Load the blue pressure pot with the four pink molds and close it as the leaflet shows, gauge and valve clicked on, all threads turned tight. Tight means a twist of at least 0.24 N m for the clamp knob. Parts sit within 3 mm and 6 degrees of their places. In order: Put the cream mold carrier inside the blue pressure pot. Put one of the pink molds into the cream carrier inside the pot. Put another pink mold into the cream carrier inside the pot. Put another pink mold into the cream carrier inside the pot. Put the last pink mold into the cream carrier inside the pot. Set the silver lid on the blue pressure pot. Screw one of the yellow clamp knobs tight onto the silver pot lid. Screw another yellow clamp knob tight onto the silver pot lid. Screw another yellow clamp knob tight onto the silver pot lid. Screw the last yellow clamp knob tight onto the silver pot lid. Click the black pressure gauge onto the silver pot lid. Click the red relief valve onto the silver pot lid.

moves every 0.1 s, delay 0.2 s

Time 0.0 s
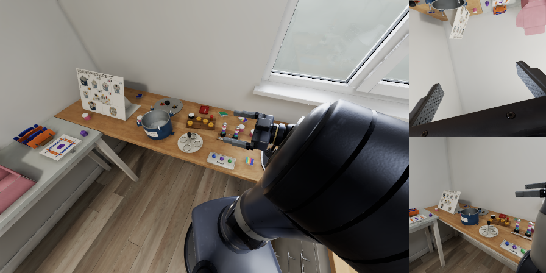C551 R520585335410515541461513409110e525525263

hold
B501503497
B503511490
B505523480
B508534470
B511543461
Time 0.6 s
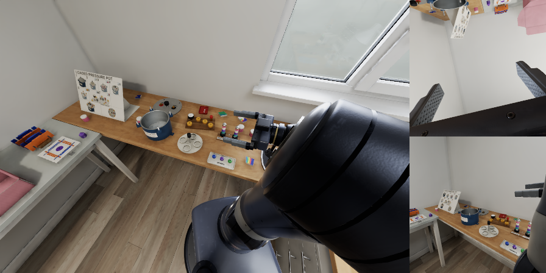C551 R520586335410515541461512409110e524525263

B514550453
B515556448
B516561444
B517563442
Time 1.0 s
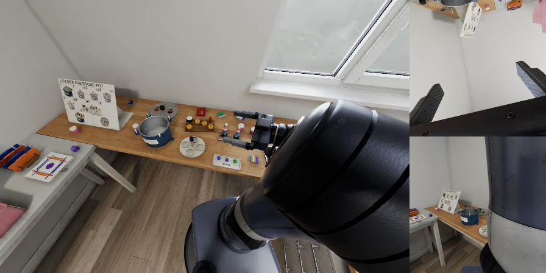C551 R520586335410515541461512409110e525525263

B518563442
B518561443
B516558447
B513551453
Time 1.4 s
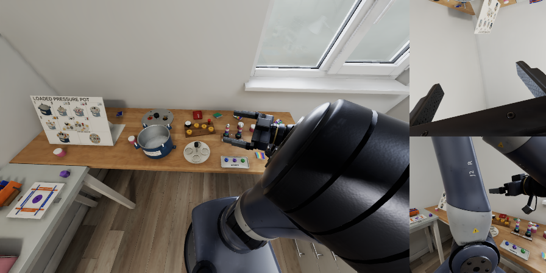C551 R520585335410515541461513409110e525525263

B511544460
B509535467
B506524477
B504514487
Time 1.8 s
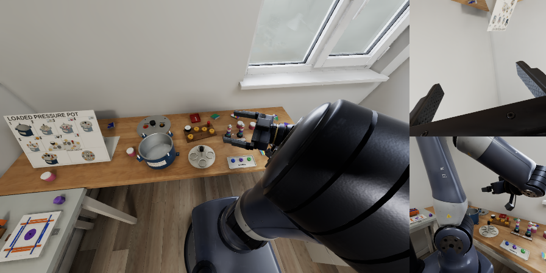C551 R520585335410515541461513409110e526525263

hold
hold
hold
hold
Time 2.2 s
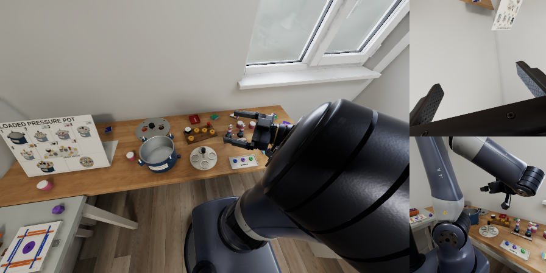C551 R520586335410515541461512409110e525525263

hold
hold
R500500500521496491460
R500500500542493481460
R501500500550492478460
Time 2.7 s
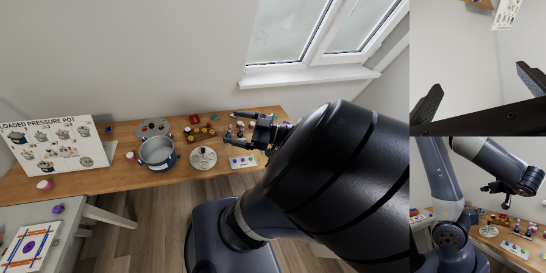C551 R520586335410515541461516409110e525525263

R501500500549492478460
R500500501549491477466
R500500500550491477500
R500500500550491478500
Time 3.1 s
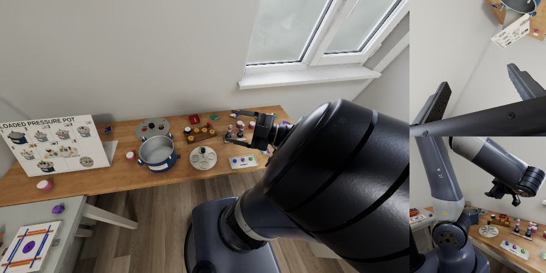C551 R520586335410515541489582444077e525525263

R501500500549492478500
R500499500550492478500
R500501500547491478500
R498509502528492482500
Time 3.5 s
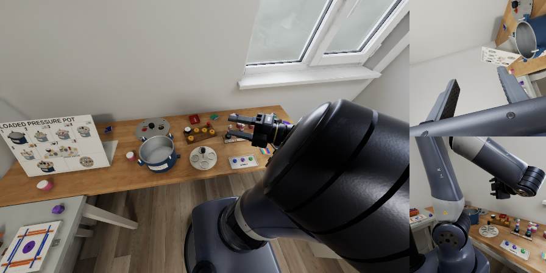C551 R520586335410515541524596516056e525525263

R495517505508493486500
R493524506499493486500
R493528507498493485500
R493529507498493484500
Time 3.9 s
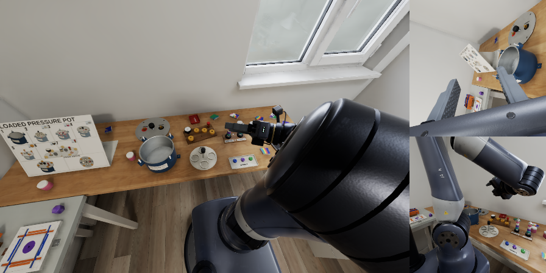C551 R518591336410525536541576550056e527525264

R493529507499493483500
R494529507500493483500
R494530507501493483500
R494529507501493483500
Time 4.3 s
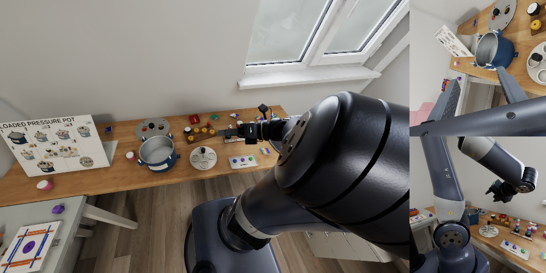C551 R515604339416547525553565554056e530525266

R494528508502493483500
R494528508503492483500
R494528508504492483500
R495528508504493484500
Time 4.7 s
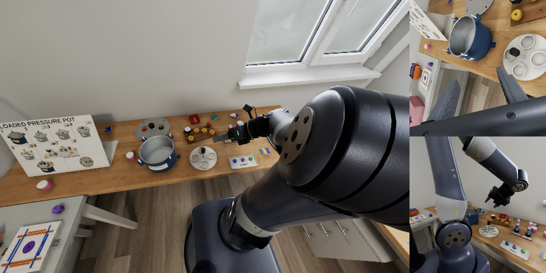C551 R512617343428567518561549562056e531525270

R495528508505493484500
R495527509506493484500
R495527509507493485500
R495527510507493485500
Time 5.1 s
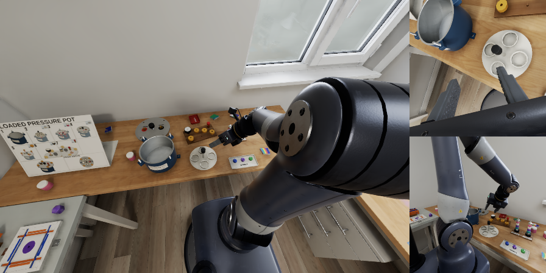C551 R509629346444582515563529572056e532525275

R495526510507493485500
R495522508507494488500
R496517506506495491500
R498509504504497495500
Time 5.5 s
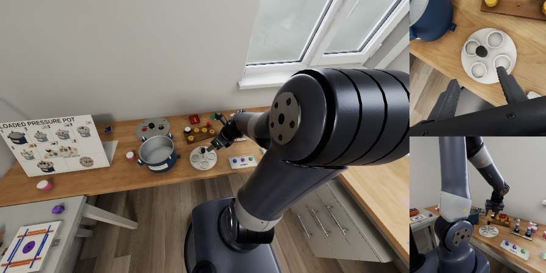C551 R507641350462591519558508581056e531526281

R500503501
hold
hold
hold
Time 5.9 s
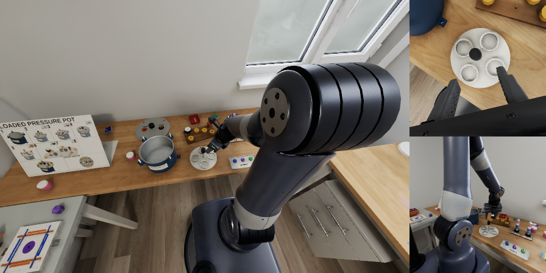C551 R506645352467592522556500583056e530526283

hold
hold
R501499500
hold
R501500500
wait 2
R494513504500500499494
R487526509
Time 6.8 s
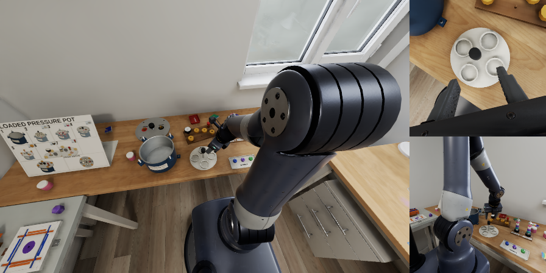C551 R506644352467592522556500583056e530526283

R484530511
R485527510
R487524509
R488521507
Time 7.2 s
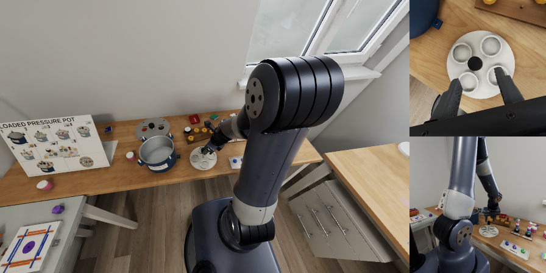C551 R500656356468592522556500583050e526530298

R491516506
R494511504
R498506502
hold
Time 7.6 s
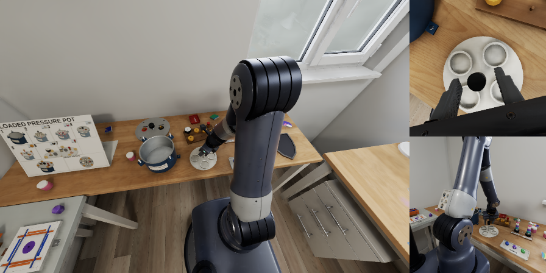C551 R496664359468592522556500583050e523534308

R500499499
R500499499500501500460
R500499499500501500460
R501499500500500500460
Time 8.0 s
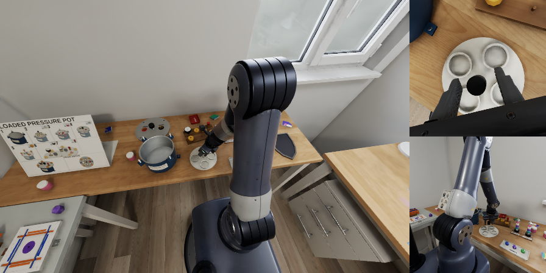C551 R496665359468592522556500583047e523534308

R501500500500500500462
hold
hold
hold
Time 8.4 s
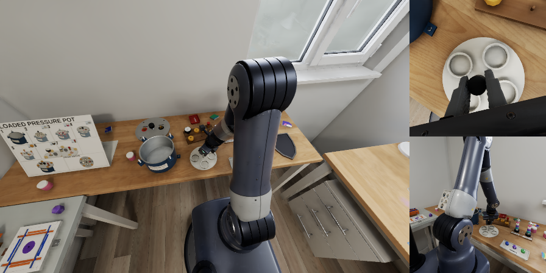C551 R496664359468592522556500583023e523534308

hold
R496483499500500501500
R492465499
R485454499
R477451499
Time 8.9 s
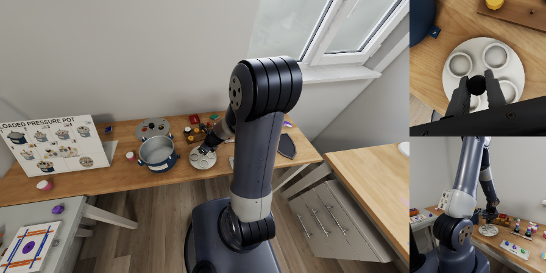C551 R494657359467592522556500583023e523531301

R472451499
R470452499
R467455499
R462460498
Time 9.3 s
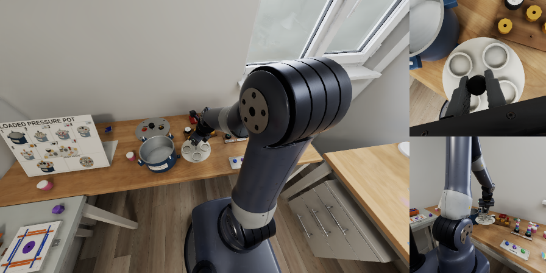C551 R482636359468592522556500583023e525527285

R456471498
R450483498
R446494498
R445501499500499501500
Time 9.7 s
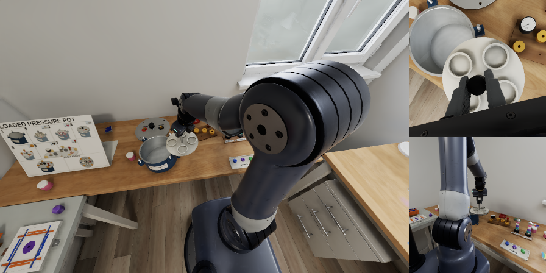C551 R463624358468592522556500583023e522526283

R445507499
R449512498
R462520498
R477525499
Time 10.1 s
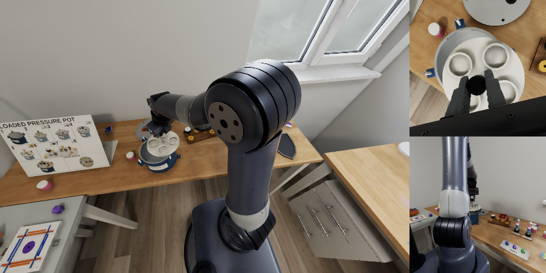C551 R439627357468592522556500583023e510530291

R490517500
R499505500
hold
hold
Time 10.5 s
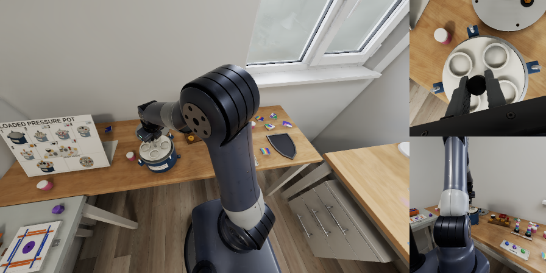C551 R433634357467592522556500583023e504533295

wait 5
R503508500
R503518500500500499500
R502526500
R501531500
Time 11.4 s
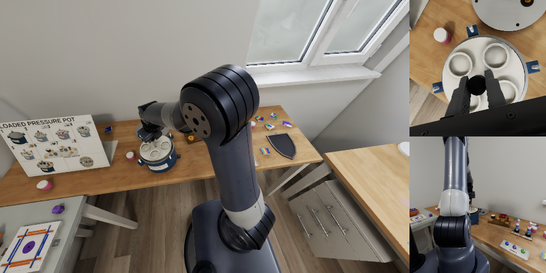C551 R433637357467592522556500583023e503534296

R501533500
R501532500
R501528499
R502523499
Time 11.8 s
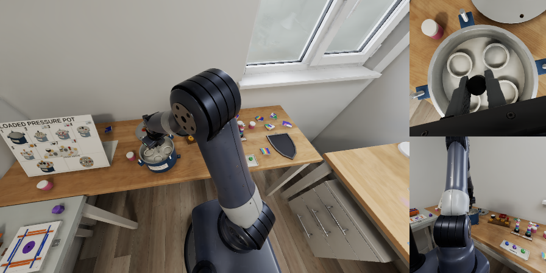C551 R433651357468592522556499583023e496539302

R502517500
R501513500
hold
R501501499
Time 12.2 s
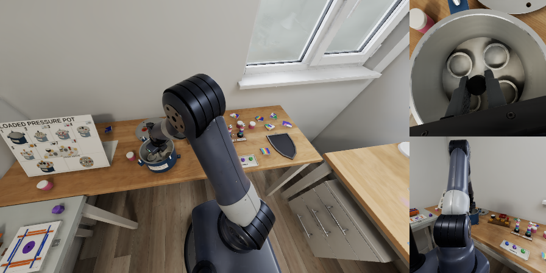C551 R434661357468592522556499583023e493542306

hold
hold
R501500500500500500522
hold
hold
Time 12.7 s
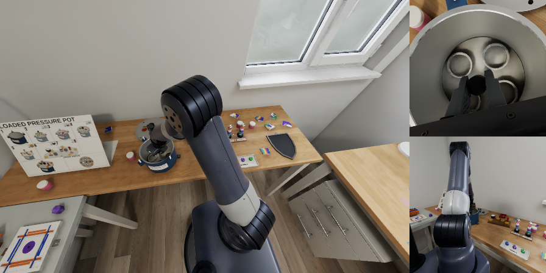C551 R433662357468592522555499583025e492543306

hold
hold
hold
R501489499
R501472499
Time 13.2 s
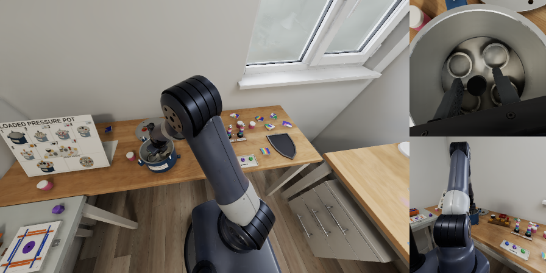C551 R433662357468592522556499583045e492543306

R502459500500502500500
R503453501500505500500
R512459504499507500515
R529471510499508500500
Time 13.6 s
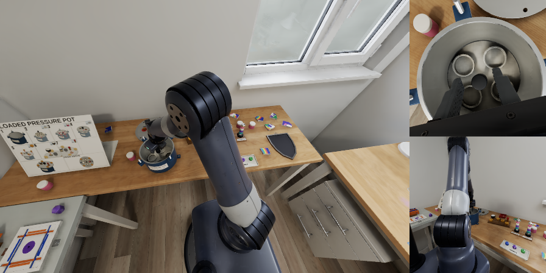C551 R434649358469592523557499582045e499536299

R543484515500509500500
R550493518500509500500
R553498519500509500500
R553500519500509500500
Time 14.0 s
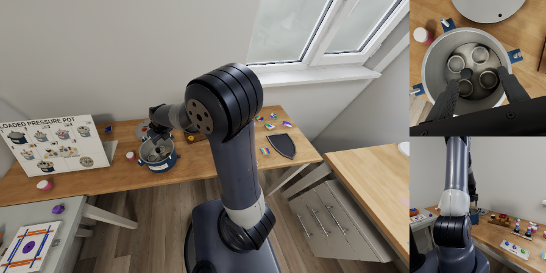C551 R447638362471592526567500574060e509532296

R553500519500509499500
R554500519500509499500
R553499519500509499500
R553500519500510499500
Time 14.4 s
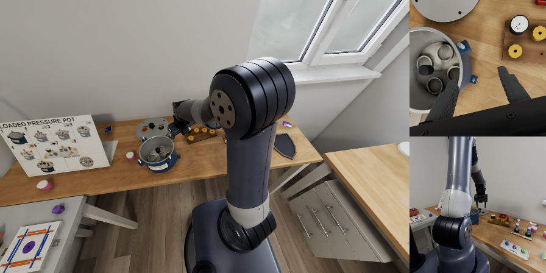C551 R470638371475593529576500564060e518530295

R553500519500510500500
R553499519500509500500
R554499519500509499500
R553500519501509499500
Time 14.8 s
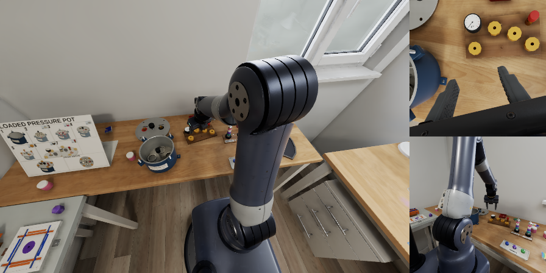C551 R493638379480593532585501553060e524530297

R553500519501509500500
R553500518500510500500
R553500518500510499500
R553499519500509499500
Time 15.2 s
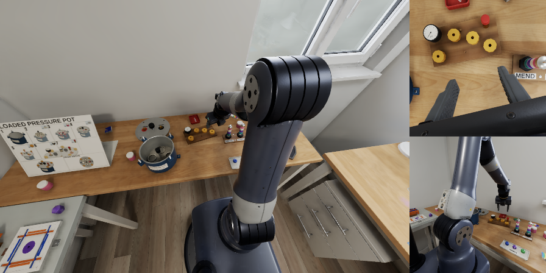C551 R516638387484592534591501541060e530531301

R553499519500509499500
R553500519500509500500
R552500518500509500500
R552499518500509499500
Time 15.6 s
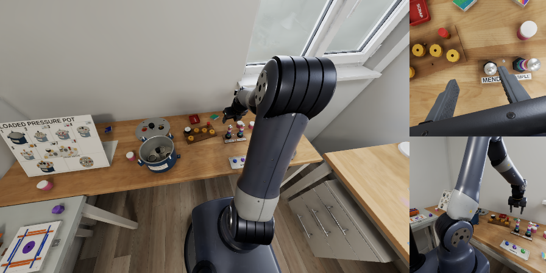C551 R540638396489593536596500528060e537534307

R553499519500510499500
R553500519500510500500
R550503517500509500500
R547508516500508499500
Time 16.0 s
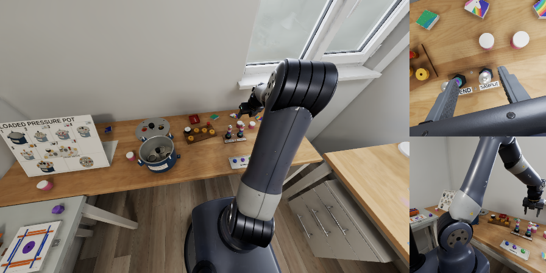C551 R562638404494593537599500514060e546538314

R536517512500508499500
R523528507501508500500
R511535503501507500500
R504537501500506499500
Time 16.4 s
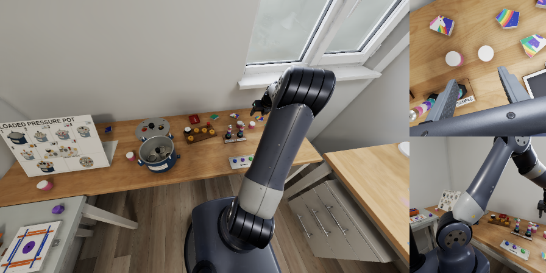C551 R580644410499593537600500501060e553546322

R501529500500505499500
R499513499
hold
hold
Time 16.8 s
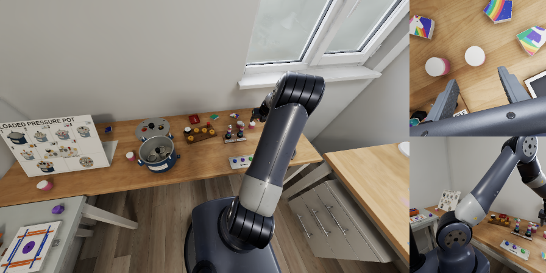C551 R582658411503593537600500493060e555550327

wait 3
R499499499
hold
hold
R500499499
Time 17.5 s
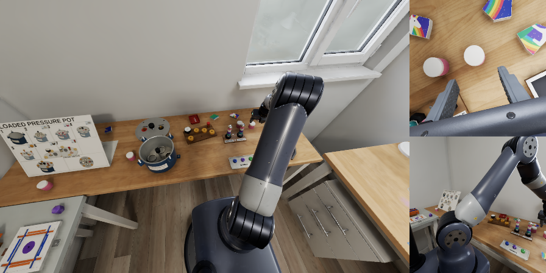C551 R582658410503593537600500493060e555550327

hold
R500501500500500500497
R500511506
R500521513
R500526516
R501524515
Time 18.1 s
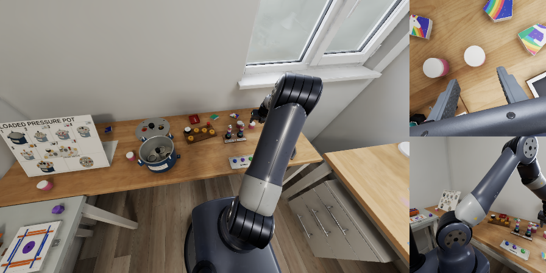C551 R582661412503593537600500493057e556554331

R501521513
R500519512
R500514510
R501509506
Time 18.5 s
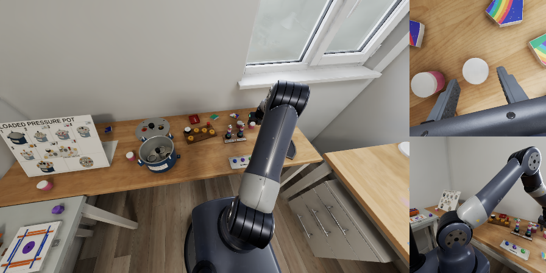C551 R582672419503593536600500493057e557563338

R501504502
R500501500
hold
R500499499500500500497
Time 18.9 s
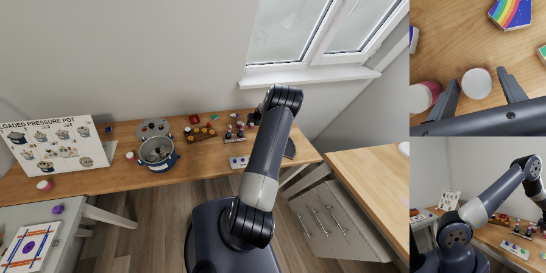C551 R583676421503593537600500493057e558565339

hold
R500499499500500500497
hold
R500499499500500500497
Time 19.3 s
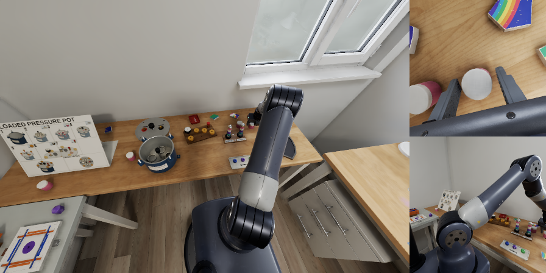C551 R583676421503593537600500493051e558565339

hold
R500499499501500500497
hold
R500499499500500500497
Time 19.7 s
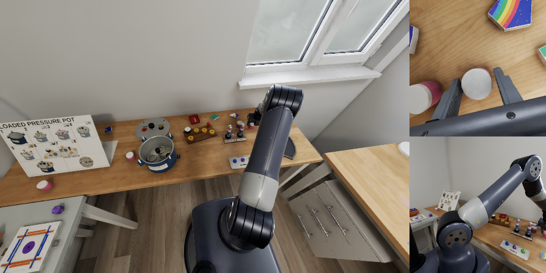C551 R583676421503593537600500493045e558565339

hold
R499499499500500500497
hold
R500499499500500500497
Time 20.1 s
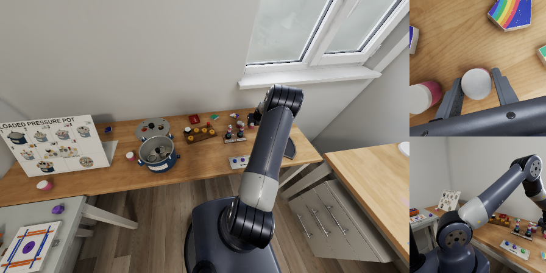C551 R583676421503593537600500493039e558565339

hold
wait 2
R496484499500499500500
R491469498500497500497
R480460496500492500500
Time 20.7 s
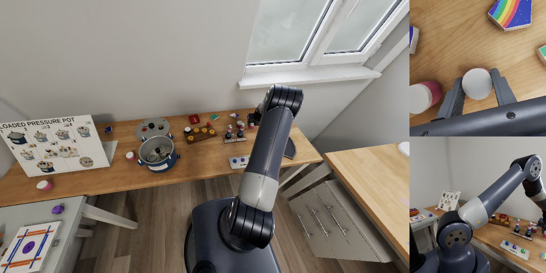C551 R582676421502593537600500493039e557564338

R469458494500487500500
R463456494500485500500
R462458493500485500500
R460462492500485501500
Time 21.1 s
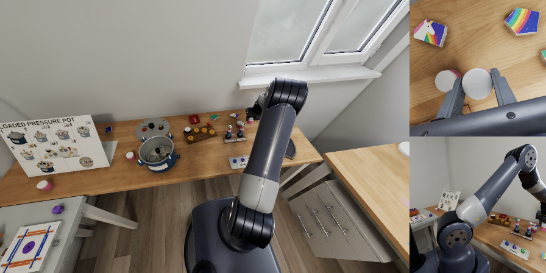C551 R572658420497593537600500508039e551553331

R458466490500484501500
R454471487500484500500
R451476485500485500500
R449481483500485500500
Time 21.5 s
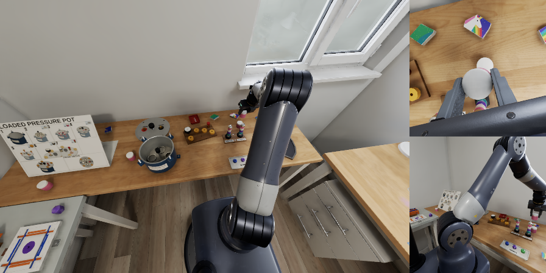C551 R554642417489593535595500531039e543544323

R449486481500485500500
R448490480500484501500
R448493479500484501500
R448496478499485500500
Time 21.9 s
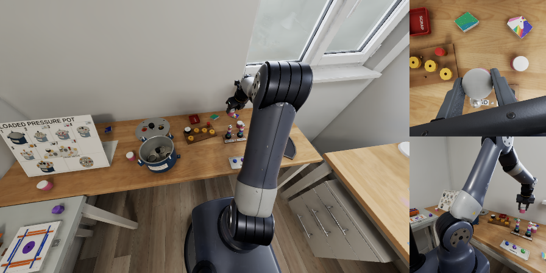C551 R532635410481593532586500551039e535538316

R448497478499485500500
R448499477500484501500
R449500477500484501500
R449499478500485500500
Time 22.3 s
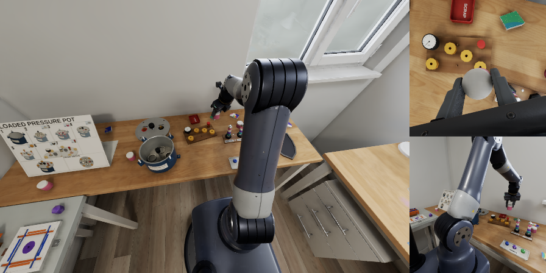C551 R509633401474593526571500570039e528535311

R449499477500485500500
R450499477500485501500
R450499478500485501500
R449500477500484500500
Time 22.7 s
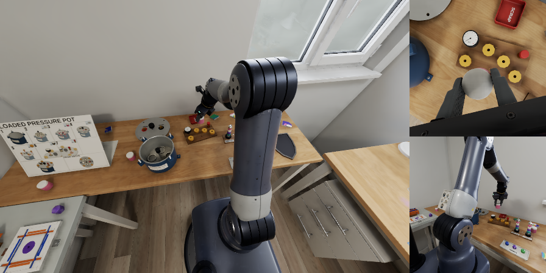C551 R486633391469593520553500585039e521534308

R449500477500484500500
R449500476500485501500
R451501475500485501500
R452503474500485501500
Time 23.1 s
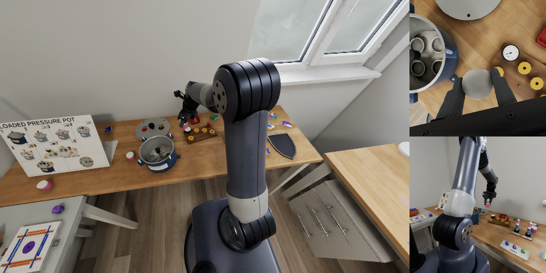C551 R464634381465593512532500595039e513535307

R453504474500485500500
R454506472499484500500
R455508470500484501500
R457513468500485501500
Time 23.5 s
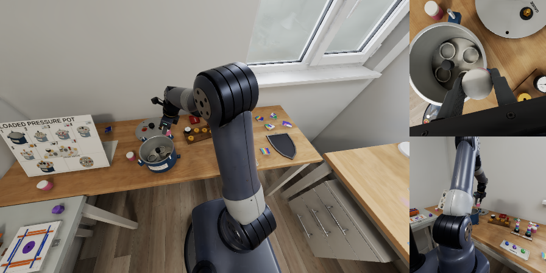C551 R442636370464593503509500600039e504538307

R462517470500486501500
R472523478500491500500
R484527487500496500500
R494518493
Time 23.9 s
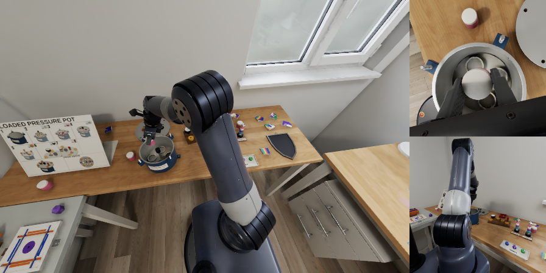C551 R424643357464593495487500599039e494543307

hold
hold
hold
R501499500
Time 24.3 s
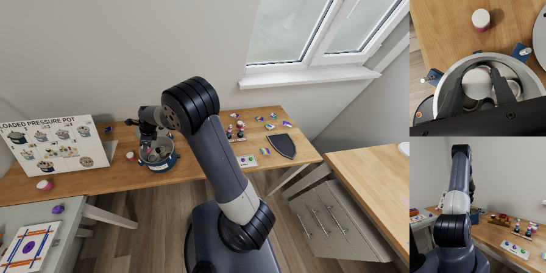C551 R421649354464593494485500599039e492544308

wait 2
R502499500
hold
R501499500
hold
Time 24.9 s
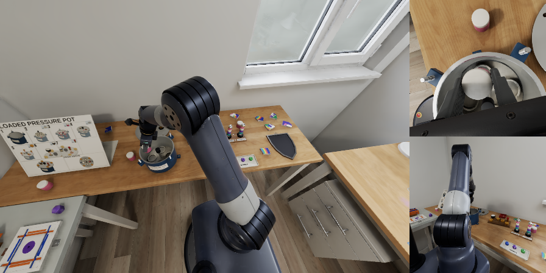C551 R421649355464593494486500599039e492544308

hold
R501510499
R501522499
R501532499
R502534499
R502531499
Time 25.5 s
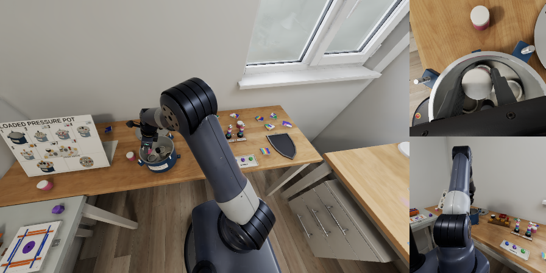C551 R421656355464593494486500599039e489548311

R501524500
R501519500
R501514499
R501508499
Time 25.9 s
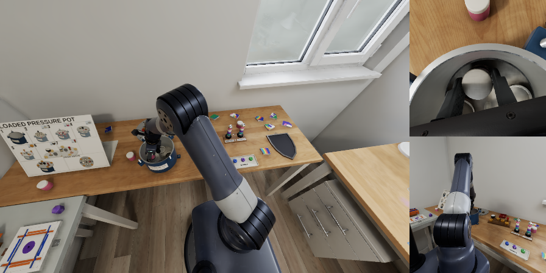C551 R421669354464593494486501599039e485553315

hold
hold
R501500500500500500508
hold
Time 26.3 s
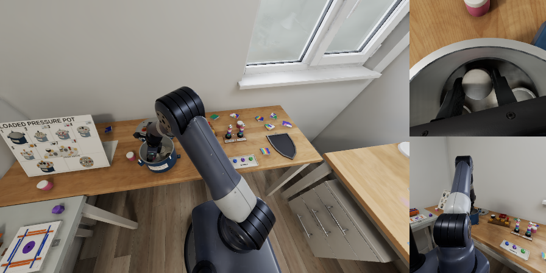C551 R421672354464593494486500599039e484554316

hold
hold
R501490499
R501474499
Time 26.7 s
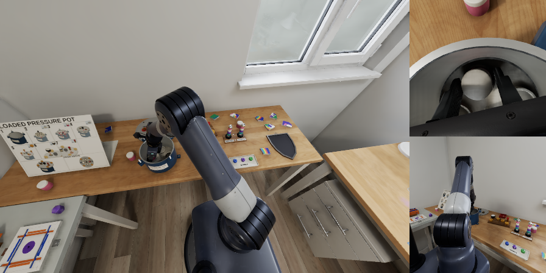C551 R421672355464593494486500599047e484555316

R501460499
R500454499500502500500
R499458500500507500500
R498468500500513501500
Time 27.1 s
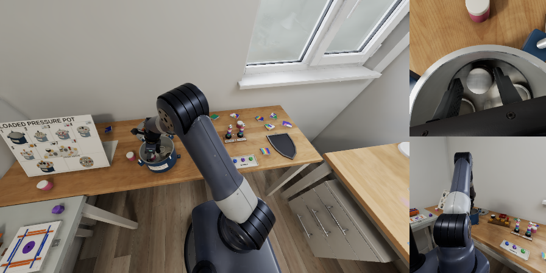C551 R421660355464593495486500599047e489547311

R495478499500517501500
R490483498500518500500
R485488496500518500513
R481492495500518500500
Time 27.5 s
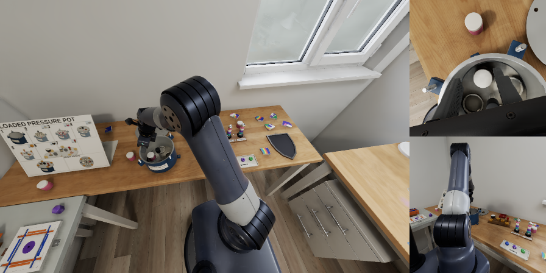C551 R419647354463593502507500600047e492542305

R480496494500518500500
R480498494500519500500
R481499495500519501500
R481501495500518501500
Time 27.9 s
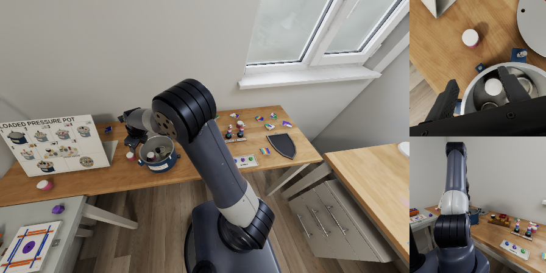C551 R410644352465593512533500594060e487543301

R481503494500518500500
R482506494500519500500
R484509495500519500500
R486513496500518500500
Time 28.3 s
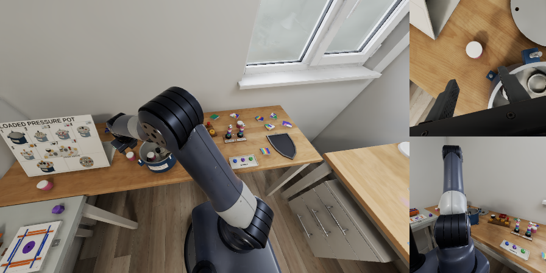C551 R402645350470593522558500581060e481547299

R489516497500518501500
R493518498500518501500
R496518498500517500500
R498516499500515500500
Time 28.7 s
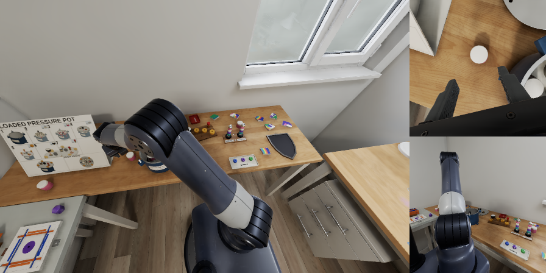C551 R396652349477593529578500563060e473553298

R500511500500510500500
R501504500
R501500499
R501499499500500501500
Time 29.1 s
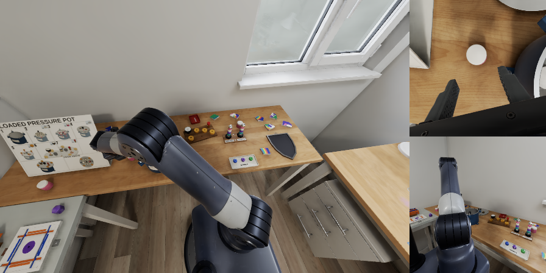C551 R395658349483593533588499547060e469556298

hold
hold
R496508510500500500497
R492517520
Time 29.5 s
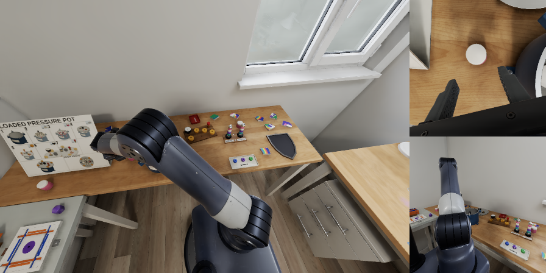C551 R395658348483593533588500547060e469556298

R493523520
R495522514
R496522509
R497522507
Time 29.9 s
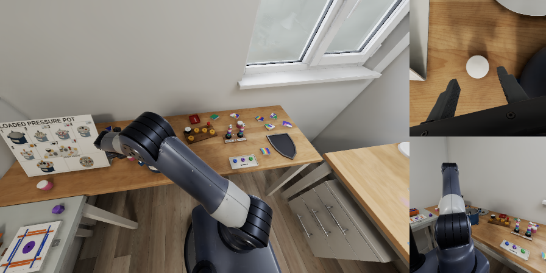C551 R392666355483593533588500547057e465565303

R498517506
R499512504
hold
R501501500
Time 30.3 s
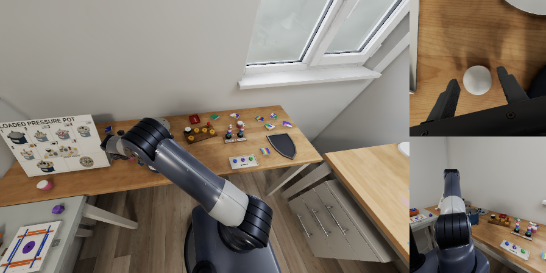C551 R390675358483593533588500547057e462571306

hold
R501499499500500500497
hold
R501499499500500500497
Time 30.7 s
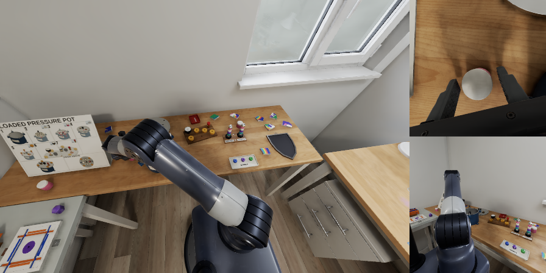C551 R390676359483593533588500547056e462571306

R501499500500500500497
hold
R501499500500500500497
hold
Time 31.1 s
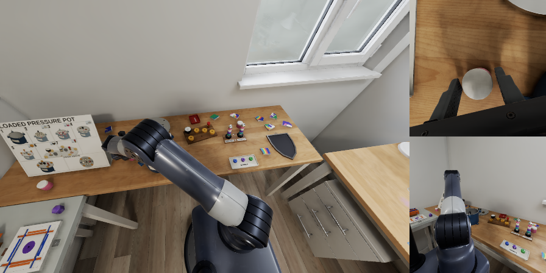C551 R390676359483593533588500547051e462571306

R501499499500500500497
hold
R501499499500500500497
hold
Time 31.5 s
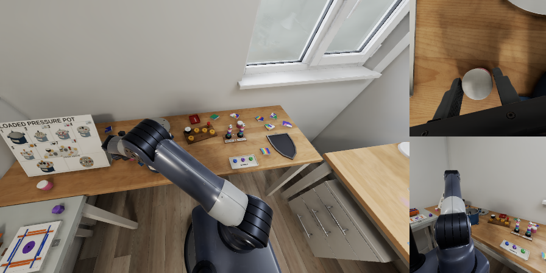C551 R390676359483593533588500547045e461571306

R501499500500500500497
hold
R501499500500500500497
hold
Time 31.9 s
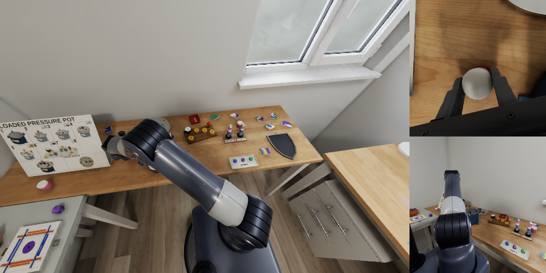C551 R390676359483593533588499547039e461571306

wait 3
R503481498500501501500
R506462497500502501500
R511450494500505500500
R517449492500508499500
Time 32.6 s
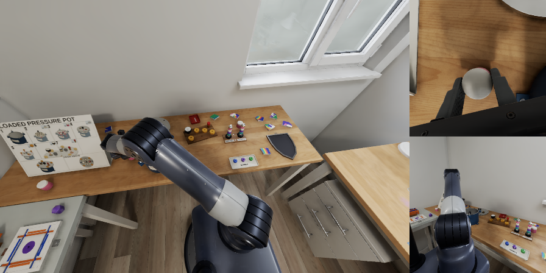C551 R391668358483593533589500546039e464566305

R523449492500509500500
R530454495500508500500
R540465501500509500500
R549478507500509500500
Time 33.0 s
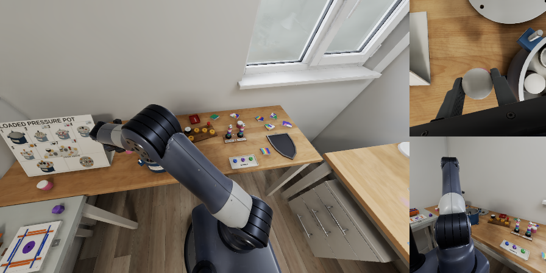C551 R400647356487593535594500535039e475552299

R553489513500509500500
R553496517500508499500
R545501524500508499500
R536505528500507500500
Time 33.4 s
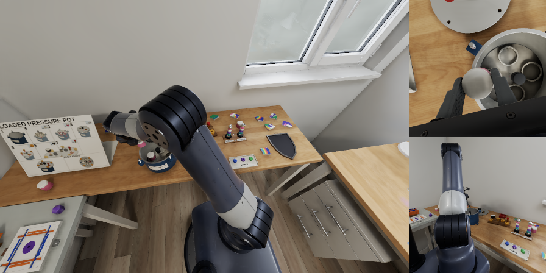C551 R422641361492593536598500522039e487542298

R521516522500504500500
R510523512
R504517504
R502505500
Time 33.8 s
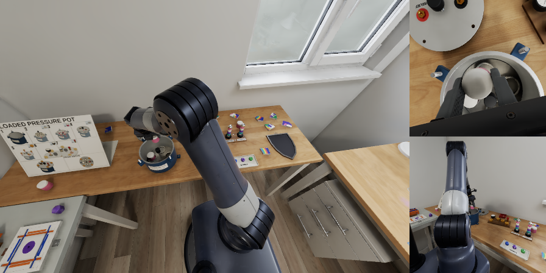C551 R432647370495593536599500515039e489543303

hold
hold
hold
R501499500500501500500
R501505500
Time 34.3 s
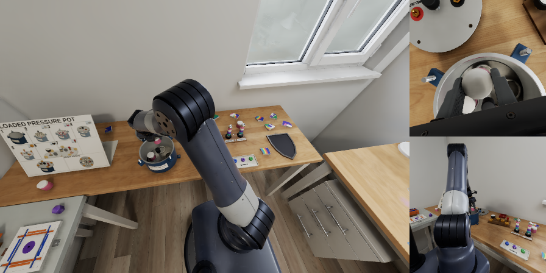C551 R432649370495593536599500515039e489544304

R501516499
R501527499
R501533500
R501533500
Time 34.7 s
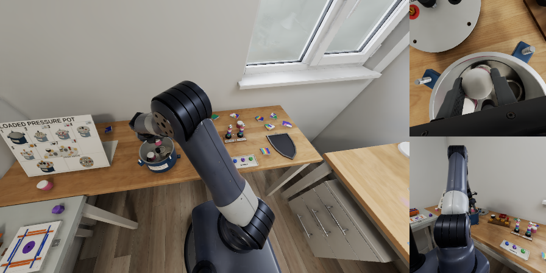C551 R432656370495593536599499515039e486546306

R501529499
R501523499
R501517499
R501510499
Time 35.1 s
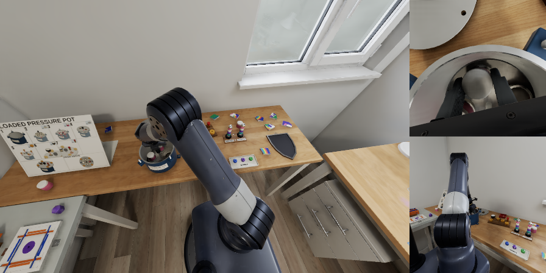C551 R433669370495593536599499515039e481552310

R501504499
hold
hold
R501501500500500500508
hold
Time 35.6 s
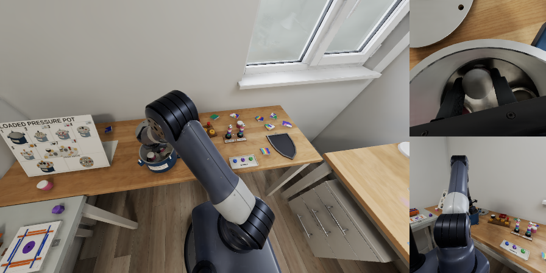C551 R433671370495593537599500515039e480554311

R501499500
hold
R501489499
R501474499
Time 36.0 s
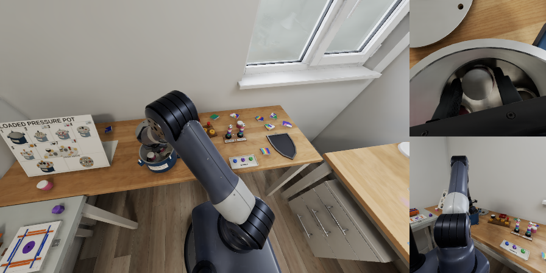C551 R433672370495593536599500515047e480554311

R502459500
R504449501500500501500
R510450504500501502500
R519457508500502502500
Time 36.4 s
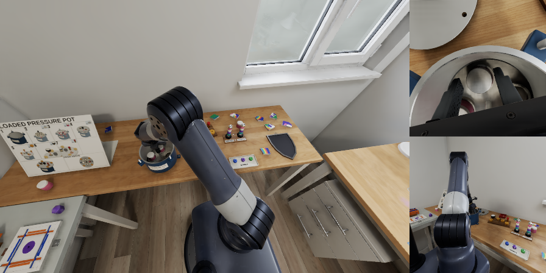C551 R433659370495593537599500515047e487546306

R530467513501503502513
R540479517501503503500
R548487520501503503500
R550493521501503502500
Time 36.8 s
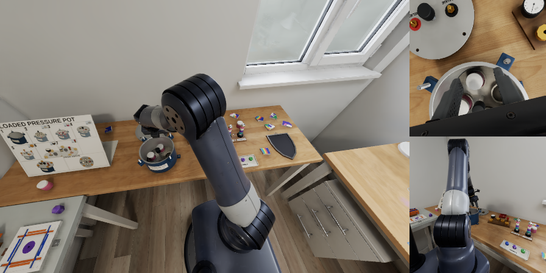C551 R442642375493592538599503512056e499538303

R550496521500503501500
R551497522500503501500
R552498522500504500500
R551499521500504500500
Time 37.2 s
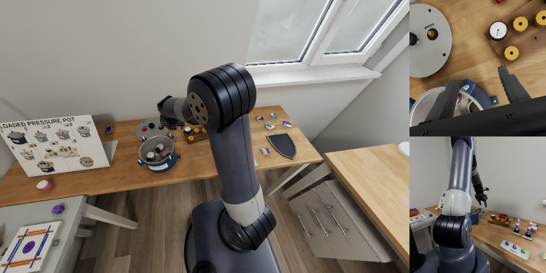C551 R464639384491592538600506507060e509535304

R551500521499504499500
R552500521499504499500
R552500521498504498500
R551500520497504498500
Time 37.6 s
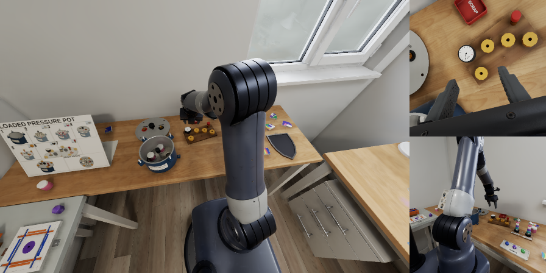C551 R486639393493592538600506502060e517535307

R551500521496504498500
R551499520495504498500
R551500519494504499500
R551500519494503499500
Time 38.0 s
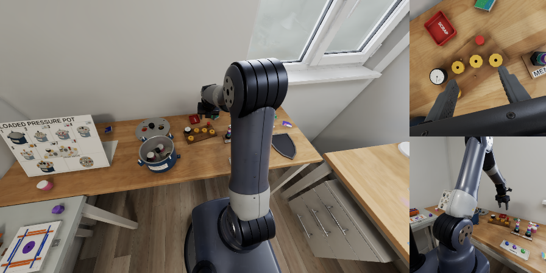C551 R508639402498594533600504496060e524537314

R550502520493503498500
R550504519492504498500
R550507519492504499500
R550511518492504500500
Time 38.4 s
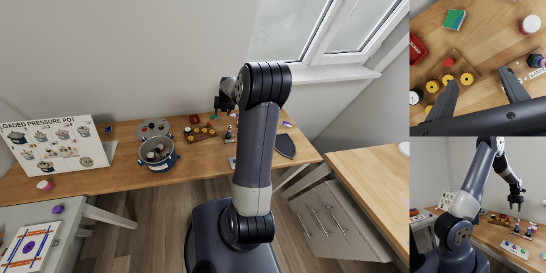C551 R530640411501597523600502490060e532544324

R547518517491504501500
R543525516491504501500
R535530513492503500500
R525531508493502500500
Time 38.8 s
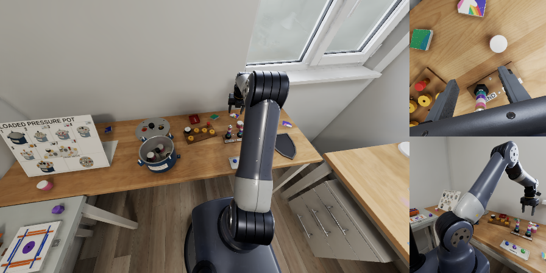C551 R551647419501600509599501484060e541557337

R515524504495502501500
R506511501
hold
hold
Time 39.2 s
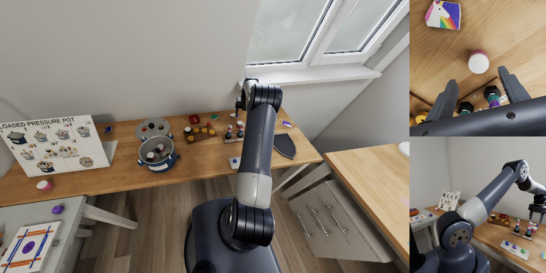C551 R561659422499600499598501481060e546568344

hold
hold
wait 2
R499498499
hold
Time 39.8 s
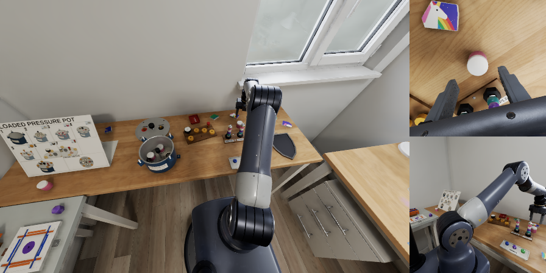C551 R561659422500600500598500481060e546568345

hold
R500500499
R500502499500500500497
R500515499
R500528499
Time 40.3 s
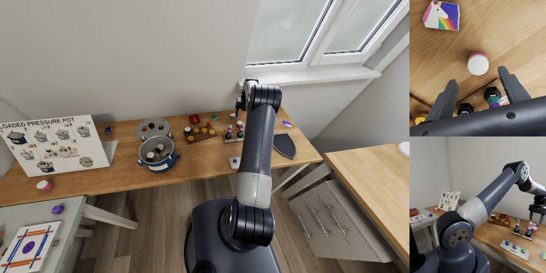C551 R561659422500600500598500481058e545568345

R500532498
R500529498
R500522499500500500500
R501515500
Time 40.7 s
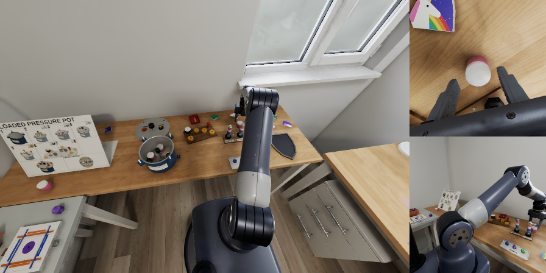C551 R561672422500600499598500481057e546573348

R500508499
R500502499
hold
R500499499500500500497
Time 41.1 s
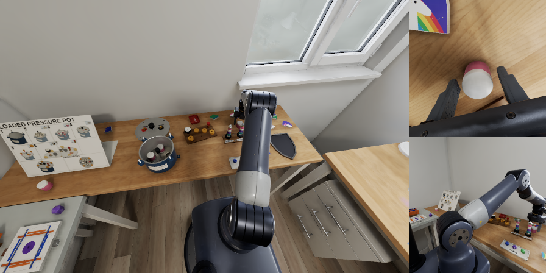C551 R561676422500600499598500481057e546576349

hold
R500499499500500500497
hold
R500499500500500500497
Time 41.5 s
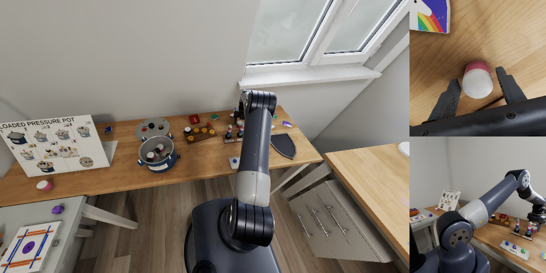C551 R561676422500600499598500481052e546576349

hold
R500499499500500500497
hold
R500499499500500500497
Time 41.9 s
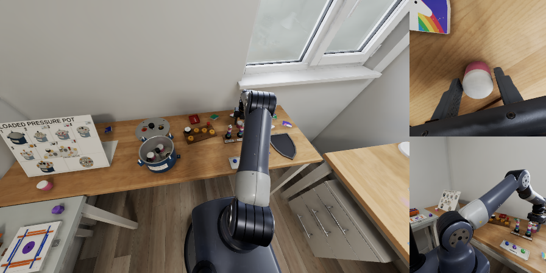C551 R561676422500600499598500481046e546576349

hold
R500499499500500500497
hold
R500499499501500500497
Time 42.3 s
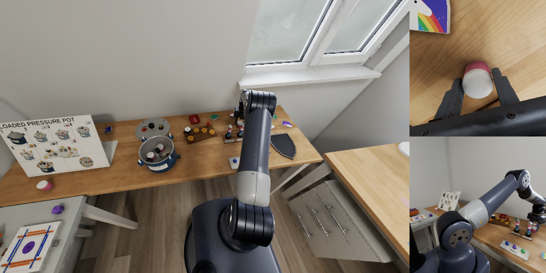C551 R561676422500600499598500481040e546576349

hold
R500499499500500500497
hold
hold
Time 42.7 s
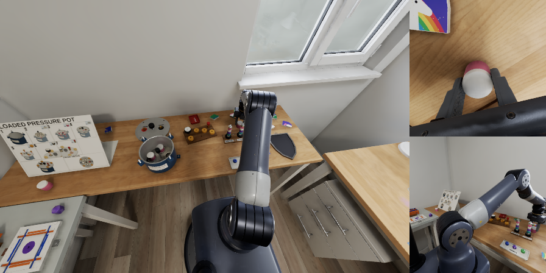C551 R561676422500600499598500481039e546576349

R500487500
R500474500
R500464499
R500461499
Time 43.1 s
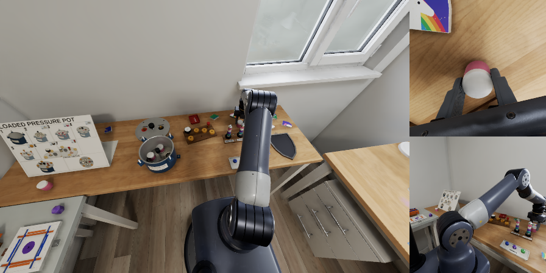C551 R561671422500600499598500481039e546573347

R500463499
R500469499
R500483499
R500494499
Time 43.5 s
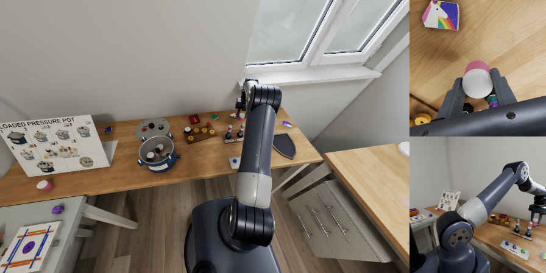C551 R561656422500600499598500481039e545567344

hold
hold
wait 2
B501506500
B503518500
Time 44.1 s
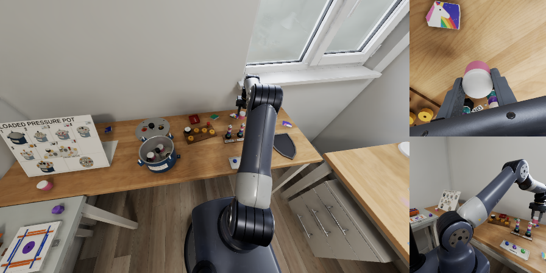C551 R561654422500600499598500481039e545566344

B506531499
B508542499
B510550499
R500499499 B511557498
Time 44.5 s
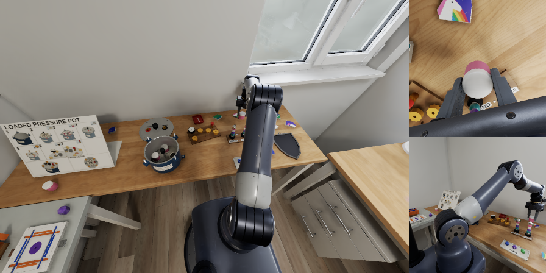C551 R560655422499600499598500481039e545566344

B511560498
B511562498
B511560499
B511556499
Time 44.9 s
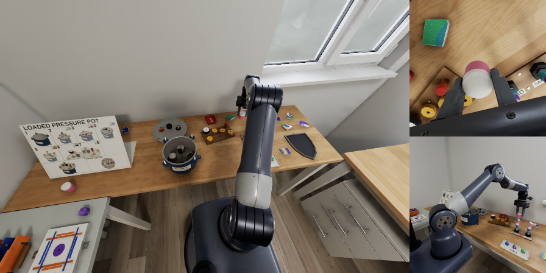C551 R561655422500600499598500481039e545566344

B509549499
B507540499
B505529499
B503517499
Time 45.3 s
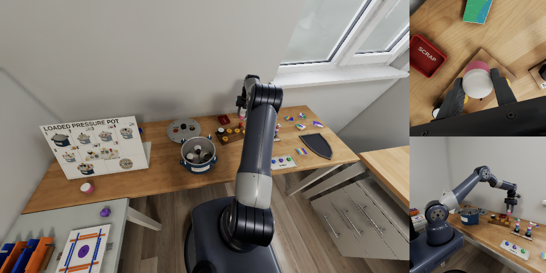C551 R561654422500600499598500481039e546566344

hold
hold
hold
hold
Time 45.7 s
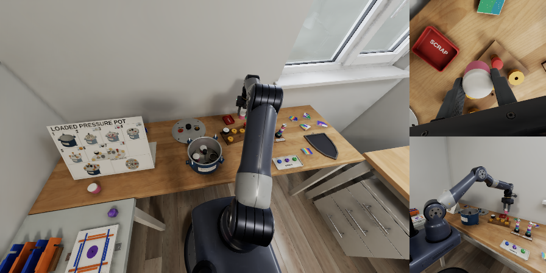C551 R561655422500600499598500481039e545566344

hold
R492492487500498500500
R483484475500497500500
R475478466500496500500
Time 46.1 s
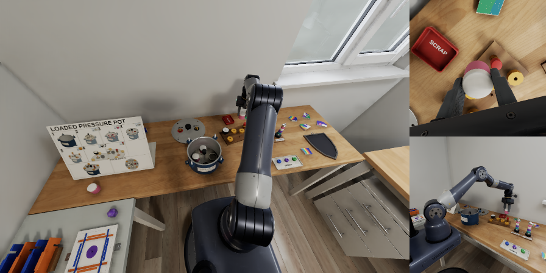C551 R559654420500600499598500482039e545564342

R472478462500495500500
R470478460500495500500
R471479459500495500500
R470480459500495500500
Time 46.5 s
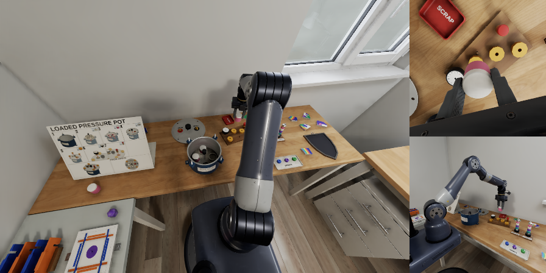C551 R548644405500600500599500489039e538548329

R470482459499495500500
R470485458499494500500
R469488457500494501500
R468491456500495501500
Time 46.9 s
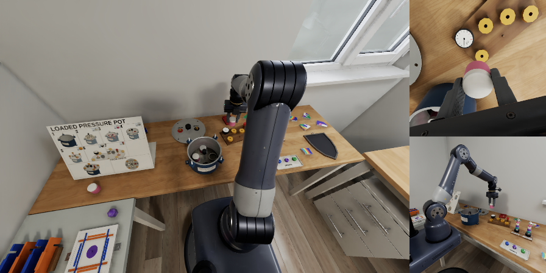C551 R534637387501600500600499497039e532536313

R468495457499495500500
R468500457499495500500
R468503457500495500500
R469506457500495501500
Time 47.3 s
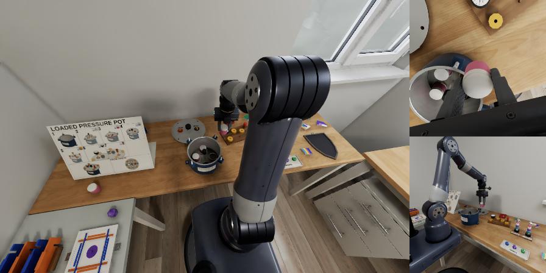C551 R520635369500600500600500505039e528530297

R470509458499494501500
R470514459499494500500
R472519462500495500500
R479525471
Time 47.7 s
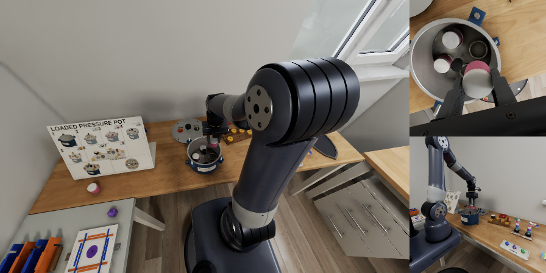C551 R506639350501600500599499513039e526527287

R488527483499499501500
R495518493
hold
hold
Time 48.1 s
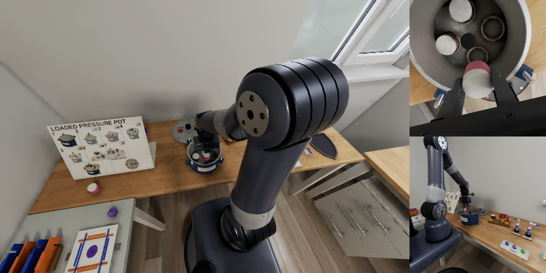C551 R500649342500600499599500516039e523527289

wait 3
R501500500
hold
R501500500
R501500500
hold
R501501500
R501511500
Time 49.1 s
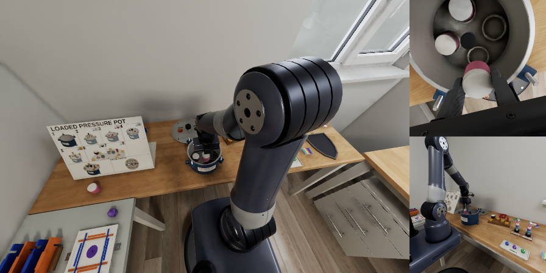C551 R500649342500600499599500516039e523528289

R501522500
R501531500
R501534500
R501530500
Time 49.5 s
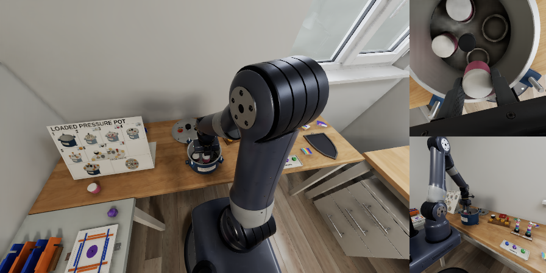C551 R500656342500600499599500516039e520530296

R501524500
R501519500
R500515500
R500508500
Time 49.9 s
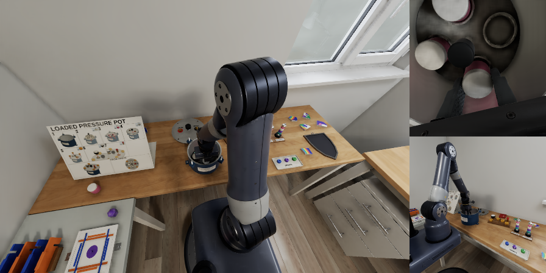C551 R501668342500600499599500516039e515535307

hold
hold
R501501499501500500508
hold
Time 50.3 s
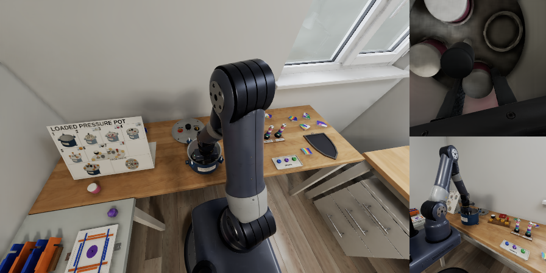C551 R500671342500600499599500516039e515536308

R500501500500500500500
hold
R501490500
R501473499
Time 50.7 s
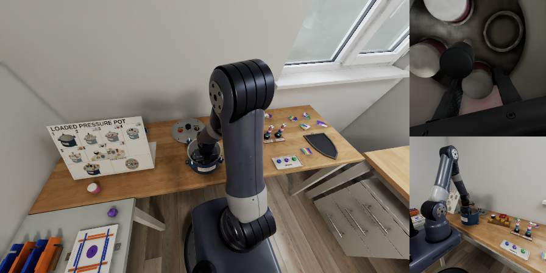C551 R500672342500600499599500516047e514536309

R498461499
R495458500
R484462501503497501500
R466469501507493503500
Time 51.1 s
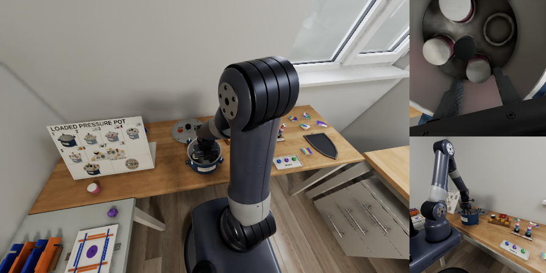C551 R499657342500600500599500516047e519530296

R453477501509491504513
R448485499509491505500
R445490496508491505500
R445493493508491506500
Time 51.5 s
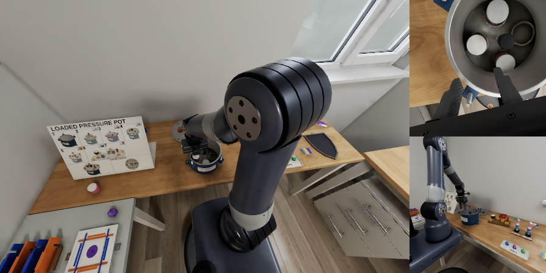C551 R481647342495599511596502527057e519528287

R445495491507491506500
R445496488507491506500
R446498488506490506500
R447499487505490505500
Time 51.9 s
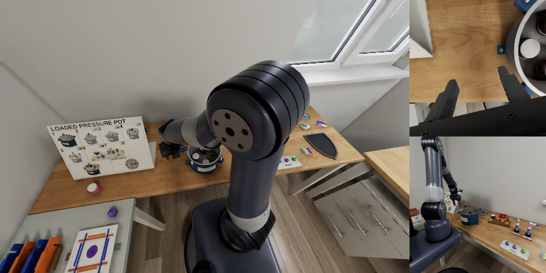C551 R456644339485597521591505541060e512528285

R447499486504491504500
R446499484504491504500
R447500484504491504500
R448500485503491503500
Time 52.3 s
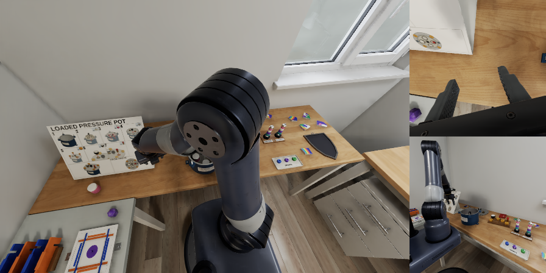C551 R433644332476594525584507554060e502531286

R448501484502491502500
R449502483502491501500
R449504482502491500500
R450506481502491500500
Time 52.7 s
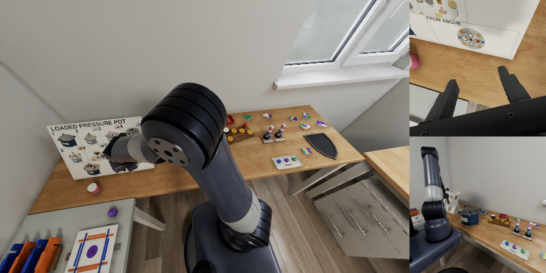C551 R409645325471592525576506565060e489537285

R450509480502491500500
R453511479501491499500
R453515477501491498500
R455518476501491498500
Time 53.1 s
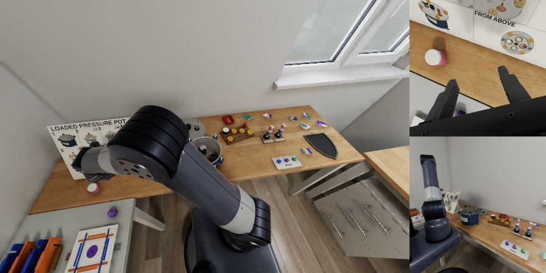C551 R387649317469592524567503575060e474547284

R460518477501492498500
R468517479501493498500
R479513485501495499500
hold
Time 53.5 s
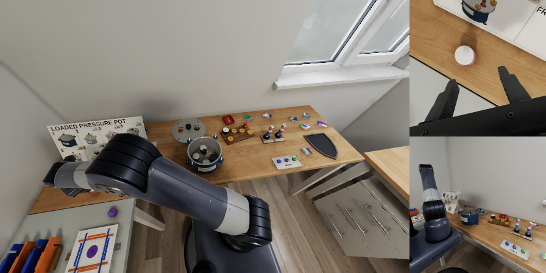C551 R370657307470593521557500582060e461560281

R499500499
hold
hold
R496510505499500500497
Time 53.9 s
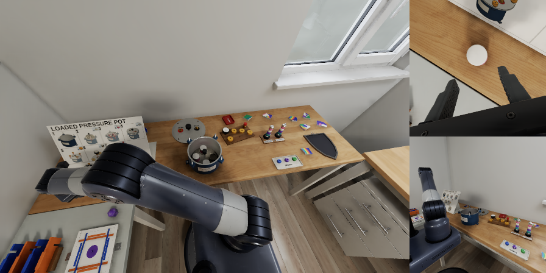C551 R367659305470593521556499583060e459562280

R491521510
R489526511500500500496
R489523510
R490521509
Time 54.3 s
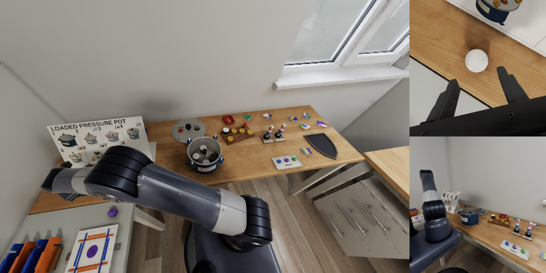C551 R364666308470593521556500583056e455569282

R491518507
R493513505
R495509504
R498504502
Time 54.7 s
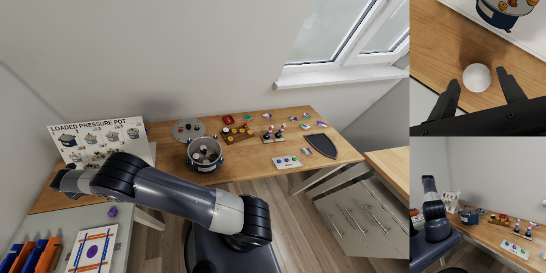C551 R360675311470593521556500583056e451578285

hold
hold
R501499500500500501497
hold
R501499500500500500497
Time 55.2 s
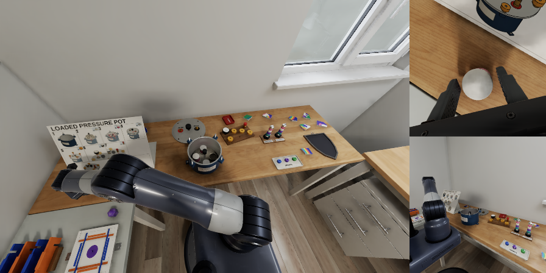C551 R359676312470593521556500583056e450579285

hold
R501500499500500500497
hold
R501499500500500500497
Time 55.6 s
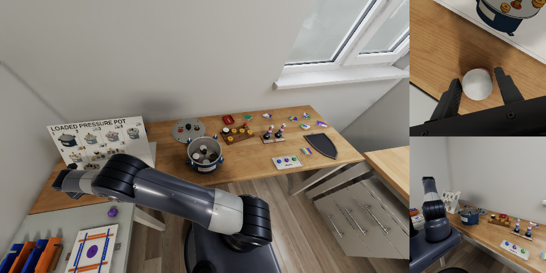C551 R359676312469593521556500583047e450579285

hold
R501499500500500500497
hold
R501499500500500500497
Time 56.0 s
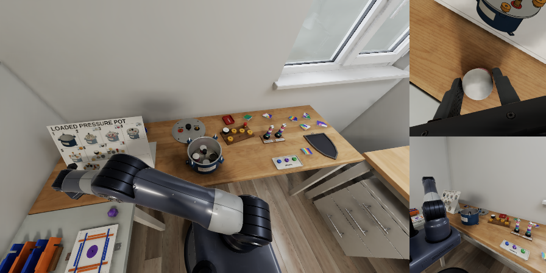C551 R359676312469593521556500583041e450579285

hold
R501499500500500500497
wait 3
R504487501
R509475502500502500500
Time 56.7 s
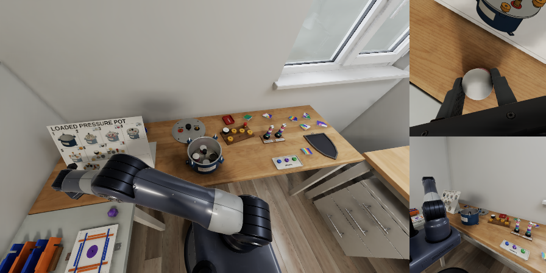C551 R359676312470593521556500583039e450579285

R518470506500508501500
R528473509500515500500
R534474511500518500500
R536475512500518500500
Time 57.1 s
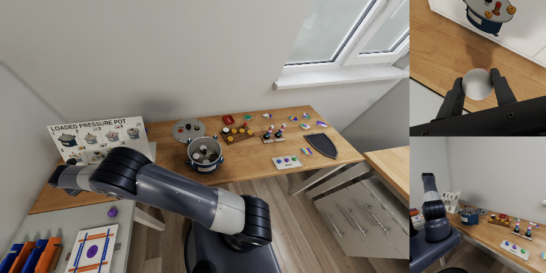C551 R366665314472593524565500576039e456568285

R537476512500518500500
R537477512500519499500
R537478512500519499500
R538478512500518500500
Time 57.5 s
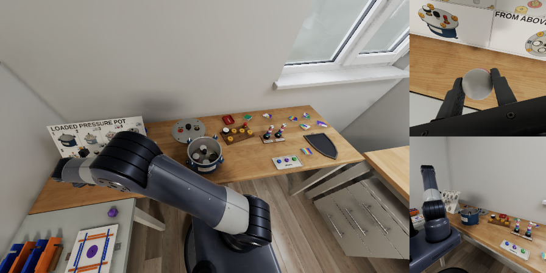C551 R381655320480593531583500555039e465556284

R539479512500518500500
R539480512500519499500
R540482512500519499500
R541484512500518500500
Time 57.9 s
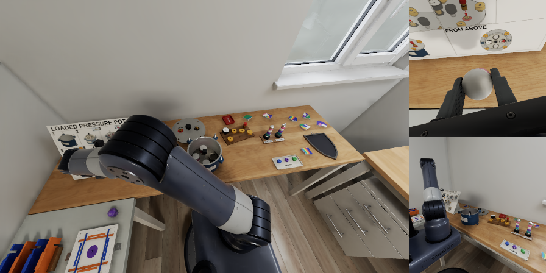C551 R398646325489593535595500530039e475546284

R541486512500518500500
R542488512500518499500
R542490512500518499500
R543492512500519500500
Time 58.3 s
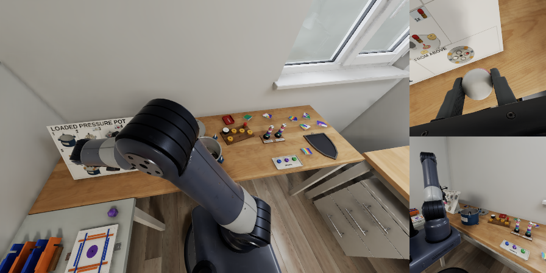C551 R415640330499593537600500503039e485540285

R543494513500519500500
R544496513500518500500
R544498512500518500500
R543499511500518499500
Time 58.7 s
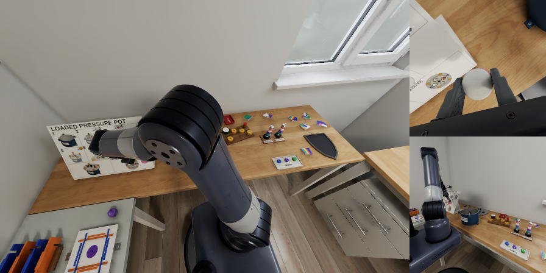C551 R434637336509593536597500475039e494535286

R542500512500518499500
R543500512500519500500
R543500511500519500500
R543501511500518499500
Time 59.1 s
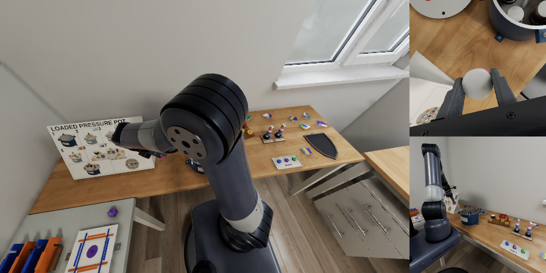C551 R452637341519593531586500449039e501532287

R542501512501518499500
R543501512501518500500
R543501511500518500500
R544502511500519500500
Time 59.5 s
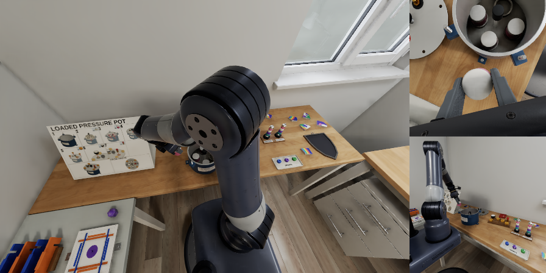C551 R471638346527593525569500427039e507530289

R542502511500518500500
R542502511500518499500
R542502511500518499500
R542503510500518500500
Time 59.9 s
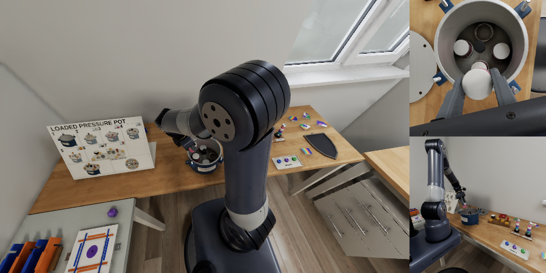C551 R489639351533593516545499411039e512530291

R541506510500518500500
R538510510500517500500
R529518508500511499500
R519523505501505499500
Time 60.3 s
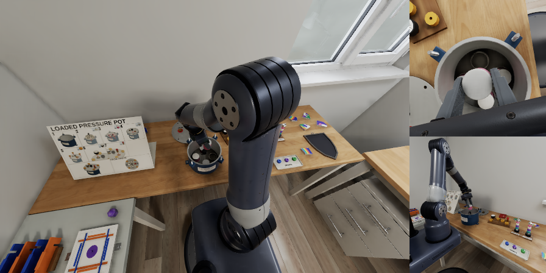C551 R507642355536593506520499402039e516530296

R508516502
R503505500
hold
hold
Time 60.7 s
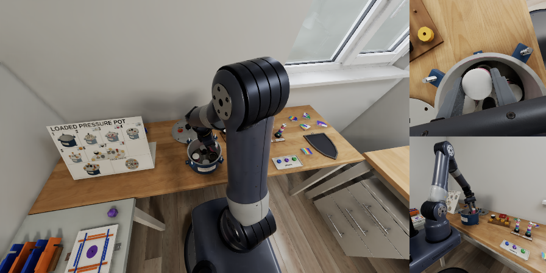C551 R512649357537593505516499401039e516532301

R500510499
R500523499
R500532499
R500534499
R500531499
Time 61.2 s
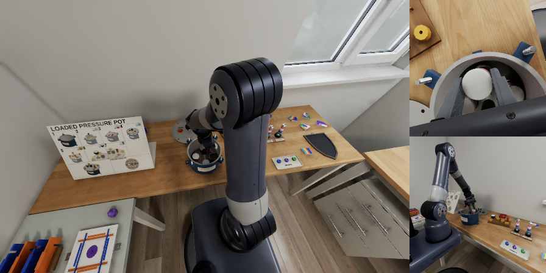C551 R512655357537593506516500401039e513535306

R501525500
R501520500
R501515500
R500508499
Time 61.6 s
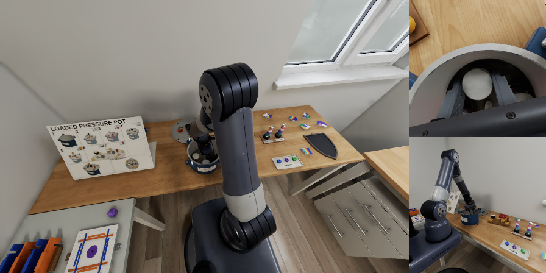C551 R512668356538593505516499401039e508541315

hold
hold
R501501499500500501508
hold
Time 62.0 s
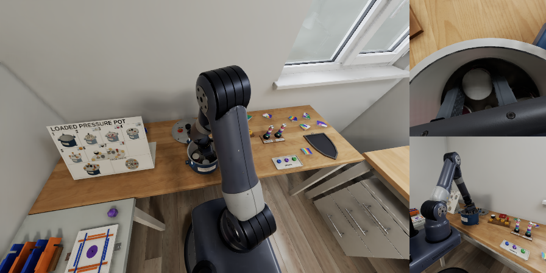C551 R512671356538593506516500401039e508542316

R501500500
hold
R500496500
R500483499
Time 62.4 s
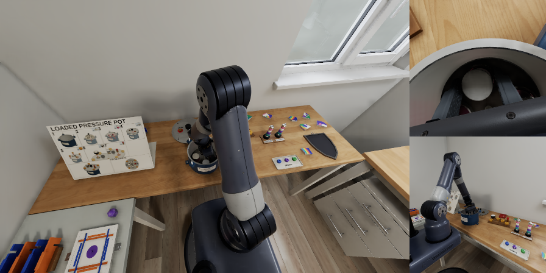C551 R512672356537593506516500401047e508542316

R500469499
R500460501
R496459505
R486465515500498499500
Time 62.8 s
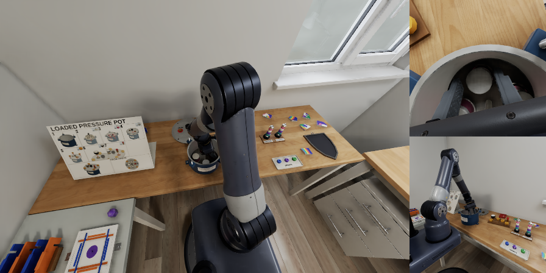C551 R511660357537593506516500401047e512536308

R475473526500496499511
R467482532500495499500
R465488534500496499500
R464492536500496499500
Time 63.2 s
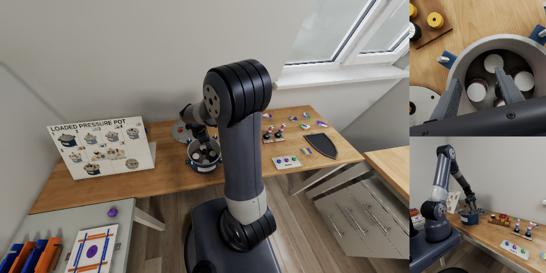C551 R501648367537592508521500402058e510536307

R464495537500495499500
R464499536500495499500
R464502536501495500500
R464506535501495500500
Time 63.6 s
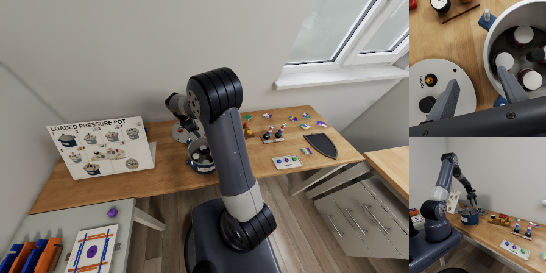C551 R485646383539592510527499404058e501545317

R464510536501495499500
R465513535501495499500
R466513534501495500500
R471512530501496500500
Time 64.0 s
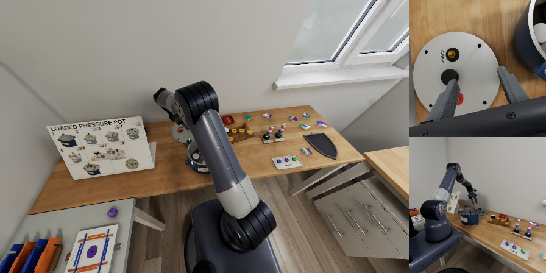C551 R469650398539591513534499406058e490560327

R478510523501497500500
R487505513
hold
hold
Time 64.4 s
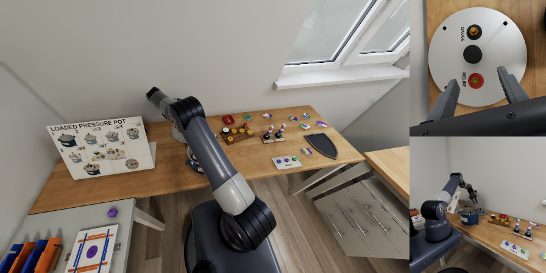C551 R459655408539591515538499408058e484574334

hold
hold
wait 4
R510511503500500500496
R518524506
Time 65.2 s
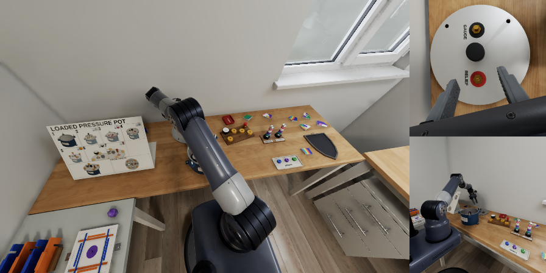C551 R459655409539591515538499408058e484574334

R521529507
R520528507
R517524506
R516521505
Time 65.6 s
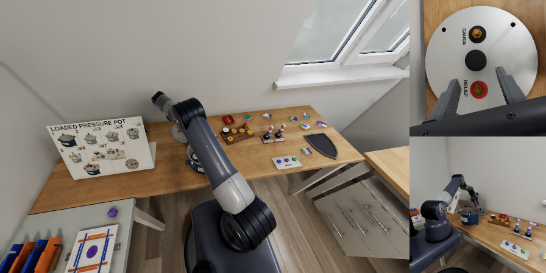C551 R466665411539591515538499408054e486577337

R512516503
R509511502
R505505501
hold
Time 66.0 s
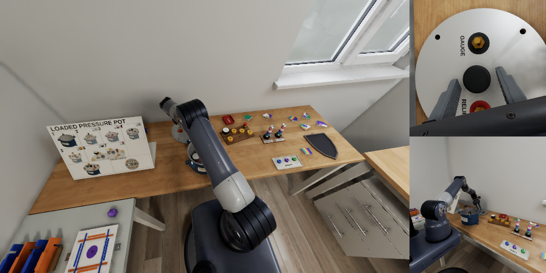C551 R472674413539591515538499408054e488580340

hold
R501499500500500500460
R501499500500500500460
R501499499500500500460
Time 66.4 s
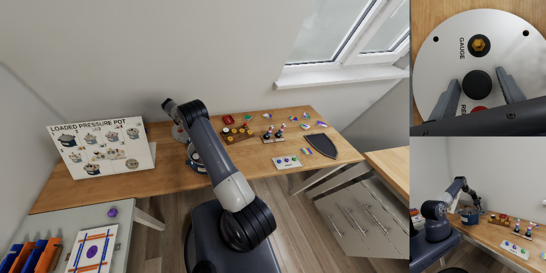C551 R472675414539591515538499408054e488580340

R501499499500500500460
R500499499500500501490
R500499499500500501490
R500499499500500500490
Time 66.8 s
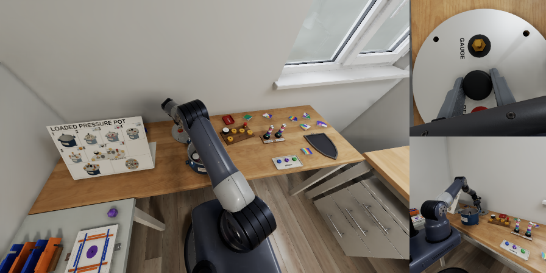C551 R472675414539591515538499408037e488580340

hold
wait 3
R502485499500497500500
R503472498500494500500
R504466499501489500500
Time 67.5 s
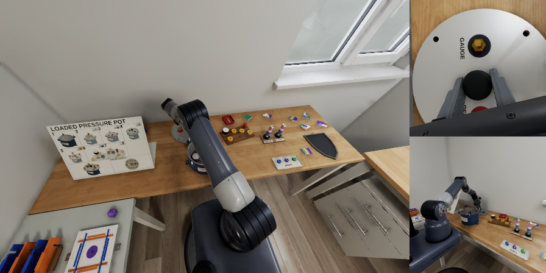C551 R473674413539591515540498408037e489579339

R503470498501484500500
R504474498500482500500
R505476498500482500500
R505478498500482500500
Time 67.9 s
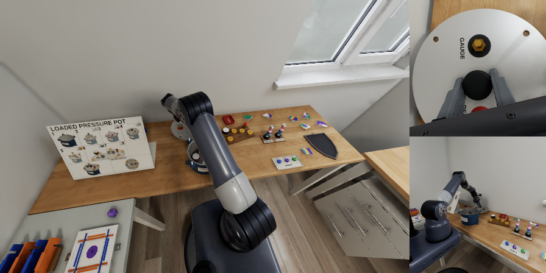C551 R474662413534591524559499420037e492567334

R505477497500482500500
R505477497500482500500
R505478497501482500500
R505479497501482500500
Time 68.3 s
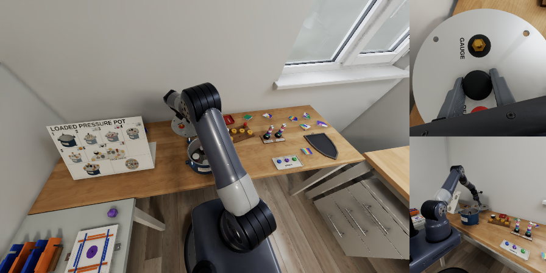C551 R476654412525591532580499440037e497557329

R505478496500482500500
R505478495500482500500
R505479495500482500500
R506479494500481500500
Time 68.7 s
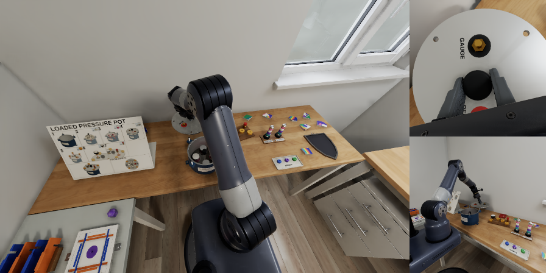C551 R477646411515591538594499465037e503549323

R507480492501482500500
R507481491501482500500
R507481490500482500500
R507482489500482500500
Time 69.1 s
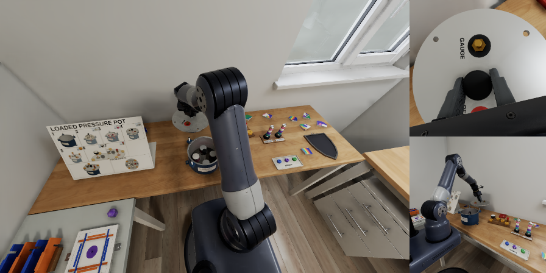C551 R480639409503591541600500493037e509542317

R509484487501482499500
R509486486501482499500
R509487485500481500500
R509488484500481500500
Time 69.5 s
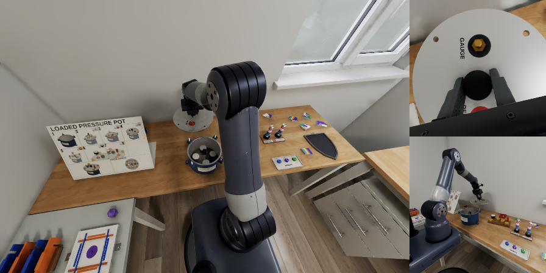C551 R482633404492591540598500522037e515537311

R509490483500482500500
R508492482500482500500
R509493482500482500500
R509493481501481500500
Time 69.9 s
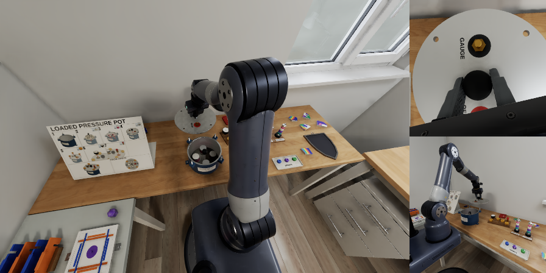C551 R486630397480591535587501549037e520534305

R510494481501481500500
R509496481500482499500
R509497481500482499500
R509497480500481500500
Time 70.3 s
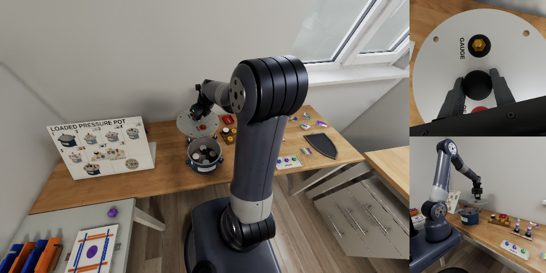C551 R489629389471591528570500572037e523531301

R509496480500481501500
R508497480500482500500
R508497480501482500500
R508498479501482500500
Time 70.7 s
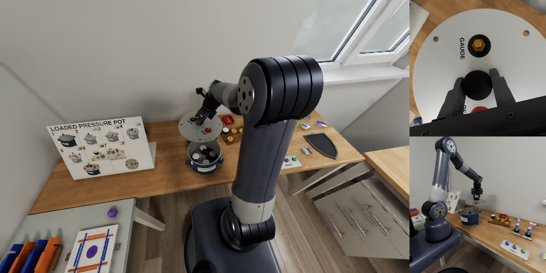C551 R492629381463591518546501589037e526530299

R508497480500482500500
R508497479500481500500
R508498479500481500500
R506499479500482500500
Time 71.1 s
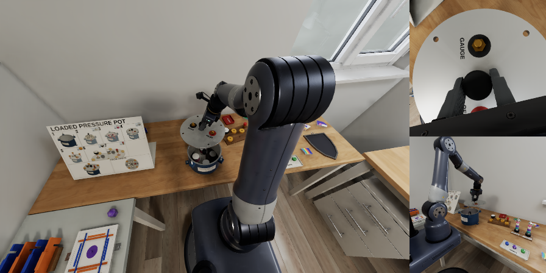C551 R495630372460591507519500598037e528529297

R505499479500482500500
R504500479500481500500
R503501479500482500500
R501502479500482500500
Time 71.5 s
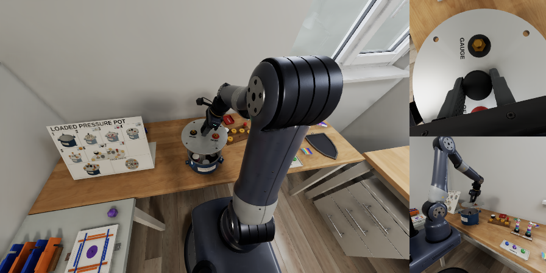C551 R497631363459591495489501599037e528529296

R500502480500483501500
R501504484500487501500
R501506488500491500500
R501503493
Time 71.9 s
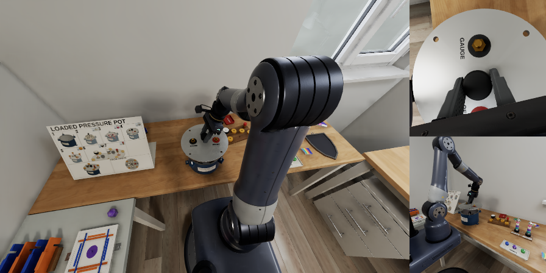C551 R497633355461591485465500594037e528529296

hold
hold
R501502500500500501500
R500507500
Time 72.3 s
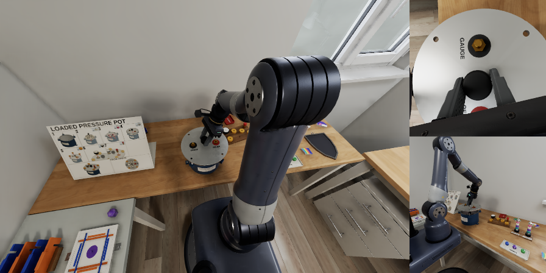C551 R497635354462591484462501592037e528529296

R500510499
R501510499
R501510499
R501510500
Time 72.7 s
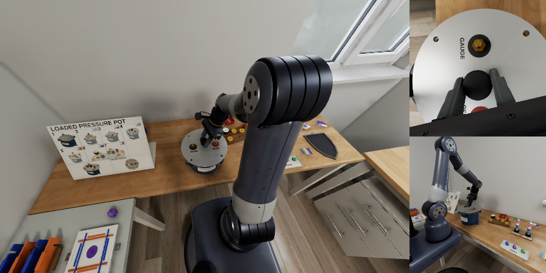C551 R497640354462591484461500592037e527530299

R501509499500499500500
R501508499
R501504499
hold
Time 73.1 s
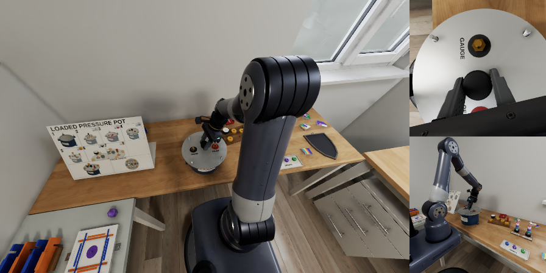C551 R497646353462591483461500592037e527532303

hold
R501500499500500500519
hold
hold
hold
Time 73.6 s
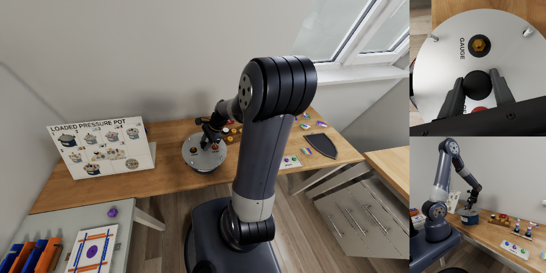C551 R497646354462591483461500592044e527532304

hold
hold
R501492501
R503479502
R509474507502503500500
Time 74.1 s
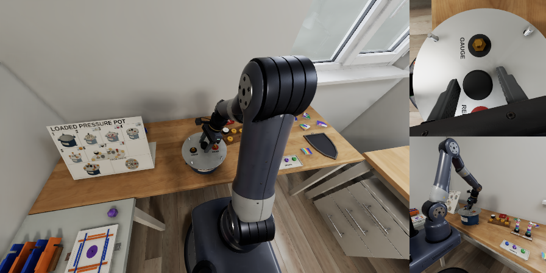C551 R497646353462591483461501592056e527532303

R516481515505508498500
R523491521508512497500
R526497525509514496500
R528499525508515495489
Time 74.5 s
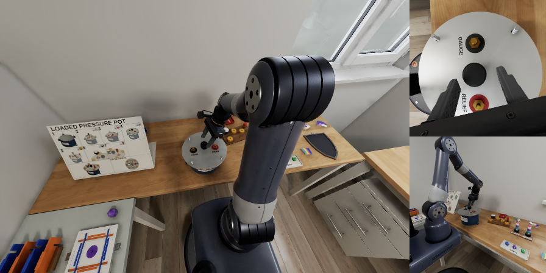C551 R502637359463592491468496595056e529529297

R529500526507516494500
R530501527506516494500
R531504527504516493500
R531509526502517493500
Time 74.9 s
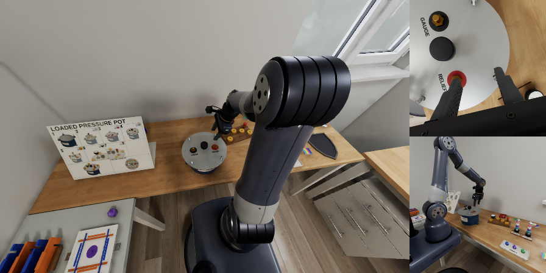C551 R514637370470595510490487599045e532529297

R530516524499517493500
R527522520496516493500
R525525518494515492500
R523526515493515493500
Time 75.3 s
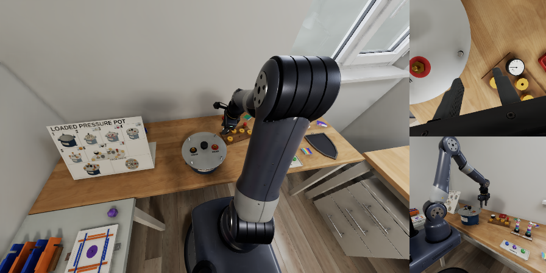C551 R527643381483597516513486598045e533533306

R521526514491515493500
R518523511491513494500
R514519508492510496500
R510513505494506497500
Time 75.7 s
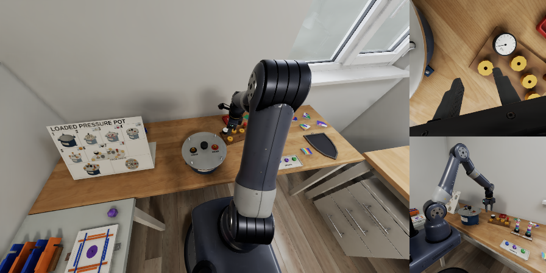C551 R537654387496600506534496594045e535541320

hold
R501500499500501499500
hold
hold
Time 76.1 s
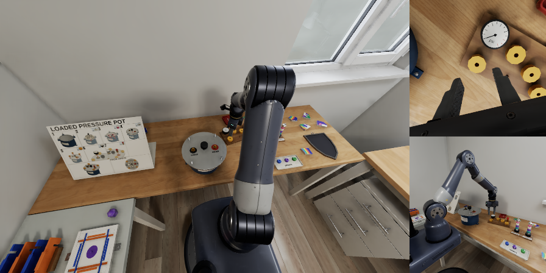C551 R540659389500600499541501591045e535544325

R500514499500504501500
R500528499500508501500
R500533499500509500500
R500530499500508500500
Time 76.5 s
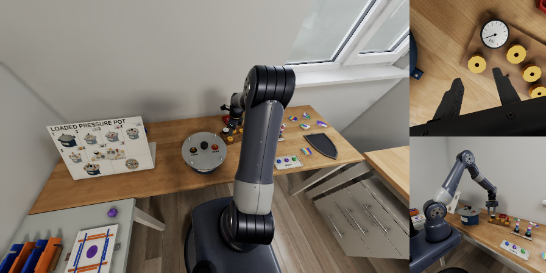C551 R540663389499600499545501589045e535547328

R500523498
R500516499
R500508499501500500500
hold
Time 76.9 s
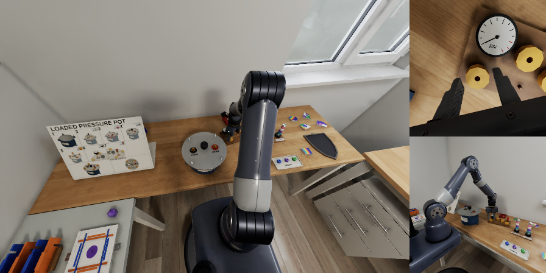C551 R540675389499600499553501585045e536552333

hold
R501499500500500500460
R501499499500500500460
R500499499500500500460
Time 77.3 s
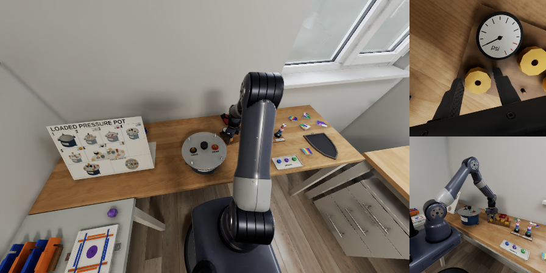C551 R540676389499600499553501585045e536552334

R500499499500500500466
hold
hold
hold
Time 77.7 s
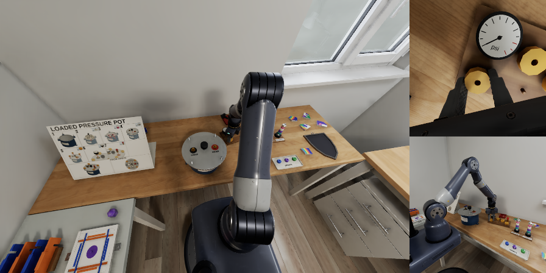C551 R540676389499600499553501585033e536552334

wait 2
R499500500
hold
R500499499
hold
R500497499
R497484498500498500500
R493469497500496500500
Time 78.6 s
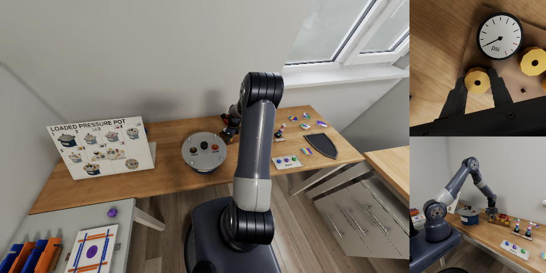C551 R540676389499600499553501585033e536552334

R487460495500490500500
R481458493500484500500
R477458491500481500500
R475459491500481500500
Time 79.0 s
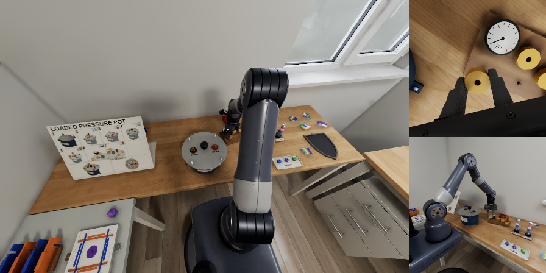C551 R535663388500600499543501590033e532544324

R474461491500481500500
R472463490500481500500
R467467489500481500500
R464474488500482500500
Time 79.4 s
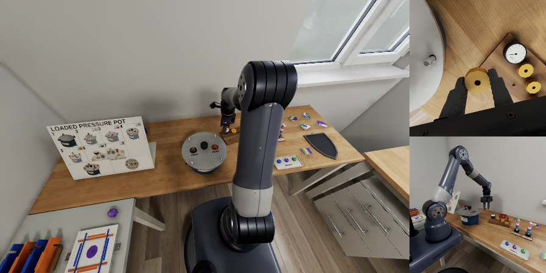C551 R524645384500600500515500599033e528536313

R460483486499481501500
R457492485499481501500
R455499485500482500500
R454503485500481500500
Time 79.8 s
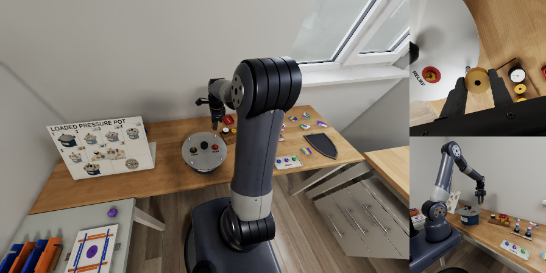C551 R508636379500600499486501599033e522534307

R455505485500481501500
R457506486500482501500
R462506487500484501500
R469505489500487501500
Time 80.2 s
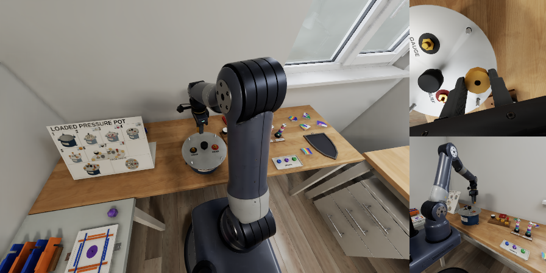C551 R487637373500600499459501591033e515534305

R483502494500493500500
R496500498500498500500
hold
hold
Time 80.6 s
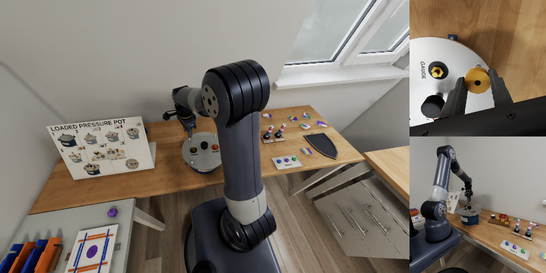C551 R476639369501600499445501584033e511535306

hold
hold
R501499500
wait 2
R502507500
R503514500
R502515500
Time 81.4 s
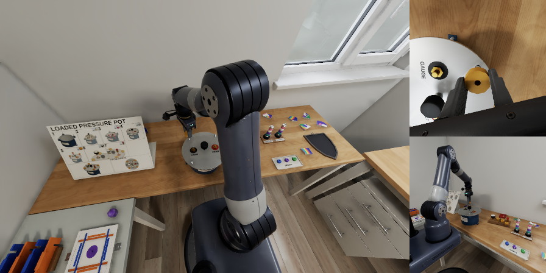C551 R477639369500600499445501584033e511535306

R501513500
R501511500
R501510499500503501500
R501505499500521501500
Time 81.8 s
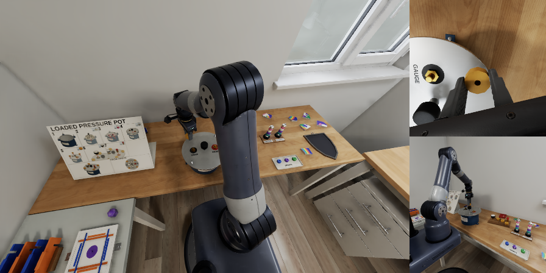C551 R477646369501600499445501584033e510537309

R500501499500540500500
R500501499500549500500
R500501499500551500500
R500501499500552500500
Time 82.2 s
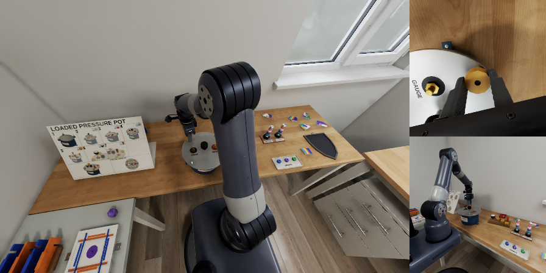C551 R477648369500600499482501598033e509537309

R500501499500552500500
R500501500500552500500
R500501500500551500500
R500501500500551500500
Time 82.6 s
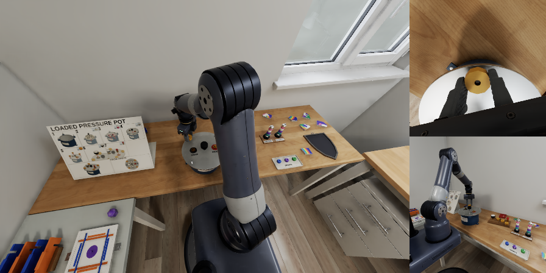C551 R477648369500600500556500583033e509537309

R500501500500551500500
R500501500500552500500
R500501500500552500500
R501501500500551500500
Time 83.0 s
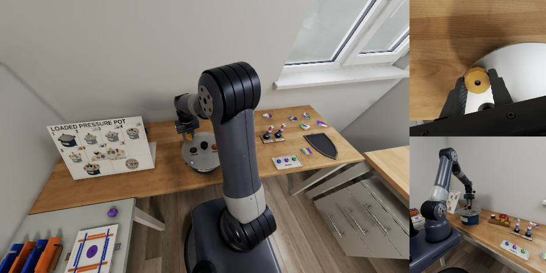C551 R477648369500600500598500521033e509537309

R501501500500552500500
R501501500500552500500
R501501500500551501500
R501501500500551501500
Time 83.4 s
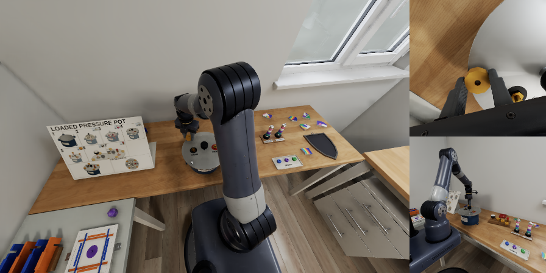C551 R477648369500600500585499447033e509537309

R501501500500552501500
R501501500500552501500
R501501500500551501500
R501501499500551501500
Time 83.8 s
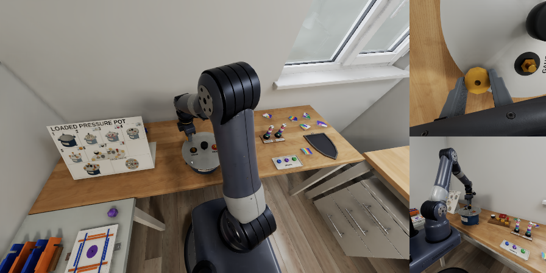C551 R477648369501600500524500403033e509537309

R501501499500548501500
R501501499500530501500
R501501499500511501500
hold
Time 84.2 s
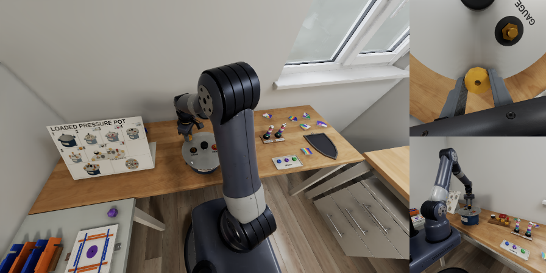C551 R477648369500600500455500411033e509538309

hold
R501501499500476500511
R501501499500453500500
R501500500500445501500
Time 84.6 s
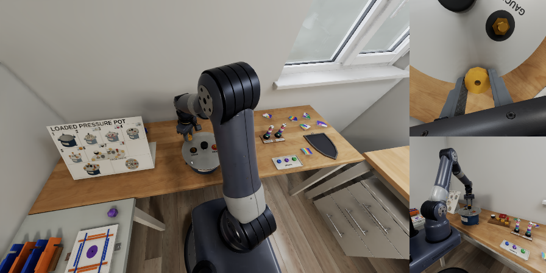C551 R477648369500600500454500411033e509538309

R501498500500445501500
R501499499500444500500
R501499499500444500500
R501499500500445500500
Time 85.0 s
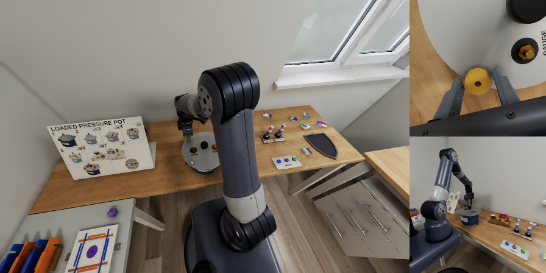C551 R477648369500600499534499406044e509538309

R501499500500444501500
R501499499500445500500
R501499499500445500500
R500500499500444500500
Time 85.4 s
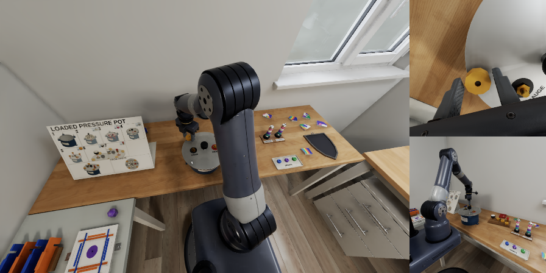C551 R477648369500600499593500462044e509537309

R501500500500445500500
R501499500500445500500
R501499500500444500500
R501499499500444500500
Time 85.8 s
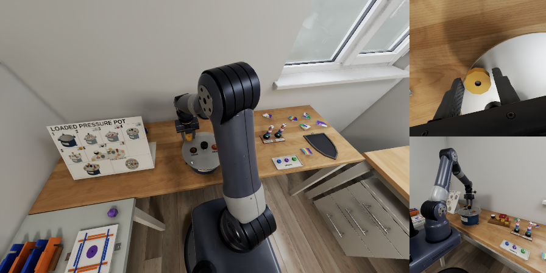C551 R477648369500600499590500543044e509538309

R501499499500445500500
R501499499500445500500
R500500500500444500500
R500500500500445500500
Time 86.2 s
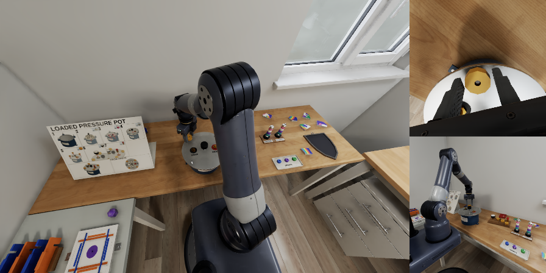C551 R477648369500600499528501596044e509537309

R501499499500444501500
R501499499500444501500
R501499500501445500500
R501499500501445500500
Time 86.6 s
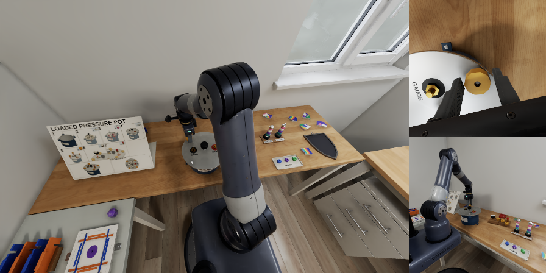C551 R477648369500600499447501585044e509537309

R501499499500452500460
R501500499500490500460
R501500500500533500460
R501499500500552500464
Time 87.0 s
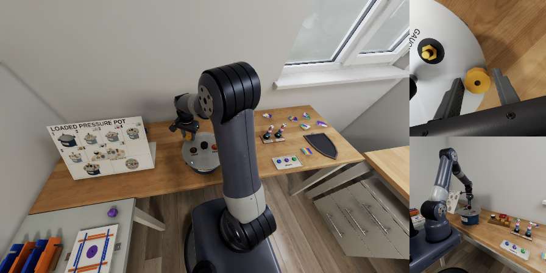C551 R477648369500600499405500531039e509537309

R501499500500556500500
R501500500500556500500
R501500500500556500500
R501499500500556500500
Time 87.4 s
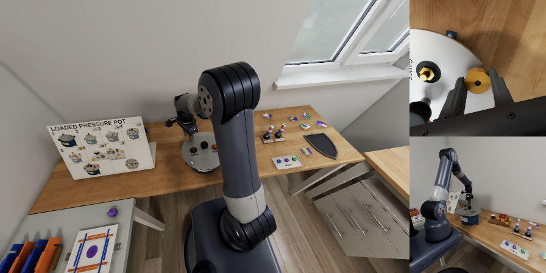C551 R477648369500600499452501587034e509537309

R501499500500555500500
R501499500500555500500
R501499500500556500500
R501499500500556500500
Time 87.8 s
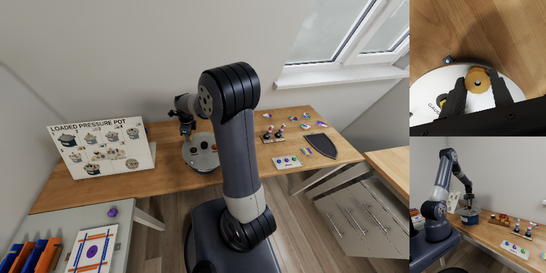C551 R477648369500600499532500595034e509537309

R501499500500556500500
R501499500500556500500
R501499500500556500500
R501499500500556500500
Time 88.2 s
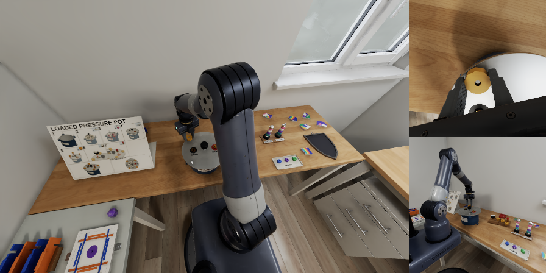C551 R477648369500600499592500540034e509538309

R501500500500555500500
R501500500500556500500
R501500500500556500500
R501499500500555500500
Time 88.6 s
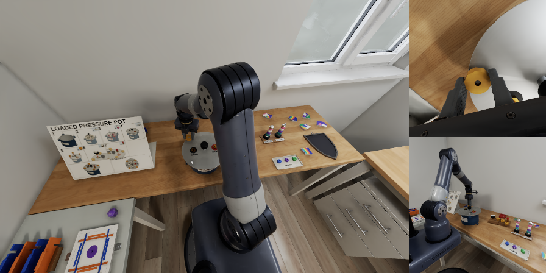C551 R477648369500600499591499458034e509538310

R501499500500556500500
R501499500500555500500
R501499500500556500500
R501499500500556500500
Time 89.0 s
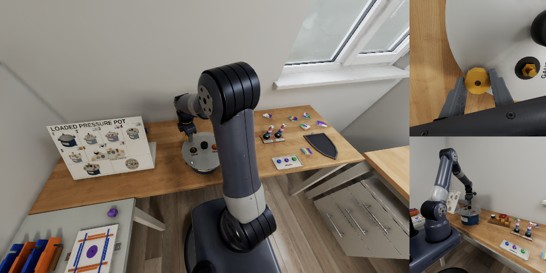C551 R477648369500600499530499405034e509538309

R501499500500551500500
R501499500500532500500
R501499500500512500500
hold
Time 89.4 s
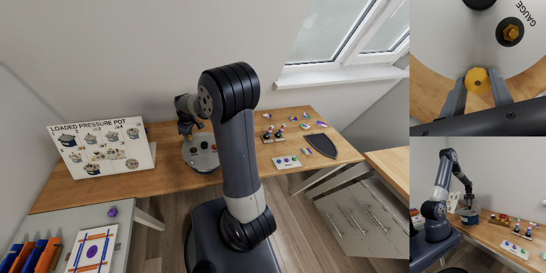C551 R477648369500600499455500411034e509538310

hold
R501499500500476500510
R501499500500453500500
R501499499500445500500
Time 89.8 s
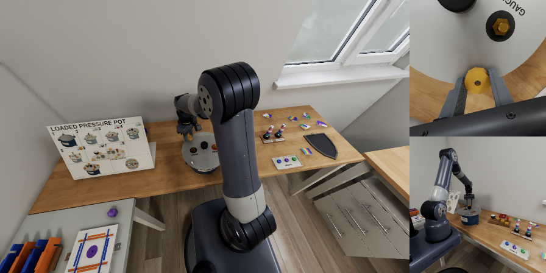C551 R477648369500600499455500411034e509538310

R501500499500444500500
R500500499500445500500
R501500499500445500500
R501499499500445500500
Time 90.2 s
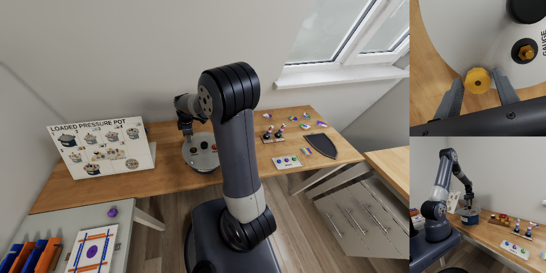C551 R477648370501600500535499406044e509538309

R501499500500445500500
R501499500500444500500
R501500499500444500500
R501500499500444500500
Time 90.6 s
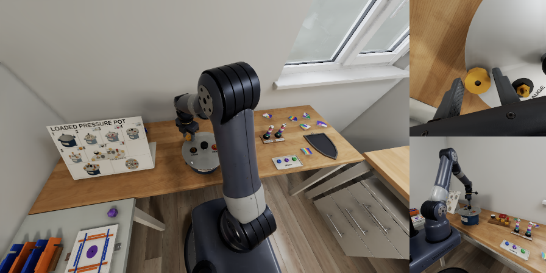C551 R477648370501600500593499462044e509538309

R500499499500445500500
R501499500500445500500
R501499500500445500500
R501500499500444500500
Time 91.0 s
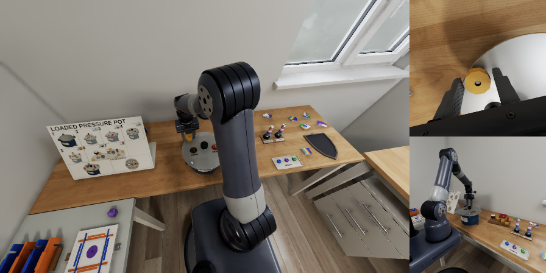C551 R477648369500600500590500544044e509537309

R501500499500444500500
R501499499500445500500
R501499500500445500500
R501499500500445500500
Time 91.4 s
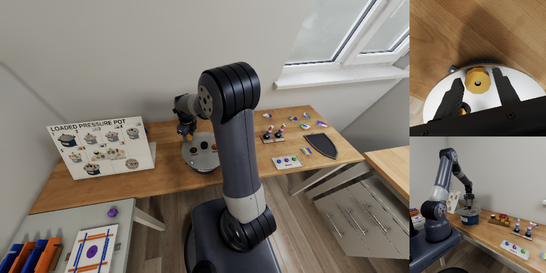C551 R477648369500600500527500596044e509537309

R501500500500445500500
R501500499500445500500
R501499499500445500500
R500499499501445500500
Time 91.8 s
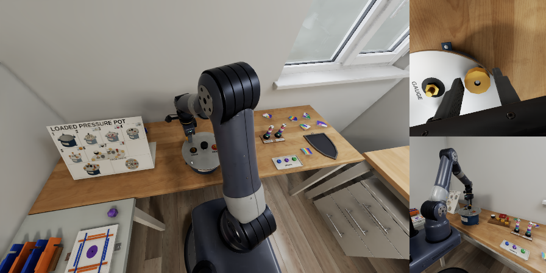C551 R477648370500600499447501585044e509538310

R500499500501452501460
R501499500500491500460
R501499500500532500460
R501500499500552500500
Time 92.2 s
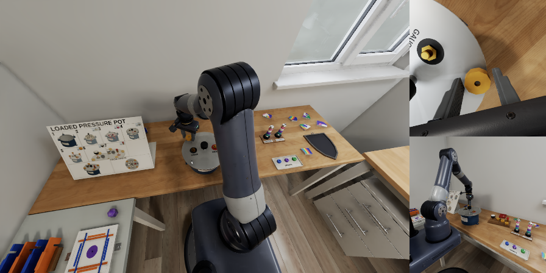C551 R477648370500600500405500531036e509538309

R501500499500556500500
R500500499500556500500
R500500499500555500500
R500500500500555500500
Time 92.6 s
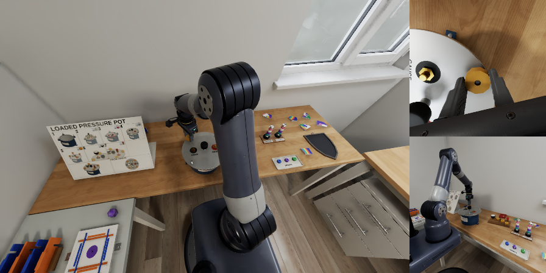C551 R477648369500600500452500588034e509537309

R500500500500555500500
R500500500500556500500
R500500500500556500500
R500500500500556500500
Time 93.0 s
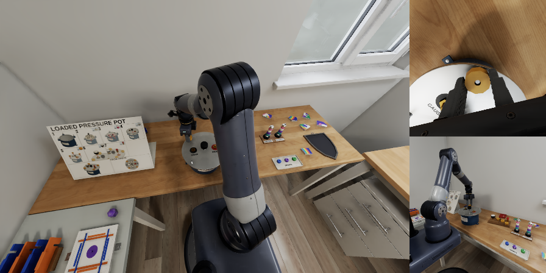C551 R477648369500600500532500595034e509538310

R500500500500555501500
R500500500500556501500
R500500500500555501500
R501500500500556501500
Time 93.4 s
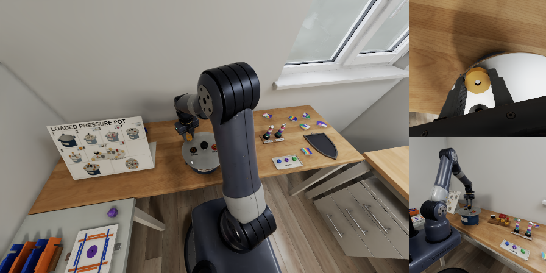C551 R477648369501600500592499539034e509538309

R501500500500555501500
R501500500500555501500
R501500500500556501500
R501500500500556501500
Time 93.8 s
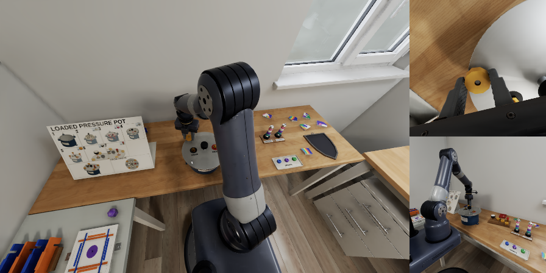C551 R477648369501600499591499458034e509538310

R501500500500556501500
R501500500500555500500
R501500500500556500500
R501500500501556500500
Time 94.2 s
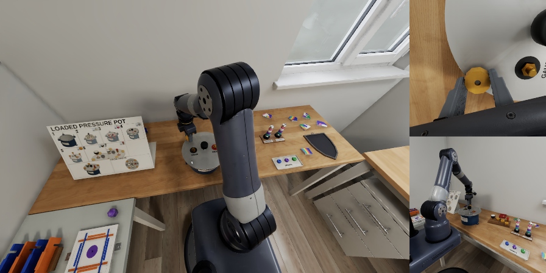C551 R477648369500600499530499405034e509538310

R501500500501551500500
R501500500500532500500
R501500500500511500500
hold
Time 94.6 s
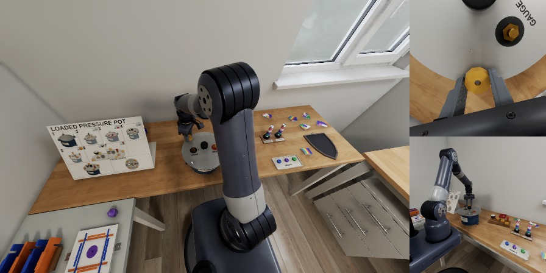C551 R477648369500600499455499411034e509538310

hold
R501500499501477500510
R501500499501454500500
R501499500500445500500
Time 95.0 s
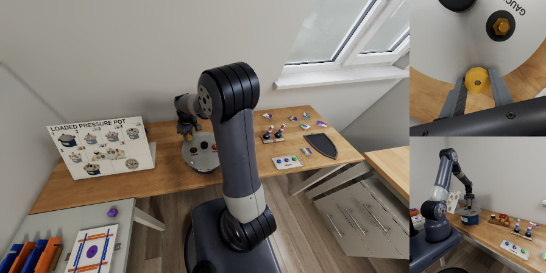C551 R477648370500600499455499411034e509538310

R501499500500445500500
R501499499500444500500
R501499499500445500500
R501499500500444500500
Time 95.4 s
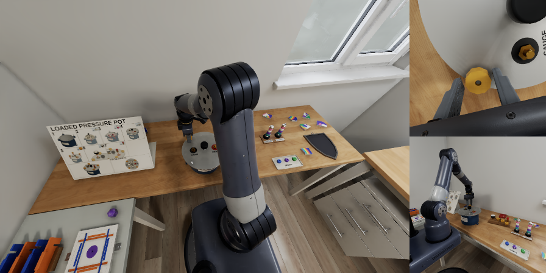C551 R477648369500600499534499406044e509538310

R501500500500444500500
R501500499500445500500
R500500499500444501500
R500499499500444501500
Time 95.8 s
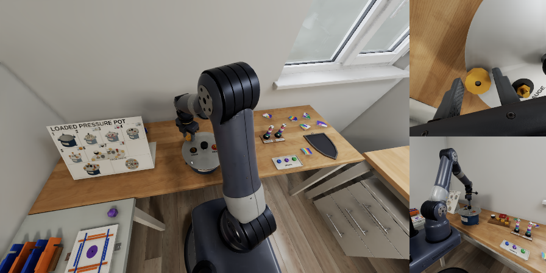C551 R477648370501600499593499462044e509538310

R501499500500445500500
R501499500500444500500
R501500499500445500500
R501499499501445500500
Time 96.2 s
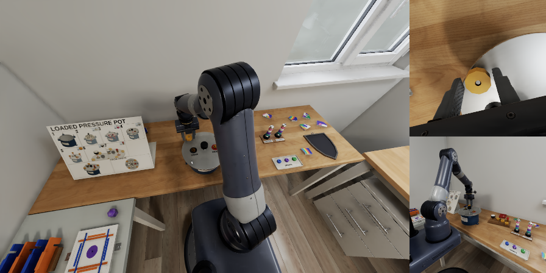C551 R477648370500600499590500544044e509538310

R501499499501445500500
R501499499500445500500
R501500500500445500500
R501500500500445500500
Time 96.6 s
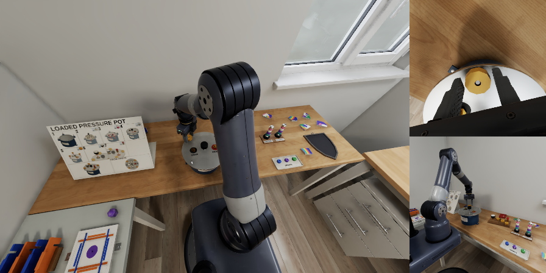C551 R477648369500600500528500596044e509538309

R501500500500444500500
R501499499500444500500
R501499499500444500500
R501499499500444500500
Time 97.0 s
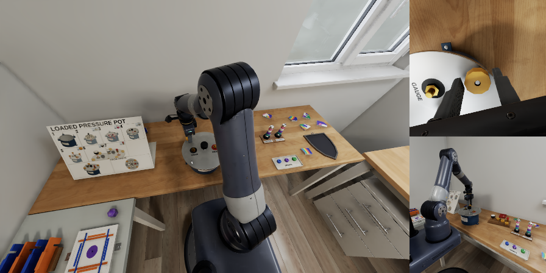C551 R477648369500600499447501585044e509538310

R500499500500452500460
R500499500501491501460
R501500499501533501460
R501500499500552500465
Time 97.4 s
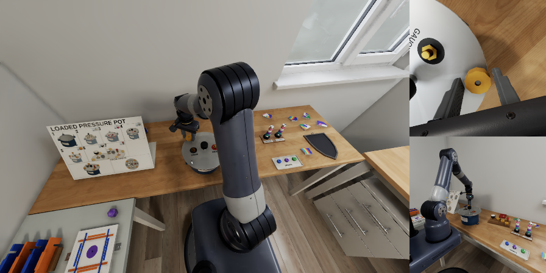C551 R477648370501600499405501531037e509538310

R501500499500556500500
R501500499500556500500
R501500500500556500500
R501500500500556500500
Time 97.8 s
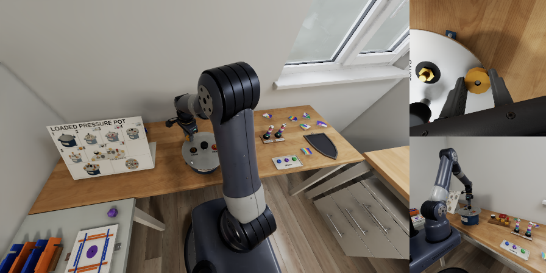C551 R477648369500600500451500587033e509538309

R501500500500555500500
R500500500500556500500
R500500500500556500500
R500500500500555501500
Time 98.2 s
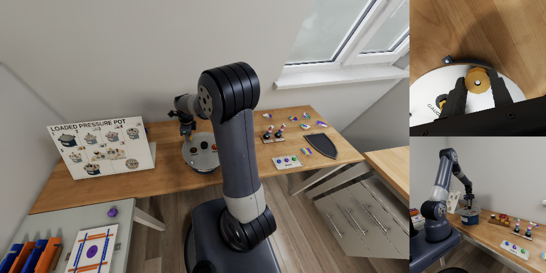C551 R477648369501600500532500595033e509538310

R501500500500556501500
R501500500500556501500
R501500500500556501500
R501500500500555501500
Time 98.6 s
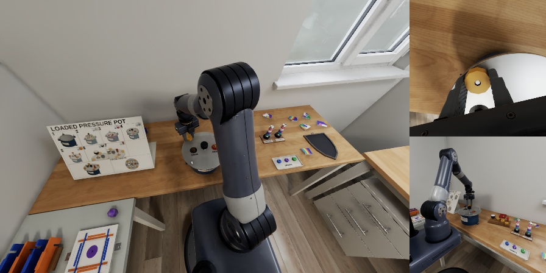C551 R477648369501600500592500539033e509538310

R501500500500556501500
R501500500500555501500
R501500500500556500500
R501500500500556500500
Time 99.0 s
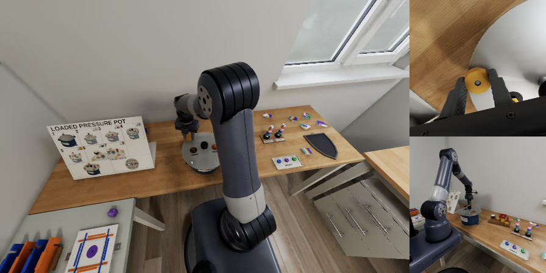C551 R477648369501600499591499459033e509538310

R501500500500555500500
R501500500500556500500
R501500500500555500500
R501500500500555500500
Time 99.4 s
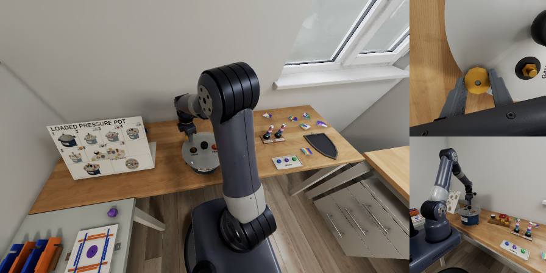C551 R477648369500600499529499404033e509538310

R501500500500551500500
R501500500500532500500
R501500500500512500500
hold
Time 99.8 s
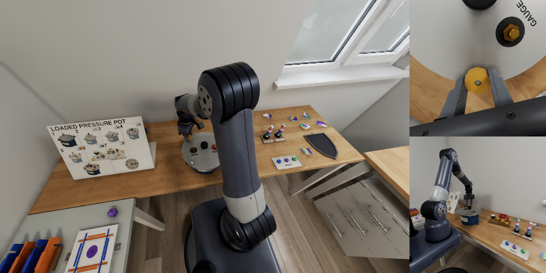C551 R477648370500600499455499411033e509538310

hold
R501500500500477500510
R501500500500453500500
R501500500500445500500
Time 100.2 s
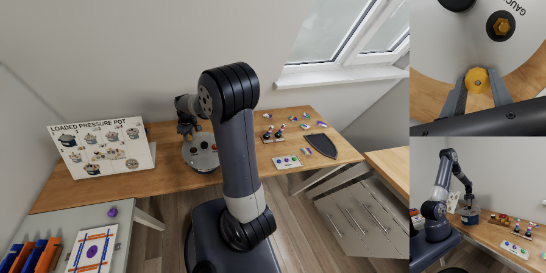C551 R477648370500600499455499411033e509538310

R501499499500444500500
R500499499500445500500
R500499499500444500500
R501499499500445501500
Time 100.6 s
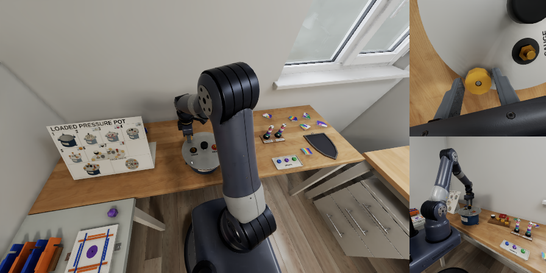C551 R477649369500600499535499406043e509538310

R501499499500445501500
R501500500500444500500
R501500500500444500500
R501499499500445500500
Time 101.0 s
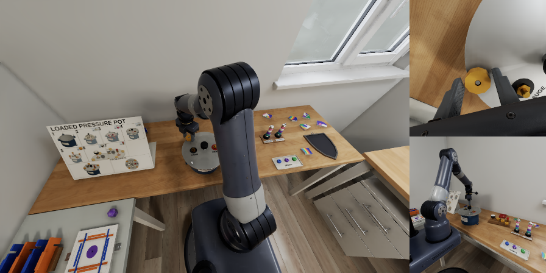C551 R477648369500600499593500463043e509538310

R501499499501445500500
R501499499500445500500
R501499500500444500500
R501500500500445500500
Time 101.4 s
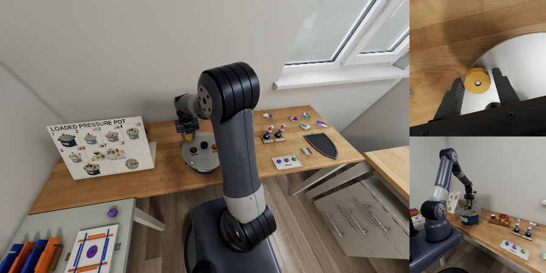C551 R477649369500600500590500544043e509538310

R501500499500445500500
R500500499500444500500
R500499500500445500500
R501499500500445500500
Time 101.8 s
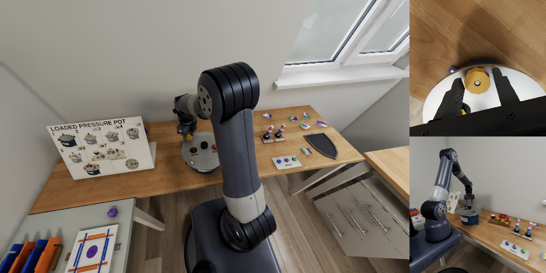C551 R477649369500600499528501596043e509538310

R501499499500444500500
R501499499500445501500
R501499500500445501500
R501500500501445500500
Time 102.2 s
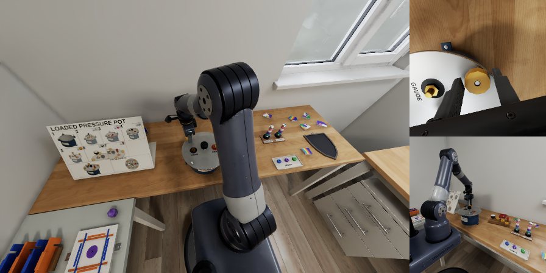C551 R477648369500600499447501585043e509538310

R501500499501452500460
R501499499500491500460
R501499499500532500460
R500499500500551500490
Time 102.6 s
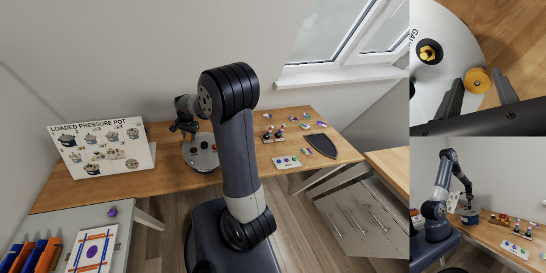C551 R477649369500600500405500531037e509538310

R500499500500555500490
R500499500500556500490
R500499500500555500500
R500499500500555500500
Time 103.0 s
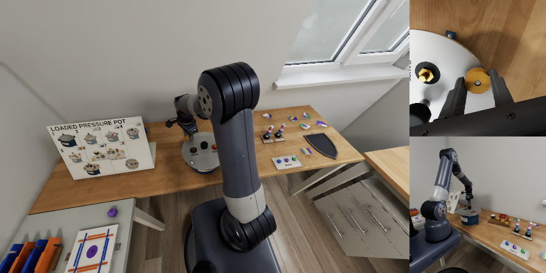C551 R477649369500600500452500588034e509538310

R500499500500555500500
R500499500500556500500
R500499500500556500500
R500499500500555500500
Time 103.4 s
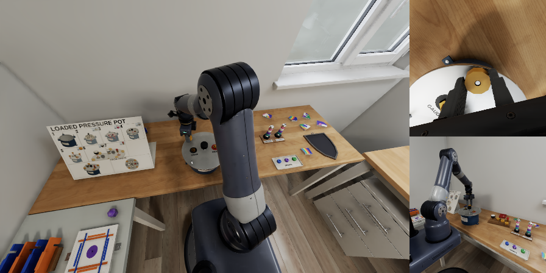C551 R477649369500600500532500595034e509538310

R500499500500555500500
R500499500500555500500
R500499500500556500500
R500499500500556500500
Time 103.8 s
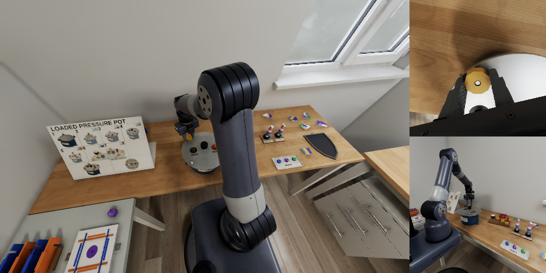C551 R477649369501600500592500539034e509538310

R500499500500556500500
R500499500500555500500
R500499500500555500500
R500499500500556500500
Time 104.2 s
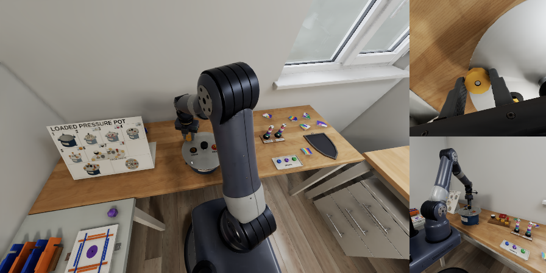C551 R477649369501600499591499458034e509538310

R500499500500556500500
R500499500500555500500
R500499500500556500500
R500499500500556500500
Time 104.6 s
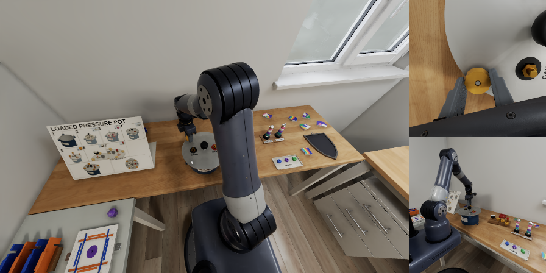C551 R477649369500600499530499405034e509538310

R500499500500551500500
R500499500500533500500
hold
hold
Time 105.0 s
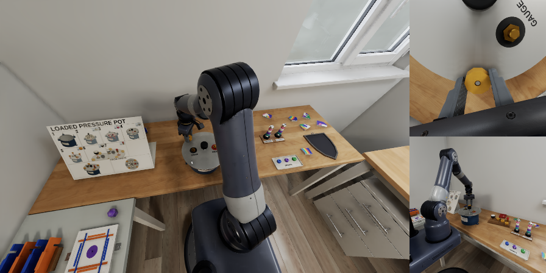C551 R477649369500600499455500411034e509538310

hold
R500499500500477500510
R500499500500454500500
R501500499500446500500
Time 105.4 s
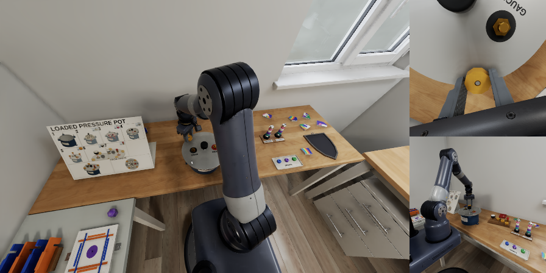C551 R477649369500600499455500411036e509538310

R501500499500445500500
R501499499500446500500
R501499500500446500500
R501499500500446501500
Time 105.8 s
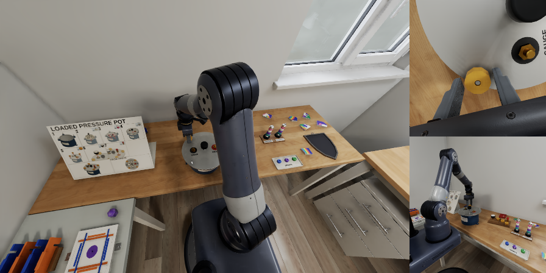C551 R477649369501600499533499406044e509538310

R501500499500446501500
R501499499500445500500
R501499499500445500500
R501500500500445500500
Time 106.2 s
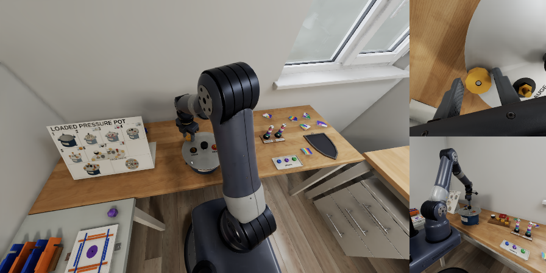C551 R477649369500600499591500459044e509538310

R501500500500446500500
R501499499500445500500
R501499499501445500500
R501499499501445500500
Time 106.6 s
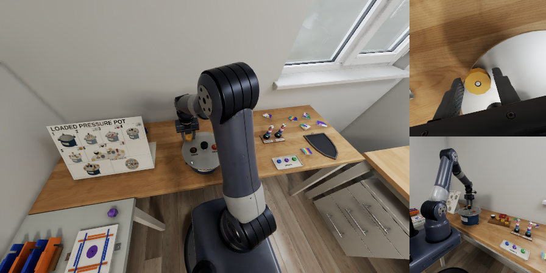C551 R477649369500600499592500540044e509538310

R501499499500446500500
R501500500500446500500
R501500500500446500500
R501499499500445500500
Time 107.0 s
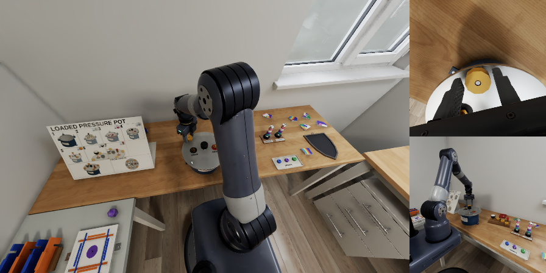C551 R477649369500600500533500594044e509538310

R501499499500448500500
R501499500500468500500
hold
hold
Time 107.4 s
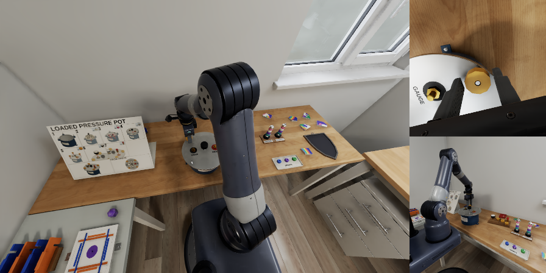C551 R477649369500600499459501591044e509538310

R501500499500500500460
R501500499500500500460
R500499499500500500460
hold
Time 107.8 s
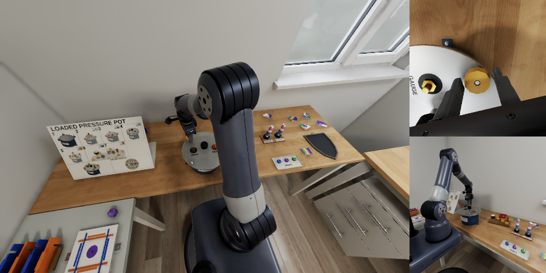C551 R477649369500600499455501589036e509538310

R500499500500504500500
R500499500500520500500
R500499500500538500500
R500499500500546500500
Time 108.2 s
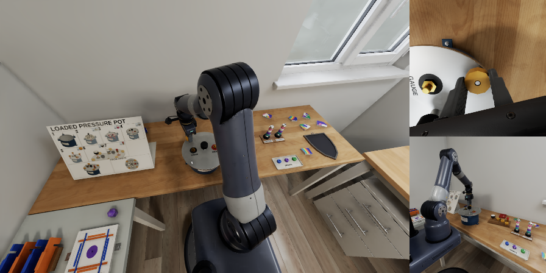C551 R477649369500600499461501592033e509538310

R500499500500548500500
R500499500500548500500
R500499500500548500500
R500499500500548500500
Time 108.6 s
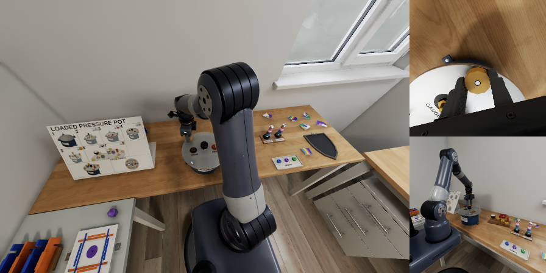C551 R477649369500600499527501596033e509538310

R500499500500549500500
R500499500500548500500
R501499500500548500500
R501499500500549500500
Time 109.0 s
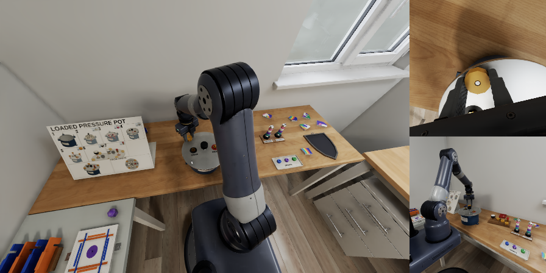C551 R477649369500600499583500555033e509538310

R501499500500545500500
R501499500500528500500
R501499500500512500500
hold
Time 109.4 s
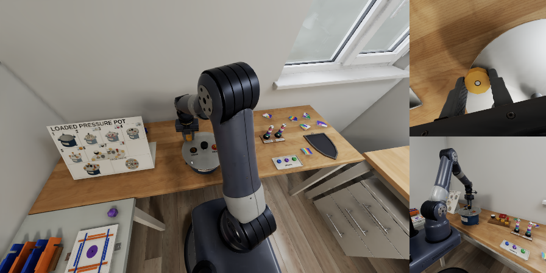C551 R477649369500600500600500494033e509538310

hold
R501499500500503500513
hold
hold
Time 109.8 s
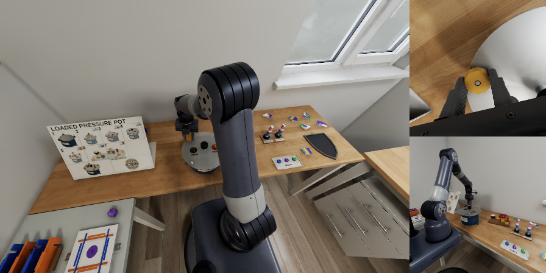C551 R477649369500600500600500491033e509538310

hold
R501498499
R503489500
R507481503501499500500
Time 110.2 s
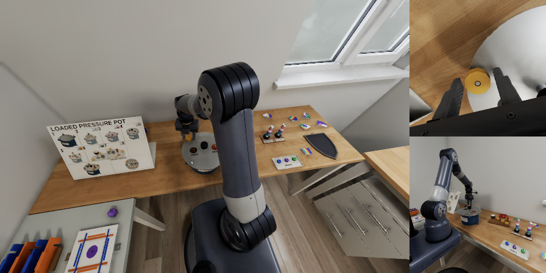C551 R477649369500600499599500488046e509538310

R515482508504495502500
R521488513507490503500
R526493515509487503500
R529495517510487502500
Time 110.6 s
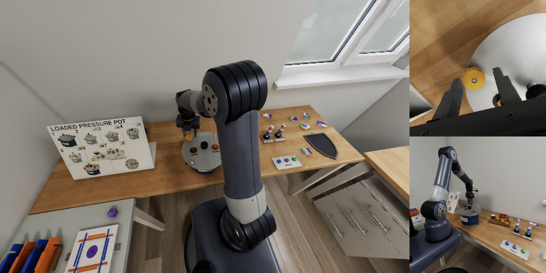C551 R482642372498600503600502494046e514535306

R530497517511486500500
R531498518511485499500
R532500518510486498500
R533501518509486496500
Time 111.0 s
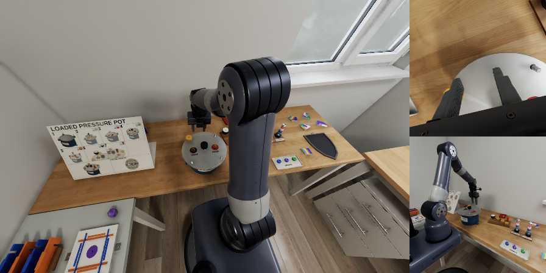C551 R494641380494598518599503515046e520533304

R534503518507485494500
R535505518505484494500
R536507518504484493500
R535509517502485492500
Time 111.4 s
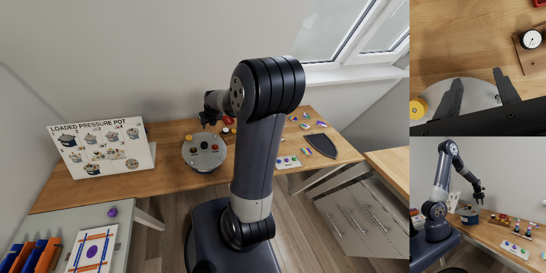C551 R508642388494596528593495537046e525533306

R535511517499484492500
R534512516496484493500
R533513514494485494500
R531514513493485494500
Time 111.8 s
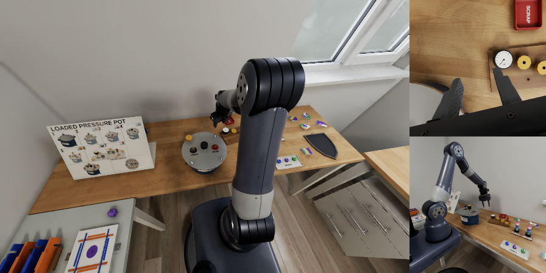C551 R523646395498596527580486558046e529537314

R529514512492486495500
R529514512491486496500
R527513511491486498500
R526513510490486499500
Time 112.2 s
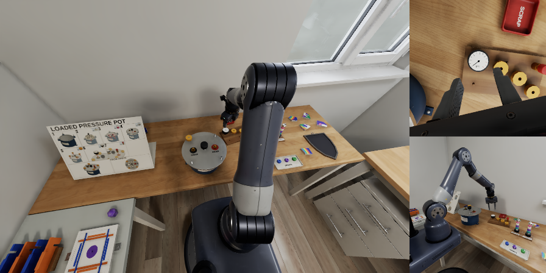C551 R537653401500599515564488576046e534544325

R522511508491488499500
R517509506493491500500
R509504502
hold
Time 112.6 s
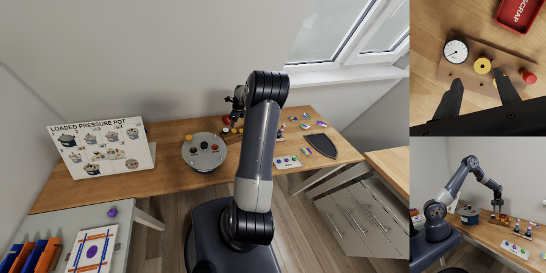C551 R547658405500600501548499588046e539553334

hold
hold
hold
hold
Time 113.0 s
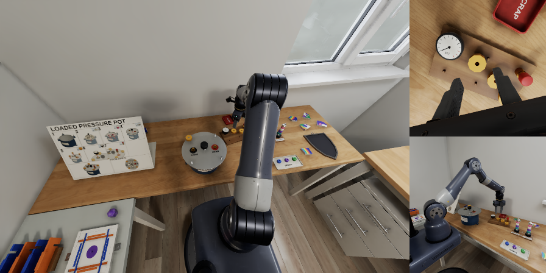C551 R549659406499600500546501589046e539554335

hold
R499500499
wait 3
R500513499
R500527499
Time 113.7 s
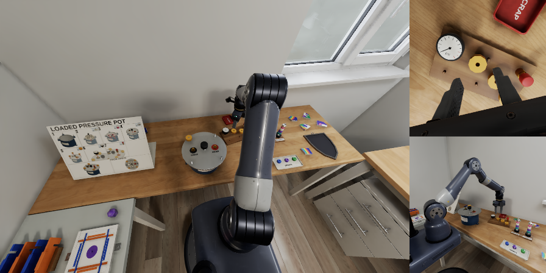C551 R548659406499600500546501589046e539554335

R500533500
R500530500
R500523499
R500515499
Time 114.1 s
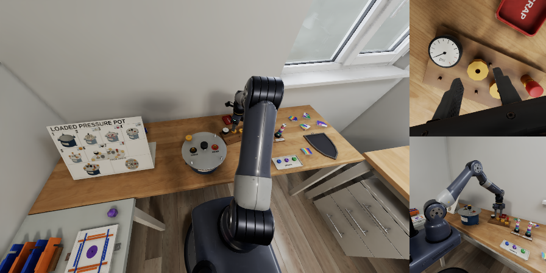C551 R548671406499600499546501589046e540560340

R500507499
hold
hold
R500499499500500499460
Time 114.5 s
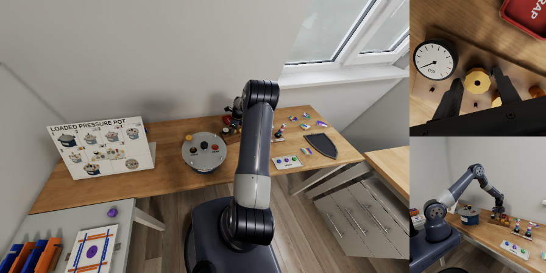C551 R548677406499600500546501589046e540562341

R500499499500500499460
R500499499500500500460
R500499499500500500463
hold
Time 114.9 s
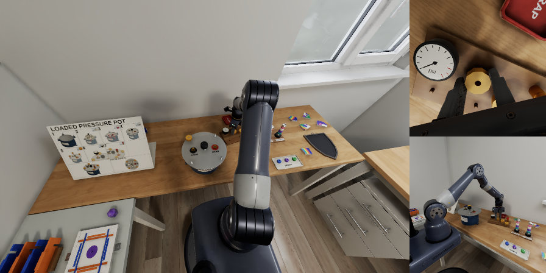C551 R548676406500600499546500589035e540562341

hold
hold
hold
R500486497500499500500
R498472493500497500500
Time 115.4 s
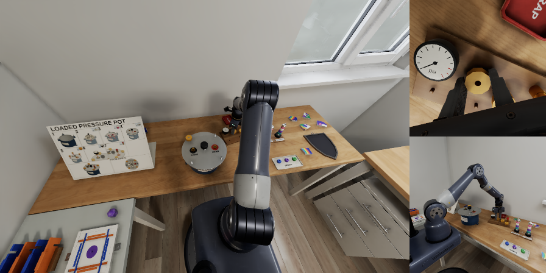C551 R548676406500600499546500589034e540562341

R494465485500491500500
R491464478500486501500
R489464474500483501500
R489465472500482500500
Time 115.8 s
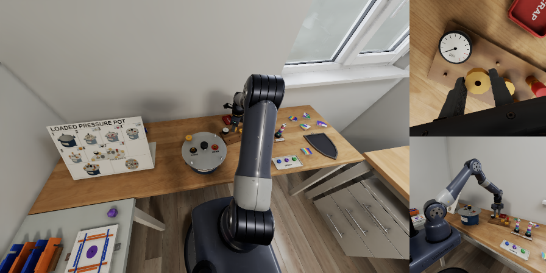C551 R546663400500600500535500594034e538552333

R488466470500482500500
R487467470499483500500
R487469468499483500500
R487473467500483500500
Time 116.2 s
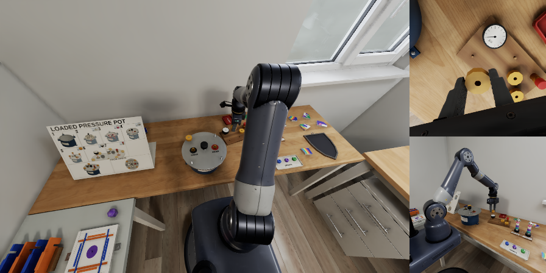C551 R540648388500600500508500600034e535540318

R485475464500482500500
R484478462499482500500
R484484461499483500500
R483490460500483500500
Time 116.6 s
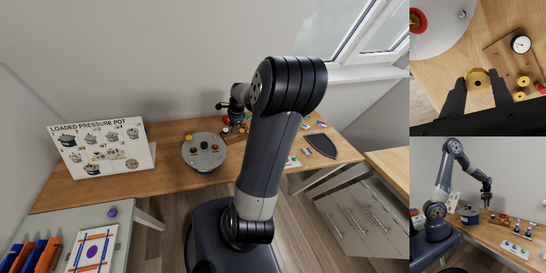C551 R534637373500600500481500598034e532531302

R483496458500482500500
R483500458500483501500
R483505459499483501500
R483508460499483500500
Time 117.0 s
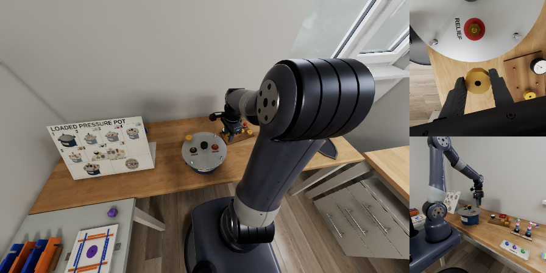C551 R526635355500600500457500590034e530526286

R486509465500485500500
R489507473500488500500
R494504485
hold
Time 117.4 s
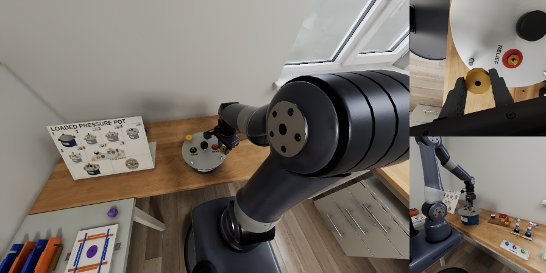C551 R519638340500600500437500578034e530525275

hold
hold
hold
hold
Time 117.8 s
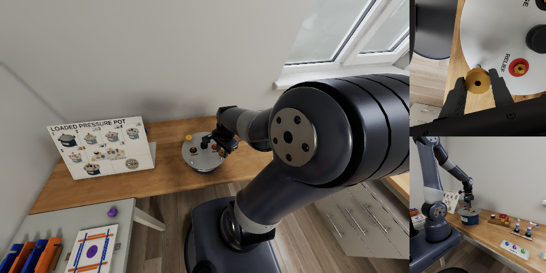C551 R519638339500600499436501577034e530525275

R501500500500499500500
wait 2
R500507500
R500515500
R500516501
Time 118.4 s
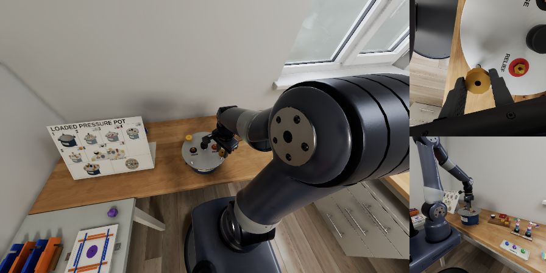C551 R519639339500600500436501577034e530525276

R501513500
R501510499
R500509500500504501500
R500506501500522501500
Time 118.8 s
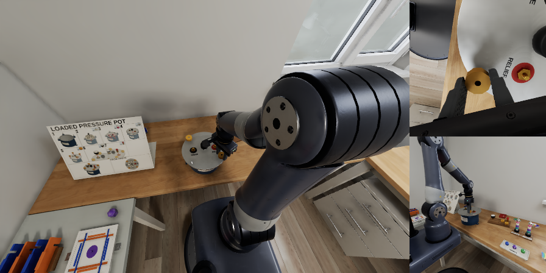C551 R519645339500600499436501577034e529526281

R501502500500541500500
R500501500500550500500
R500501500500552500500
R500501500500552500500
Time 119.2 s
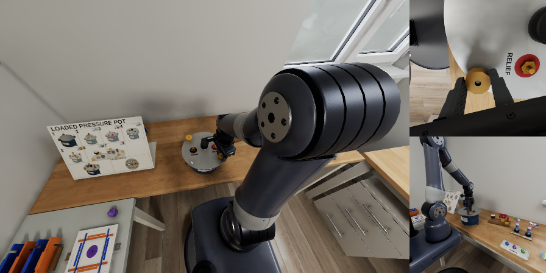C551 R519647339500600499472500596034e529526282

R500501500500552500500
R500501500500553500500
R500501499500553500500
R500501499500552500500
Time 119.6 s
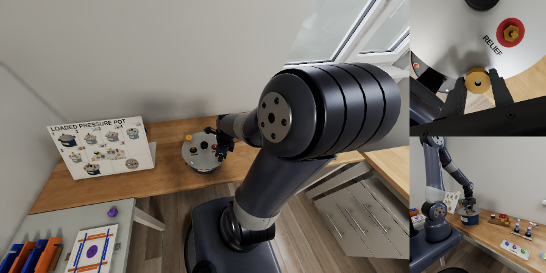C551 R519647339500600500547500588034e529526282

R500501499500553500500
R500501499500552500500
R500501499500552500500
R500501499500552500500
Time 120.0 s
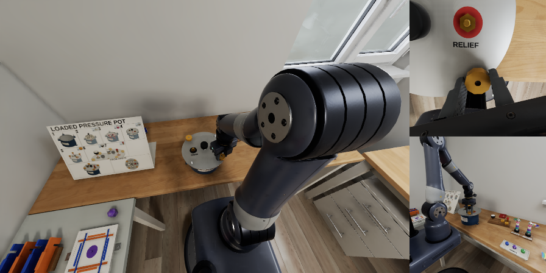C551 R519647339500600500596500529034e529526282

R500501499500552500500
R500501499500552501500
R500501499500553501500
R499501499500552500500
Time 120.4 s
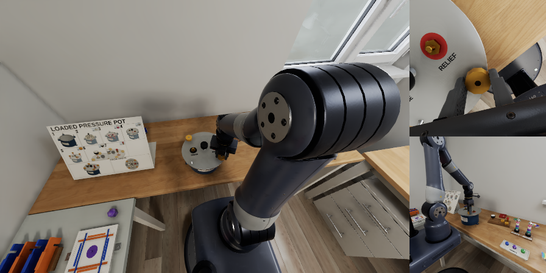C551 R519647339500600500589500454034e529526282

R499501499500553500500
R499501499500552501500
R499501499500552501500
R499501500500552500500
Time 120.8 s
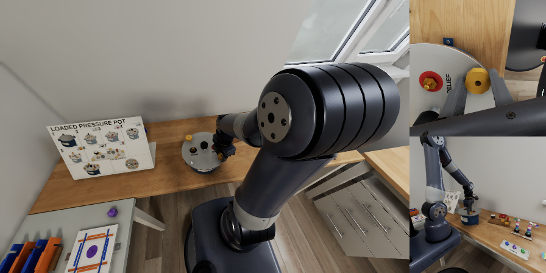C551 R519647339500600500530499405034e529526282

R499501500500553501500
R499501500500553501500
R499501500500548500500
R499501500500530500500
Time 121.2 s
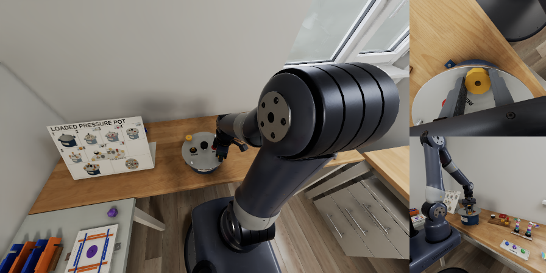C551 R519647339500600499454499411034e529526282

hold
hold
R499501500500501500500
hold
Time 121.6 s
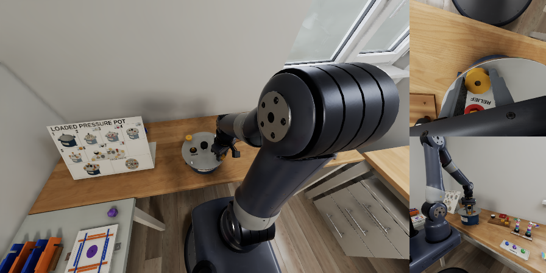C551 R519647339500600499426500433034e529526282

hold
R499501500500477500510
R499501500500453501500
R500501500500445500500
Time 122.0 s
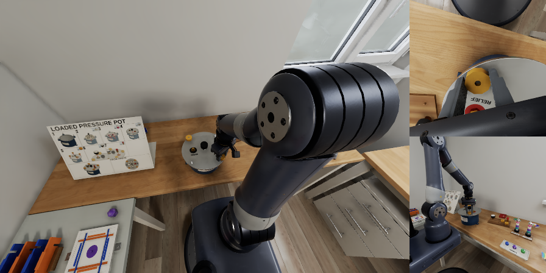C551 R519647339500600499428500430034e529526282

R501500500500445500500
R501500500500445500500
R501499500500445500500
R500499500500445500500
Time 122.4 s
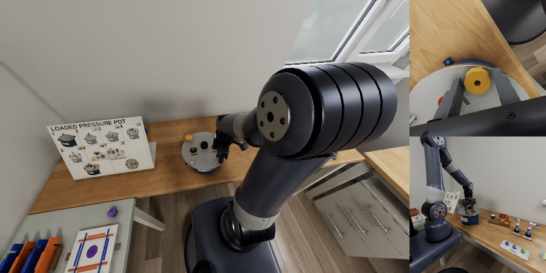C551 R519648339500600499502499400044e529526283

R500500500500444501500
R501500500500444501500
R501500500500445500500
R500500500500445500500
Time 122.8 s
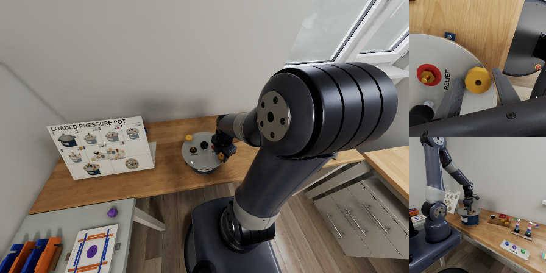C551 R519648339500600499576500435044e529526283

R500500500500445500500
R501499500500444500500
R501499500500444500500
R501500500500445500500
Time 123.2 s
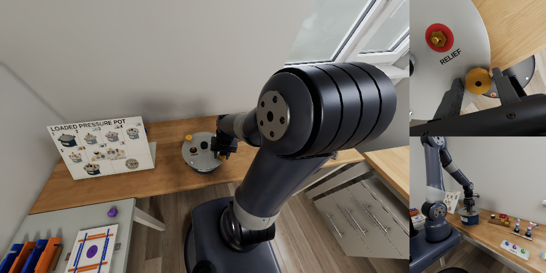C551 R519648339500600499599500512044e529526283

R500500500500444500500
R500500500500444500500
R501500500501445500500
R501500500500445500500
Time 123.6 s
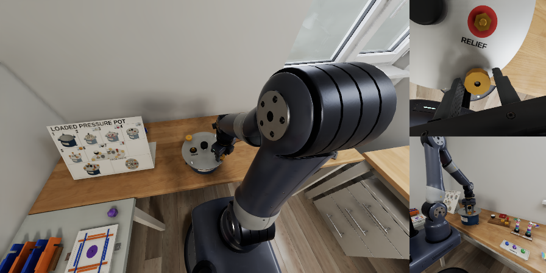C551 R519647339500600499557501582044e529526283

R500499499500445500500
R500499500500445500500
R501500500500445500500
R501500500500445500500
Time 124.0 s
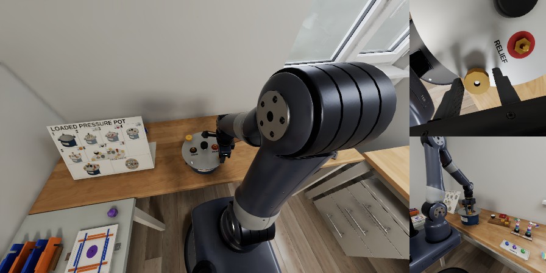C551 R519647339500600499477501597044e529526283

R500500500500453500460
R500500500500491500460
R501500500500532500460
R501499500500551501464
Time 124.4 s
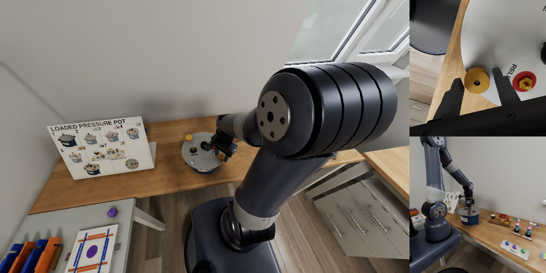C551 R519647339500600499420501561040e529526283

R500499500500556500500
R500499500500556500500
R500499500501556500500
R500499500500556500500
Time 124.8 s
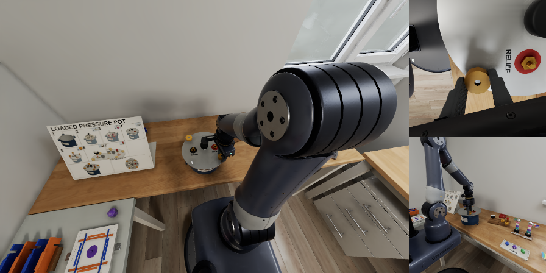C551 R519648339500600499482501598033e529526283

R500499501500555500500
R500499501501556500500
R500499501501556500500
R500499501500556500500
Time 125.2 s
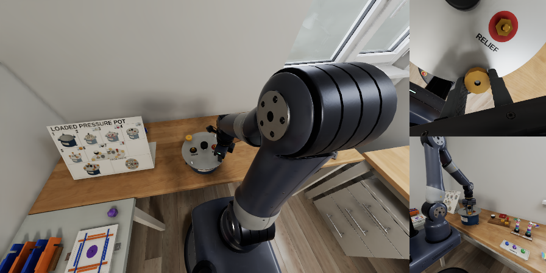C551 R519648339500600499561501579033e529526283

R500499501500556500500
R500499501500555500500
R500499501500556500500
R500499501500556500500
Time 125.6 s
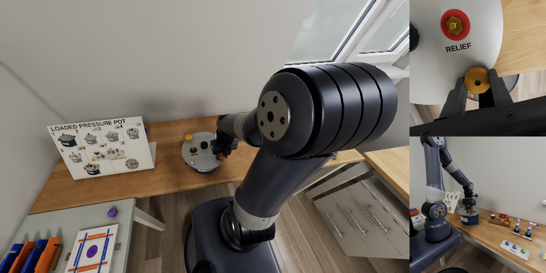C551 R519648339500600499600500508033e529526283

R501499501500555500500
R501499501500555500500
R501499501500556500500
R501499501500555500500
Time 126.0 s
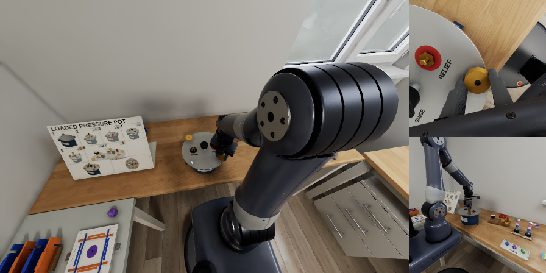C551 R519648339500600499572500431033e529526283

R501499501500555500500
R501499501500556500500
R501499501500556500500
R501499500500555500500
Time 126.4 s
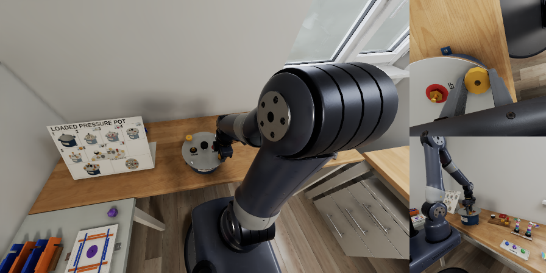C551 R519648339500600500497500400033e529526283

R501499500500552500500
R501499500499532500500
R501499500500511500500
R501499500500502500500
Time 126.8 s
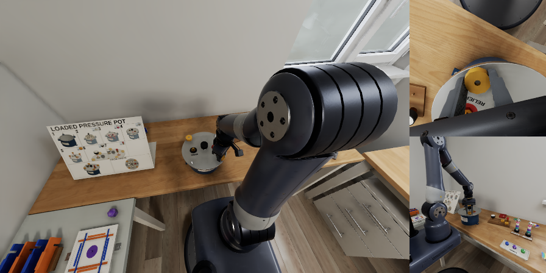C551 R519648339500600500428500430033e529526283

hold
hold
R501499500500477500511
R501499500500453500500
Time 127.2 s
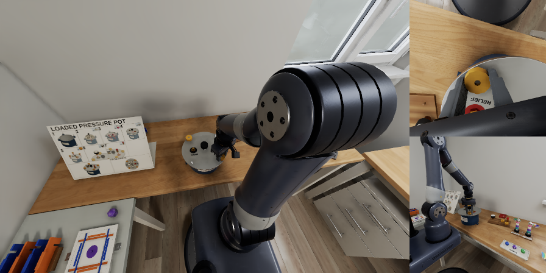C551 R519648339500600500425500433033e529526283

R501499500500444500500
R501500500500444500500
R500500500500445500500
R500500499499445500500
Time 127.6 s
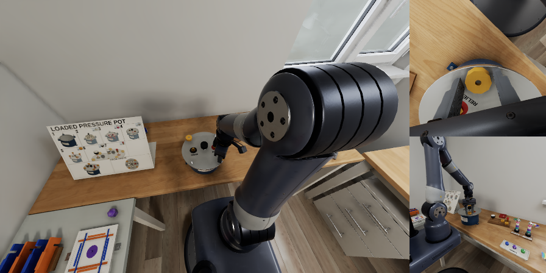C551 R519648339500600500482500402044e529526283

R500500499500444500500
R501500500500444500500
R501500500500445500500
R500500500500444500500
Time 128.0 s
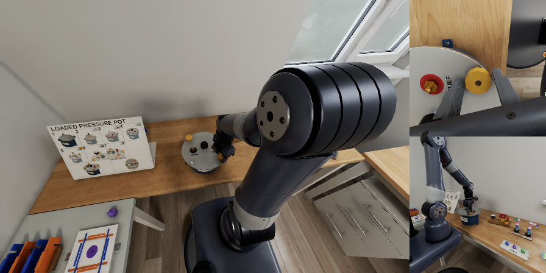C551 R519648339500600500560500420044e529526283

R500500500500444500500
R501499500500445500500
R501499500500445500500
R500500500500444500500
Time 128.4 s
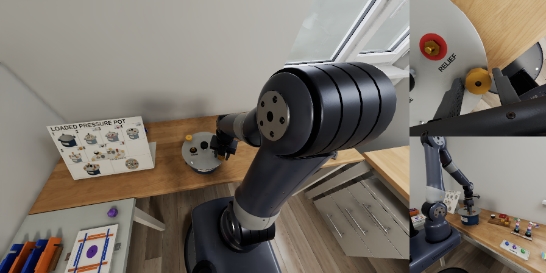C551 R519648339500600499600500491044e529526283

R500500499500444500500
R501500499500445500500
R501500500500445500500
R501500500500444500500
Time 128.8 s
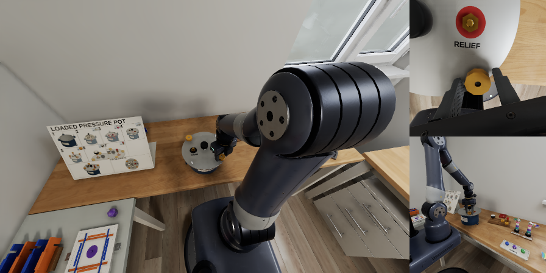C551 R519648339500600499573500568044e529526283

R500499500500444500500
R500499500500445500500
R500500500500445500500
R501500500500444500500
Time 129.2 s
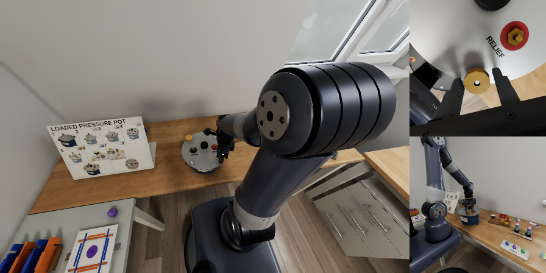C551 R519648339500600499499501600044e529526283

R501500500500444500500
R501500500500452500460
R500500500500491500460
R500499500500532500460
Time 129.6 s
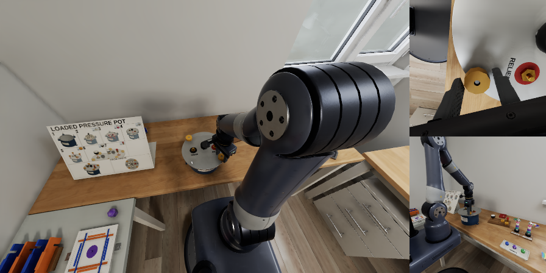C551 R519648339500600499426501567044e529526283

R500499500501552501464
R500499500501556500500
R500499500500556500500
R500499500500556500500
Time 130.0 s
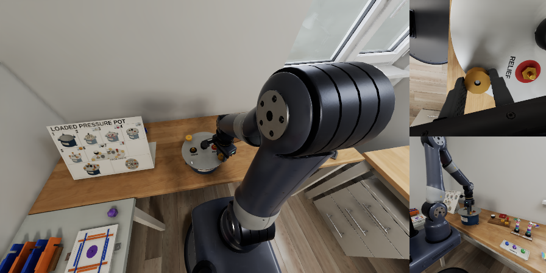C551 R519648339500600499463501593034e529526283

R500499500500556500500
R500499501501555500500
R500499501500556500500
R500499501500555500500
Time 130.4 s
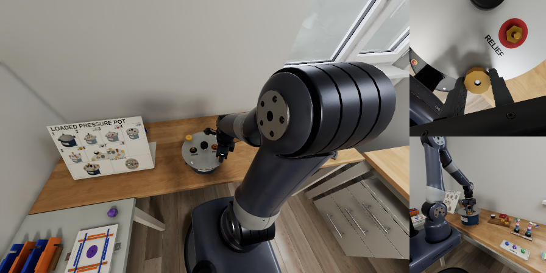C551 R519648339500600499544501590034e529526283

R500499501501556500500
R500499501500556500500
R500499501500555500500
R500499501501556500500
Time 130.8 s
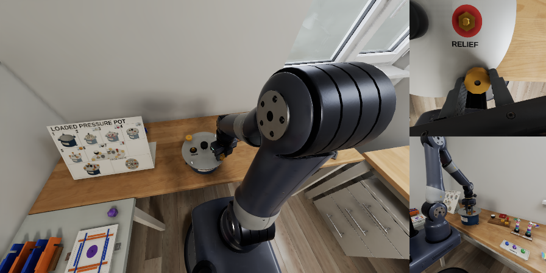C551 R519648339500600499596500528034e529526283

R501499501500556500500
R501499501500555500500
R501499501500555499500
R501499501500556499500
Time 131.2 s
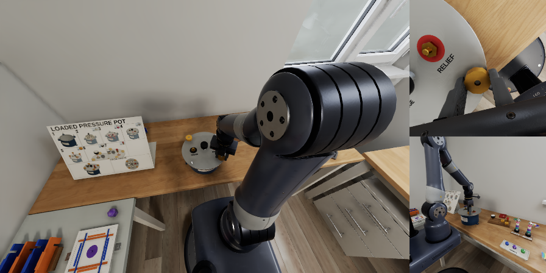C551 R519648339500600499585500447034e529526283

R501499501500555500500
R501499501500556500500
R501499501500555499500
R501499501500555500500
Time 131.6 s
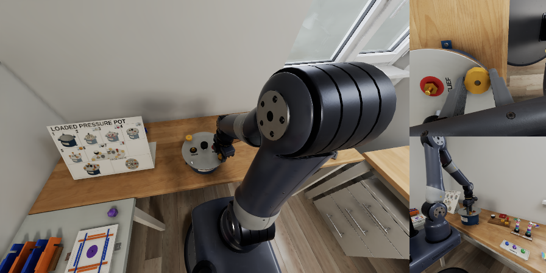C551 R519648339500600500518500402034e529526283

R501499500500556500500
R501499500499552500500
R501499500499532500500
R501499500500511500500
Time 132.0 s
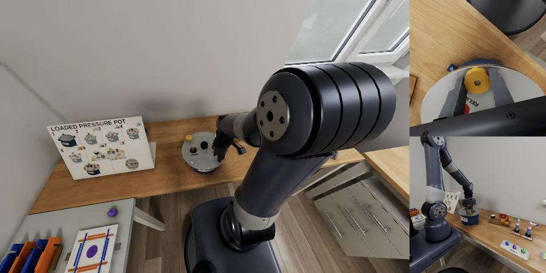C551 R519648339500600500439500421034e529526283

hold
hold
R501499500500477500510
R501499500500453500500
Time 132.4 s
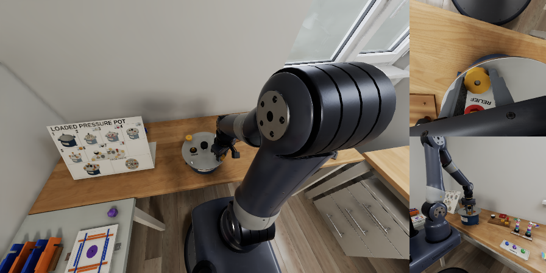C551 R519648339500600500425500433034e529526283

R501500499500445500500
R501500499500445500500
R500500500500445500500
R500500500500445500500
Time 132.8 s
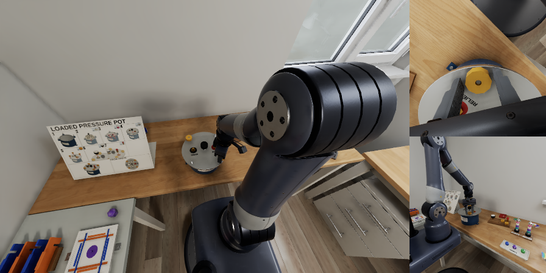C551 R519648339500600500482500402044e529526283

R500500500500445500500
R501500500500445500500
R501500500500444500500
R501499500500445500500
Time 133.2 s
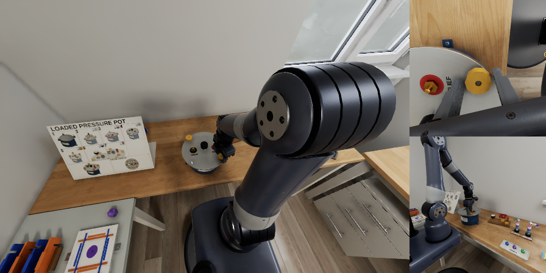C551 R519648339500600500560500420044e529526283

R500499499500444500500
R500500499500445500500
R500500500500444500500
R501500500500444500500
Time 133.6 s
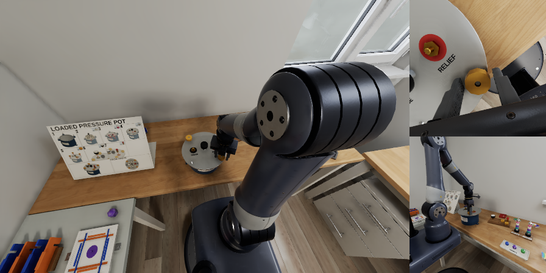C551 R519648339500600499600500491044e529526283

R501500500500445500500
R501500500500444500500
R500499500500444500500
R500499500501445500500
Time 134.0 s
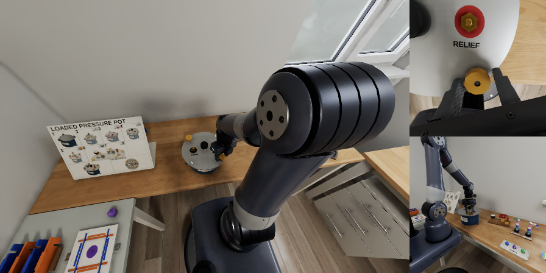C551 R519648339500600499573501568044e529526283

R500500500501445500500
R501500500500444500500
R501500500500445500500
R500500500500445500500
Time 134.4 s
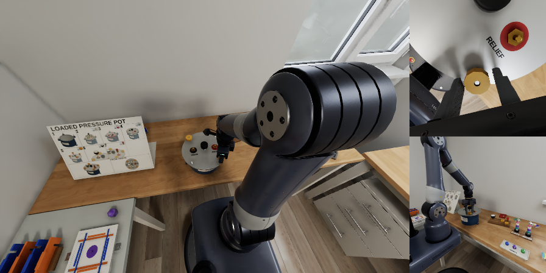C551 R519648339500600500499500600044e529526283

R500499499500445500500
R501499499500452500460
R501500500500491500460
R500500500500532500460
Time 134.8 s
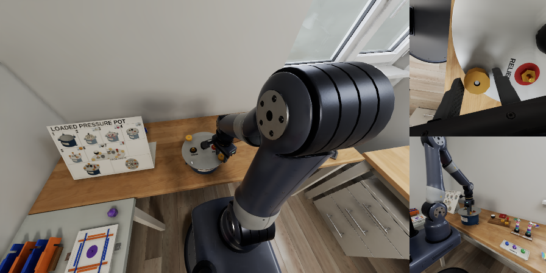C551 R519648339500600499426500567044e529526283

R500500500500552500500
R500500500500556500500
R500500500500556500500
R500500500500555500500
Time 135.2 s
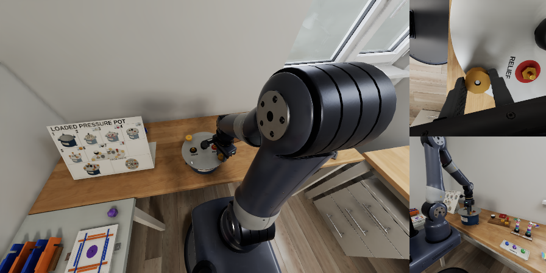C551 R519648339500600499463501593034e529526283

R500500500500555500500
R500500501500556500500
R500500501500556500500
R500500501500555500500
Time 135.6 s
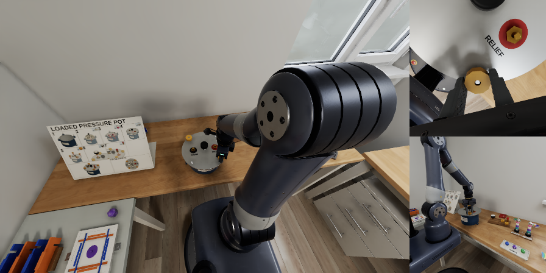C551 R519648339500600499544501590034e529526283

R500500501500556500500
R500500501500555500500
R500500501500556500500
R500500501500556500500
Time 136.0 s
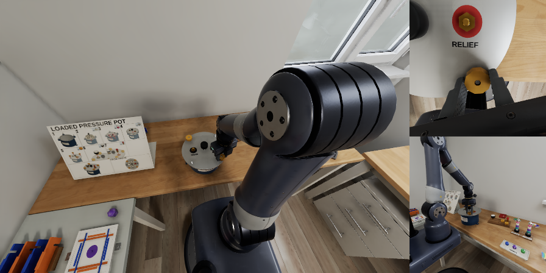C551 R519648339500600499596500528034e529526283

R501500501500555500500
R501500501500555500500
R501500501500555500500
R501500501500556500500
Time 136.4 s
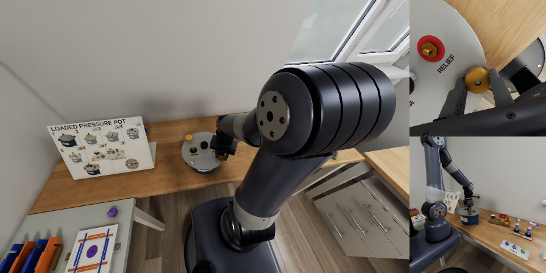C551 R519648339500600499585500448034e529526283

R501500501500556500500
R501500501500556500500
R501500501500556500500
R501500500500556500500
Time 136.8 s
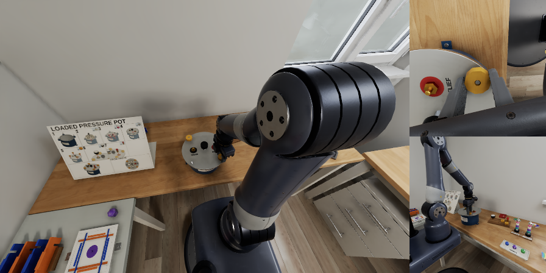C551 R519648339500600499518499402034e529526283

R501500500500555500500
R501500500500551500500
R501500500500533500500
R501500500500512500500
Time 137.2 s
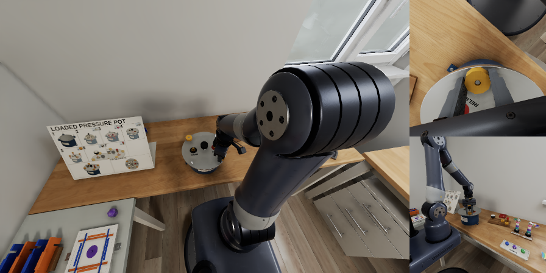C551 R519648339500600499440500420034e529526283

hold
hold
R501500500500476500510
R501500500500453500500
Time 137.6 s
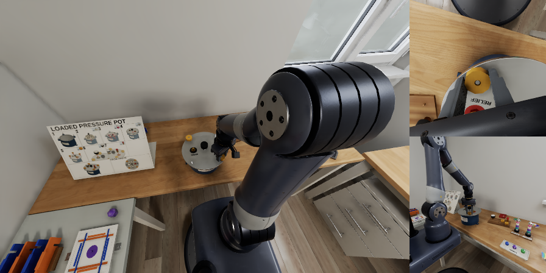C551 R519648339500600499425500434034e529526283

R501500500500446500500
R500500500500445500500
R500500500500444500500
R500500500500444500500
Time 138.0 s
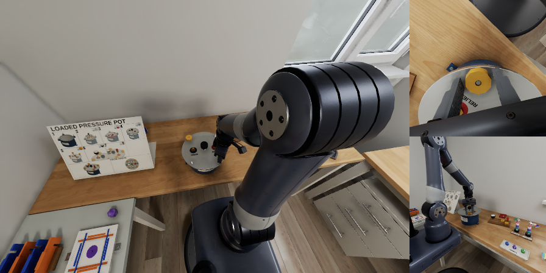C551 R519648339500600499481500402044e529526283

R501500500500445500500
R501500499500445500500
R500499499500445500500
R500499500500444500500
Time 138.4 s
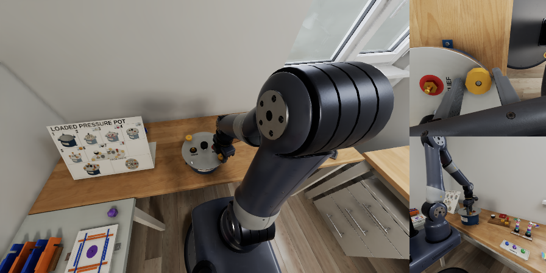C551 R519648339500600500560500420044e529526283

R501500500500444500500
R501500500500445500500
R500500500500444500500
R500500500500444500500
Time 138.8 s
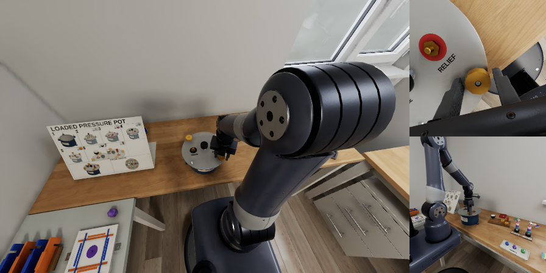C551 R519648339500600500600500491044e529526283

R501500500500445500500
R501499500500445500500
R500499500500444500500
R500500500500444500500
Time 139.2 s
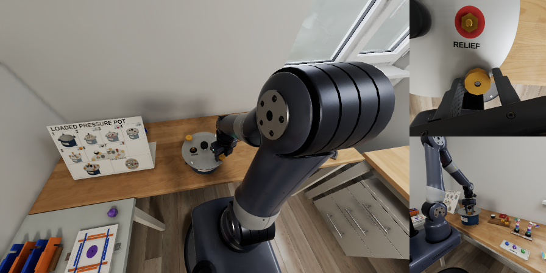C551 R519648339500600500574501568044e529526283

R500500499500444500500
R501500500500445500500
R501500500501444500500
R501500500501444500500
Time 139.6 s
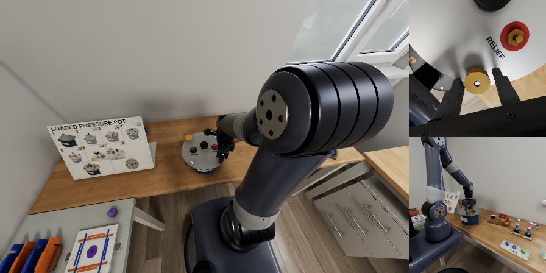C551 R519648339500600499499501600044e529526283

R500499499500445500500
R500499500500452500460
R500500500500490500460
R501500500500533500460
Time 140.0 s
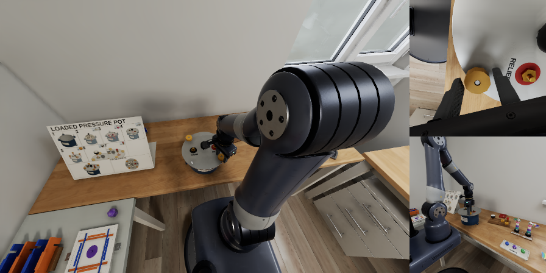C551 R519648339500600499426500567044e529526283

R500500500500552500500
R500500500500556500500
R500500500500556500500
R500500500500556500500
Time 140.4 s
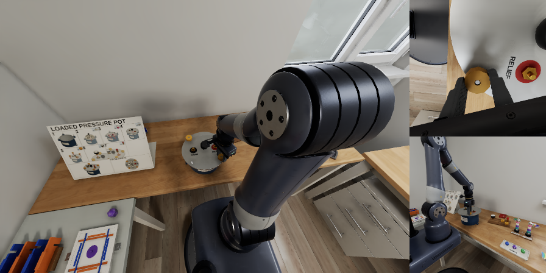C551 R519648339500600499462501593033e529526283

R500500500500556500500
R500500501500555500500
R500500501500556500500
R500500501500555500500
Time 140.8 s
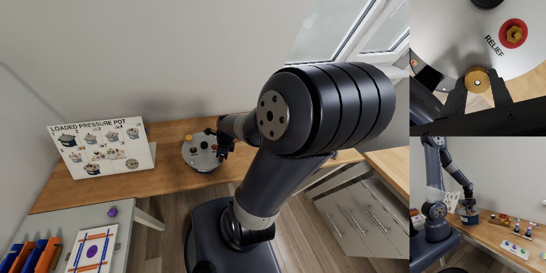C551 R519648339500600500544500590033e529526283

R500500501500556500500
R500500501500555500500
R500500501500555500500
R500500501500556501500
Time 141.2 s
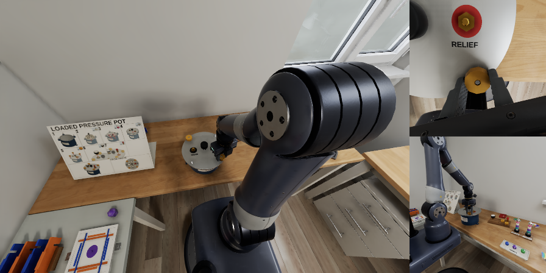C551 R519648339500600500596500528033e529526283

R501500501500556501500
R501500501500555501500
R501500501500555501500
R501500501500555501500
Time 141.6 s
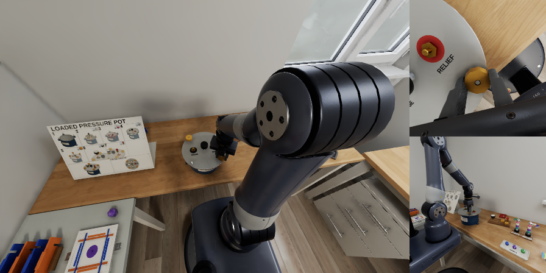C551 R519648339501600499585499447033e529526283

R501500501500555501500
R501500501500556500500
R501500501500556500500
R501500501501556500500
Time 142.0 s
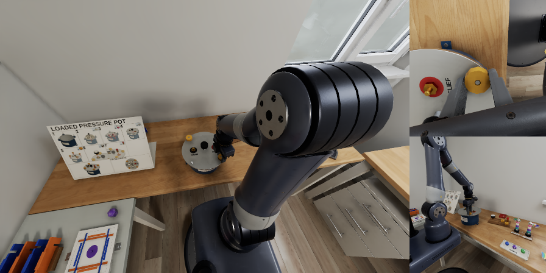C551 R519648339500600499518499402033e529526284

R501500500501556500500
R501500500500551500500
R501500500500532500500
R501500500500511500500
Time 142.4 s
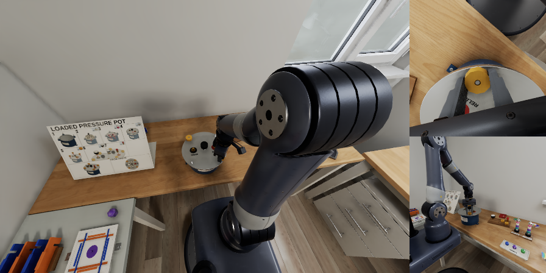C551 R519648339500600499439499421033e529526284

hold
hold
R501500500501479500510
R501500500501457500500
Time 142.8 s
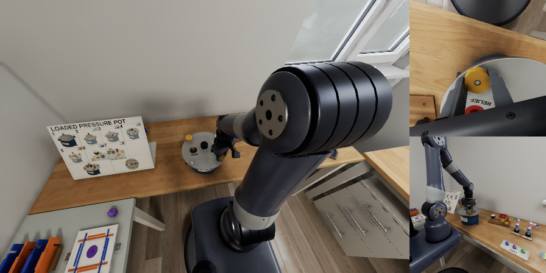C551 R519648339500600499425499433033e529526284

R501500500500449500500
R501500500500449500500
R500500500500449500500
R500500499500449500500
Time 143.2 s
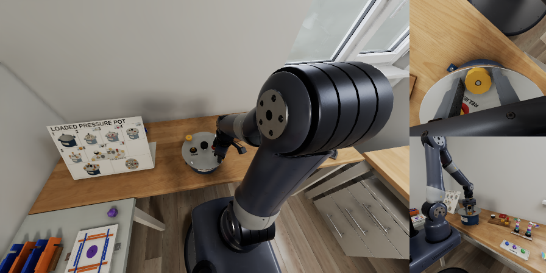C551 R519648339500600499477499403043e529526284

R500499500500449500500
R501499500500449500500
R501500500500449500500
R500500500500448500500
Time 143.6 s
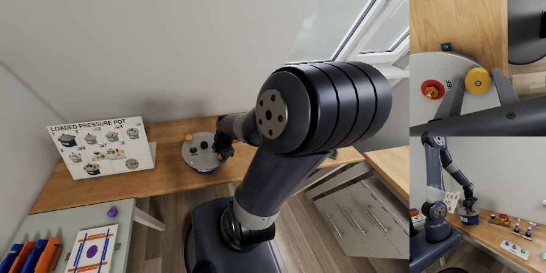C551 R519648339500600499550499413043e529526284

R500500500500448500500
R501500500500449500500
R501500499500450500500
R500500499500449500500
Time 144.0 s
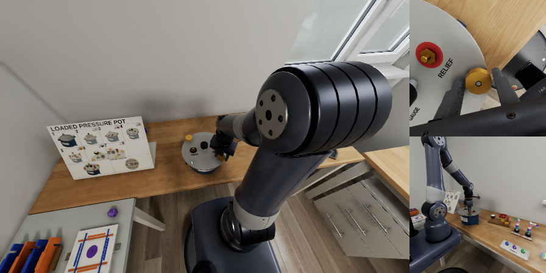C551 R519648339500600499596499474043e529526284

R500499500500449500500
R500499500500452500500
R501500500500471500500
R501500500500490500500
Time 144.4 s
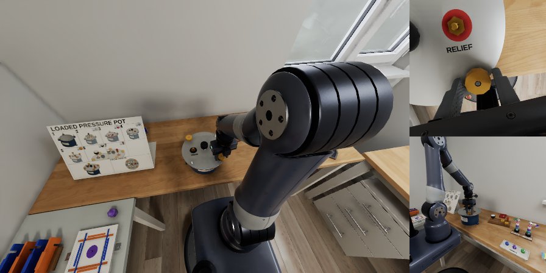C551 R519648339500600500588500547043e529526283

hold
R500500500500500500460
R500500499500500500460
R500500499500500500462
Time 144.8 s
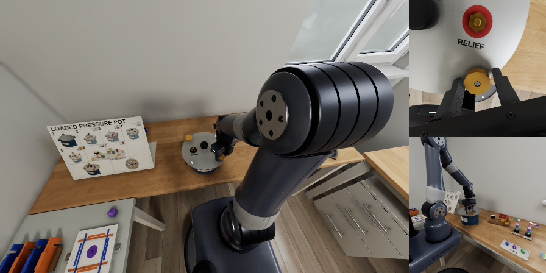C551 R519648339500600500579500562043e529526283

hold
R501500500500504500500
R501500500500522500500
R501500500500541500500
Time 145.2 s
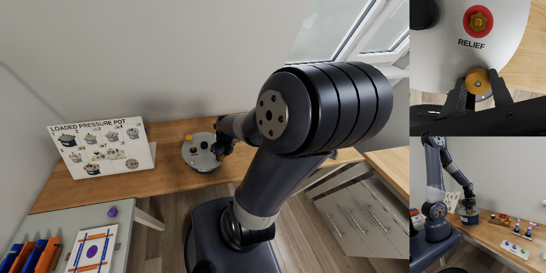C551 R519648339500600500579500561034e529526283

R501500500500550500500
R501500500500552500500
R500500500500553500500
R500500500500552500500
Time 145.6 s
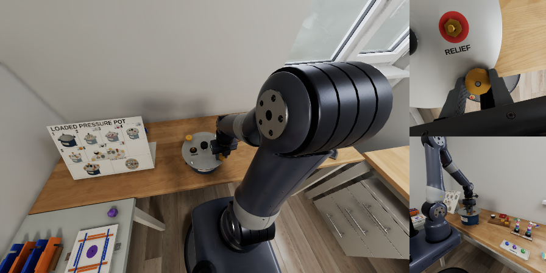C551 R519648339500600500600500505034e529526284

R500500500500552500500
R500500500500549500500
R500500500500530500500
R500500500500512501500
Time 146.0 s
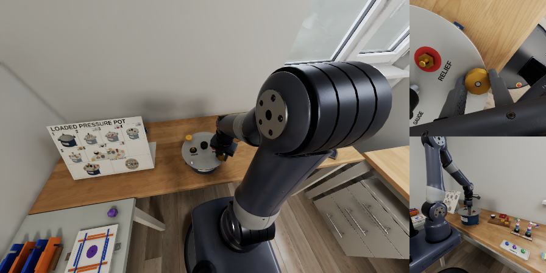C551 R519648339500600499575499433034e529526284

hold
hold
R500500500500502500512
hold
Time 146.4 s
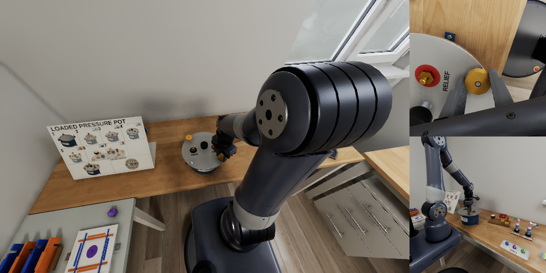C551 R519648339500600499563499422034e529526284

hold
R500499500
R500498500
R502490502
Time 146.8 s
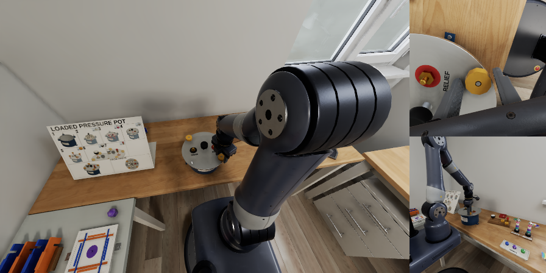C551 R519649339500600499562499421046e529526284

R505482505501500500500
R510485511504495500500
R515492518507489500500
R518497523508486500500
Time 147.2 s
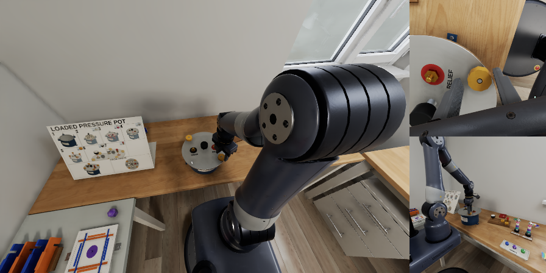C551 R521643341500600501562501422046e530526280

R519500525509485499500
R520501525510485497500
R520501524510485496500
R520502524508485496500
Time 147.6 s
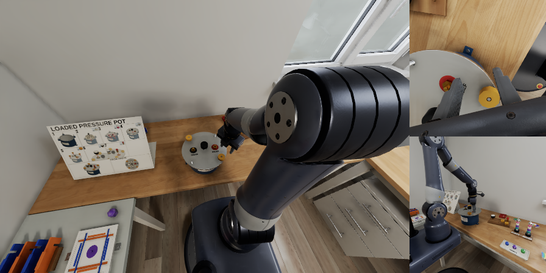C551 R528643351499599513577509437046e531526282

R521503525508485495500
R522503526507484494500
R522504526506484493500
R522504526504484493500
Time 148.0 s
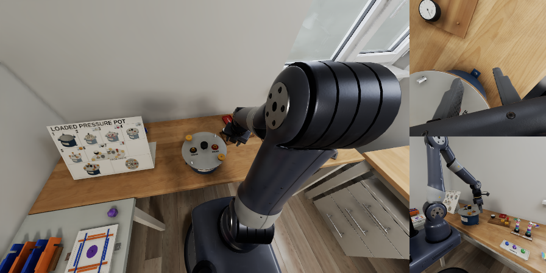C551 R537644362501597526590510458046e533527288

R522505526502484492500
R522506525501484492500
R522507525500483493500
R522507524498483494500
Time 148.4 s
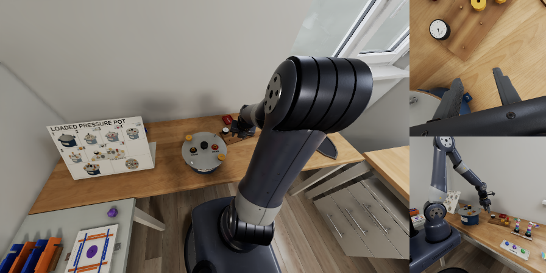C551 R547646373505595531598501482046e536530298

R522508523496484494500
R521508522494484494500
R521508522493484495500
R520509521493484497500
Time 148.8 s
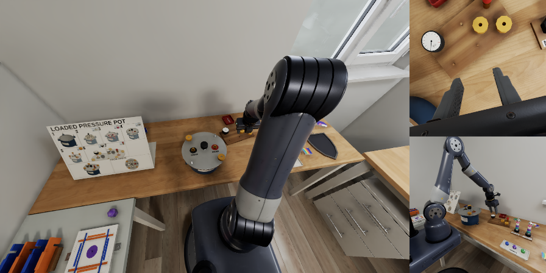C551 R556650384505596528599492507046e540535309

R519509520492485498500
R518509519491485498500
R518508519491485499500
R518509519491485500500
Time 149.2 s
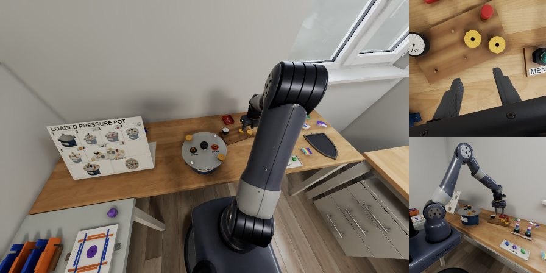C551 R565654393504598517594491532046e545543321

R517508517491485501500
R514507514492487502500
R511505511494491502500
R506503506497495501500
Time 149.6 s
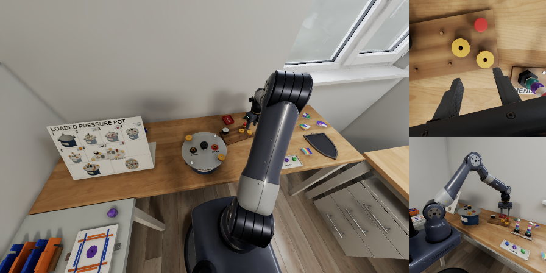C551 R572658401501600503584498554046e551553332

hold
hold
hold
hold
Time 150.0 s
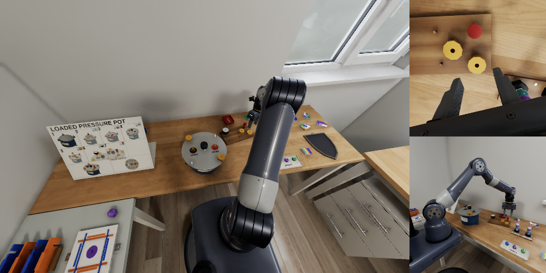C551 R575659403499600499581501559046e552556334

hold
R499499498
hold
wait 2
R500513499
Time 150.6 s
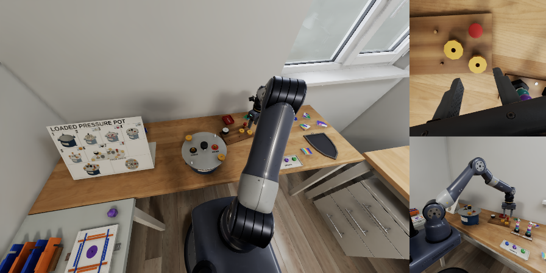C551 R574659403499600499581501559046e552556334

R500527499
R500533499
R500530499
R500523498
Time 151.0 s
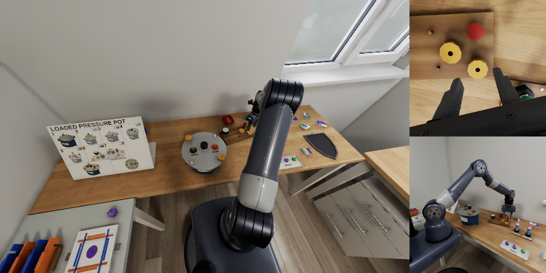C551 R574669403499600499581501559046e553560337

R500515498
R500507499
hold
hold
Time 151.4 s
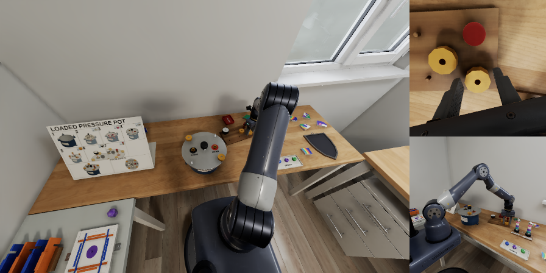C551 R574677403499600499581501559046e554564340

R500499499500500499460
R500499499500500499460
R500499499500500500460
R500499499500500500464
hold
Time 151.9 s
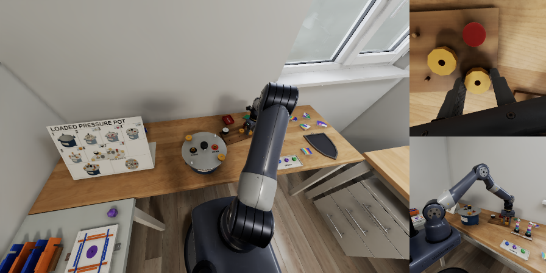C551 R574676403500600499581500559035e554564340

hold
hold
hold
R497486498501499500500
R493472496501497500500
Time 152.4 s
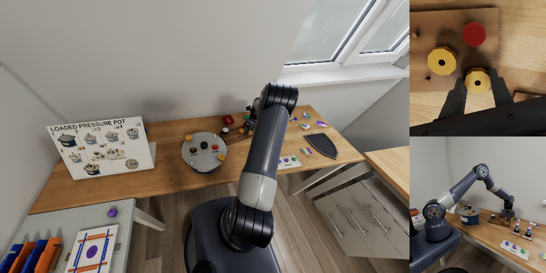C551 R574676403500600499581501559034e554564340

R485464492500491500500
R477465489499485500500
R473466487500482500500
R470467485500481501500
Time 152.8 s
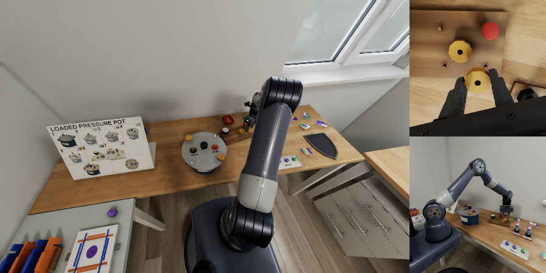C551 R568663400500600500573500569034e549554333

R469468485500481501500
R468470485500481500500
R466472484500481500500
R465475483499481500500
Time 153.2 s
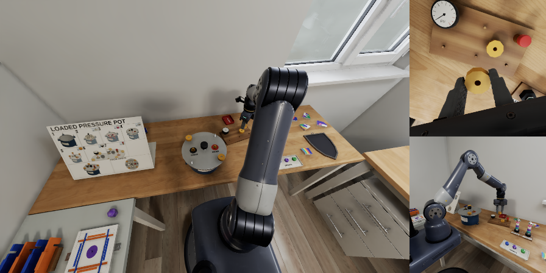C551 R555649394500600500550500587034e541544323

R463479482499481500500
R462483481500482500500
R461488481500482501500
R461493481500482501500
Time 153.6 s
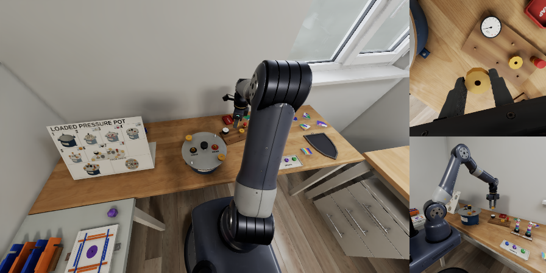C551 R539640387501600500523500597034e534537314

R459497481500482500500
R459499481500482500500
R465501483500484500500
R472502486499487501500
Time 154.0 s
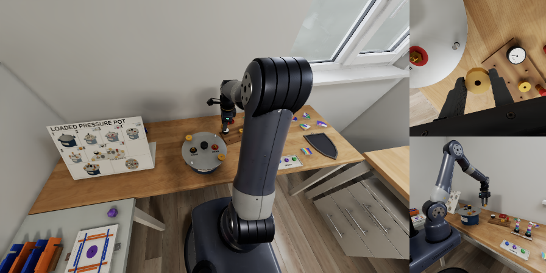C551 R521638379501600500496500600034e527533307

R484501492499492501500
hold
hold
hold
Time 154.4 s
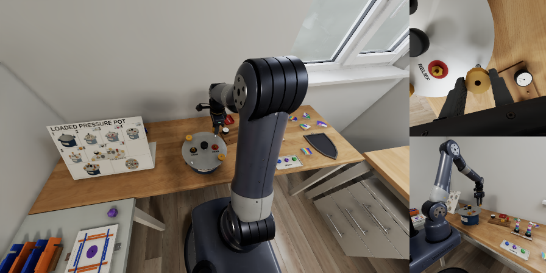C551 R513639375500600499483501599034e525533305

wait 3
R501500500
hold
hold
R501499499
hold
R501503499
R501511499
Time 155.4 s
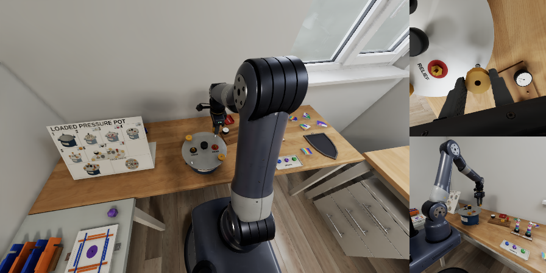C551 R513639375500600499483501599034e525533305

R500515500
R500514499
R500512499501500500500
R501510499
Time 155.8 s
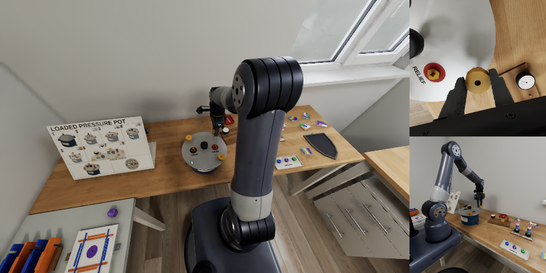C551 R513644375500600499483501599034e524534308

R501507500500512500500
R501503500500535500500
R500501499500550500500
R500501499500554500500
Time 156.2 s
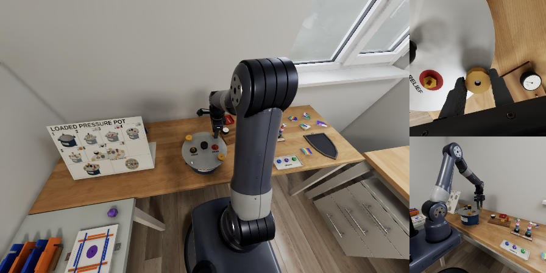C551 R513647375500600500507500600034e524535310

R500501499500555500500
R500501499500556500500
R500501499500555500500
R500501499500555500500
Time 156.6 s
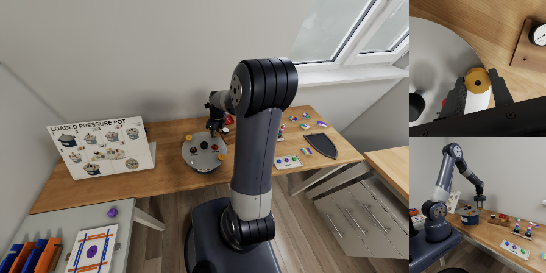C551 R513647375500600500578500562034e524535310

R500501499500555500500
R500501499500555500500
R500501499500556500500
R500501499500556500500
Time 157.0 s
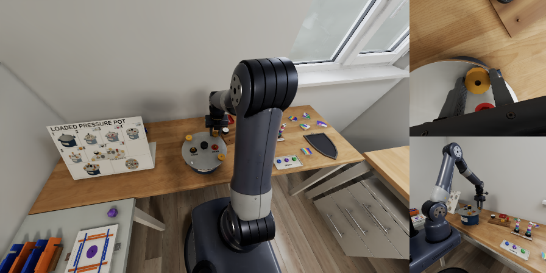C551 R513647375500600500599500485034e524535310

R500501499500555500500
R500501499500555500500
R500501499500555500500
R500501499500556500500
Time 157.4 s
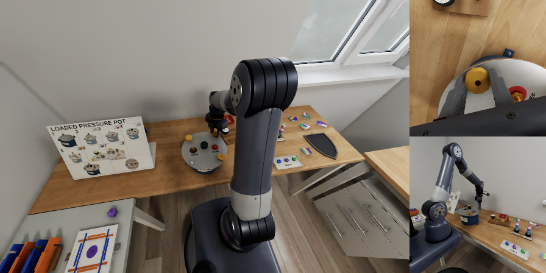C551 R513648375500600500555499417034e524535310

R500501499500555500500
R500501499500555500500
R500501499500556500500
R500501499500556500500
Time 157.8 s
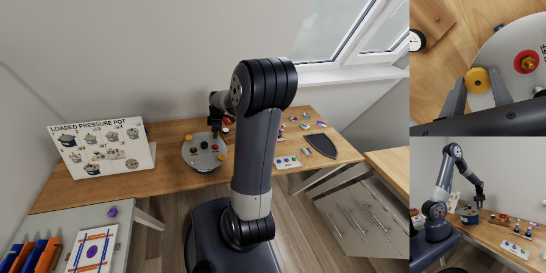C551 R513648375500600499476500403034e524535310

R500501499500543500500
R500500499500521500500
hold
hold
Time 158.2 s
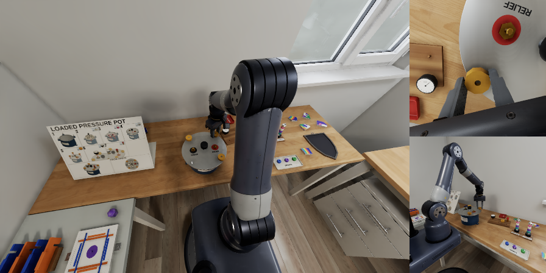C551 R513648375500600499425500434034e524535310

R500500499500477500510
R500500499500454500500
R501500500500445500500
R501500500500444500500
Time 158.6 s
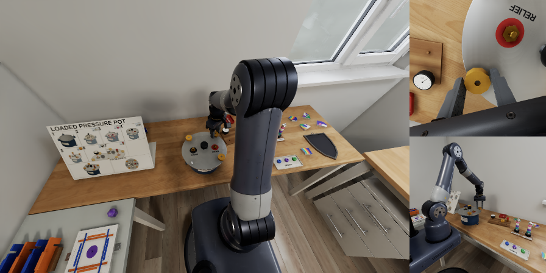C551 R513648375500600499451500413044e524535310

R501500500500444500500
R500499499500445500500
R501499499500445500500
R501499499500445500500
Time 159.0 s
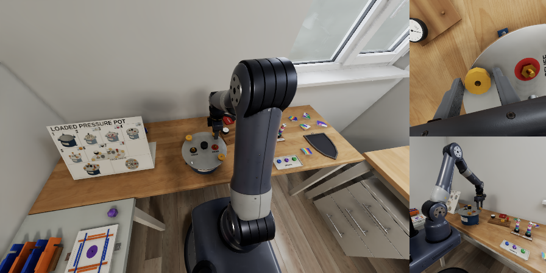C551 R513648375500600500532499405044e524535310

R501500500500445500500
R500500500500445500500
R500499500500444500500
R501499499500445500500
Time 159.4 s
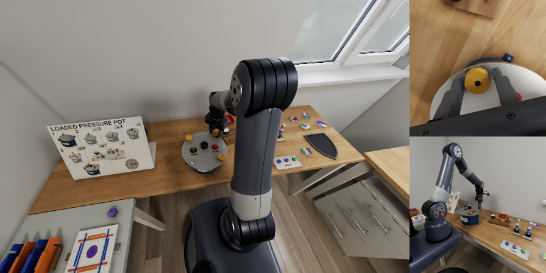C551 R513648375500600500592500460044e524535310

R501499499500445500500
R501500499500445500500
R500500500500444500500
R500500500500445500500
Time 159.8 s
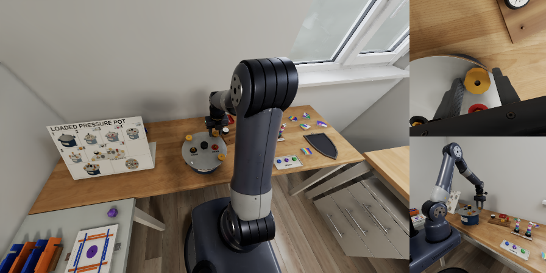C551 R513648375500600500591500542044e524535310

R501499499500444500500
R501499499500445500500
R501499499500446500500
R500500500500445500500
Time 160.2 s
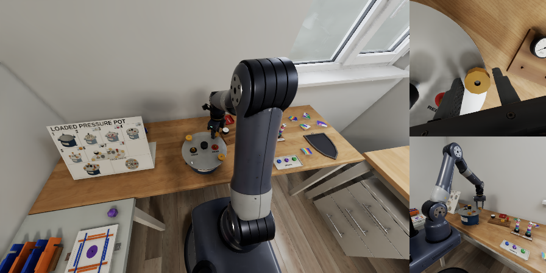C551 R514648375500600499530501595044e524535310

R500499500500444500500
R501499499501445500500
R501499499501444500500
R501500499500452500460
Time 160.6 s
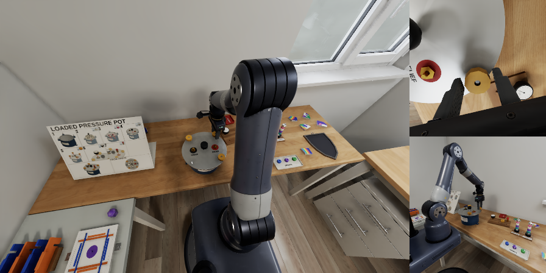C551 R514648375500600499450500587044e524535310

R500500500500490500460
R500500500500533500460
R501499499500552500466
R501499499500556500500
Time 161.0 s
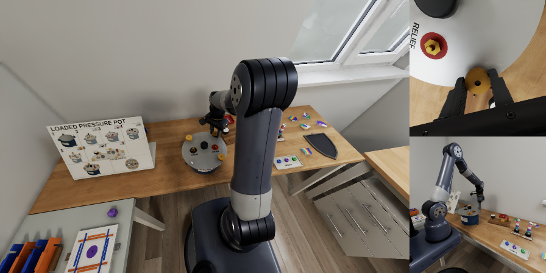C551 R513648375500600499436500577033e524535310

R501499499500556500500
R501499499500556500500
R501499499500555500500
R501499499500556500500
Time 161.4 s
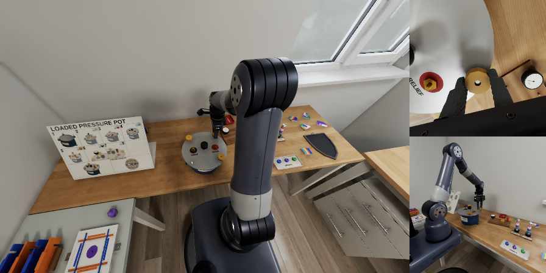C551 R513648375500600500515500599033e524535310

R501499500500555500500
R501499500500555500500
R501499500500555500500
R501499500500556500500
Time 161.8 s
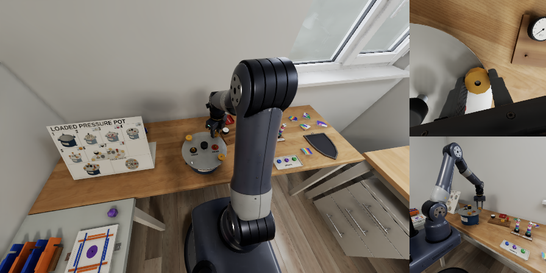C551 R513648375500600500583500555033e524535310

R501499500500556500500
R501499500500555500500
R501499500500555500500
R501499500500555500500
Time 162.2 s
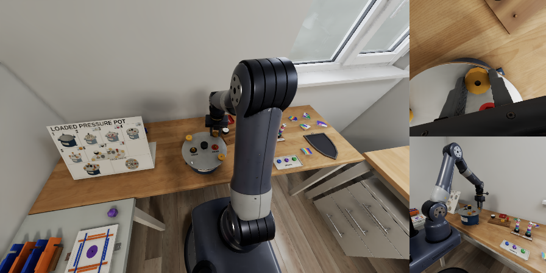C551 R513648375500600499597500475033e524535310

R501499500500555500500
R501499500500555500500
R501499499500555500500
R501499499501556500500
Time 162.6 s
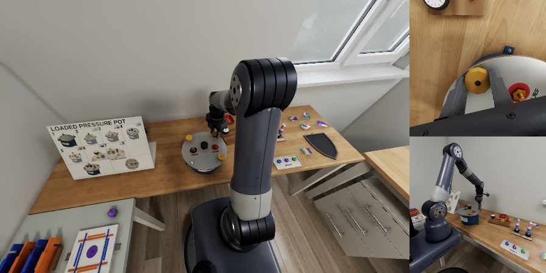C551 R513648375500600499547499412033e524535310

R501499499501556500500
R501499500500556500500
R501499500500555500500
R501499499501551500500
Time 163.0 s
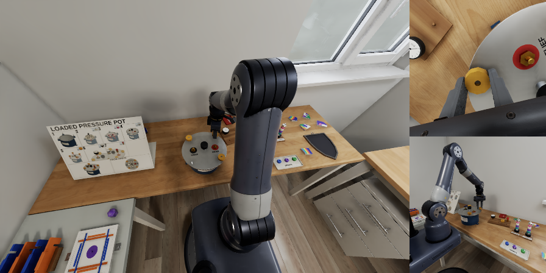C551 R513648375500600499465499406033e524535310

R501499499500532500500
R501499499500512500500
hold
hold
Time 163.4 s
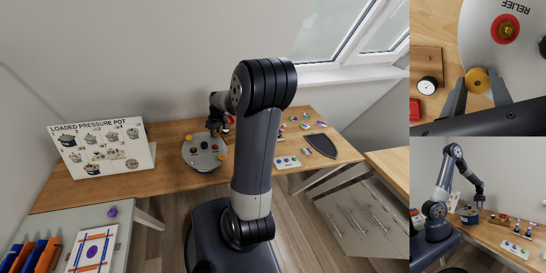C551 R513648375500600499425499434033e524535310

R501499499500477500511
R501499499500454500500
R501499500501445500500
R501500500501444500500
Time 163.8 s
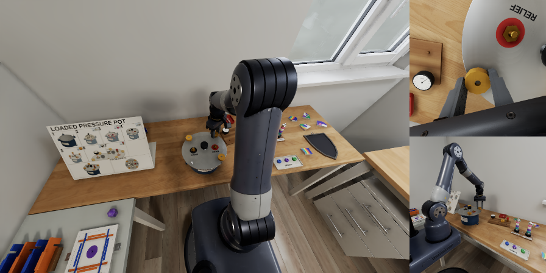C551 R514648375500600499451499413043e524535310

R500500499500444500500
R500500499500444500500
R500499499500444500500
R501499499500444500500
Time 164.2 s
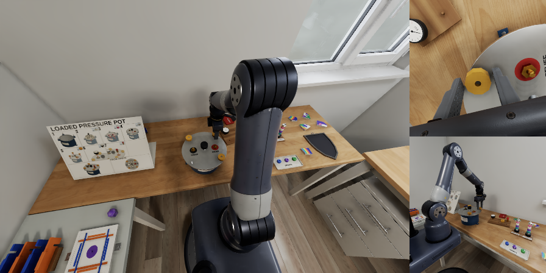C551 R513648375500600500532500405044e524535310

R501499500500445500500
R501500500500445500500
R500500499500445500500
R500500499500445500500
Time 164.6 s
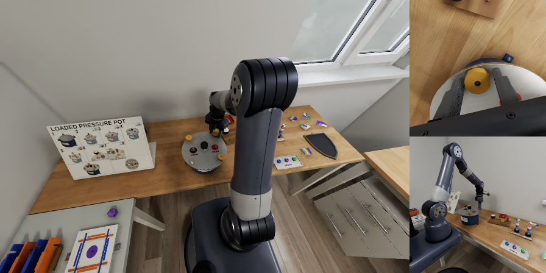C551 R514648375500600500592500460044e524535310

R500499499500444500500
R501499500500444500500
R501499500500444500500
R501500499500445500500
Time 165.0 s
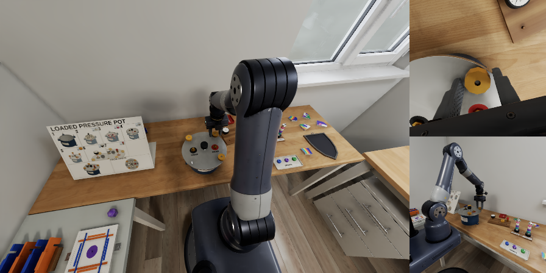C551 R513648375500600499591501542044e524535310

R500500499501445500500
R500499500501445500500
R500499500500445500500
R501500499500445500500
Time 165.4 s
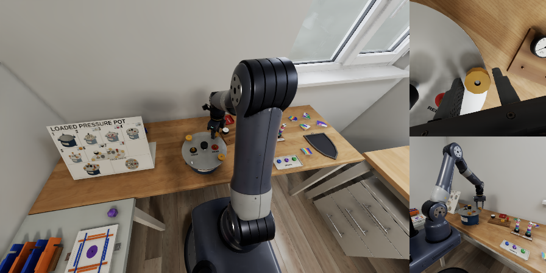C551 R513648375500600500530500595044e524535310

R501500499500444500500
R501499499500444500500
R500499500500445500500
R500499500501452500460
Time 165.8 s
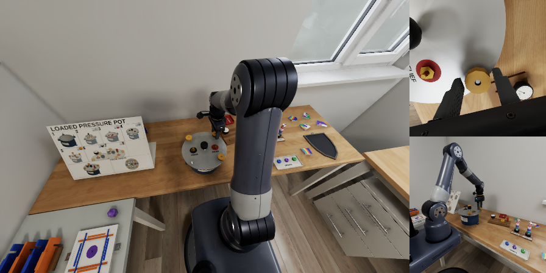C551 R514648375500600499449501586044e524535310

R500500499501491500460
R501500499500533500460
R501500499500552500464
R501500499500556500500
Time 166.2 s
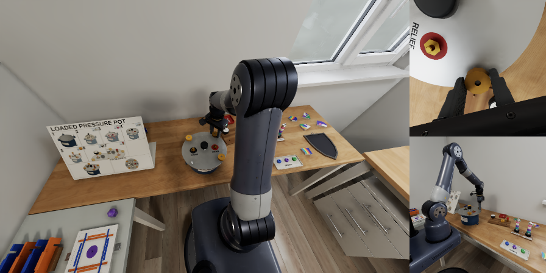C551 R513648375500600500436500577035e524535310

R501500499500556500500
R501500499500556500500
R501500499500555500500
R501500499500556500500
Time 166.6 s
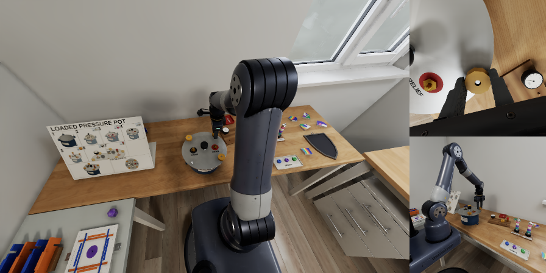C551 R513648375500600500514500599034e524535310

R501500499500555500500
R501500500500555500500
R501500500500555500500
R501500499500555500500
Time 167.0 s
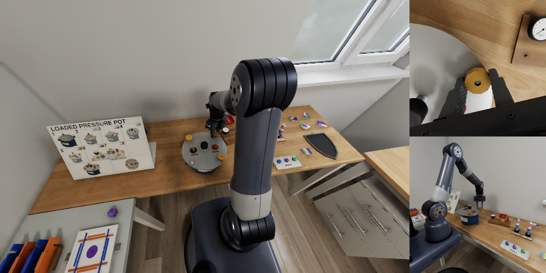C551 R513648375500600499583500555034e524535310

R501500499500555500500
R501500499500556500500
R501500500500556500500
R501500500500555500500
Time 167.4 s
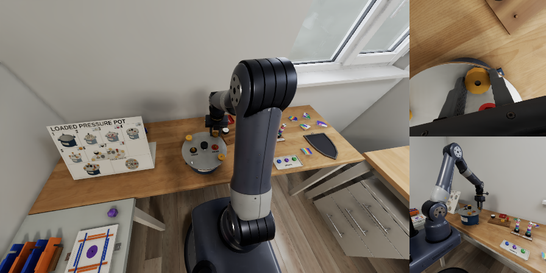C551 R513648375500600499597499475034e524535310

R501500500501555500500
R501500499501556500500
R501500500500556500500
R501500500500556500500
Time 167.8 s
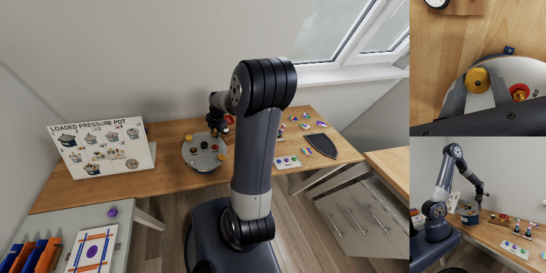C551 R513648375500600499547499412034e524535310

R501500499501555500500
R501500499500556500500
R501500499500555500500
R501500499500552500500
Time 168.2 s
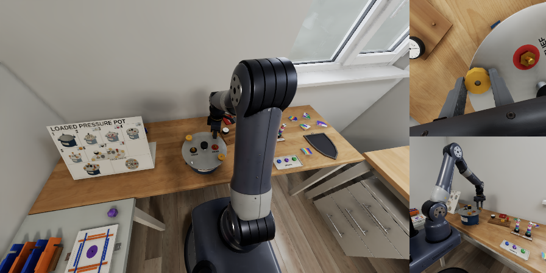C551 R513648375500600499466499406034e524535310

R501500500500532500500
R501500499500511500500
R501499499500502500500
hold
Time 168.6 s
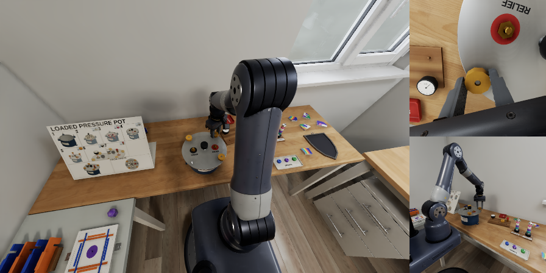C551 R513648375500600499425499434034e524535310

hold
R501499500500477500510
R501499500500453500500
R501500499500445500500
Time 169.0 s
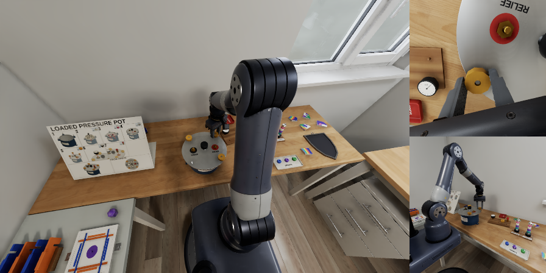C551 R514648375500600499435499424038e524535310

R500500499500445500500
R500499500501445500500
R500499500501445500500
R501500499500444500500
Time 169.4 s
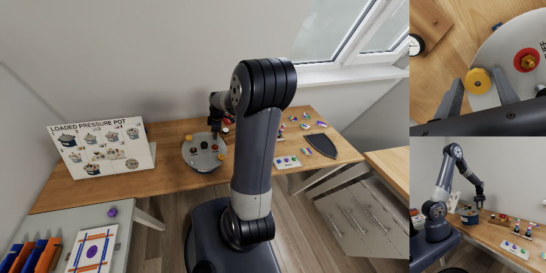C551 R513648375500600500511500401044e524535310

R501500499499445500500
R501499499500445500500
R500499499500445500500
R500500499500444500500
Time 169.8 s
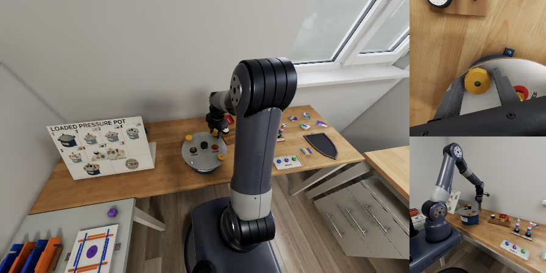C551 R514648375500600499581500442044e524535310

R500500500500444500500
R501499500500444500500
R501499500500445500500
R501500499500444500500
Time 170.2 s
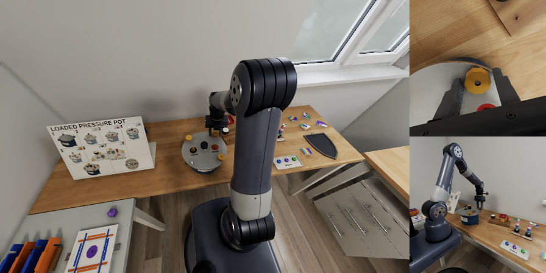C551 R513648375500600499598500521044e524535310

R500500499500444500500
R500499499500445500500
R501499500500445500500
R501500500500445500500
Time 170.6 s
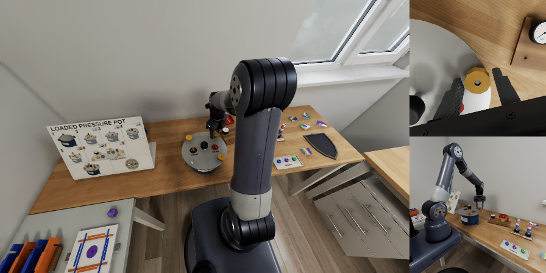C551 R513648375500600499549501587044e524535310

R500500500500445500500
R500499499500444500500
R501499499500444500500
R501499499500444500500
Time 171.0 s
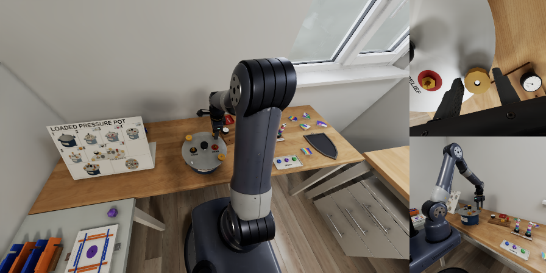C551 R513648375500600499469501595044e524535310

R501500500500453500460
R500500500501491500460
R500500500501533501460
R500499499500552501465
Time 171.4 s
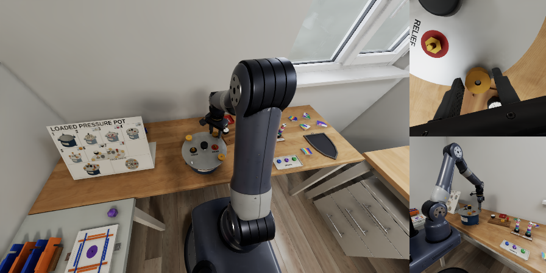C551 R514648375501600500424501565035e524535310

R500499499500555500500
R500499499500556500500
R500499499500556501500
R500499500500556501500
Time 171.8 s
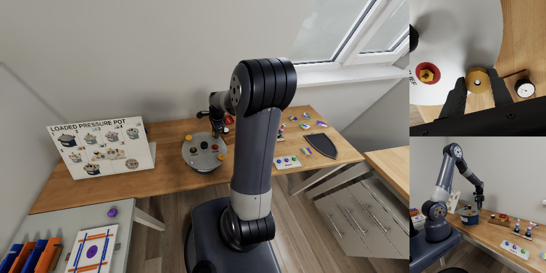C551 R514648375501600499494501600034e524535310

R500499500500556501500
R500499500500556500500
R500499500500555500500
R500499500501555500500
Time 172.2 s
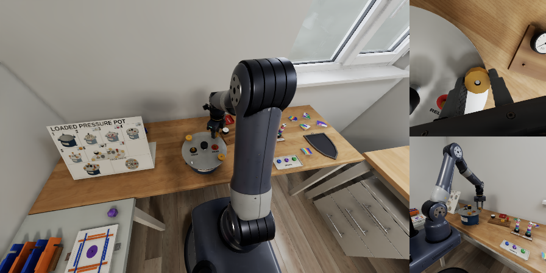C551 R514648375500600499570500571034e524535310

R500499500501555500500
R501499500501556500500
R501499500501556500500
R501499500501555500500
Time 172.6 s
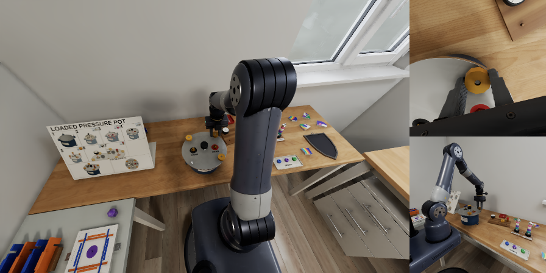C551 R513648375500600499600500496034e524535310

R501499500501556500500
R501499500500555500500
R501499500500555500500
R501499500500556500500
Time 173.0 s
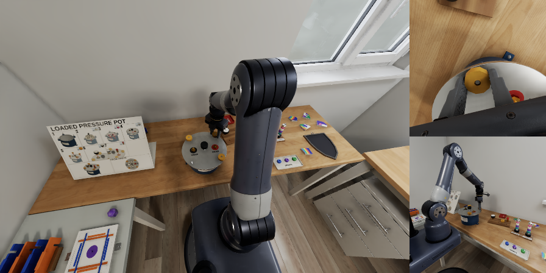C551 R513648375500600499564499424034e524535310

R502499500500556500500
R502499500500556500500
R502499500500555500500
R502499499500555500500
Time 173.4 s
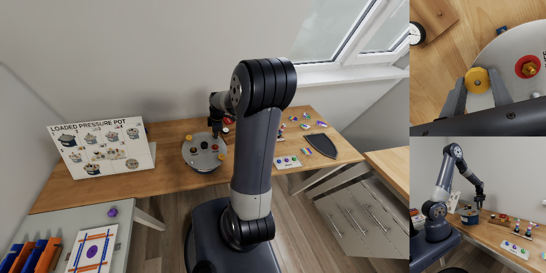C551 R513648375500600499486499401034e524535310

R502499499500551500500
R502499499500532500500
R501499499500512500500
hold
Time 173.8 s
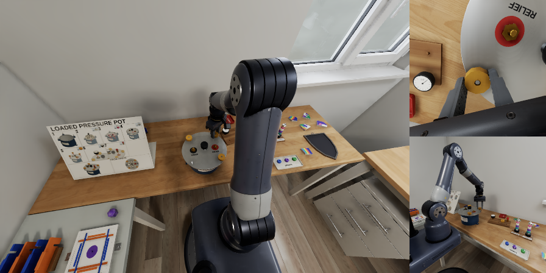C551 R513649375500600500426500432034e524535310

hold
R502499499500477500510
R502499499500453500500
R502499499500444500500
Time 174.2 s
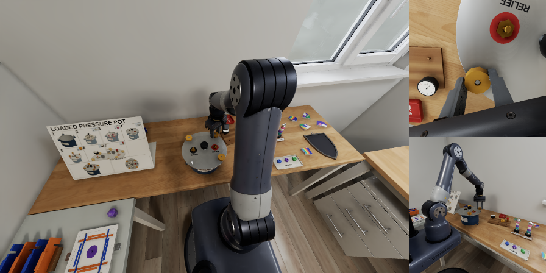C551 R513649375500600500434500425034e524535310

R500500499500444500500
R500500499500445500500
R500500499500445500500
R501499499500444500500
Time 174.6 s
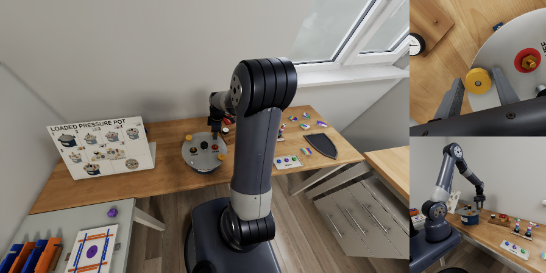C551 R513648375500600500512500401044e524535310

R501499499500444500500
R500499500500445500500
R500500500500445500500
R501500499500444500500
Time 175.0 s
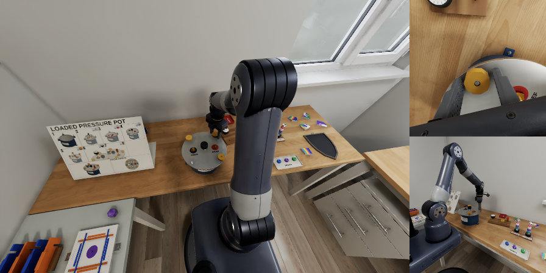C551 R513648375500600499581500442044e524535310

R501499499500444500500
R500499500500444500500
R500500500500445500500
R501500499501444500500
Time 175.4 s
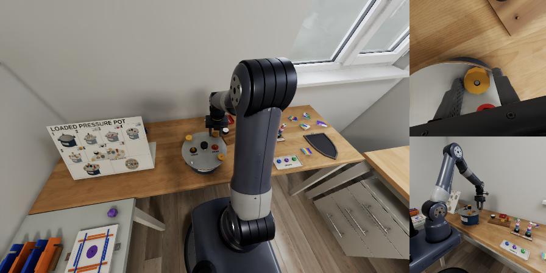C551 R513648375500600499598500521044e524535310

R501499499501444500500
R500499499500445500500
R500500500500445500500
R501500500500445500500
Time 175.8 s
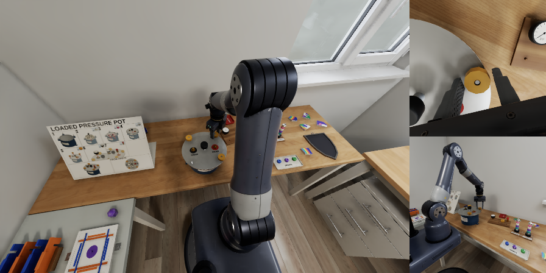C551 R513648375500600500549500587044e524535310

R501499499500444500500
R500499499500445500500
R500499499500445500500
R501500500500445500500
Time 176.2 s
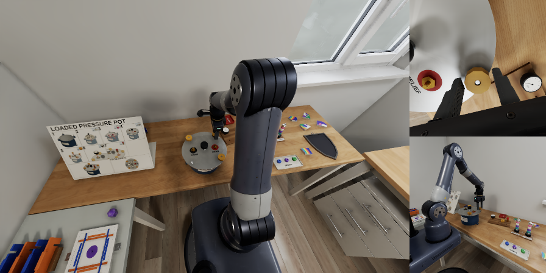C551 R513648375500600499468501595044e524535310

R501500500501452500460
R501499499501491500460
R500499499500532500461
R500499499500553500500
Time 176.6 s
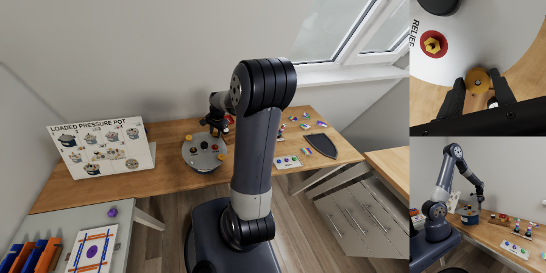C551 R514649375500600500423500564035e524535310

R500499499500557500500
R500499499500555500500
R500499499500555500500
R500499499500556500500
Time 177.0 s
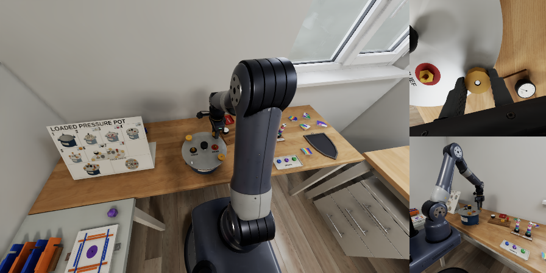C551 R513649375500600500494500600034e524535310

R500499499500556500500
R500499500500556500500
R500499500500556500500
R500499500500555500500
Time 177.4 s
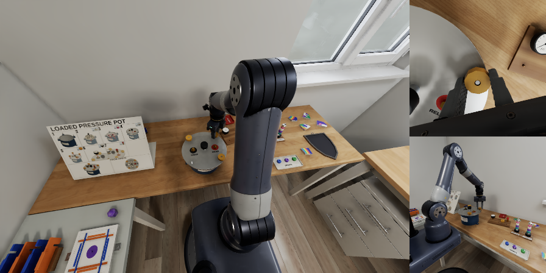C551 R513649375501600499570500571034e524535310

R501499500500556500500
R501499500500555500500
R501499500500556500500
R501499500500556500500
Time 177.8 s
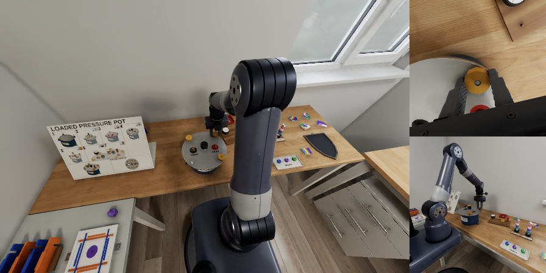C551 R513649375500600499600500496034e524535310

R501499500501555500500
R501499500501555500500
R501499500500555500500
R501499500500555500500
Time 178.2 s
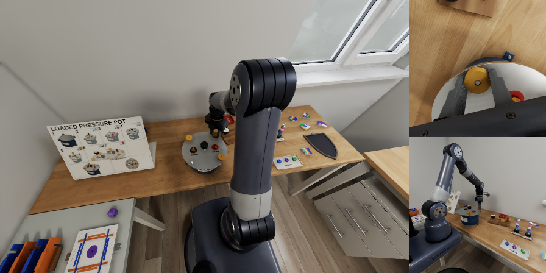C551 R513649375500600499564499423034e524535310

R501499500501555500500
R501499500500555500500
R501499499500555500500
R502499499500556500500
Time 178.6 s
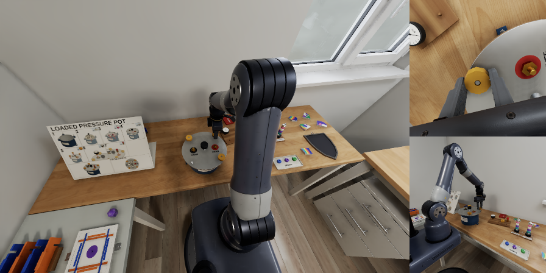C551 R513649375500600499486499401034e524535311

R502499499500551500500
R501499499500533500500
hold
hold
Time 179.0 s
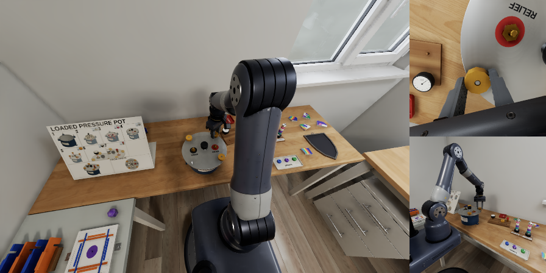C551 R513649375500600499426499433034e524535310

R501499499500500500500
hold
R501499499500496500510
R501499499500477500500
R501499499500457500500
R501499499500448500500
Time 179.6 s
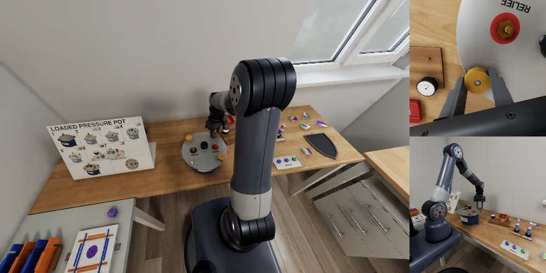C551 R513649375500600499429499429039e524535310

R501499499500446500500
R500500500500445500500
R500500500500445500500
R500500500500446500500
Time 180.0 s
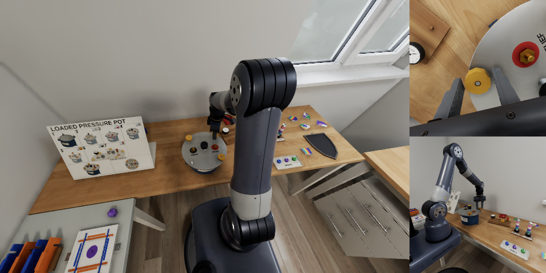C551 R514649375500600499500499400044e524535311

R501499499500446500500
R501499499500446500500
R501499499500446501500
R500500499500446501500
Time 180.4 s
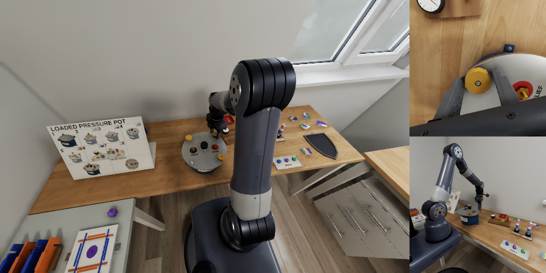C551 R513649375501600499573499432044e524535310

R500500500500447500500
R500500500500446500500
R501499499500446500500
R501499499500446500500
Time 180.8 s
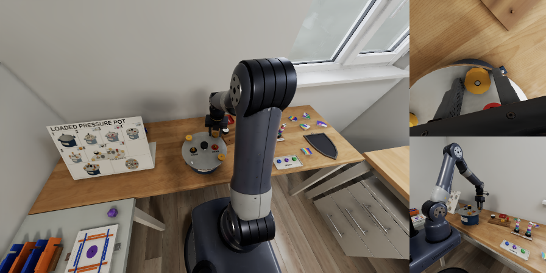C551 R513649375500600499600500506044e524535311

R501499499500450500500
R500500500500469500500
R500500500501489500500
hold
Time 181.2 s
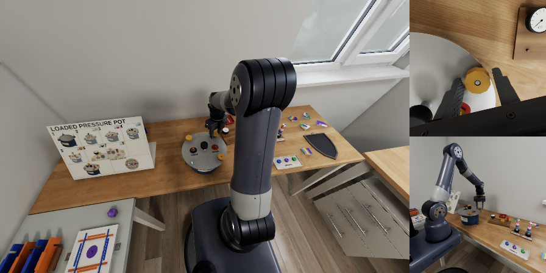C551 R514649375500600499569501573044e524535311

R501499499500500500460
R501499499500500500460
R501499499500500500460
hold
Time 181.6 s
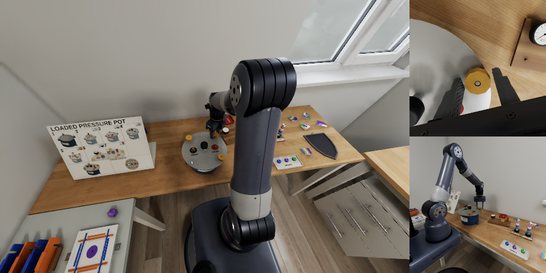C551 R513649375500600500565500576036e524535310

R501499499500504500500
R501499499500521500500
R501499499500540500500
R501499499500549500500
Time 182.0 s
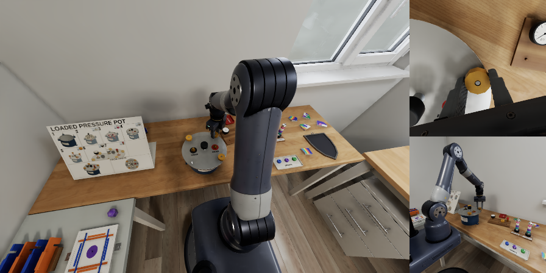C551 R513649375500600500570500571033e524535310

R501499499500550500500
R501499499500550500500
R501499499500550500500
R501499499500551500500
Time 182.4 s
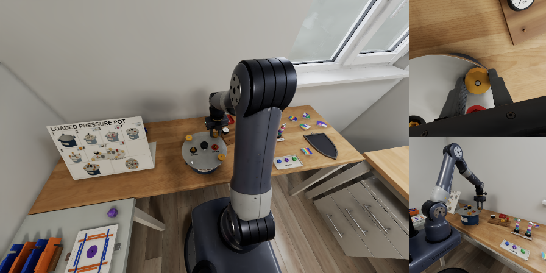C551 R513649375500600500600500508033e524535310

R501499499500550500500
R501499499500550500500
R501499499500549500500
R501499500500550500500
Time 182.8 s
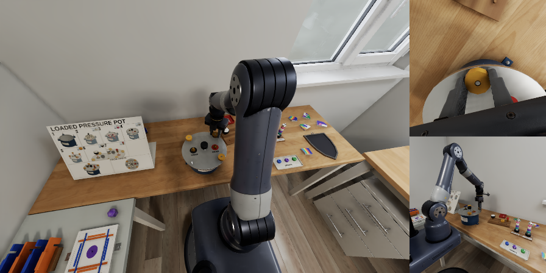C551 R513649375500600499578499437033e524535310

R501499500500547500500
R501499500500530500500
hold
R501499499500504500500
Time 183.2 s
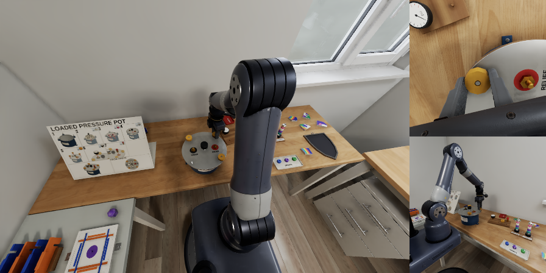C551 R513649375500600499521499402033e524535311

hold
hold
R501499499500503500513
hold
hold
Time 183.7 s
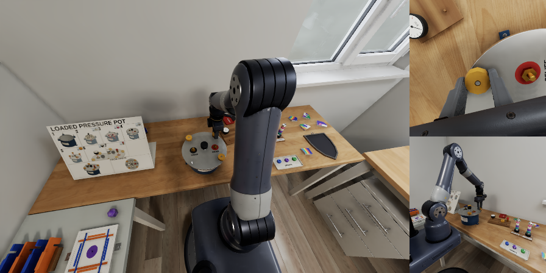C551 R513649375500600499518499402033e524535310

R500500500
R501498500
R503489501
R507481504501498500500
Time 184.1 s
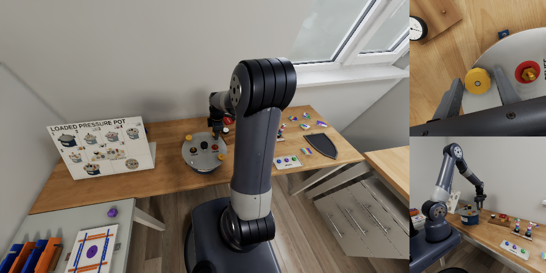C551 R513649375500600499516499401046e524535310

R514485510505494501500
R521493515508489501500
R526499518509486499500
R528502520510485498500
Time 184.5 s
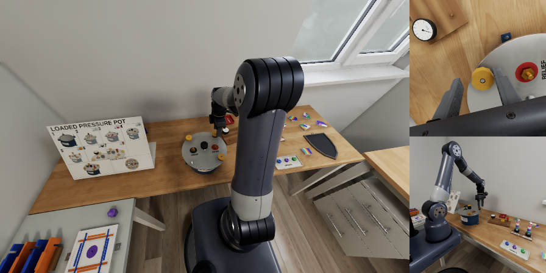C551 R518643379499600504522504402046e527534307

R530505520509484497500
R531506520508484496500
R531507521506483495500
R532509521503482495500
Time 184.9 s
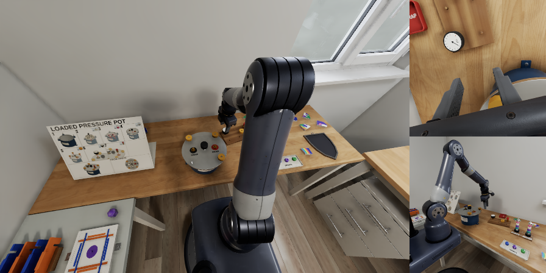C551 R530644387500599517544515412046e531535310

R532512520500483495500
R531513518497483495500
R529513516494483496500
R528514515492484497500
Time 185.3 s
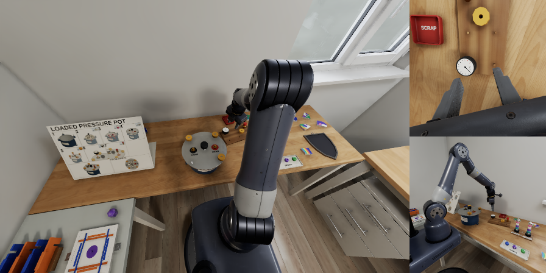C551 R544649396502598520567514427046e537540319

R527514515491484498500
R525513513491485499500
R521512511492487500500
R516509508493490501500
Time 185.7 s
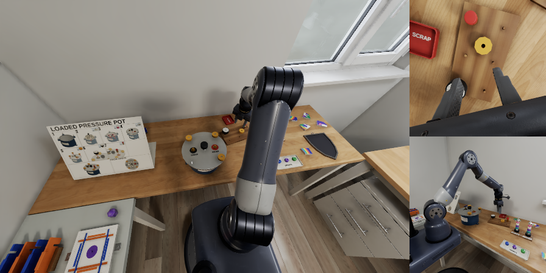C551 R556656403501600508583503445046e543550330

R510505504496494501500
hold
hold
hold
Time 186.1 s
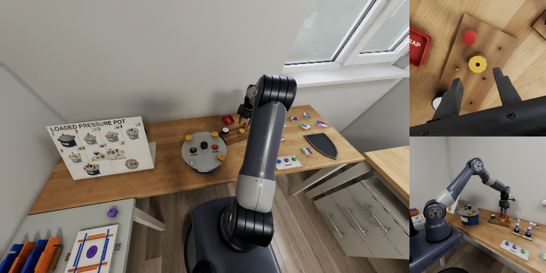C551 R562659406499600500589500455046e546556335

hold
hold
R499499499
hold
hold
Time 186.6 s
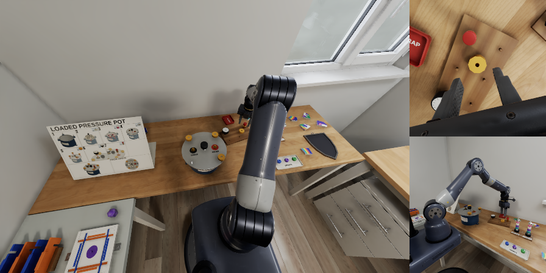C551 R562659406500600500589500455046e546555335

hold
R500507499500495500500
R500515499500489500500
R500521499500486500500
R500523499500485500500
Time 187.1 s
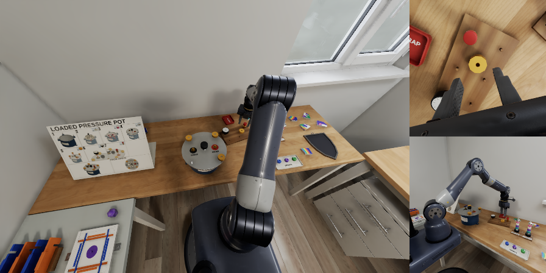C551 R562661406500600500592500460046e546557336

R500523499500487500500
R500521499500490500500
R500517499500495500500
R500514500
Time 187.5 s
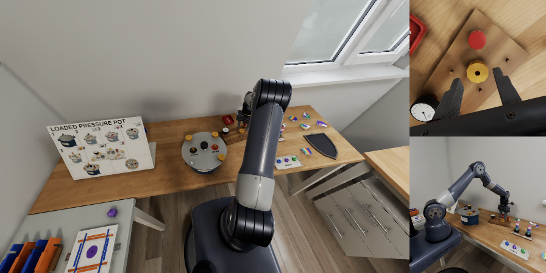C551 R562671406500600499598500479046e547562340

R500507500
hold
R500499499
R500499499500500500460
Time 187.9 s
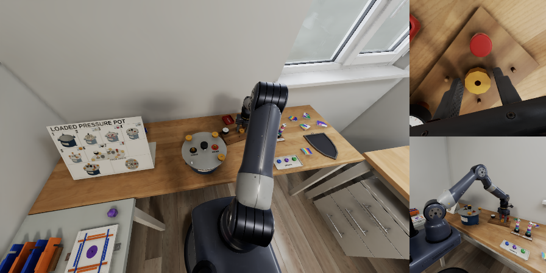C551 R562676406500600499598500482046e547564341

R500499499500500500460
R500499499500500500460
hold
hold
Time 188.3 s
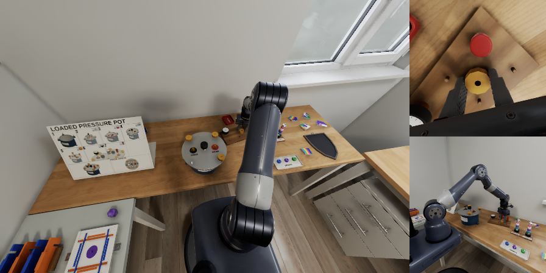C551 R562676406500600499598500482033e547564341

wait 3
R498486497500499500500
R494471494500497500500
R487463487501491500500
R481462481500485500500
R478461478500482500500
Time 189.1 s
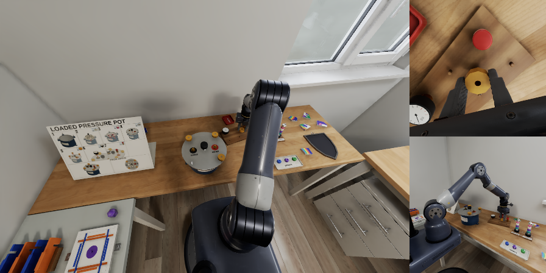C551 R560669404500600499599500486033e545557336

R476462477500482500500
R476463476500482500500
R475464476499482500500
R474465475499482500500
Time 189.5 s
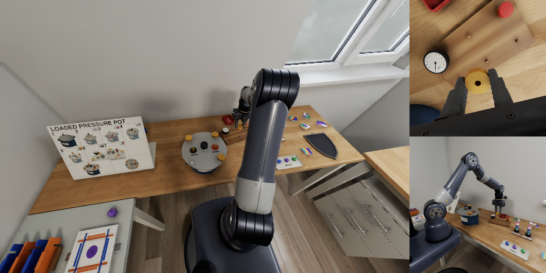C551 R550652395500600500599500512033e539544324

R473466474500482500500
R472469473500482500500
R471472472499483500500
R470475471499483500500
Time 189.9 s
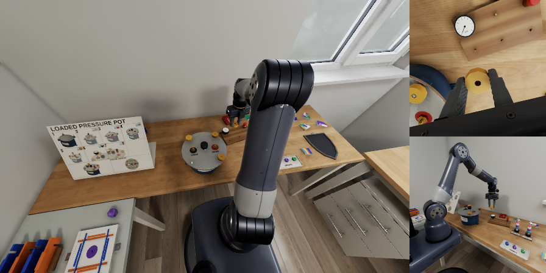C551 R538637385500600500592500539033e533534309

R469478469500482501500
R467482468500482501500
R466487467499482500500
R464494466499482500500
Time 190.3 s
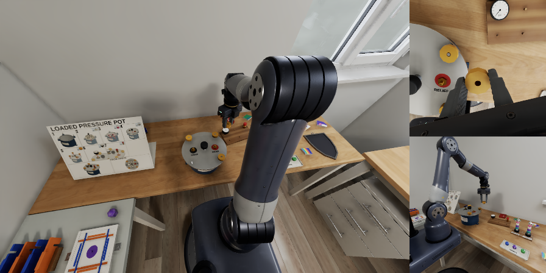C551 R525627372500600500578500562033e529529294

R464500466500482501500
R465506467500482501500
R466510467500482500500
R466513468500482500500
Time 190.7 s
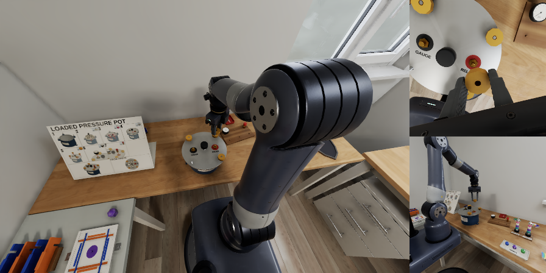C551 R509625358501600500558500581033e527526283

R467516468499482501500
R467519469499482501500
R469519471500483501500
R473518474500485501500
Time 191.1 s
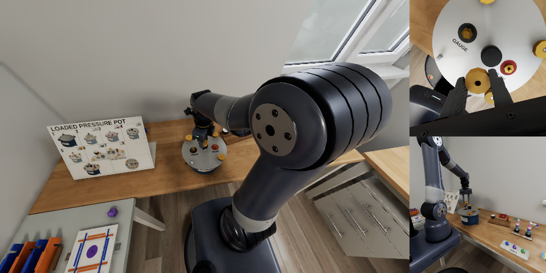C551 R494631344501600500534500594033e525526280

R479515480500489501500
R489508489500494500500
hold
hold
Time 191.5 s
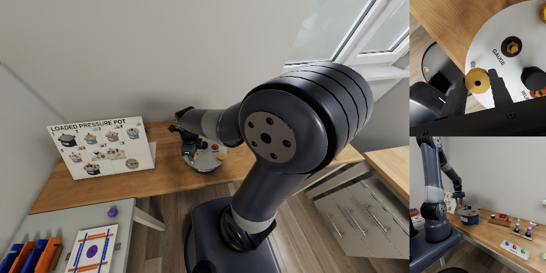C551 R483638333501600500515500599033e523526280

hold
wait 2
R501500501
hold
hold
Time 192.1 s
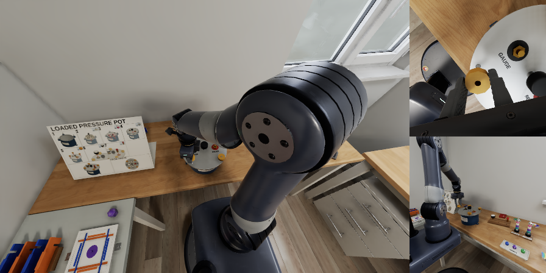C551 R483638333501600500514500599033e523526280

hold
R501507500
R501514500
R501515500
R501513500
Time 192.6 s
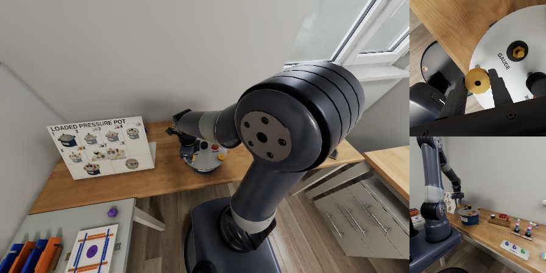C551 R483641333501600500514500599033e521526282

R501511500
R501509499500503500500
R501505500500520501500
R501502500500539500500
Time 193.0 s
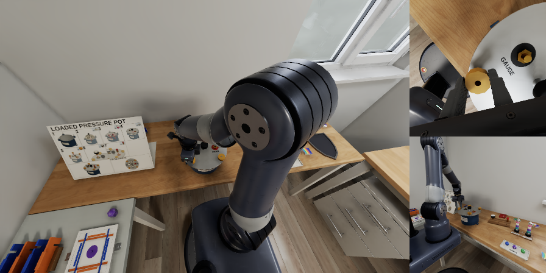C551 R483646333501600500515500599033e519527285

R501501500500548500500
R501501500500551500500
R501501500500550500500
R501501499500550500500
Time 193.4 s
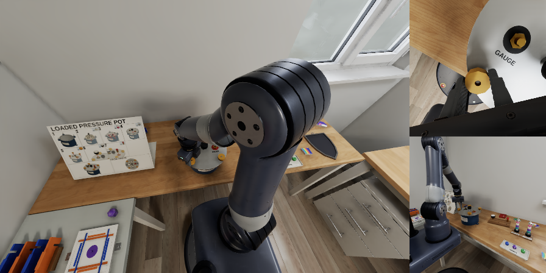C551 R483647333500600500566500575033e518527286

R501501499500550500500
R501501499500550500500
R501501499500551500500
R501501499500551500500
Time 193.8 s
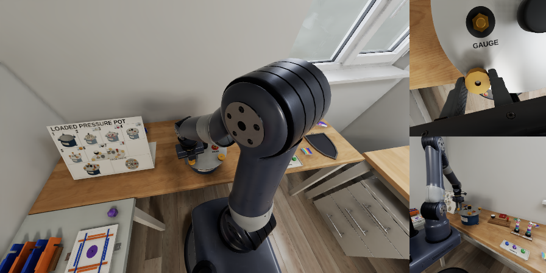C551 R483647333500600500599500511033e518527286

R500501499500550500500
R500501499500549500500
R500501499500550500500
R500501500500551500500
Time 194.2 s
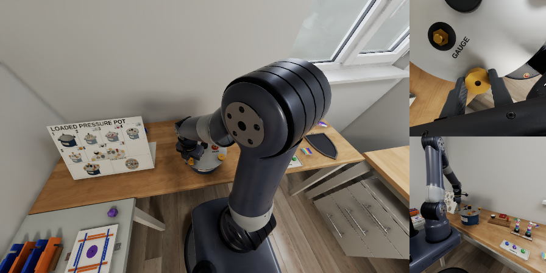C551 R483647333500600500580499441033e518527286

R500501500500551500500
R500501500500550500500
R500501500500549500500
R500501500500547500500
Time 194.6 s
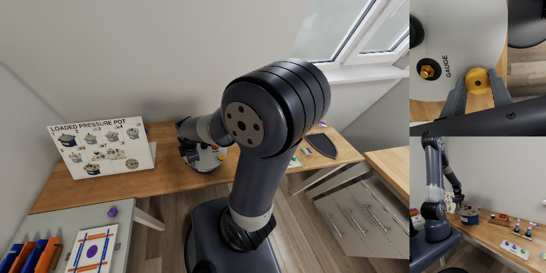C551 R483647333500600500518499402033e518527286

R500501500500530500500
R500501500500511500500
hold
hold
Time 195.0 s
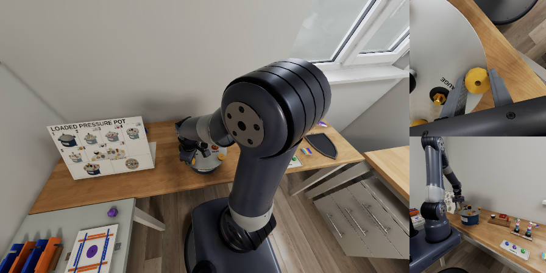C551 R483647333500600500466500406033e518527286

R500501500500477500511
R500501500500454500500
R500501500500445500500
R501500500500444500500
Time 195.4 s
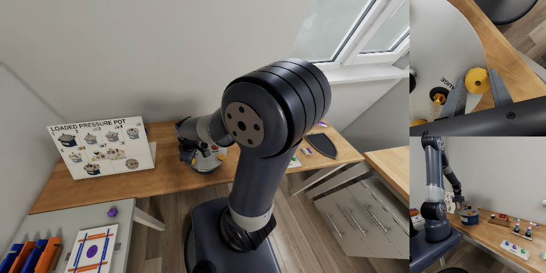C551 R483647333500600500487500401037e518527286

R501499500500445500500
R501499500500444500500
R500499500500445500500
R500500500500445500500
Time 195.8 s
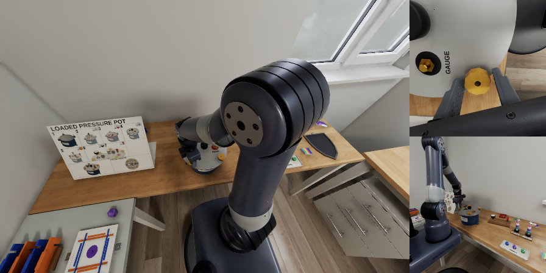C551 R483647333501600500565499424044e518527286

R501500500500445500500
R501500500500444500500
R501499500500444500500
R501499500500445500500
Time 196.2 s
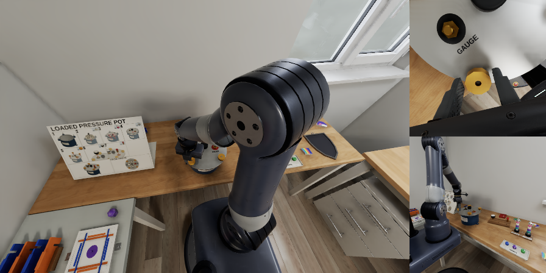C551 R483648333501600500600499498044e518527286

R501499500500445500500
R501500500500444500500
R501500500500444500500
R501500500500445500500
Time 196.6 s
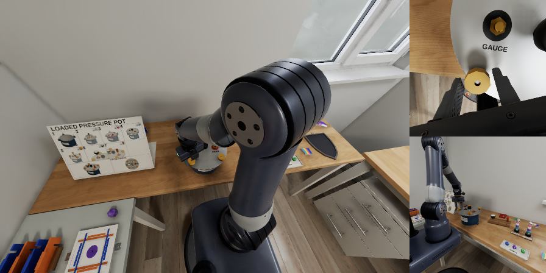C551 R483647333500600500569500573044e519527286

R501499500500445500500
R500499500500445500500
R500500500500444500500
R501500499500444500500
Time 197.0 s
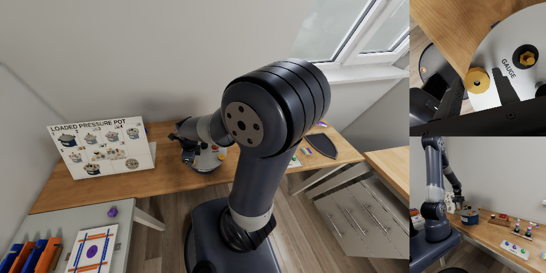C551 R483647333500600500493500600044e519527286

R501500499500445500500
R501500500500444500500
R501499500500444500500
R501499500500453500460
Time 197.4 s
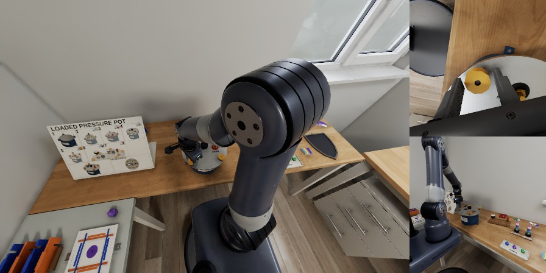C551 R483647333500600499421501561044e518527286

R501500500500491500460
R501500500500532500460
R501500500500552500464
R501500500500556500500
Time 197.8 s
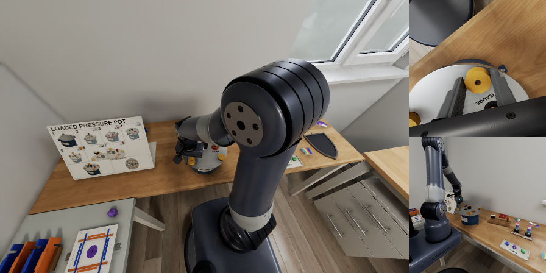C551 R483647333501600499404501529035e518527286

R501500500500556500500
R501500500500556500500
R501500500500555500500
R501500500500555500500
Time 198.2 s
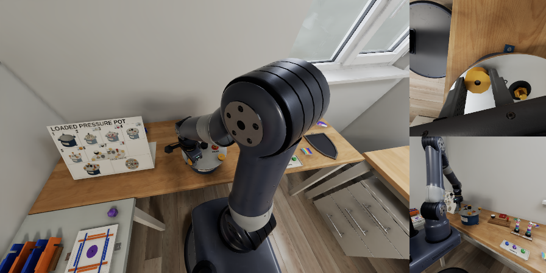C551 R483647333500600499457501590034e519527286

R501500500500556500500
R501500500500555500500
R501500500500555499500
R501500501500555499500
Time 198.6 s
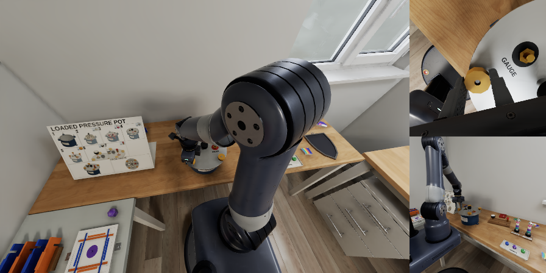C551 R483647333500600499538501592034e519527286

R501500501500556500500
R501500501500556500500
R501500501500555500500
R501500501500556500500
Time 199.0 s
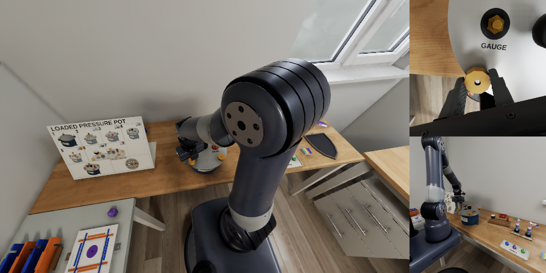C551 R483647333500600499594500534034e519527286

R501500501500556500500
R501500501500555500500
R501500501500555500500
R502500501500556500500
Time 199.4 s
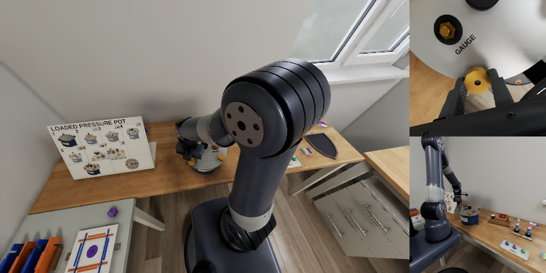C551 R483647333500600500588500453034e519527286

R502500501500556500500
R502500501500555500500
R502500500500555500500
R502500500500552500500
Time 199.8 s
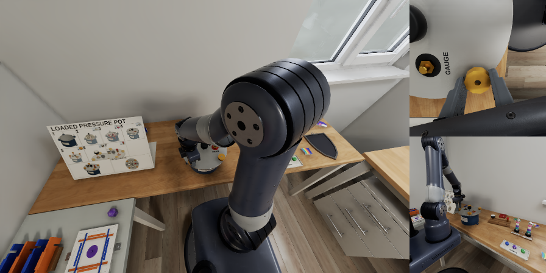C551 R483647333500600500524500403034e519527286

R502500500500532500500
hold
hold
R502500500500500500500
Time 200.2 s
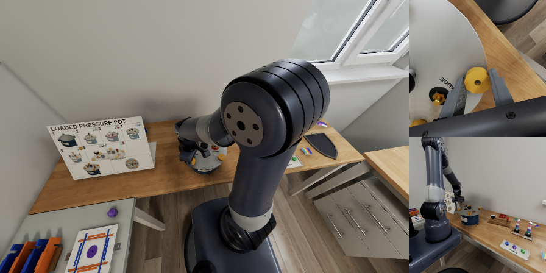C551 R483648333500600500465500406034e519527286

hold
R502500500500496500510
R502500500500476500500
R501500500500455500500
R501499500500447500500
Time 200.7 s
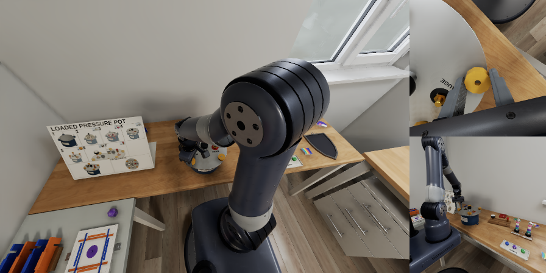C551 R483648333500600500471500404044e518527286

R501499500500445500500
R500500500500445500500
R500500500500445500500
R501500500500445500500
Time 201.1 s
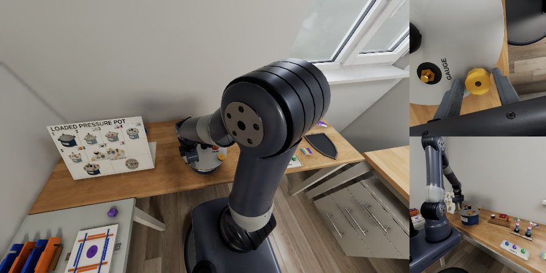C551 R483648333500600500548500412044e518527286

R501499499500444500500
R501499499500445500500
R501500500500445500500
R501500500500444500500
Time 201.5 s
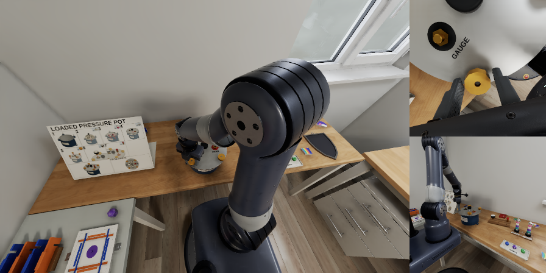C551 R483648333500600500597500477044e519527286

R500500500500444500500
R500499500500444500500
R501499500500445500500
R501500500500445500500
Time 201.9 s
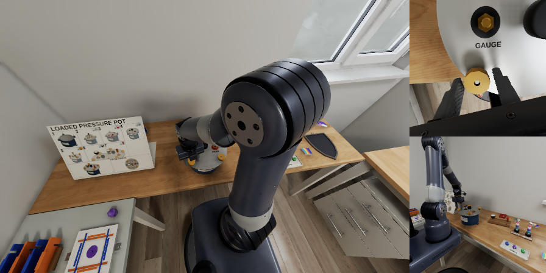C551 R483648333500600500582500557044e518527286

R501500500500445500500
R501500500500445500500
R501499500500445500500
R500500500500444500500
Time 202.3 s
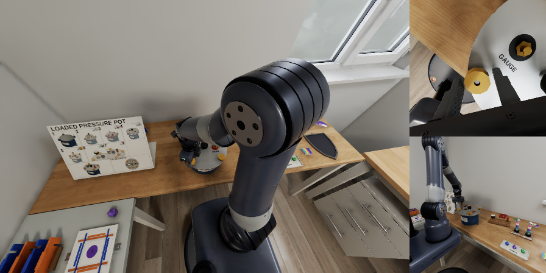C551 R483648333500600499513501599044e518527286

R500500500500445500500
R501500499500444500500
R501499499500445500500
R501499500500444500500
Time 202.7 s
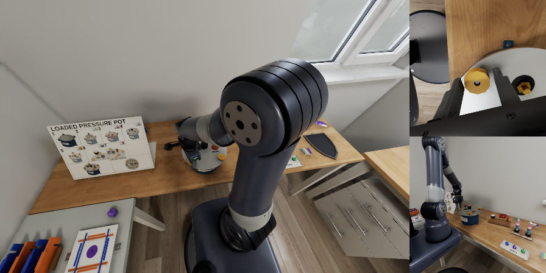C551 R483648333500600499436501576044e518527286

R501500500500452500460
R501500500500491500460
R501500500500532500460
R501499500501552500500
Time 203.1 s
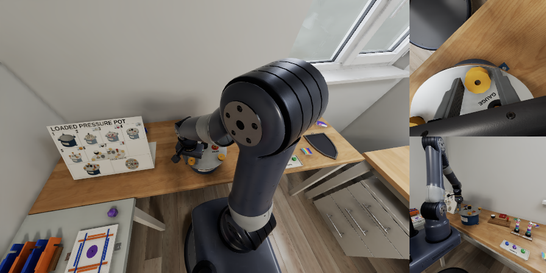C551 R483648333501600499401501516036e518528286

R501500500501556500500
R501500500500556500500
R501500500500555500500
R501500500501556500500
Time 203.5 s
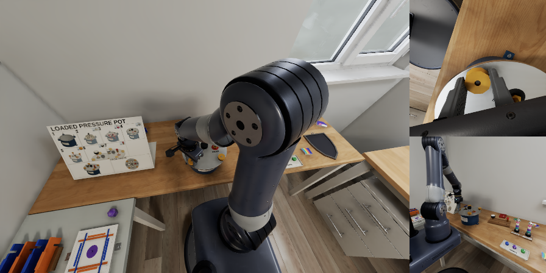C551 R483648333501600499439501579034e518528286

R501500500500556500500
R501500500500555500500
R501500500501556500500
R501500500500556500500
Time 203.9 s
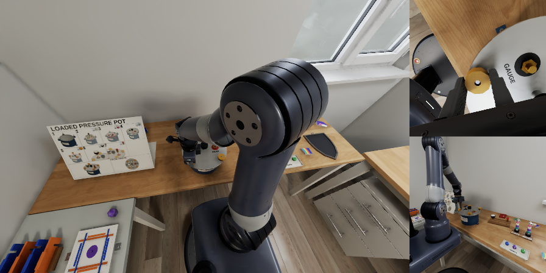C551 R483648333500600499518501598034e518527286

R501500500500555500500
R501500500501555500500
R501499500500555500500
R501499500500556500500
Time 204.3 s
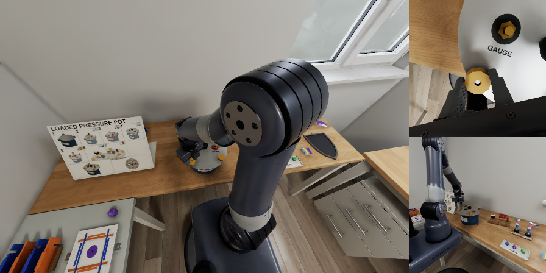C551 R483648333500600499585500552034e518527286

R501500500500556499500
R501500500500555499500
R501500500500556500500
R501500500500556500500
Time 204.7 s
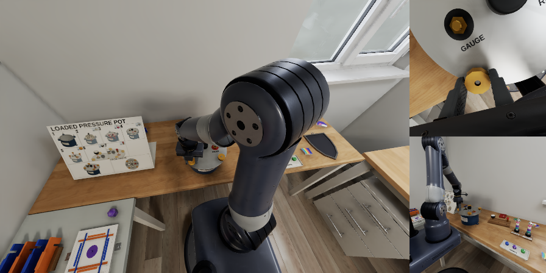C551 R483648333500600499596500472034e518527286

R501500500500556499500
R501500500500555500500
R501500500500555500500
R501500500499556500500
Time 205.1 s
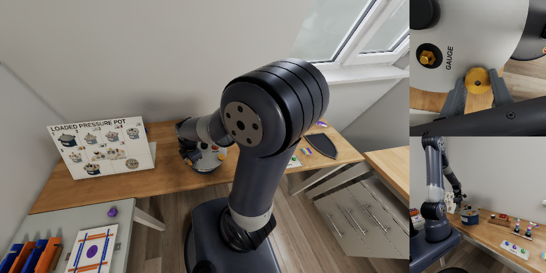C551 R483648333500600500544500410034e518527286

R501500500500553500500
R501500500500532500500
R501499500499511500500
hold
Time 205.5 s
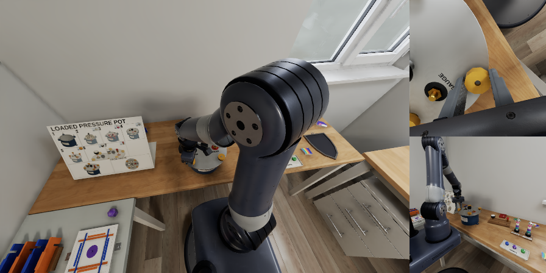C551 R483648333500600500469500405034e518527286

hold
R501499500500477500510
R501499500500454500500
R501500500499445500500
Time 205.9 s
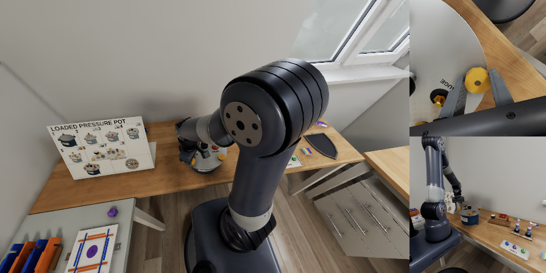C551 R483648333500600500469500405034e518527286

R501500500499444500500
R501500500500444500500
R501499500500444500500
R501500499500444500500
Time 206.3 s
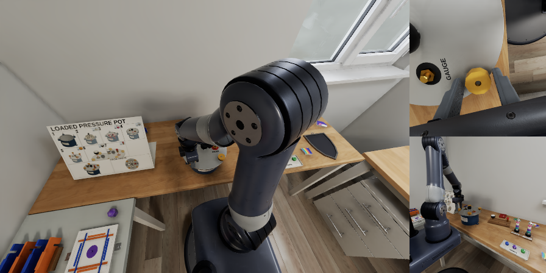C551 R483648333500600499548499412044e518527286

R501500500500444500500
R501500500500444500500
R501499500500445500500
R501499499500445500500
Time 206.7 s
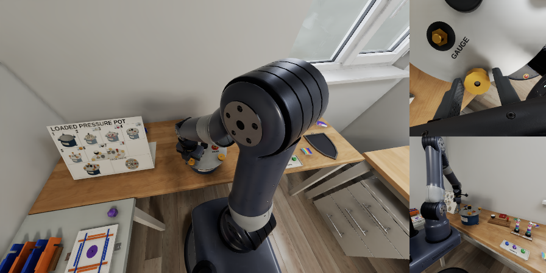C551 R483648333500600500597499477044e518527286

R500500499500444500500
R500500500500444500500
R501500500500444500500
R501499500500444500500
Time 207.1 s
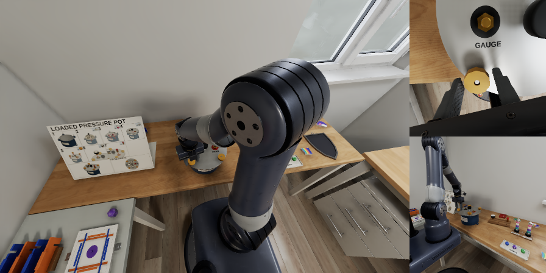C551 R483648333500600500582500557044e518527286

R501499500500445500500
R501500500500445500500
R501500500500445500500
R501500500500445500500
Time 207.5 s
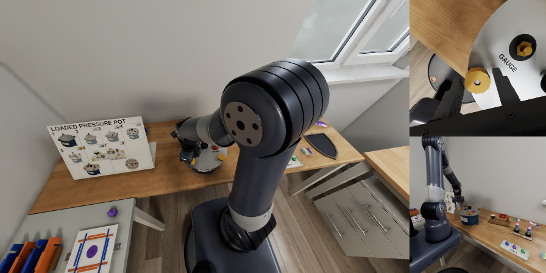C551 R483648333500600500513500599044e518527286

R500499500500444500500
R500499500500445500500
R501500500500445500500
R501500500500445500500
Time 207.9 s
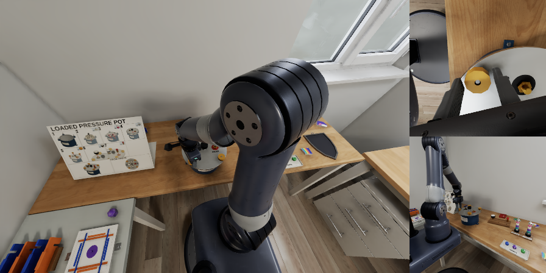C551 R483648333500600499435501576044e518527286

R501500500500452500460
R501500499500490500460
R501500499500533500460
R501499499500552500500
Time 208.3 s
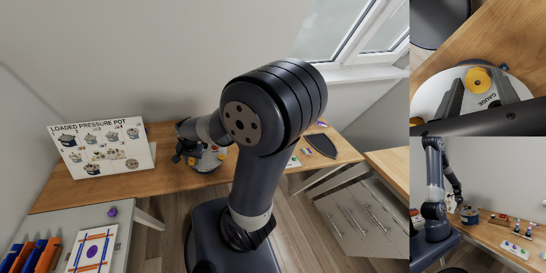C551 R483648333501600499401501516036e518528286

R501499499500556500500
R501499500500556500500
R501499500500556500500
R501499500500556500500
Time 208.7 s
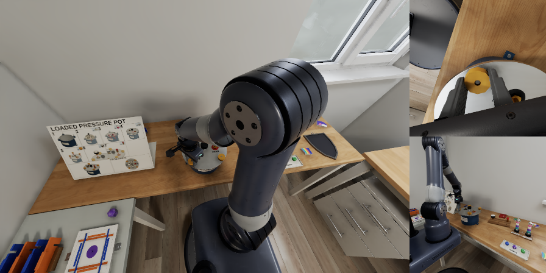C551 R483648333501600499439501579033e518528286

R501499500500556500500
R501499500500555500500
R501499500500556500500
R501499500500556500500
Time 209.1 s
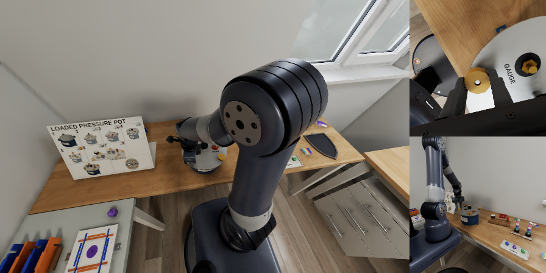C551 R483648333500600499518501598033e518528286

R501499500500555500500
R501499500500555500500
R501499500500556500500
R501499501500556499500
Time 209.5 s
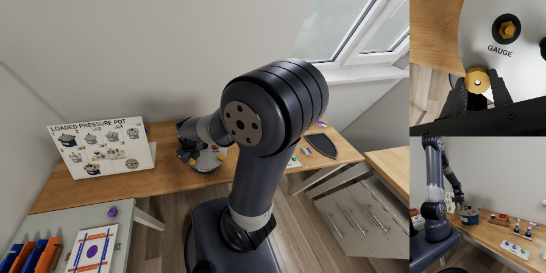C551 R483648333500600499585500553033e518527286

R501499501500556500500
R501499501500555500500
R501499501500555500500
R502499501500555500500
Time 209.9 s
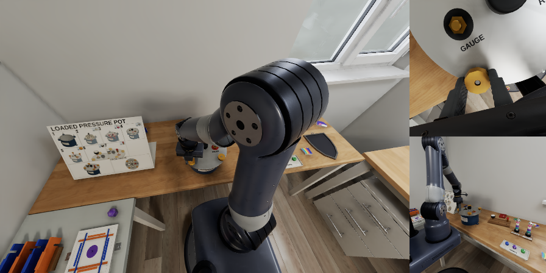C551 R483648333500600500596500472033e518527286

R502499500500555500500
R502499500500555500500
R502499500499555500500
R502499500499555500500
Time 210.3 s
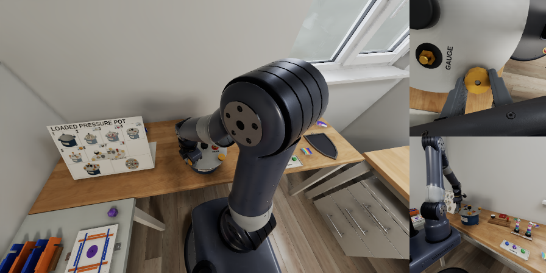C551 R483648333500600500544500410033e518527286

R502499500500552500500
R502499500500533500500
R502499500499512500500
hold
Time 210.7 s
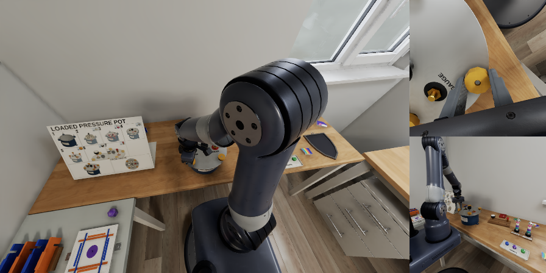C551 R483648333501600500469500405033e518527286

hold
R502499500500476500511
R502499500500453500500
R502499500499444500500
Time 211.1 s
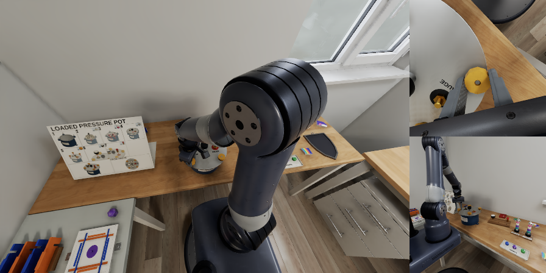C551 R483648333501600500468500405033e518527286

R501500499499444500500
R500500500500444500500
R501500500500445500500
R501500500500445500500
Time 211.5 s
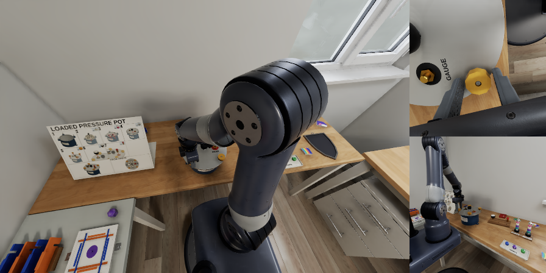C551 R483648333501600499548499412044e518528286

R501500499500445500500
R500499499500445500500
R500499500500444500500
R501500500500444500500
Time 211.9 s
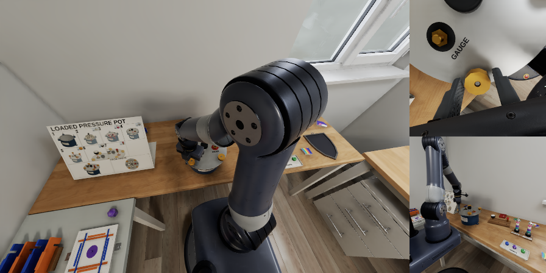C551 R483648333501600500597499476044e518527286

R501500500500444500500
R501499500500445500500
R501499500500444500500
R501500500500444500500
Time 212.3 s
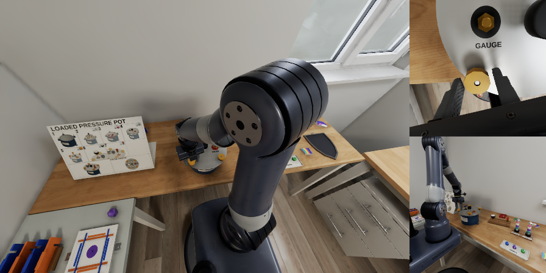C551 R483648333500600500582500557044e518527286

R501500500500445500500
R501500500500445500500
R500499500500445500500
R500499500500445500500
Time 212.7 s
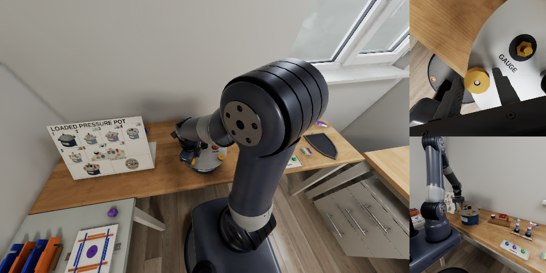C551 R483648333500600500513500599044e518528286

R501500500500444500500
R501500500500444500500
R501500499500444500500
R501500499500444500500
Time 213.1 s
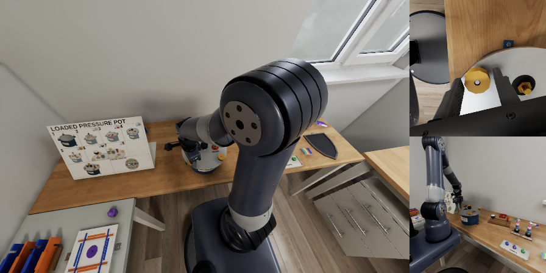C551 R483648333500600499436501576044e518528286

R501500500500452500460
R500499500500491500460
R500499500500533500460
R501499500501552500464
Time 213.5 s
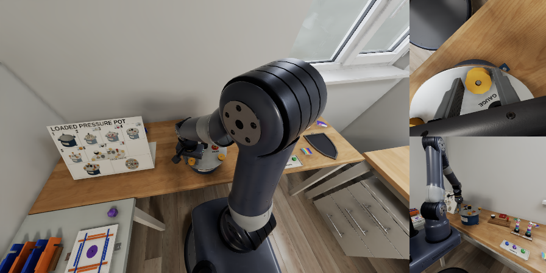C551 R483648333501600499401501516039e518528287

R501499500501556500500
R501499500500555500500
R501499500500555500500
R501499500500555500500
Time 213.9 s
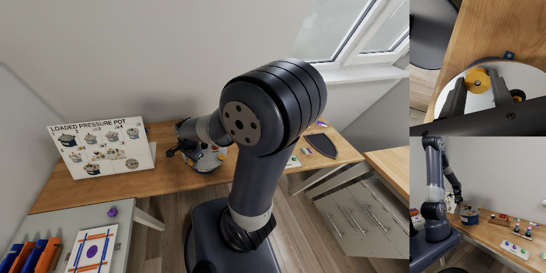C551 R483648333501600499439501580034e518528286

R501499500500556500500
R501499500500556500500
R501499500500555500500
R501499500500556500500
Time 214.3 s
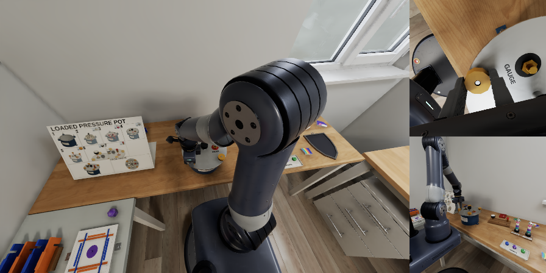C551 R483648333500600499518501598034e518528286

R501499500500556500500
R501499500500555500500
R501499500500555500500
R501499500500555500500
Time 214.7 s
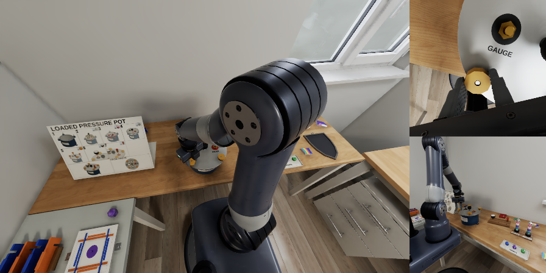C551 R483648333500600499585500552034e518528286

R501499500500556500500
R501499500500556500500
R501499500500556500500
R501499500500555500500
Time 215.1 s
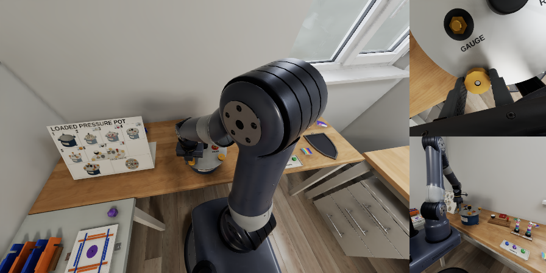C551 R483648333500600500596500472034e518528286

R501499500500555500500
R502499500500555500500
R502499500500555500500
R502499500500555500500
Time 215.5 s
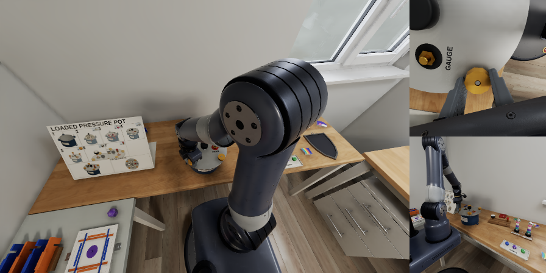C551 R483648333500600500544500410034e518528286

R502499500500551500500
R502499500500533500500
R502499500500512500500
hold
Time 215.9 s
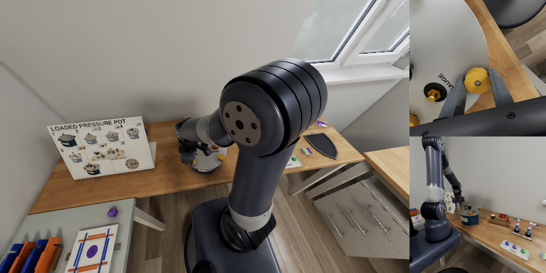C551 R483648333500600500469500405034e518528286

hold
R501499500500478500510
R502499500500456500500
R501500500500448500500
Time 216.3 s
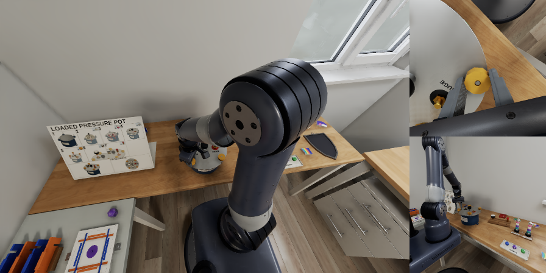C551 R483648333500600500468500405035e518528286

R501500500500448500500
R501500500500449500500
R501499499500449500500
R500500499500448500500
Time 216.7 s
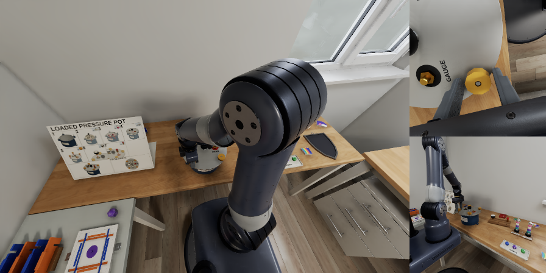C551 R483648333500600500542500409044e518528286

R500500500500449500500
R501500500500449500500
R501499500500448500500
R501499500500449500500
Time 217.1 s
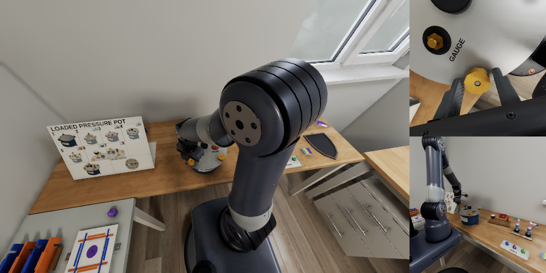C551 R483648333500600500594500465044e518528286

R501500500500449500500
R501500500500449500500
R501500500500449500500
R500499500500448500500
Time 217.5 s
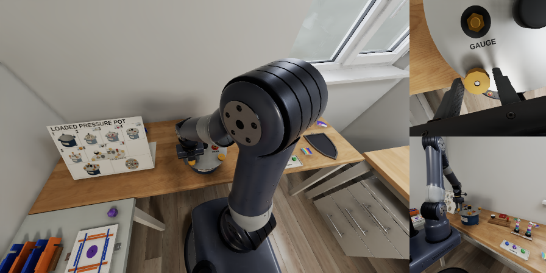C551 R483648333500600500591500541044e518528286

R500499499500448500500
R501500499500448500500
R501500500500449500500
R501500500500449500500
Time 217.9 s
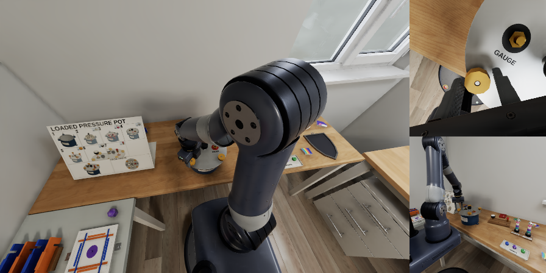C551 R483648333500600499536501593044e518528286

R501499500501449500500
R501499500501449500500
R500500500500448500500
R500500500500449500500
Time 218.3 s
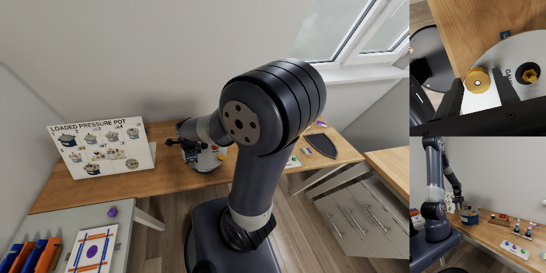C551 R483648333500600500461500592044e518528286

R501500500500453500500
R501499499500470500500
hold
hold
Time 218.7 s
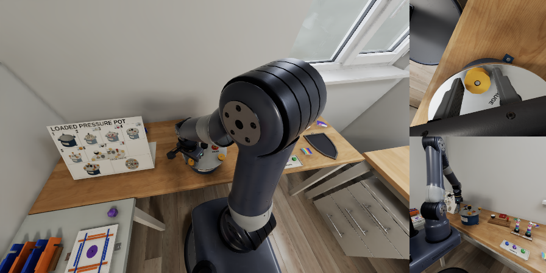C551 R483648333501600500410501544044e518528286

R501500500500500500460
R501500500500500500460
R501500500500500500460
R501500500500500500465
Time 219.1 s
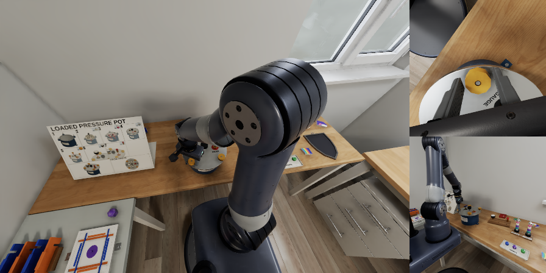C551 R483648333501600500408501540037e518528286

R501500500500504500500
R501500500500521500500
R501500500500538500500
R501500500500547500500
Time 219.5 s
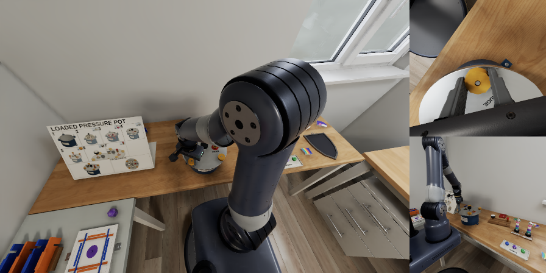C551 R483648333500600500411501546033e518528287

R501500500500549500500
R501500500500548500500
R501500500500549500500
R501500500500548500500
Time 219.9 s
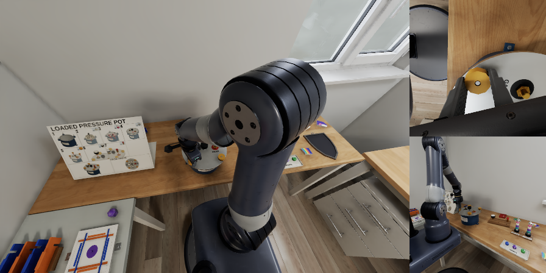C551 R483648333500600499461501592033e518528287

R501500500500549500500
R501500500500549500500
R501500500500548500500
R501500500500548500500
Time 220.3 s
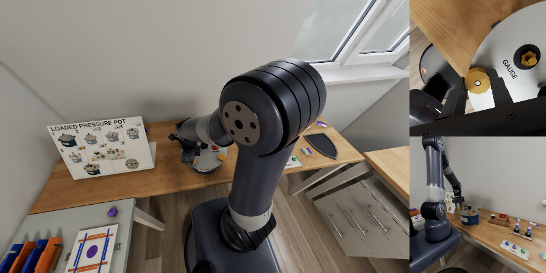C551 R483648333500600499533500594033e518528287

R501500500500549500500
R501500500500549500500
R501500500500549500500
R501500500500549500500
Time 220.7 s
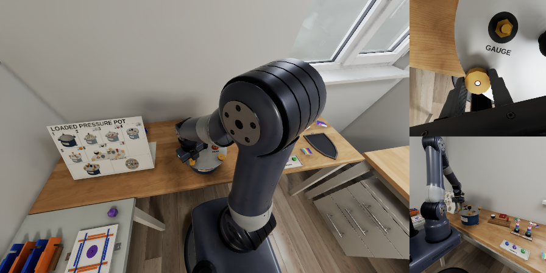C551 R483648333500600499587500549033e518528287

R501500500500545500500
R501500500500529500500
hold
hold
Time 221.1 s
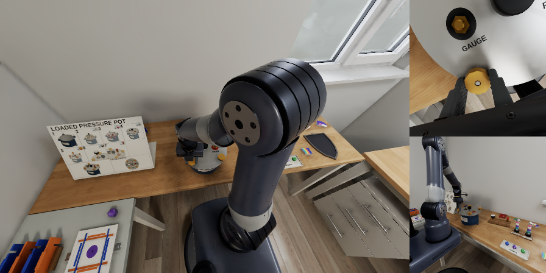C551 R483648333500600500599500485033e518528287

hold
R501500500500502500513
hold
hold
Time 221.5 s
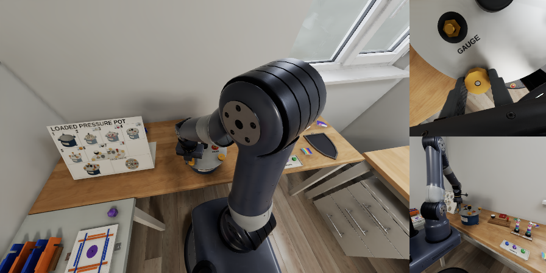C551 R483648333500600500598500481036e518528287

hold
R502493501
R504482503
R509476509503497501500
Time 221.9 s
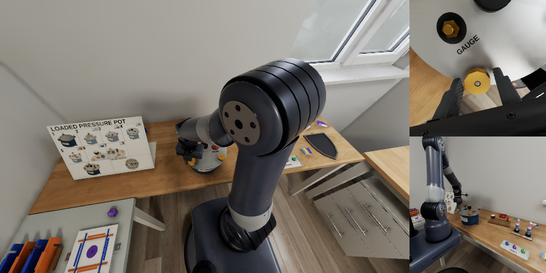C551 R483648333500600499598499480046e519527286

R516477517507492501500
R522480524509488501511
R525482528510487501500
R526484529511486501500
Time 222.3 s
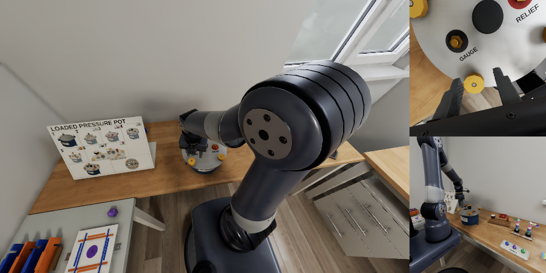C551 R489638340498600508600502491046e525526279

R527486530512486500500
R529489531512486499500
R530492532511486499500
R531496534510486498500
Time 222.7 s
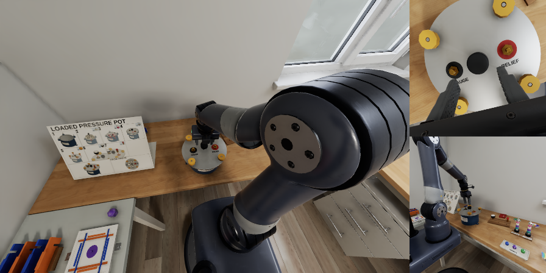C551 R501632354494597523599503512057e529525275

R532500535509485497500
R533506536508484497500
R533512535507484497500
R533517534505483498500
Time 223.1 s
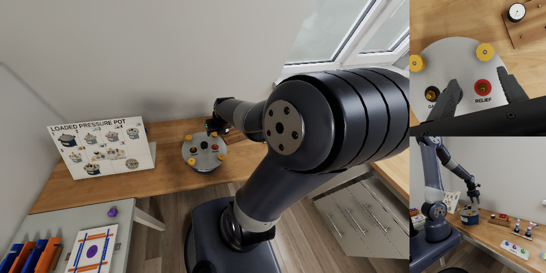C551 R515632369490593534594497534057e530526281

R532521533503483498500
R530524532502483499500
R529527530500482500500
R528528528499482501500
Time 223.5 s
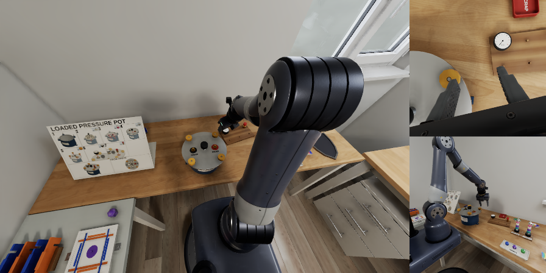C551 R529641383483592535582494557057e534530299

R526528526498483502500
R522524522498485503500
R519520518498487503500
R512513511498491502500
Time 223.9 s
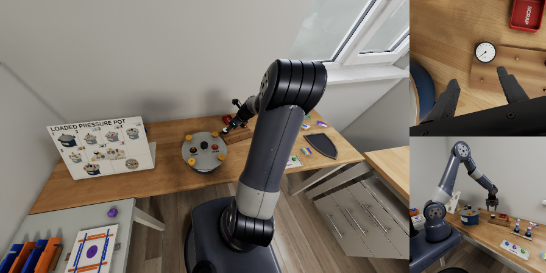C551 R540653394471592527565498576057e542540318

R505506504
hold
hold
hold
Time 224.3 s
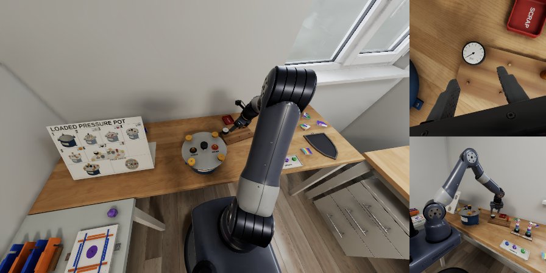C551 R543657397468592523559501581057e546545324

hold
R499499499
R499498498
hold
hold
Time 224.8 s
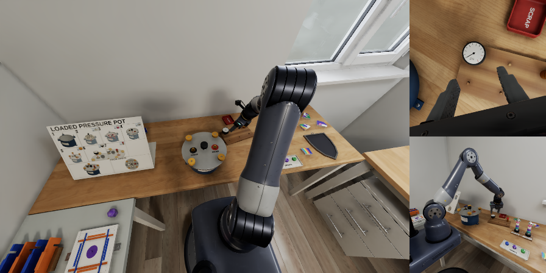C551 R543657397468592523559501581057e545544323

hold
R497506503500495500500
R493513506500490500500
R491517508500487500500
R490518509501485500500
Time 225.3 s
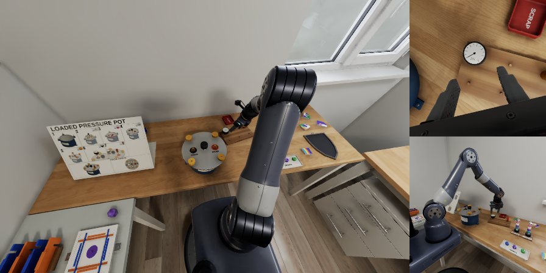C551 R542658398467592521555501583057e546547326

R490518508500488500500
R490517507500491500500
R489517505
R488517504
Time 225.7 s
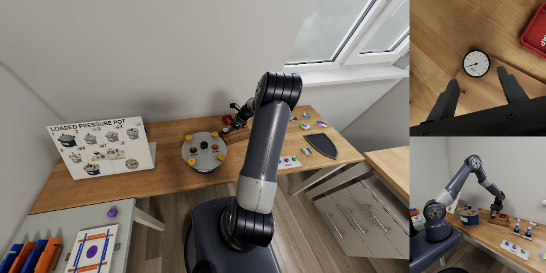C551 R538667402463592514538501592057e545554334

R490514503
R493510502
R496505501
hold
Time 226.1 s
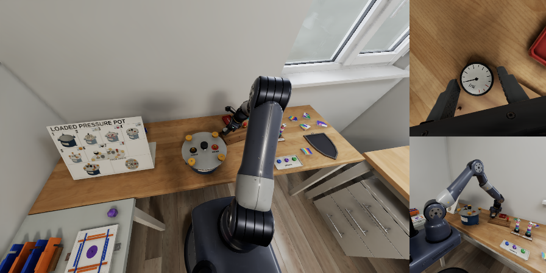C551 R533674404463592513536501593057e544558338

hold
R501499499500500500460
R501499499500500500460
R500499499500500500460
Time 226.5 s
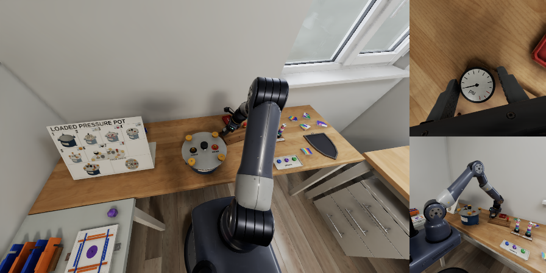C551 R532674404463592514536501593057e543558338

R500499499500500500460
R500499499500500500490
R500499499500500500490
R500499499500500500490
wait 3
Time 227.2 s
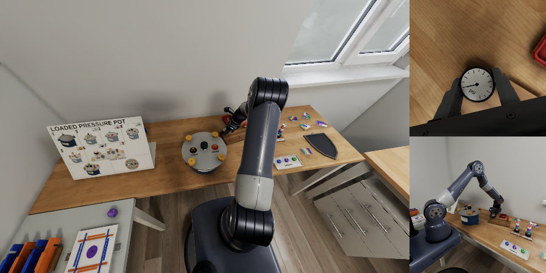C551 R532675404463592513536501593044e543558338

hold
R500482499
R500464498
R498453497501502500500
R497449496500503500500
R496446495500503500500
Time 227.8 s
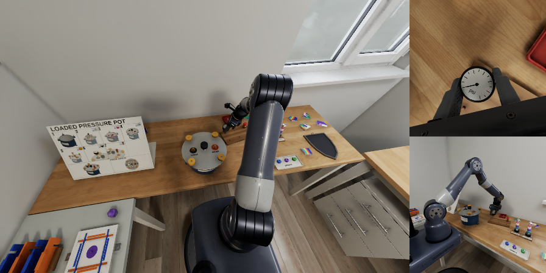C551 R532662404463592514537500593044e542551332

R494448493500503500500
R488452486500503501500
R481458479500503501500
R474467472500503500500
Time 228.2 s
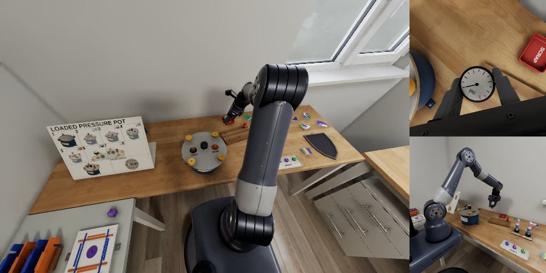C551 R529640400464592516542500591044e539540319

R469476467500503500500
R466484464500503500500
R465490462499503500500
R465495461499503500500
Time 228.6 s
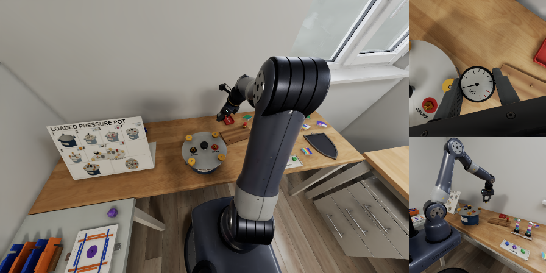C551 R516628387465592518546500589044e533531303

R465498462500503501500
R465501462500503501500
R464503462500503500500
R465505462500503500500
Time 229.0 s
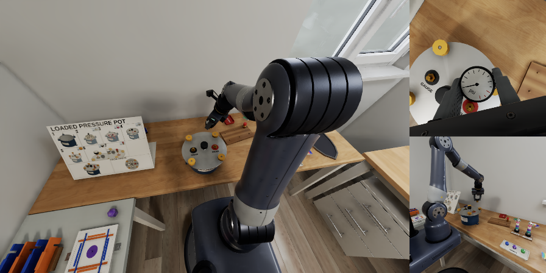C551 R500627371466592520551500586044e529527288

R467508464500503501500
R473513470500503501500
R479517476
R489512487499501500500
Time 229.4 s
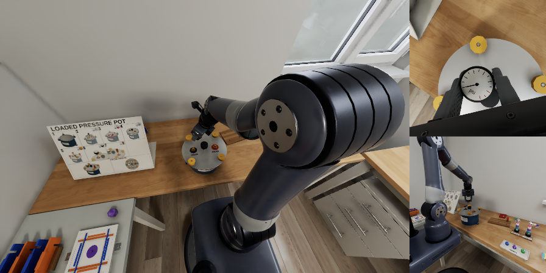C551 R486631356467592522555500584044e528525279

hold
R500499500
R501499500
hold
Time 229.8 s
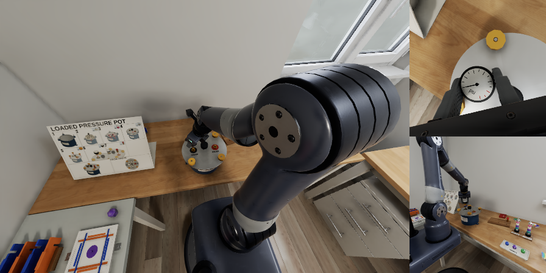C551 R483634353467592521556500583044e527526279

hold
hold
R501500501
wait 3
R501510499
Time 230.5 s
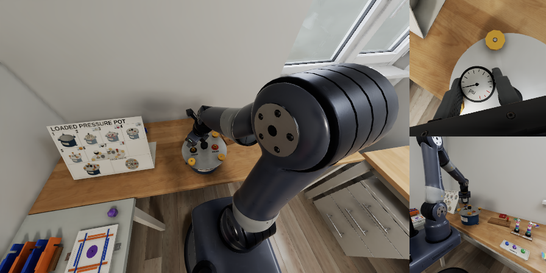C551 R483635353467592521556500583044e527526280

R501520499500499500500
R501520500
R501514500
R501511500
R501512499
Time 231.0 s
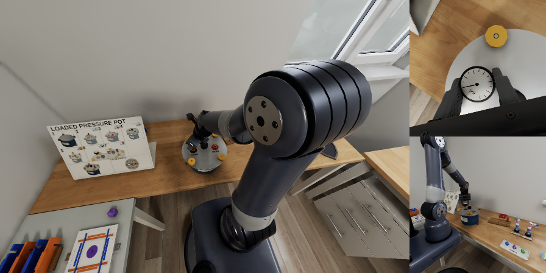C551 R483642353467592521555500584044e525527285

R501513500
R501513499
R501514499
hold
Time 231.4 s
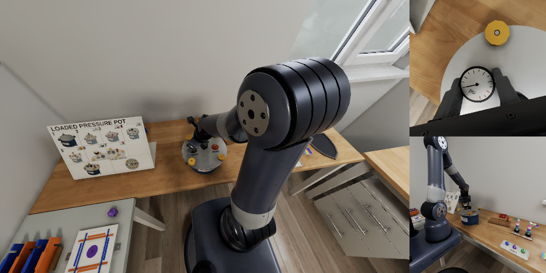C551 R483645353467592521555500584044e523527289

hold
R501506499
R502499499
R502498499
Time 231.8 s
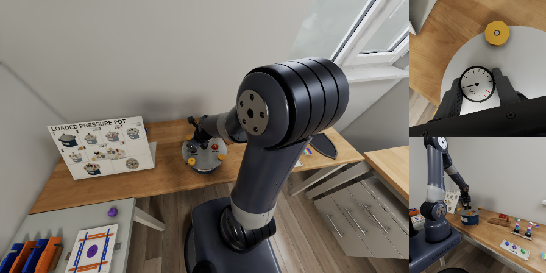C551 R483645353466591522555500584044e524527288

hold
hold
R502498500500500500510
R502498500500500500508
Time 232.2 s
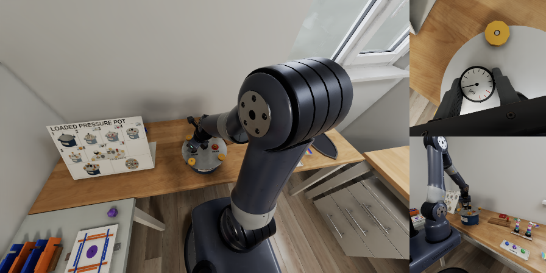C551 R483645353467592522555500584044e524527287

hold
hold
R502492500
R505479502
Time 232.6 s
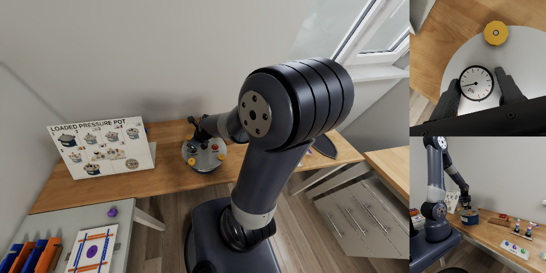C551 R483644353467592522555500584052e524527287

R516472509500503500500
R531475520500507500500
R543482527500511500488
R547488530500512500500
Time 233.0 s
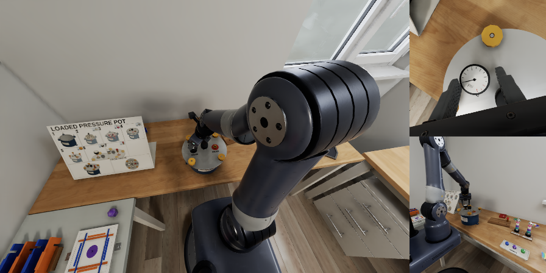C551 R488636356467592523557500582052e528526281

R548492530500512500500
R549497530500513500500
R549501530500513500500
R549504530500512499500
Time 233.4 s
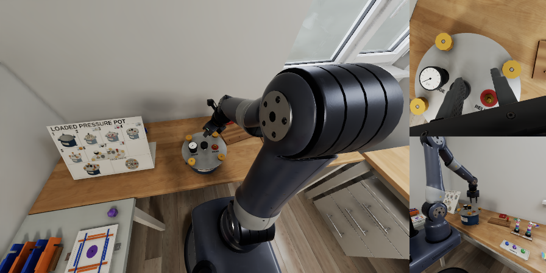C551 R508631368471592528571501570040e530526285

R548508529500512499500
R547512529501513500500
R547515529501513500500
R546518528500513500500
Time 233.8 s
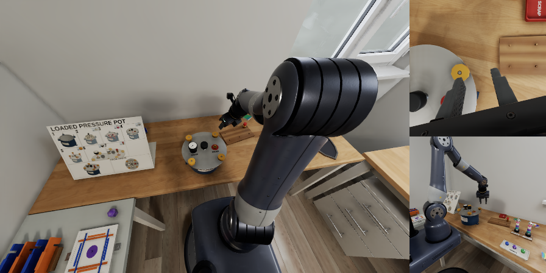C551 R529633381477592532583501556040e535529296

R545521528500513499500
R545523528501512499500
R544524527501512500500
R544525526501513500500
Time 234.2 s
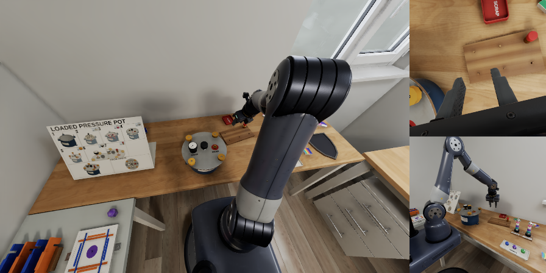C551 R549642393484592536592501540040e542535309

R539524523501512499500
R533521520500510499500
R522514513500507500500
R510506505
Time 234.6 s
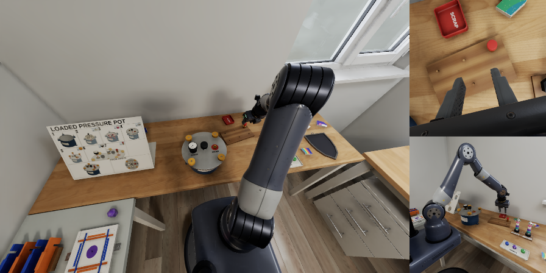C551 R567653404490592539597501523040e551544321

hold
hold
hold
hold
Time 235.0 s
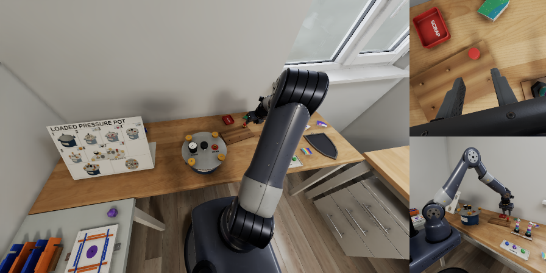C551 R571655406492592539598501519040e552546323

hold
R498499499
hold
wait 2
R499510507500500500497
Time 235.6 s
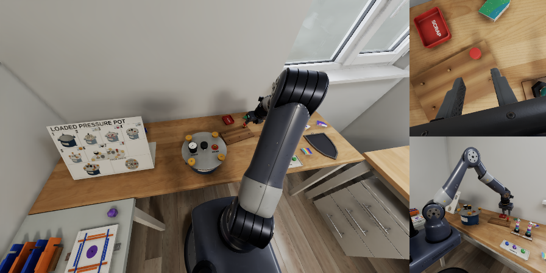C551 R570655406492592540598501519040e552545323

R497522515
R496526519
R497524518
R497521515
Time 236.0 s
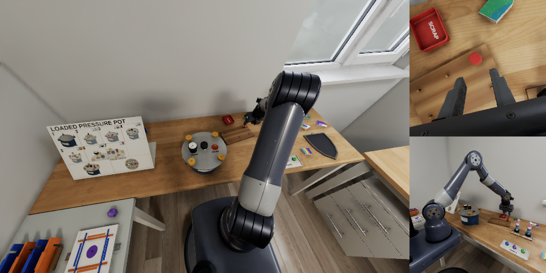C551 R570663411492592539598501519037e553551329

R497518513
R498514510
R499510507
R499504503
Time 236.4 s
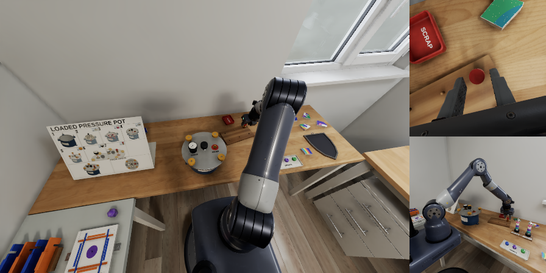C551 R568671418492592539598501519037e553558336

hold
R500499499
R500500499501500500463
hold
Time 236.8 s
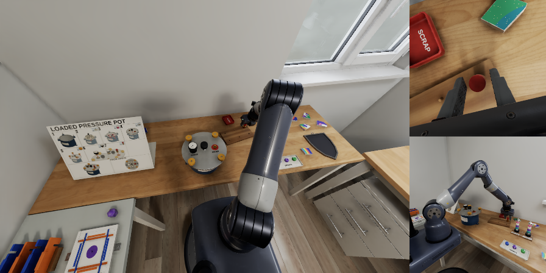C551 R568673419492592539598501519037e553560337

R500499499
hold
hold
hold
hold
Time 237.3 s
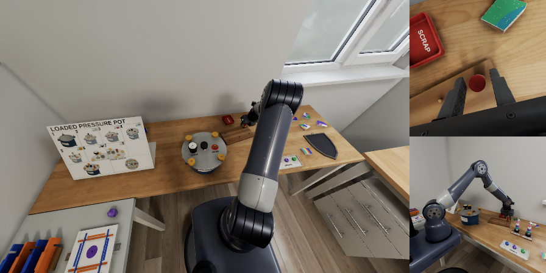C551 R568673419492591540598500519034e553560337

hold
hold
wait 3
R498487497
R494475492
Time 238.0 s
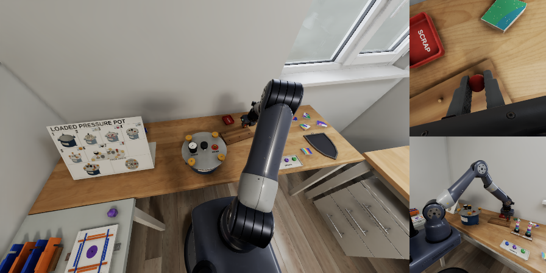C551 R568673419492591540598500519020e553560337

R485469482500502500500
R476471474500503500500
R471472467500503500500
R469474464499504500500
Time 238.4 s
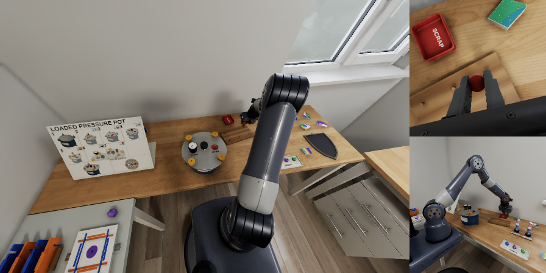C551 R562661412493591540599500516020e548549328

R468475464499504500500
R467477464500504500500
R468478464500504500500
R468479464500503500500
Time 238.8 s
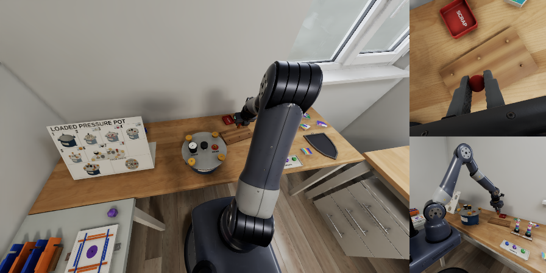C551 R548650397496591541599500510020e539537313

R467480463500503501500
R467482462499504501500
R466483462499504500500
R466484462500503500500
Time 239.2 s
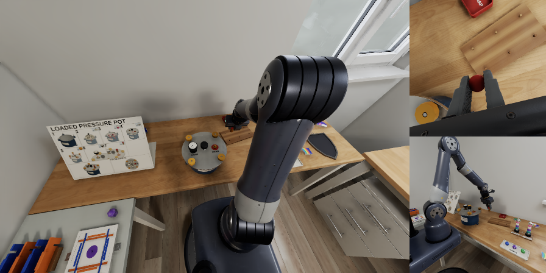C551 R534642381498591541600500505020e532529295

R466485462500503501500
R467486463499504501500
R471488468499504500500
R477491474
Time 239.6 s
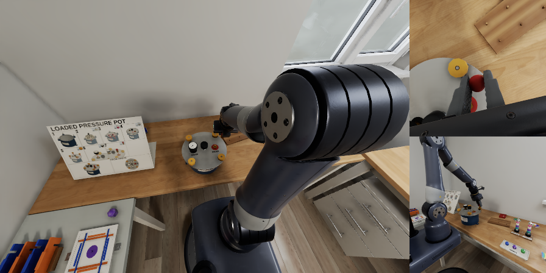C551 R519635365500591541600500499020e530525277

R487495485500501501500
hold
hold
hold
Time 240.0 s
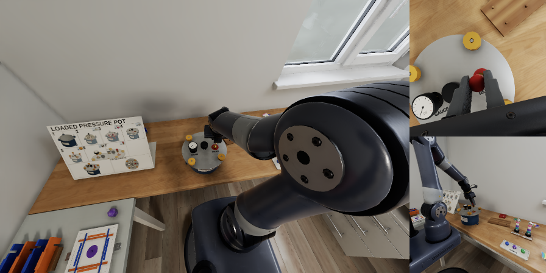C551 R512632358501591541600500497020e531525270

hold
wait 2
R500500501
hold
hold
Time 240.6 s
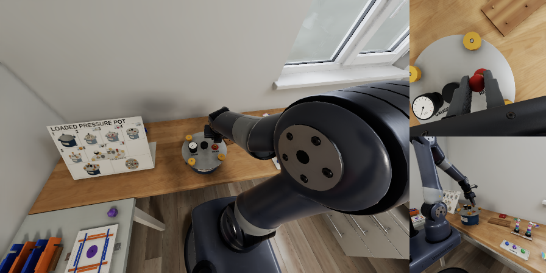C551 R512633358501591541600500497020e531525271

R501499500
hold
R501505500
R501516500
R500520500
R500516500
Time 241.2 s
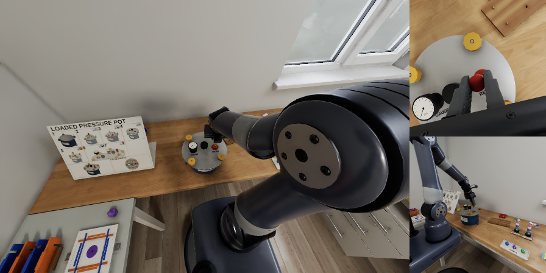C551 R512634358501591541600500497020e530525273

R501511500
R501510500
R501511500
R501513500
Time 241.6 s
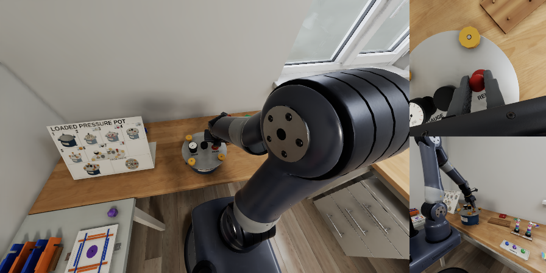C551 R512641358501591541600500497020e528525279

R501513500
R501510500
hold
hold
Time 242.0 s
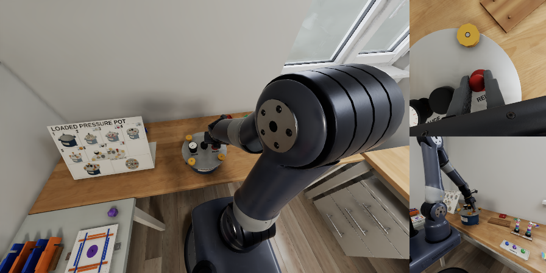C551 R512643359501591542600500497020e528526281

R501504500
R501499500
R501498499
hold
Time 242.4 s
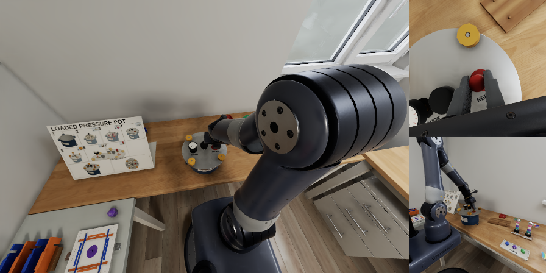C551 R512643358501591541600500497020e528526279

hold
R501498499500500499514
hold
hold
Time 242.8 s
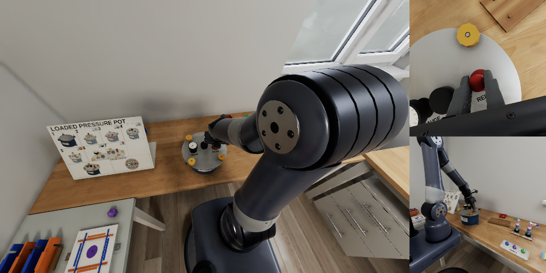C551 R512643358501591541600500497024e528526279

hold
R500490500
R500473500
R501457500500500501526
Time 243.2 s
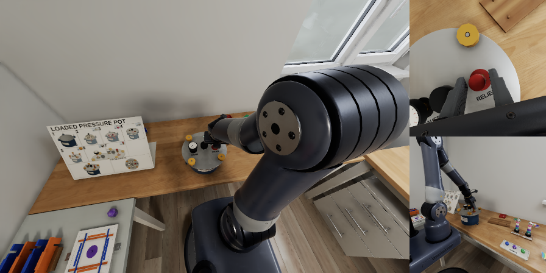C551 R512641358502591541600499497034e529525278

R501449500
R500448500
R500452500
R501466500
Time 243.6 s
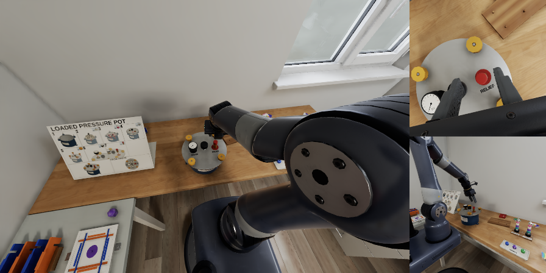C551 R512620358501591541600500497056e533525263

R501484500
hold
hold
hold
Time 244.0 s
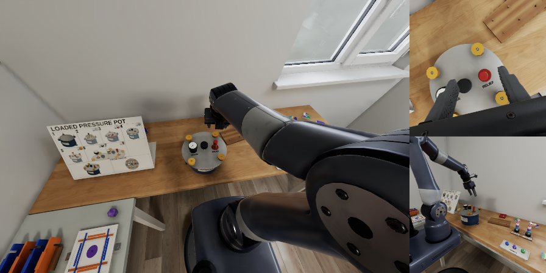C551 R512611358501591541600500497060e534526258

hold
hold
hold
hold
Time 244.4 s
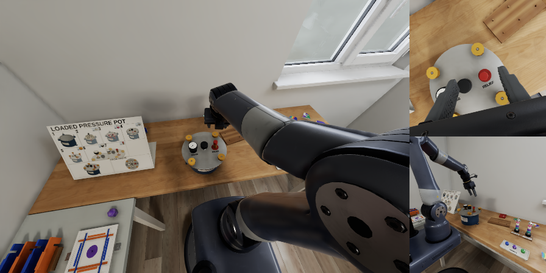C551 R512611358501591541600500497060e534526258

hold
hold
hold
hold
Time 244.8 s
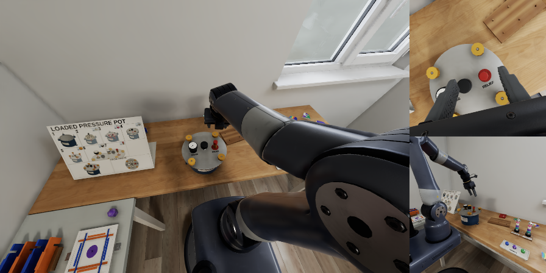C551 R512611358501591541600500497060e534526258

done
